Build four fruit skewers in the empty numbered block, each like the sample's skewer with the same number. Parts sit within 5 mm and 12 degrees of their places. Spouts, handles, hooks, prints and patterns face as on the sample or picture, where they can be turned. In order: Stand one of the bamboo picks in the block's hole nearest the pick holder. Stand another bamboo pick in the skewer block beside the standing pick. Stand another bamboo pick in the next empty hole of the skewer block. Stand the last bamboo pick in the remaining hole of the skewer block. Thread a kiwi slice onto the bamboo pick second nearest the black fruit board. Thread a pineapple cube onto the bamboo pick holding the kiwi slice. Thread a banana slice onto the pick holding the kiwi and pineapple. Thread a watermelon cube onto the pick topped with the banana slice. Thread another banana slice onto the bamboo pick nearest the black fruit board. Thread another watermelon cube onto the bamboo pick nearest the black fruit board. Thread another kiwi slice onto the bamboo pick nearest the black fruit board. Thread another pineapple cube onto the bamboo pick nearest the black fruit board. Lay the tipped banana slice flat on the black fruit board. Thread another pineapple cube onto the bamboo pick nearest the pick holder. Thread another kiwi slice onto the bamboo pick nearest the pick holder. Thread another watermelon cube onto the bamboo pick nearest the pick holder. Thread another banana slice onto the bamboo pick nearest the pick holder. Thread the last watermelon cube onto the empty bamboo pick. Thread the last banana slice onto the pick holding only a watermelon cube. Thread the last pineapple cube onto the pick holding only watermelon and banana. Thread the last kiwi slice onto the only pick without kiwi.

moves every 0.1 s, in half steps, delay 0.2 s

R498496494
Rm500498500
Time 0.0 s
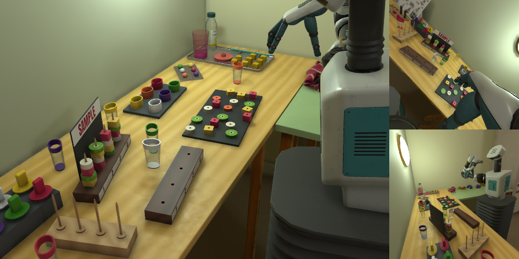C531 R565587495500600500403500525096t515488623i521606624m504606625r487607622l472604602e620580547

Ri498500500m500481499r500489501l500498501
Ri496500500m500456485r500458494l502476507
Ri495500500m502444462r502436467l506446496
Rm502457456r503447447l507438468
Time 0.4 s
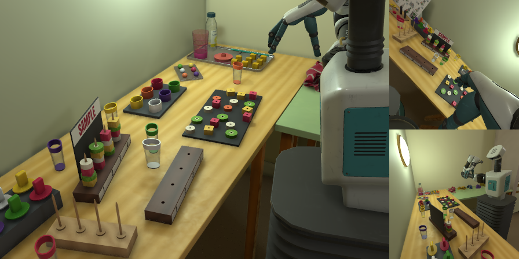C531 R565587494500600500403500525096t515488623i520606624m504595625r487600622l472603603e620580547

Ri498500500m502481467r502475452l504461454
Rm501495486l501487464
Rm500498493l501500485
Rm500500495l501500497
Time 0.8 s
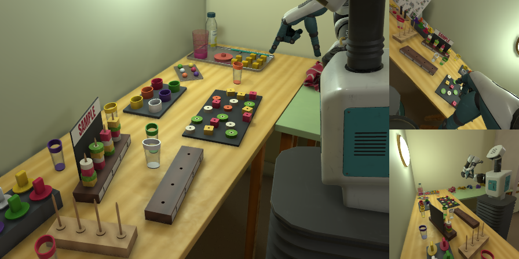C531 R565587494500600500403500525072t515488623i516605624m506544579r490540568l478539566e620580547

Rr500500499l501500498 B499502500
B497508500
Rl500500498 B493517500
R499492488l500500498 B490525500
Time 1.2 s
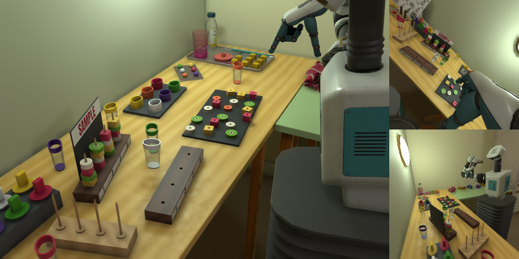C531 R565587494500600499403500525072t515488623i516605624m506544574r490540567l479539562e620580546

B487533500
B484540500
B482546500
B480551500
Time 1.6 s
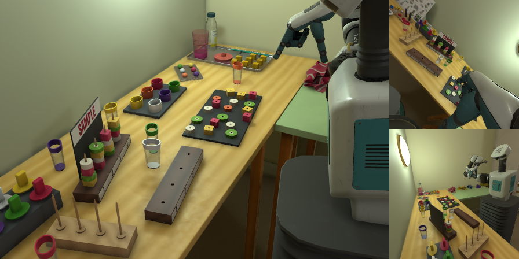C531 R567587479500600500403500525072t515488623i516605624m506544574r490540566l478539560e623580531

B478554499
B477557499
B476559500
B476560500
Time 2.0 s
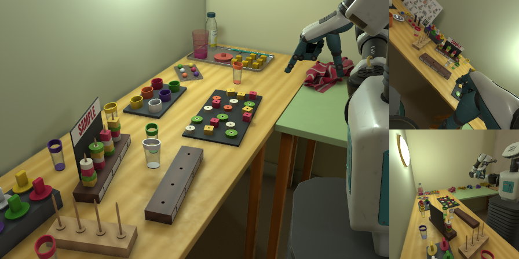C531 R570587458500600500403500526072t515488623i516605624m506544574r490540566l478539560e625580513

B477559500
B478555500
B479552500
B481547500
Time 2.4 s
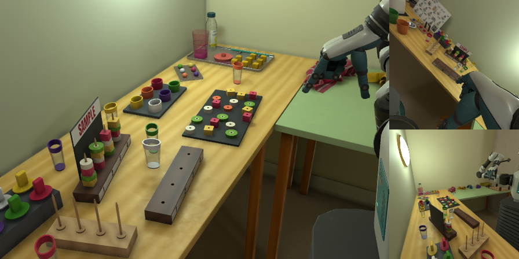C531 R573587430500600500403500526072t515488623i516605624m506544574r490540566l478539560e628580486

B483542500
B486536500
B488529499
B492520499
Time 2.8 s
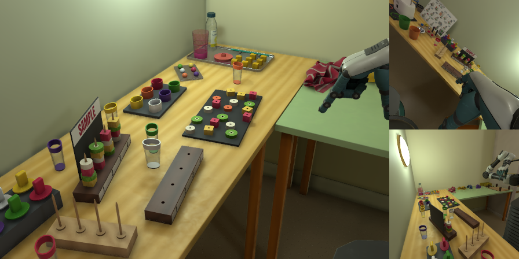C531 R576586407500600500403500525072t515488623i516605624m506544574r490540566l478539560e630581461

B495512500
hold
hold
hold
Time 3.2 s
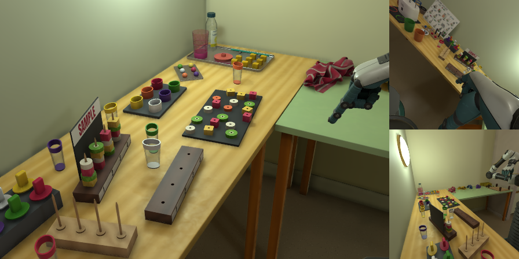C531 R577586401500600500403500526072t515488623i516605624m506544574r490540566l478539560e630581454

hold
hold
hold
R497494495
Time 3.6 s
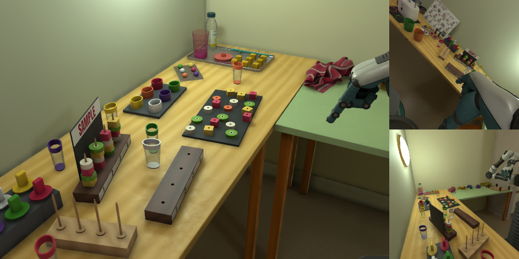C531 R577587402500600500403500526072t515488623i516605624m506544574r490540566l478539560e631580454

R490490497500498503500
R480484499496496505500
R470478502496494508500
R457472506495494511500
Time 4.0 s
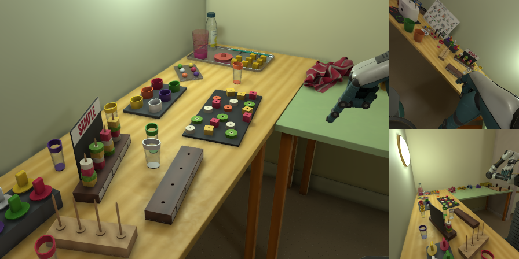C531 R576586402499600499403499525072t515488623i516605624m506544574r490540566l478539560e631580454

R445464509493492515500
R435458512490490517500
R424456514488490518500
R413454519487490519500e423530513
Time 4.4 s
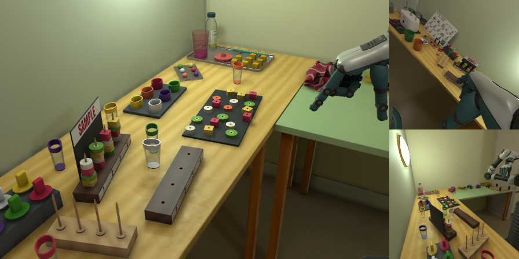C531 R567581404491599495402492520072t515488623i516605624m506544574r490540566l478539560e625582457

R404454524485492520500e414536509
R395456528482494520500e406542505
R384462533482496520500e411542499
R376470536483498517500e414546492
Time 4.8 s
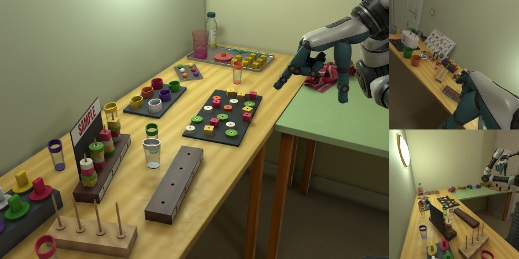C531 R549573409479596484403481515072t515488623i516605624m506544574r490540566l478539560e609589460

R371484539482500515500e421546485
R367498540481502511500e422552479
R365518541483504507500
R364534537482506503500
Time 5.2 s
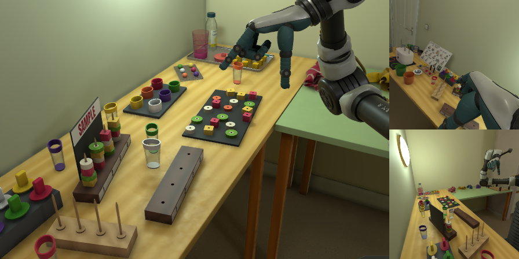C531 R521569418469590469405473517072t515488623i516605624m506544574r490540566l478539560e584601457

R363554531484508499500
R367570523487508495500
R376584514490506492500
R383596504492506489500
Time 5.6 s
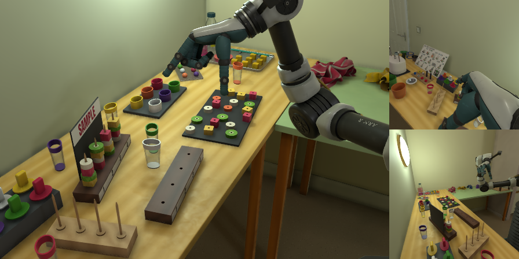C531 R497577425468586461406476523072t515488623i516605624m506544574r490540566l478539560e571610451

R396602495494506487500
R409604486495504486500
R422602479497502485500
R434598473498500484500
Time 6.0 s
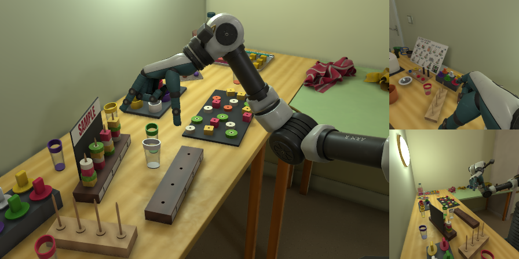C531 R472599425475586456405487527072t515488623i516605624m506544574r490540566l478539560e557623438

R448584471501500487500
R460574472500498490500
R473558475501498492500
R482542481500500493500
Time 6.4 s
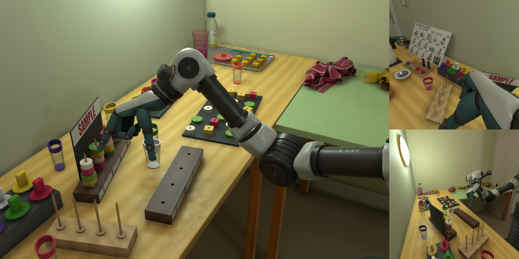C531 R462616421484588455404496527072t515488623i516605624m506544574r490540566l478539560e551628430

R490524485501500494500
R497510492
hold
hold
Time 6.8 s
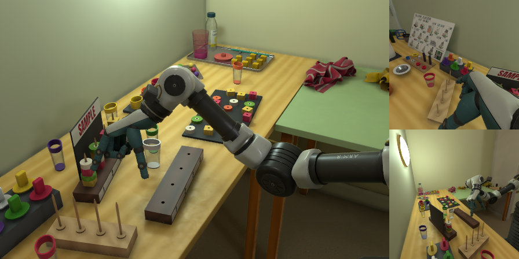C531 R458624417488588454403501526072t515488623i516605624m506544574r490540566l478539560e549631425

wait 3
R502492496
hold
R502492496
hold
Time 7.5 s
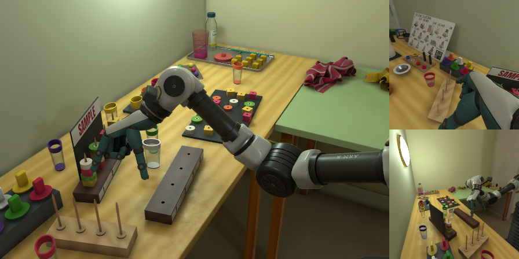C531 R458624417488588455403500526072t515488623i516605624m506544574r490540566l478539560e549631425

hold
R502500496t500501500i500499500
R503516490t500512501i499489501
R504536485t500511501
R505546482t500515501i500485501
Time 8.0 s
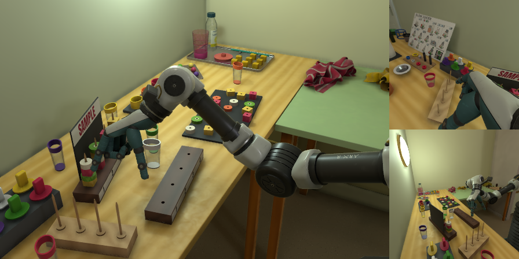C531 R459625417488588455403500526067t515491624i515602625m506544574r490540566l478539560e549632425

R505544482500500503500t500513500i500486500
R504526488t500513500i500487500
Rt500513500i500488500
Rt500512500i500487500
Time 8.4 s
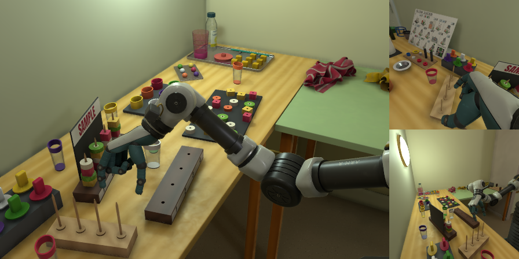C531 R459633414487588454403499526044t515506624i515586625m506544574r490540566l478539560e552637423

Rt500510500i500488500
Rt500509500i500488500
Rt500509500i500496500
Rt500508500i500495500
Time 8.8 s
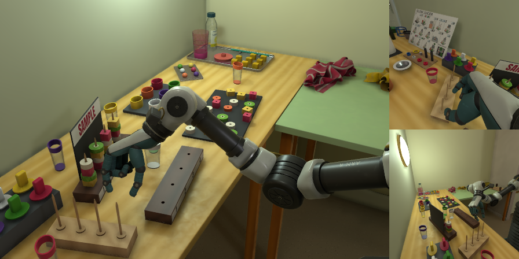C531 R459634414487588454403499526021t515521624i515570625m506544574r490540566l478539560e553638423

Rt500501499i500497499r500500499l501500499
Rt500501500i500498500r500501500
Rt500502500i500498500r500500499
Rt500505500i500497500m500500498r500501498l500500498
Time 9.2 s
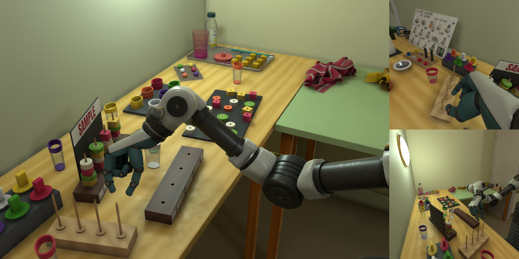C531 R459634414487588454403499526013t515527624i515565625m506544574r490540566l479539560e553638423

Rt500501500i499500500m500500501r501500500l500501500
Rt500504499i500496499m500500499r500500499l500500499
Rt500499500i500501500m500500502r500500501l500500501
R499506491m500500501
R496518481502500499500t500499501r500500501
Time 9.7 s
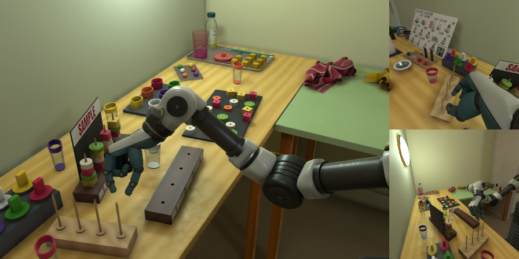C531 R459634414487588454403499526009t515529624i515564625m506544573r490540565l479539559e553638423

R492532471
R493538469t500503500i500498500
R495536476t500506500i500496501
R498526484500500500500t500506500
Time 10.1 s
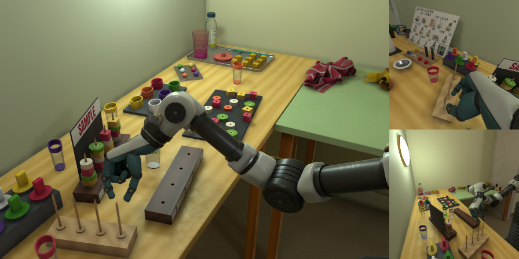C531 R458637411488588455403500526010t515529625i516565625m506544574r490540566l478539559e552640420

R500512493t500505500i500495500
Rt500505500i501493500
Rt500505500i501493500
Rt500505500i501494500
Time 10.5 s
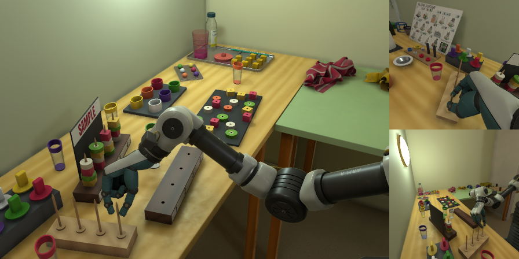C531 R457644408488588455403500526001t515536625i516560626m506544574r490540566l478539560e553644417

Rt500505500i501494499
Rt500503498i501495498m500500499r500500499l500500499
Rt500503498m500500498r500500498
Ri500496498m500500497l501500498
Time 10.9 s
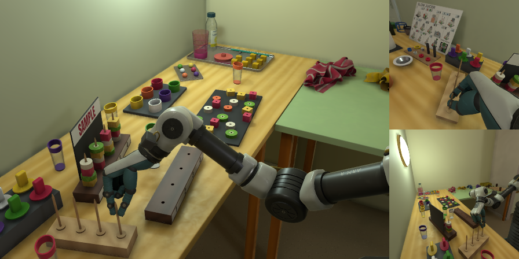C531 R457644408488588455403500526000t515538625i516555627m506544574r490540566l478539560e553643417

R502494496m500500497r500501498
R502488496
R500478497
R502468499
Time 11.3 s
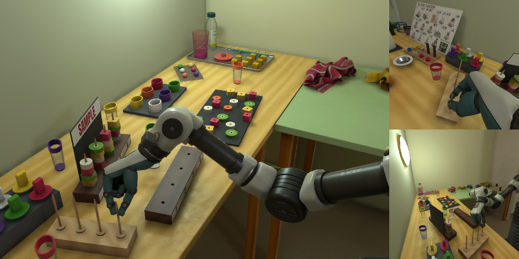C531 R457644408488588455403500526000t515538624i516555626m506544572r490540564l479539558e553643417

R502472499
hold
hold
hold
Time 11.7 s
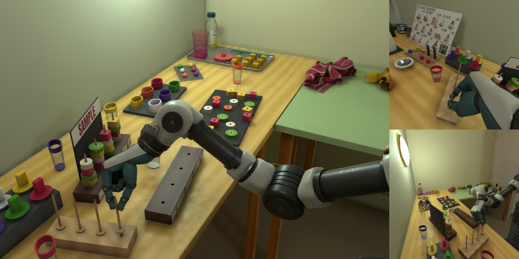C531 R457639408488588455403500526000t515538624i516555626m506544571r490541563l479539557e552642418

R502482499
R506468501
R517462517500500500500
R529472538
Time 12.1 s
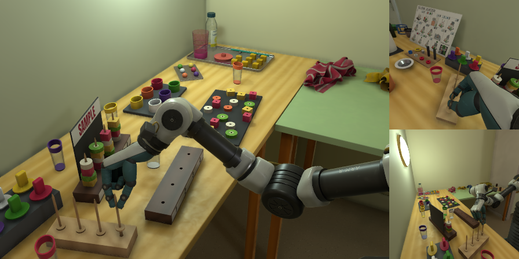C531 R457636408488588455403500526000t515538624i516555626m506544571r490541563l479539557e551640419

R545482561
R556492576
R562498584
R562500584
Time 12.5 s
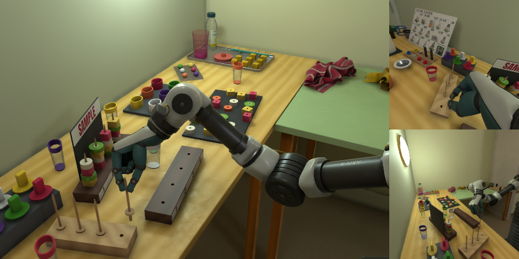C531 R465633419488588455403500526000t515538624i516555626m506544571r490541563l479539557e558638428

R557502577
R552502571
R541500554
R529498538
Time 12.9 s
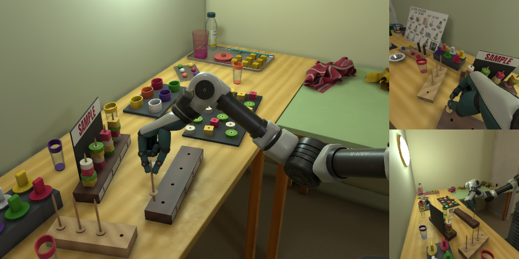C531 R476634435488588455403500526000t515538624i516555626m506544571r490541563l479539557e571635439

R515498518
hold
hold
hold
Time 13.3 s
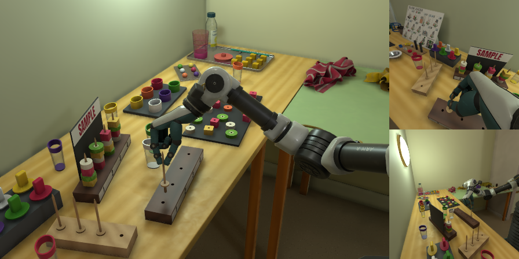C531 R480634441488588455403500526000t515538624i516555626m506544571r490541563l479539557e575633443

R500498486
R499500474
R497502468
R498502472501500502500
R497504482
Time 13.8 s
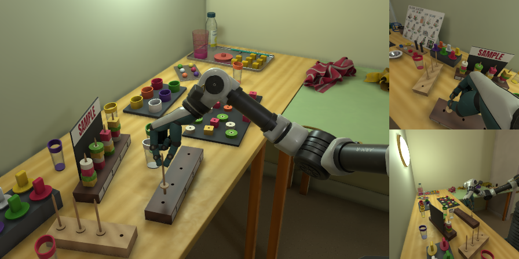C531 R480635438488588455403500526000t515538624i516555626m506544571r490541563l479539557e574635441

R499508491
R501508494
R502510496
R502508499
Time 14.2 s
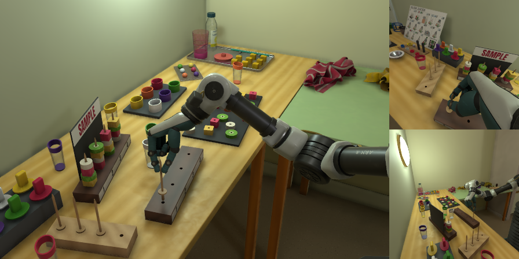C531 R479636435487588455403499526000t515538624i516555626m506544571r490541563l479539557e575636440

R502508499
hold
R500500497
hold
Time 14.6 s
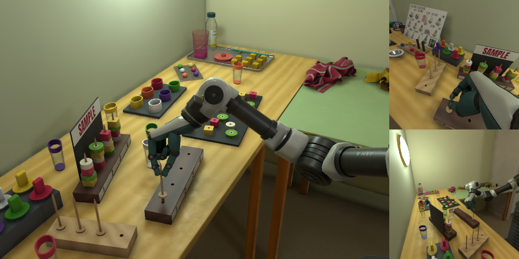C531 R479639435487588455403499526000t515538624i516555626m506544571r490541563l479539557e575637440

hold
hold
R503508498
R503518498
R503522498
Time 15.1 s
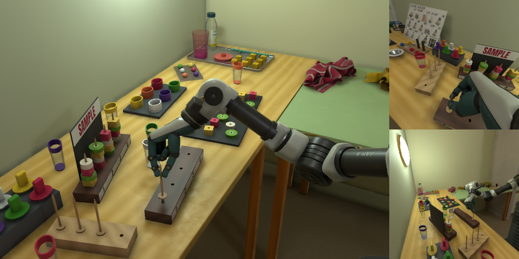C531 R479639435487588455403499526000t515538624i516555626m506544571r490541563l479539557e575637440

R502514499t501503499i500498499l500500499
R500508497t500501500i500499500
Rt500499500i500501500l500500501
Rt500496500i500503500l500500501
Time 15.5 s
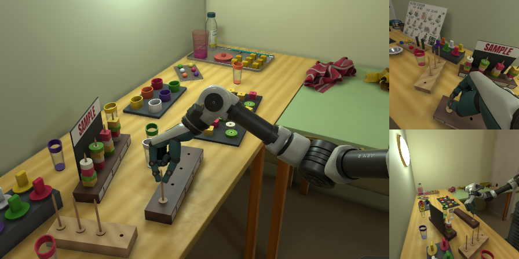C531 R479643435487588455403499526000t515538624i516555626m506544571r490541563l479539557e577639439

Rt500495500i499505500
Rt500491500i499509500m500500502r500500501l500500501
Rt500494500r500500502
Rm500500502l500500501
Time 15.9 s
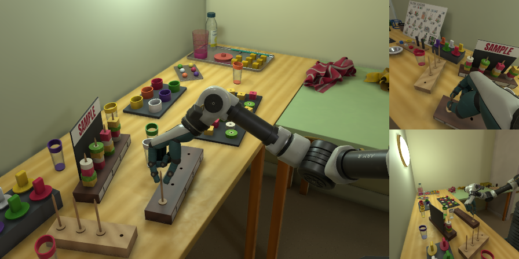C531 R479644435487588455403499526004t515533624i516560626m506544571r490541563l479539558e577639439

Ri500502500m500500502l500500501
Rr500499501
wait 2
R502478499
R500458497
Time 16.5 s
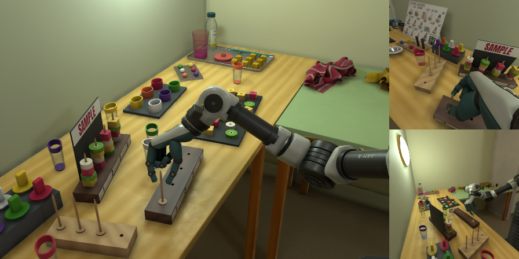C531 R479644435487588455403499526010t515529624i515564626m506544574r490540566l478539559e577639439

R497442495500500500500
R488444489499500498500
R463458475
R437474459
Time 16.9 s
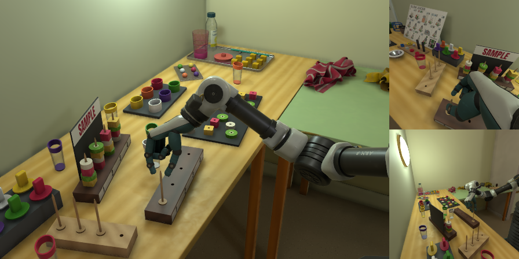C531 R478635434488588455403500526010t515529624i515564626m506544574r490540566l478539559e573636440

R415492445
R407500441
R404504440
R413502446
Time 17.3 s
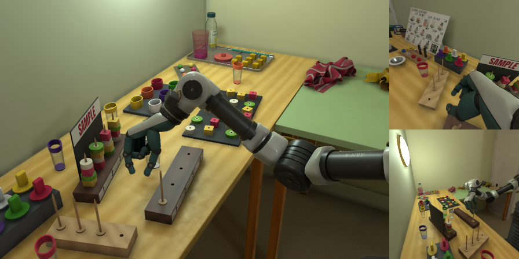C531 R462633426489588454403501525010t515529624i515565626m506544574r490540566l478539559e556634430

R433500457
R455500468501502502500
R477498482
hold
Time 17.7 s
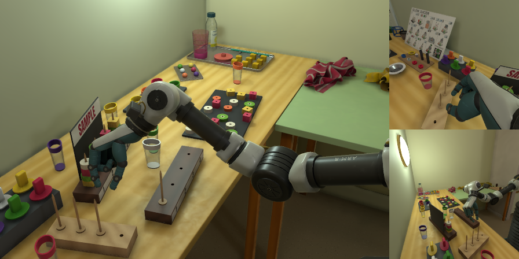C531 R448634417489588454403501525010t515529624i515565626m506544574r490540566l478539559e545631420

hold
R503498498
hold
hold
R499508488
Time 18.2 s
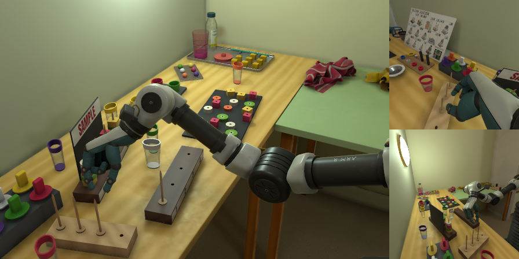C531 R447634416488588455403500526010t515529624i515565626m506544574r490540566l478539559e544631419

R497522478
R494536470
R493538469t500505500i500494500
R495534476
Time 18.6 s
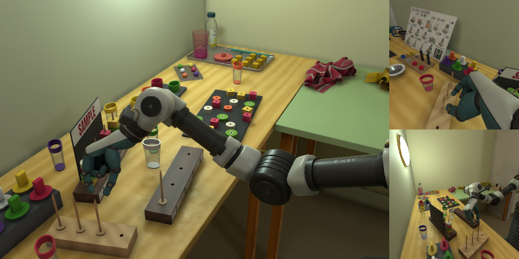C531 R446637414488588454403500526010t515529624i515565626m506544574r490540566l478539559e544633417

R498522484t500505500i500494500
R501510494500502500500t500504500i501494500
Rt500504500i501494500
Rt500504500i501493500
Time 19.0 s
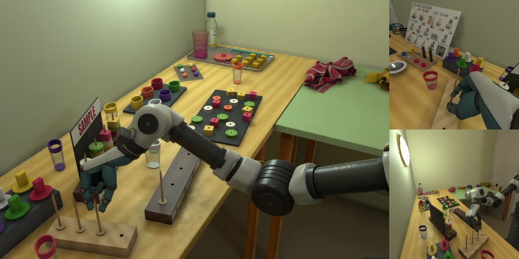C531 R445643410488588455403500526003t515533624i516559626m506544574r490540566l478539559e545636415

Rt500504500
Rt500501500
Rt500503499i500496499m500500499r500500499l501500499
Ri500498499m500500498r500501498l501500498
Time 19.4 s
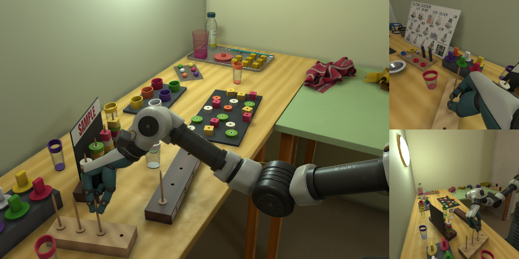C531 R445644410488588454404500527000t515536625i516553626m506544574r490540566l478539559e545636415

R503496498m500500497
R503492498r500501498
R502486499
R499474498500498500500
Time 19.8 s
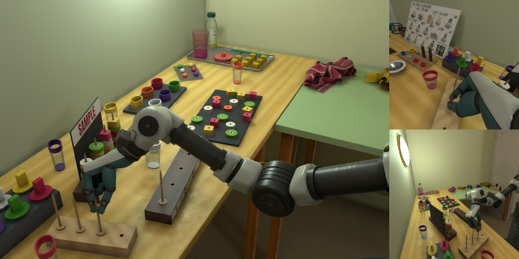C531 R445644410488588454404500527000t515535625i517551626m506544572r490541564l479539558e545636415

R499468498
R500476497
R502488499
hold
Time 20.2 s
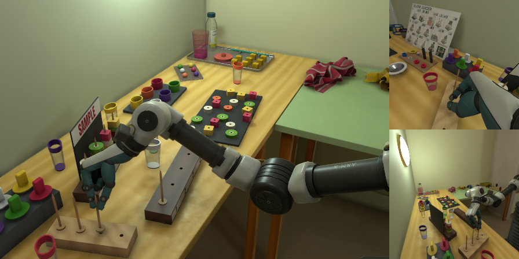C531 R445640410488588454403500526000t515535625i517551625m506544571r490541563l479539557e544634415

hold
hold
R503480498
R506466501
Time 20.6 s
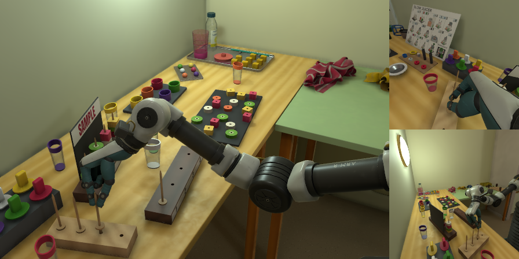C531 R445639411488588454403501526000t515535625i517551625m506544571r490541563l479539557e543634415

R519460516501504502500
R537468535501508502500
R556480556500512500500
R567490570500516500500
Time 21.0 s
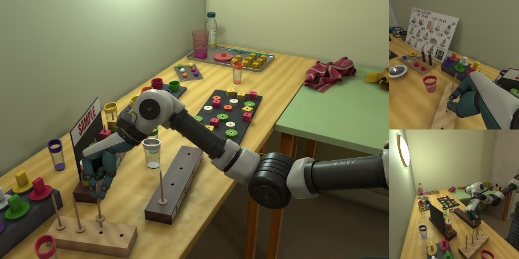C531 R447634413487588455404500528000t515535625i517551625m506544571r490541563l479539557e543632417

R574496577500516500500
R574498577500516500500
R575498579499516498500
R575500579499518498500
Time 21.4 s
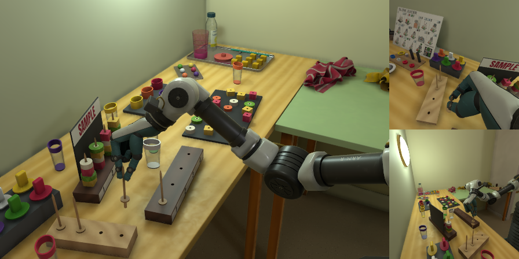C531 R460632427482588456407499537000t515535625i517551625m506544571r490541563l479539557e554635427

R575500579502518499500
R574502577502516499500
R570500571500516500500
R563502565500514500500
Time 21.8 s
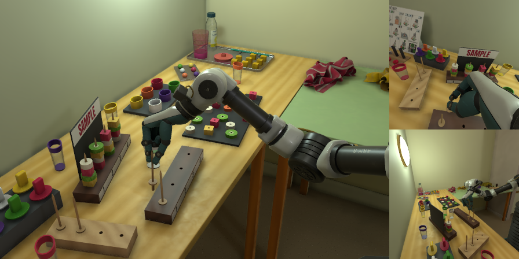C531 R475633443477588459413500549000t515535625i517551625m506544571r490541563l479539557e571634440

R550500550500512500500
R534500535500508500500
R517498517
hold
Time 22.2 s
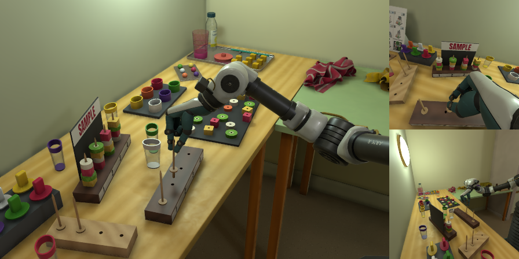C531 R487634456473588461418500557000t515535625i517551625m506544571r490541563l479539557e590628450

hold
R502496496
hold
R497496492499500498500
R488498484498500497500
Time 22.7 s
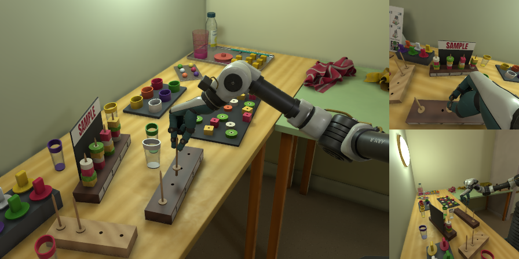C531 R488634457473588461418500557000t515535625i517551625m506544571r490541563l479539557e591627450

R484502477498500494500
R483502475497500492500
R487502482
R493504490
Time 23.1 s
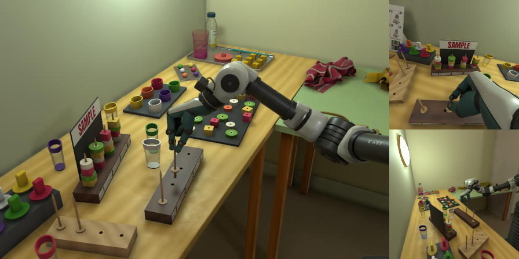C531 R485635454476588460418503557000t515535625i517551625m506544571r490541563l479539557e585630448

R499508496
R503510498
R503510498
R500510497
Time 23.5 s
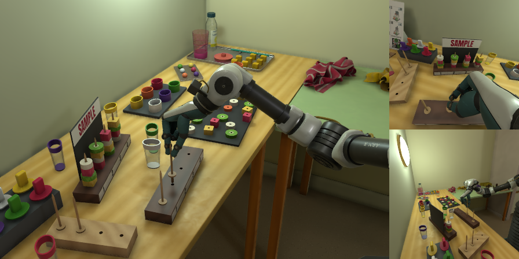C531 R484637453477588459418505557000t515535625i517551625m506544571r490541563l479539557e584631447

R500506497
hold
hold
hold
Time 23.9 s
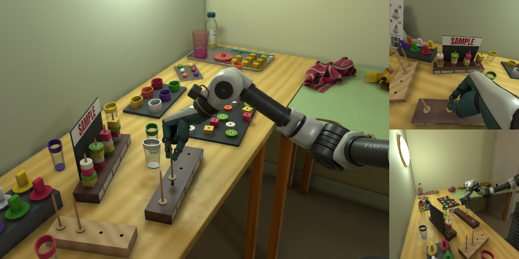C531 R484639453477588459418505557000t515535625i517551625m506544571r490541563l479539557e585632447

R500508497
R500518497
R502522499
R502514499500500500500t501504499m500500499l500500499
R500506497t500501500l500500499
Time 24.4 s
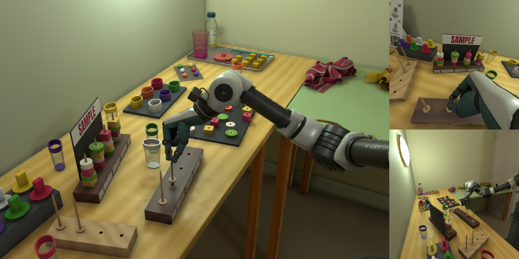C531 R484641453477588459418505557000t515535625i517551625m506544571r490541563l479539557e585632446

Rt500499500i500501500m500500501l500500501
R500498497t500497500i499504501m500500501l500500501
Rt500496500i499506502
Rt500490499i497519500m500500501r500500502l500500501
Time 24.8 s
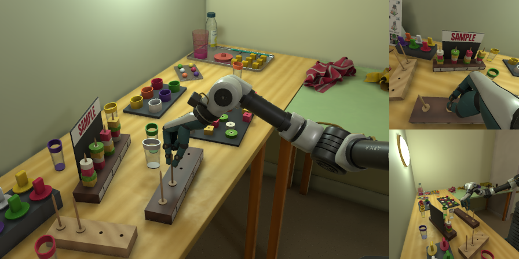C531 R484644453477588459418505557000t515533625i517550625m506544571r490541563l479539557e586633446

Rt500492499i498518500m500500502
Rt500499499i499509499l500500502
Rt500504500m500500502r500499501
Rr500499501
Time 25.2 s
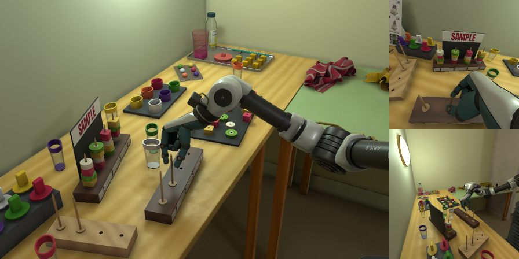C531 R484644453477588459418505557013t515525625i515563626m506544572r490541564l479539558e586633446

Ri500498500
Ri500499500
hold
hold
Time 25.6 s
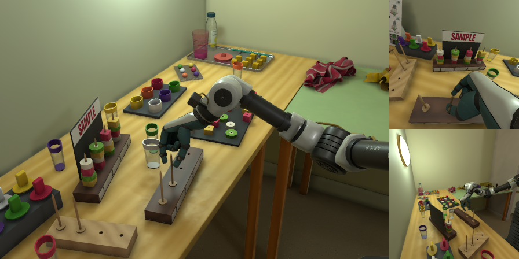C531 R484644453477588459418505557010t515529625i515565626m506544574r490540566l479539560e586633446

R503476498501500502500
R502458496502500503500
R498442494503500505500
R492444489505500507500
R470454472
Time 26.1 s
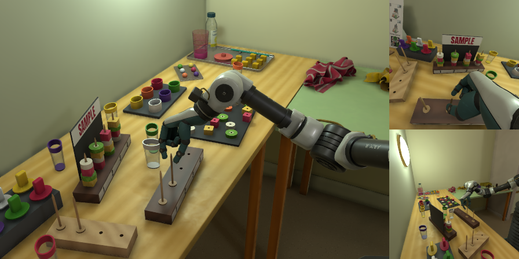C531 R484638453476588460418503557010t515529625i515565626m506544574r490540566l479539560e585631447

R446472455502500503500
R425488438
R414496431
R409500427
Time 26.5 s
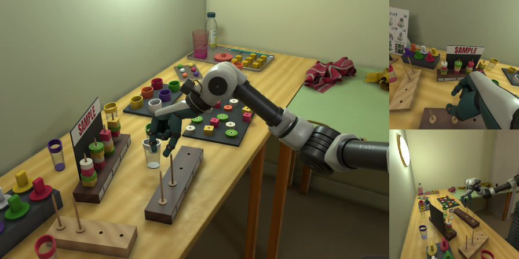C531 R474632446474588462418500557010t515529625i515565626m506544574r490540566l479539560e573633442

R409500427
R410502429
R413502429
R417502431
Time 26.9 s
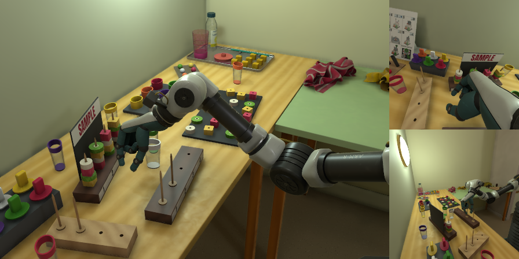C531 R458633433474588461418501557010t515529625i515565626m506544574r490540566l479539560e558635431

R423500437
R441498451
R460498464
R480498482
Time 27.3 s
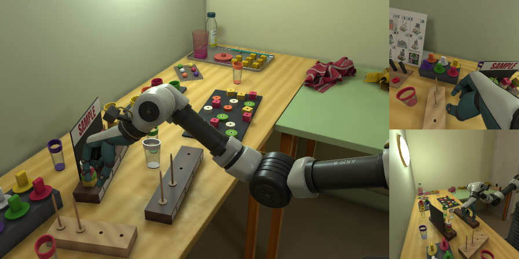C531 R441634421474589461418501557010t515529625i515565626m506544574r490540566l479539560e544632418

R494498492
hold
hold
hold
R495508489
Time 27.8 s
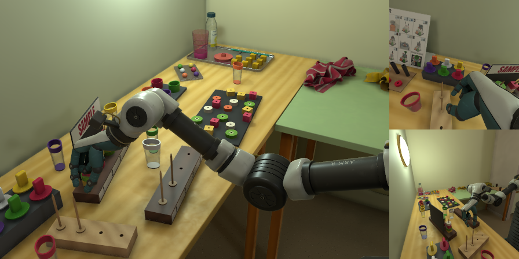C531 R437634418474589462418500557010t515529625i515565626m506544574r490540566l479539560e540631413

R489520481
R484534474
R483538473t500506500i500494500
R488534479
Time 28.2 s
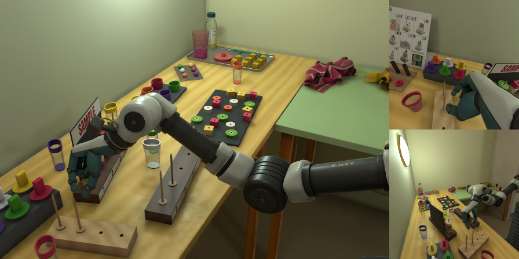C531 R435638415474588462418500557010t515529625i515565626m506544574r490540566l479539560e539632411

R496524488t500506500i501494500
R501510494t500506500i501493500
Rt500505500i501494500
Rt500506500i501493500
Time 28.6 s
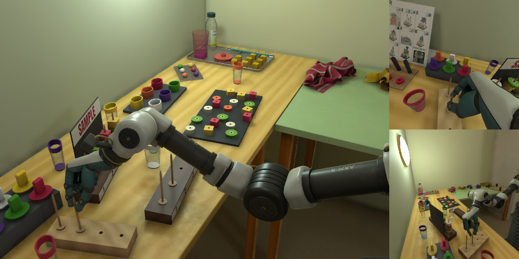C531 R433644413474589462418500557001t515535625i516559626m506544574r490540566l479539560e539634409

Rt500503499i500496499
Rt501504498i501495498m500500499r500500499l500500499
R502498499m500500498r500500498l500500498
Ri500499499m500500497
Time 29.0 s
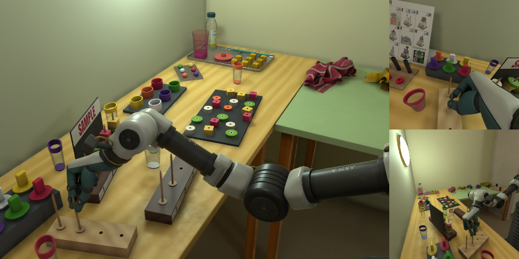C531 R433644413473588462418500557000t515536625i516552626m506544574r490540565l479539559e540634409

R502496499r500501498l501500498
R500492497
R500486497
R502474496
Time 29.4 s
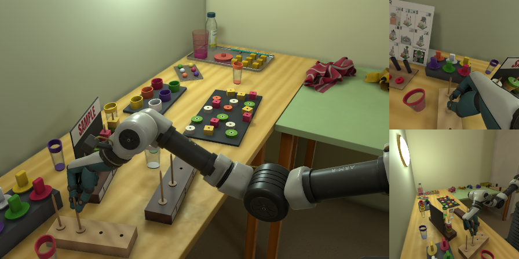C531 R433644413473588462418500557000t515536625i517551626m506544571r491541563l479539557e539634409

R503468498
R502474499
R502486499
hold
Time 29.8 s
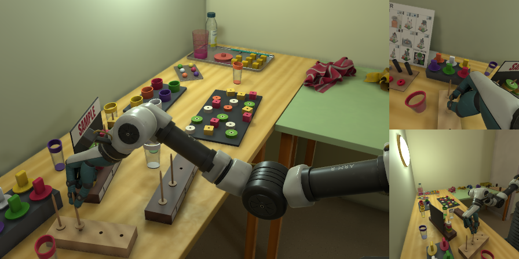C531 R433639413473588462418500557000t515536625i517551626m506544571r491541563l479539557e538632409

hold
R503480498
R507466503
R520460518
R537468535
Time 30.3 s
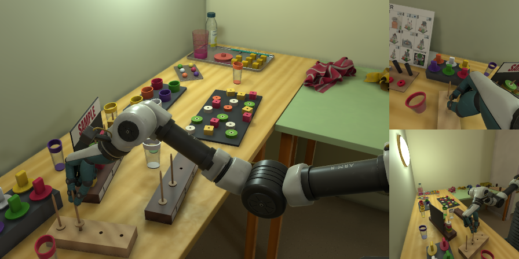C531 R433637413473588462418500557000t515536625i517551626m506544571r491541563l479539557e538631410

R556480556
R570490571
R576496576
R577496578
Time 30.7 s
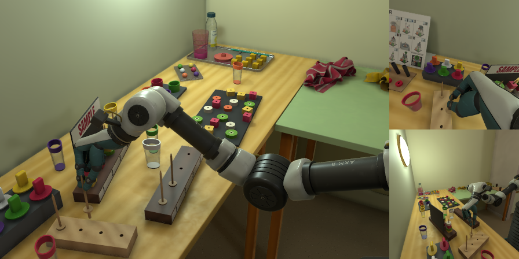C531 R441632421473589462418500557000t515536625i517551626m506544571r491541563l479539557e544632418

R577496578
R577496578
R577496578
R577496578
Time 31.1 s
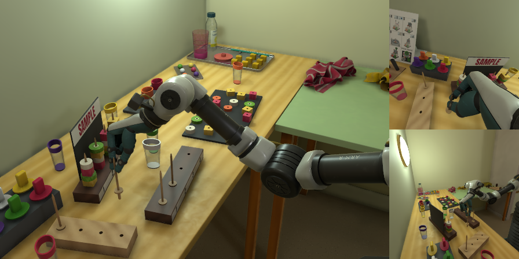C531 R455632435473588462418500557000t515536625i517551626m506544571r491541563l479539557e554634428

R577498578
R577500578
R577500578
R576502576
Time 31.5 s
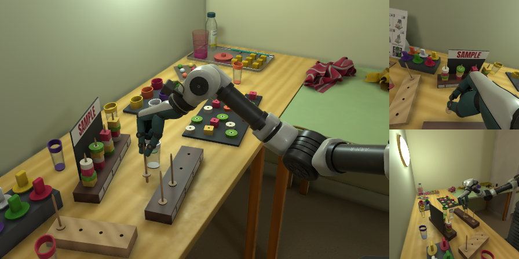C531 R472633453473588462418500557000t515536625i517551626m506544571r491541563l479539557e574630444

R573502573
R566502566
R550500550
R534500535
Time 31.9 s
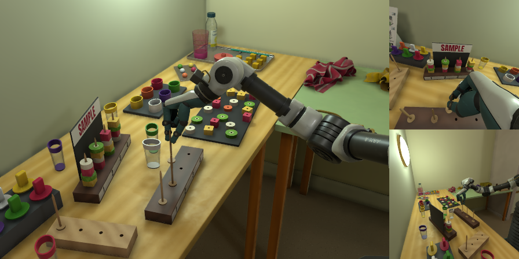C531 R485634466473588462418500557000t515536625i517551626m506544571r491541563l479539557e586626450

R518498515
R508498504
hold
hold
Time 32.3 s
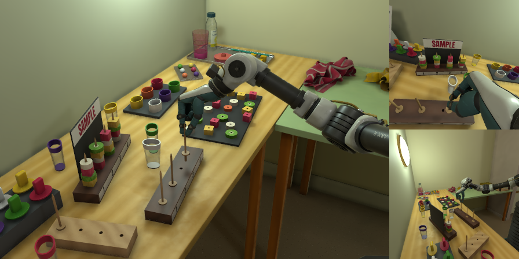C531 R493634474473588462418500557000t515536625i517551626m506544571r491541563l479539557e594622453

R495498489
R486500480497500500500
R483502475
R486502480
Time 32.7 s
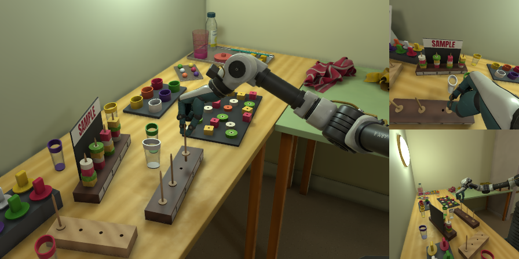C531 R492635474473588462418500557000t515536625i517551626m506544571r491541563l479539557e594622453

R492504486
R497506492
R500510497
R502510499
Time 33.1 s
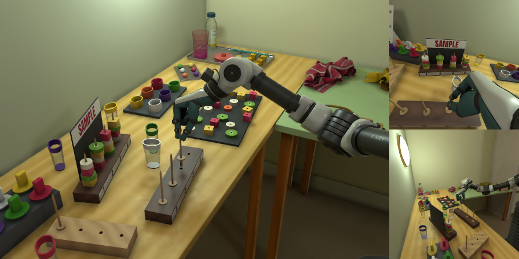C531 R489636470474588460418501557000t515536625i517551626m506544571r491541563l479539557e591625452

R500510497
R500508497
hold
hold
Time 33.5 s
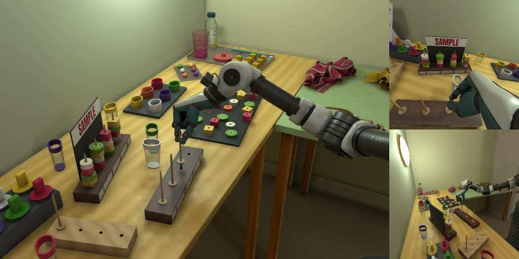C531 R489639471474588460418501557000t515536625i517551626m506544571r491541563l479539557e591626451

hold
R503508498
R503518498
R503522498
R500514497t501505499m500500499
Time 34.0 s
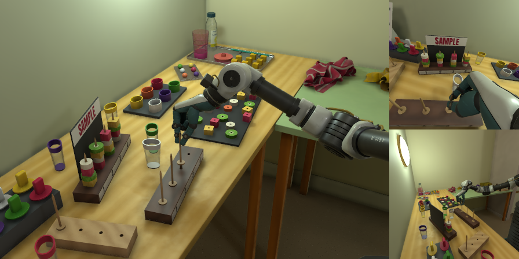C531 R489640471474588461418501557000t515536625i517551626m506544571r491541563l479539557e592626451

R500506497t500502500
R500500497t500499500i500501500m500500501
Rt500497500i499504501m500500501
Rt500496499i499506501
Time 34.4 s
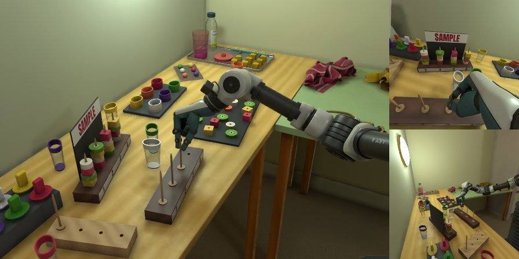C531 R489644471474588461418501557000t515534625i517551625m506544570r491541563l479539557e593627451

Rt500490499i498518500m500500501r500500501l500500501
Rt500492499m500500502r500500502l500500502
Rt500498500i499511499
Rt500503500i500502499r499500502
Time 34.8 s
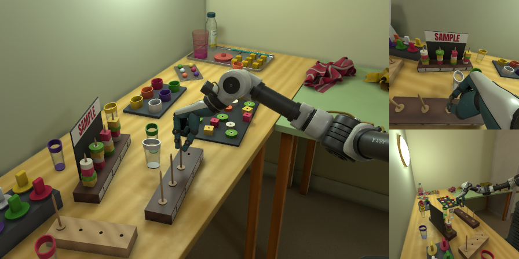C531 R489644471474588461418501557005t515530625i516556627m506544572r491541563l479539557e593627451

Ri500498500m500500501l500500501
Rr500499501
hold
hold
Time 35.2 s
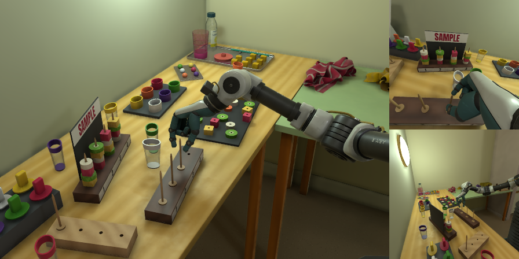C531 R489644471474588460418501557010t515529625i515565626m506544574r490540566l479539559e593627450

R502478496
R502458496
R498442494501500502500
R490442490
R469456473
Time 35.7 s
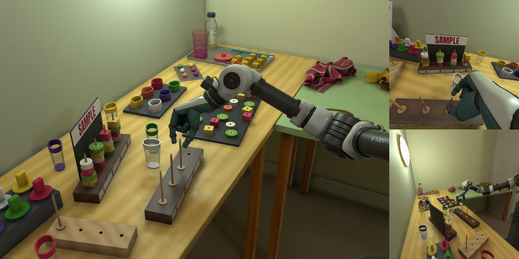C531 R489639470474588461418501557010t515529625i515565626m506544574r490540566l479539559e592626451

R445472453500498500500
R426488437
R415494428501498502500
R411498426501498502500
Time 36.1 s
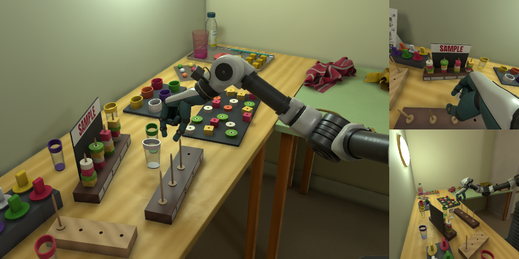C531 R479632463474588460417501556010t515529624i515565626m506544574r490540566l479539559e579627447

R411498426502496499500
R412498427
R411500426500498500500
R411500426501498502500
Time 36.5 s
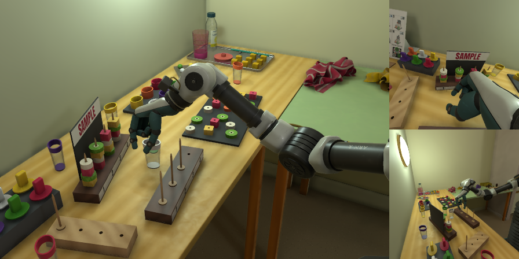C531 R461632449475588460416501555010t515529624i515565626m506544574r490540566l479539559e560630436

R411500426501498502500
R411498426501498502500
R411500426501498502500
R416500430501498502500
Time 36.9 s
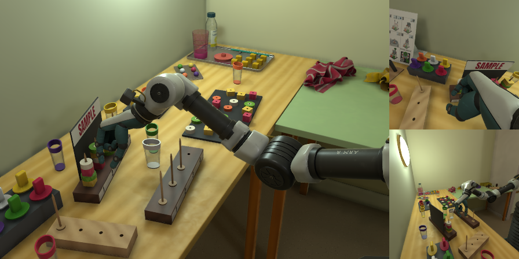C531 R443633435475588460415501553010t515529624i515565626m506544574r490540566l479539559e545627424

R422500435500498500500
R441498451500498500500
R460496464
R482496481501500502500
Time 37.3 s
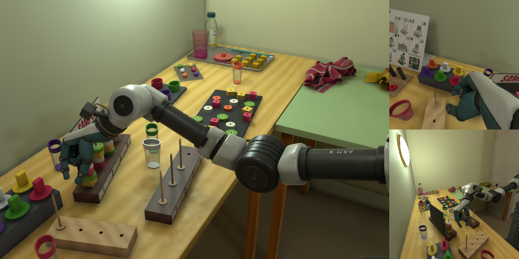C531 R428634424476588459414501552010t515529624i515565626m506544574r490540566l479539559e536620416

hold
hold
hold
hold
R496510488
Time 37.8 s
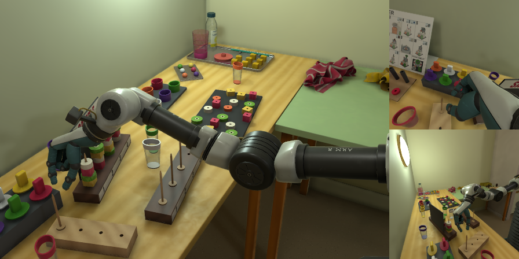C531 R424634421476588460414500551010t515529624i515565626m506544574r490540566l479539559e532616413

R491522480
R488536472
R488538472t500505500i500494500
R491536477
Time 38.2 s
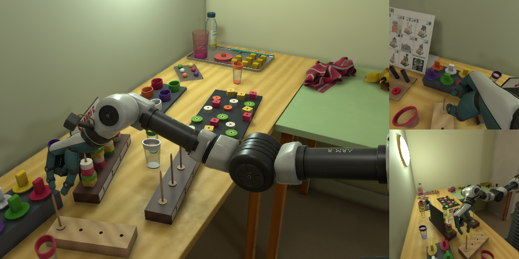C531 R423637418476588459414500551010t515529624i515565626m506544574r490540566l479539559e532616412

R496522488t500505500
R500510493t500505500i501494500
Rt500505500i501494500
Rt500505500i501494500
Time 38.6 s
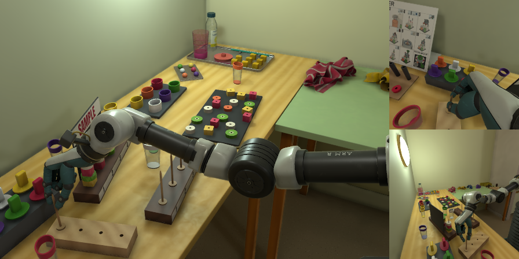C531 R421644415476588460414500551002t515534625i516558626m506544574r490540566l479539559e531618409

Rt500505500i501494500
Rt500503499i500496499
Rm500500498r500500498l500500499
Rm500500497l500500498
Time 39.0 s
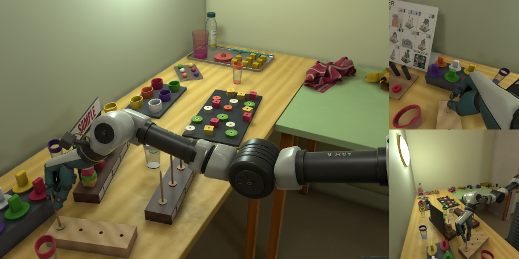C531 R421644415476588460414500551000t515537625i517554626m506544574r490540566l479539559e531618409

hold
R503490498m500500498r500501498l500501498
R503484498
R502474499
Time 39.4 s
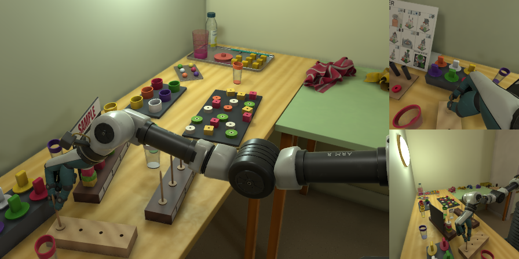C531 R421644415476588459414500551000t515535625i517551625m506544571r490540564l478539557e531618409

R503468498
R503474498
hold
hold
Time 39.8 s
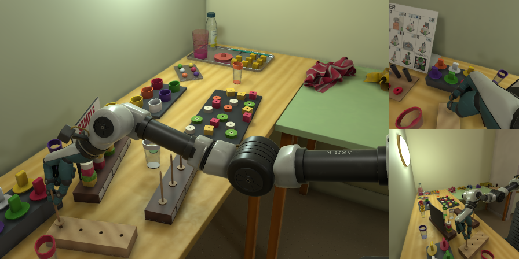C531 R421640415476588460414500551000t515535625i517551625m506544571r490541563l478540557e531616409

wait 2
R504478499t502506498i500501499
R510462503
R528456522500504500500
R550470543500506500500
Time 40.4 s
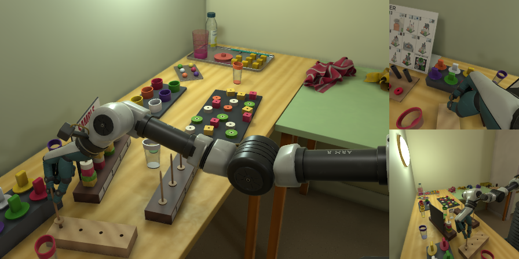C531 R421638415476588459414500551000t515535625i517551625m506544571r490541563l478540557e531615410

R571484565500508500500
R583490576500510500500
R589494581500510500500
R590496583500510500500
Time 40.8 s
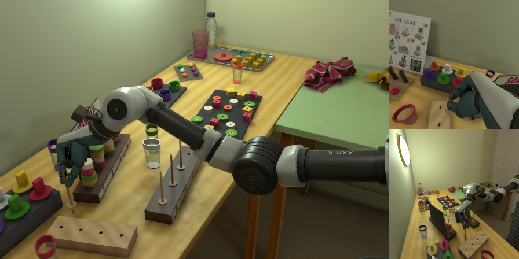C531 R431633425474588461417500555000t516535625i517551626m506544571r490541563l478540557e538623417

R588496583502510499500
R589496584502510499500
R586496581500510500500
R586496581499510498500
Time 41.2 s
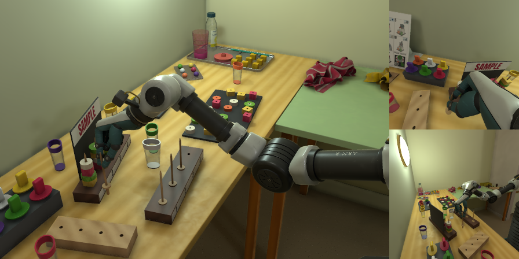C531 R449632442471588463421500561000t516535625i517551626m506544571r490541563l478540557e552630430

R589496584499510498500
R588496583500510500500
R588498583500510500500
R588498583500510500500
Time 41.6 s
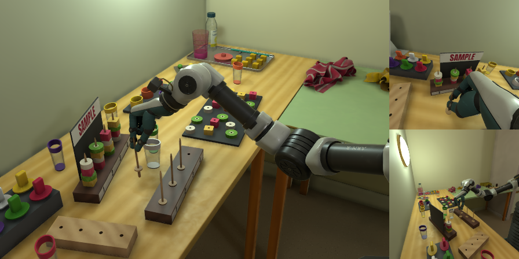C531 R466633459469588465426500567000t516535625i517551626m506544571r490541563l478540557e569629442

R588500583500510500500t500505499
R586502581500510500500
R585502579500510500500
R578502572500510500500
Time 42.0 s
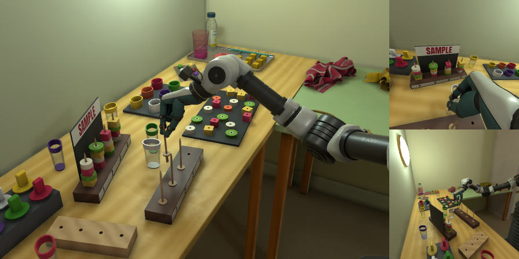C531 R483633476466588467431500572000t516535625i517551626m506544571r490541563l478540557e588624451

R562500557500508500500
R542498539
R522498521502502499500
hold
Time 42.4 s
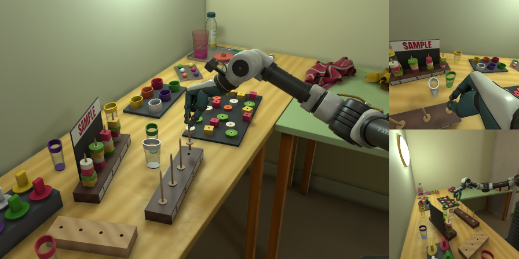C531 R497634489464588469435500576000t515535625i517551626m506544571r490541563l478540557e601617456

hold
hold
hold
R493498490497500502500
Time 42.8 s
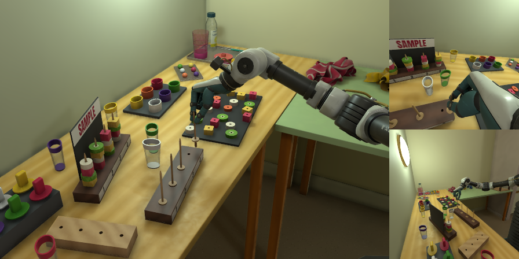C531 R499634491464589470435500576000t515535625i517551626m506544571r490541563l478540557e601616456

R486502483495500506500
R482504481495500506500
R484504484496500505500
R490504490
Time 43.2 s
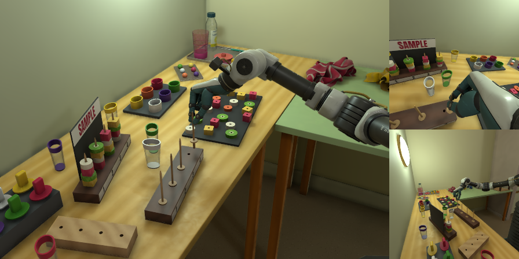C531 R497635489462587468435500576000t515535625i517551626m506544571r490541563l478540557e600618455

R495506493
R500508497
R502510496
R503510498
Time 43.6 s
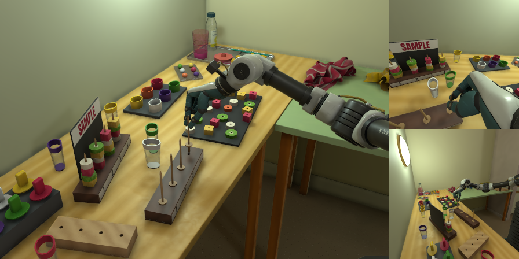C531 R495637488461586467435500576000t515535625i517551626m506544571r490541563l478540557e599619455

R500508497
hold
hold
R503496498
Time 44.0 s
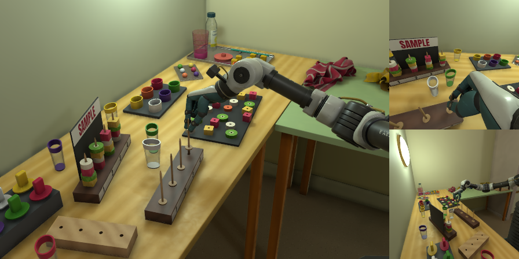C531 R495640488461586467435500576000t515535625i517551626m506544571r490541563l478540557e600621454

hold
hold
R500506497
R500518497
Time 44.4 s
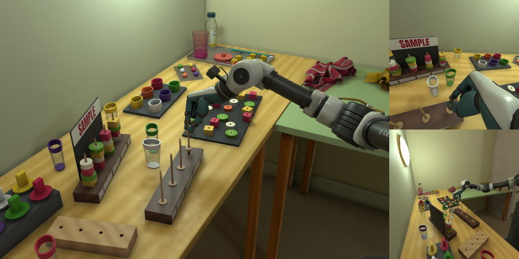C531 R495640488461586467435500576000t515535625i517551626m506544571r490541563l478540557e600620454

R500522497
R502516499t500504499
Rt500501500
R502500496t500499500i500501500
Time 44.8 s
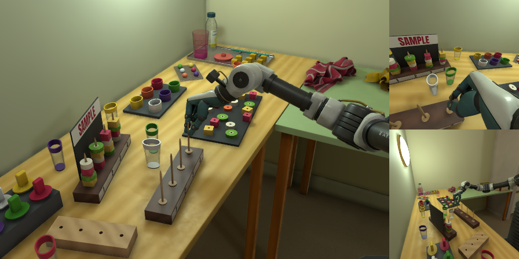C531 R495643488461586467435500576000t515535625i517551626m506544571r490541563l478540557e600622454

Rt500497500i499503501
Rt500495499i499506501
R502496499t501489499i498518500m500500502r500500502l500500501
Rt500493500i498515500m500500503
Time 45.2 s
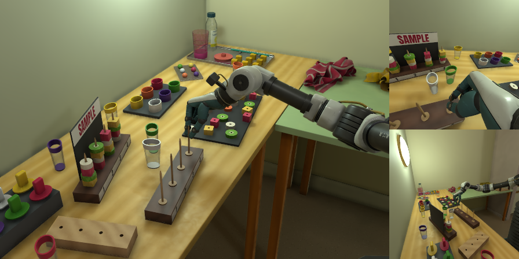C531 R495644488461586467435500576000t515532625i517552626m506544571r490541563l478540557e600622454

Rt500499500i499510499l500499502
Rt500504500i500502499r500500502l501499502
Rm500500501
Rr500499501
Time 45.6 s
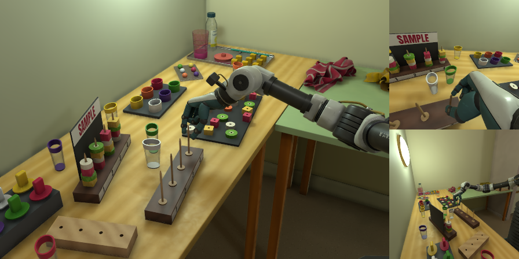C531 R495644488461586467435500576014t515526625i515566626m507544573r490541564l478540558e600622454

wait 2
R500476497
R502454496
R508430494500502503500
R516424491497504507500
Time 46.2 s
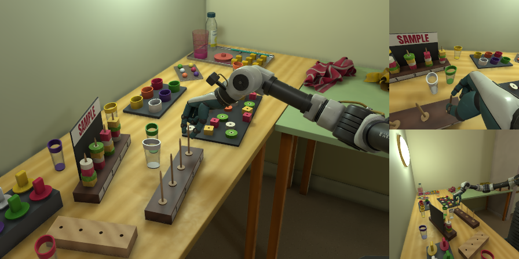C531 R495644488461586467435500576010t515529625i515565625m507544574r491540566l479539559e600622454

R522430487499506508500
R524448486497506510500
R516472488
R505488494500502503500
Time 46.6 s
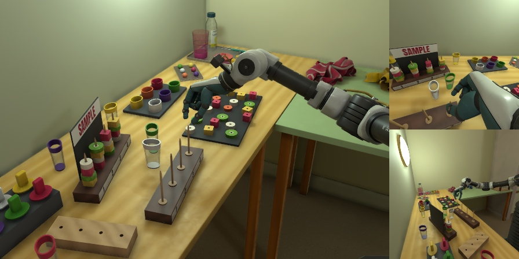C531 R497630487457584467437499578010t515529625i515565625m507544574r491540566l479539559e604615456

hold
hold
hold
Rt500499500i500502501m500500501
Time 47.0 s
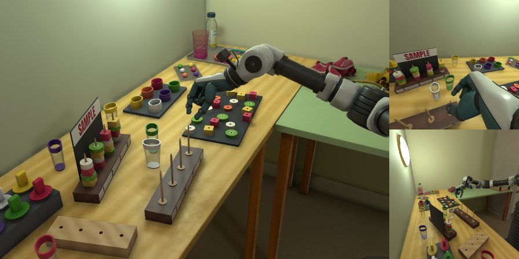C531 R499627486454583467439498579010t515529625i515565625m507544574r491540566l479539559e608611457

R503496498t499490501i500512502m499500509
Rt499476502i502524502m498514534
Rt500468501i506532500m497542548
Rt501470498i505527498m499557540
Rt501479496i506518496m502549518
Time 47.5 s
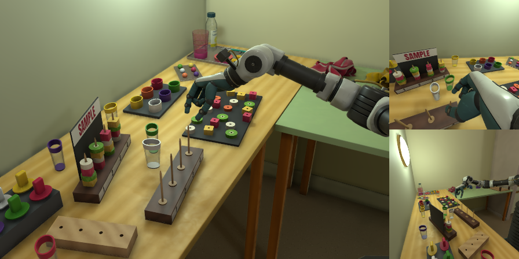C531 R499627486454583467439498579035t514514626i516582628m505548596r491540566l479539559e608610457

Rm502525501
Rm502511499
hold
hold
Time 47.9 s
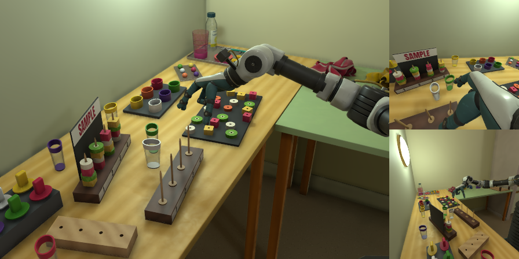C531 R499627486454583467439498579096t515489623i523601626m506603625r491540566l479539559e608610457

B500498500
B498494502
B496489504
B494483505
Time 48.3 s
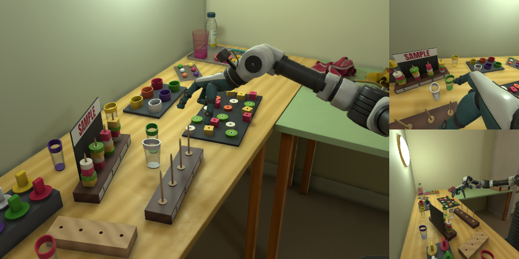C531 R499627486454583467439498579096t515488623i523601626m506606625r491540566l479539559e608611457

B492476506
B491471508
B490467510
B488463511
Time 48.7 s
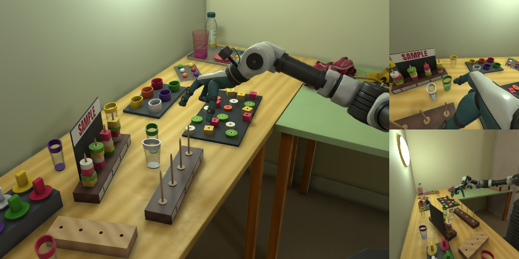C531 R501627492455583467438498578096t515488623i523601626m506607625r491540566l479539559e612610467

B487460511
B486457512
B486455513
B486456513
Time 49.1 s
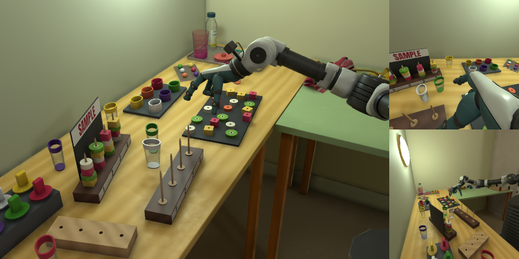C531 R505627503456583465435498576096t515488623i523601626m506607625r491540566l479539559e617610482

B486456513
B486457512
B487458512
B488462511
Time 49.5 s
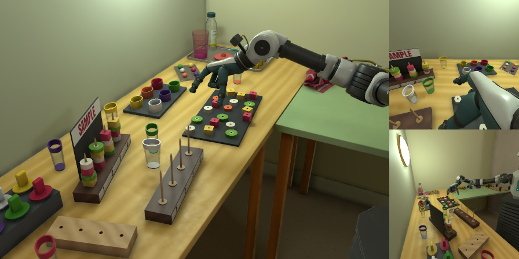C531 R509627514457583464433498574096t515488623i523601626m506607625r491540566l479539559e620611495

B489466510
R500494493500500500500 B490470509
B492475507
B494480505
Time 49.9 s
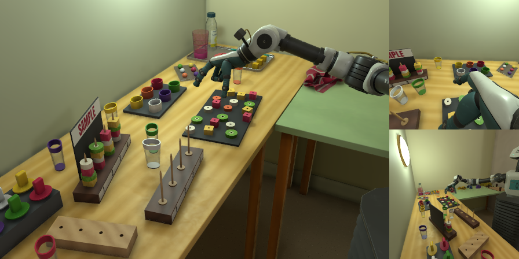C531 R512627527459583462430498571096t515488623i523601626m506607625r491540566l479539559e624611513

B496486504
B498493502
hold
hold
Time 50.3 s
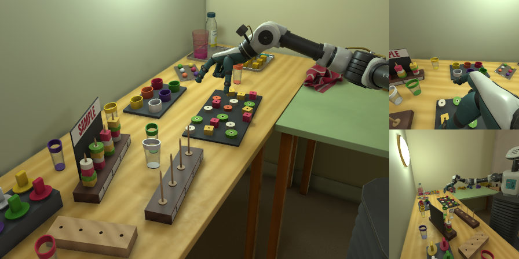C531 R514627532459583461429498570096t515488623i523601626m506607625r491540566l479539559e626611518

hold
hold
hold
hold
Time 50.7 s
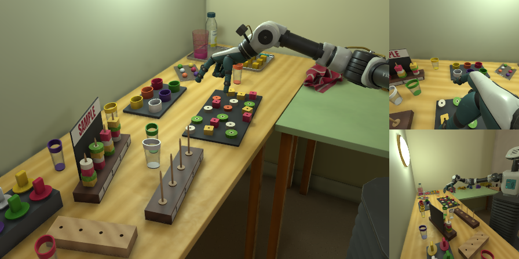C531 R513627532459583461429498570096t515488623i523601626m506607625r491540566l479539559e626610519

hold
hold
R501494494
R500492493497502502500
R498490490492504506500
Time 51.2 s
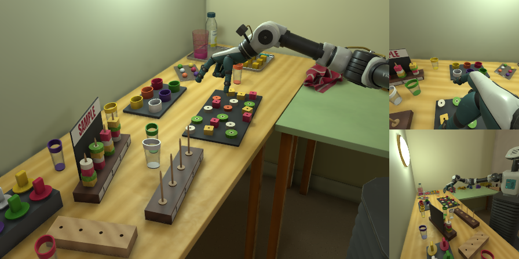C531 R513627532459583461429498570096t515488623i523601626m506607625r491540566l479539559e626610519

R494486487487506506500
R491482484481506508500
R489478481478508511500
R489476478472510512500
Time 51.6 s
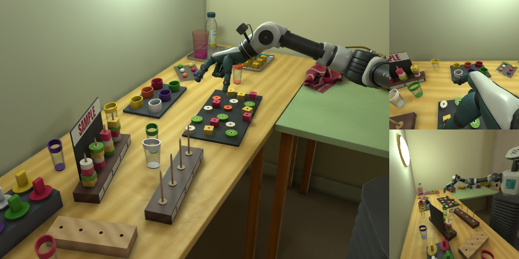C531 R512625530455579458431500572096t515488623i523601626m506607625r491540566l479539559e626611519

R487470475469512515500
R486466473463514517500
R485462472457514516500
R486458473451516517500
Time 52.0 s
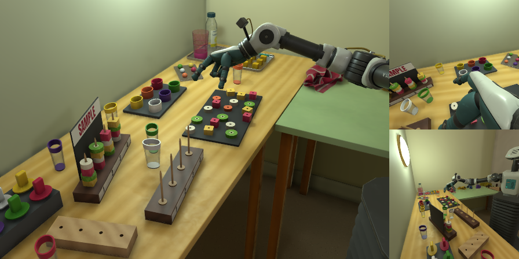C531 R509620526445565447436508576096t515488623i523601626m506607625r491540566l479539559e626611519

R484454474447518518500
R487452478442518519500
R488448479437518518500
R490446483431518517500
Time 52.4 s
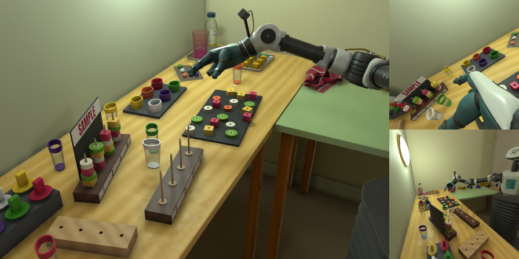C531 R505611521432537436443528577096t515488623i523601626m506607625r491540566l479539559e627612518

R491444487426518516500
R494444492420518515500
R496446498417518514500
R496448505413516512500
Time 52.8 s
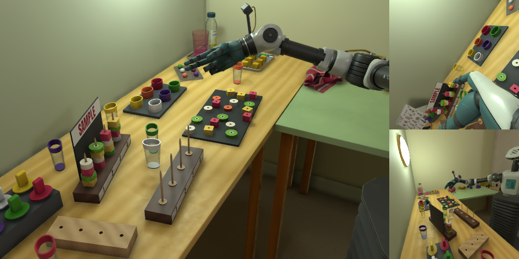C531 R502600518422497438447556563096t515488623i523601626m506607625r491540566l479539559e628612518

R498452511409516513500
R500456517405514511500
R502464523404514509500
R504470529399514510500
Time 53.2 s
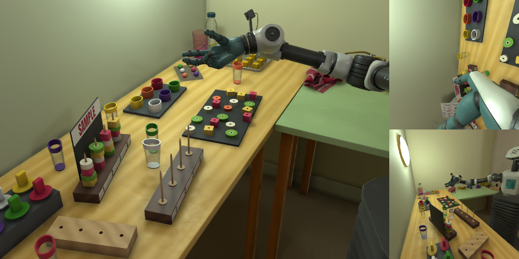C531 R501590520418461457446578533096t515488623i523601626m506607625r491540566l479539559e628613518

R506478533398512508500
R507488534397510507500
R507496537395510508500
R505504535395510508500
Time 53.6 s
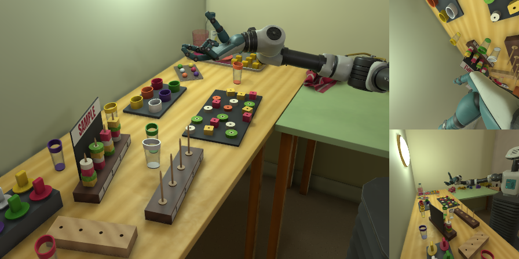C531 R502584529420440506441577476096t515488623i523601626m506607625r491540566l479539559e630614518

R505514535397510507500
R506520533398508508500
R507526531400508507500
R508534529400508507500
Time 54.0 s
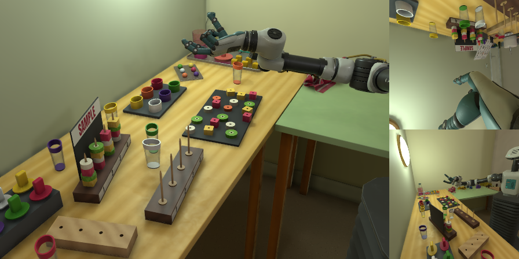C531 R503586538424453546435546440096t515488623i523601626m506607625r491540566l479539559e630615518

R507536524404510506500
R508540521405510508500
R507540517410510507500
R509542513413512508500
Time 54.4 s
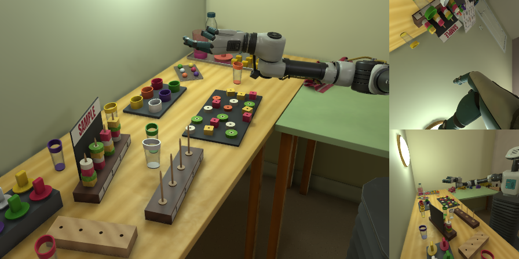C531 R505594545429491570430494429096t515488623i523601626m506607625r491540566l479539559e631617517

R509544509414512507500
R509544506421512506500
R510542503426512506500
R508540501430514505500
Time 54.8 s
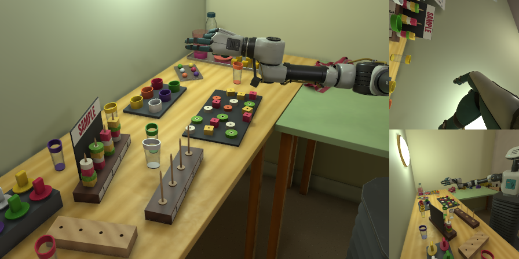C531 R506606549435535567427448456096t515488623i523601626m506607625r491540566l479539559e633618517

R507538500433514506500
R508536497440514505500
R509532496446514504500
R509528496451512503500
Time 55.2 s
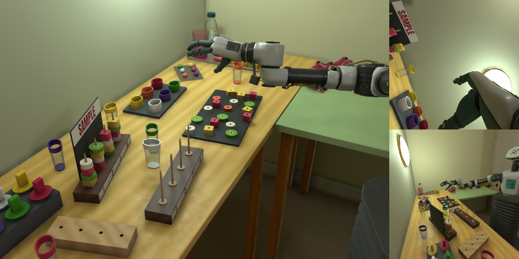C531 R507615549437558552427433487096t515488623i523601626m506607625r491540566l479539559e633619516

R508524497458510503500
R508522497465510503500
R507518495471510501500
R507512495476508500500
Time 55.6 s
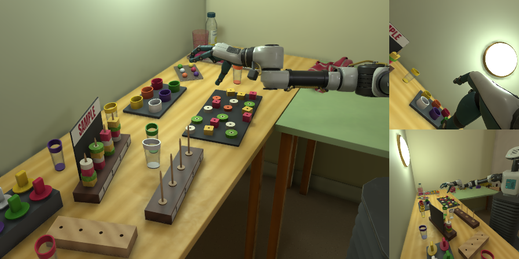C531 R509623548439572534429431517096t515488623i523601626m506607625r491540566l479539559e634619516

R505508497481506501500
R505504497488504501500
hold
hold
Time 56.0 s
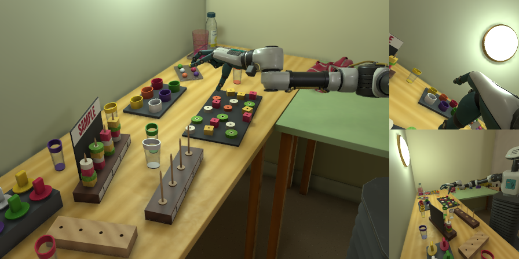C531 R510626547440576524431435533096t515488623i523601626m506607625r491540566l479539559e634619516

R503496498500500500500
hold
hold
hold
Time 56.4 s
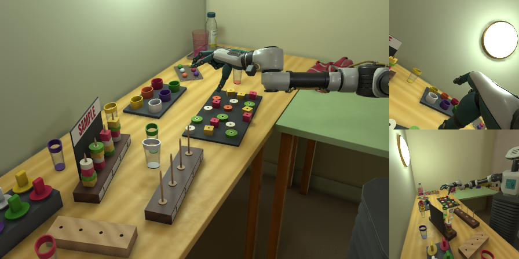C531 R510627547440577523432436536096t515488623i523601626m506607625r491540566l479539559e634618516

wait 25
R498496484496502498500
R493496469491502494500t500511502i501497500m500494500
R488498448483504490500t500518502i501491500m500488500
R483500431476504487500m500488500
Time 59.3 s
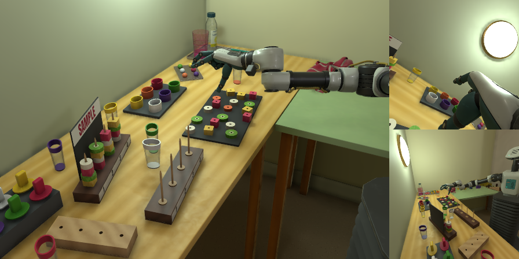C531 R510627546441577523432437537096t515488623i523601626m506607625r491540566l479539559e634619516

R480502416471504484500t500512500m500488500
R478500413471506484500t500510500i500494499m500488500
R477500411470508485500t500506500i500491500m500488500
R478502413468508486500t500505500i500490500m500495500
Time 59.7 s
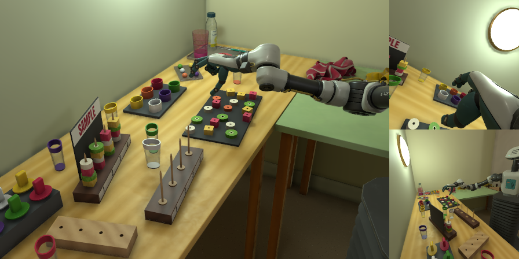C531 R507628534447584512428449547072t515505625i524592626m506593625r491540566l479539559e623633509

R481502413466510487500i500497500m500496500
R482502415466510487500t500498500i500501500m500499500
R481502413466512490500t500503500i500500499m500496500r500500499l500500499
R479504415466512490500t499500500i500497500m500499500r499500500l500500501
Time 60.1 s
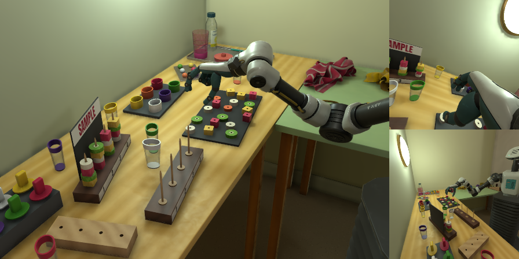C531 R502629516456590495427467560056t515512625i524583626m506583625r491540566l479539559e604645495

R482504419467514491500t500504500i500499500m500498500r500500499l500500499
R485504430471512494500t500499500i500498500m500501500r500500501l500500501
R493506451478508493500i500499500
R501510477485504493500t500499500
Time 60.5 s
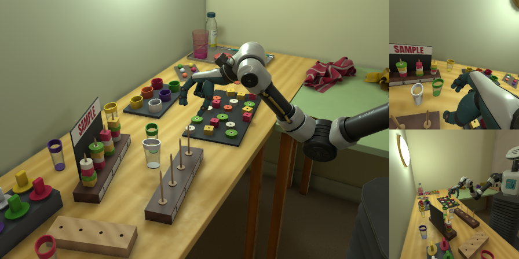C531 R497631499460589477431487571053t515513625i524582626m506581625r490540565l479539559e589649479

R514516517496496491500
R526522548505490487500
R537526574511484485500
R543530585516482484500
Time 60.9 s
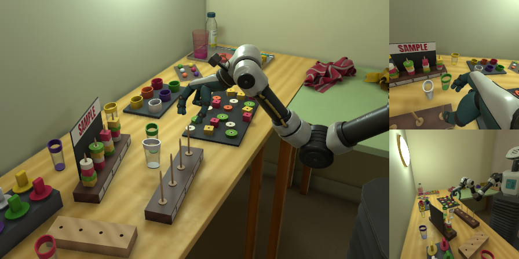C531 R498634495465588469432499574054t515513625i524581626m506582625r490540566l479539560e588648479

R545532591518480485500
R545534591521480485500
R544534594521480485500
R546534593520480486500
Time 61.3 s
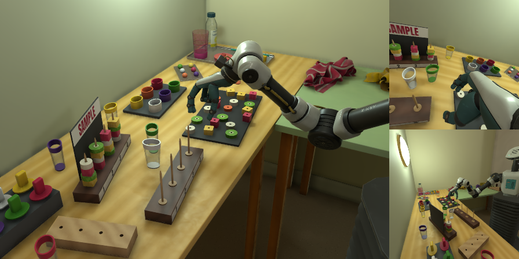C531 R505640510477594474425500566054t515513625i524581626m506582625r490540566l479539560e598644492

R546532593520480486500
R546532593522480487500m500499500
R544532587522482489500
R541530579520484491500
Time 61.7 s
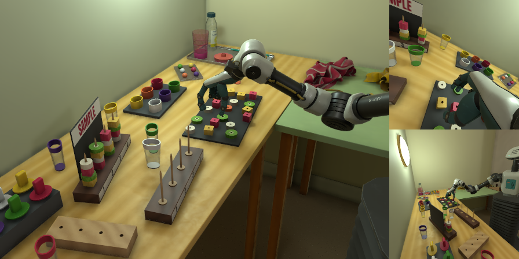C531 R516649532492599486415501553054t515513625i524581626m506582625r490540566l479539560e612635506

R533522560515486494500
R522512541511490495500
R512506521
hold
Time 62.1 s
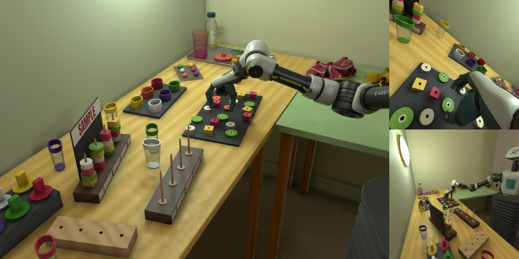C531 R523655546498600497410500544053t515513625i524581626m506581625r490540566l479539560e618631510

hold
hold
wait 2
R501516492
R498536487t500505500i500495500m500495500
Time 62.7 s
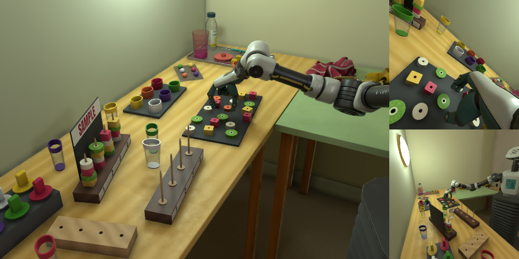C531 R524656549500600499410500543053t515513625i524581626m506581625r490540566l479539560e619630510

R499544488
R501534494503500500500i500495500m500495500
R503518498t500504500i500495500m500495500
R503506498t500504500i500494500m500495500
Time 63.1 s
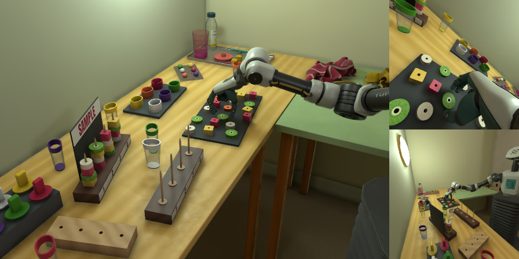C531 R524662547500600499409500543047t515516625i524577626m506577625r490540566l479539560e619633508

Rt500504500i500494500m500495500
Rt500505500i500494500m500495500
Rt500505500i500494500m500495500
R502492499t500502499i500498499m500499499
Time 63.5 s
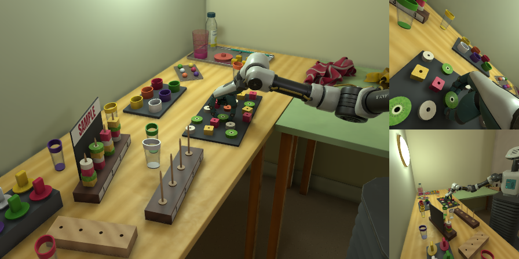C531 R524665547500600500410500543036t515520625i524570626m506571625r490540566l479539560e620635508

R502478499t500505499i500498499m500499499r500501498l500500498
R499460496r500500497
R495442482t500507499i500497500m500497500l501500497
R488432462r500500497
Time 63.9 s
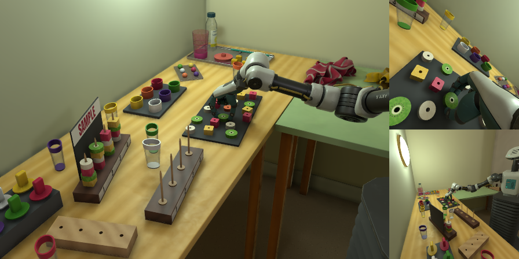C531 R524663548500600500410500543034t515521625i524569625m506570625r490540565l479539559e619633509

R478432437
R468438417t501505499m500497499l500501498
R463444409i499497499r499501498
R462446404
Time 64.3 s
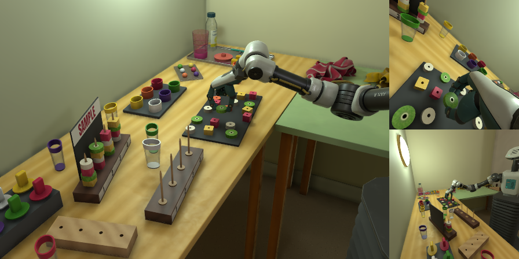C531 R521651539500600501410499543032t515522624i524568626m506569626r490540562l479539557e612635506

R462448404
R463448406
R464450408
R463450406
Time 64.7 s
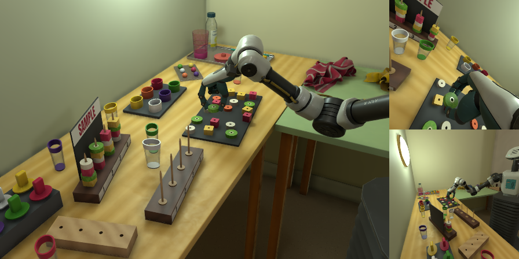C531 R513642523500600501410499543031t515522624i524568625m506569625r490541561l479540555e599641496

R462454404
R461456403
R461466400
R461478400
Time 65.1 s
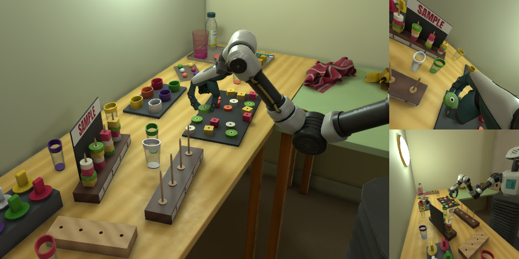C531 R504632503500600500410499543031t515522624i523568625m506568625r490541561l479540555e576642473

R462494404
R465504412
R474508432
R484508453
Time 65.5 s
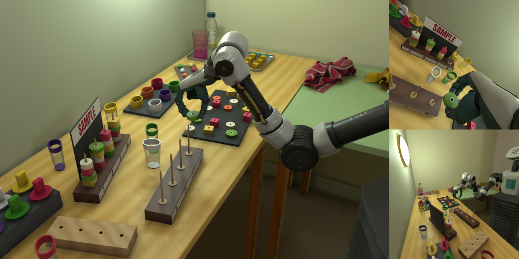C531 R497629486500600500410500543030t515523624i523568625m506568625r490541561l479540555e567640457

R493502476
R498500490
hold
hold
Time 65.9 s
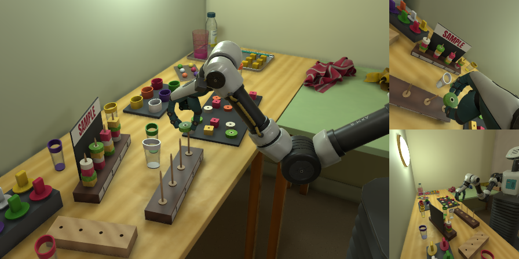C531 R493631476500600501410500543030t516523624i523568625m506568625r490541561l479540555e565640446

hold
R495498486
R489498474
R486500466
R488504469
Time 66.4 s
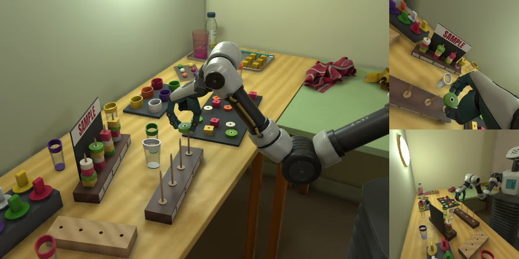C531 R492631474500600500409500543030t516523624i523568625m506568625r490541561l479540555e564640444

R493508480
R498512490
R500512497
R502510499
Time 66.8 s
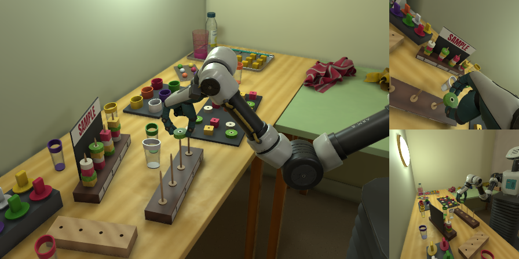C531 R489633469500600501410500543030t516523624i523568625m506568625r490541561l479540555e564640440

R502504499
R502502499
hold
hold
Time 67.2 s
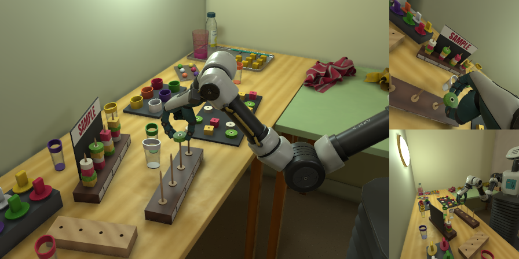C531 R489635470500600501409499543030t516523624i523567625m506568625r490541561l479540555e565641440

hold
Rt500502500i500499500m500499500
Rt500499500i500501500m500501500
Rt500498500i500502500m500502500
Rt500496500i500505500m500505500
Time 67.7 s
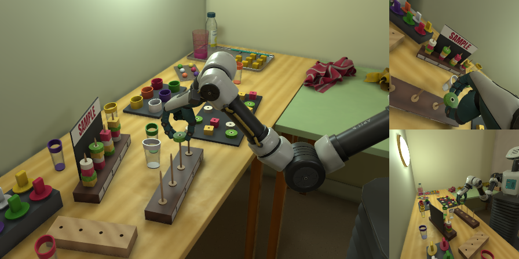C531 R489635470500600500409500543030t516523624i523567625m506568625r490541561l479540555e565641440

Rt500492500i500510500m500510500r500500501l500500501
Rr500500502l500500502
Rt500496500r500499504
Rl500500502
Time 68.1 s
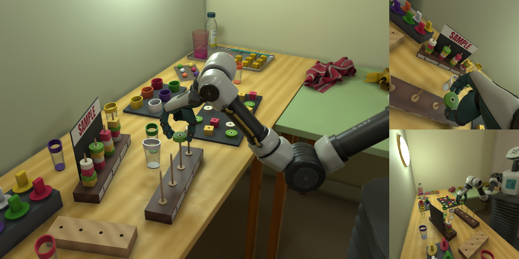C531 R489635470500600500409500543046t515516624i524576625m506577625r490541562l478540556e565641440

Ri500501500r500500502l500500502
Rr500500502
R502486496
R504468495l501499501
R504462495t500512500i500488500m500489500
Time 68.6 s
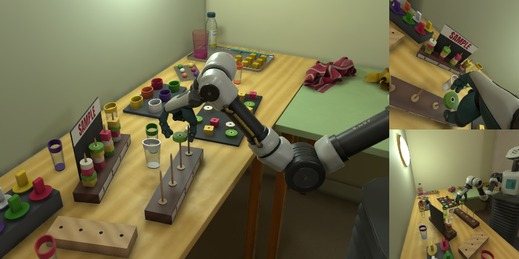C531 R489635470500600500409500543049t515515624i524579625m507579625r490540565l478540558e565641440

R502470496
Rt500511500i500488500m500488500
R502492499t500510500i500488500m500488500
Rt500509500i500495500m500490500
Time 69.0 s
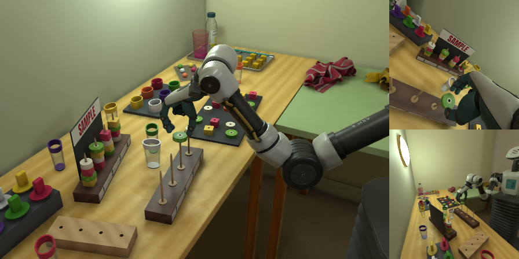C531 R490630469500600501409500543033t515523624i524570625m507571625r490540566l479539559e563638440

Rt500508500i500494500m500495500
R500498497t500503500i500497500m500497500
R500500497t500499500i500499500m500499500
R503502498t500499500i500499500m500498500r500500499
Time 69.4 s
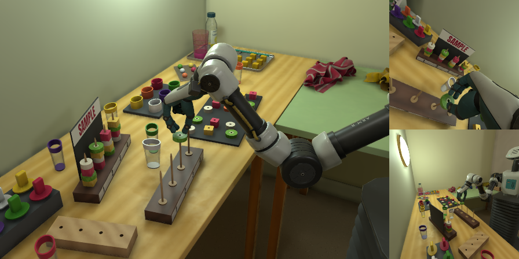C531 R490630469500600500409500542011t515534624i524560626m507559625r490540566l479539559e563638440

R503502498t500501500i500499500m500499500
R503508498
R500522497l500500499
R500532497r500500501l500500501
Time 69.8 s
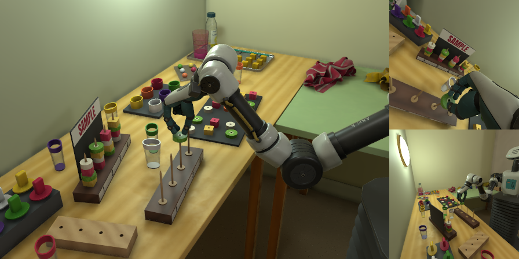C531 R490631469500600500409500543009t515534624i524559626m507558625r490540565l479539559e564639440

R502538499t499501500m500501500l500500501
R502536499499500498500
Ri500501500
hold
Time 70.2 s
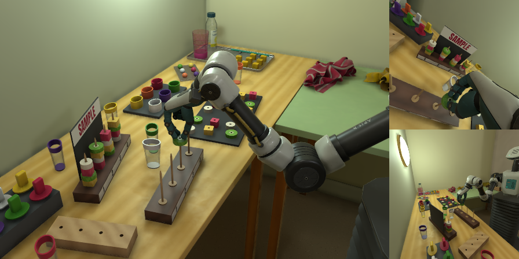C531 R489636469499600501410499543007t515535624i524557625m506557625r490540566l479539560e566642440

Rm500502501
R503504498
R503506498
R503520498
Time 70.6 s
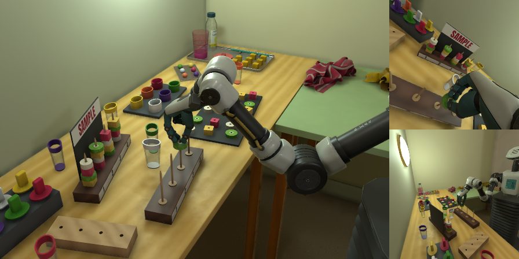C531 R489637469500600500410500543007t515536624i523558625m506557625r490540566l479539560e566642440

R502538499
R502554499m500502501
R502562499m500502502
R503564498i501501500
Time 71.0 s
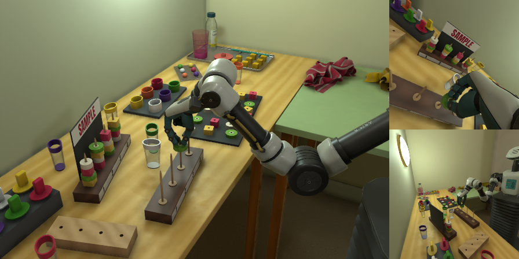C531 R489641469499600500410499543007t515536624i523558625m506558625r490540566l479539560e569645440

R503566498
R503560498i501502501
R503550498i500502501
R503532498
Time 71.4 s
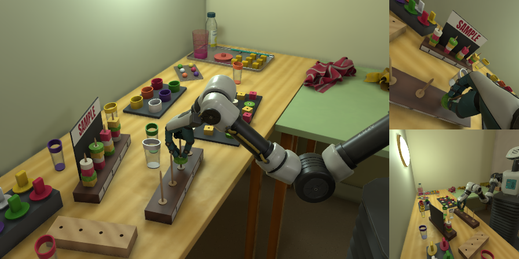C531 R489651469499600500410499543007t515536624i524557625m506558625r490540566l479539560e572649439

Rm500502501
Rt501499501
R502512499
Rt501498501m500503501
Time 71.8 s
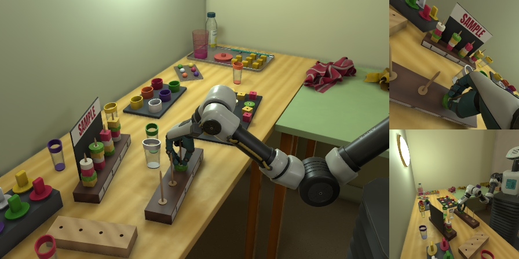C531 R489656469499600500410499543007t515537624i524558625m506558626r490540566l479539560e575651439

R502502499
R503484498
R503454498t501485500i501513500m500514500
R502418496t500479500i500517500m500520499
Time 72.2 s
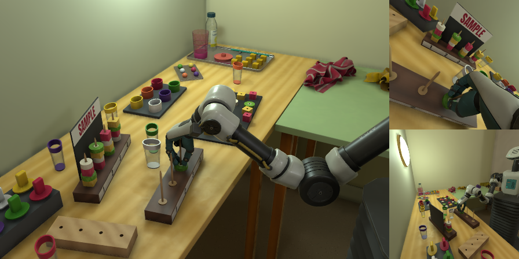C531 R489656469499600500410500543007t515537624i524559626m506558626r490540566l479539560e574651439

R502400496t499483500m500515499
R503404498t499492500m500507500
R507420510500502500500
R515442528500510500500m500499500
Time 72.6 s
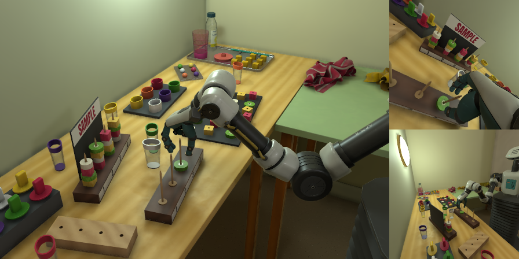C531 R489644469500600500410500543041t515519625i524574626m506576625r490540566l479539560e569646439

R525464553500520500500
R537480577500528500500
R545490595500534500500
R549496600500536500500
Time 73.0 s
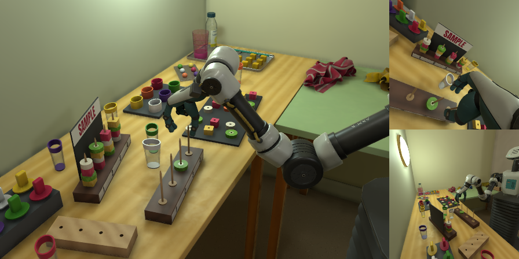C531 R492632474500600500412500548044t515517625i524576626m506577626r490540566l479539560e565640444

R550502602500536500500
R551504601502536499500
R550508602502536499500
R549510600500536500500
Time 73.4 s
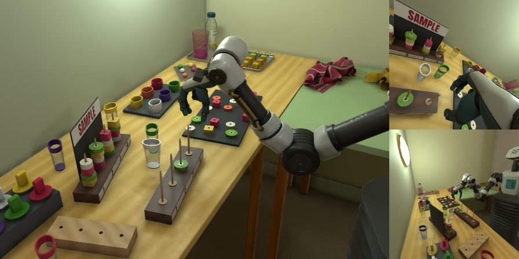C531 R501631494500600500426500568044t515517625i524576626m506576625r490540566l479539560e569642459

R549516600500536500500
R550520602500538500500
R550522602502538499500
R549522600503536500500
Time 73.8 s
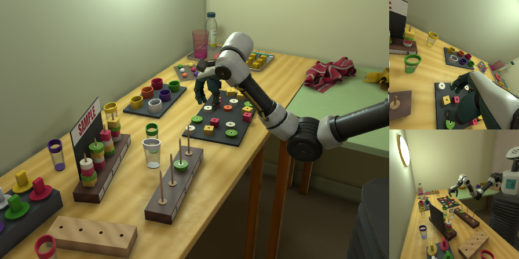C531 R512635517500600499448500585044t515517625i524576626m506576625r490540566l479539560e580642478

R546524597501534502500
R549526597500536500500
R549524597500536500500
R548524599502536499500
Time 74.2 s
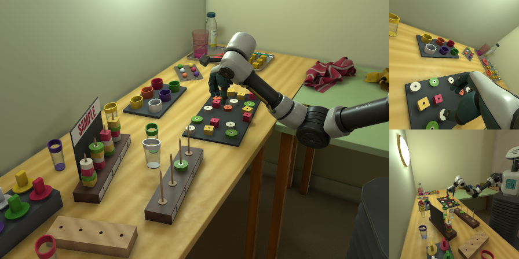C531 R522640537500600499471500596044t515517625i524576626m506576625r490540566l479539560e590640491

R548524599503536500500
R548524599503536500500
R550524599500536500500
R549524600500536500500
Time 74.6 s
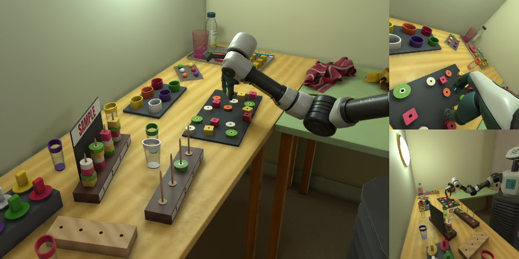C531 R531646557500600500495500600044t515517625i524576626m506576625r490540566l479539560e595635498

R548522596503534500500
R543522589503532500500
R537518574502528499500
R528512554500520500500
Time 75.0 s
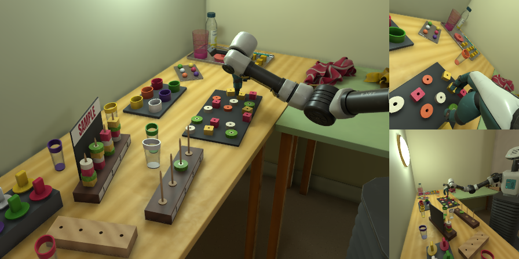C531 R541652577500600499519501598044t515517625i524576626m506576625r490540566l479539560e594628502

R517506532503512500500
hold
hold
R501496494500500500500
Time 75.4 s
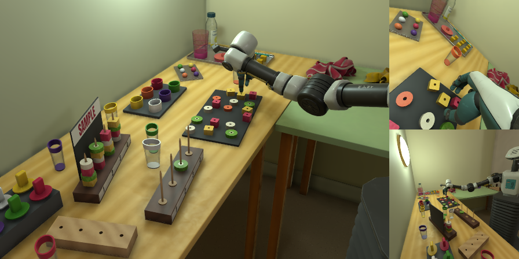C531 R546655588500600500532500595044t515517625i524576626m506576625r490540566l479539560e589623503

hold
hold
hold
hold
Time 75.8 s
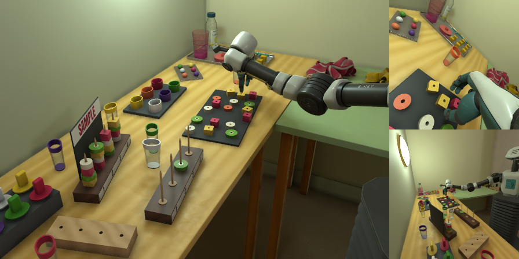C531 R546655588500600500532500595044t515517625i524576626m506576625r490540566l479539560e589622502

R504494495
hold
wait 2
R498516497
R493536497t500506500i500494500m500495500
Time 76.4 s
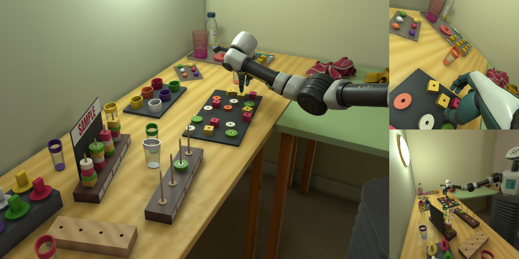C531 R546655588500600500532500595044t515517625i524576626m506576625r490540566l479539560e589623502

R493544497
R499534498t500507500i500494500m500495500
R503518498t500506500i500494500m500495500
Rt500506500i500494500m500495500
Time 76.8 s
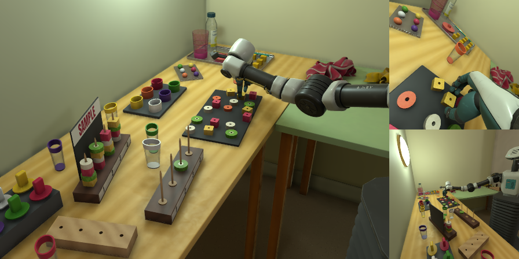C531 R544663588500600500532500595033t515523625i524570626m506572625r490540566l479539560e587623501

Rt500506500i500493500m500495500
Rt500501499i500499499m500494499
Rt500506498i499497499m500498499r500500499l500500499
R502492496t501508498i499497499r500500497l500500497
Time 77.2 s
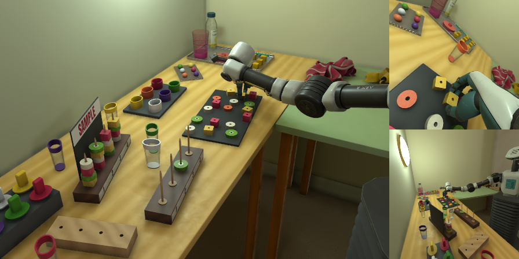C531 R544664588500600500532500595026t515525625i524566626m506567626r490540566l479539560e588624501

R502476496l501500497
R503458493500498500500t501506499r500500497
R497442478500492500500i500496499m500498499r500501498l501501498
R487440458500484500500
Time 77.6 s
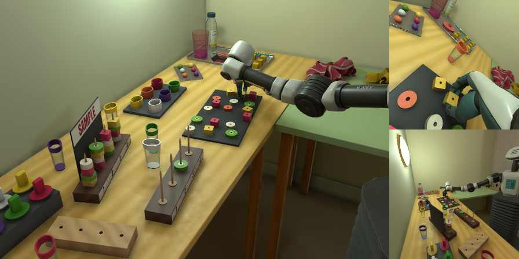C531 R544660588500600500532500595025t515527625i524567626m506568625r490540563l479539557e588623501

R474442432500474500500
R465450412500466500500i499496499r500501498l500500499
R460458401500462500500
R457464398500460500500
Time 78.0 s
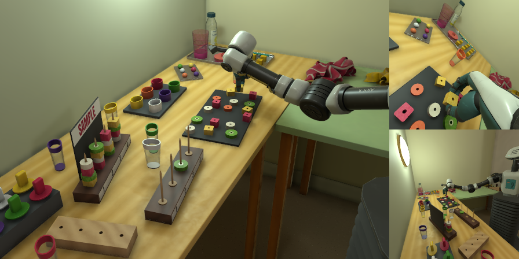C531 R540651579500600500519500598025t515527625i524566626m506568625r490541562l479540556e592627502

R456464399500460500500
R456464399498460501500
R456464399497460500500
R455464397497458500500
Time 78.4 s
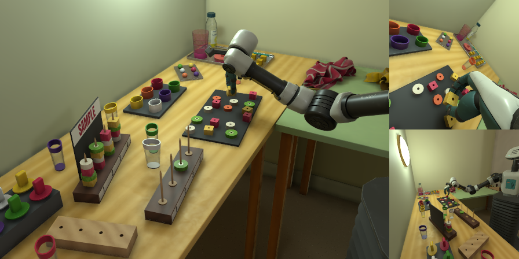C531 R530643557500600501490499599025t515527625i524566626m506568625r490541561l479540555e595635498

R457464401500460500500
R457464401500460500500
R458464402500462500500
R457464401498462501500
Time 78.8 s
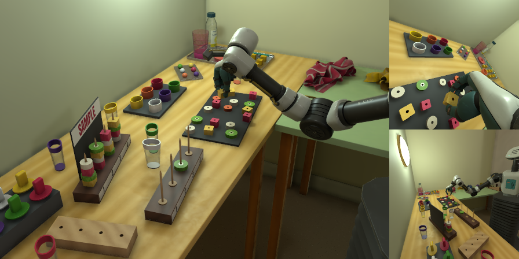C531 R521637538500600501462499593025t515527625i524566626m506568625r490541561l479540555e589639491

R456466399498460501500
R457466401500460500500
R457470401500460500500
R459474400500460500500
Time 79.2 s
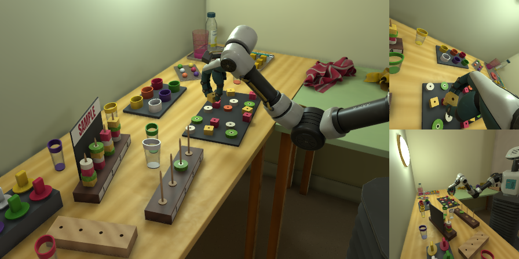C531 R513632521500600500442500581025t515527625i524566626m506568625r490541561l479540555e581640483

R459480400500460500500
R459488400499460498500
R457494401497460500500
R457502401498460501500
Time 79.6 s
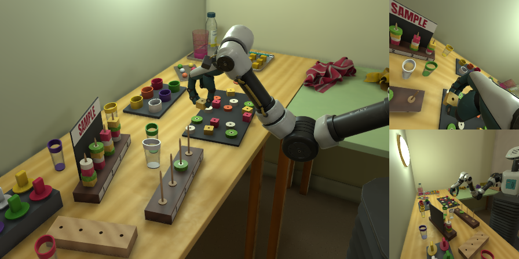C531 R504627501500600501422500562025t515527625i524566626m506568625r490541561l479540555e572640469

R459504407500464500500
R463508413500466500500
R472506432500474500500
R483504451498482501500
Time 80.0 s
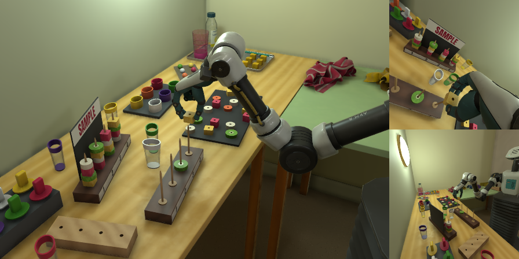C531 R495628483501600500408500540025t515527625i524566626m506568625r490541561l479540555e566639456

R492500474498490501500
hold
hold
hold
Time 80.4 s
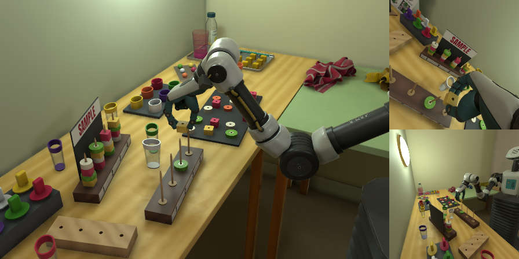C531 R491630474500600500404500529025t515527625i524566626m506568625r490541561l479540555e564639449

hold
hold
R502496499
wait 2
R498498490
R495500479501502502500
R494502470
R495504472502502499500
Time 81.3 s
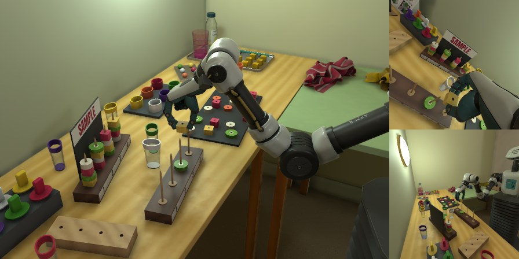C531 R491630474500600499404500529025t515527625i524566626m506568625r490541561l479540555e564639447

R497508482
R499510491500502500500
R500512497
R502510499
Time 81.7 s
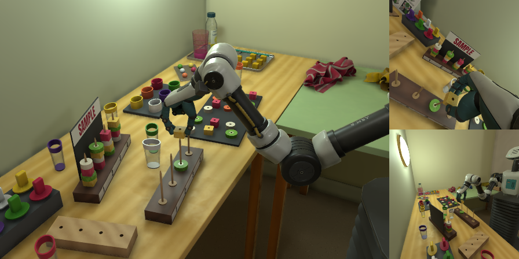C531 R490631470500600500405500530025t515527625i524566626m506568625r490541561l479540555e564639444

R502506499
hold
R502500496
hold
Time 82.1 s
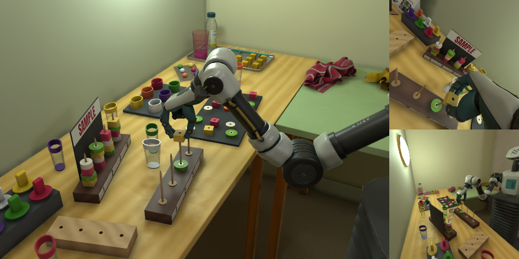C531 R489634470500600500405500531025t515527625i524566626m506567625r490541561l479540555e565641443

hold
R502498499
hold
Rt500503500i500498500m500499500
Rt500501500i500499500m500499500
Rt500498500i500502500m500502500
Rt500496500i500504500m500505500
Rt500493500i500509500m500508500r500500501l500500501
Ri500507499m500505500r500500502l500500502
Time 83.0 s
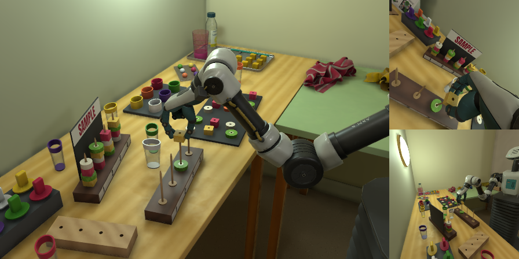C531 R489634470500600500405500531027t515525625i524567626m506568625r490541561l479540555e565641443

Rt500497499i500504499m500502500r500500503
Rl500500502
Rr500500502l500500502
Rr500500502
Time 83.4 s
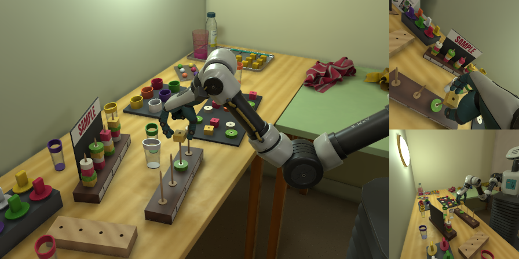C531 R489634470500600500405500531040t515520624i524575625m506574625r490541563l478540557e565641443

R500486497
R500466497r500499501
R500458497t500511500i500489500m500488500r500499501l501499501
R503470498
R503484498t500511500i500489500m500488500
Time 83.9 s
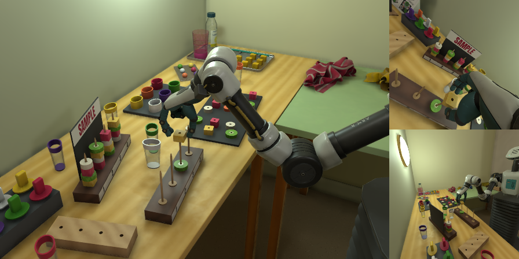C531 R489631470500600500405500531039t515520624i524574625m506574625r490541565l478540559e563638443

Rt500510500i500490500
Rt500505500i500496500m500495500
Rt500502500i500495500m500496500
Rt500499500i499500500m500499500
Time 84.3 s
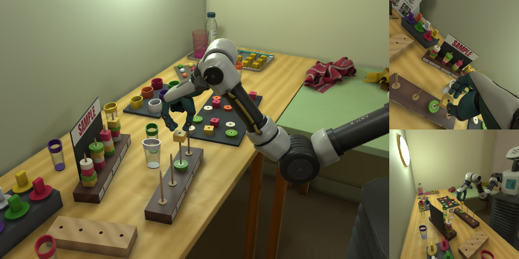C531 R489628470500600500405500531012t515533624i524560625m506561625r490540566l479539559e563637443

R502500499t500499500i499499500r500500499
Rt500502500i500499500m500499500r499500500
R500502497t500501500i500499500
R502510496r500500499l500500499
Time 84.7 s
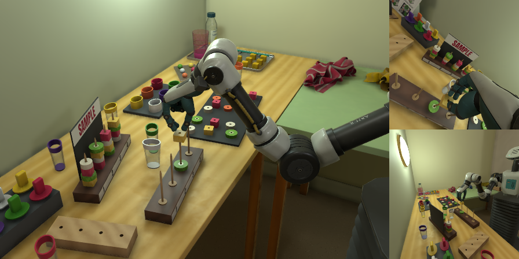C531 R489628470500600500405500531010t515534624i523558625m506559625r490540566l479539559e563637444

R502524496t500502500i500499500r500500501l500500501
R502532499t500501500r501500500l500500499
R502536499
R502538499r500500499
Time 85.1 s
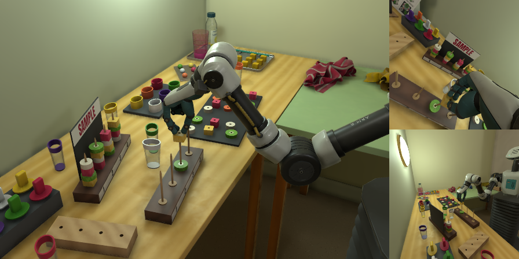C531 R489631469500600500405500531007t515535624i524557625m506557625r490540566l479539559e564639443

Ri500501500
Rr500501499
R503510498
hold
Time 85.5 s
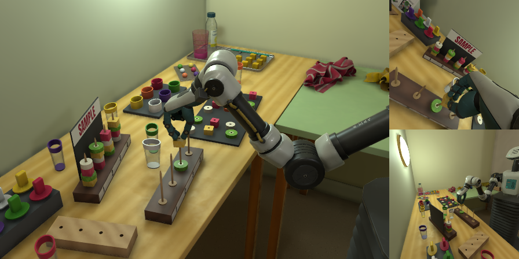C531 R489635470499600500405499531006t514536624i524556625m506556625r490540565l479539558e566641443

R503512498
R502530496499502498500
R502550496499504498500
R502568496500506497500
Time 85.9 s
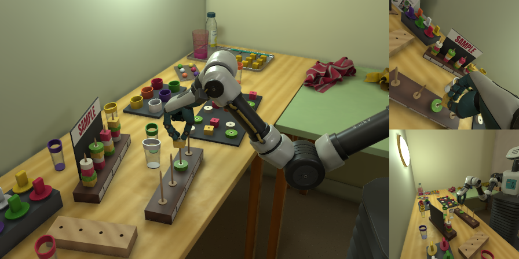C531 R489636470499600500405499531006t514536624i524557625m506556625r491541565l479539558e566642443

R502574499502508499500
R502572499502508499500
R503564498499506498500
R503544498499504498500
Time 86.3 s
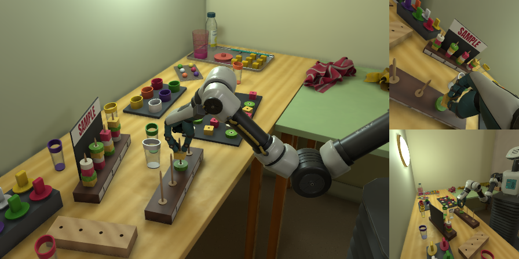C531 R489646470499600500407499535006t514535624i524556625m506556625r491541565l479539558e570647442

hold
hold
R502498499t501503499i500501500m500501500
R502476499r499500499l500500499
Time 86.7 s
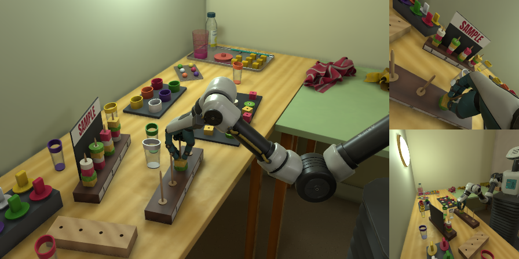C531 R489651469499600500407499538006t514535624i523556624m506555624r491541565l479539558e573650441

R502438499t501498500i500505501m500505501
R503406498t500487501i501514501m500514501r500500501l500500501
R506404501t500481501i500518501m500519501
R511424512500502500500t500483500i500516500m500516500
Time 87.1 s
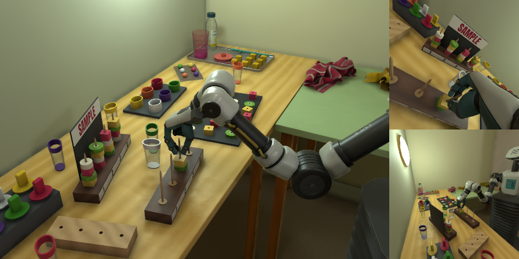C531 R489644470500600500407500538008t515536624i523559625m506558625r490541564l478539558e571647441

R520452539500506500500
R531472569500512500500
R540490592500514500500
R547494604500516500500r500499501
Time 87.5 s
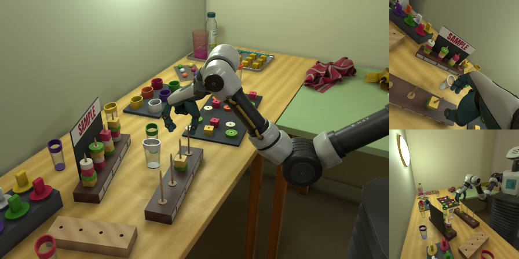C531 R492632475500600500408500540044t515517624i524577625m506576625r490541565l478539559e565640445

R550500606502516499500
R549504605502518499500
R549512605500518500500
R548518603500516500500
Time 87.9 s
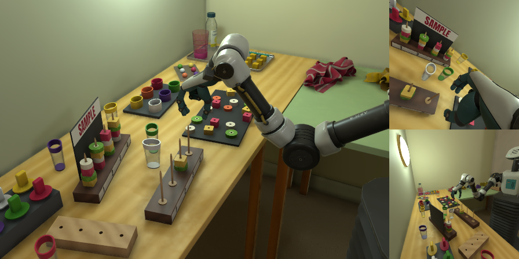C531 R501632495500600500413500550046t515516624i524577625m506577625r490540566l478539559e570642463

R548524603500516500500
R547526601500516500500
R547528604501516502500
R547528601501516502500
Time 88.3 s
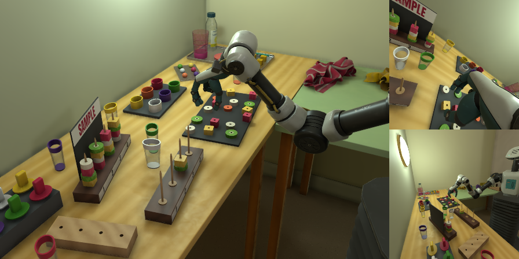C531 R512637519500600500421501561046t515516624i524577625m506577625r490540566l478539559e588642487

R547530601500516500500
R546530600500516500500
R545530603501516502500
R547530601501516502500
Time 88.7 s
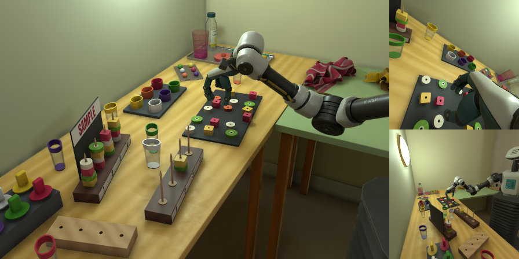C531 R521644540500600499428501569046t515516624i524577625m506577625r490540566l478539559e605637502

R548528603502516499500
R547528601502516499500
R545528598501516502500
R541526589501514502500
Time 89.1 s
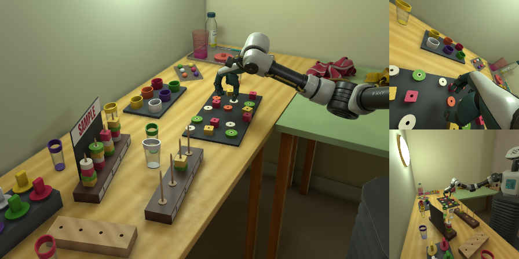C531 R529649558500600500434501576046t515516624i524577625m506577625r490540566l478539559e614631509

R534518569501512502500
R525512549502508499500
R514506524
hold
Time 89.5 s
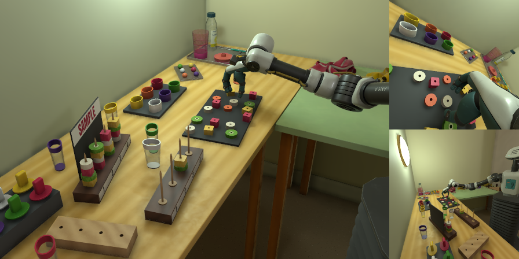C531 R536655574500600499442500581046t515516624i524577625m506577625r490540566l478539559e617627512

hold
hold
hold
hold
R497516492
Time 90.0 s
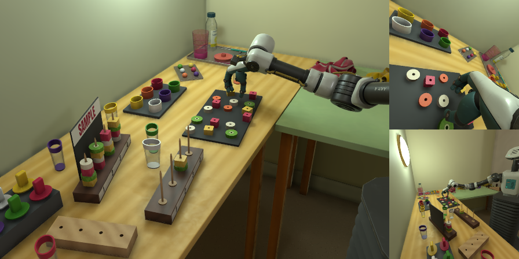C531 R538656577500600500442500582046t515516624i524577625m506577625r490540566l478539559e617627512

R493536490t500505500i500495500m500495500
R494544492
R499534496t500505500i500495500m500495500
R502518496t500504500i500495500m500495500
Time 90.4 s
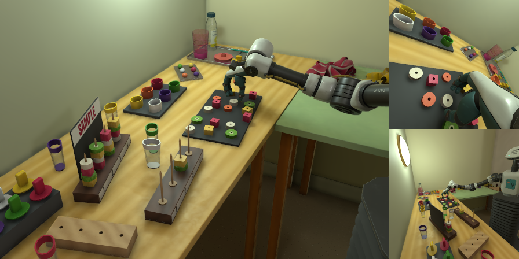C531 R536662576501600500442500582039t515519624i524574625m506573625r490540566l478539559e616630510

Rt500503500i500495500m500495500
Rt500503500i500495500m500495500
Rt500504500i500495500m500495500
Ri500495500m500495500
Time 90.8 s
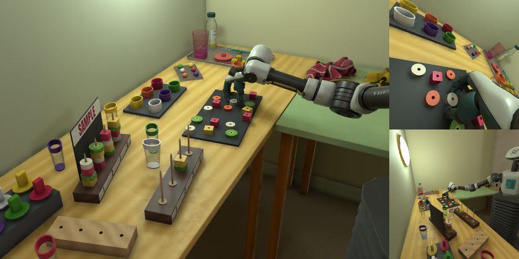C531 R536665575500600500442500582031t515523624i524569625m506568625r490540566l478539559e616631509

R503494498t500499500i500495500m500495500
R503478498t500502500i500499500m500499500
R501458494t500505499m500499499r500501498l501500499
R494438477r500500497l501500498
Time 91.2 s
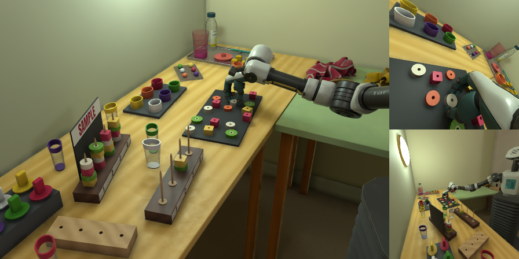C531 R536664575501600500442500582026t515522625i524564626m506564626r490540566l478539559e616631510

R485432454t500507499i500498499m500498499l501500497
R474438425t500505499m500497499r500500497
R466448407i499497499l500501498
R462456394r500501498
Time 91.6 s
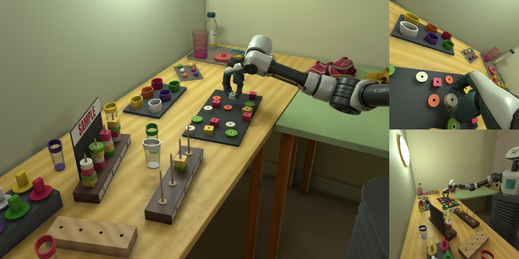C531 R534654570500600500442500582025t515525624i524565625m506565625r490540564l479539557e616629511

R461456393l500501499
R461458393
R458458392
R458458392
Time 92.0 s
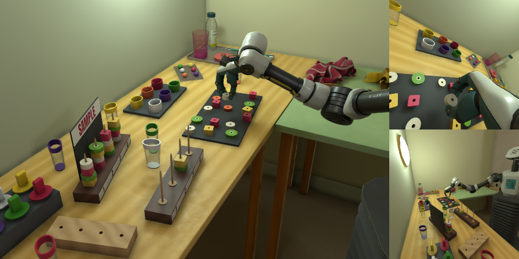C531 R526645550500600500442500582024t515526624i523565625m506564625r491541562l479540555e609634505

R461458396500500500500
R462458394
R462460394
R461462393
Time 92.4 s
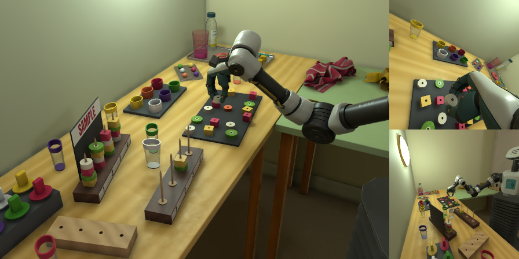C531 R516637527500600500443500582023t515526624i523564625m506564625r491541561l479540555e587642487

R461464393
R460468391
R460474391
R459486390
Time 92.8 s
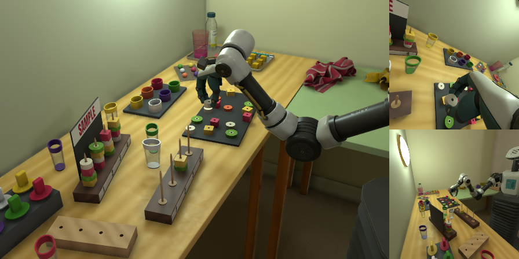C531 R508630506500600500443500582023t515526624i523564625m506564625r491541561l479540555e571641466

R460494391
R460502394
R464508403
R472508422
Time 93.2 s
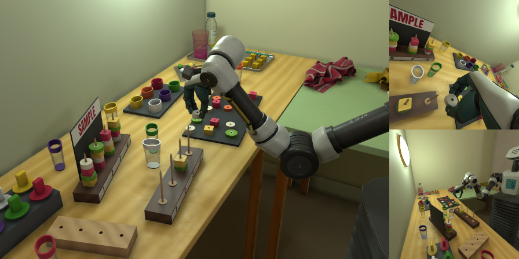C531 R499629485500600501443500582023t515526624i523564625m506564625r491541561l479540555e564638445

R482506447
R493502473498500501500
hold
R502496499
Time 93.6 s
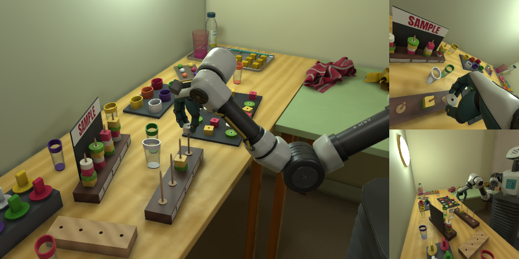C531 R495630473500600500442500582023t515526624i523564625m506564625r491541561l479540555e563637436

hold
hold
R490498490
R480500485
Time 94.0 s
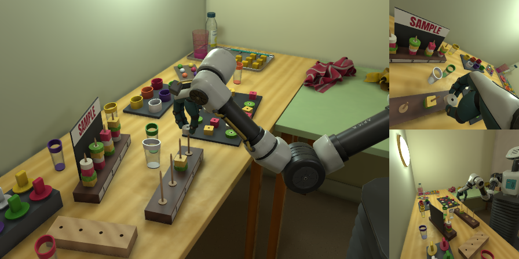C531 R495631473500600500443500582023t515526624i523564625m506564625r491541561l479540555e563637435

R475502481
R478504483
R486506488
R495508493
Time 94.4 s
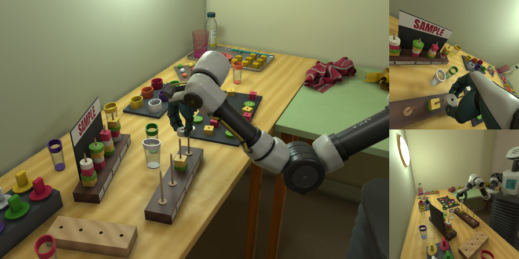C531 R491631470500600500442500582023t515526624i523564625m506564625r491541561l479540555e562636434

R500512497
R502510499
R502506499
hold
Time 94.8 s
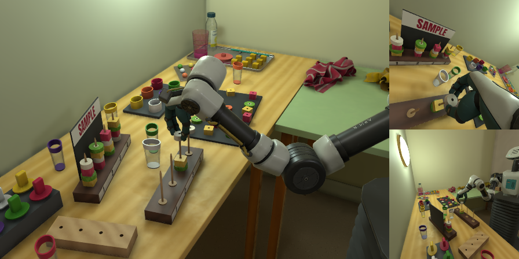C531 R489634470500600500442500582023t515526624i523564625m506564625r491541561l479540555e562636433

R502502499
hold
hold
hold
Rt500502500i500499500m500499500
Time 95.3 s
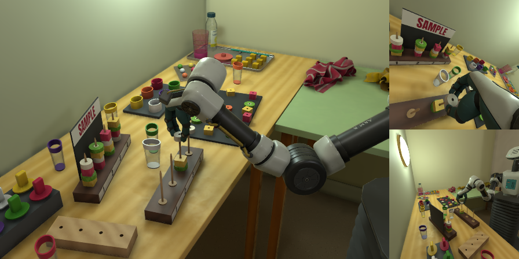C531 R489635470500600500442500582022t515526624i523564625m506564625r491541561l479540555e562637433

Rt500499500i500501500m500500501
Rt500498500i500502500m500502500
Rt500496500i500505500m500505500
Rt500492500i500509500m500511499r500500501l500500501
Ri500508500r500500502l500500502
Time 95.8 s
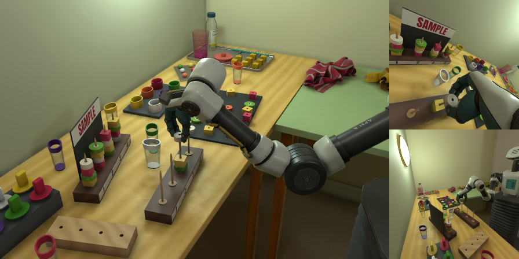C531 R489635470500600500442500582025t515525624i523565625m506565625r491541561l479540555e562637433

Rt500497500i500506500m500506500
Rr499500502l500500502
R502486496r499500502
R504466495l500500501
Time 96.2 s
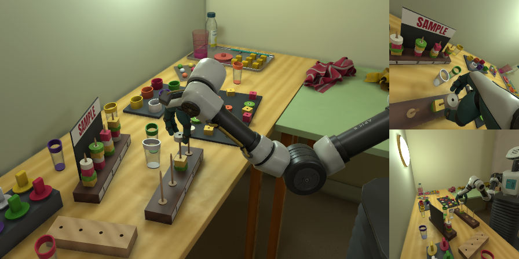C531 R489635470500600500442500582041t515518624i523574625m506575625r491541563l479540557e562637433

R504460495t500512500i500489500m500489500r500500502l500499502
R502470496m500488500
R500486497t500511500i500489500m500488500
R500492497t500510500i500490500m500490500
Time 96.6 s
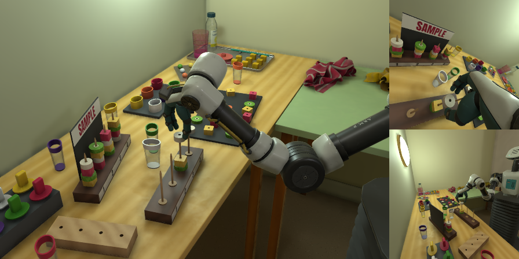C531 R489630469500600500443500582031t515524624i523570625m506570625r490541566l478540559e561634433

Rt500499500i501500500m500500499r500500499
Rt500501500i500497500m500496500r500499500
Rm500499500
R502498499t500502500r500500499l501500499
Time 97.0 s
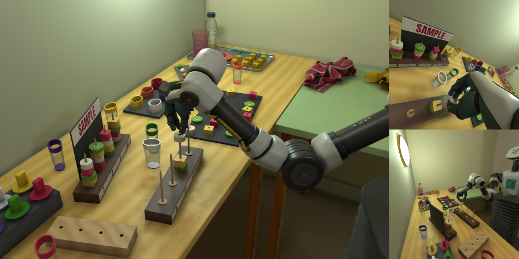C531 R489629469500600500442500582011t515534624i524560625m506560625r490541566l478539560e560633433

R502502499t500504500i500497500m500498500r500501500l501500500
Rt500501500i500499500m500499500
R503510498m500499500r500500499l500500499
R503522498t500501500i500499500r500499500l500499500
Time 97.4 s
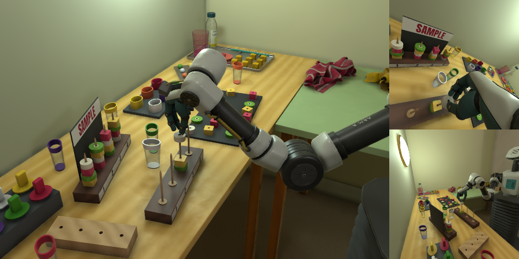C531 R489630469500600500442500582009t515534624i524558625m506558625r490540566l479539559e560634433

R503534498r500500499l500500499
R500536497
R500536497
R500526497
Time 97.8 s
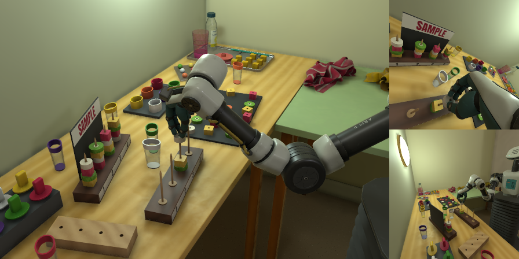C531 R489633469499600500443499582008t515534624i524558625m506557625r490540565l479539559e562637432

hold
hold
hold
hold
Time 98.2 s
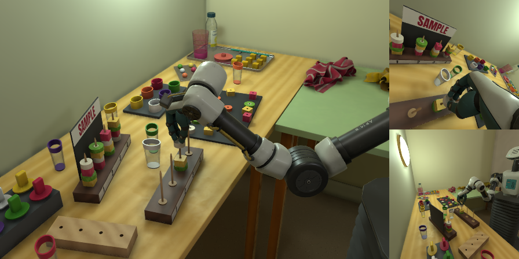C531 R489637469499600500443500582007t515535624i523557625m506557625r490540565l479539558e563638432

R503518498
R503532498
R503548498
R500554497
R500552497
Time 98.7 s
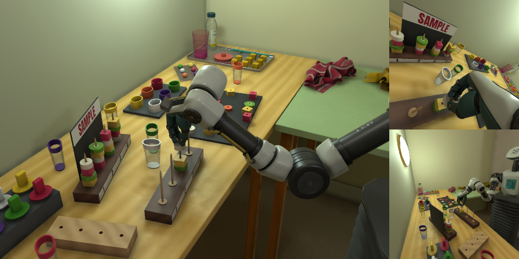C531 R489641469499600500443499582007t515535624i523557625m506557625r490540565l479539558e565640432

R500544497
R503530498
hold
hold
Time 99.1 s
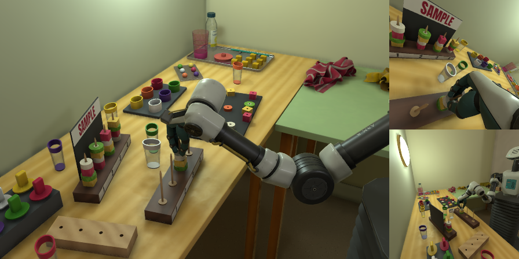C531 R489647469499600500443499582007t515535624i523556625m506556625r490540565l479539558e567643432

hold
hold
R502490496t501503499i500501500m500499500r500500499l500500499
R502468496r500500498
R500436497t500498499i500504500m500504500r500500499
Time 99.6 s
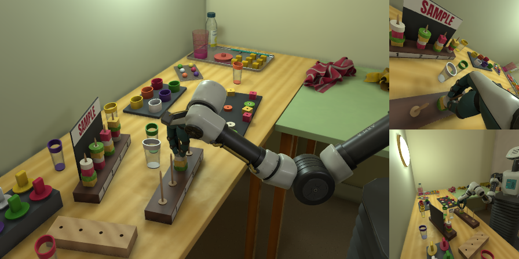C531 R489648469499600500443499582007t515535624i523556625m506556625r490540565l479539558e568644432

R506416501t500489501i501512501m500512501r500500501l500500501
R510424515501504502500t500483501i500516501m500517501r500500502
R517446537500508500500i500514500m500514500r500500502l500500502
R524470569500514500500m500508500
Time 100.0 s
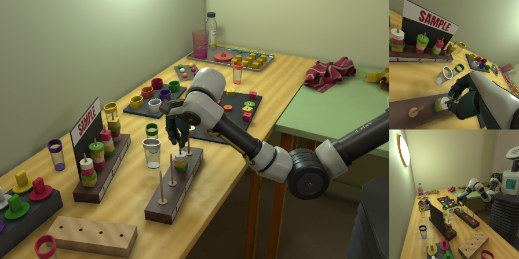C531 R489638469500600500442500582012t515533624i524561625m506560625r490540564l478539558e564639432

R531484593500520500500r500500501l501500501
R537492608500524500500
R541496610500524500500
R544498611502522499500
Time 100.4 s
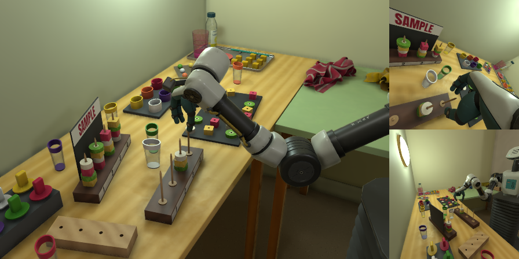C531 R493631482500600500450500587039t515520624i524574625m506574625r490540566l478539560e562636442

R543502609502522499500
R544508608500522500500
R547514609500524500500
R550518606500524500500
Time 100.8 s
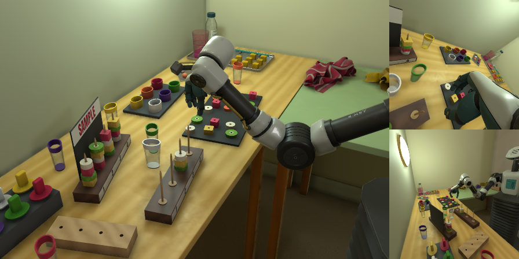C531 R503632507500600500466500594040t515520624i524574625m506574625r490540566l479539560e567637463

R553520602503524500500
R557522602503524500500
R558522599501522502500
R561522597500522500500
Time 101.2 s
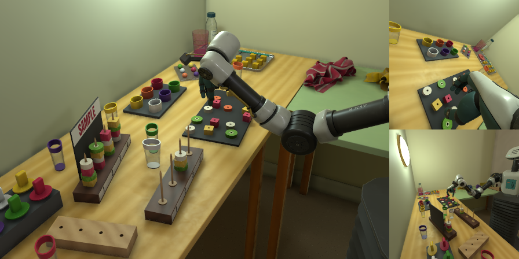C531 R512636526500600500480500598040t515520624i524574625m506574625r490540566l479539560e573637475

R565524596500522500500
R567524595500524500500
R568524594500524500500
R573524593502524499500
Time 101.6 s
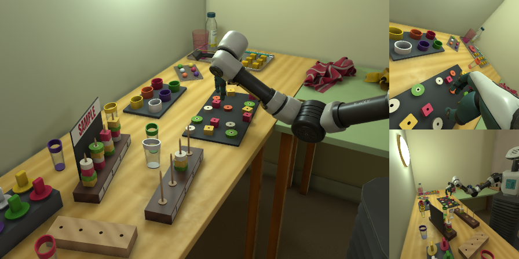C531 R524641546500600500495500600040t515520624i524574625m506574625r490540566l479539560e585637489

R573522590503522500500
R575522589503522500500
R575522589501522502500
R570522583500522500500
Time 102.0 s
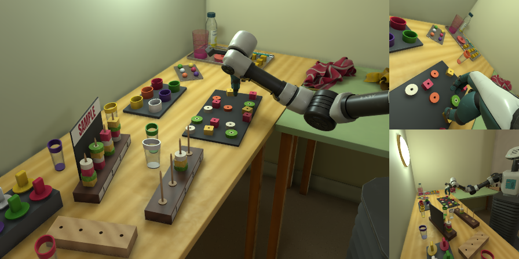C531 R539648567500600500513500599040t515520624i524574625m506574625r490540566l479539560e599633502

R567520575500520500500
R554514560502516499500
R540508540503510500500
R521502519
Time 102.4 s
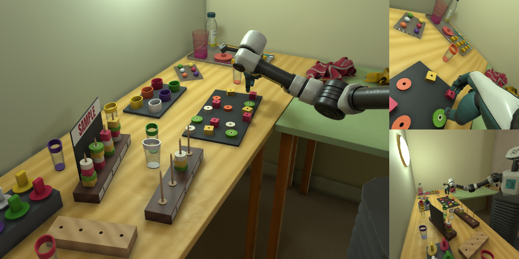C531 R553653583500600499528501596040t515520624i524574625m506574625r490540566l479539560e605628508

R511498505500502500500
hold
hold
hold
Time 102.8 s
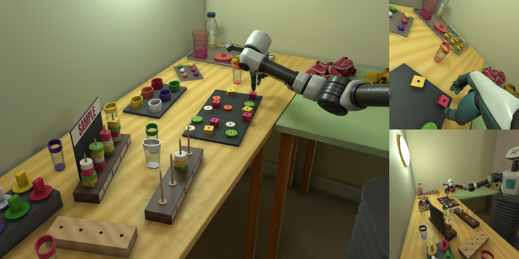C531 R557654587500600500531500595040t515520624i524574625m506574625r490540566l479539560e606627509

hold
R497518500
R493538500t500506500i500495500m500495500
R493546500
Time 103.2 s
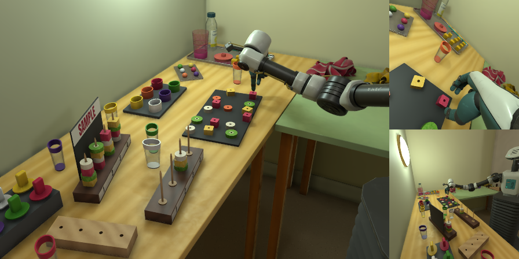C531 R557655587500600500531500595040t515520624i524574625m506574625r490540566l479539560e606627508

R499534498t500506500m500495500
R502518496t500505500i500495500m500495500
Rt500504500m500495500
Rt500504500i500496500m500495500
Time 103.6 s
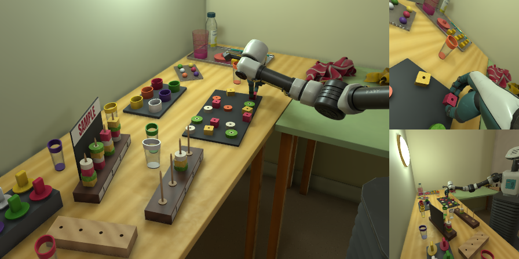C531 R555663588500600500531500595028t515526625i524569625m506568625r490540566l479539560e604630506

R503496498t499500500i500495500m500494500
Ri500495500m500500499
R503494498t500504499i500499500m500498499
R502478496t501507499r500500497l500500498
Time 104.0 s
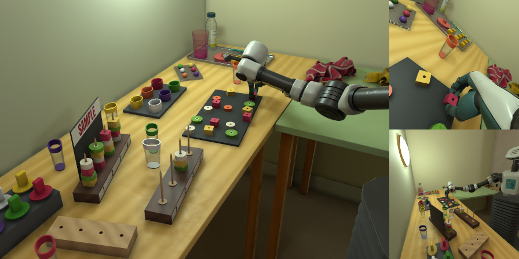C531 R555663588500600500531500595023t515526625i524564626m506564626r490540566l479539560e604630506

R501458494t501508498m500497499
R492442479501494502500i500499499r500500497l500500497
R481438459500486500500t500505499i500497499r500500497
R467442433500474500500m500496499l500500498
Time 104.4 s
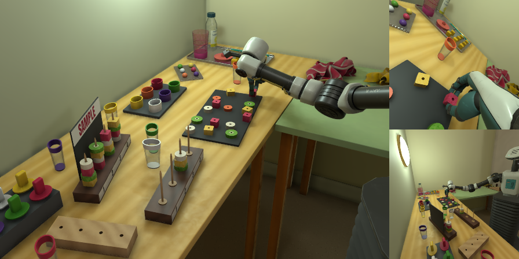C531 R555657587500600500530500595022t516529624i524566626m507565626r490540563l479539558e605629507

R456452413500466500500
R451460403500462500500
R449464399500460500500
R446464399500460500500
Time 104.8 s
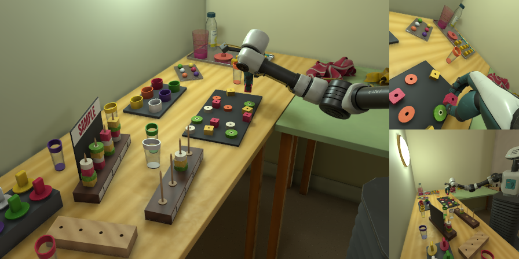C531 R548648574500600500513500599022t515528625i524565625m507564626r490540561l479539556e608630508

R447466398499460498500
R447464400498460501500
R448464402498462501500
R448462402498462501500
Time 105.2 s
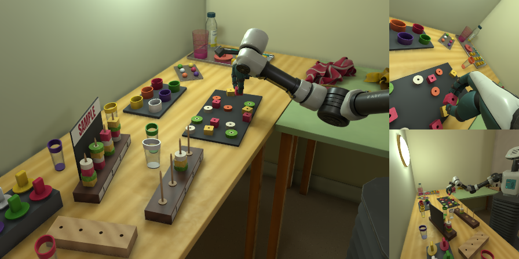C531 R535641552500600501482499598022t515528625i524565625m507564626r490540561l479539556e604636503

R447464400499460498500
R447464400500460500500
R447464400500460500500
R449466399500460500500
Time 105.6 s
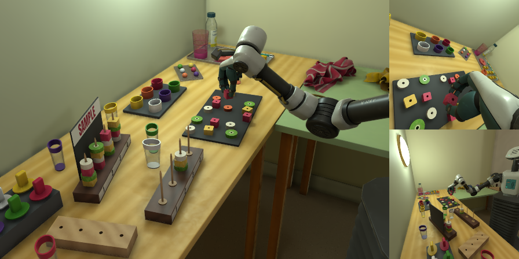C531 R524635533500600500457500590022t515528625i524565625m507564626r490540561l479539556e593640493

R450468401500462500500
R447470400500462500500
R447474400500460500500
R446480399498460501500
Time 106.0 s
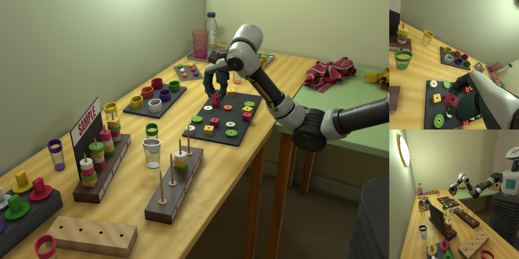C531 R515630516500600501437499578022t515528625i524565625m507564626r490540561l479539556e582641482

R449486399498460501500
R449494399500460500500
R447500398500460500500t501505499i499499500r500501499l500501499
R449506404500462500500
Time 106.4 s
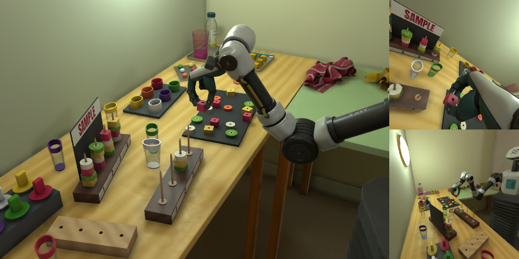C531 R502627494500600500416500554022t515528625i524565625m507564626r490540561l479539556e569640463

R454506415500466500500
R464508432500472500500
R474504450498480501500
R489500474
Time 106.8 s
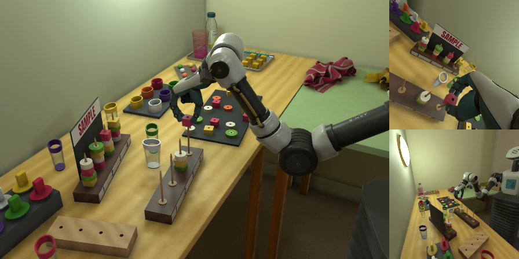C531 R493628478500600501406500533022t516528625i523566626m507564625r490541560l478540555e564638450

hold
hold
hold
R499498488
R497498478500498500500
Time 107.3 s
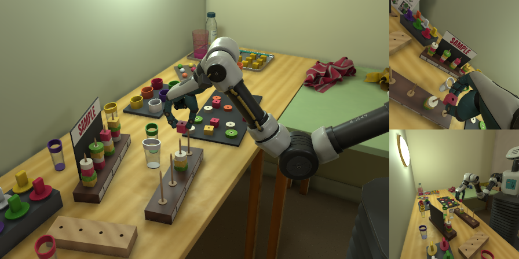C531 R491629474500600500404500529022t516528625i523566626m507564625r490541560l478540555e564638449

R494502470
R494504475
R497508485
R500510493
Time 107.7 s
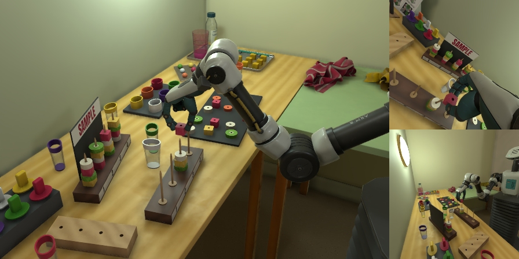C531 R490629471500600500404500528022t516528625i523566626m507564625r490541560l478540555e564638446

R500510497
R502510496
R502506496
R503502498
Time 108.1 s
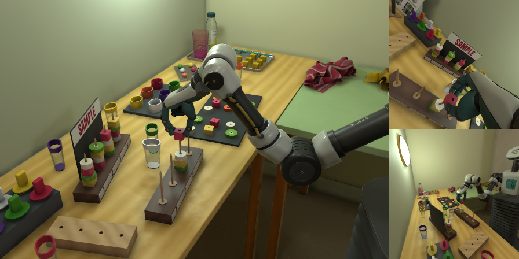C531 R489632470500600500404500528022t516528625i523566626m507564625r490541560l478540555e565640444

R502500499
hold
R502500499500498500500
hold
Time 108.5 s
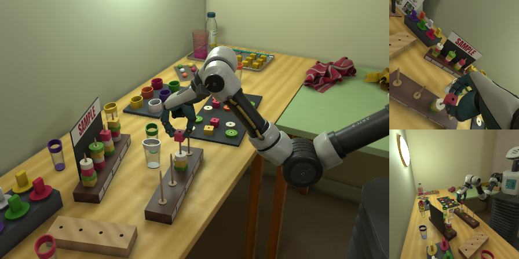C531 R489633469500600500404500528022t516528625i523566626m507564625r490541560l478540555e565640444

hold
Rt499505499
Rt499502500i500499500m500498500
Rt501500500i500499500m500499500
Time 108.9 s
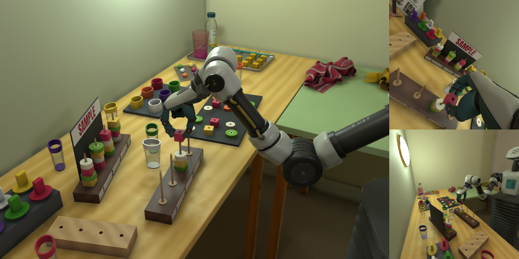C531 R489633470500600500404500527022t516528625i523566626m507564625r490541560l478540555e565640444

Rt500498500i500502500m500502500
Rt500496500i500505500m500505500
Rt500494500i500508500m500509500r500500501l500500501
Rt499495500i500505500m500507500r500500502l500499502
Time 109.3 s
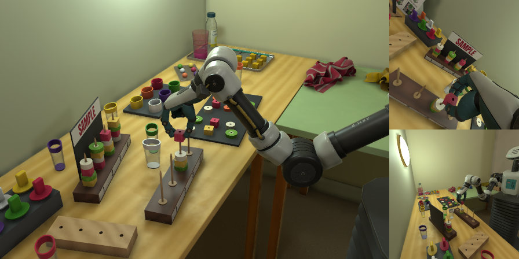C531 R489633470500600500404500527023t516527625i523566626m507564626r490541560l478540555e565640444

Rm500504500r500500503l501498503
Rt499499500r500500503l501499503
R502486496m500499500
R502466496r500500502l500500502
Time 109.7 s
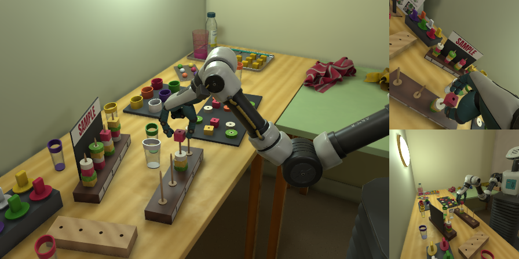C531 R489633470500600500404500527036t515521625i523572626m507573626r490541563l479539558e565640444

R502458496t500507500i500494500m499494500r500499502
R502470496
R503486498i500494500m500494500
R502492499t500506500i500494500m500494500
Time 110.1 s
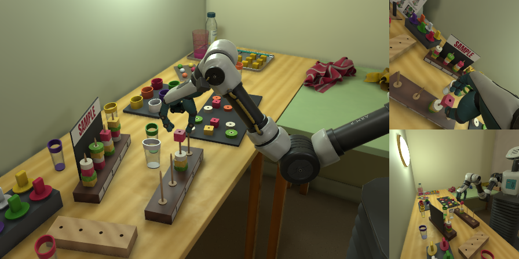C531 R489628469500600500404500527028t515526625i523568626m506568626r490540566l479539560e563637444

R502494499t500505500i500494500m500494500
Rt500505500i500494500m500494500
R502498496t500506500i500494500m500494500
R500500497t500506500i500495500m500495500
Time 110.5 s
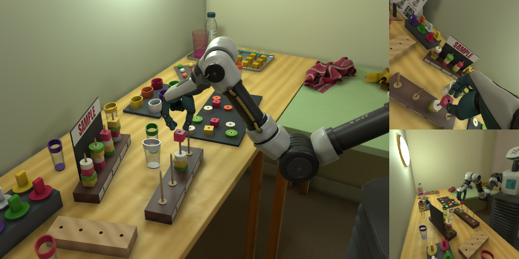C531 R489627469500600500404500527016t515531625i523562626m506562626r490540566l479539560e562637444

R502502499t500502499i500498499m500498499
R502502499t500501499i500498499m500499499
R503510498t499501500i500499500m500499500
R503522498
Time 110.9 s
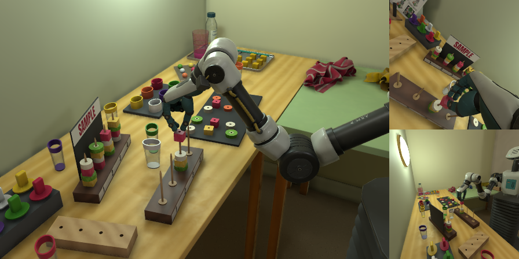C531 R489628469500600500404500527006t516536624i523557625m506557625r490540566l479539560e563637444

R503532498
R502540499t500501500
R500542497500500497500
hold
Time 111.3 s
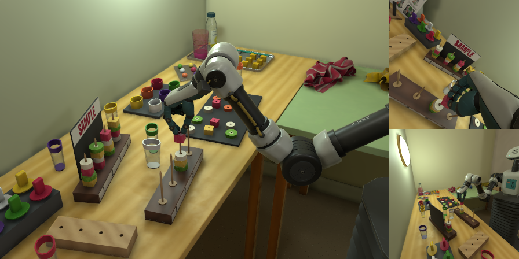C531 R490631469498600500404498528003t515538625i523555625m506555625r490540566l479539560e565640444

Ri501501500m500502501
hold
Rt501500500i501502500
R503516498m501503501
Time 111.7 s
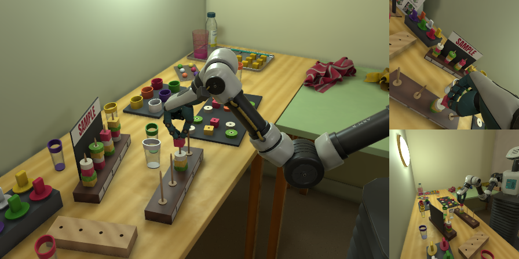C531 R489634469499600500404499528002t515538624i523555625m506555625r490540566l479539560e565641444

R503530498
R503548498
R502560499m500503502
R502558499t501499500i500501501
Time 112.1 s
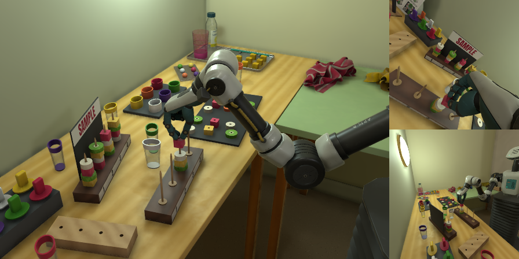C531 R489637469499600500404499528002t515538624i524555625m507555624r490540566l479539560e567643444

R503544498
Rm500503502
Ri500503501m500504502
hold
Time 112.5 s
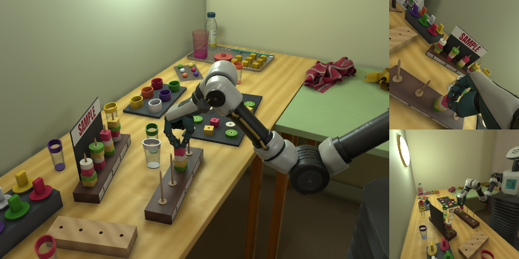C531 R489642469498600500404498528003t515537624i524554625m506555625r490540566l479539560e569645443

Ri500504502
R503512498
R503494498i501504502m501504503
R502472499t502486500i501515501m501518501
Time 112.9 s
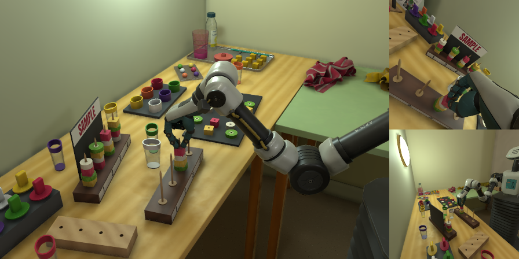C531 R489641469498600500404498528003t515537624i523555625m506556625r490540566l479539560e569645443

R501444502t500478500i502529499m500527500
R507430517t499481500i500520499m500521498
R517442545500502500500i499509499m499507499
R522464573500504500500
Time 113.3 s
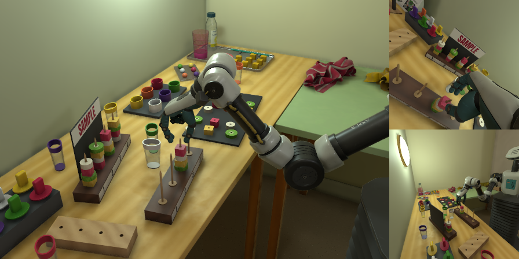C531 R489635470500600500404500528038t516523624i525575626m507576626r490540566l479539560e566642444

R524478596500506500500m500496500
R526492606500506500500i500499500
R527502608500506500500
R527514608
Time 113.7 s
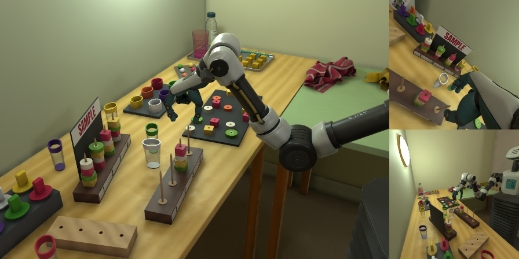C531 R494629488500600500405500531046t515516624i523578625m506578625r490540566l479539560e567638462

R527524604501504502500
R525530602501506502500
R525536602500506500500
R525536602500506500500
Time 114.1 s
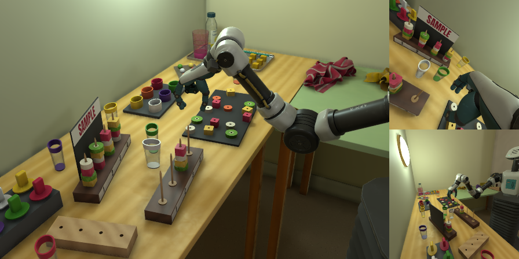C531 R499633507500600500406500533046t515516624i524577625m507577625r490540566l479539560e575638476

R525538602500506500500
R527538601501506502500
R525538602
R527538601501504502500
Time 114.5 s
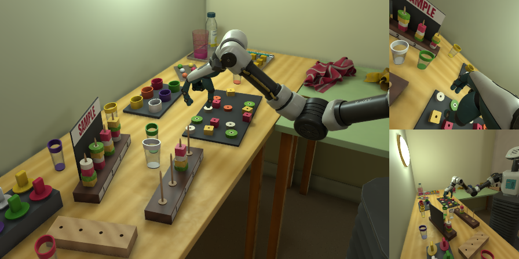C531 R503641528500600499407501537046t515516624i524577625m507577625r490540566l479539560e586636490

R524538600501506502500
R525536598
R523534592502504499500
R521528578502504499500
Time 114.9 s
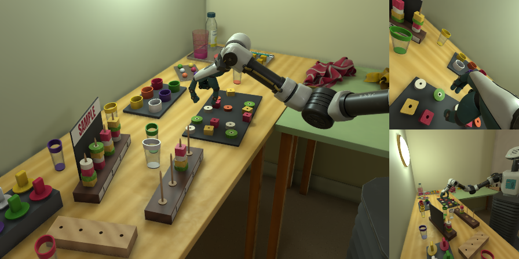C531 R509650551500600500408500540046t515516624i524577625m507577625r490540566l479539560e594631500

R516520555501504502500
R511510534
hold
hold
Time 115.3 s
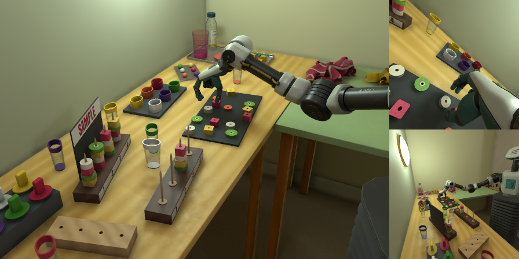C531 R512655563500600500409500542046t515516624i524577625m507577625r490540566l479539560e593627502

R502496496502500499500
hold
hold
R499516491
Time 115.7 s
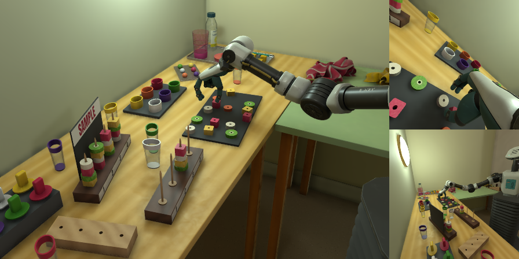C531 R512656564500600500409500542046t515516624i524577625m507577625r490540566l479539560e592626502

R497536485t500505500i500495500m500495500
R498546487
R500534493i500495500m500495500
R502520496t500504500i500495500m500495500
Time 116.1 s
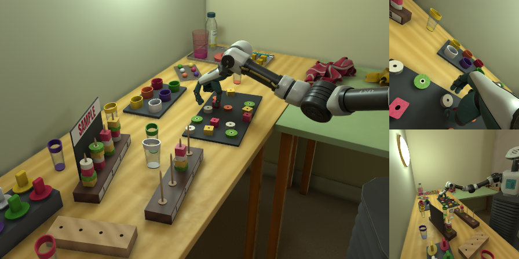C531 R512661563500600500409500542042t515518624i524575625m507575625r490540566l479539560e592628501

Rt500504500i500495500m500495500
Rt500504500i500495500m500495500
Rt500504500i500495500m500495500
Rt500504500i500495500m500495500
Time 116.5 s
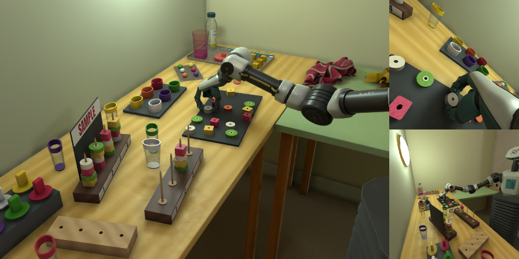C531 R512665563500600500409500542031t515523624i524569625m506569625r490540566l479539560e593630500

R503492498t499500500i500495500m500499500
R503478498t500502499i500499499m500499499
R502460496t500506499i500499499m500498499r500501498l500501499
R496442483t501507499r500500497l501500498
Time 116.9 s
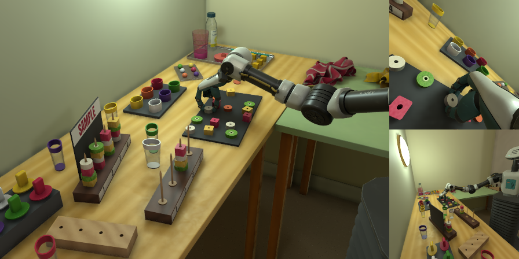C531 R512665563500600500409500542026t515524625i524564626m507566626r490540566l479539560e593630500

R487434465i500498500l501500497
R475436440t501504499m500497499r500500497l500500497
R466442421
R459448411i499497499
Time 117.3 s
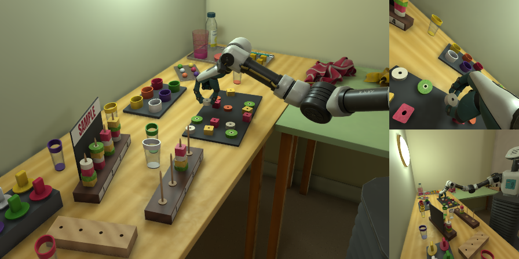C531 R509653557500600501409500542024t515526624i524565626m507566625r491540563l479539557e591629500

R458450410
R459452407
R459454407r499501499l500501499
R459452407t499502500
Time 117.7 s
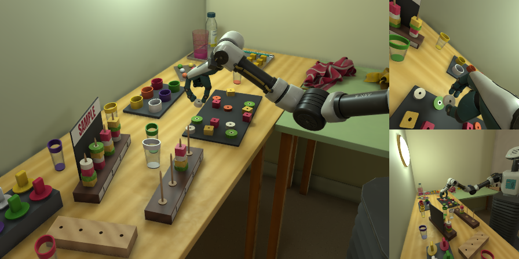C531 R501645542500600501409500542021t516528624i523563625m507564625r491540562l478539556e586631495

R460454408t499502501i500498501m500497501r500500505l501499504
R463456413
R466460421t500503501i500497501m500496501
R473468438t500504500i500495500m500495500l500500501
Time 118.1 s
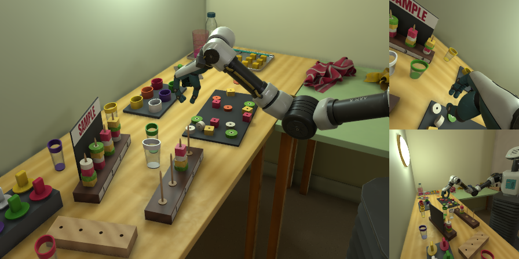C531 R493636524500600500409500542017t515530624i523562625m507562625r490541563l479539557e575631484

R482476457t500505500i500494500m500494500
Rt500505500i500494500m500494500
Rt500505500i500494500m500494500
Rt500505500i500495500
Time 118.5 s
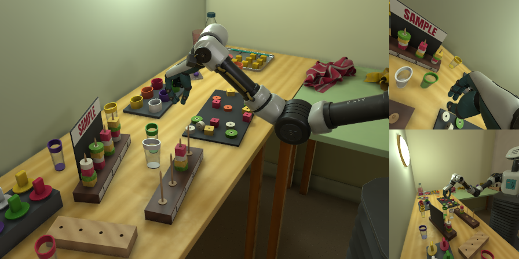C531 R487631513500600500409500542007t515534624i523556626m507556626r490540566l479539560e567629475

R504502502500502500500t500490500i501515501m500514500
R510518510500504500500t500478500i501526500m500527500
R517540525500508500500i501521500m500524500
R526562540500512500500i499513498
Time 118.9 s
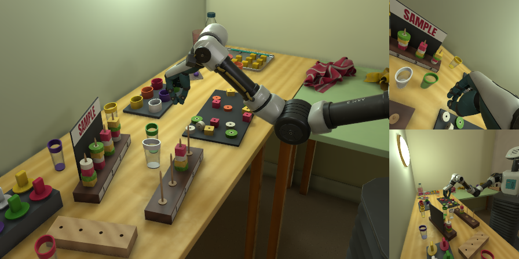C531 R488631514500600500410500543009t515534625i524558627m507558626r490541566l479539560e567629474

R533576550500516500500i499504499
R534582552500518500500
R529572545501516502500
R524556534501512502500
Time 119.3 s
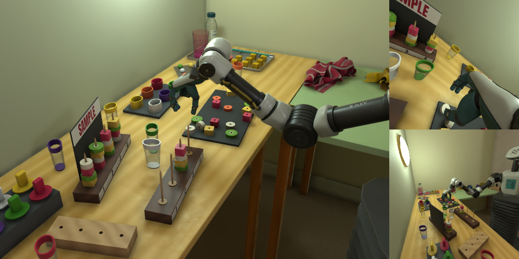C531 R493647523500600500415500552046t515516625i524577626m507577626r490541566l479539560e577637480

R515534521500508500500
R509512509
hold
hold
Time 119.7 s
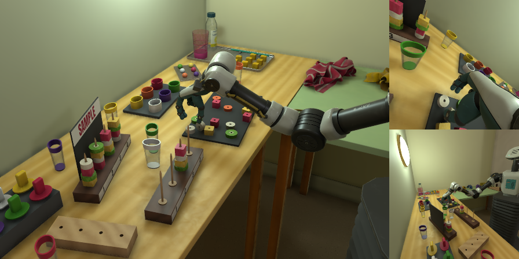C531 R496656529500600500418500557046t515516625i524577626m507577626r490541566l479539560e582641482

R502496499
R502498499
R498514494
R496534491t500507500i500495500m500494500
R496544491
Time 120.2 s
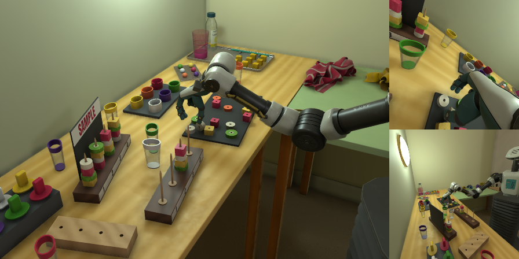C531 R497656529500600500418500557046t515516625i524577626m507577626r490541566l479539560e582641482

R499536496501500502500i500494500m500494500
R502520496t500505500i500494500m500494500
R503508498t500504500i500494500m500494500
Rt500504500i500494500m500494500
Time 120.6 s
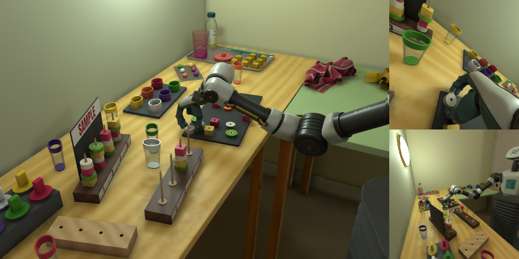C531 R496665528500600500418500557033t515523625i524570626m507570626r490541566l479539560e584644480

Rt500505500i500494500m500494500
Rt500501499i500499499m500498499
R500494497t500506498i500498499m499497498r500500499l500501499
R500480497r500500497l500501498
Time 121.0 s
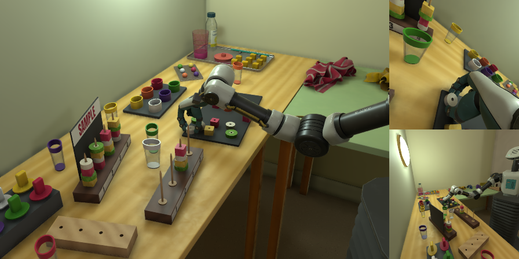C531 R496665528500600500418500557026t515524625i524565626m507565626r490541566l479539560e584644480

R501460494i500498500l501500497
R503436480500498500500i500497500r500500497l500500497
R506422459500494500500
R506418435500490500500t500504500i499497499r499501498
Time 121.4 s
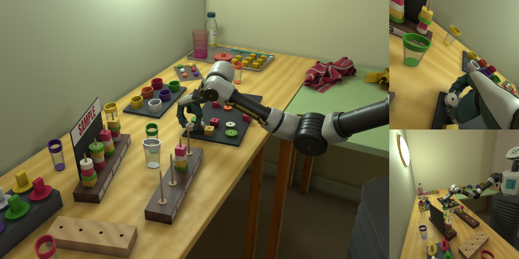C531 R496661527500600500418500557025t515526624i524566625m506565625r490540564l479539557e583643481

R507424417500488500500
R508430407500488500500
R508432404500488500500
R506436408499488498500
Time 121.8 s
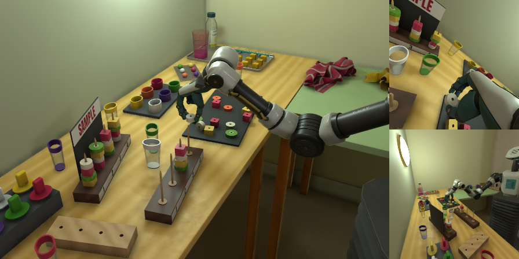C531 R497644512499600500414499551024t515526624i523565625m506565625r490541561l478539556e578642475

R505438413499488498500
R505452431499490498500
R504464451500492500500
R504480475
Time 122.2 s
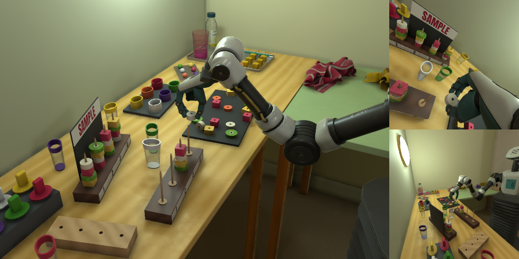C531 R497633495500600500410500544023t515526624i523565625m506565625r490541561l478539556e571641465

hold
R503496498
hold
hold
R495498486
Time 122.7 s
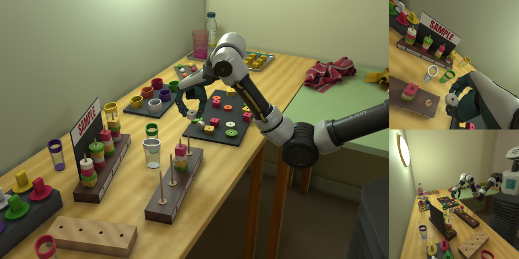C531 R498631492500600500409500543023t515526624i523565625m506565625r490541561l478539556e570641463

R490498475
R486502470
R489504471
R493508480
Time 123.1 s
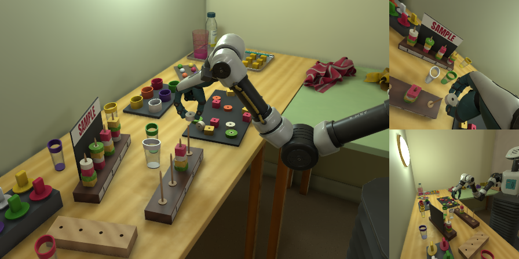C531 R496631489500600500409500543023t515527624i523565625m506565625r490541561l478539556e568640460

R499510491
R500512497
R502510499
R500506497
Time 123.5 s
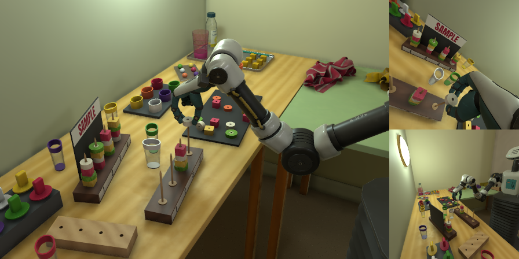C531 R495633487500600500410500543023t515527624i523565625m506565625r490541561l478539556e568641457

hold
Rt501505499m501499501r500500499l501501499
R503500498
hold
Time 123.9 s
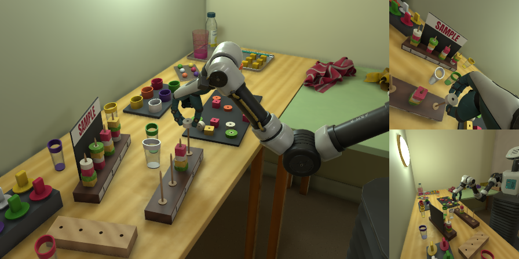C531 R494635487499600500410500543023t515527624i523564625m506564625r490541561l478539556e569642457

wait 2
Rt500502500i500499500
Rt500499500i500499500m499500500
Rt500498500i500502500m500502500
Rt500496500i500505500m500505500
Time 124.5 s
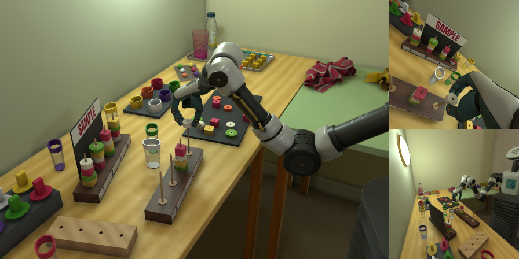C531 R495635487499600500410500543023t515527624i524565625m507565626r490541561l479540555e569642457

Rt500491500i500510500m501511500r500500501l500500501
Rt500493500m500509499r500499503l500499502
Rl500499504
Rr500499503l501499503
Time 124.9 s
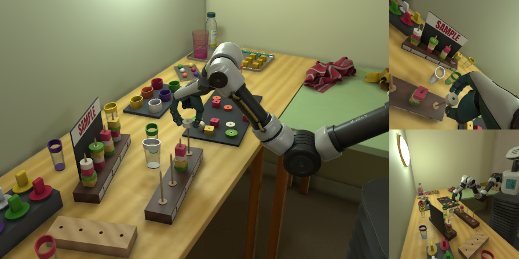C531 R495635487500600500409500543039t515520624i524573625m507574626r490541562l478540556e569643457

Rr500500502l500500502
Rr500500502l500500501
R500486497l500500501
R500466497
R502458496t500512500i500489500m500489500
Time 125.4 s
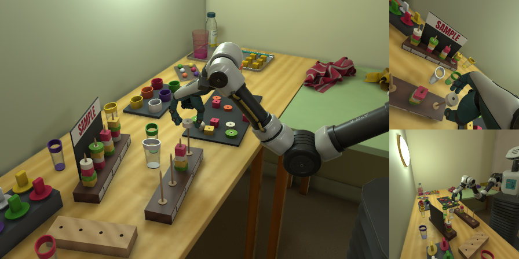C531 R495635487500600500409500543042t515518624i524575625m507575625r490540565l478539559e569642457

R502468496
R503484498t500512500i500488500m500488500
R502492499t500511500i500490500m500489500
Rt501500500i500499500m499500500
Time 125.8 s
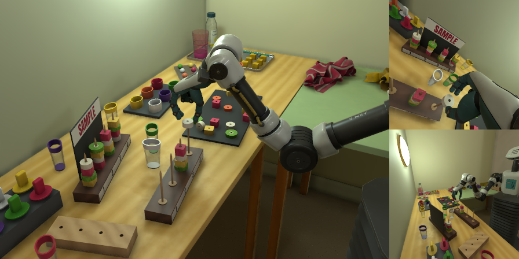C531 R495629486500600500409500543023t515528624i524566625m507566625r490540566l478539559e566639457

Rt500502500i500496500m500496500
Ri500499500m500499500
R500500497t500502500l501500499
Ri500499500l501500500
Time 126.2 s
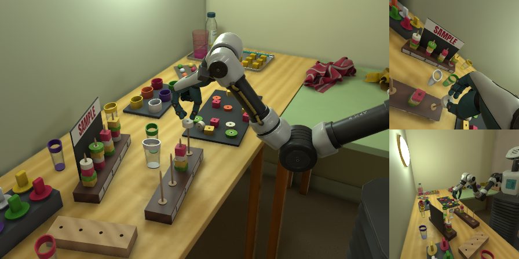C531 R495629487500600500409500543014t515532624i524561625m506562625r490540566l478539559e566639457

R503502498t500502500i500498500
R503510498t500503500m500498500
R503524498t500502500m500499500
R502532499t500501500
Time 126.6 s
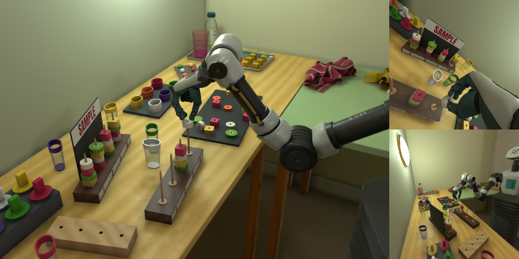C531 R495630486500600500409500543009t515534624i524558626m506559625r490540566l479539559e567640457

R502538499t500501500m500500501
R502538499m500500501
hold
R500514497
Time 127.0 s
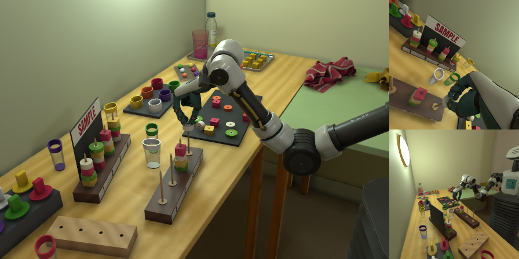C531 R495635487499600500410499543005t515537624i524556625m506557625r490540566l479539559e570643457

Rt499501500
Ri500502500m500501501
R503510498
R503524498m500502501
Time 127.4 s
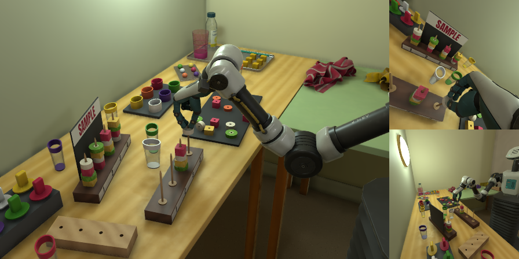C531 R494636487499600500410499543005t515536625i523556625m506556625r490540566l479539559e570643457

R502540499i501502501
R502556499
R502566499
R503572498m500502501
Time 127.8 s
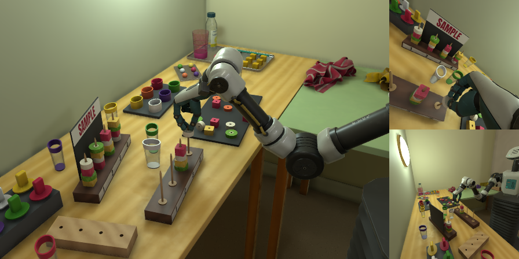C531 R495639487499600500410499543004t515538624i523556625m506556625r490540566l479539559e571645457

R503572498
R502564496t500499500m500503501
R500554497
R502536499i501503501
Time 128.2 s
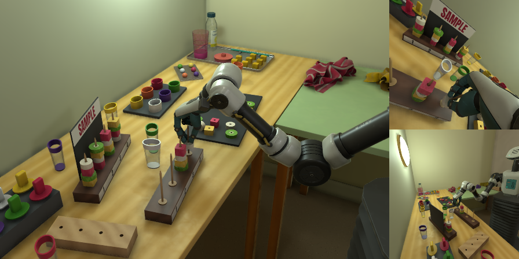C531 R494652487499600500410499543004t515538624i524556625m506556625r490540566l479539559e578651456

R503522498
hold
Ri500502501m501501501
Rt500498500
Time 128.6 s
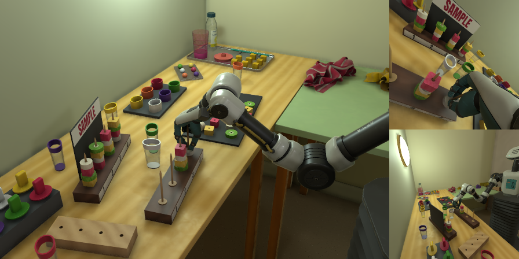C531 R494655487499600500410499543004t515538624i524557625m506558625r490540566l479539559e579653456

R503506498t500498501
R503490498t500497501
R503460498t501484501i500516501m500514501
R502424496t501478500i500520500m500520500
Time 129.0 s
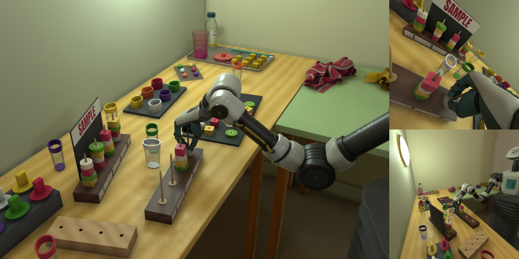C531 R494655487499600500410499543005t515537624i524557626m507558626r490540566l479539559e578652456

R502402496t500485499i500515499m499515499
R502404496t500494499i500506499m499506499
R505426504
R510450517i500499500m500499500
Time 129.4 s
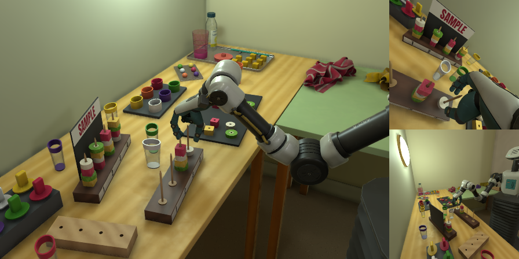C531 R495642486499600500410499543042t515519624i524575626m507575626r490540566l479539559e571645457

R518480539
R528504561500498500500
R535522578
R541532589500498500500
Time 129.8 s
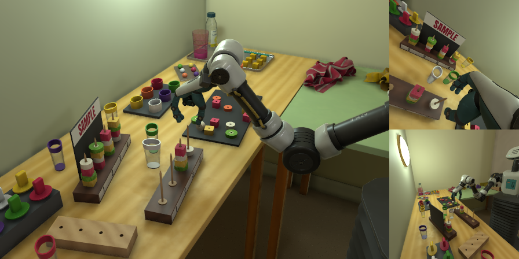C531 R496634490500600500409500542040t515519624i524574626m506575625r490540566l479539559e570642461

R540536592500498500500
R543540592
R543540592500498500500
R542538590500498500500
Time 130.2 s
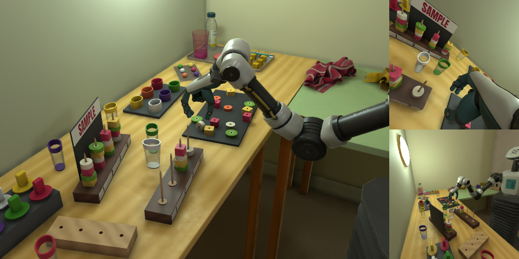C531 R504641509500600500409500541040t515519624i524574626m506574625r490540566l479539559e587644484

R538534588
R537534584501498502500
R532528570
R525520553
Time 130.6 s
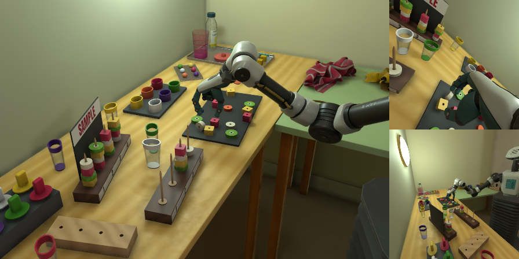C531 R512649528500600500408500540040t515519624i524574626m506574625r490540566l479539559e603640499

R515510531500498500500
R506502513
hold
hold
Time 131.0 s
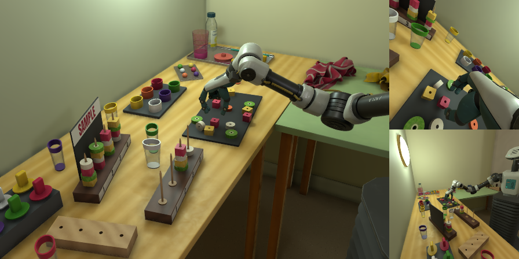C531 R517654537500600500408500539040t515519624i524574626m506574625r490540566l479539559e609637503

hold
R501516492
R499536488t500504501i500494500m500495500
R499546488
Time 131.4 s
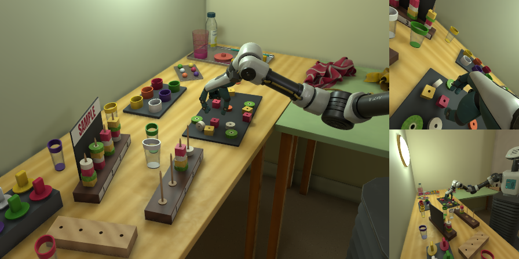C531 R517654538500600500408500538040t515519624i524574626m506574625r490540566l479539559e609637504

R501536494t500504500i500494500m500495500
R502520496t500505500i500494500m500495500
Rt500506500i500494500m500495500
Ri500494500m500495500
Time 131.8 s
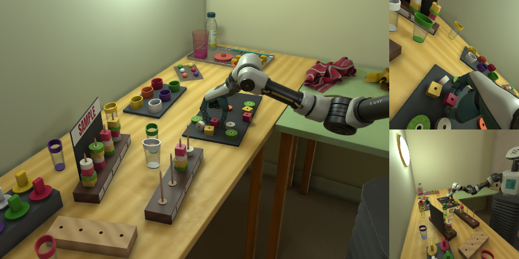C531 R516663536500600500408500538029t516524624i524567626m506569625r490540566l479539559e611641501

Rt499505500i500494500m500495500
Rt500502499i499498499m500499499
R502494499t500506498i499497499m500498499r500500499l500500499
R502478499t501507498i499498499m500499499r500500497l500500498
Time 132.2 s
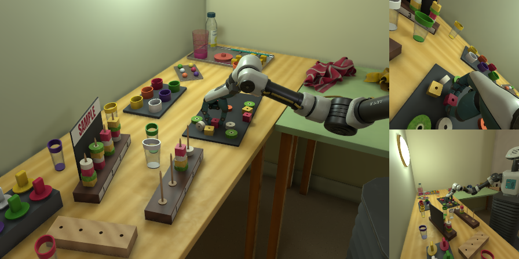C531 R516663536500600500408500538022t515526625i524563626m506564626r490540566l479539559e611641501

R499458496i500497499m500498499l500500497
R492438479i500496499m500497499r500500497
R484430457500498500500
R473430434500496500500r500501498l500501498
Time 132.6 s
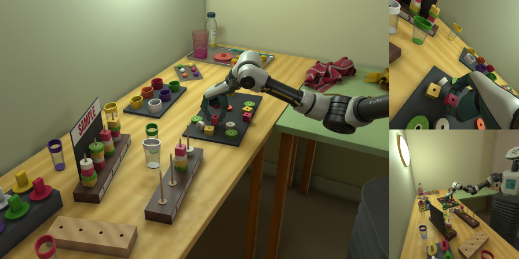C531 R516657535500600500408500538022t515527624i524563626m506565625r490540563l479539557e609639502

R464436415502494499500
R460442406502494499500
R460444401500494500500
R461444403500494500500
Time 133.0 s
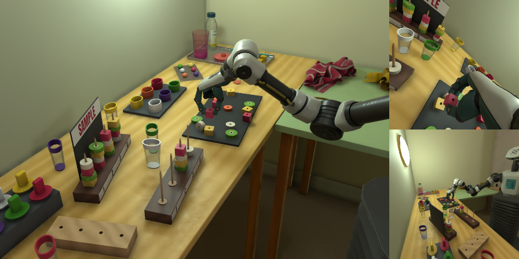C531 R509644520500600500406500535021t515527624i524563626m506564625r490541561l478540555e594642492

R460446406500494500500
R463448409500494500500
R466452417500494500500
R473462434500494500500
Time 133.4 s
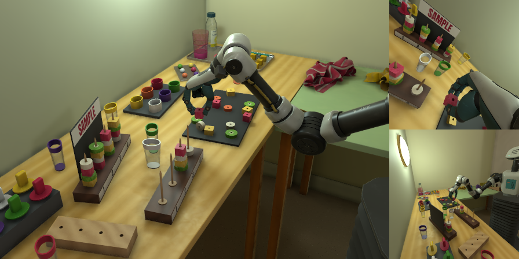C531 R502635504500600500405500532021t515527624i524563626m506564625r490541561l478540555e581642480

R482472454
R493484476
hold
R500496497
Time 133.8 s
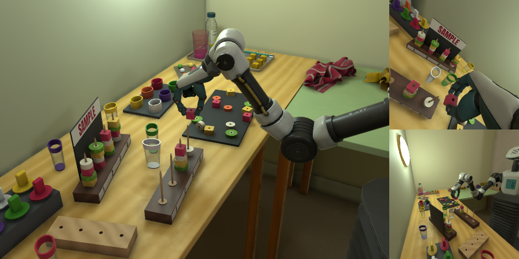C531 R496629492500600500404500529021t515527624i524563626m506564625r490541561l478540555e569638466

hold
hold
R498498487500506500500
R494500477500512500500
R492502471500514500500
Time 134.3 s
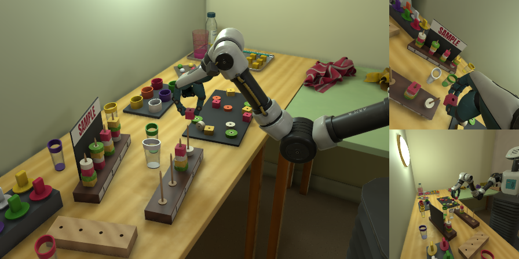C531 R496629491500600500405500530021t515527624i524563626m506564625r490541561l478540555e569638465

R493504473500514500500
R497508482500510500500
R499512491
R500512497
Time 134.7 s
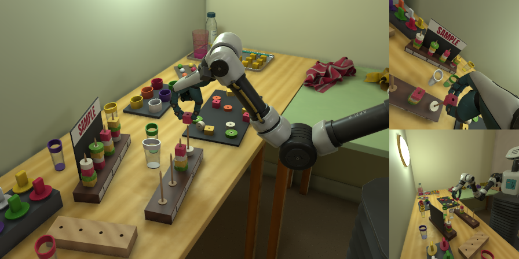C531 R494630487500600500407500538021t515527624i524563626m506564625r490541561l478540555e567639460

R502510499t502506499i499496499
hold
R503502498
hold
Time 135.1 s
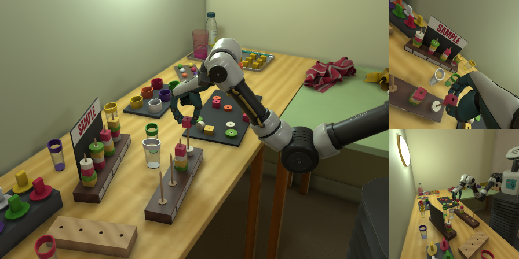C531 R494633487500600500408500539021t516527624i524563626m506564625r490541561l478540555e568641458

hold
hold
Rt500503500i500498500m500499500
Rt499500500i500499500m500500501
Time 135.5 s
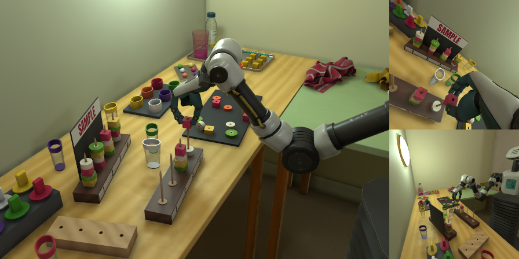C531 R494633487500600500408500539021t516527624i524563626m506564625r490541561l478540555e568641458

Rt500498500i500502500m500502500
Rt500496500i500504500m500504500
Rt500494499i500510499m500507499r500500501l500500501
Rt500495500m500506500r500500502l500500502
Rt500498500i500505500
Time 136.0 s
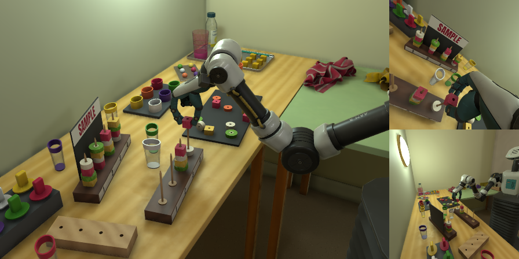C531 R494634487500600500408500539029t516523625i524567626m506568625r490541561l478540555e568641458

Rr500500502l500500502
R500484497t500501500r500500502
R503464498r500500502l500500502
R503458498t500506500i499494500m500495500r500499503l501499502
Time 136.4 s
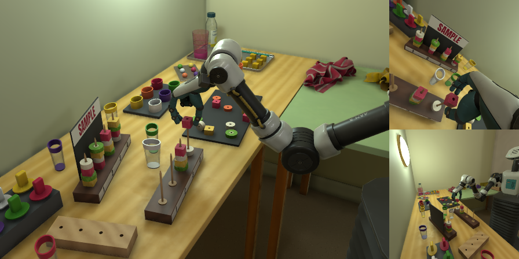C531 R494633487500600500408500539036t515521625i524572626m506572625r490541563l478540557e568641458

R503468498
Ri500494500m500495500
R502492499t499505500i500494500m500495500
Rt499504500i500494500m500495500
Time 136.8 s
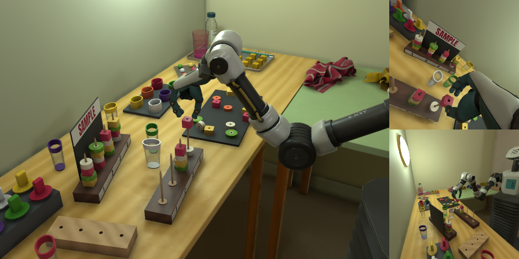C531 R494627487500600500408500539025t516526625i523567626m506567625r490540566l479539559e566638458

Rt500505500i500494500m500495500
R502498496t500505500i500493500m500495500
Rt500505500m500495500
R502500496t500505500m500495500
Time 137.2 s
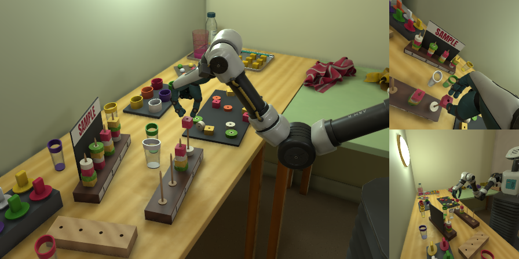C531 R494627487500600500408500539014t515532625i524560626m506561625r490540566l479539559e566637458

R502502499t500502499i500498499m500499499
R502510499t500501499m500499499r500500499
R502522499t500501500m500499500
R503532498t500501500l500500499
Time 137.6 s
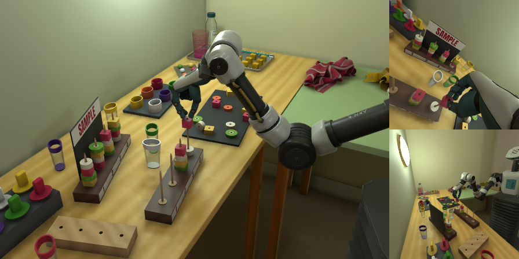C531 R494629487500600500408500539006t515536624i524555625m506557624r490540566l479539559e566638458

R503538498i500499500
R500538497r500501499
R500528497
hold
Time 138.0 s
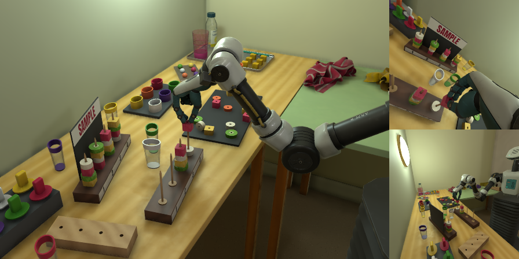C531 R494633487499600500408499539005t515536624i524555625m506556625r490540565l479539559e568641458

hold
hold
R503528498
R503548498500496497500
R503566498500494497500
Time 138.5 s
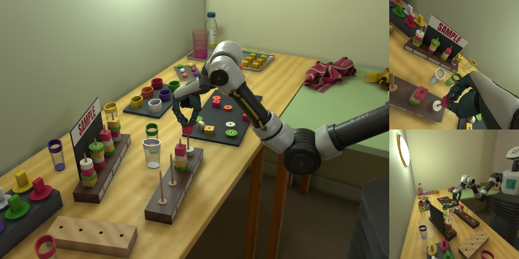C531 R494635487499600500408499539005t515535624i524554625m506556625r490541565l479539559e570643458

R503572498500494497500
R503570498499494498500
R503562498499494498500
R503542498
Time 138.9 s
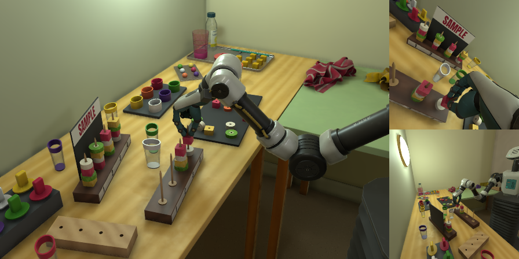C531 R494646487499600500407499536005t515535624i524554625m506556625r490541565l479539559e575648458

hold
hold
hold
hold
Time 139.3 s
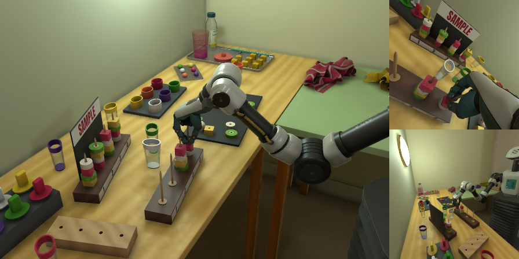C531 R494650487499600500406499534004t515535624i523553624m506555624r490541565l479539559e577650459

R502498496t501504499i500500501r500500499l500500499
R502478496r500500498
R502446496t500497500i501506501m500506501r500500499
R503418498t500484501i501518501m500517501r500500501l501500501
R507420500t500476501i500522500m500523500r500500502
R512438506500502500500t500479501m500519500r500500502l500500502
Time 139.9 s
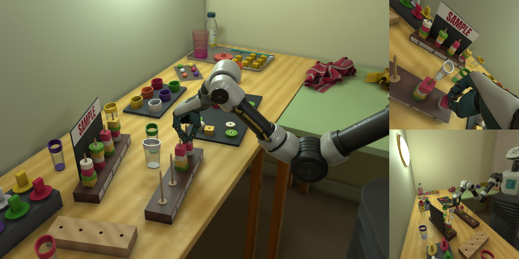C531 R494644487500600500406500534006t515536624i524556626m506559625r490541563l478539558e573646459

R525472522500506500500i499513499l500500501
R541498537500508500500t500495500m500504500
R557524553500512500500
R567536563500514500500
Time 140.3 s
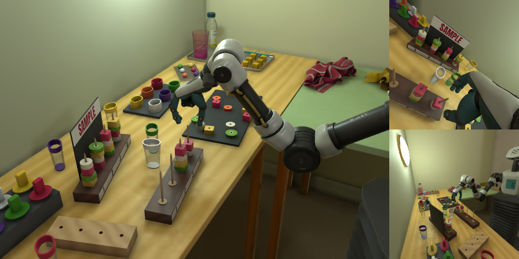C531 R496634489500600500407500536049t515514625i524576626m507580626r490541565l479539559e571642461

R572544567500514500500
R573546569500514500500
R574546570500516500500
R574546570500516500500
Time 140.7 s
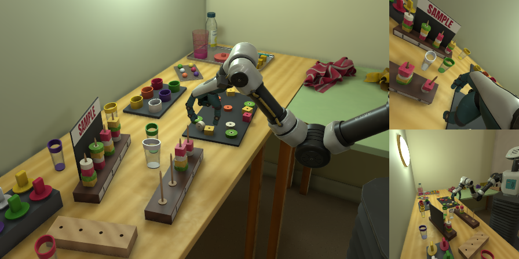C531 R508641501500600500410500544053t515513625i523581625m507581626r490541566l479539559e585649476

R569542564500514500500
R563540558500514500500
R548530544500510500500
R534520530500506500500
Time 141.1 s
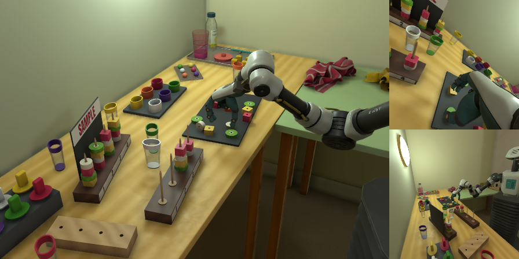C531 R524652516500600500416500554053t515513625i523581625m507581626r490541566l479539559e617644500

R518508515500504500500
hold
hold
hold
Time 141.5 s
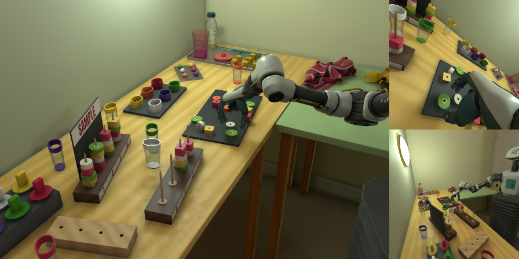C531 R530656522500600500418500557053t515513625i523581625m507581626r490541566l479539559e626637507

R498516494
R494536492t500507500i500495500m500495500
R494546492
R497536495i500495500m500495500
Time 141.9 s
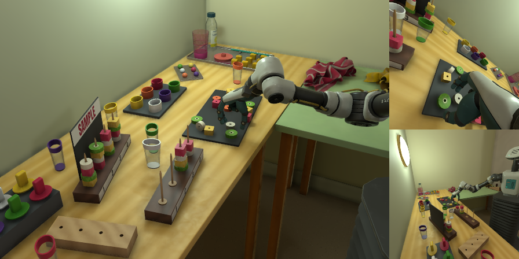C531 R530660521500600500418500558052t515513625i523580625m507580626r490541566l479539559e626641504

R500520497t500505500i500495500m500495500
Rt500505500i500495500m500495500
Ri500495500m500494500
Rt500505500i500495500m500494500
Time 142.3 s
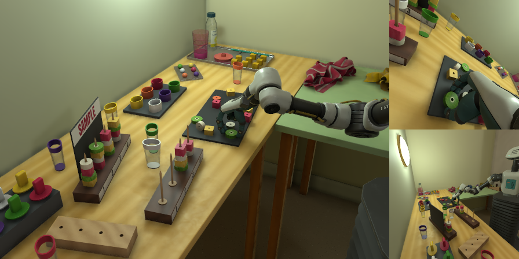C531 R529665521500600500418500558039t515520625i523574625m506574626r490541566l479539559e625644501

Rt500501499i500495500m500500499
R500494497t500503499i501500500m500498499
R502480496t500507499i500499500m500497499r500500499l500500499
R499462496r500500497l500500498
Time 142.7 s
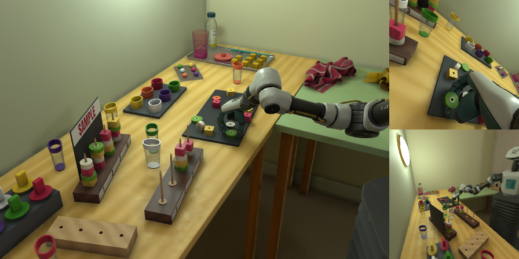C531 R529665521500600500418500558034t515521625i524570626m507571625r490541566l479539559e625645501

R491442491500502500500t500506499l500500497
R478430483500506500500r500500497
R459432470502512499500i500498499l501501498
R444442456502516499500m500496499r500501498
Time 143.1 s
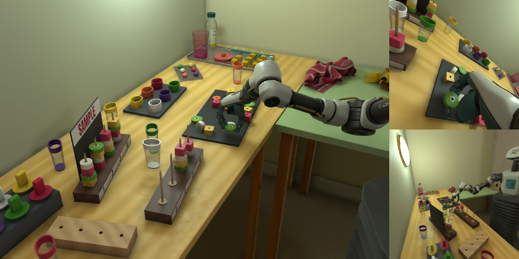C531 R528657520500600500419500558032t515524625i524571626m507571626r490541563l478539557e623643502

R435446443500520500500
R433444437500522500500
R437442432502524499500
R440442425502522499500
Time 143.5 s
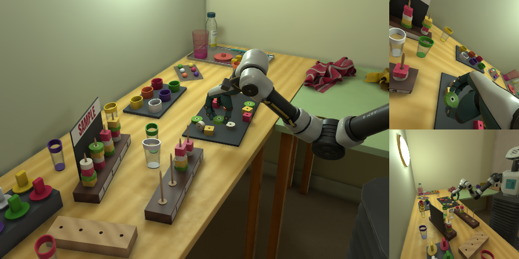C531 R515645510500600500428500569031t515524624i524570625m507570626r490541561l479540556e590650479

R447446425502522499500
R454450432500520500500
R465458444501516502500
R477470460501510502500
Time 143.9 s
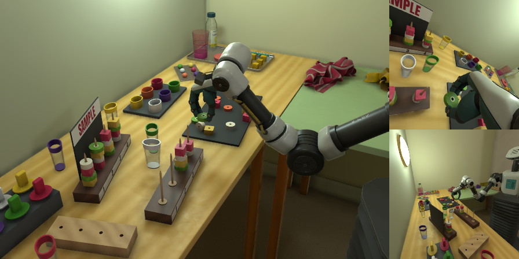C531 R505636498500600500438500578031t515524624i524570625m507570625r490541561l479540556e573645462

R488482476
R497492492500502500500
R500496497
hold
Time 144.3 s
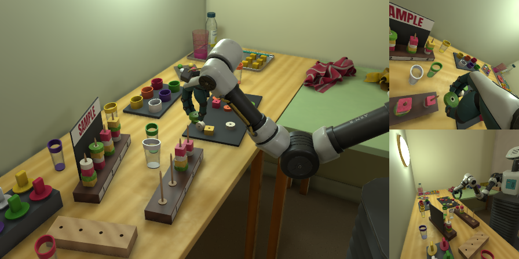C531 R500631491500600500443500582030t515524624i524570625m507570625r490541561l479540556e565640451

hold
R492498489
R481500479
R476502476
R477504477
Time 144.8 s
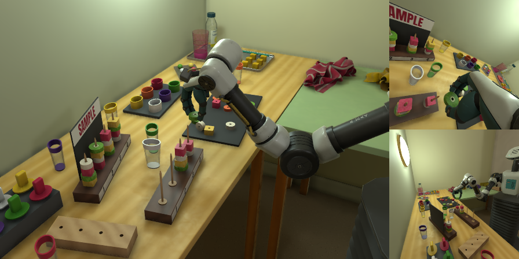C531 R499631490500600500443500582030t515524624i524570625m507570625r490541561l479540556e565639449

R485508486
R493510493
R500512497
R502510496
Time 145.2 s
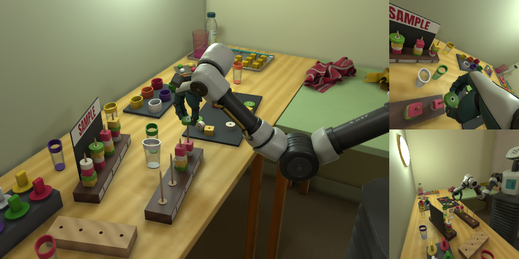C531 R495633487500600500443500582030t515524624i524570625m507569625r490541561l479540556e564638447

R503506498
hold
R502502499
hold
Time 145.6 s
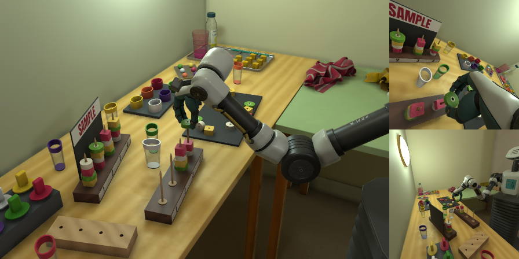C531 R495635486500600500443500582030t515525624i524570625m507569625r490541561l479540556e565640447

hold
hold
Rt501502500
Rt500501500m500499500
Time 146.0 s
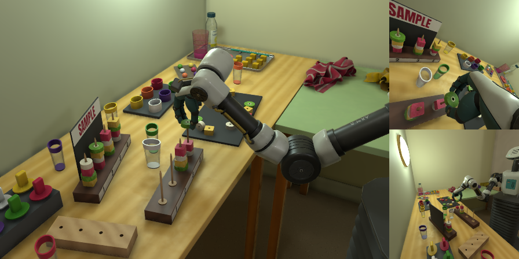C531 R494635487500600500443500582030t515525624i524569625m507569625r490541561l479540555e565640447

Rt500499500i500501500m500501500
Rt500497500i500504500m500504500
Rt500495500i500506500m500506500
Rt500491500i500507500m500509500r500500502l500500502
Rt500493500i500506500r500499503
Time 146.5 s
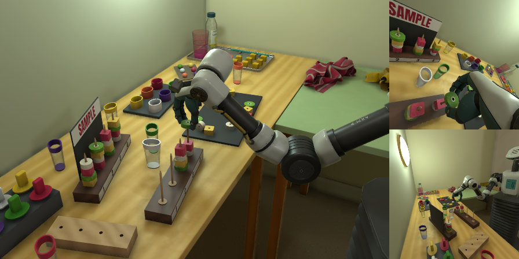C531 R495636487500600500443500582032t515523624i524571625m507571625r490541561l479540556e565640447

Rm500504500r500498503
Rr500499503l500500502
hold
R500492497
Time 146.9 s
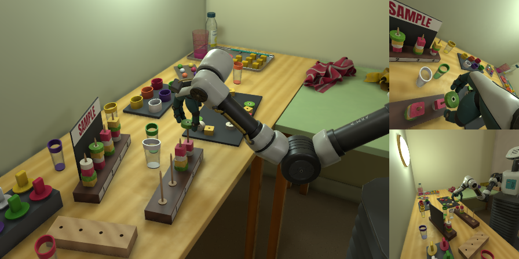C531 R495636487500600500443500582049t515515624i524578625m507579625r491540565l479540558e565640447

R500476497l500499501
R502462499t500506500i500495501m500494500
R502464499t500512500i500489501m500488500
R502478499t500512500i500488500m500488500
Rt500511500i500487500m500488500
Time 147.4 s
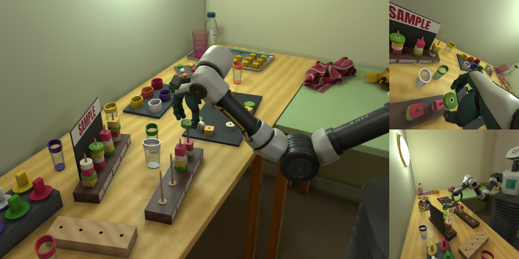C531 R494632487500600500443500582047t515516624i524578625m507578625r490540566l479539559e563638447

R502494499t500510500i500491500m500489500
Rt500509500m500495500
Rt500503500i500495500m500495500
R500498497i500498500m500499500
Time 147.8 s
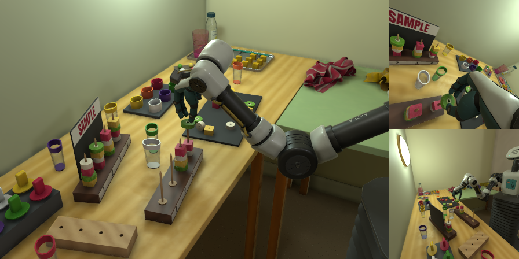C531 R494630487500600500443500582015t515531624i524562626m507561626r490540566l479539559e562636447

R500500497t500500499i500497499m499497499
R502502496t499500500m500499500
R503504498t500501500m500499500
R503516498r500500499l500500499
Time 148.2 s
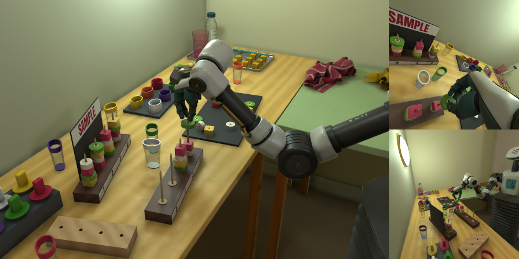C531 R494630487500600500443500582010t515534624i524558625m506558625r490540566l479539559e563637447

R502528499
R502536499
R502538499
R502528499
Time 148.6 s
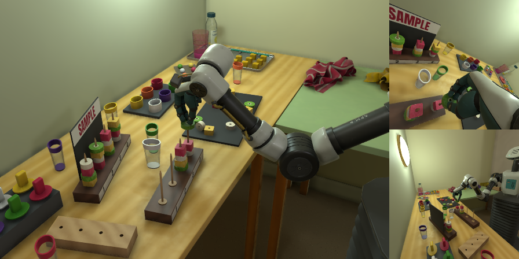C531 R494633487500600500443500582008t515534624i524557625m507557625r491540565l478539559e564638447

hold
R502506496
R502504496
hold
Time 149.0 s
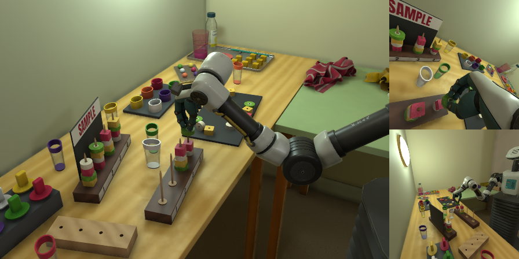C531 R494638487500600500443500582008t515534624i524557625m507557625r491540565l478539559e566641447

hold
R502522499
R502540499
R503554498
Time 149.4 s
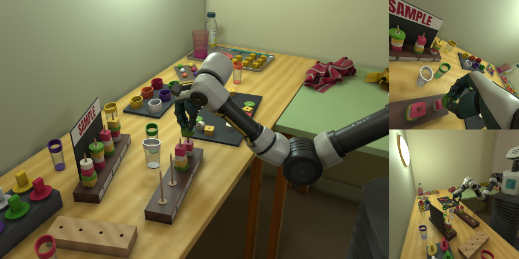C531 R494638487500600500443500582008t515534624i524557625m507557625r491540565l478539559e566641447

R503552498
R502538496
hold
hold
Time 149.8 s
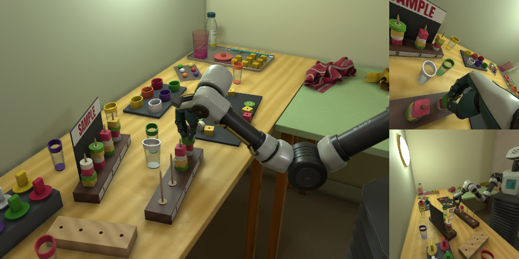C531 R494646487499600500443499582007t515534624i524557625m506557625r491540565l478539559e569645446

hold
hold
R503490498t500502499i500499500m499500500r499501499l501500499
R503468498
R502438499t500498500i500504501m500504500
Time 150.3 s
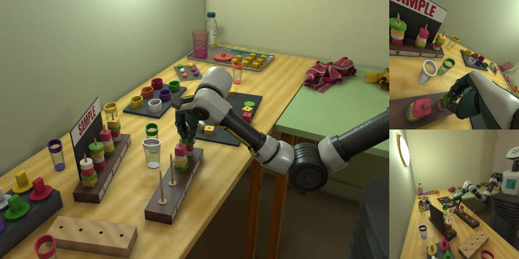C531 R494647487499600500443499582007t516535624i524557625m506557625r490540565l478539559e570646446

R503418500500502500500t499488501i500513501m501513501r500500501l500500501
R506428513500510500500t499482501i500517501m501518501r500500502l500500502
R511450529500518500500i500515500m500515500
R515474548500528500500t500491500i500509500r500500501
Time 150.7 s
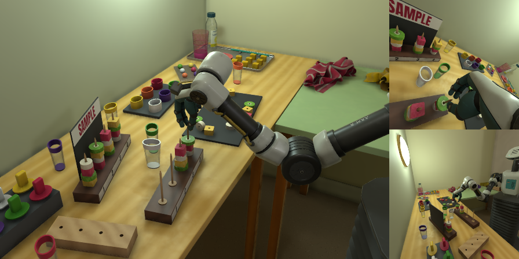C531 R494635487500600500443500582019t515530624i524564626m506564625r490541564l479539558e565641447

R518488561500536500500
R522498565502540499500m500501500
R524504566503540500500
R529524565501540502500
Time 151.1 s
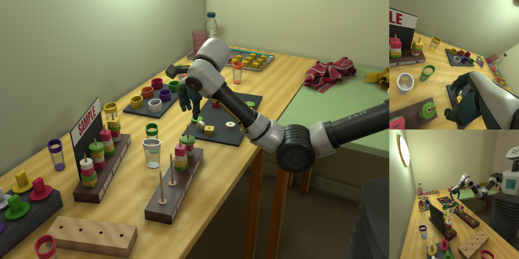C531 R497631497500600500461500592043t515518624i524576626m506576625r490541566l479539560e563636452

R533544565500540500500
R538562564500542500500
R538566561500540500500
R539568556500538500500
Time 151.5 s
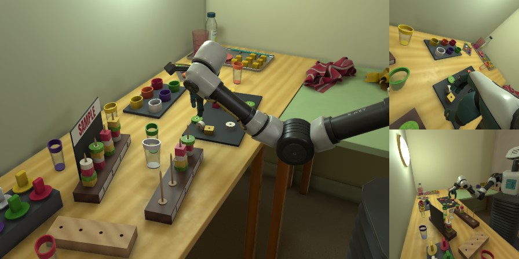C531 R503638511500600500488500599043t515517624i524576626m506576625r490541566l479539560e565636460

R539560551502536499500
R532548541502530499500
R522532528501520502500
R512514514501510502500
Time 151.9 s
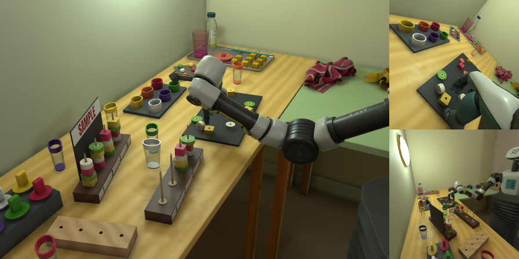C531 R511653523500600500517500599043t515517624i524576626m506576625r490541566l479539560e572641468

hold
hold
hold
R502496496
R500500497
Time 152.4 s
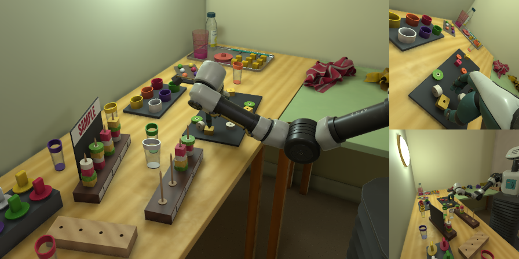C531 R513655525500600500521500598043t515517624i524576626m506576625r490541566l479539560e573641469

R498516497
R493534497t500506500i500494500m500495500
R493542497500502500500
R496536498i500494500
R500520497t500504500i500494500m500495500
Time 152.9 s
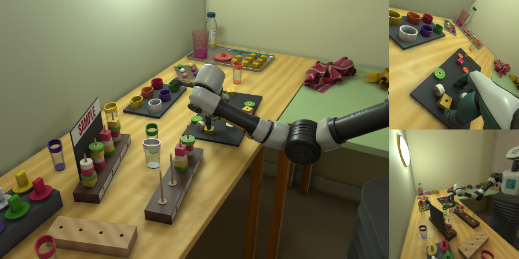C531 R511660525500600500521500598039t515520624i524573626m506574625r490541566l479539560e574643468

Rt500504500i500494500m500495500
Rt500504500i500494500
Rt500499500i500498500m500495500
Rm500495500
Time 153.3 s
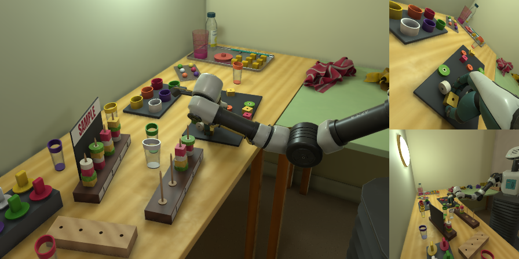C531 R511664525500600500522500598028t515524624i524567626m506569625r490541566l479539560e575644468

R502494499t501505499i499496499m500499500
R502478499t501508499i499496499r500500498l500500498
R502460496500498500500r500500497
R499446491500490500500m500499499l501500497
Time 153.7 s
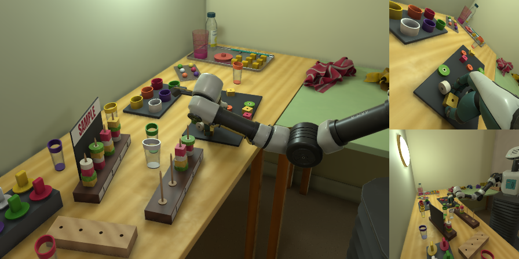C531 R511664525500600500522500598027t515523625i524565626m506565626r490541566l479539560e575643468

R495446482500478500500i500496499r500500497
R492450474500470500500t500505499l501501498
R490458468500464500500
R488464469500460500500
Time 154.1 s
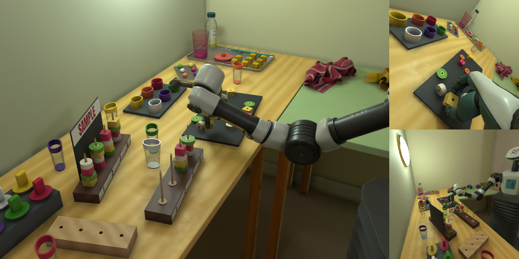C531 R510654523500600500512500599025t515525625i524565626m506566625r490540562l479539557e573642468

R488468469500460500500
R488470469500460500500
R489474466500460500500
R489474466500460500500
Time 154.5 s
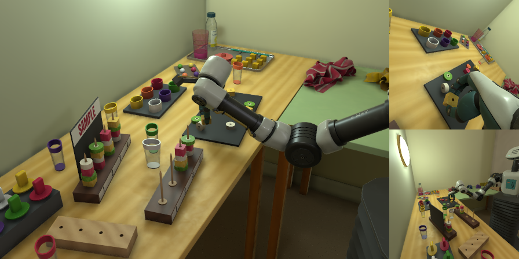C531 R508649518500600500489500599025t514525625i524565626m506567625r490541561l479540556e573643467

R487474468500460500500
R487474468500460500500
R487474468500460500500
R489474466500460500500
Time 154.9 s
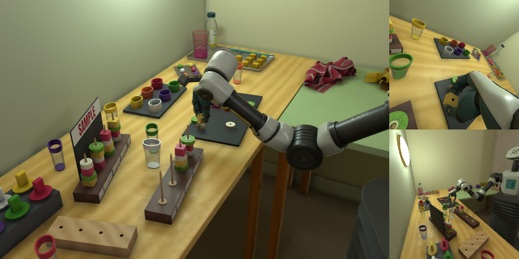C531 R505644512500600500463500593025t514525625i524565626m506567625r490541561l479540556e574644465

R490474468500460500500
R490474468498460501500
R488474469498462501500
R488474469500460500500
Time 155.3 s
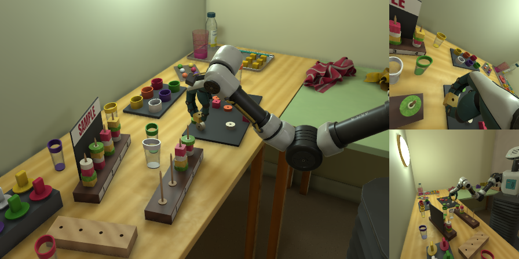C531 R502639505501600500436500577025t514525625i524565626m506567625r490541561l479540556e573644465

R487474468500460500500t502505499i499496499r500501499l500500499
R487472468500460500500
R488474469498460501500
R491476470498462501500
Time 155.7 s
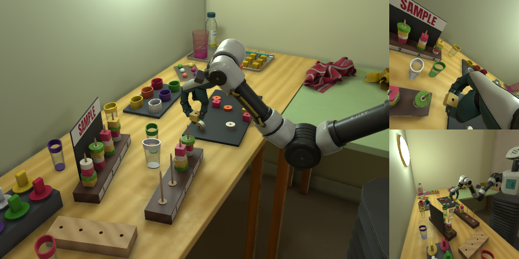C531 R499635499501600500418500557026t515525625i524565626m506567625r490541561l479540555e572642465

R490476473501466502500
R493480476501474502500
R495486482500482500500
hold
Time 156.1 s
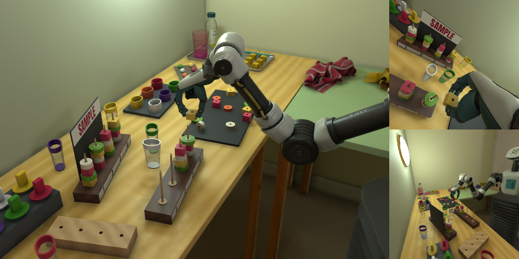C531 R497631494500600501406500534026t515525625i524565626m506566625r490541561l479540555e570639466

R500494497500496500500
hold
hold
hold
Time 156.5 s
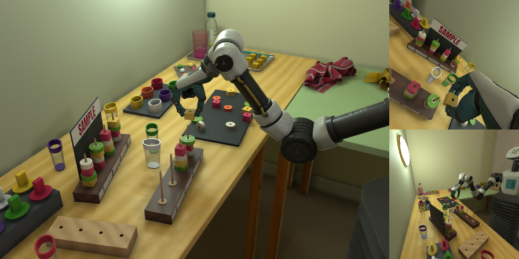C531 R496630492500600500404500528026t515525625i524565626m506566625r490541561l479540555e570639467

R500496486500502500500
R494498475
R493500469500502500500
R494504470500502500500
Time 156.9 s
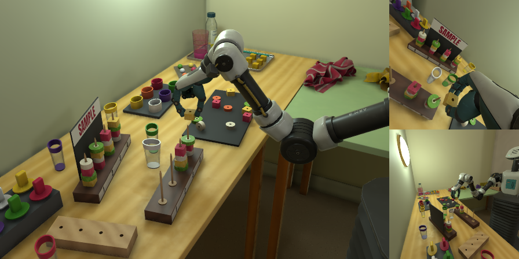C531 R495630490500600500404500529026t515525625i524565626m506566625r490541561l479540555e569639464

R496508481
R500510490500502500500
R500512497
R502510499
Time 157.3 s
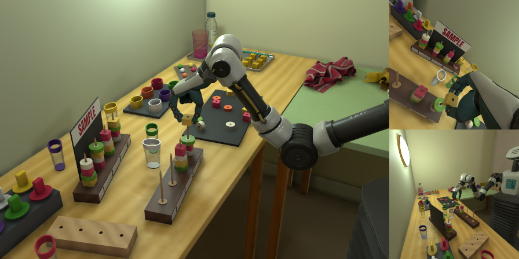C531 R494632487500600500405500530026t515525625i524565626m506566625r490541561l479540555e568640461

R502506499t500505499
R503502498
hold
hold
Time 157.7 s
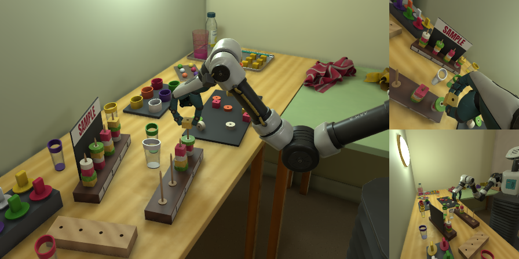C531 R494634487500600500405500531026t515525625i524565626m506566625r490541561l479540555e569641460

hold
Rt500503500i500498500m500499500
Rt501500500i500500501m500500501
Rt500498500i500502500m500502500
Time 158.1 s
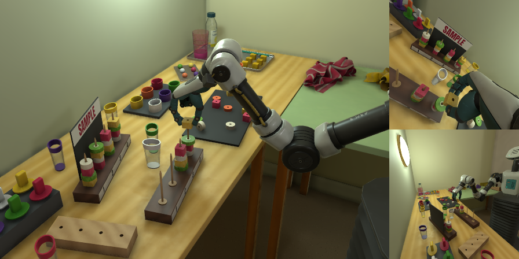C531 R494634487500600500405500531025t515525624i524565626m506566625r490541561l479540555e569641460

Rt500496500i500504500m500505500
Rt500493500i500510499m500508500r500500501l500500501
Rt500495500m500506500r500499503l500500502
Rt500498500i500505499m500503500r500498503l500500503
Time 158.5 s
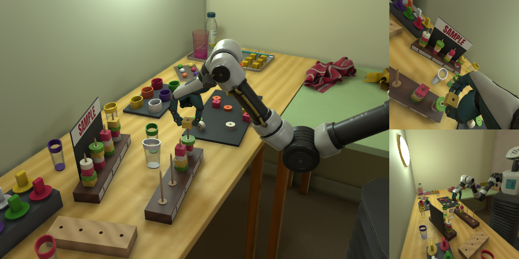C531 R494634487500600500405500531031t515522625i524568626m506570625r490541561l479540555e569642460

Rr500499503l500500502
R500484497r500500502l500500502
R503466498r500500502
R503458498t500513500i500489500m500488500r500500502l501499502
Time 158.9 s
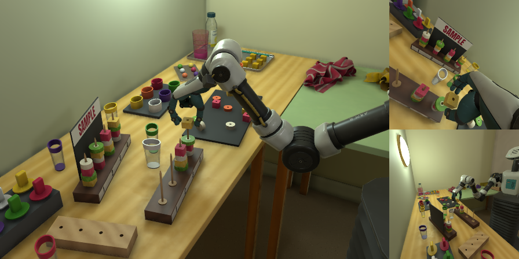C531 R494634487500600500405500531040t515519625i524574625m506574625r490540564l478540558e569642460

R503470498
R503484498t500513500i500488500m500487500
Rt500503499i499496500m500499499
R500494497t500501499m500499499r500500499l500500499
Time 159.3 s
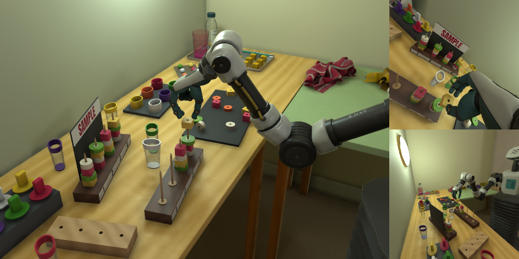C531 R494628487500600500405500531017t515531625i524564625m506563626r490540566l479539560e567638460

Rt500504500i500496500m500496500r500501500l500499500
Rt500503500i500495500m500496500l500499500
R503498498t500504500i500495500m500496500l500500501
R503500498t500501500i500499500m500499500l500501500
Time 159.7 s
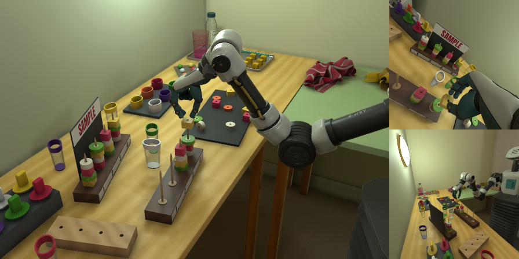C531 R494628487500600500405500531010t515534624i524559625m506559625r490540566l479538560e567638460

R502502499t500501500r500500499l500501499
R502510499i500499500
R502524499
R503534498t500501500i500499500m500499500
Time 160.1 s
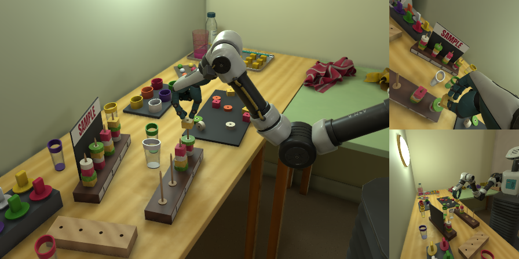C531 R494629487500600500405500531008t515535624i524558625m506558625r490541566l479539559e567638460

R503538498
R500538497t500501500
Rr500500499
hold
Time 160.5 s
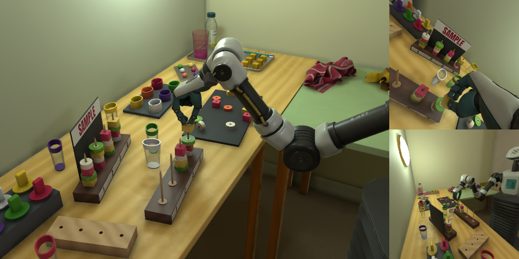C531 R494635487499600500405499531004t515537624i524556625m506556624r490541565l479539559e570642460

hold
R503508498
R503510498
R503522498500494500500
R503534498499490498500
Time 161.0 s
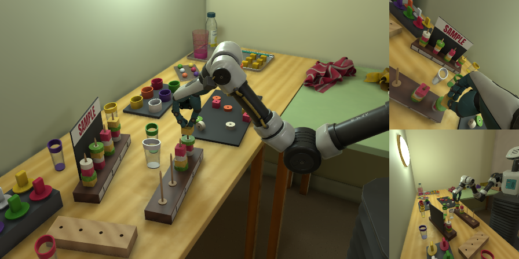C531 R494636487500600500405499531003t515538624i524556625m506556624r490541565l479539559e570643460

R503544498499488498500
R502542499500488497500
R503532498
hold
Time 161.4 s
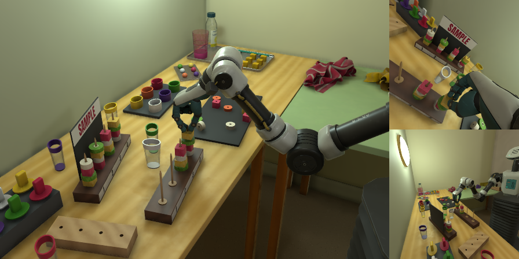C531 R494640487499600500403499525003t515538624i524556625m506556624r490541564l479539559e573645461

hold
R502498499t500501500i500499500m500499500l500500499
R502480499499500498500t500502500r500500499
R503458500t500496500i500505500m500505500
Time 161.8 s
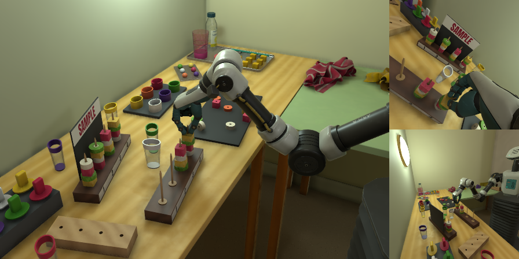C531 R494641487499600501403499523003t515538624i524556625m506556625r490541564l479539559e574646462

R505444507497502502500t500486501i500515501m500514501r500500501l501500501
R511460522490508502500t500479500i500516500m500518500r500500502
R513488542483514504500t500482500i500517500m500516500
R515514560476520507500l500500501
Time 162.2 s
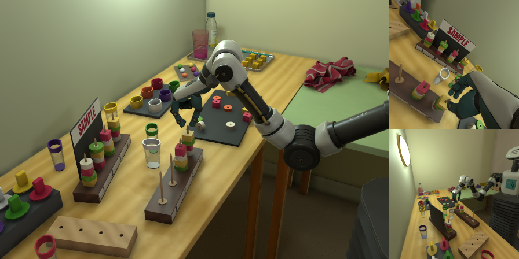C531 R495635488499600499403500524019t515531625i524564626m506564625r490540564l479539558e571642463

R518526571473522510500
R519532575471524511500
R520534574470524514500
R520536574470524514500
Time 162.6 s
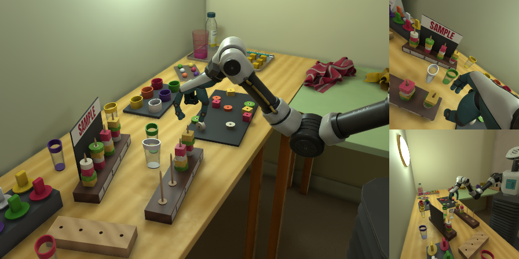C531 R497638500493598483407500536045t515517624i524577625m506577625r490541566l479539560e579642478

R521536575472524515500
R521536575473524517500
R522536573474524518500
R521534568475522517500
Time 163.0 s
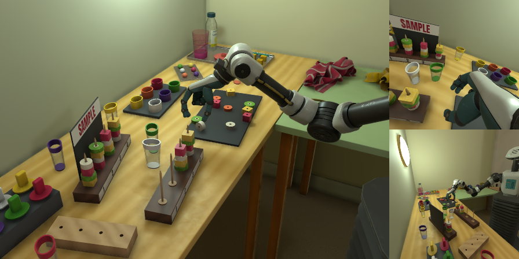C531 R501645514480592466414500551046t515516624i524577625m506577625r490541566l479539560e597641494

R519530562477522516500
R515524548483518514500
R511516534490512510500
R507506517495506506500
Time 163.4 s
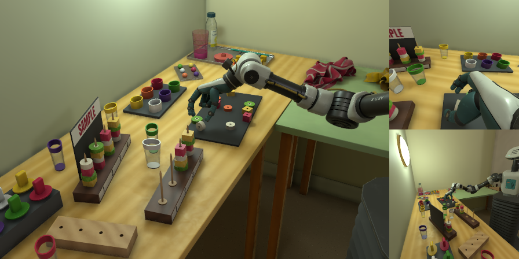C531 R504652527464582455423501564046t515516624i524577625m506577625r490541566l479539560e613637504

hold
R502496499
hold
hold
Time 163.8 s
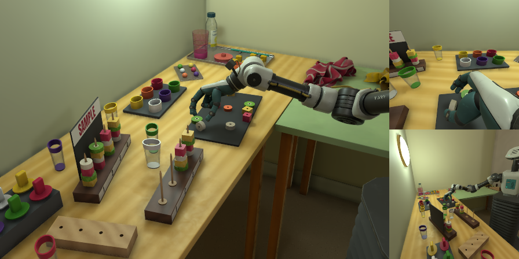C531 R505654531459579454425500566046t515516624i524577625m506577625r490541566l479539560e617635507

R502510496
R502524496500502500500
R502536496
R502538499500502500500
R502532499
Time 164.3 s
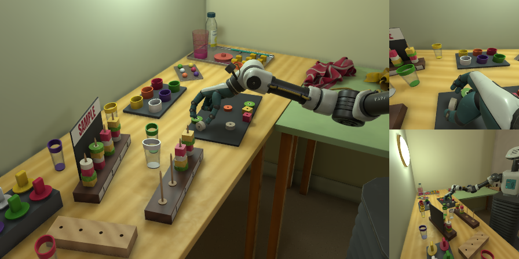C531 R505659531459579454426500567046t515516624i524577625m506577625r490541566l479539560e617637505

R500524497
hold
hold
R503498498
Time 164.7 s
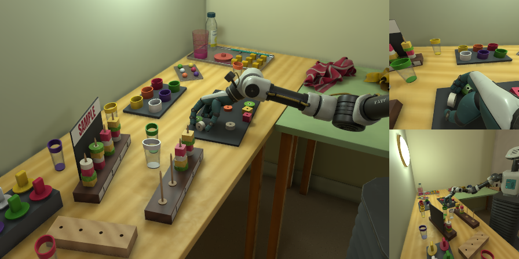C531 R504664531458579454426500567046t515516624i524577625m507577625r490541566l479539560e617640503

Rt500506500i500495500m500496500
hold
Ri500495500
Rt500504500i500495500m499496500
Rt500504500i500495500m499496500
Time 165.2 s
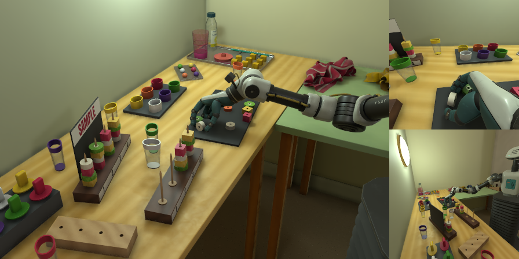C531 R505664531458579454426500567039t515520624i524574625m507575625r490541566l479539560e617640504

Ri500495500m499496500
Rt500504500i500495500m500496500
Rt500504500i500495500m500496500
Rt500499500i500501500m500496501
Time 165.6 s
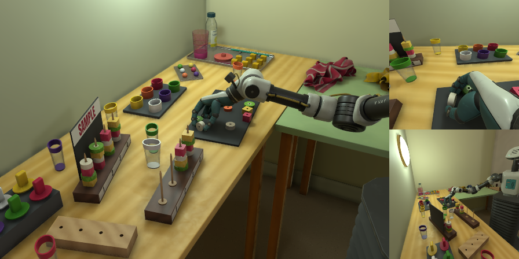C531 R505664531458579454426500567031t515524624i524568625m506571625r490541566l479539560e617640504

Ri500501500m500496501
Rm500495500
Rm500494500
Rt500502500i500498500m500499500
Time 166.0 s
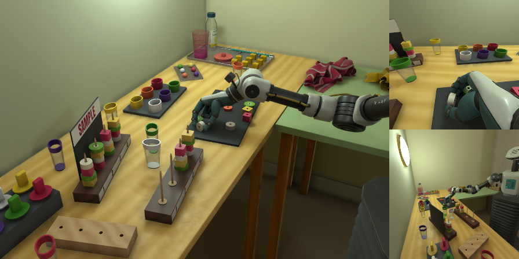C531 R505664531458579454426500567029t515523625i524568626m507567626r490541566l479539560e617640504

Rt500507499i500496499m499499499r500500499l500500499
R503488498r500500497l500500497
R502472499502500499500t500507499m499498499
R500462497507500495500t500505499r500500497
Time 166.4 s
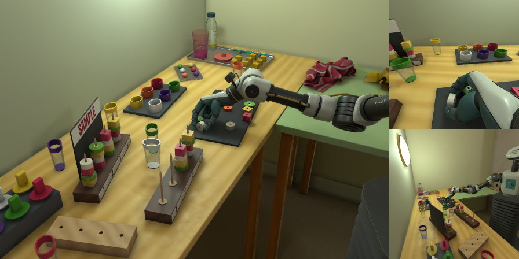C531 R505664531458579454426500567027t515524625i524566625m506565625r490541565l479539559e617640504

R503466493513498491500r500501498l500501498
R505476489518496485500
R506482491524496478500
R506486488527494476500
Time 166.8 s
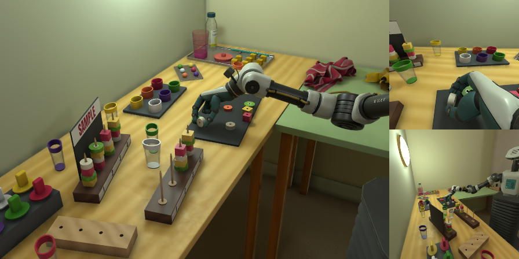C531 R505659530462583459426500567025t515525624i524566625m506565625r490541562l478540556e615639504

R506488488532494475500
R506492488532494475500
R506494488532494475500
R508494487530494476500
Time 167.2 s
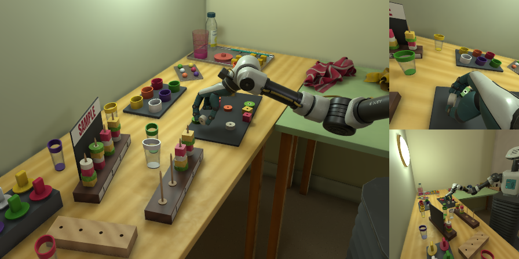C531 R506658529476593472423500564025t515526624i524566625m506565625r490541561l478540555e608641500

R508496487532494475500
R508496487532494475500
R506496488533494477500
R506498488533494477500
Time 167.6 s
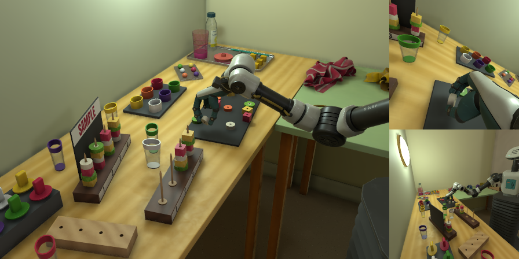C531 R508658528494599492421500561025t515526624i524566625m506565625r490541561l478540555e599645492

R508500487533494477500
R508500487533494477500
R509500489533494477500
R509502489534494479500
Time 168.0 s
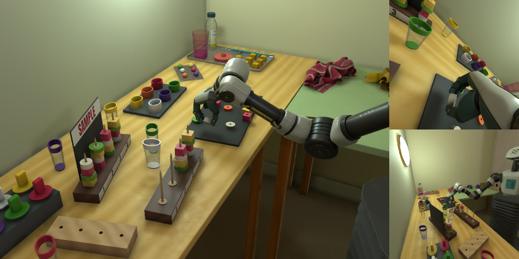C531 R510658527512598517418500557024t515526624i524566625m506565625r490541561l478540555e589649479

R509502489534494479500
R509504489534496479500
R509504489532496480500
R508504487533494481500
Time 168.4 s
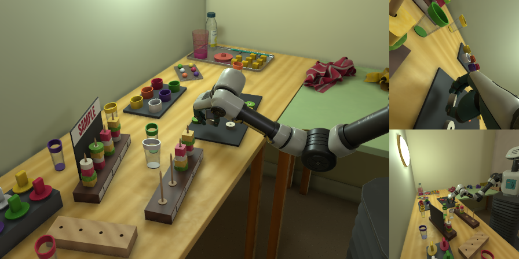C531 R512658526525589539416500554024t515526624i524566625m506565625r490541561l478540555e586653470

R509502489532494483500
R508502490527494483500
R507500493521496488500
R504500495513498494500
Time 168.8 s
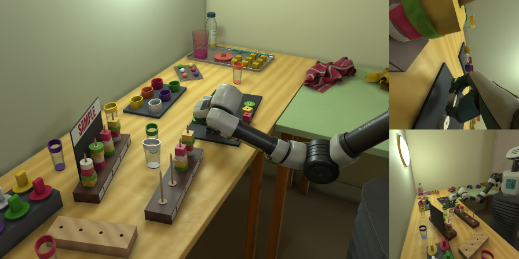C531 R514659525533576555414500552024t515526624i524566625m506565625r490541561l478540555e586655464

R503498498
hold
hold
hold
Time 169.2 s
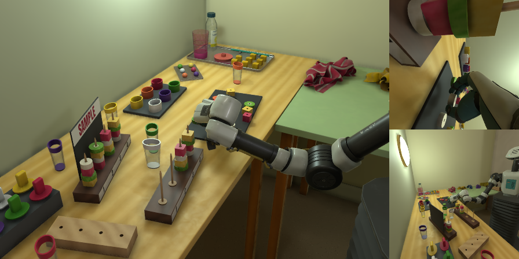C531 R515660524537568563413500550024t515526624i524566625m506565625r490541561l478540555e587657461

R502506499
R502516499
R502522499
R502518499t499503500i499498500r500500499
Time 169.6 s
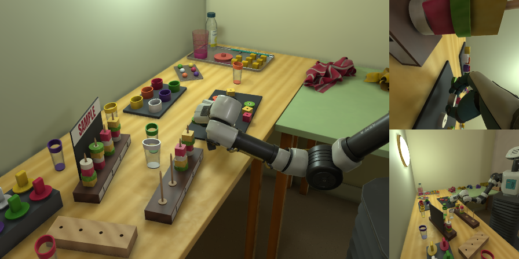C531 R515661524537568563413500550024t515526624i524566625m506565625r490541561l478540555e587657461

R502512499t500501500i500499500m500499500
Rt500499500i500501500m500501500r500500501
Rt501497500i501504500m500504500r500500501
Rt500495500i501506500m500506500
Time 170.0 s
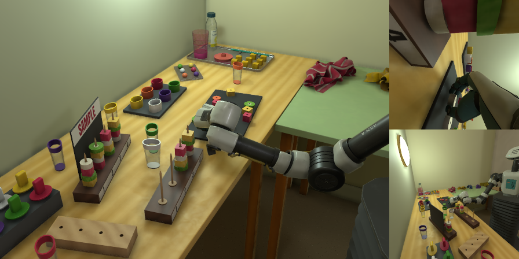C531 R515664524536568563413500550025t515525625i523565625m506565625r490541561l478540555e588658460

Rt500490500i501513500m500511500r500500502l500500502
Rt500493500i500515501l500499503
R500498497t500496500i500515501
Ri500511500r499500502l501499502
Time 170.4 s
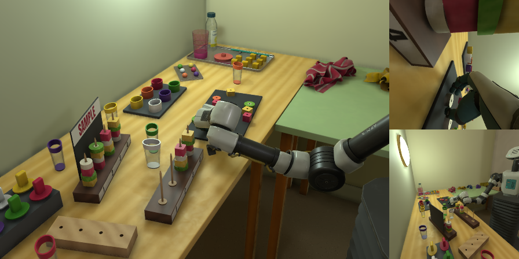C531 R515664524536568563413500550039t515518625i524571624m506573625r490541563l478540556e588658460

hold
Ri501504500l501500501
Ri501501501r500499501l500500501
Ri501500501
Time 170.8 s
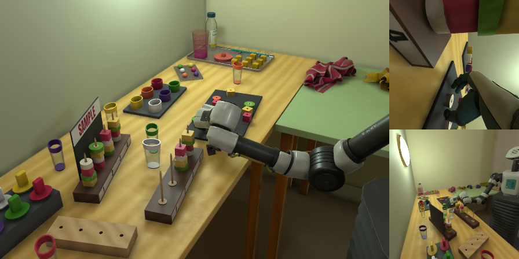C531 R515664524536568563413500550049t515516625i523583625m506577625r490541565l479539559e588658460

Ri501499501
Ri501498500
Ri502497500
R503486498i502496500
R503466498i502495500
R507444495497504502500i500496500
R513434491490510507500
R519440489486512508500
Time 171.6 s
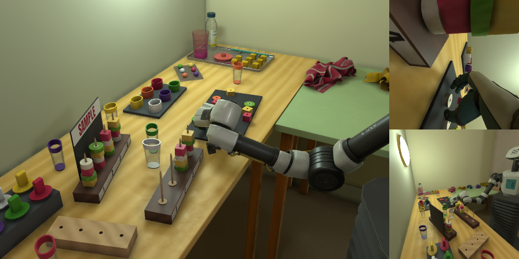C531 R515662524536568563413500550047t515516625i525579626m506577625r490540566l478539560e588658460

R521458488486512508500i499500500
R515476490489510505500
R507488493
hold
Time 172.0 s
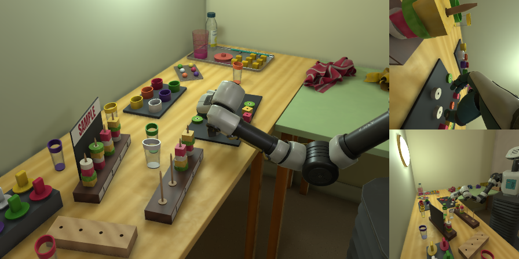C531 R518652522537575554417500556046t515516625i524577626m506577625r490540566l478539560e584654463

hold
hold
B502499496
B508495484
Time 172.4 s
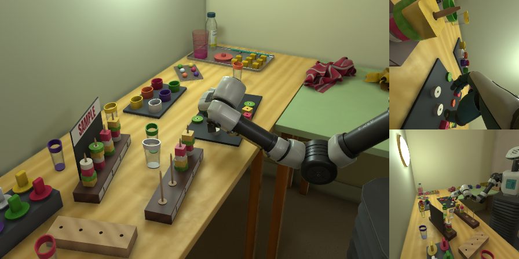C531 R518651522537577552418501558046t515516625i524577626m506577625r490540566l478539560e584654463

B516490468
B523485452
B528480441
B532477433
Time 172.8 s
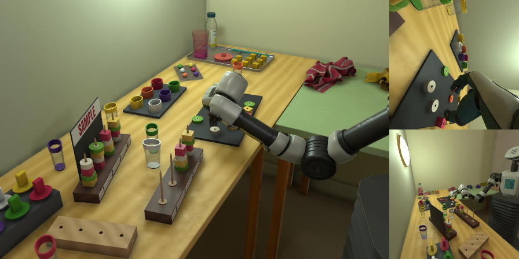C531 R525651536542576549423500564046t515516625i524577626m506577625r490540566l478539560e585654472

B533477430
B532478432
B528481441
B522485454
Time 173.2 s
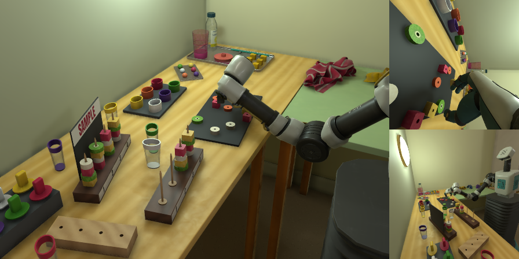C531 R541651564550576541436501577046t515516625i524577626m506577625r490540566l478539560e588654488

B515490468
B507495484
hold
hold
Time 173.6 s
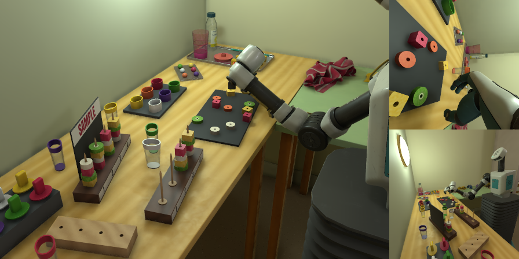C531 R556651583555577534446501584046t515516625i524577626m506577625r490540566l478539560e594654503

hold
hold
hold
hold
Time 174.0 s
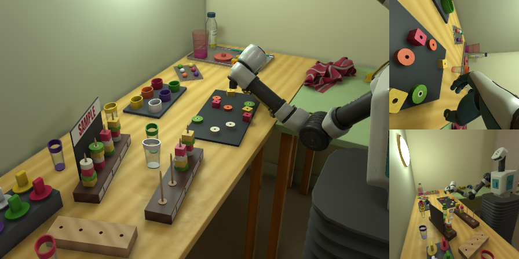C531 R556651581555576534446500584046t515516625i524577626m506577625r490540566l478539560e594654502

hold
R496496501498504504500
R492498506494508509500
R485498513492514516500
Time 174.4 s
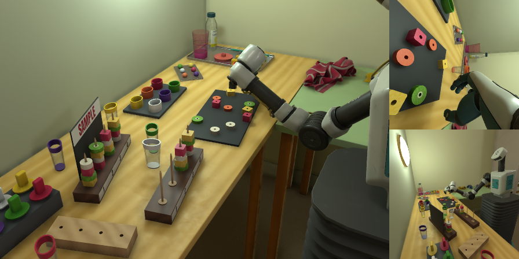C531 R556651582555577534447501584046t515516625i524577626m506577625r490540566l478539560e594654503

R478498518488518521500
R476498522488520525500
R475498523488520528500
R473500521489522530500
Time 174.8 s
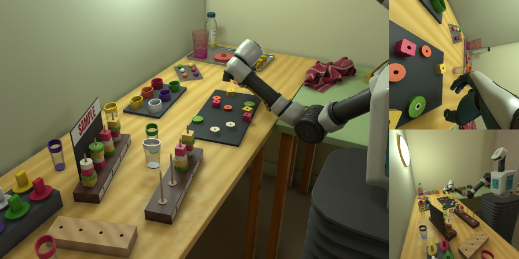C531 R551652586547586522457501590046t515516625i524577626m506577625r490540566l478539560e590649507

R472498522489522530500
R473498521491522529500
R475498523492522530500
R475500520493524532500
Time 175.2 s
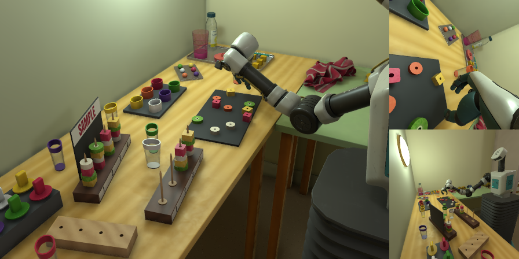C531 R545653590531595509471500596046t515516625i524577626m506577625r490540566l478539560e588643512

R475500520495522531500
R477502519496520530500
R480500517497518527500
R484500512498516521500
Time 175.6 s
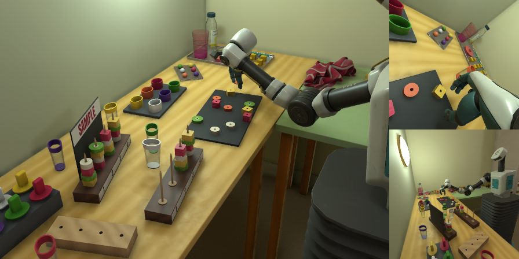C531 R540654594514599502484500599046t515516625i524577626m506577625r490540566l478539560e587639514

R489498508499512516500
hold
hold
hold
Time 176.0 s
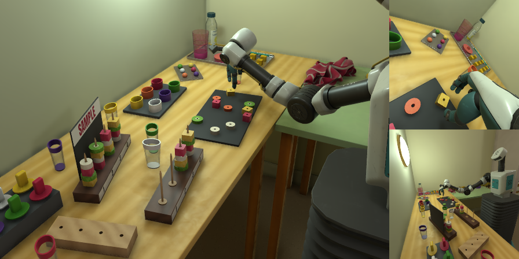C531 R536655597500600500494500600046t515516625i524577626m506577625r490540566l478539560e587638516

hold
R495516496502496499500
R490534497502494499500t500505500i500494500m500495500
R490544497
R496536498t500505500i500494500
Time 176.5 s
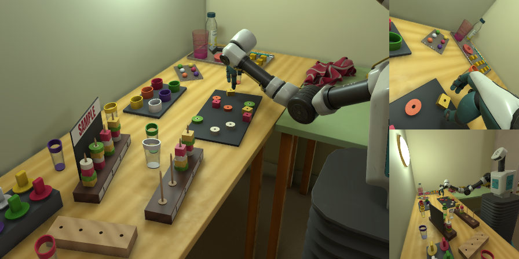C531 R536657597500600500493500600046t515516625i524577626m506577625r490540566l478539560e587638516

R499520496t500505500i500494500m500495500
Rt500505500i500494500m500495500
R500496497t500505500i500494500
Rt500505500i500494500m500495500
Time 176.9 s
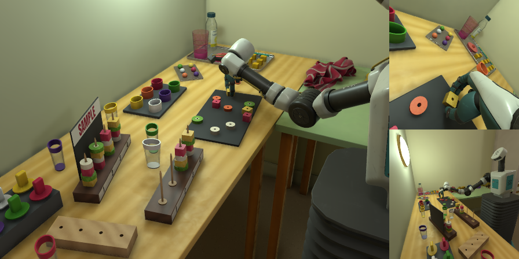C531 R535664597500600500492500600030t515523625i524568626m506569625r490540566l478539560e588640514

Rt500500499i500499499m500495500
R500492497m500498500
R500478497t501507499i500496499l500500499
R501456494500498500500r500500497l501500498
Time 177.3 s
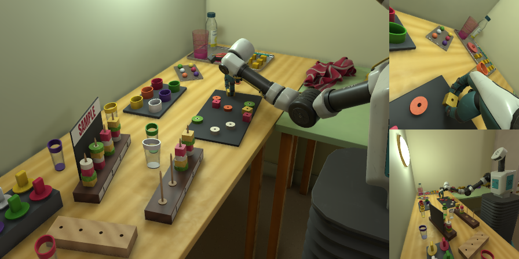C531 R535664597500600500492500600027t515524625i524565626m506566626r490540566l478539560e588640514

R494436477500494500500m500500499l501500497
R486424456500488500500t500506499i499496499m500499499r500500497
R476426431500480500500r500501498l500501498
R472430415500476500500r500501498
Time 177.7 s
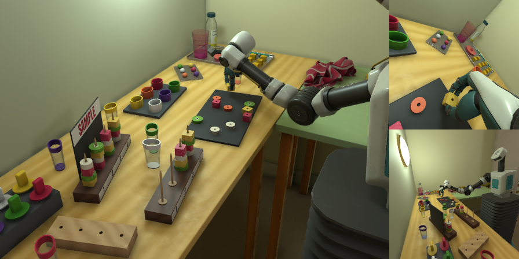C531 R533653593500600500488500599026t515525625i524565626m506567625r490540563l479539557e586639514

R466436404500472500500
R465438402500472500500
R466440404500472500500
R466438404499472498500
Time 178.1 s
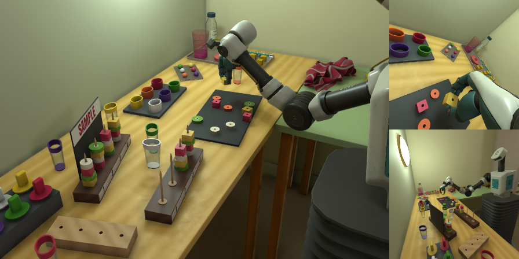C531 R527641576500600501470499596025t514525625i524565626m506567625r490541561l479540556e580640507

R469440407499474498500
R470446416498476501500
R476458431498480501500
R483468451500486500500
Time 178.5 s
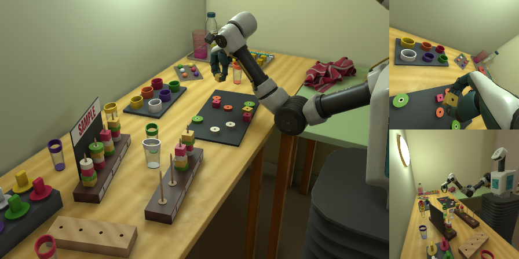C531 R521631560500600501456499590025t514525625i524565626m506567625r490541561l479540556e574639501

R493482476
R498492490
hold
hold
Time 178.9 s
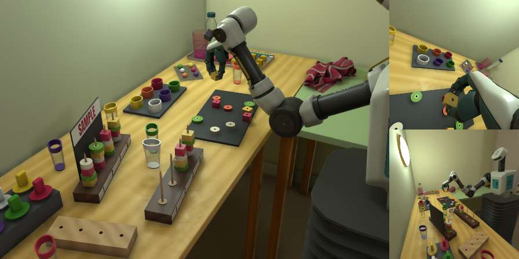C531 R518626552500600501448499586025t514525625i524565626m506567625r490541561l479540556e568637495

Rt502505499i499495499r500500499l500500499 B499500503
B497501512
R502496496500498500500 B493503524
B489505537
R504494495500500500500 B486506550
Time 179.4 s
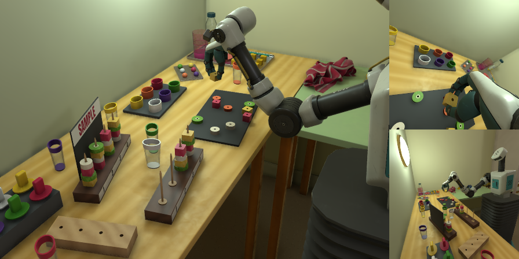C531 R515626549500600501446500584026t515525625i524565626m506567625r490541561l478540555e566637492

R502494496 B483506560
B481506567
B480507572
B479508575
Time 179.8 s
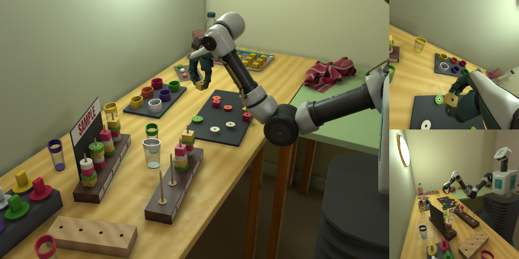C531 R500626526500600500434500575026t515525625i524565626m506567625r490541560l478540555e559637477

B479508576
B479507576
B480507570
B481507566
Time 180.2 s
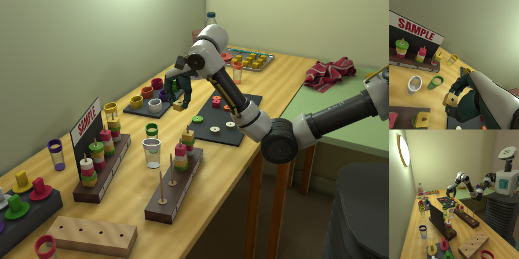C531 R485626490500600500419500558026t515525625i524565626m506567625r490541560l478540555e554637455

B484506556
B487505547
B490504536
B494502524
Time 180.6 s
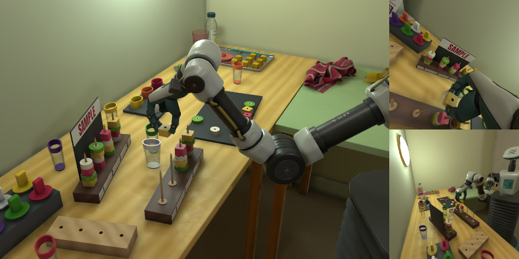C531 R480626458500600501409500542026t515525625i524565626m506567625r490541560l478540555e553637438

B497501510
hold
hold
hold
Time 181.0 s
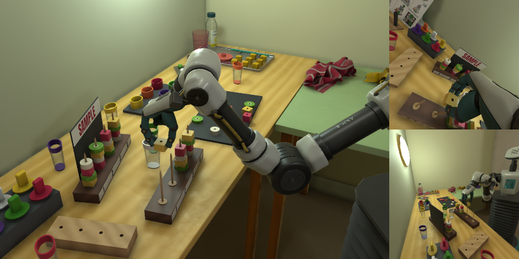C531 R479626448500600501407500537026t515525625i524565626m506567625r490541560l478540555e553637434

hold
R508502480500494500500
R511510463500490500500
R513514452500488500500
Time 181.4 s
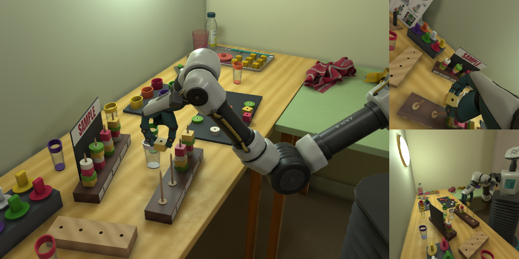C531 R479626449500600500407500537026t515525625i524565626m506567625r490541560l478540555e553637434

R512512455500488500500
R509506471
hold
hold
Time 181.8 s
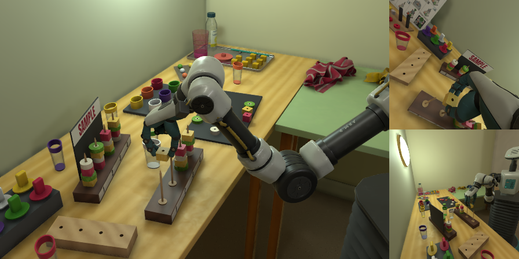C531 R481629440500600500404500529026t515525625i524565626m506567625r490541560l478540555e556639427

R502496499
Rt500505499i500496499
R501496492
R496498481
R492500474
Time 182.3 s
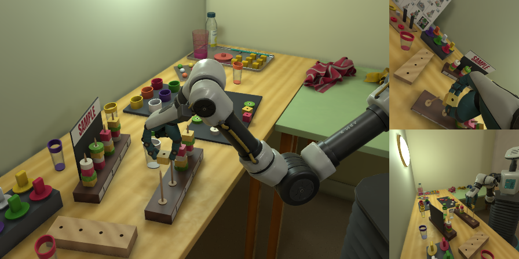C531 R481630440500600500404500529026t515525625i524565626m506567625r490541560l478540555e556639427

R490504473
R494506477
R498510487
R501510494
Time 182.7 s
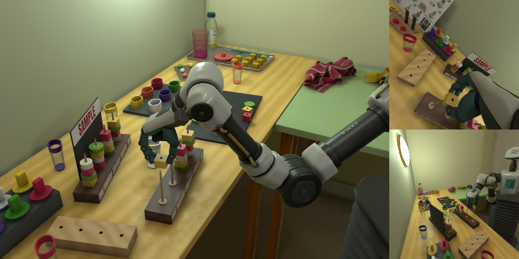C531 R479631435500600500404500529026t515525625i524565626m506567625r490541560l478540555e557638423

R502512499
R502508499
R502504499
hold
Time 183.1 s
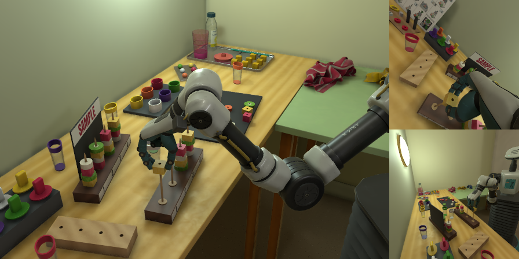C531 R478633434500600500404500529026t515525625i524565626m506567625r490541560l478540555e558640423

hold
Rt501503499i500498499m500499500
Rt501500500i500500501m500500501
Rt500498500i500502500m500502500
Rt500496500i500504500m500505500
R503498498t500493500i500510499m500508499r500500501l500500501
Rt500495500m500505500r500500502l500500502
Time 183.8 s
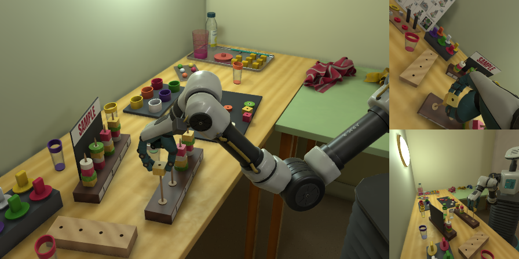C531 R478634434500600500404500529027t515524625i524566626m506567626r490541560l478540555e558640423

Rt500498500i499505500m500503500
Rr500500502
R503486498r500500502l500500502
R505466497r500500502
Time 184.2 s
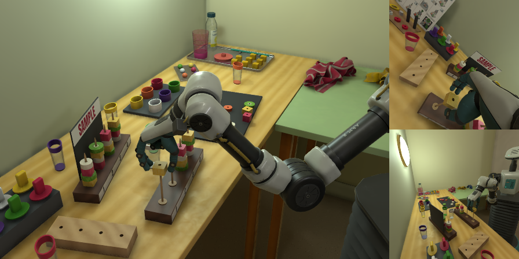C531 R478634434500600500404500529041t515519625i524575626m506574625r490541562l478540557e558640423

R505458497t500513500i500487500m500489500r500499503l501499503
R505468497
R503484498t500513500i500486500m500488500l501499501
Rt500505500m500495500
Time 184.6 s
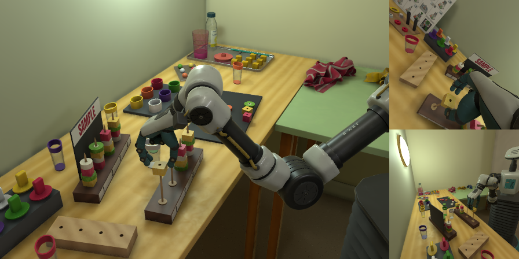C531 R479629434500600500404500529029t515524625i524568626m506569625r490540565l478539559e556637422

Rt500504500i500495500m500495500
Ri500498499m500498500
R502498499t500502499i500498499r500500499l500500499
R502500499t500503500m500497500r500501500l500501500
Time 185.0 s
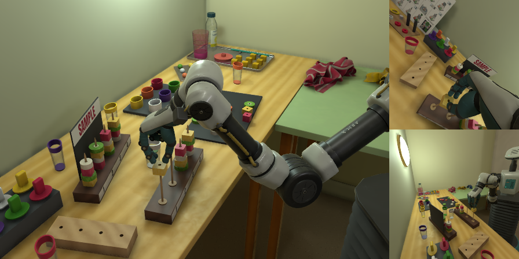C531 R479628434500600500404500529011t515533625i524558626m506560625r490540566l479539560e556637422

R503502498t500502500m500499500
R503502498t500501500r500500499l500500499
R503508498t500501500m500499500r500500501l500499500
R502522499
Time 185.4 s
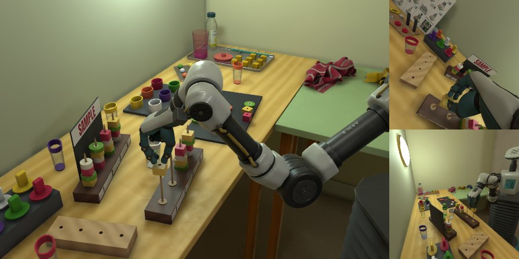C531 R479629434500600500404500529006t515536625i524556625m506558625r490541566l479540560e556637422

R502532499r500500501
R502536499
R503536498i500501501
R502526499
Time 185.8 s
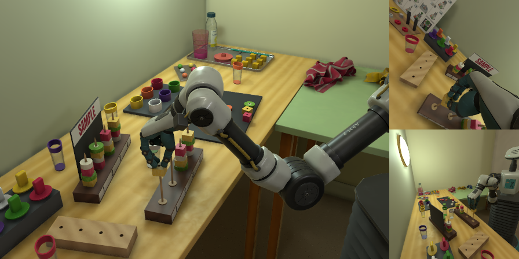C531 R479632434499600500404499529005t515536625i523556625m506557625r490540566l478539559e558640423

hold
Rt500502500i501502501m501500501
Rt501502499
R503508498
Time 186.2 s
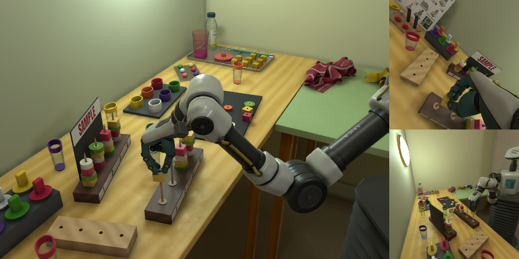C531 R479635434499600500404499529005t515536625i523556625m506557625r490540566l478539559e559641423

R503522498i500502500m500501500
R503538498i500503500
R503554498t500502500
R503564498
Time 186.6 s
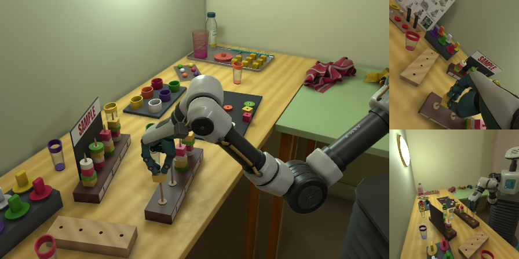C531 R479636434499600500404499529005t515536624i524556626m507556625r490540566l478539559e560642423

R502568499m500501501
R502568499
R502562499i501501501
R503552498
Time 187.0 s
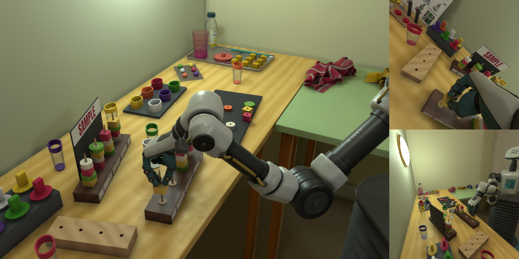C531 R479648434499600500404499529005t515537624i524557625m506557625r490540566l478539559e565648424

R502534499
hold
Rm500502501
R503516498i500503501
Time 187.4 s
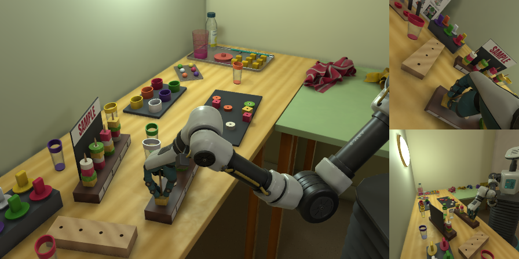C531 R479654434499600500404499529005t515536625i524556625m506556625r490540566l478539559e568650424

hold
R503506498m500503501
R503486498t501504499i500504501
R502456499
R502418499i500501500m500500501
R504400499t500499500i500498500m500499500
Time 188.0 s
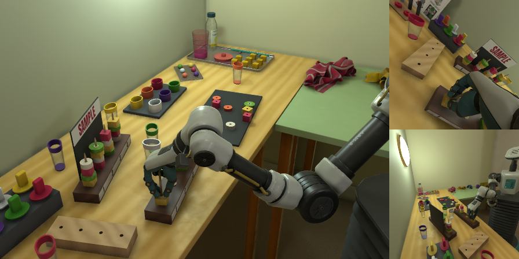C531 R479654434500600500404500529006t515537624i524557626m506558625r490540566l478539559e567650424

R506406501498502501500i500498499m500498499
R503428518500506500500
R502450545500510500500t500499500
R503472577500516500500
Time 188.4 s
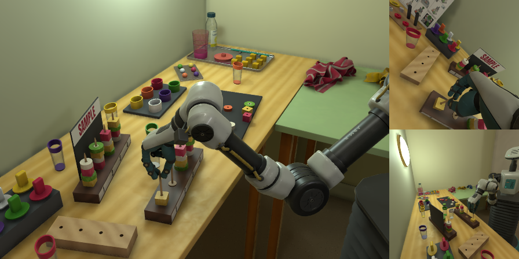C531 R479636434500600500405500530004t515538624i524557625m506557625r490540566l478539559e559641423

R503486601500520500500
R505496614500524500500
R507500617500524500500
R507506615500526500500
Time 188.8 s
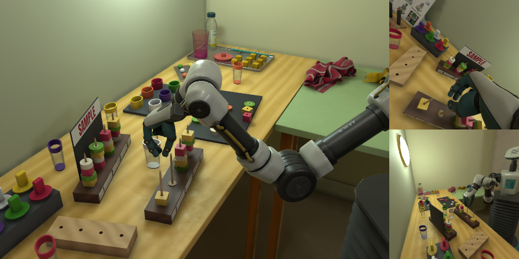C531 R479631448500600500408500539005t515537624i524557625m506557625r490540566l478539559e556640433

R510510615501526502500
R513518613500524500500
R516524613500524500500
R520530611502524499500
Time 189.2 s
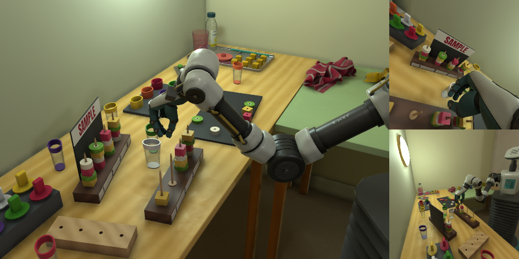C531 R480633471500600499416500554005t515537624i524557625m506557625r490540566l478539559e556641452

R524532608503524500500
R530532609501524502500
R531530606501524502500
R534530608500524500500t500487500i500512500m500513500
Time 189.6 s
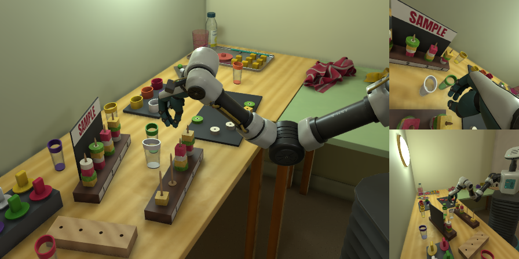C531 R485640496500600500427500569005t515537624i524557625m506557625r490540566l478539559e565643476

R536530607500524500500t500475500i500520500m500524500
R540532606500524500500
R542530605501524502500i500514500
R543530602501524502500t500495500
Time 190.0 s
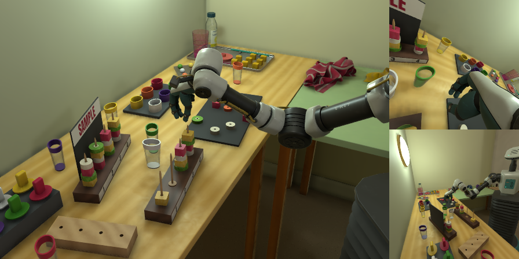C531 R492647518500600499440500580035t515522624i524571625m506573625r490540566l478539559e577640493

R541528596500522500500
R535522581502518499500
R528516561502514499500
R518508536501510502500
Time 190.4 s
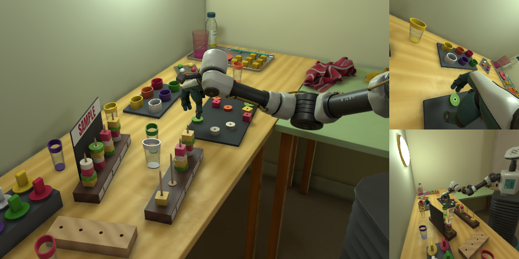C531 R500654538500600499453501588053t515512624i524580625m506581625r490540566l478539559e587634506

R510502515
hold
hold
hold
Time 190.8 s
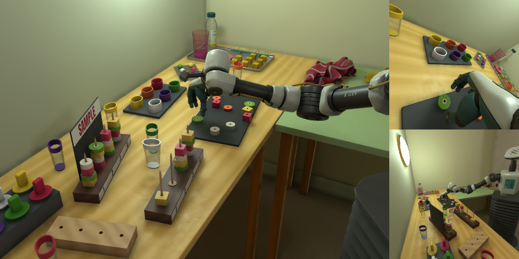C531 R503656545499600500458500591053t515512624i524581625m506581625r490540566l478539559e590633508

R499516496
R495536493t500507500i500495500m500495500
R497544495
R498536497i500495500m500495500
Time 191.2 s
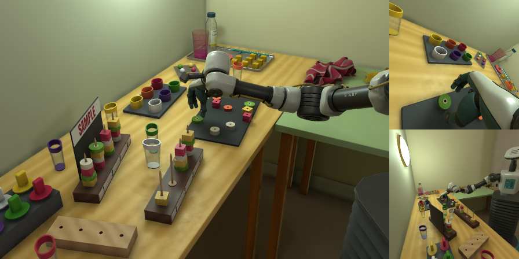C531 R502658544499600500458500591053t515513624i524580625m506581625r490540566l478539559e590633508

R502518499502500499500t500504500i500495500m500495500
R503506498t500504500i500495500m500495500
R503496498i500495500m500495500
Rt500504500i500496500m500495500
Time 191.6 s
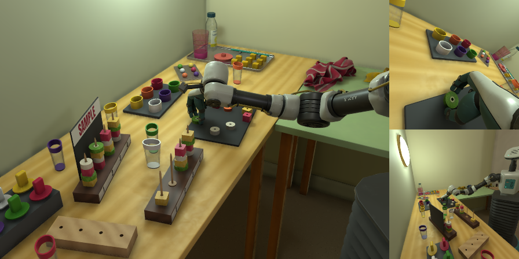C531 R501665544500600500458500591039t515520624i524574625m506574625r490540566l478539559e590637505

Rt500499500i500495500m500500501
R502492499t500503500i500499500m500499500
R502478499t501505499m500499499r500500498l501501498
R501458494t501508499i500499500m500497499r500500497
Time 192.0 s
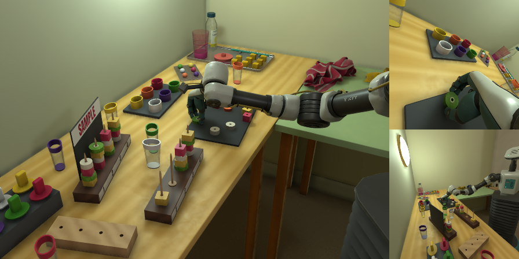C531 R502665544500600500458500591035t515520625i524569626m506571626r490540566l478539559e590637505

R495438479500496500500t501506499l501500497
R487430458500492500500t500505499i499497499r500500497l500500498
R476434431500486500500
R471442413500482500500r500501498l500501499
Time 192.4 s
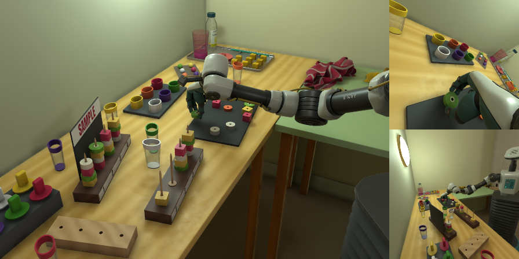C531 R501657542500600500456500590033t515523624i524571626m506571625r490540564l479539557e588635505

R467446401500480500500
R467448398500480500500
R470450399500480500500
R472448398500480500500
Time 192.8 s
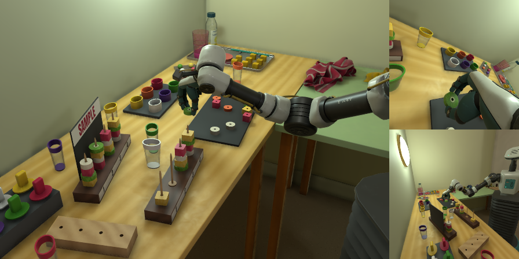C531 R493644523500600501444500583032t515523624i523570625m506570625r490541561l479540556e575639493

R473448396500480500500
R476450397499480498500
R479456395499480498500
R483460392498480501500
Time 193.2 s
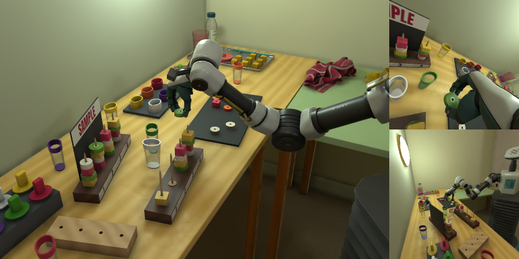C531 R488636505500600501435499576031t515523624i523569625m506570625r490541561l479540556e566640481

R487468387498480501500
R490476385500478500500
R491484384500478500500
R494492384500478500500
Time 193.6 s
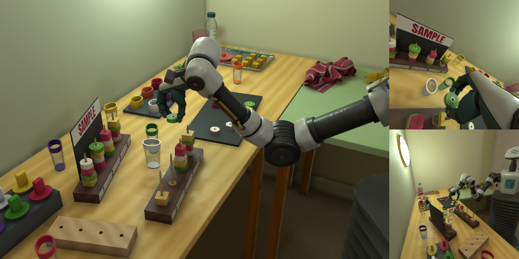C531 R484629481500600500424500565031t515524624i523569625m506570625r490541561l479540556e556639458

R496498383500478500500
R500502385500478500500
R500504390500480500500
R502506398500482500500
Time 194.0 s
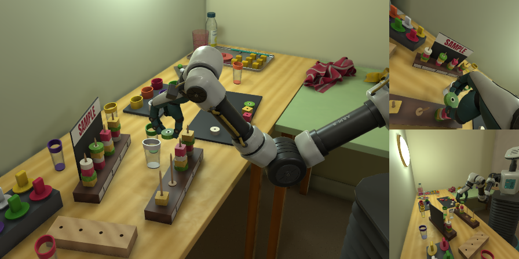C531 R482629461500600500416500554031t515524624i523569625m506570625r490541561l479540556e554639444

R504508422500486500500
R504506446498488501500
R504502470
hold
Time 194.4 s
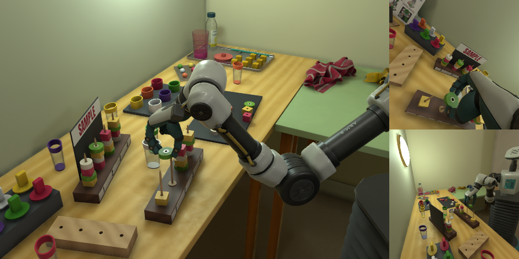C531 R482631442500600500410500543031t515524624i523569625m506570625r490541561l479540556e557640426

hold
hold
R495498486
R489500474
R486502466t499503500i500498500r500500499l500500499
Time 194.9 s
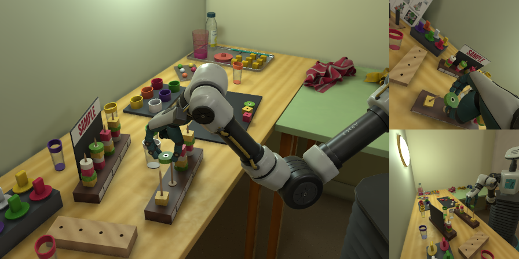C531 R482631440500600500409500542031t515524624i523569625m506570625r490541561l479540556e558640424

R488504469
R492508479500500500500
R498510490m500497499
R500512497
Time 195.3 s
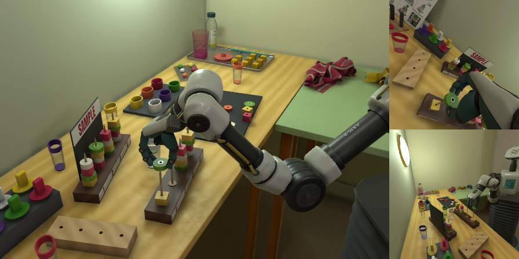C531 R479632434500600500409500542030t514524624i523569625m506570625r490541561l479540555e558638420

R502510499
R502506499
R503504498t501504499
hold
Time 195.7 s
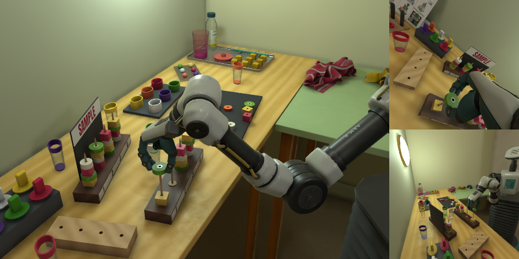C531 R478634434500600500409500542030t514524624i523568625m506569625r490541561l479540555e559640420

hold
R502500499
hold
hold
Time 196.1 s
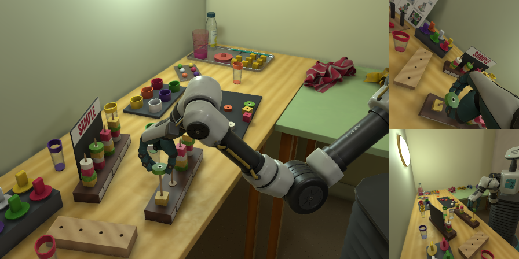C531 R478635434500600500409500542029t514524624i523568625m506569625r490541561l479540555e559640420

Rt500502500m500499500
Rt500499500i500500501m500500501
Rt500498500i500502500m500502500
Rt500496500i500505500m500505500
Rt500491500i500509500m500509500r500500501l500500501
Rt500493500i500508500r500500502l500500502
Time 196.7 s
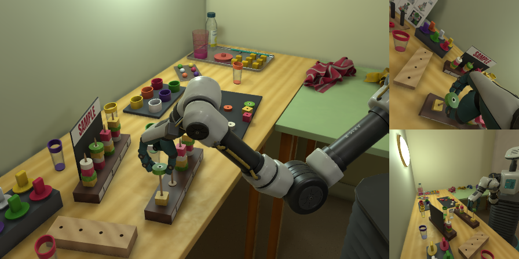C531 R478635434500600500409500542033t514522624i523570625m506571625r490541561l479540555e559640420

Rr500500503
Rt501498500i500502500r499500503l500500502
Ri500501500l500500502
Rr500500502
R503486498
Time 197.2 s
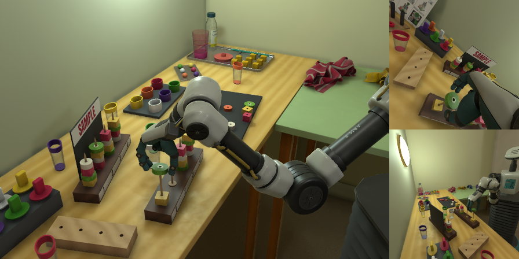C531 R478635434500600500409500542048t515515624i523578625m506578625r490541564l478540557e559640420

R503468500l501500501
R503462500t500512500i500488500m500488500r500499501l501499502
R503472500
R503486498t500512500i500488500m500488500
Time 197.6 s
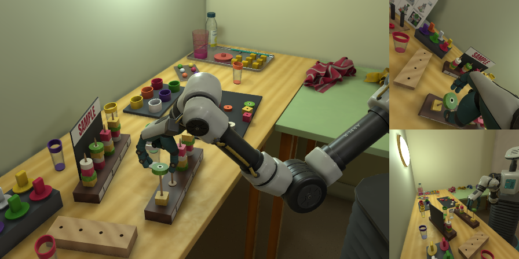C531 R479631434500600500409500542045t515516624i524577626m506576626r490541565l479540559e557638420

Rt500510500i500488500m500488500
Rt500509500i500495500m500495500
Rt500505500i500494500m500494500
R502498499t500503500
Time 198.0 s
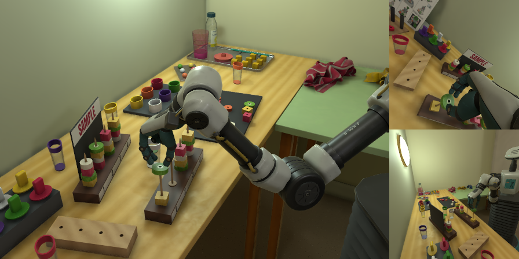C531 R479630434500600500409500542015t515531624i524561626m506561626r490540566l479539560e557637420

R502500499t500499500l500500499
Rt500501499i500498499m500498499r500500499
R502502499
R503510498t500501500
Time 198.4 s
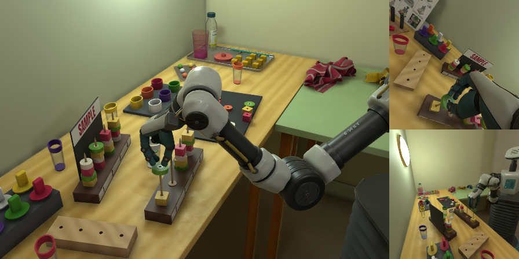C531 R479630434500600500409500542010t515533624i524559626m506558626r490540566l479539560e557637420

R503524498
R503532498r500501499l500500499
R502536499
R502536499
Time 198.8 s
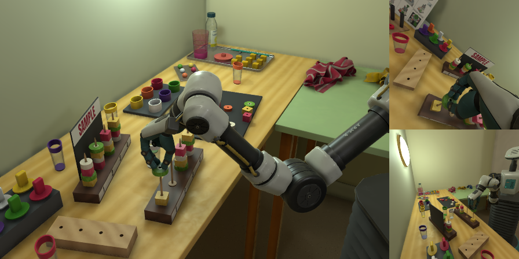C531 R479633434499600500409499542008t515534624i524557625m506557624r490540565l479539559e559639420

hold
hold
hold
R503522498
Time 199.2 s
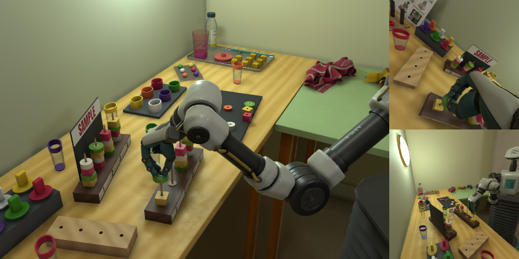C531 R478637434499600500409500542008t516534624i523557625m506557624r490541564l479539558e560641421

R503540498
R503556498
R503562498
R504562499
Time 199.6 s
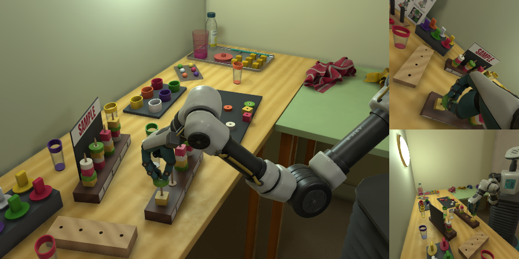C531 R479641434499600500409499542008t516534624i523557624m506556624r490541564l479539558e561643421

R504554499
R502536499
hold
hold
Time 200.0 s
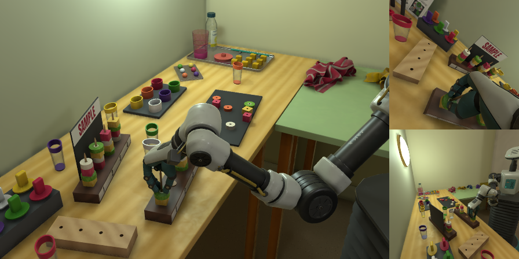C531 R479651434499600500409499542008t516534624i524557624m506557624r490541564l479539558e566648422

hold
R504492499t499502500i500500501
R504470499t500502499r500500499l500501499
R502436499t500498500i500504501m500504501
R502410499t500490500i500511500m500511501r500500501l500500501
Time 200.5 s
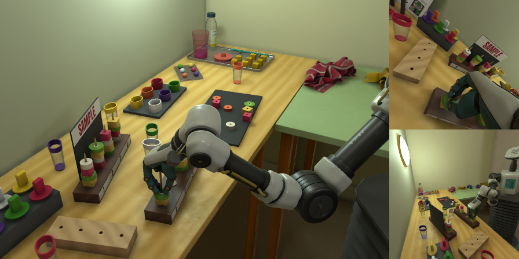C531 R479651434500600500409500542007t515535624i524557625m506557625r490541564l479539558e565648422

R502410503500502500500t500484501i500516500m500516501r500500502
R502428513502504499500i500513500m500513500
R497452541502512499500i500508500l501500501
R494474571500520500500
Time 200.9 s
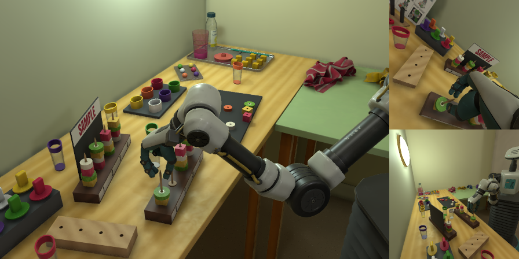C531 R479636435500600500410500543030t515525624i524569625m506569626r490541565l478539559e558639421

R491490595500528500500m500501500
R493498608500532500500
R496504613500534500500
R501508612500534500500
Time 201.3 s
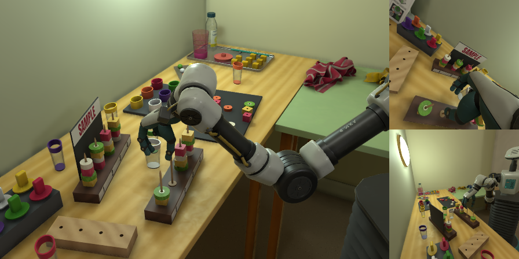C531 R477631450500600500417500556039t515520625i524574625m506574625r490541566l479539559e554638434

R502512611501534502500
R505514611501534502500
R506516613501534502500
R510514611500534500500
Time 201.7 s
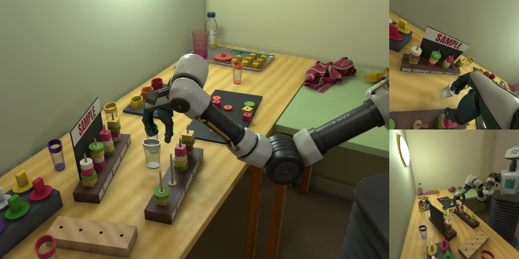C531 R477633470500600500430501571040t515519625i524574625m507574625r490541566l479539559e553638445

R512516611500534500500
R517516611502536499500
R522518612503536500500
R526518606501534502500
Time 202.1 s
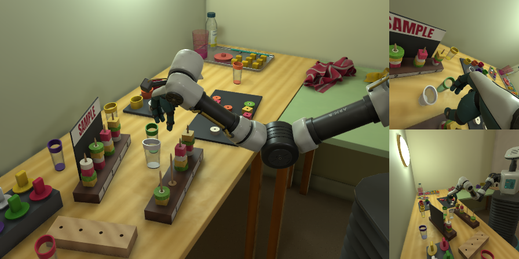C531 R479638495500600499451501587040t515519625i524574625m507574625r490541566l479539559e555636464

R533518606501534502500
R539516604500536500500
R548516603502536499500
R552516598502534499500
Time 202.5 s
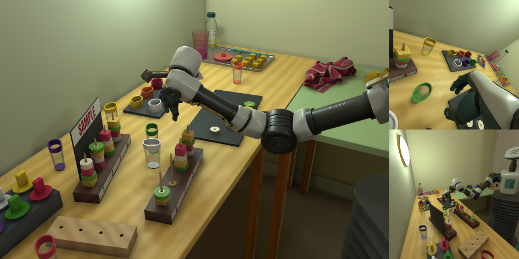C531 R484642517500600500474500596040t515519625i524574625m507574625r490541566l479539559e559634477

R558516596501534502500
R561514594501534502500
R566516593500534500500
R566514590500532500500
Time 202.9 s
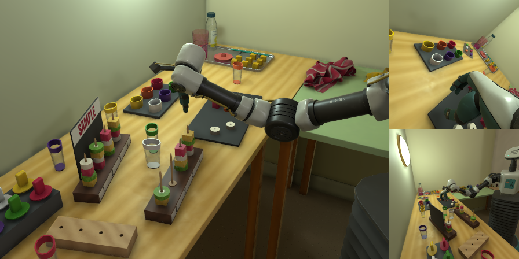C531 R493646534500600500494500600040t515519625i524574625m507574625r490541566l479539559e563633485

R569514588502532499500
R573514586502532499500
R570514583500532500500
R565512574500530500500
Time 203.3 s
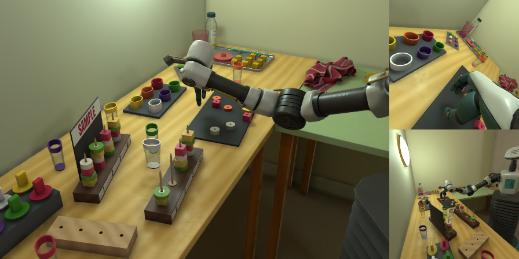C531 R508650555500600500520500598040t515519625i524574625m507574625r490541566l479539559e573630499

R552510556500522500500
R537506538503514500500
R521500519503508500500
hold
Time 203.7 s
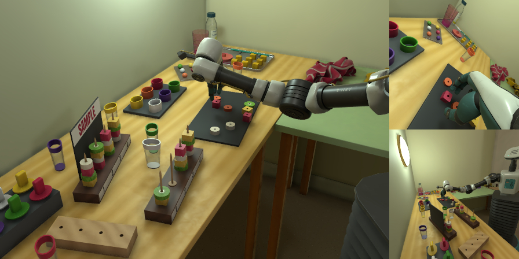C531 R518653568500600499536501593040t515519625i524574625m507574625r490541566l479539559e577627504

hold
hold
hold
hold
hold
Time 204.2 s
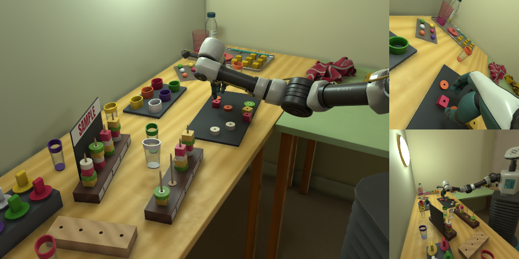C531 R521654571500600500540500592040t515519625i524574625m507574625r490541566l479539559e578626505

hold
R504496495
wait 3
R498516501
R495536503t500506500i500495500m500495500
R494544502
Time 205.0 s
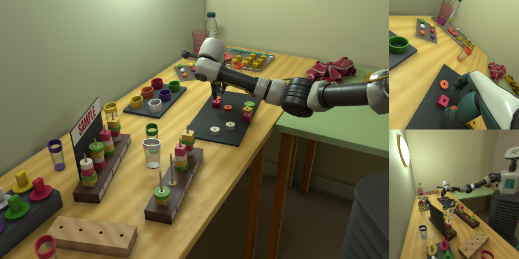C531 R521655571500600501540499592040t515519625i524574625m507574625r490541566l479539559e578627505

R499536498i500495500m500495500
R503518498t500505500i500495500m500495500
Rt500504500i500495500m500495500
R503496498t499505500i500495500m500495500
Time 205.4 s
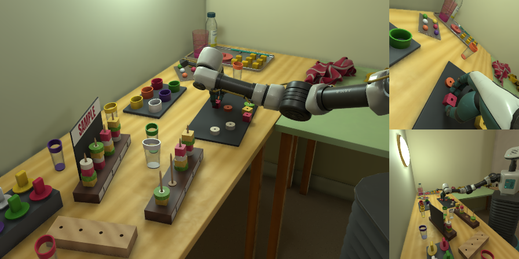C531 R519662571500600500540500592029t515525625i524569625m506569625r490541566l479539559e576628503

Rt499500500i500494500m500495500
Rt500503499i500499499m500499499
R503492498t501506498i500499499m500499499r500500498l500500498
R503478498t501509498i500499499m500498499r500500497
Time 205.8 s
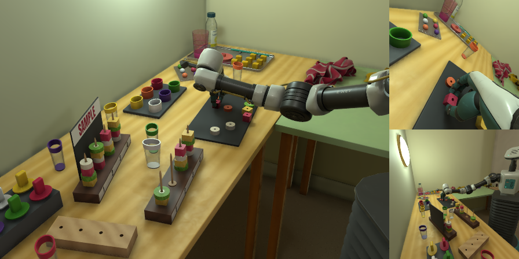C531 R519663571500600500540500592023t515526625i524564626m507564626r490541566l479539559e576629502

R501458494500498500500t501507499i500497500l500500497
R492444481500492500500m500496499r500500497
R476440463500486500500
R457446440500476500500l500501499
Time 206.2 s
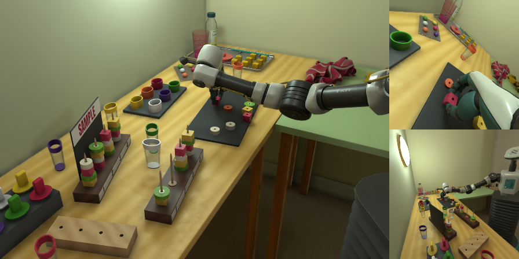C531 R519657570500600500538500593021t515529625i524565626m507565626r490541563l479539557e576627503

R442458421498468501500
R435466411498464501500
R434470410500464500500
R436470406500462500500
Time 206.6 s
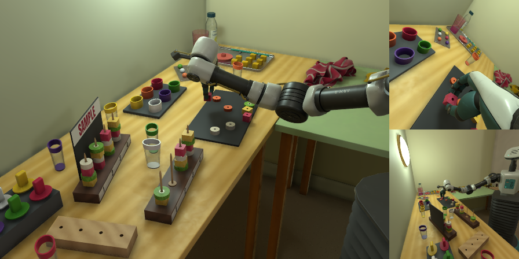C531 R509649559500600500522500598021t515528625i524565626m507565626r490541561l479540556e573628500

R439470403500462500500
R442468404500462500500
R445470402500462500500
R450470401498462501500
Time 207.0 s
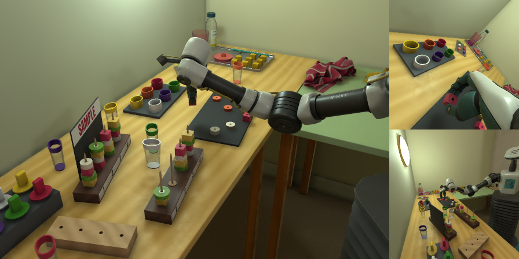C531 R495643538500600500493500600021t515528625i524565626m507565626r490541561l479540555e564631488

R452470397498460501500
R459468397500460500500
R462468394500460500500
R470468391500462500500
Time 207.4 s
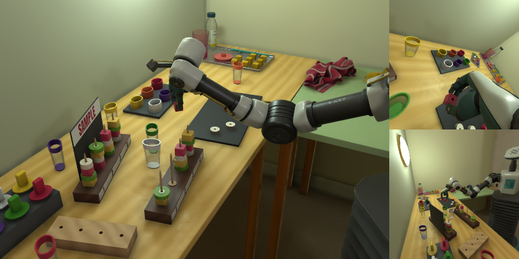C531 R484638518500600500467500594021t515528625i524565626m507565626r490541561l479540555e558633477

R474470391498462501500
R482470388498460501500
R489472388500460500500
R496478383500460500500
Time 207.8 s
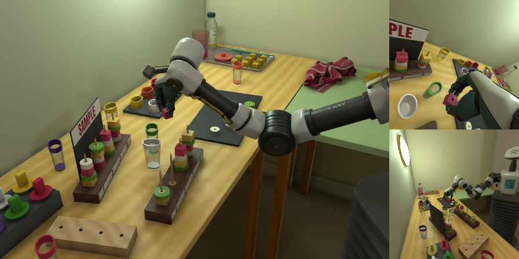C531 R478632497500600500443500582021t515528625i524565626m507565626r490541561l479540555e554634465

R500482382500462500500
R507488385500462500500
R510490385500462500500
R511494384497462500500
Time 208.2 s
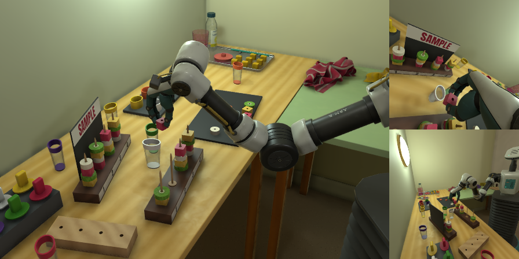C531 R477629474500600501423500564021t515528625i524565626m507565626r490541561l479540555e553636451

R513496383497462500500t502506499i499496499r500501499l500500499
R513496390500464500500
R513496400500468500500
R511496419500474500500
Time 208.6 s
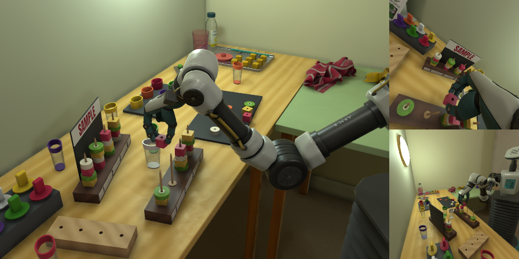C531 R479629452500600500409500542021t516528625i524564626m507564625r490541561l478540555e554638436

R508498443500482500500
R505496469500490500500
hold
R502496499
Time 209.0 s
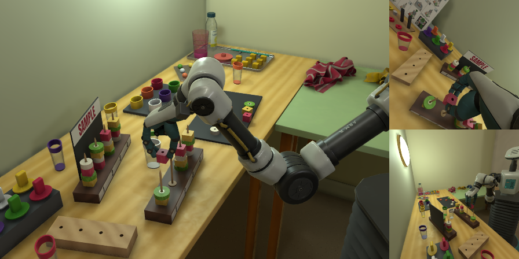C531 R480629439500600501404500529021t517528625i524564626m507564625r490542560l478540555e556639427

hold
hold
Rt500506498
R502496496
R499498488
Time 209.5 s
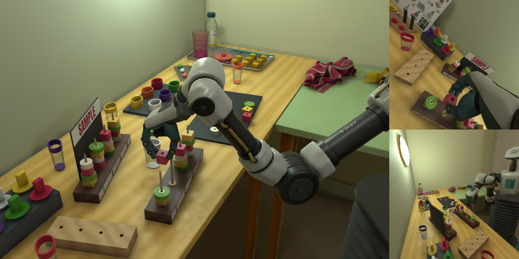C531 R480629439500600500404500529021t517528625i524564626m507564625r490542560l478540555e556638427

R497498478500498500500
R496502473
R495504476500498500500
R498508484
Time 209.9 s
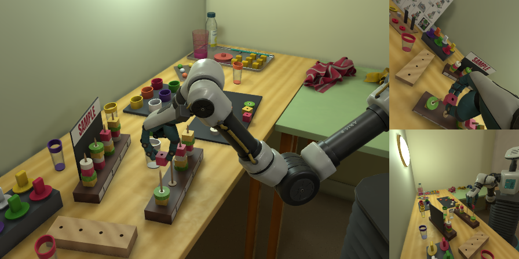C531 R479629437500600500404500528021t516528624i524564626m507564625r490542560l478540555e556638424

R500510493
R500510497
R502510499
R503506498t499505499
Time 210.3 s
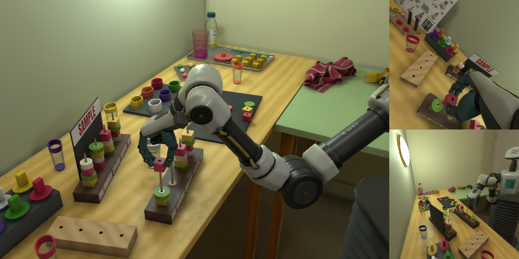C531 R479631434500600500404500528021t516528624i524564626m507564625r490542560l478540555e557639423

R503502498
R503500498
hold
hold
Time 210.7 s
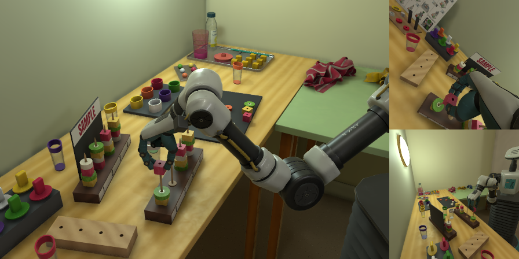C531 R479633434500600500404500528021t515528624i524564626m507564625r490542560l478540555e558640423

R502498499
hold
Rt500503500i500499500m500499500
Rt500501500i500500501m500499500
Rt500498500i500502500m500502500
Rt500496500i500504500m500504500
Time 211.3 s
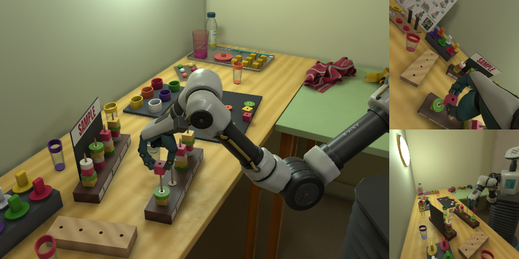C531 R479633434500600500404500528022t515527625i524564626m507564625r490542560l478540555e558640423

Rt500493500i500508499m500508500r500500501l500500501
Rt500495500r500499503l500499502
Rt500498500i500504500r500498503l501498503
Ri500501500m500501500r500498503l501499503
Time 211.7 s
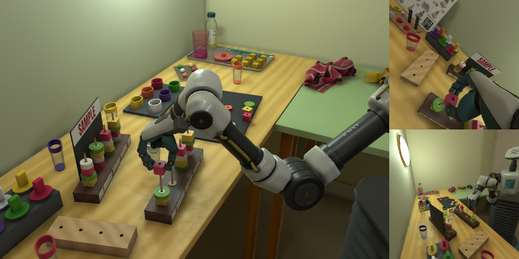C531 R479633434501600500404500528032t515523625i524570626m507570625r490542561l478540555e558640423

R503486498r500500502
R503466498r500500502
R502458496t500506500i500494500m499494500l500500502
R502470496l500500501
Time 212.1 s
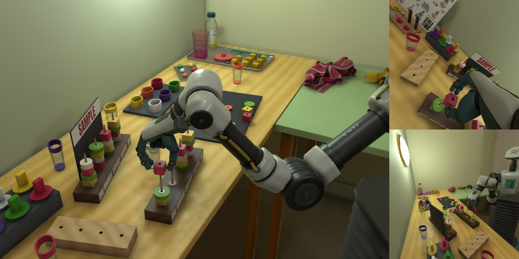C531 R479632434500600500404500528036t515522625i524572626m507572626r491540564l479539558e557638423

R503486498t500506500i500494500m500494500
Rt500505500i500494500m500494500
Rt500505500i500494500m500494500
Rt500505500i500494500m500494500
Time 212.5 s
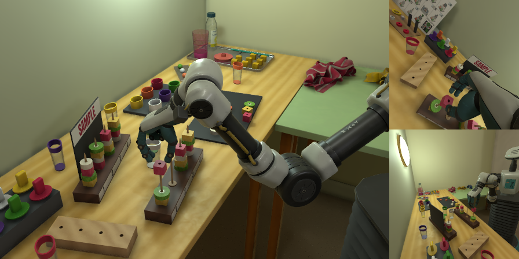C531 R479627434500600500404500527023t515528625i524566626m506566626r491540565l479539559e555636423

Rt500505500i500494500m500494500
R503498498t500505500i500495500m500495500
R503500498t500502499i500498499m500499499
R502502499t500502499i500498499m500498499
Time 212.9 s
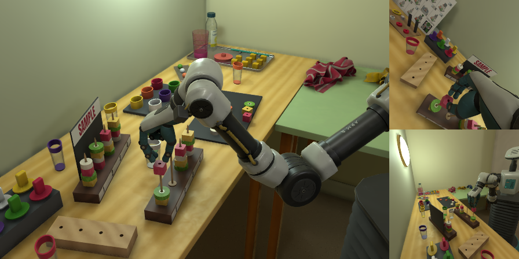C531 R479627434500600500404500527012t515533625i524560626m506560626r491540565l479539559e555636423

R502510499i500499500m500499500
R502524499t500501500
R503532498m500499500r499501499l500500499
R503536498
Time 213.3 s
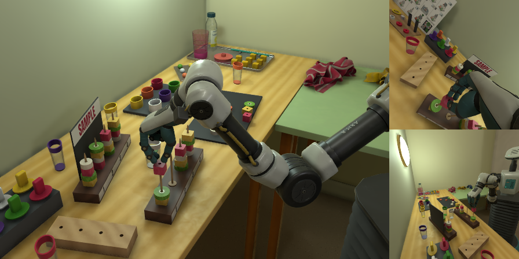C531 R479628434500600500404500528006t515536624i524556625m506557625r491540565l479539559e556637423

R503534498
hold
hold
hold
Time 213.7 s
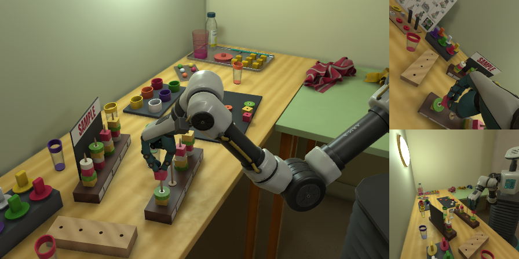C531 R479635434500600500404500528004t515537624i524555625m506555625r490541565l479539559e559641423

R503504498
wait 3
R503516498
R503530498
R503544498
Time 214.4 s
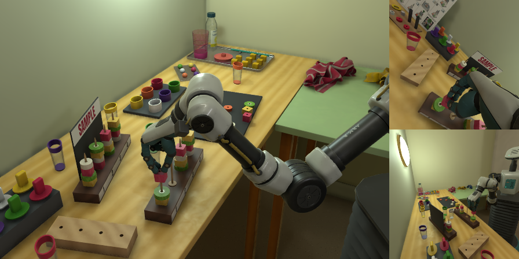C531 R479635434500600500404500528004t515536624i524555625m506555625r490541565l479539559e559641423

R502548499
R503548498
R503540498
R503526498
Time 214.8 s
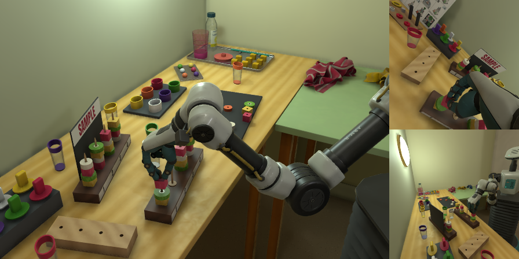C531 R479641434500600500404500528004t515536624i524555625m506555625r490541565l479539559e562645423

hold
hold
R503496498t500502499i499500500
R503478498t500503499i499500500r500500499l500501499
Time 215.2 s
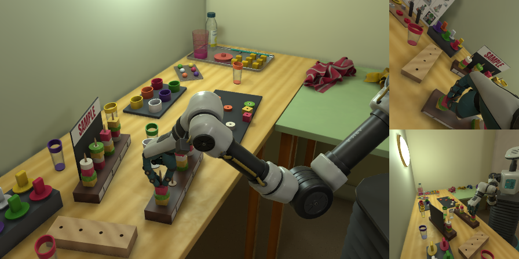C531 R479645434499600500404499528004t515536624i524554625m506555624r490541565l479539559e564647424

R502452499t500497500i500505501m500505501
R503430500t500486501i501515501m500515501r500500501l500500501
R505430511t500480501i501517500m500518500r500500502
R506442525500498500500t500483501i500516500m500517500
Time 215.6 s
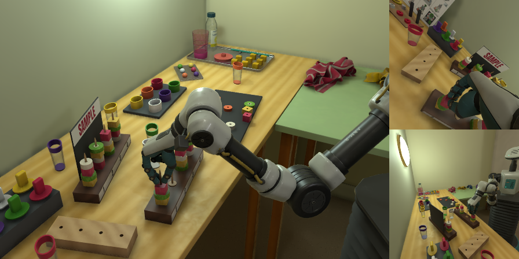C531 R479642434501600500404500528003t515537623i523555625m506556625r490541564l478540558e562645423

R503458547t500490500i500511500
R503466559500498500500i500506500
R503474557
R504482541500498500500
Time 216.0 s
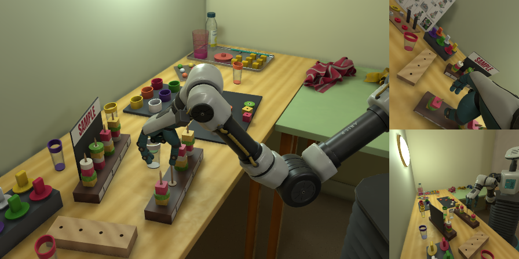C531 R479630441500600500404500527044t515517625i524576626m506577625r490540566l478539559e555639430

R504490519
hold
hold
hold
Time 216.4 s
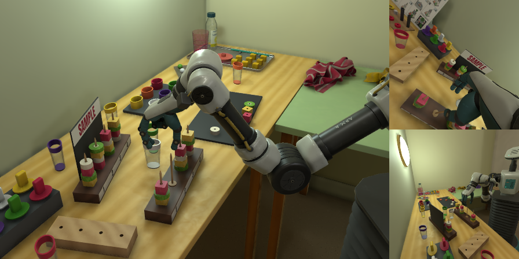C531 R480627448501600500403501526045t515517624i524577626m506577626r490540566l478539559e554638436

hold
hold
R502498499
R500498500
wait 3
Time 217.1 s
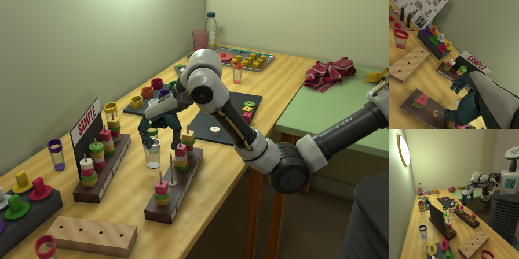C531 R479628448501600500403501526045t515517624i524577626m506577626r490540566l478539559e554638436

B500501499
B498508490
B494520473
B490534456
B488544444
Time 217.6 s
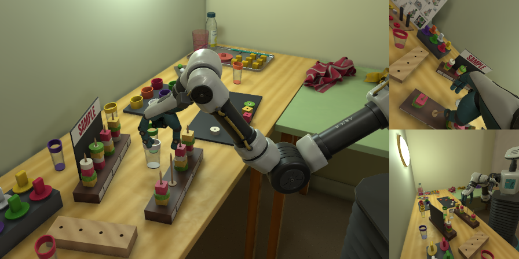C531 R481628450501600500404501528045t515517624i524577626m506577626r490540566l478539559e557638435

B487548439
R500498497 B488546442
B490538452
B494526466
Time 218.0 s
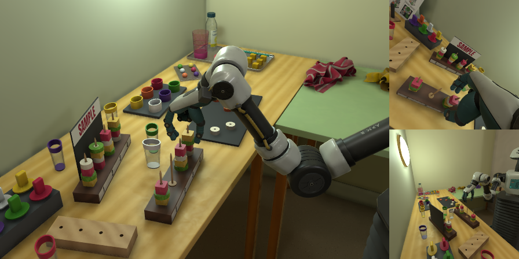C531 R496627456500600500409500541045t515517624i524577626m506577626r490540566l478539559e568638431

B498510485
hold
hold
hold
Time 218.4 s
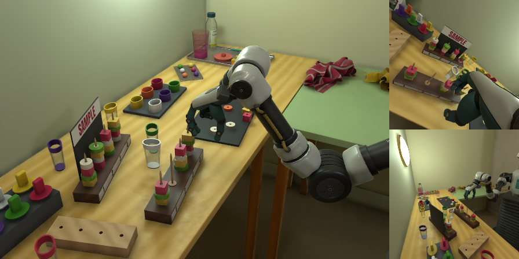C531 R507627459500600500414500550045t515517624i524577626m506577626r490540566l478539559e576638429

R506492491501500502500
hold
hold
hold
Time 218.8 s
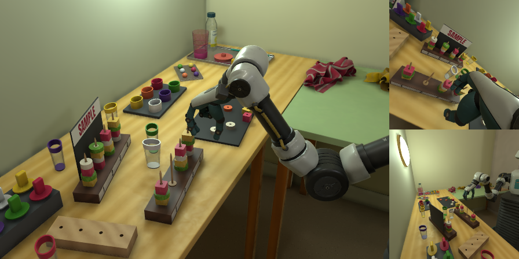C531 R507628460500600500414500550045t515517624i524577626m506577626r490540566l478539559e576639428

hold
R506502513
R512508531
R520518557500498500500
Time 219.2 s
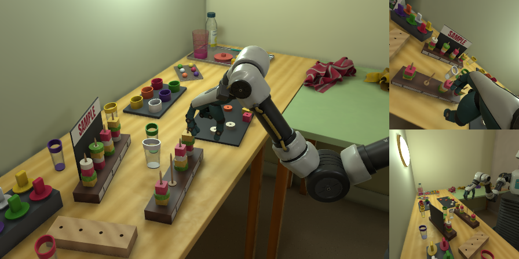C531 R507628460500600500413500550045t515517624i524577626m506577626r490540566l478539559e576639429

R526526575500496500500
R529530590
R531532596500496500500
R532534597
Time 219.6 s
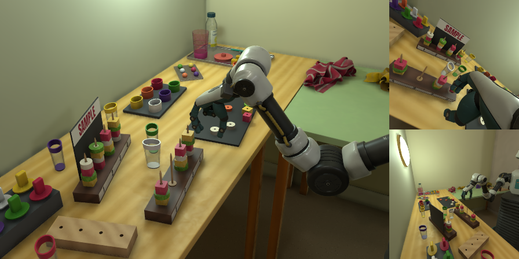C531 R511633472500600500413500549045t515517624i524577626m506577626r490540566l478539559e583642444

R533534599501496502500
R532534597
R532532597501496502500
R530534599
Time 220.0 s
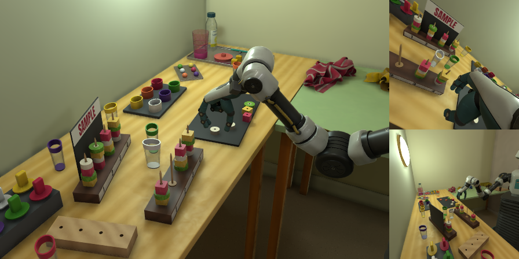C531 R516639490500600500412500547045t515517624i524577626m506577626r490540566l478539559e593644459

R531532600500496500500
R532532597
R532532597501496502500
R530532591
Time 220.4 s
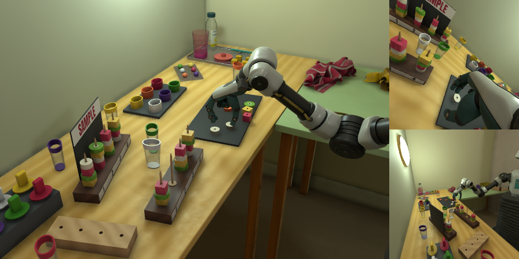C531 R522647509500600500411500545045t515517624i524577626m506577626r490540566l478539559e608640475

R527528584501498502500
R522520565500498500500
R517512545
R509504520
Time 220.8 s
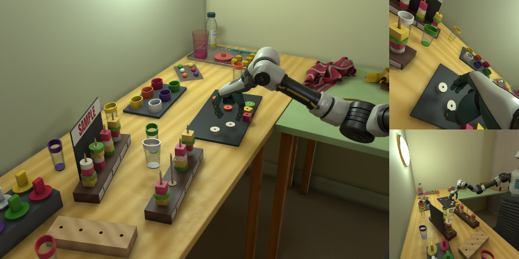C531 R529654530500600500410500543045t515517624i524577626m506577626r490540566l478539559e617634485

hold
R502496499
R502496499
hold
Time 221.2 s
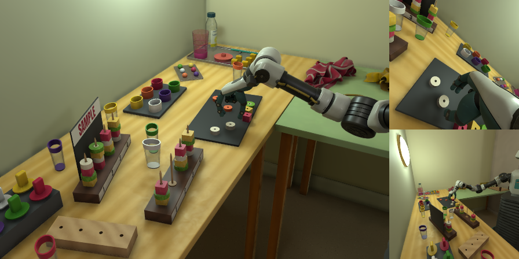C531 R530656534500600500409500542045t515517624i524577626m506577626r490540566l478539559e618633485

R501508494
R499526488
R500540486t500507500i500494500m500495500
R500540490
R502528496i500494500m500495500
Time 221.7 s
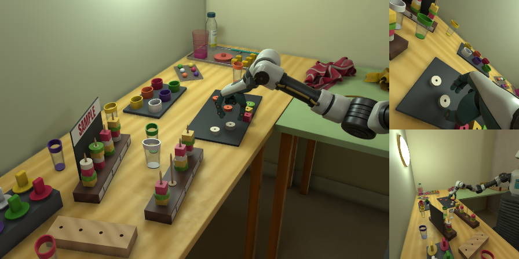C531 R530659533500600500409500542045t515517624i524577626m506577626r490540566l478539559e618635484

Rt500505500i500494500m500495500
Rt500504500i500494500m500495500
Rt500504500i500494500m500495500
Rt499500500m500494500
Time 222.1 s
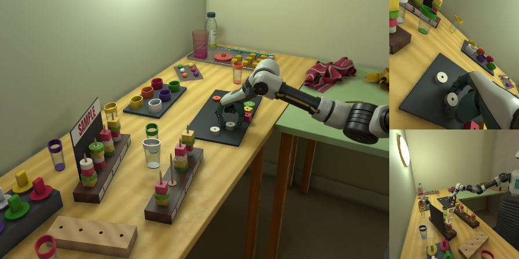C531 R529665533500600500409500542032t515524624i524570626m506571626r490540566l478539559e619636483

Rt500499500i500499500m500494500
R500486497m500494500
R500468497t501507499i499496499m500499499
R496448488t500509499r500500498l501500498
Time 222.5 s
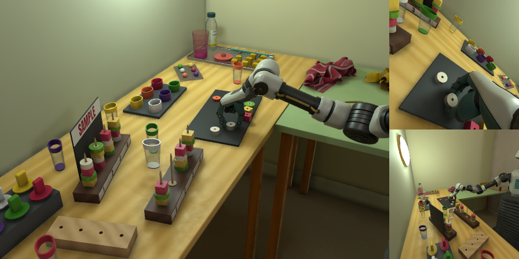C531 R529665533500600500409500542027t515524625i524566626m506565626r490540566l478539559e619636483

R489434471500496500500i500495499m500500499r500500497
R478432447500494500500i500496499l501500497
R465436427500492500500m500497499r500500497
R455442412500490500500r500501498l500501498
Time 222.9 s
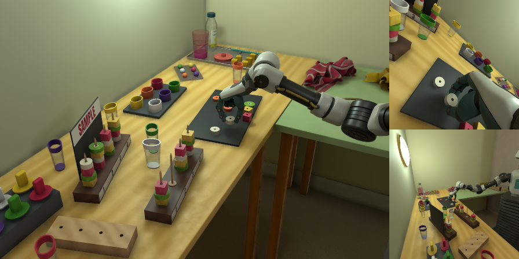C531 R528657531500600500409500542024t515526625i524565626m506566626r490540564l479539558e617634484

R453446406500490500500
R452448404500490500500
R453448406500490500500
R453448406500490500500
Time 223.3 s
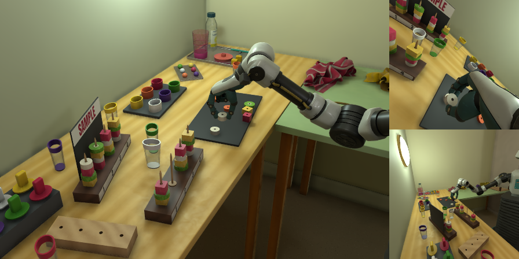C531 R519644513500600500406500535023t515526625i524564626m506565625r490541561l479540555e602637474

R454450407500490500500
R453452406500490500500
R452456404500490500500
R451462400500490500500
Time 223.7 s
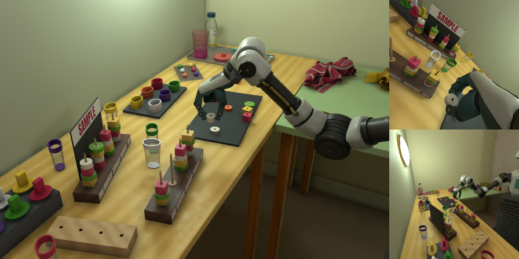C531 R509635495500600500404500529023t515527625i524564625m506565625r490541561l478540555e587635461

R451472400500490500500
R450482398500488500500
R449494396500488500500
R449500399500488500500
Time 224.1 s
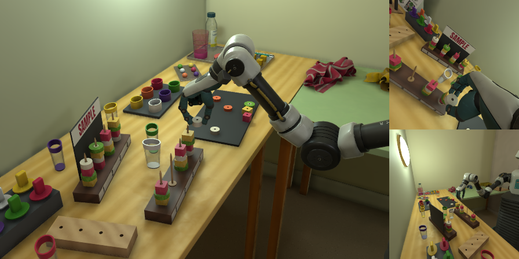C531 R500629478500600500403500523022t515527625i524564625m506565625r490541561l478540555e578633449

R447504398500490500500
R450504401500490500500
R453504406501490502500
R462504419501492502500
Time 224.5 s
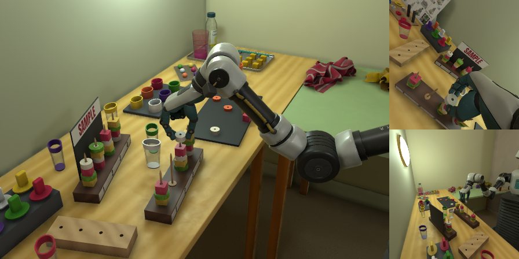C531 R489629458500600500401500515022t515527625i524564625m506565625r490541561l478540555e571629433

R472502439498494501500
R483498463498496501500
Rt501505498r500500499
hold
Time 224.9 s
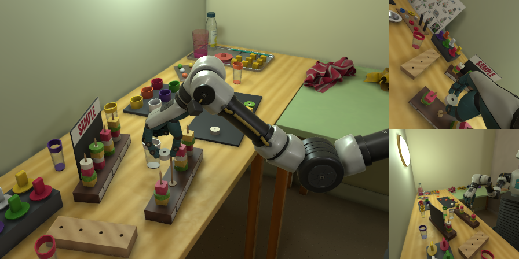C531 R480631442500600500400500509022t515527625i524564625m506565625r490541561l478540555e567626422

hold
hold
R501500484
R500500473
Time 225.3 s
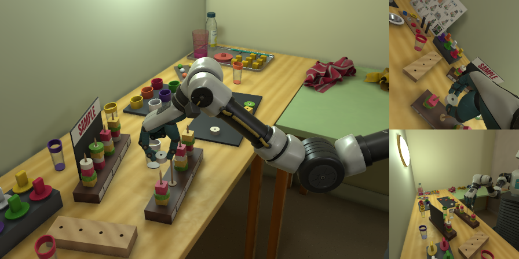C531 R479631441500600500400500508022t515527624i524564625m506565625r490541561l478540555e567625421

R499502467
R499504471
R501510480
R502512489
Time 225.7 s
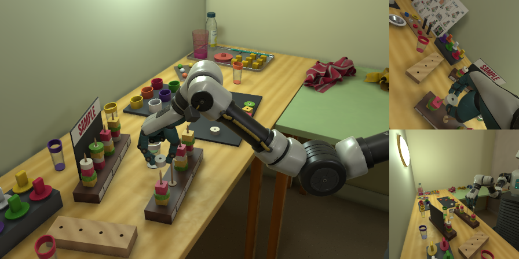C531 R479631436500600500400500509022t515527624i524564625m506565625r490541561l478540555e567626417

R502510496
R502508499
R502504499
R502504499
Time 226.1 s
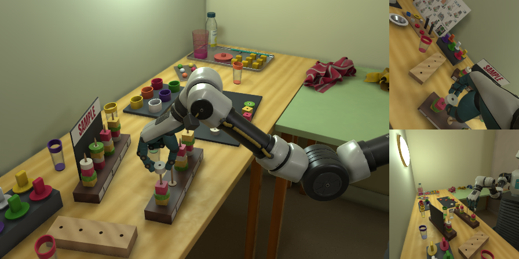C531 R479634434500600500400500508022t515527624i524564625m506565625r490541561l478540555e568627416

hold
hold
hold
hold
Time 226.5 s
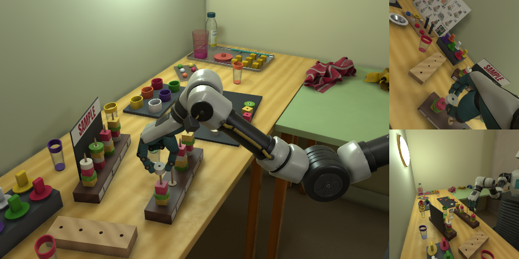C531 R478635434499600500400499508021t515528624i524564625m506564625r490541561l478540555e568627416

Rt500502500i500499500m500499500
R503500498t500499500i500501500m500500501
Rt500498500i500502500m500502500
Rt500496500i500504500m500505500
Rt500491500i500511500m500510499r500500501l500500501
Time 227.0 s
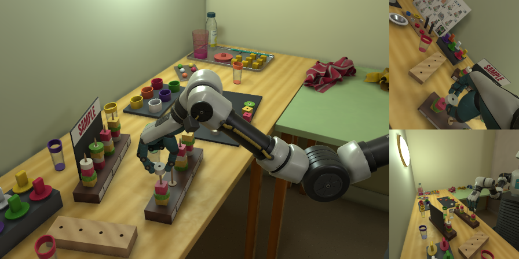C531 R478635434499600500400499509022t515527624i524564625m506565625r490541561l478540555e568627416

Rt500491500i500509500m500509500r500500502l500500502
Rt500495500r500500503
Rl500500502
R503486498r500500502
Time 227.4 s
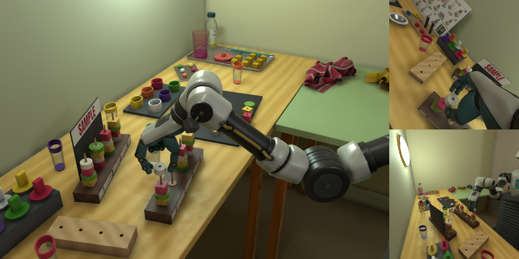C531 R479635434500600500400500508040t515518624i524574625m506574625r490541562l478540556e568628416

R503466498r500500502l500500501
R500458497t500512500i500488500m500488500r500499502l501499502
R500468497
R502486496t500511501i500487500m500488500
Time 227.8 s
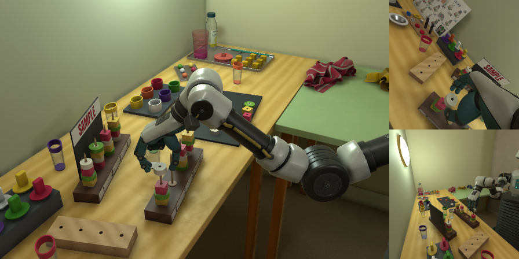C531 R479633434500600500400500508042t515518624i524575625m506575625r490541564l478540558e568627416

Rt500509501
R502494499t500508500i500494500m500495500
Rt500505500m500495500
R502498499t500502499m500498499
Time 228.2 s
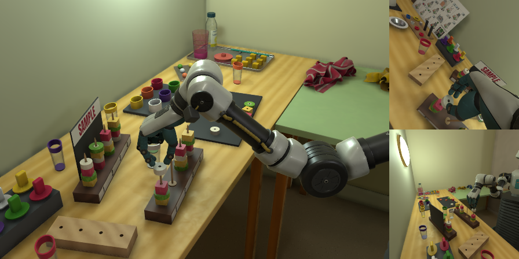C531 R479629434500600500400500508016t515531625i524561626m506562625r490540566l479539560e567624416

Rt500501499i499498499m500499499r500500499l500500499
R503502498t500501500i499499500m500499500r500500501l501500500
R503502498l500500501
R503510498r500500501l500500501
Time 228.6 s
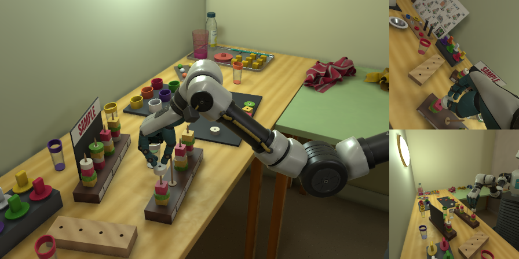C531 R479630434500600500400500508007t515536624i524557625m506558625r490540566l479539559e567624417

R500522497m500499500
R500532497
R503542498i501501500
R503544498500500497500
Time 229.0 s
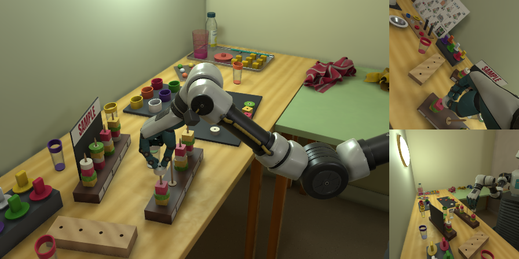C531 R478631434499600500400499509004t515537625i523556625m506556625r490540567l479539560e568626416

R502536499t499500500m500502502
Ri501503501m500503502
hold
Rt499499500m500504502
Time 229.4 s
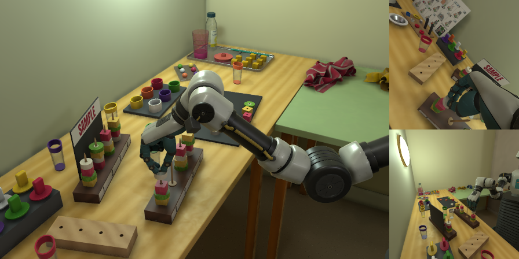C531 R478635434498600500400498509002t515537624i524555625m506555624r490540567l479539560e569628416

R504518499i500504501
R504530499m500505503
R503544498m501505503
R503554498
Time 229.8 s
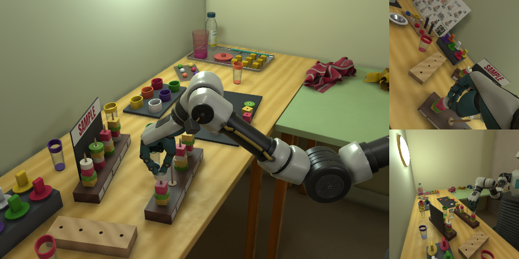C531 R478636434498600500400498509003t515538624i524556625m506555624r490540566l479539560e569628416

R502554499t499497501i501503501
R502542499
Rt499497501m500505502
hold
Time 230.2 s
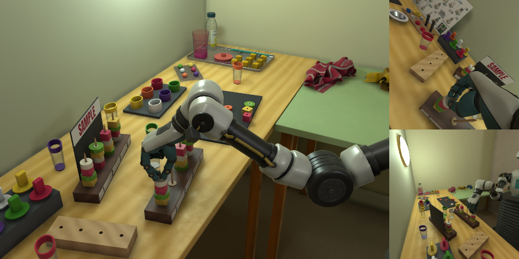C531 R478641434498600500400498509004t515538624i523557625m506556625r490540567l479539560e570631416

hold
R504504499t499497501
R504484499t499490501i501510501m500511502
R504458502t500477500i501521500m500524501
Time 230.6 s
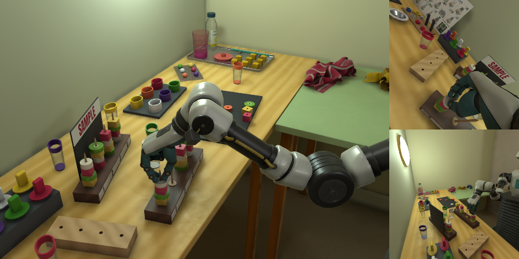C531 R478642434498600500400498509004t515537624i524557625m506557625r490540567l479539560e570631416

R507438507t500481499i499519499m500523499
R525440532500504500500t501490499i499509499m500509498
R540460557500506500500t500499500i499500500m500498499
R552482584500508500500m500494500
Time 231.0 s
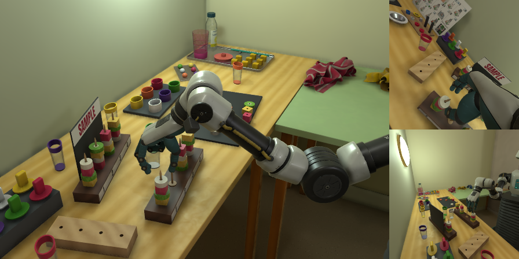C531 R480633437500600500400500509046t514517624i524577625m506580626r490540566l479539560e568628418

R558494596500510500500t500502500
R563500603500512500500
R561504601502512499500
R563506603502510499500
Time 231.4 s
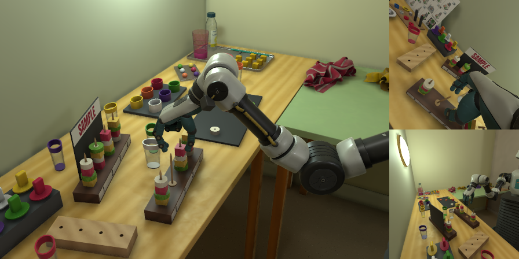C531 R491631455499600500401499516040t515519624i524574626m506574625r490540566l479539560e572633431

R561510601500510500500
R563514603500510500500
R561518601500510500500
R560520599500510500500
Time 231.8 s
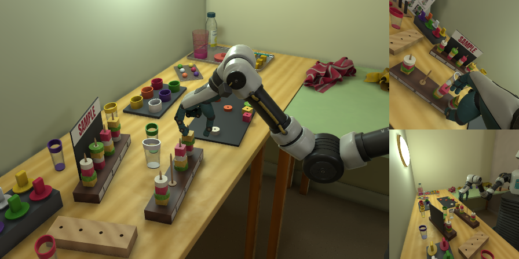C531 R502634473499600500402499522040t515520624i524574626m506574625r490540567l479539560e579637444

R560524599500512500500
R560526599500512500500
R560526599500510500500
R560524599500510500500
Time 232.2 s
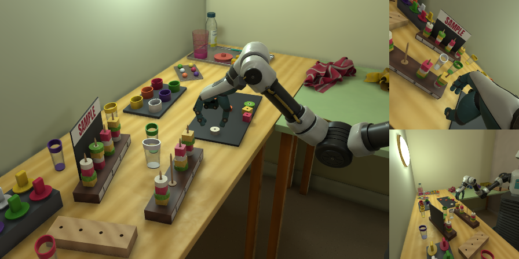C531 R515639496500600500405500530040t515520624i524574626m506574625r490540567l479539560e598640467

R560524599500510500500
R559524598500510500500
R560526599500510500500
R560524599500512500500
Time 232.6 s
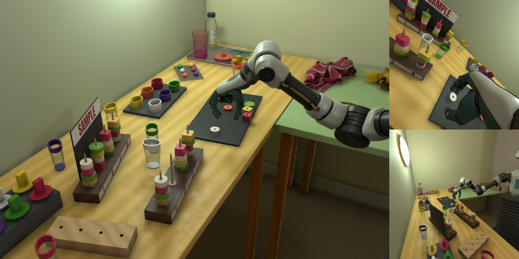C531 R527645516500600500407500537040t515520624i524574626m506574625r490540567l479539560e616635483

R560524599500512500500
R558522593501510502500
R554522587503508500500
R543516568502508499500
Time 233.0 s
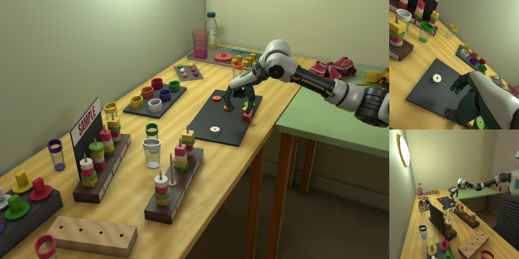C531 R538650533500600499410500543040t515520624i524574626m506574625r490540567l479539560e628628491

R531510547500506500500
R517504525
hold
hold
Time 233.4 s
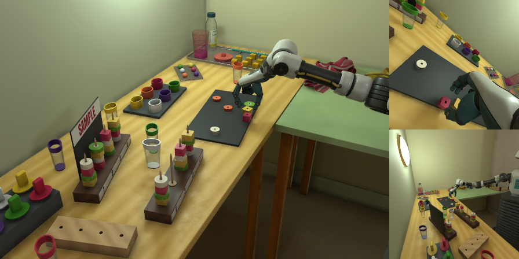C531 R545654546500600500412500547040t515520624i524574626m506574625r490540567l479539560e635621495

hold
hold
hold
R502494496
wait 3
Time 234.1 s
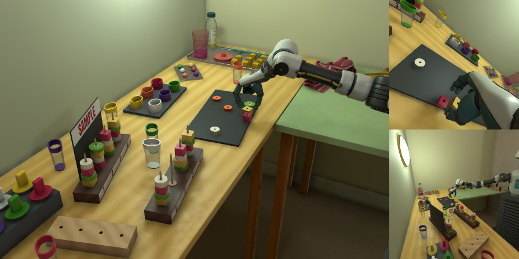C531 R545654547500600500412500547040t515520624i524574626m506574625r490540567l479539560e636621495

R501518492
R499538488t500504500i500494500m500495500
R499546488
R501536494t500504500i500494500m500495500
R502520496t500504500i500494500m500495500
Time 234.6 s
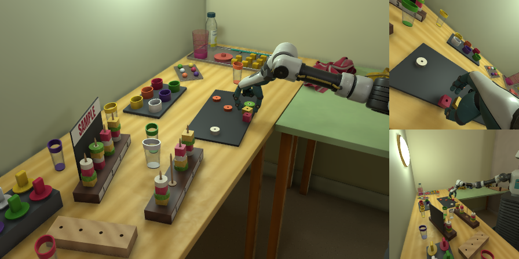C531 R545658546500600500412500547038t515520624i524573626m506574626r490540567l479539560e636622495

Rt500504500i500494500m500495500
Rt500504500i500494500m500494500
Rt500504500i500494500m500494500
Rt500499500i500499500m500494500
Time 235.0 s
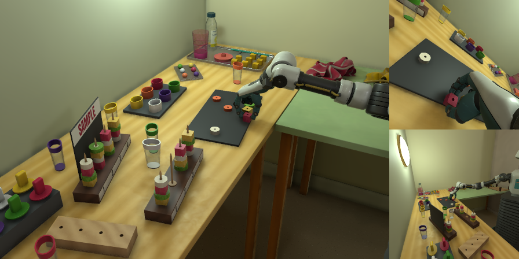C531 R545663545500600500412500547025t515526624i524564626m506566626r490540566l479539560e636625493

R503492498t500504499i500497499m500499499r500500499l500500499
R503478498t501506499r500500497l500500497
R501458494t501508499i500496499m500499499
R491442480500498500500r500500497
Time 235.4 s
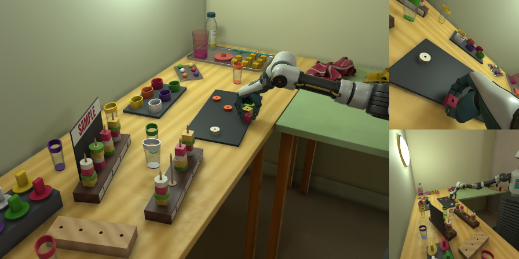C531 R545663545500600500412500547023t515524625i524562626m506562626r490540566l479539560e636625494

R478434462i499496499m500497499r500500497l501501498
R463438438500496500500
R451446420500494500500
R444454410500494500500r500501499l500500499
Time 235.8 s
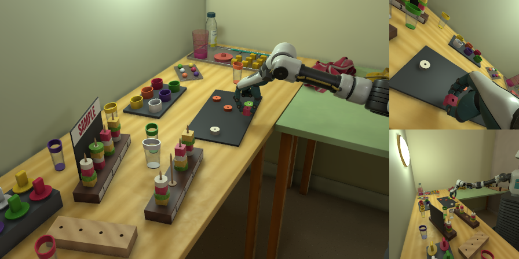C531 R542652541500600500411500546021t515526625i524562626m507563626r490540562l479540556e633624494

R442458407500494500500
R443458405500494500500
R444458407500494500500
R443456405500494500500
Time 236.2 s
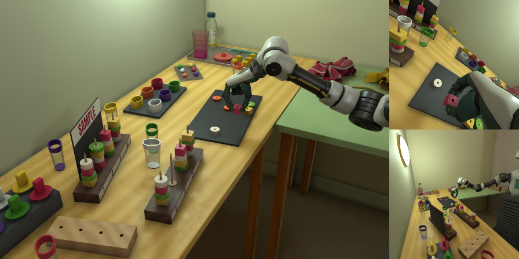C531 R530644523500600500409500542021t515526625i524562626m507563625r490541561l479540555e617633485

R443458408500494500500
R442458407500494500500
R443460408500494500500
R443462408500494500500
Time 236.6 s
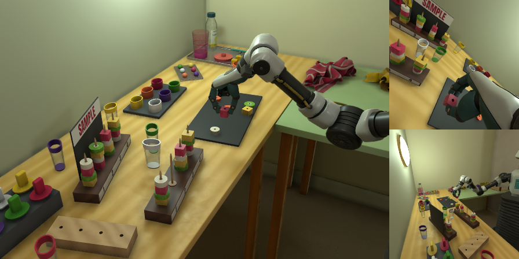C531 R520637508500600500408500539021t515526625i524562626m507563625r490541561l479540555e602636475

R443464408500494500500
R442466404500494500500
R442472404502494499500
R440484401
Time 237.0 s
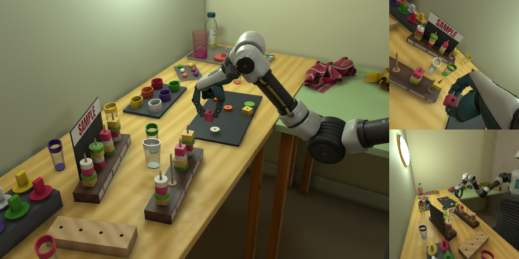C531 R506629488500600500406500535021t515526625i524562626m507563625r490541561l479540555e581633454

R439494403501494502500
R443504408501494502500
R448506416500494500500
R460508433500496500500
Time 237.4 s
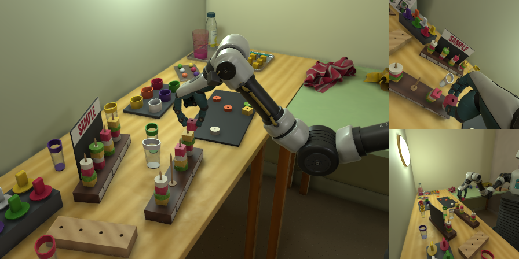C531 R495627471500600500405500532021t515526625i524562626m507563625r490541561l479540555e573630441

R472504454
R488502476
hold
hold
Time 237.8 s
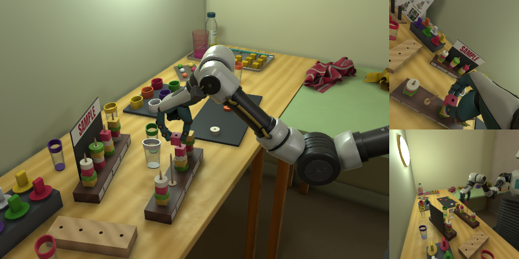C531 R486629458500600500404500529021t515526625i524562626m507563625r490541561l479540555e569628430

hold
hold
R498498487
R493500476
R489502471500502500500
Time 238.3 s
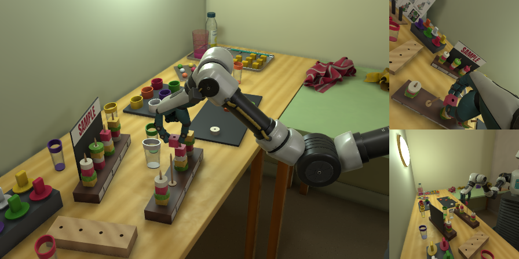C531 R486629457500600500404500529021t515526625i524562626m507563625r490541561l479540555e569627429

R492502474
R496506483
R499510491
R500512497
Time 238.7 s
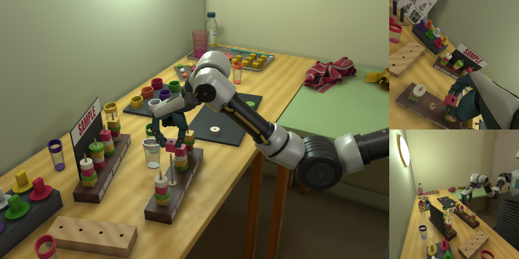C531 R484630453500600500405500530021t515526625i524562626m507563625r490541561l479540555e568627426

R502510499
R503506498
R503502498
hold
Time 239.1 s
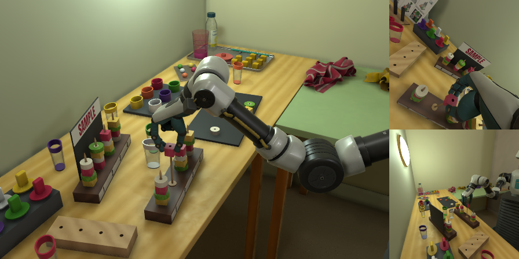C531 R483633452500600500405500530021t515526625i524562626m507563625r490541561l479540555e569628425

hold
R502500499t500505499i500497499m500499500
Rt500502500i500499500
R502500499500502500500t500499500i500501500m500501500
Rt500497500i500503500m500503500
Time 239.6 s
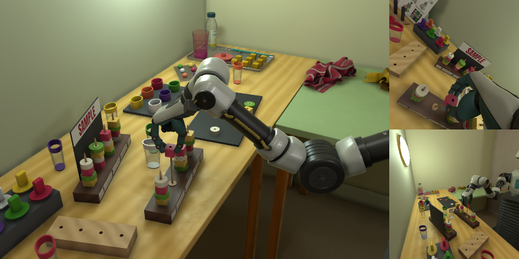C531 R483633452500600500405500530021t515526625i524562626m507563625r490541561l479540555e569629425

R503500498500500500500t500495500i500505500m500505500
Rt500493500i500511500m500509500r500500502l500500502
Rt500497500i500508500m500506500r500499503l500499502
R500494497t500500499r500499504l501499503
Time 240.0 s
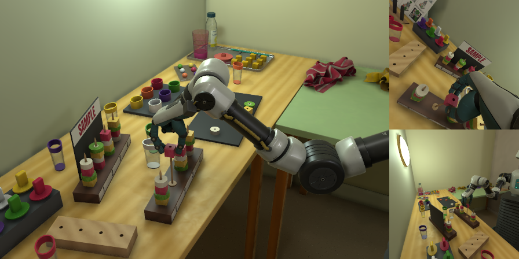C531 R484634452500600500405500530032t515521625i524568626m507568625r490541561l479540555e569629425

Rr500500502l500500502
Ri500499500r500500502l500500502
R503492498
R506476498
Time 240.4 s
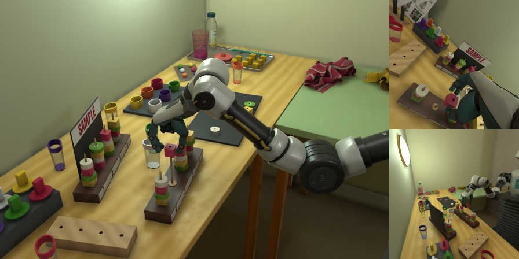C531 R483633452500600500405500530036t515521624i524572626m507572625r490540565l478539559e569629425

R506460498t500504501i500494500m500495500
R505462497i500494500
R503478498i500493500m500495500
R502490499t500506500i500493500m500495500
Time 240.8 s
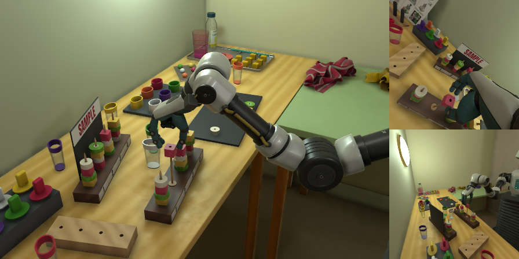C531 R484629452500600500405500530032t515523624i524569626m507570625r490540565l478539559e568627425

R502494499t500506500i500493500m500495500
Rt500506500i500493500m500495500
Rt500506500i500494500m500494500
R502498496t500506500m500495500
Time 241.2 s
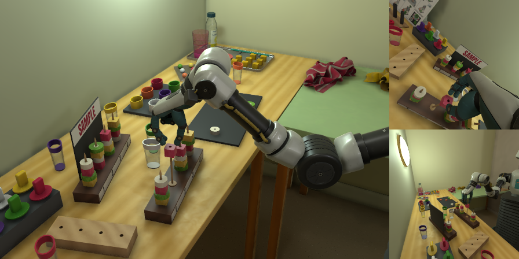C531 R484627452500600500405500530018t515529625i524561626m507563625r490540566l478539559e568626425

R503500498t500506500m500495500
R502502499t500503499i499499499m500499499
R502504499t500502500m500498500
R502516499i500501500
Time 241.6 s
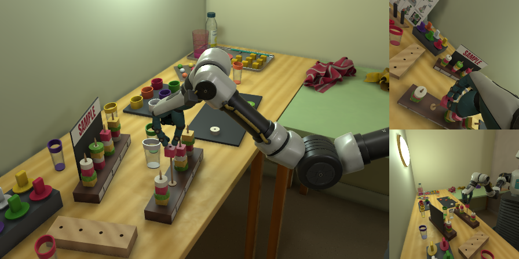C531 R484628452500600500405500530005t515536625i524555626m507557625r490540566l478539559e568626425

R502528496t500501500
R502534496
R502540496
R502536499i500501500
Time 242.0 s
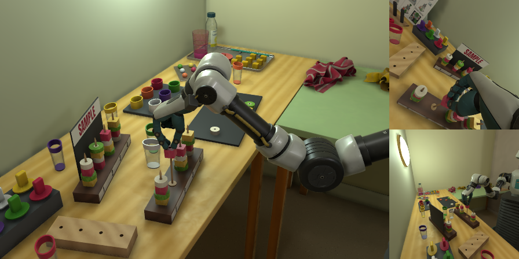C531 R484630452499600500405499530003t515537625i524555625m507556625r490540566l478539559e569628425

hold
hold
Rt499501499m499501500
Rt499502499
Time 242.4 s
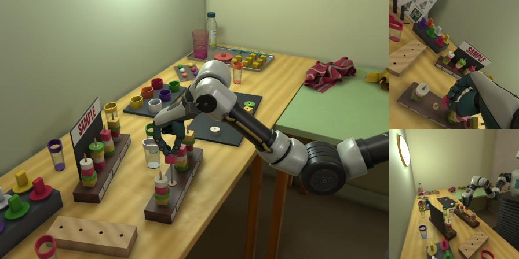C531 R484635452499600500405499530004t515537625i523555625m507555625r490540566l478539559e570630425

R503516498i501502501m500502501
R502532499m500502501
R502550499t500502500
R503562498
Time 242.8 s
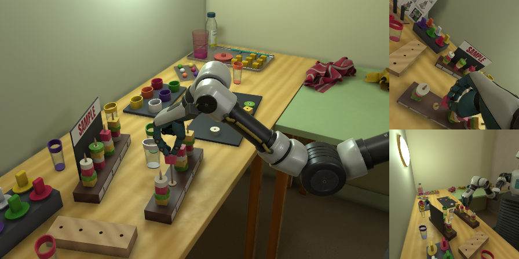C531 R484636452499600500405499530004t515537624i524555625m506556625r490540566l478539559e571631425

R503568498
R502570496t501501500
R503568498i500502501m501501501
R503562498
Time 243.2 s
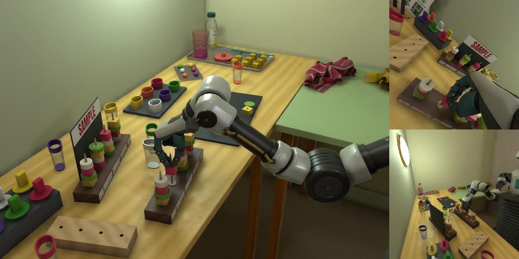C531 R484645452499600500405499530003t514538624i524556625m506556625r490540566l478539559e573635424

R503548498i500503501
hold
R503520498m500501501
hold
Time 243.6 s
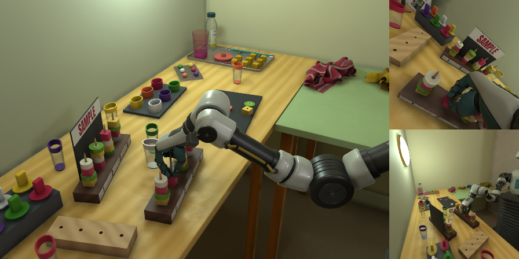C531 R484653452499600500405499531003t515537624i524555625m507556625r490540566l478539559e576639424

hold
R503500498t501502500
R503480498m500502501
R500446497
R502412496t501500500
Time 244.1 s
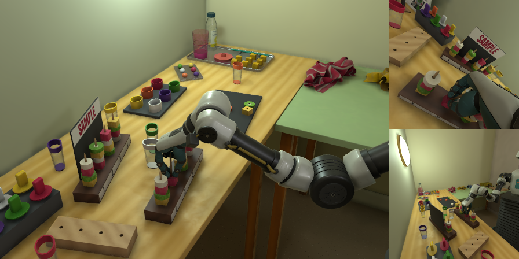C531 R484653452500600500405500530003t515538624i524556626m506556626r490540566l478539559e575639424

R505402497t500499500i500498499m500499499
R508416501
R517440520500502500500
R530460542
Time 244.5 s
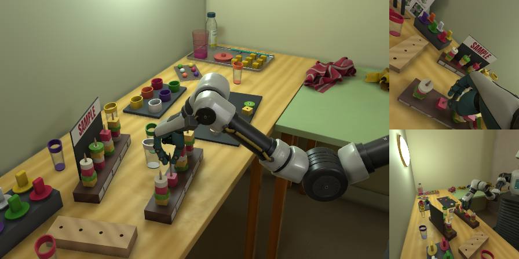C531 R484640452500600500405500530004t516539624i524558626m506557626r490540566l478539559e572633424

R547480567500504500500
R556494583500504500500
R561506589500504500500
R559512591500504500500
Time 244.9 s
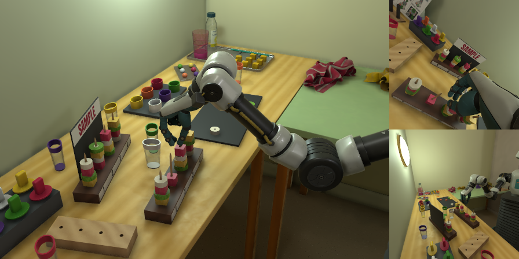C531 R491631461500600500405500532003t515538624i524556625m506556625r490540566l478539559e573633434

R555522591500506500500
R550530592
R546538593500504500500
R540540594500504500500t500494500i500506500m500506500
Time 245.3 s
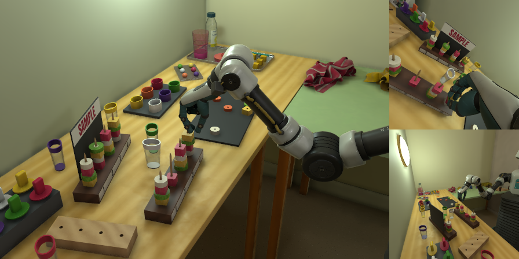C531 R502635480499600500406500535003t515538624i524556625m506556625r490540566l478539559e583638450

R534540593500506500500t500482500i500518500m500518500
R532540595t500479500m500518500
R531540596500506500500i500515500m500515500
R528538595
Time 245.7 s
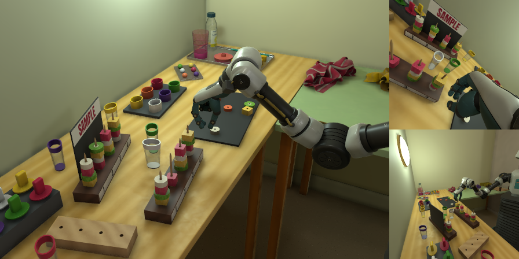C531 R509644499500600500408500538023t515528625i524566625m506567625r490540566l478539559e594639465

R524538593500504500500
R521534585503504500500
R516524565503504500500
R511516544
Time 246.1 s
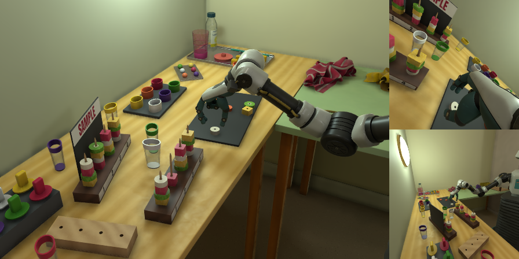C531 R515652518500600499409501541046t515516624i524577625m507577625r490540566l478539559e601636474

R508506521
hold
hold
R500494497
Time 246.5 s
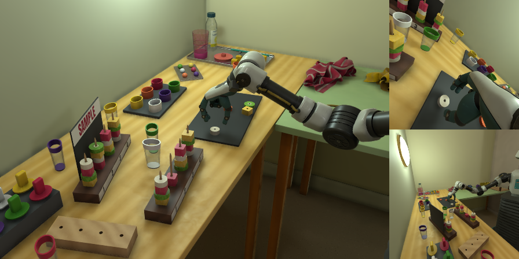C531 R517656526500600500409500542046t515516624i524577625m507577625r490540566l478539559e602635476

hold
hold
R499516491
R496536488t500506500i500495500m500495500
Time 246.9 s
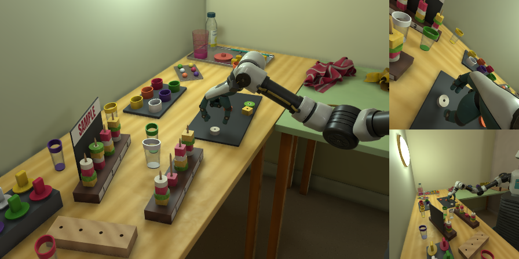C531 R517656526500600500409500542046t515516624i524577625m507577625r490540566l478539559e602635476

R498544490
R501536494t500506500i500495500m500495500
R502520496t500505500i500495500m500495500
Rt500504500i500495500m500495500
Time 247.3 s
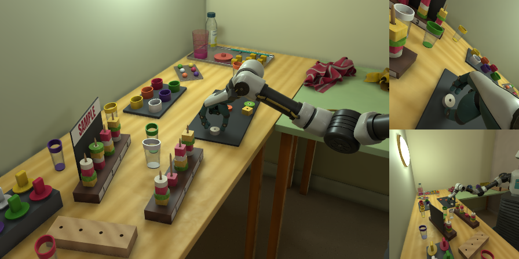C531 R516663525500600500409500542036t515521624i524572625m506573625r490540566l478539559e603638474

Rt500504500i500495500m500495500
Rt500504500i500495500m500495500
Rt500505500i500495500m500495500
R502492499t499500500i500495500m500501500
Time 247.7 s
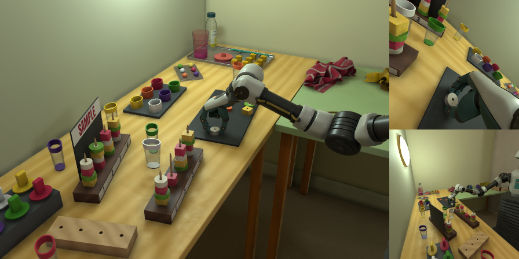C531 R516665525500600500409500542028t515525625i524567625m506568625r490540566l478539559e603638474

R503476498t500505499i499499499m500499499
R501454494t500506498m500498499r500501498l501501498
R493430476t501508498i499498499m500496499r500500497
R483420455t501506499l501500497
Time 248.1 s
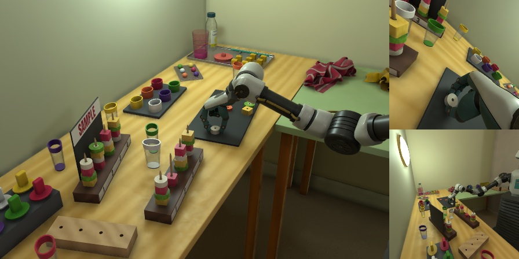C531 R516661525500600500409500542025t515526625i524565625m507567625r490540565l479539559e603637474

R473420431r500500497l500500498
R466422414l500500498
R463428406
R464430403
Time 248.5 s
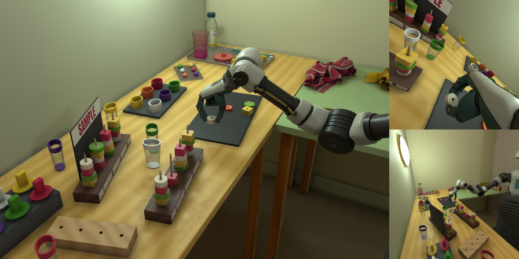C531 R512648516500600501409500542024t515527624i523565625m507566625r491540562l479540556e598636472

R462432402
R462436402
R461444403
R462458402
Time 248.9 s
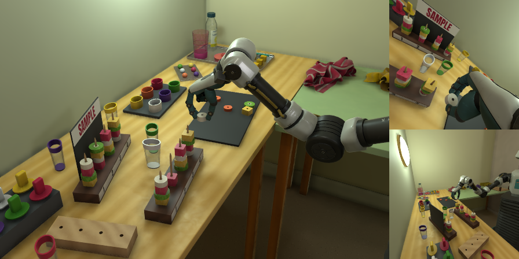C531 R503633494500600501409500542023t515527624i523565625m507566625r491540561l479540555e582633456

R459478397
R458496392
R457504391
R461506400
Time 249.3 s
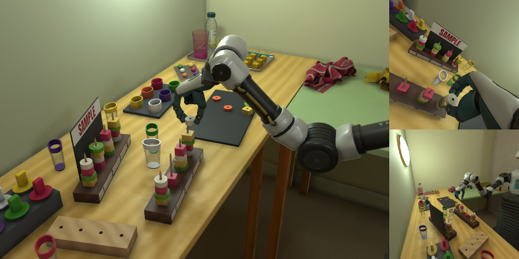C531 R494629474500600500409500542023t515527624i523565625m507566625r491540561l479540555e573630440

R470506423
R479504446
R489500471498500501500
hold
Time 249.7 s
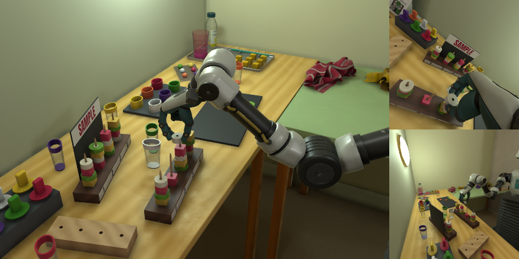C531 R488630460500600501409500542023t516527624i523565625m507566625r491540561l479540555e570629429

hold
hold
hold
hold
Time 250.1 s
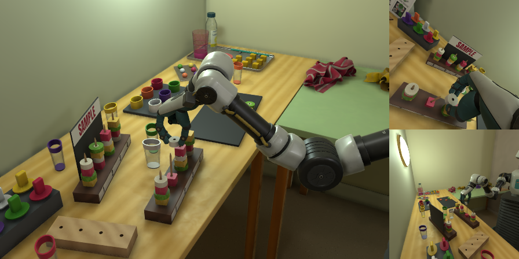C531 R486631457500600500409500542023t516527624i523564625m507566625r491540561l479540555e569629427

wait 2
R499498488
R494500477
R489504471
R489504474
R495508482
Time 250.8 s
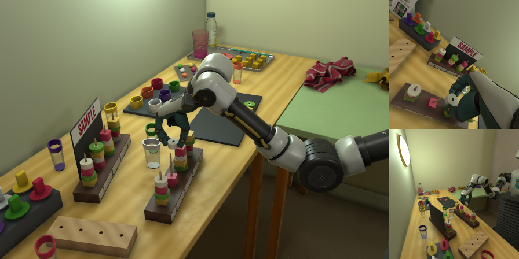C531 R485631455500600500409500542022t516527624i523564625m507565625r491540561l479540555e569629426

R499510491
R502512496
R500508497
R502506496
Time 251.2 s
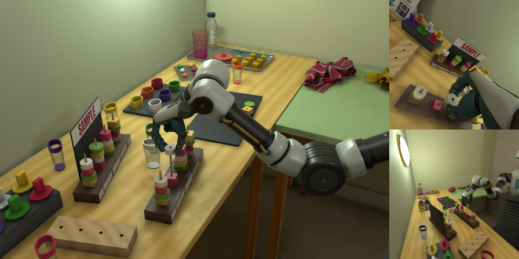C531 R484634452500600500409500542022t516528624i523564625m507565625r491540561l479540555e569629423

hold
hold
R502502499
Rt499504499i500498500r499501499
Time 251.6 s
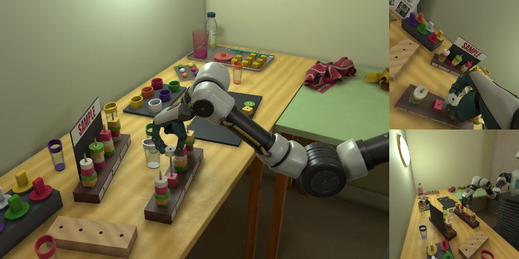C531 R484635452499600500409500542022t516528624i523564625m507565625r491540561l479540555e570630423

hold
hold
Rt500502500i500499500m500499500
Rt501500500i500500499m500499500r501499500
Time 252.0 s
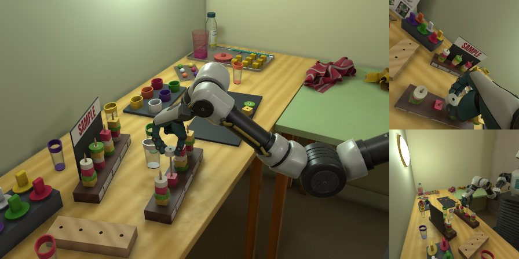C531 R484635452499600500409500542022t515528624i524564625m507565625r490541560l479540555e570630423

Rt501498500i500502500m500502500
Rt501496500i500505500m500505500
Rt500491500i500511500m500510500r500500502l500500501
Ri500509500m500508500r499500503l500500502
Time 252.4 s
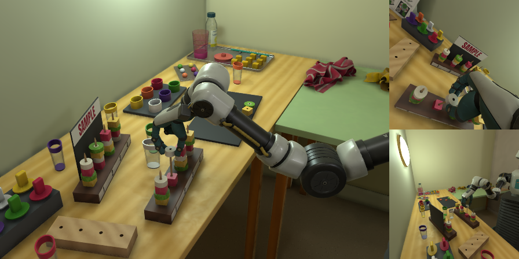C531 R484635452500600500409500542026t516526624i524566625m507567625r491540561l479540555e570630423

Rt500495500r499501503l500499502
Rr500500502l500499502
Rr500500502l500500502
Rr500500502
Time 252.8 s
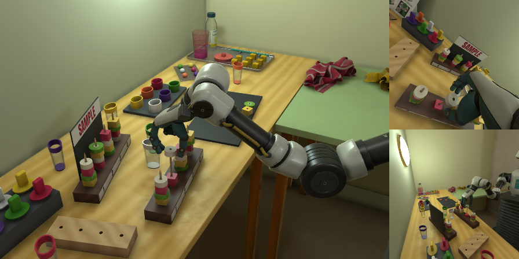C531 R484635452500600500409500542041t515519624i524575625m507575625r490541564l478539557e570630423

R502484499r500500502l501500502
R502466496
R502458496t500512500i500488500m500489500
R502468496
R502484499t500512500i500488500m500488500
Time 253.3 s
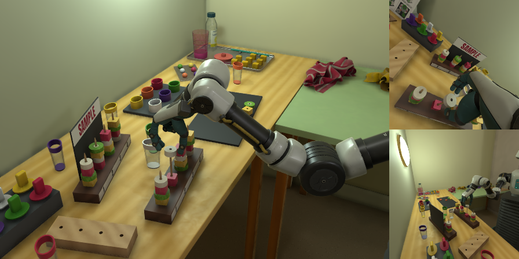C531 R484632452500600500409500542041t515519624i524575625m507575625r490540566l479539560e569629423

Rt500510500m500490500
R502494499t499503500i500495500m500495500
Rt499504500i500495500m500495500
Rt500501500i500498500m500499500
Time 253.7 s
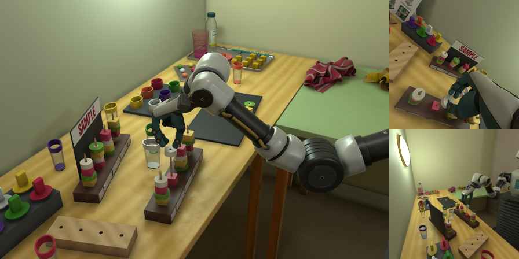C531 R484629452500600500409500542011t515534625i524561626m507559625r490540566l479539560e568627423

R500498497r500500499l500500499
R500502497t500502500i500499500m500499500r499500500
R503504498i500498500r500500499
R503510498i500499500r500500501
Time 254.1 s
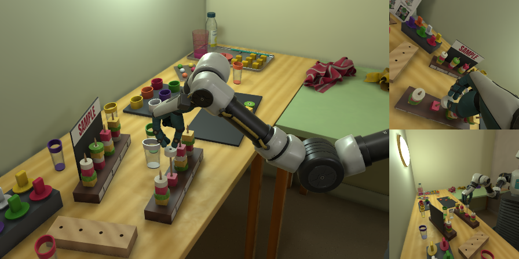C531 R484629452500600500409500542008t515535625i524559625m507558625r490540566l479539559e568627423

R503522498i500499500l500500501
R502532499
R503538498
R502538499
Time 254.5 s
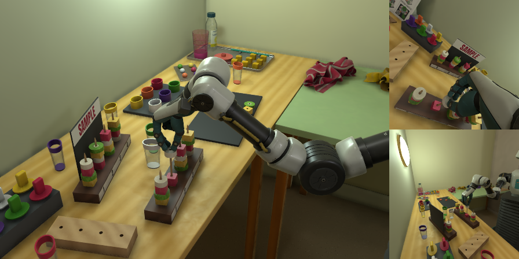C531 R484633452499600500409499542005t515536625i524557625m507557625r490540566l479539560e569629423

hold
hold
Ri500501500m499502501
hold
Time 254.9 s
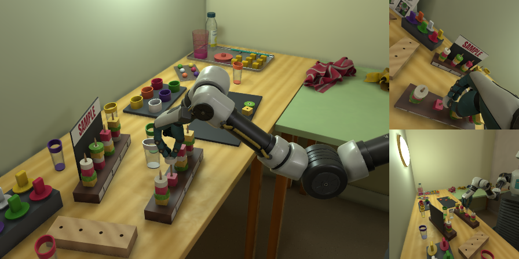C531 R484637452499600500409499542004t515537625i524556625m507556625r490540567l479539560e570631423

R503508498
R503520498i500501500m500502501
R503536498
R503552498
R503562498i500501501
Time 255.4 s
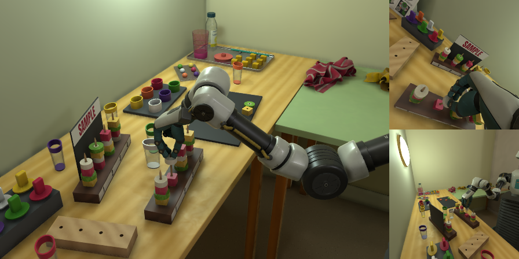C531 R484638452499600500409499542004t515537624i524556625m506556625r490540567l479539560e571633423

R502560499
R502550499m501502502
R503532498
Ri501502500m501502501
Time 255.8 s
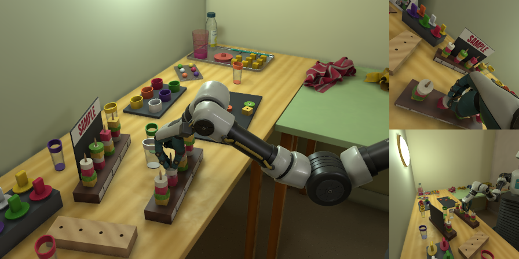C531 R484648452499600500409499542004t515537624i523556625m506556625r490540567l479539560e574637422

hold
hold
hold
R503494498t499499500m500502501
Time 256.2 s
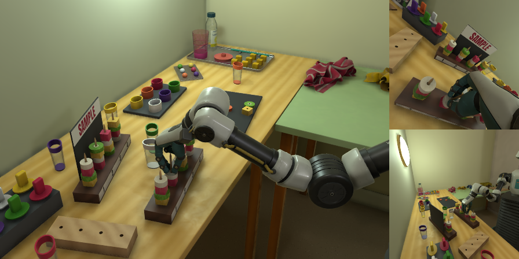C531 R484649452499600500409499542005t515537624i524557625m507557625r490540567l479539560e574637422

R503474498t499493500i500508501m500509501
R502440499t500479499i499520500m500521500
R503416498t500481500i499517500
R507416503m500511499
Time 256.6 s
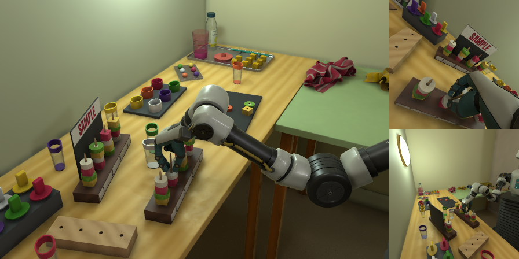C531 R484645452500600500409500542020t515531624i524565626m507566626r490540567l479539560e573635422

R513436515502502499500
R526458540502504499500t500499500
R539476566500506500500
R551488586500506500500
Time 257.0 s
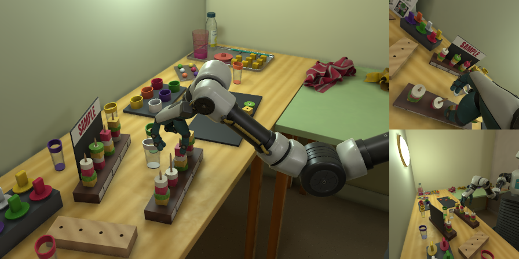C531 R486632456500600500410500543044t515517624i523576626m507577625r490540567l479539560e570630425

R557496595500506500500
R561500597500508500500
R561504597500508500500
R560508595500508500500
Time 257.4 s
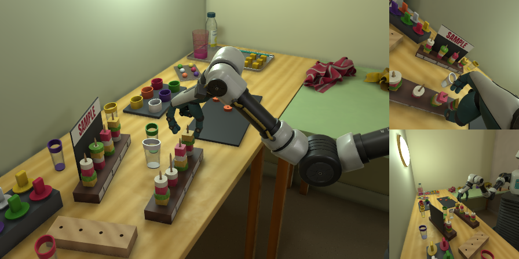C531 R497632474500600500412500547044t515517624i523576626m507577625r490540567l479539560e575634439

R557512595500508500500
R557514595500508500500
R557518595500506500500
R558522593500506500500
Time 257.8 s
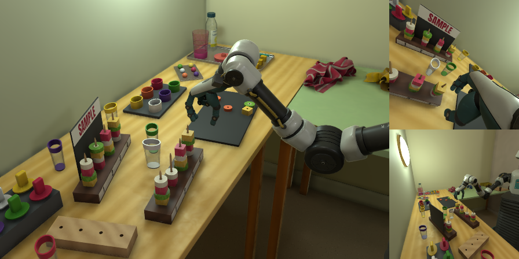C531 R508635493500600500414500552044t515517624i523576626m507577625r490540567l479539560e585637456

R557524592500506500500
R555524591500508500500
R556526593500508500500
R556526593500508500500
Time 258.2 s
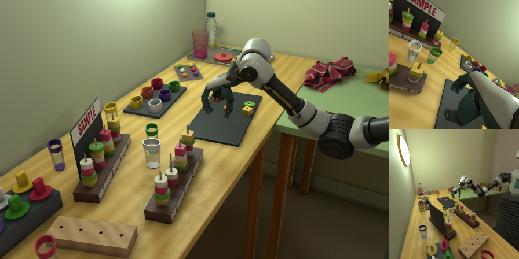C531 R520640512500600500417500556044t515517624i523576626m507577625r490540567l479539560e600637472

R557524592501508502500
R557524592501508502500
R557526592502506499500
R556526593502506499500
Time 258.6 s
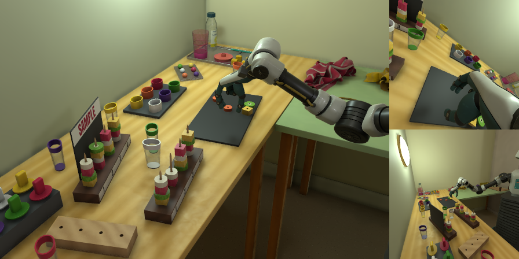C531 R531646531500600500420500560044t515517624i523576626m507577625r490540567l479539560e616633485

R556526593501508502500
R553522585501508502500
R551520579500506500500
R540516560500504500500
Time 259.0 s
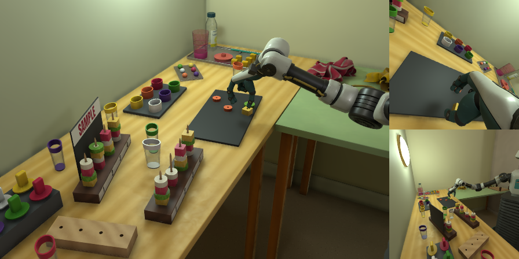C531 R540651547500600500423500563044t515517624i523576626m507577625r490540567l479539560e624628490

R527510542
R515502518503502500500
hold
R503496498
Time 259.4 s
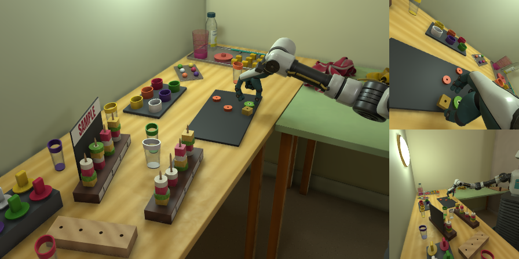C531 R548655559500600500424500565044t515517624i523576626m507577625r490540567l479539560e627624493

R502496496500500500500
hold
R498506494
R496526491500498500500
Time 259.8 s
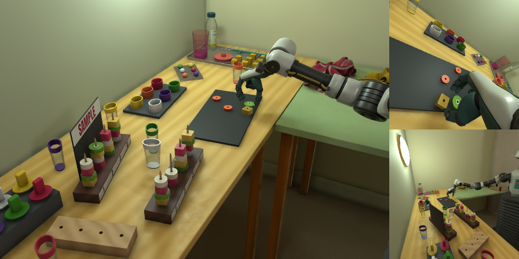C531 R548655559500600500424500566044t515517624i523576626m507577625r490540567l479539560e627624493

R494540487t500505500i500495500m500495500
R499542491
R501528494t500505500i500495500m500495500
Rt500504500i500494500m500495500
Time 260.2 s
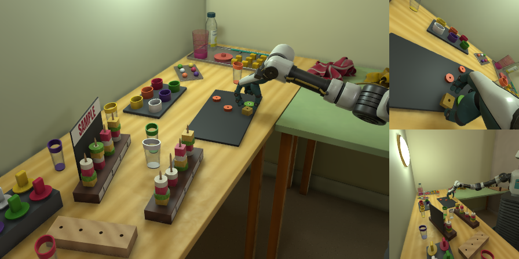C531 R546661558500600500424500565040t515519624i523574626m507574625r490540567l479539560e627626492

Rt500504500i500495500m500495500
Rt500504500i500494500m500495500
Rt500504500i500494500m500495500
Rt500499500i500499500m500495500
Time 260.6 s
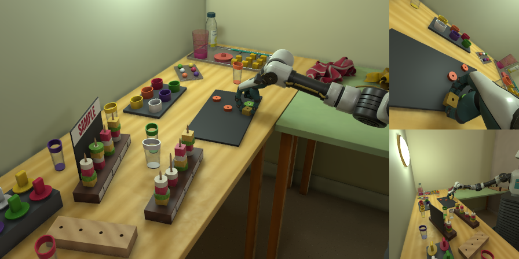C531 R547664558500600500424500565028t515524624i523567626m507568625r490540567l479539560e627628491

R502486499t500503499i500498499m500499499r500500499l500500499
R502468499t501506499r500500497l500501498
R496450488500498500500t501508499i500497499m499500499l501500497
R486438470500496500500m499498500r500500497l501500497
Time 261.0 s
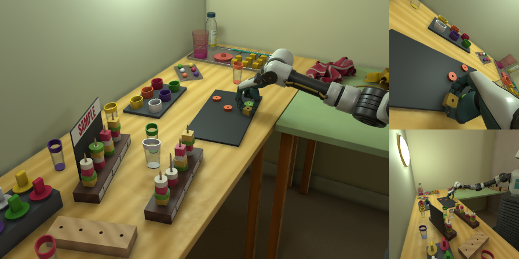C531 R546663558500600500424500565027t515524624i524565625m507566625r490540566l478539559e627628491

R475438447500494500500t500505499i500496499r500500497l501500498
R460444426500492500500l500501498
R452454411500490500500
R446458403500488500500
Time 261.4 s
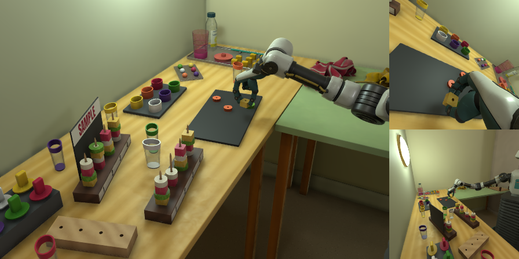C531 R541651549500600500421500562026t515525624i524565625m506566626r490540562l479539556e625626491

R446460403500488500500
R448462405500490500500
R446460403500490500500
R448460405500488500500
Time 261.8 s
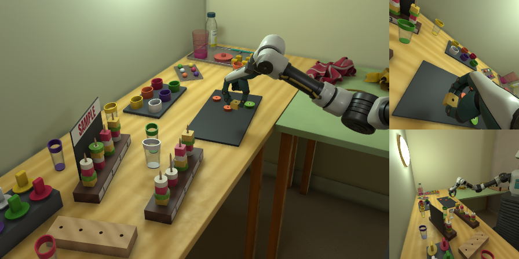C531 R531645533500600500417500556026t515525624i524565625m506566626r490540561l479540555e618630487

R445460404500488500500
R445462404500488500500
R448462405500490500500
R448462405500490500500
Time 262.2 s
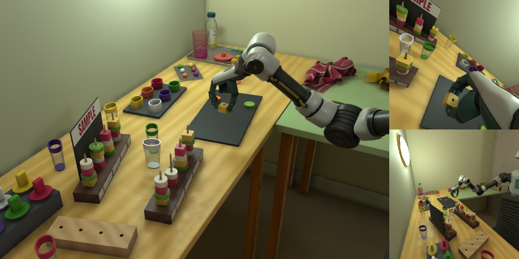C531 R519637512500600500413500549026t515525624i524565625m506566626r490540561l479540555e599635473

R448464405500488500500
R446468403500488500500
R445472402499488498500
R445476402500488500500
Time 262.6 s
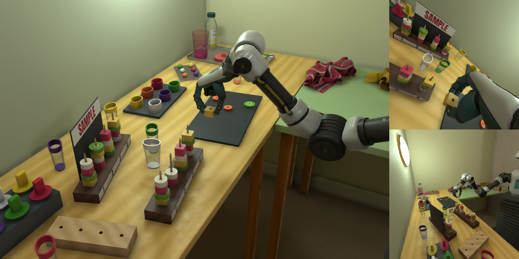C531 R508630494500600500409500542026t515525624i524565625m506566626r490540561l479540555e584634459

R444484400500488500500
R444494400500490500500
R445502402500490500500
R448506409500490503500
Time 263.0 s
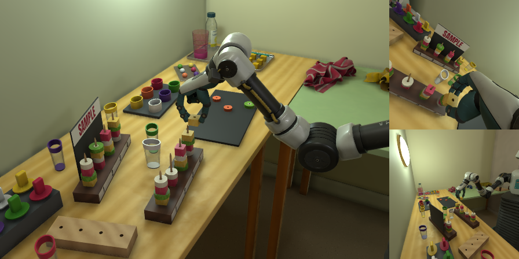C531 R497627477500600500407500536025t515525624i524565625m506566626r490540561l479540555e576631447

R459508424498490501500
R470506443500492500500
R482502464
hold
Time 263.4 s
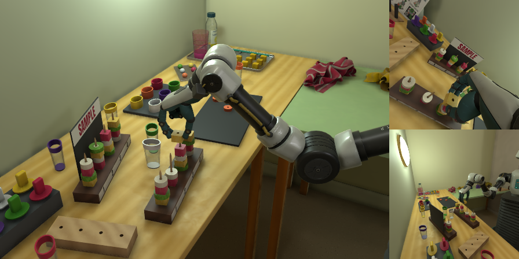C531 R487629459500600500404500529025t515525624i524565625m506566626r490540561l479540555e570628431

hold
hold
hold
hold
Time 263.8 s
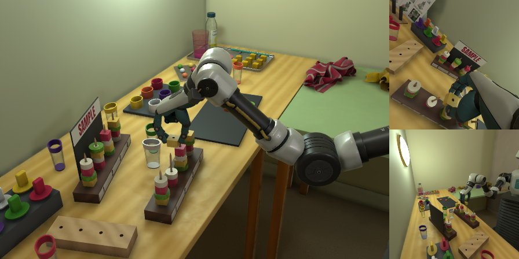C531 R486630458500600500404500529025t515525624i524565625m506566626r490540561l479540555e569627430

R498498487
R494500475
R493502469500502500500
R494504470
R497508482
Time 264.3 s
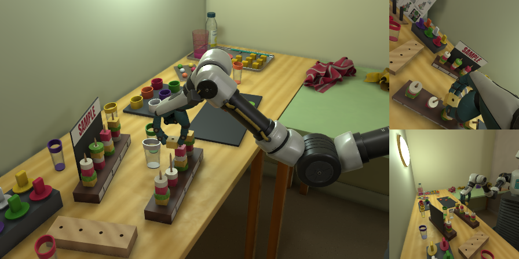C531 R485630456500600500404500529025t515525624i524565625m506566626r490540561l479540555e569627428

R499510491
R500512497
R502510496
R503506498
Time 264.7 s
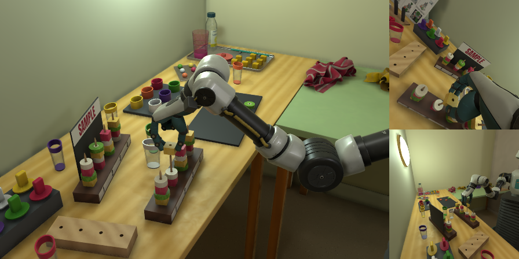C531 R483632452500600500404500530025t515525624i524565625m506566626r490540561l479540555e569628425

R503502498
hold
hold
hold
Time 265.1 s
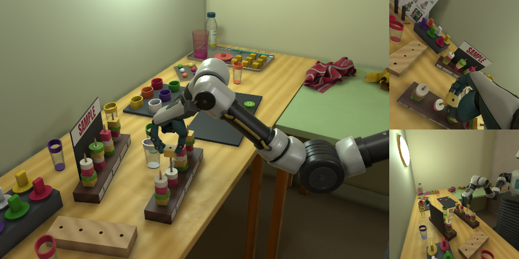C531 R484634452500600500404500529025t515525624i524565625m506566626r490540561l479540555e569629425

Rt501502500i499498500
Rt500499500i500500501m500499500
Rt500498500i500502500m500502500
Rt500496500i500504500m500505500
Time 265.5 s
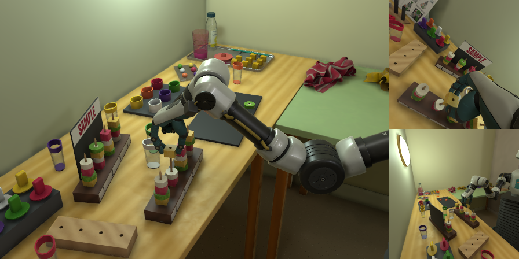C531 R484634452500600500404500529026t515525624i524565625m506566625r490540561l479540555e570629425

Rt500494500i500509499m500509500r500500501l500500501
Rt500496500m500507500r500500502l500500502
Rt500498500i500505500m500504500l500499503
Rr500500502
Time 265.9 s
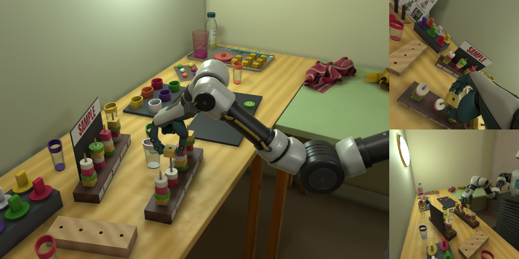C531 R484635452501600500404501529034t515521624i524569625m506571626r490540561l479540555e570630425

R500484497r500500502l500499502
R503464498r500500502
R503458498t500513500i500488500m500488500r500500502l501500501
R503470498
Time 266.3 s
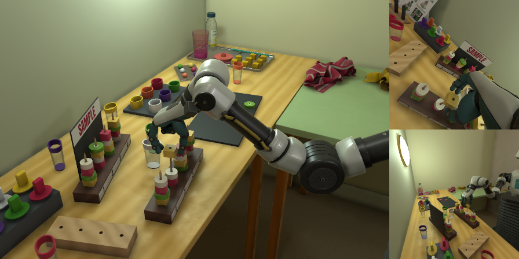C531 R484634452500600500404500529040t515519624i524574625m506575626r490540564l478539558e569629425

R503484498t500512500i500487500m500487500
Rt501507500
Ri500494500m500494500
Rt500504500
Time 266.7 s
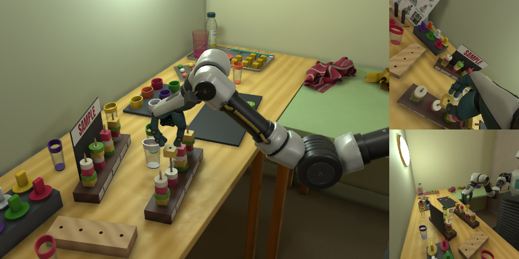C531 R484628452500600500404500529015t515532625i524561626m506562626r490540566l479539559e568626425

R500498497t500501499m500498499
R500500497t500502499i499498499m500498499r500500499l500500499
Rt500501500i499500500m500499500r499500500l500500501
R503502498
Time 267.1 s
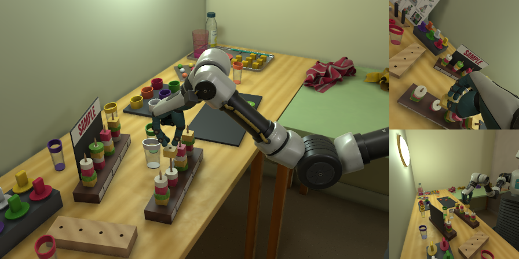C531 R484628452500600500404500529007t515535624i524557626m506557625r490540566l479539559e568626425

R503510498i500501500r500500501l500500501
R502524499t500501500
R500532497
R503538498500500500500m500501500
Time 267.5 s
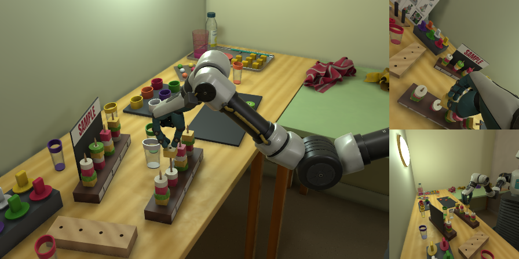C531 R484630452500600500404500529005t515536624i523557625m506556625r490540566l479539560e569628425

R503536498
R502524499i501501501m501502500
hold
Rm501502501
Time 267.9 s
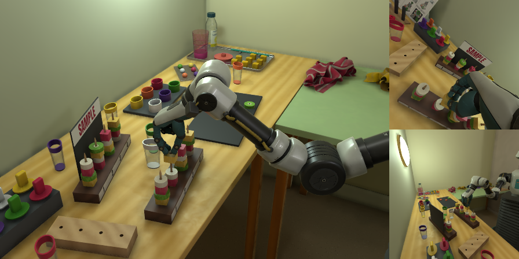C531 R484635452499600500404499529004t515537624i523556625m506556625r490540566l479539560e570630425

hold
R503508498
R503524498500504500500t499499500
R503542498500506500500m500501501
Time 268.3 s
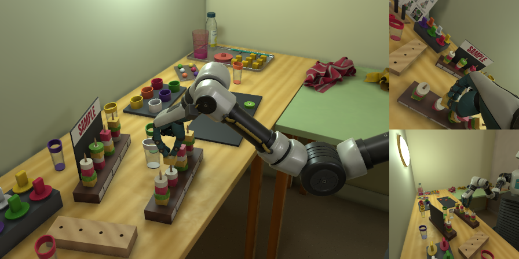C531 R484636452499600500404500530004t515538624i524556625m507557625r490540566l479539560e570631425

R502554496499508498500t499498501
R500554497500508497500i500502500m499501501
R500540497
hold
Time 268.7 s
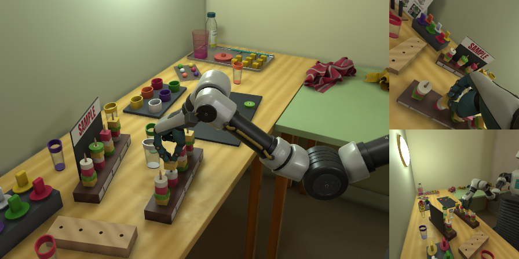C531 R484642452499600500406499533004t515537624i524556625m507557625r490540566l479539560e573635424

Rm500502501
Ri501502501
hold
R503504498t501498500
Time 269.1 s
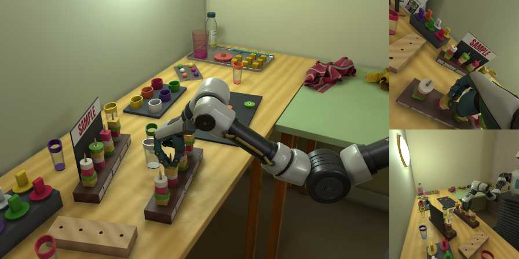C531 R484644452499600500406499535004t514537625i523556625m506556625r490540566l479539560e573635424

R503486498i501503501
R503460498t501486500i501515501m500515501
R504434499t500475499i500527499m500526499
R511428512t500478499i499521499m500522499
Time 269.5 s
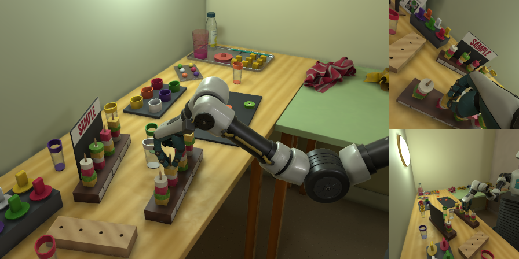C531 R484642452501600500406501535012t515534625i525560626m506560626r490540566l479539560e572634424

R524446534500504500500t500487499m500512499
R537468562500508500500t500496500
R548484586500510500500
R556494597500510500500
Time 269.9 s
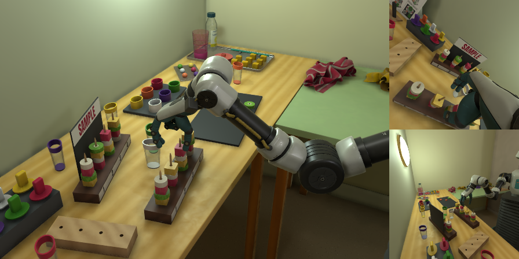C531 R488632458500600500407500537054t515513624i524581625m506582625r490540566l479539560e570630429

R560498602500510500500
R560500602500510500500
R559504601500510500500
R559508601500510500500
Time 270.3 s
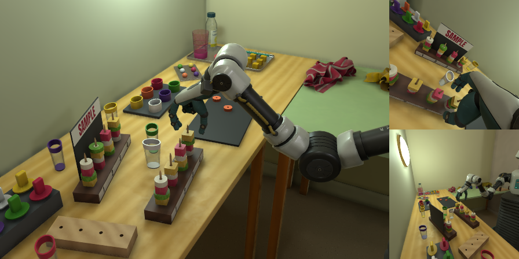C531 R499632478500600500410500543054t515512624i524581625m506582625r490540566l479539560e577634444

R559512601500512500500
R557516602500512500500
R558520599500510500500
R558524599500510500500
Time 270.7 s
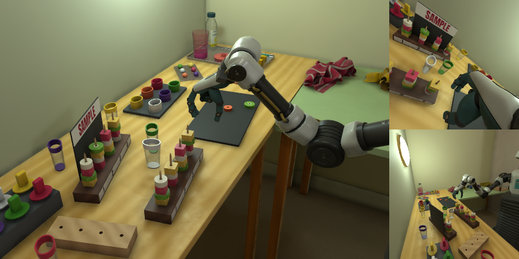C531 R509634496500600500413500549054t515512624i524581625m506582625r490540566l479539560e585636457

R558524599500510500500
R556524597501510502500
R558524599501510502500
R556526597502510499500
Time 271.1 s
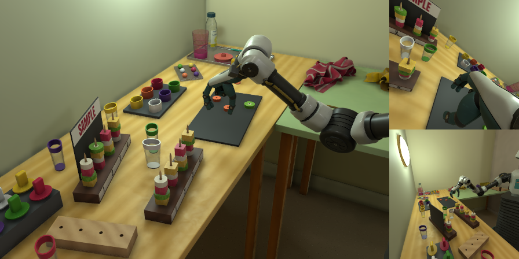C531 R522640519500600499417500556054t515512624i524581625m506582625r490540566l479539560e603635476

R558526599502512499500
R558526599500512500500
R558524599501510502500
R558524599501510502500
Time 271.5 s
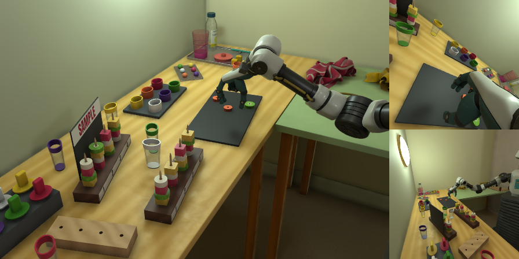C531 R533646539500600500421501562054t515512624i524581625m506582625r490540566l479539560e615630486

R556526597501510502500
R554526594500510500500
R553522590502510499500
R546518575502508499500
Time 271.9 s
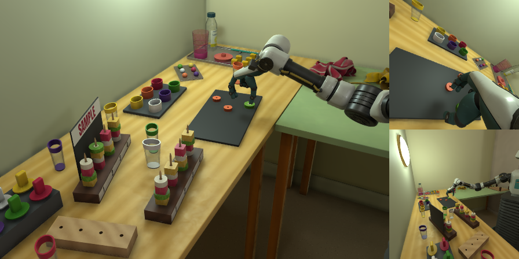C531 R543652556500600499425500566054t515512624i524581625m506582625r490540566l479539560e621626490

R535512556503506500500
R521506534503504500500
R512500514
hold
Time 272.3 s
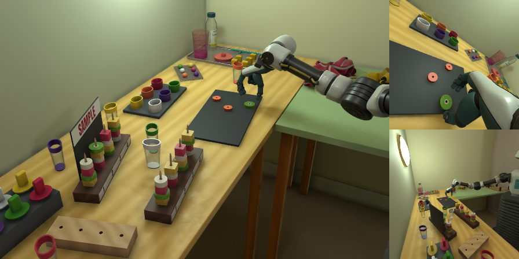C531 R551656571500600500429500570054t515512624i524581625m506582625r490540566l479539560e618621491

hold
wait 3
R503494493
hold
hold
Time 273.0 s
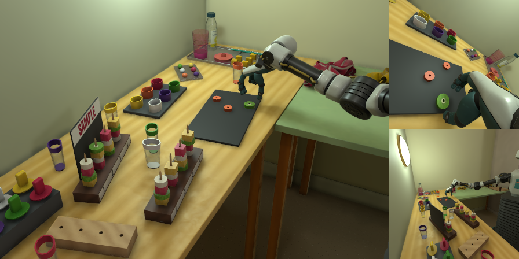C531 R551656572500600500429500570054t515512624i524581625m506582625r490540566l479539560e617620491

hold
R500516493
R496536488t500506500i500495500m500495500
R496544488
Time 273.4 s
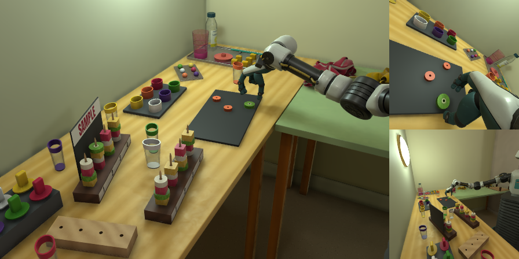C531 R551656572500600500429500570054t515512624i524581625m506582625r490540566l479539560e617621491

R500536493i500495500m500495500
R504520495t500504500i500495500m500495500
Rt500504500m500495500
Ri500496500m500495500
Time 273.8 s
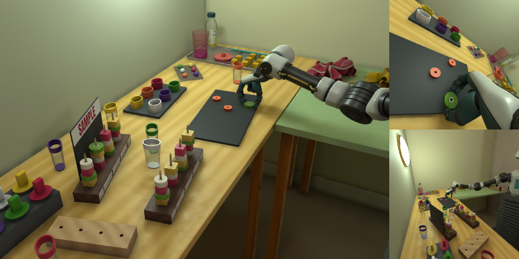C531 R550665570500600500429500570043t515518624i524576625m506576625r490540566l479539560e617624490

Rt500504500i500496500m500495500
Rt500504500i500496500m500495500
R502492496t500499500i500496500m501500500
R502476496t500502499i500501500m500499499
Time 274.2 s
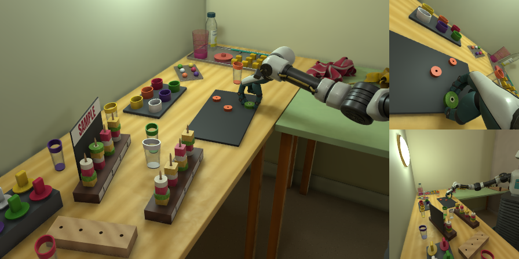C531 R550665570500600500429500570035t515521625i524571625m506571626r490540566l479539560e617624490

R501458494t500505499i499500500m500498499r500500498l500500498
R495442479t500506499r500500497
R483440458i500499500l501500497
R470444433i500498500r500500497
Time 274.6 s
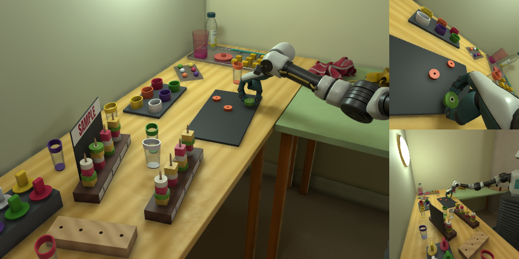C531 R550660570500600500429500570034t515522624i523571625m506571625r490540565l479539559e618623490

R459452414t500503500l501501498
R452460401r500501498l500501498
R451464400
R451464400t500504499m500497499r500501499
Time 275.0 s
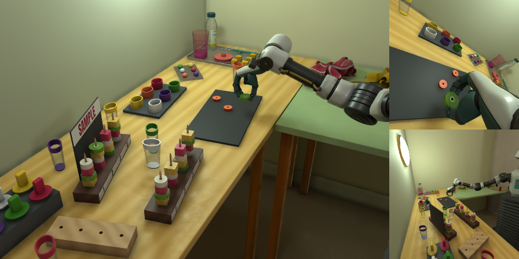C531 R542649554500600501429499571033t515522624i523571625m506570625r490540562l479540556e620626490

R452464401
R451464400
R451464400
R450464401
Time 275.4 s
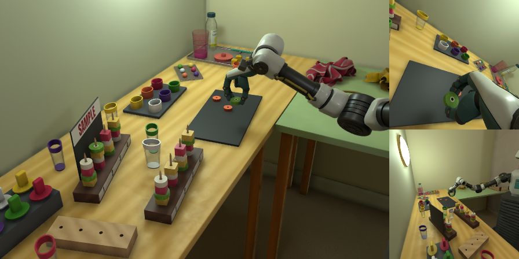C531 R532643535500600501429499571032t515523624i523570625m506570625r490541561l479540555e612632483

R450464401
R452464401
R451464400
R451464400
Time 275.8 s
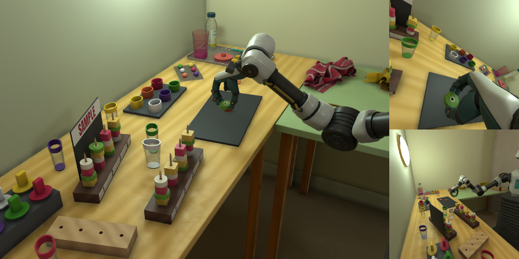C531 R522637518500600501429500571032t515523624i523570625m506570625r490541561l479540555e601635474

R450468401
R450472401
R449474399i500498500
R450480398
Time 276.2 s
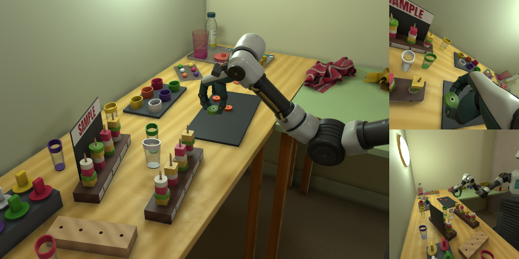C531 R512631499500600500429500571032t515523624i523570625m506570625r490541561l479540555e586636459

R450486398
R450494398
R451500400498500501500
R452506404
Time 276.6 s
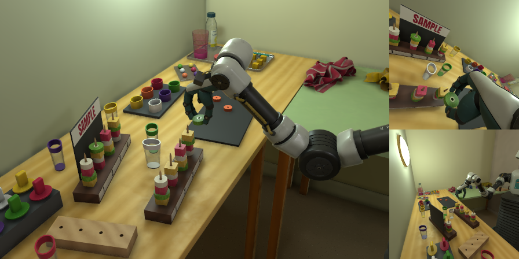C531 R500628477500600501429500571031t515523624i523570626m506569625r490541561l479540555e573632437

R457506411
R466506431
R477504450
R490500475
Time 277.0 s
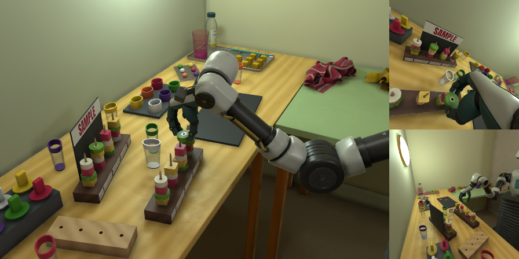C531 R491630460500600500429500570031t515523624i523569626m506569625r490541561l479540555e569629423

hold
hold
hold
hold
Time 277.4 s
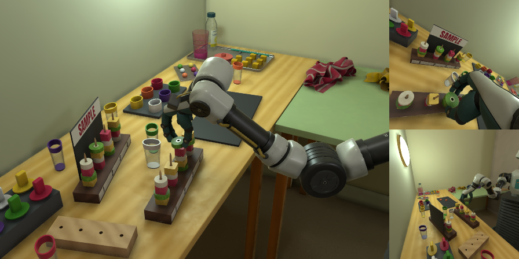C531 R489631457500600500429500571031t515523624i523569626m506569625r490541561l479540555e569628421

R502498499
hold
hold
R502496499
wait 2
R492496489
R481498479
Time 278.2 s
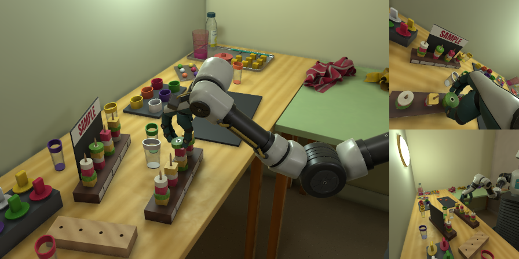C531 R489631457500600500429500571031t515523624i523569626m506569625r490541561l479540555e569629421

R476500473
R477504475
R486508483
R494510492
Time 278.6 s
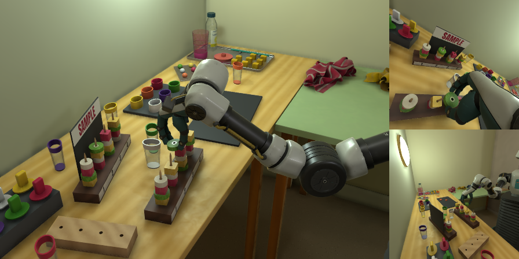C531 R485631454500600500429500571031t515523624i523569626m506569625r490541561l479540555e567626419

R502512496
R502510496
R502506496
hold
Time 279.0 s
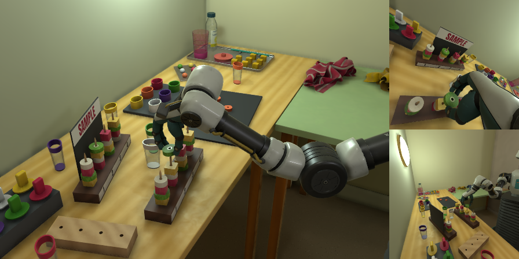C531 R484634452500600500429500571031t515523624i523569626m506569625r490541561l479540555e568626418

R502502499
R502500499
hold
hold
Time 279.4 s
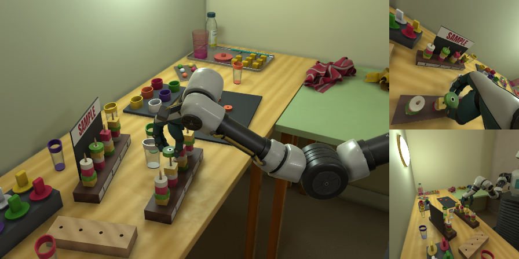C531 R484635452500600500429500571031t515524624i523569626m506569624r490541561l479540555e568627418

Rt500502500m500499500
Rt500501500
Rt500499500i500501500m500501500
Rt500497500i500504500m500503500
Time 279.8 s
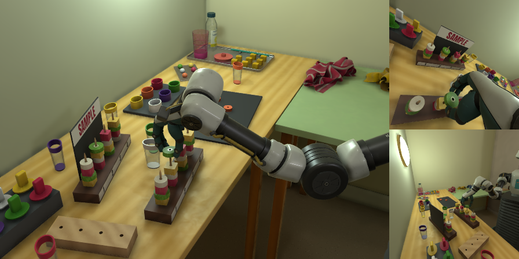C531 R484635452500600500429500571031t515523624i523569626m506569625r490541561l479540555e568627418

Rt500495500i500506500m500506500
Rt500492500i500509500m500508500r500500502l500500502
Rl500499502
Rt500496501i500504500m500504501l500499503
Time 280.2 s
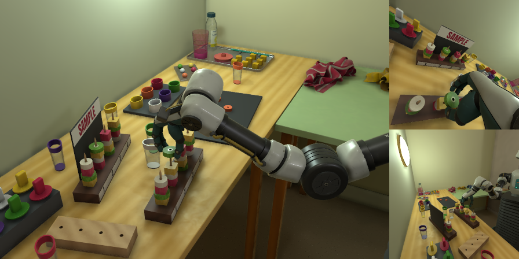C531 R484635452500600500429500571041t515519624i523575626m506574625r490541561l479540556e568627418

Rr500500502
Rl500500502
R502492499r499500502
R503478498
R503464498t500507500i500494500m500494500r500499502
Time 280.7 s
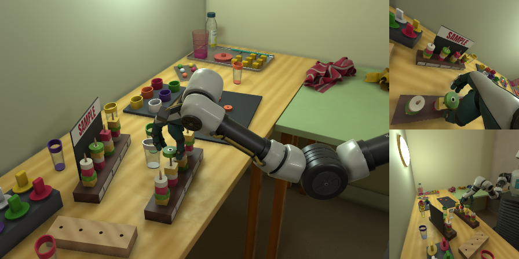C531 R484635452500600500429500570049t515514625i523579626m506578626r490541565l478539559e568627418

R503464498t500512500i500488500m500487500r500499501
R502478496t500513500i500488500
Rt500512500i500487500m500487500
R502494499t500511500i500491500m500494500
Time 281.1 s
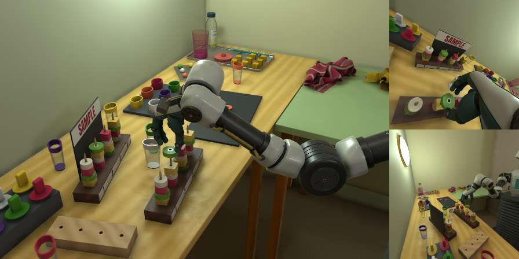C531 R484630452500600500429500571034t515522625i523571626m506570626r490540566l478539559e567625418

R502496499t500505500m500494500
Rt500503499m500498499
Rt500502499i500497499m500497499r500500499
R503500498t500501500i500499500m500499500r501500500
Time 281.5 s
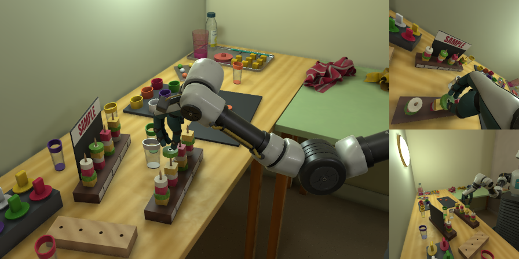C531 R484630452500600500429500571012t515533625i523560626m506560625r490540566l478539559e567624418

R502502499t500502500i500499500m500499500r500500499
R502506499t500501500l501500499
R502516499t500502500i500499500m500499500
R502528496t500501500r500500501l500500501
R502534496l500500501
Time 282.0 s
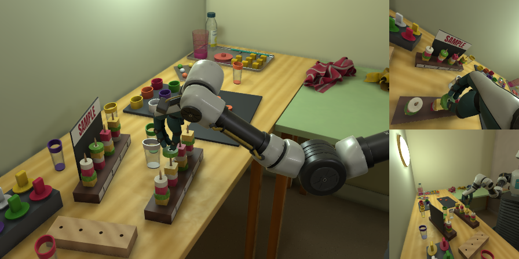C531 R484631452500600500429500570009t515535624i524559626m506559625r490540565l479539559e567625418

R502540496
R502534499t499499500
hold
hold
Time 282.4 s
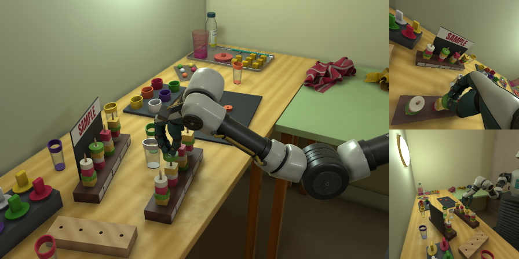C531 R484636452499600500429499571006t516537624i523557625m506557625r490540566l479539560e569628418

Rt499498500
Ri501501500m500502501
R503512498
R503522498i501502500
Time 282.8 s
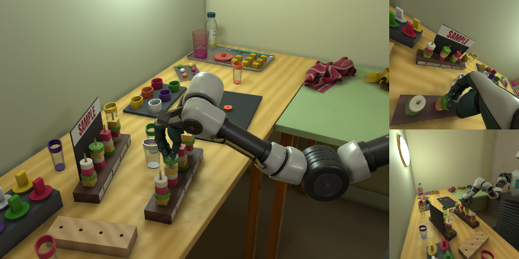C531 R484637452499600500429499571006t515536624i523557625m506557625r490540566l479539560e569628418

R503532498t500498501
R503536498m500502502
R503530498t500499501i500501501m500501501r500500499
R503520498l500500499
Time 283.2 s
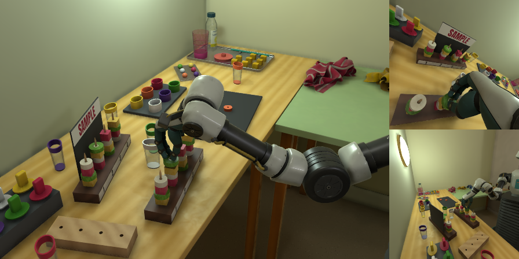C531 R484639452499600500429499571006t515536624i524557625m506558625r490540566l479539560e569630418

R503516498500500497500t500501500i499500500m500501500
Rr500500499
hold
R503512498
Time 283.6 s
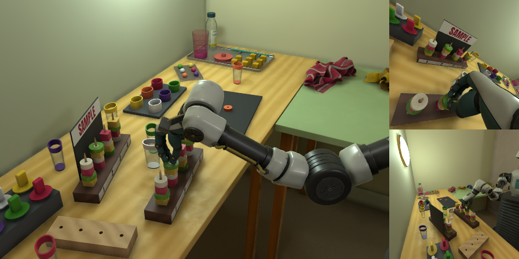C531 R484641452499600500429499571006t515536624i524557625m506557625r490540565l478539559e570631418

R503498498t500502499i500499500m500499500l501500499
R503478498r500501499
R504456499t500495500i501506501m500506501
R513440501t500481501i501519501m500518501r500500501l500500501
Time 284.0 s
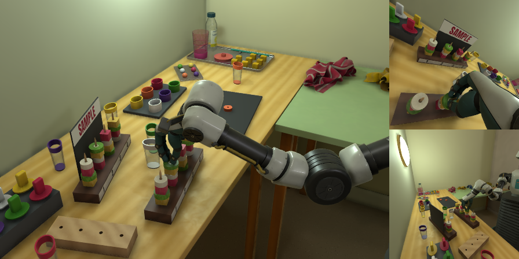C531 R484642452500600500429500571005t515537624i523557625m506557625r490540565l479539558e570630418

R535446507t500473501i500525501m500522501l500500502
R558462516t500477500m500520500
R579480525i500512499m500512499r500500501
R594490532
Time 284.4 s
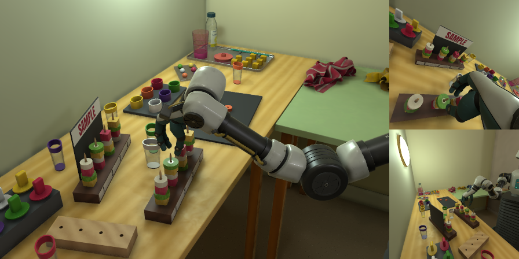C531 R488632453500600500429500571043t515518625i524577626m506575626r490540565l479539559e569630419

R596494532
R590494530m500501500
R569494522
R549496514
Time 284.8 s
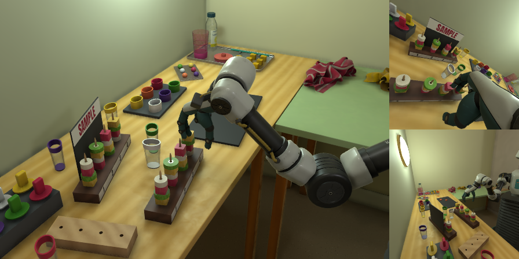C531 R505630459499600500429499571060t515509624i524585625m506584625r490540566l479539560e576639423

R525496504
hold
R502496499
hold
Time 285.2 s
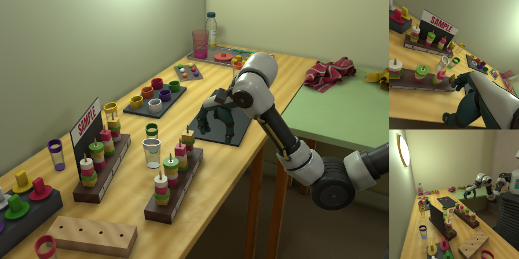C531 R514630462500600500429500571060t515509624i524585625m506584625r490540566l479539560e578642426

hold
hold
hold
hold
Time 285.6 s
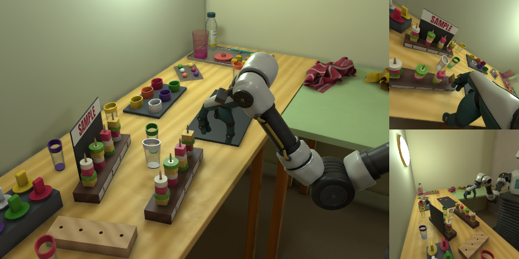C531 R514630462500600500429500571060t515509624i524585625m506584625r490540566l479539560e578642426

hold
hold
hold
hold
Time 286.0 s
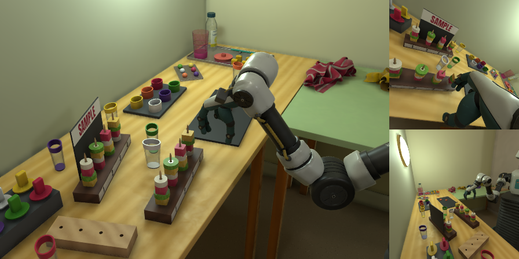C531 R514630462500600500429500571060t515509624i524585625m506584625r490540566l479539560e578642426

hold
hold
hold
hold
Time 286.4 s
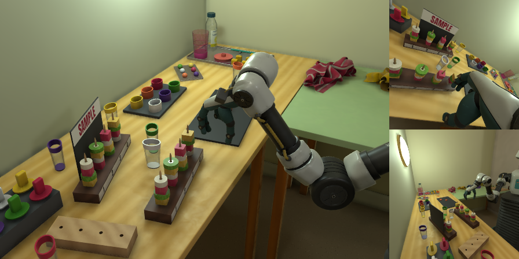C531 R514630462500600500429500571060t515509624i524585625m506584625r490540566l479539560e578642426

done
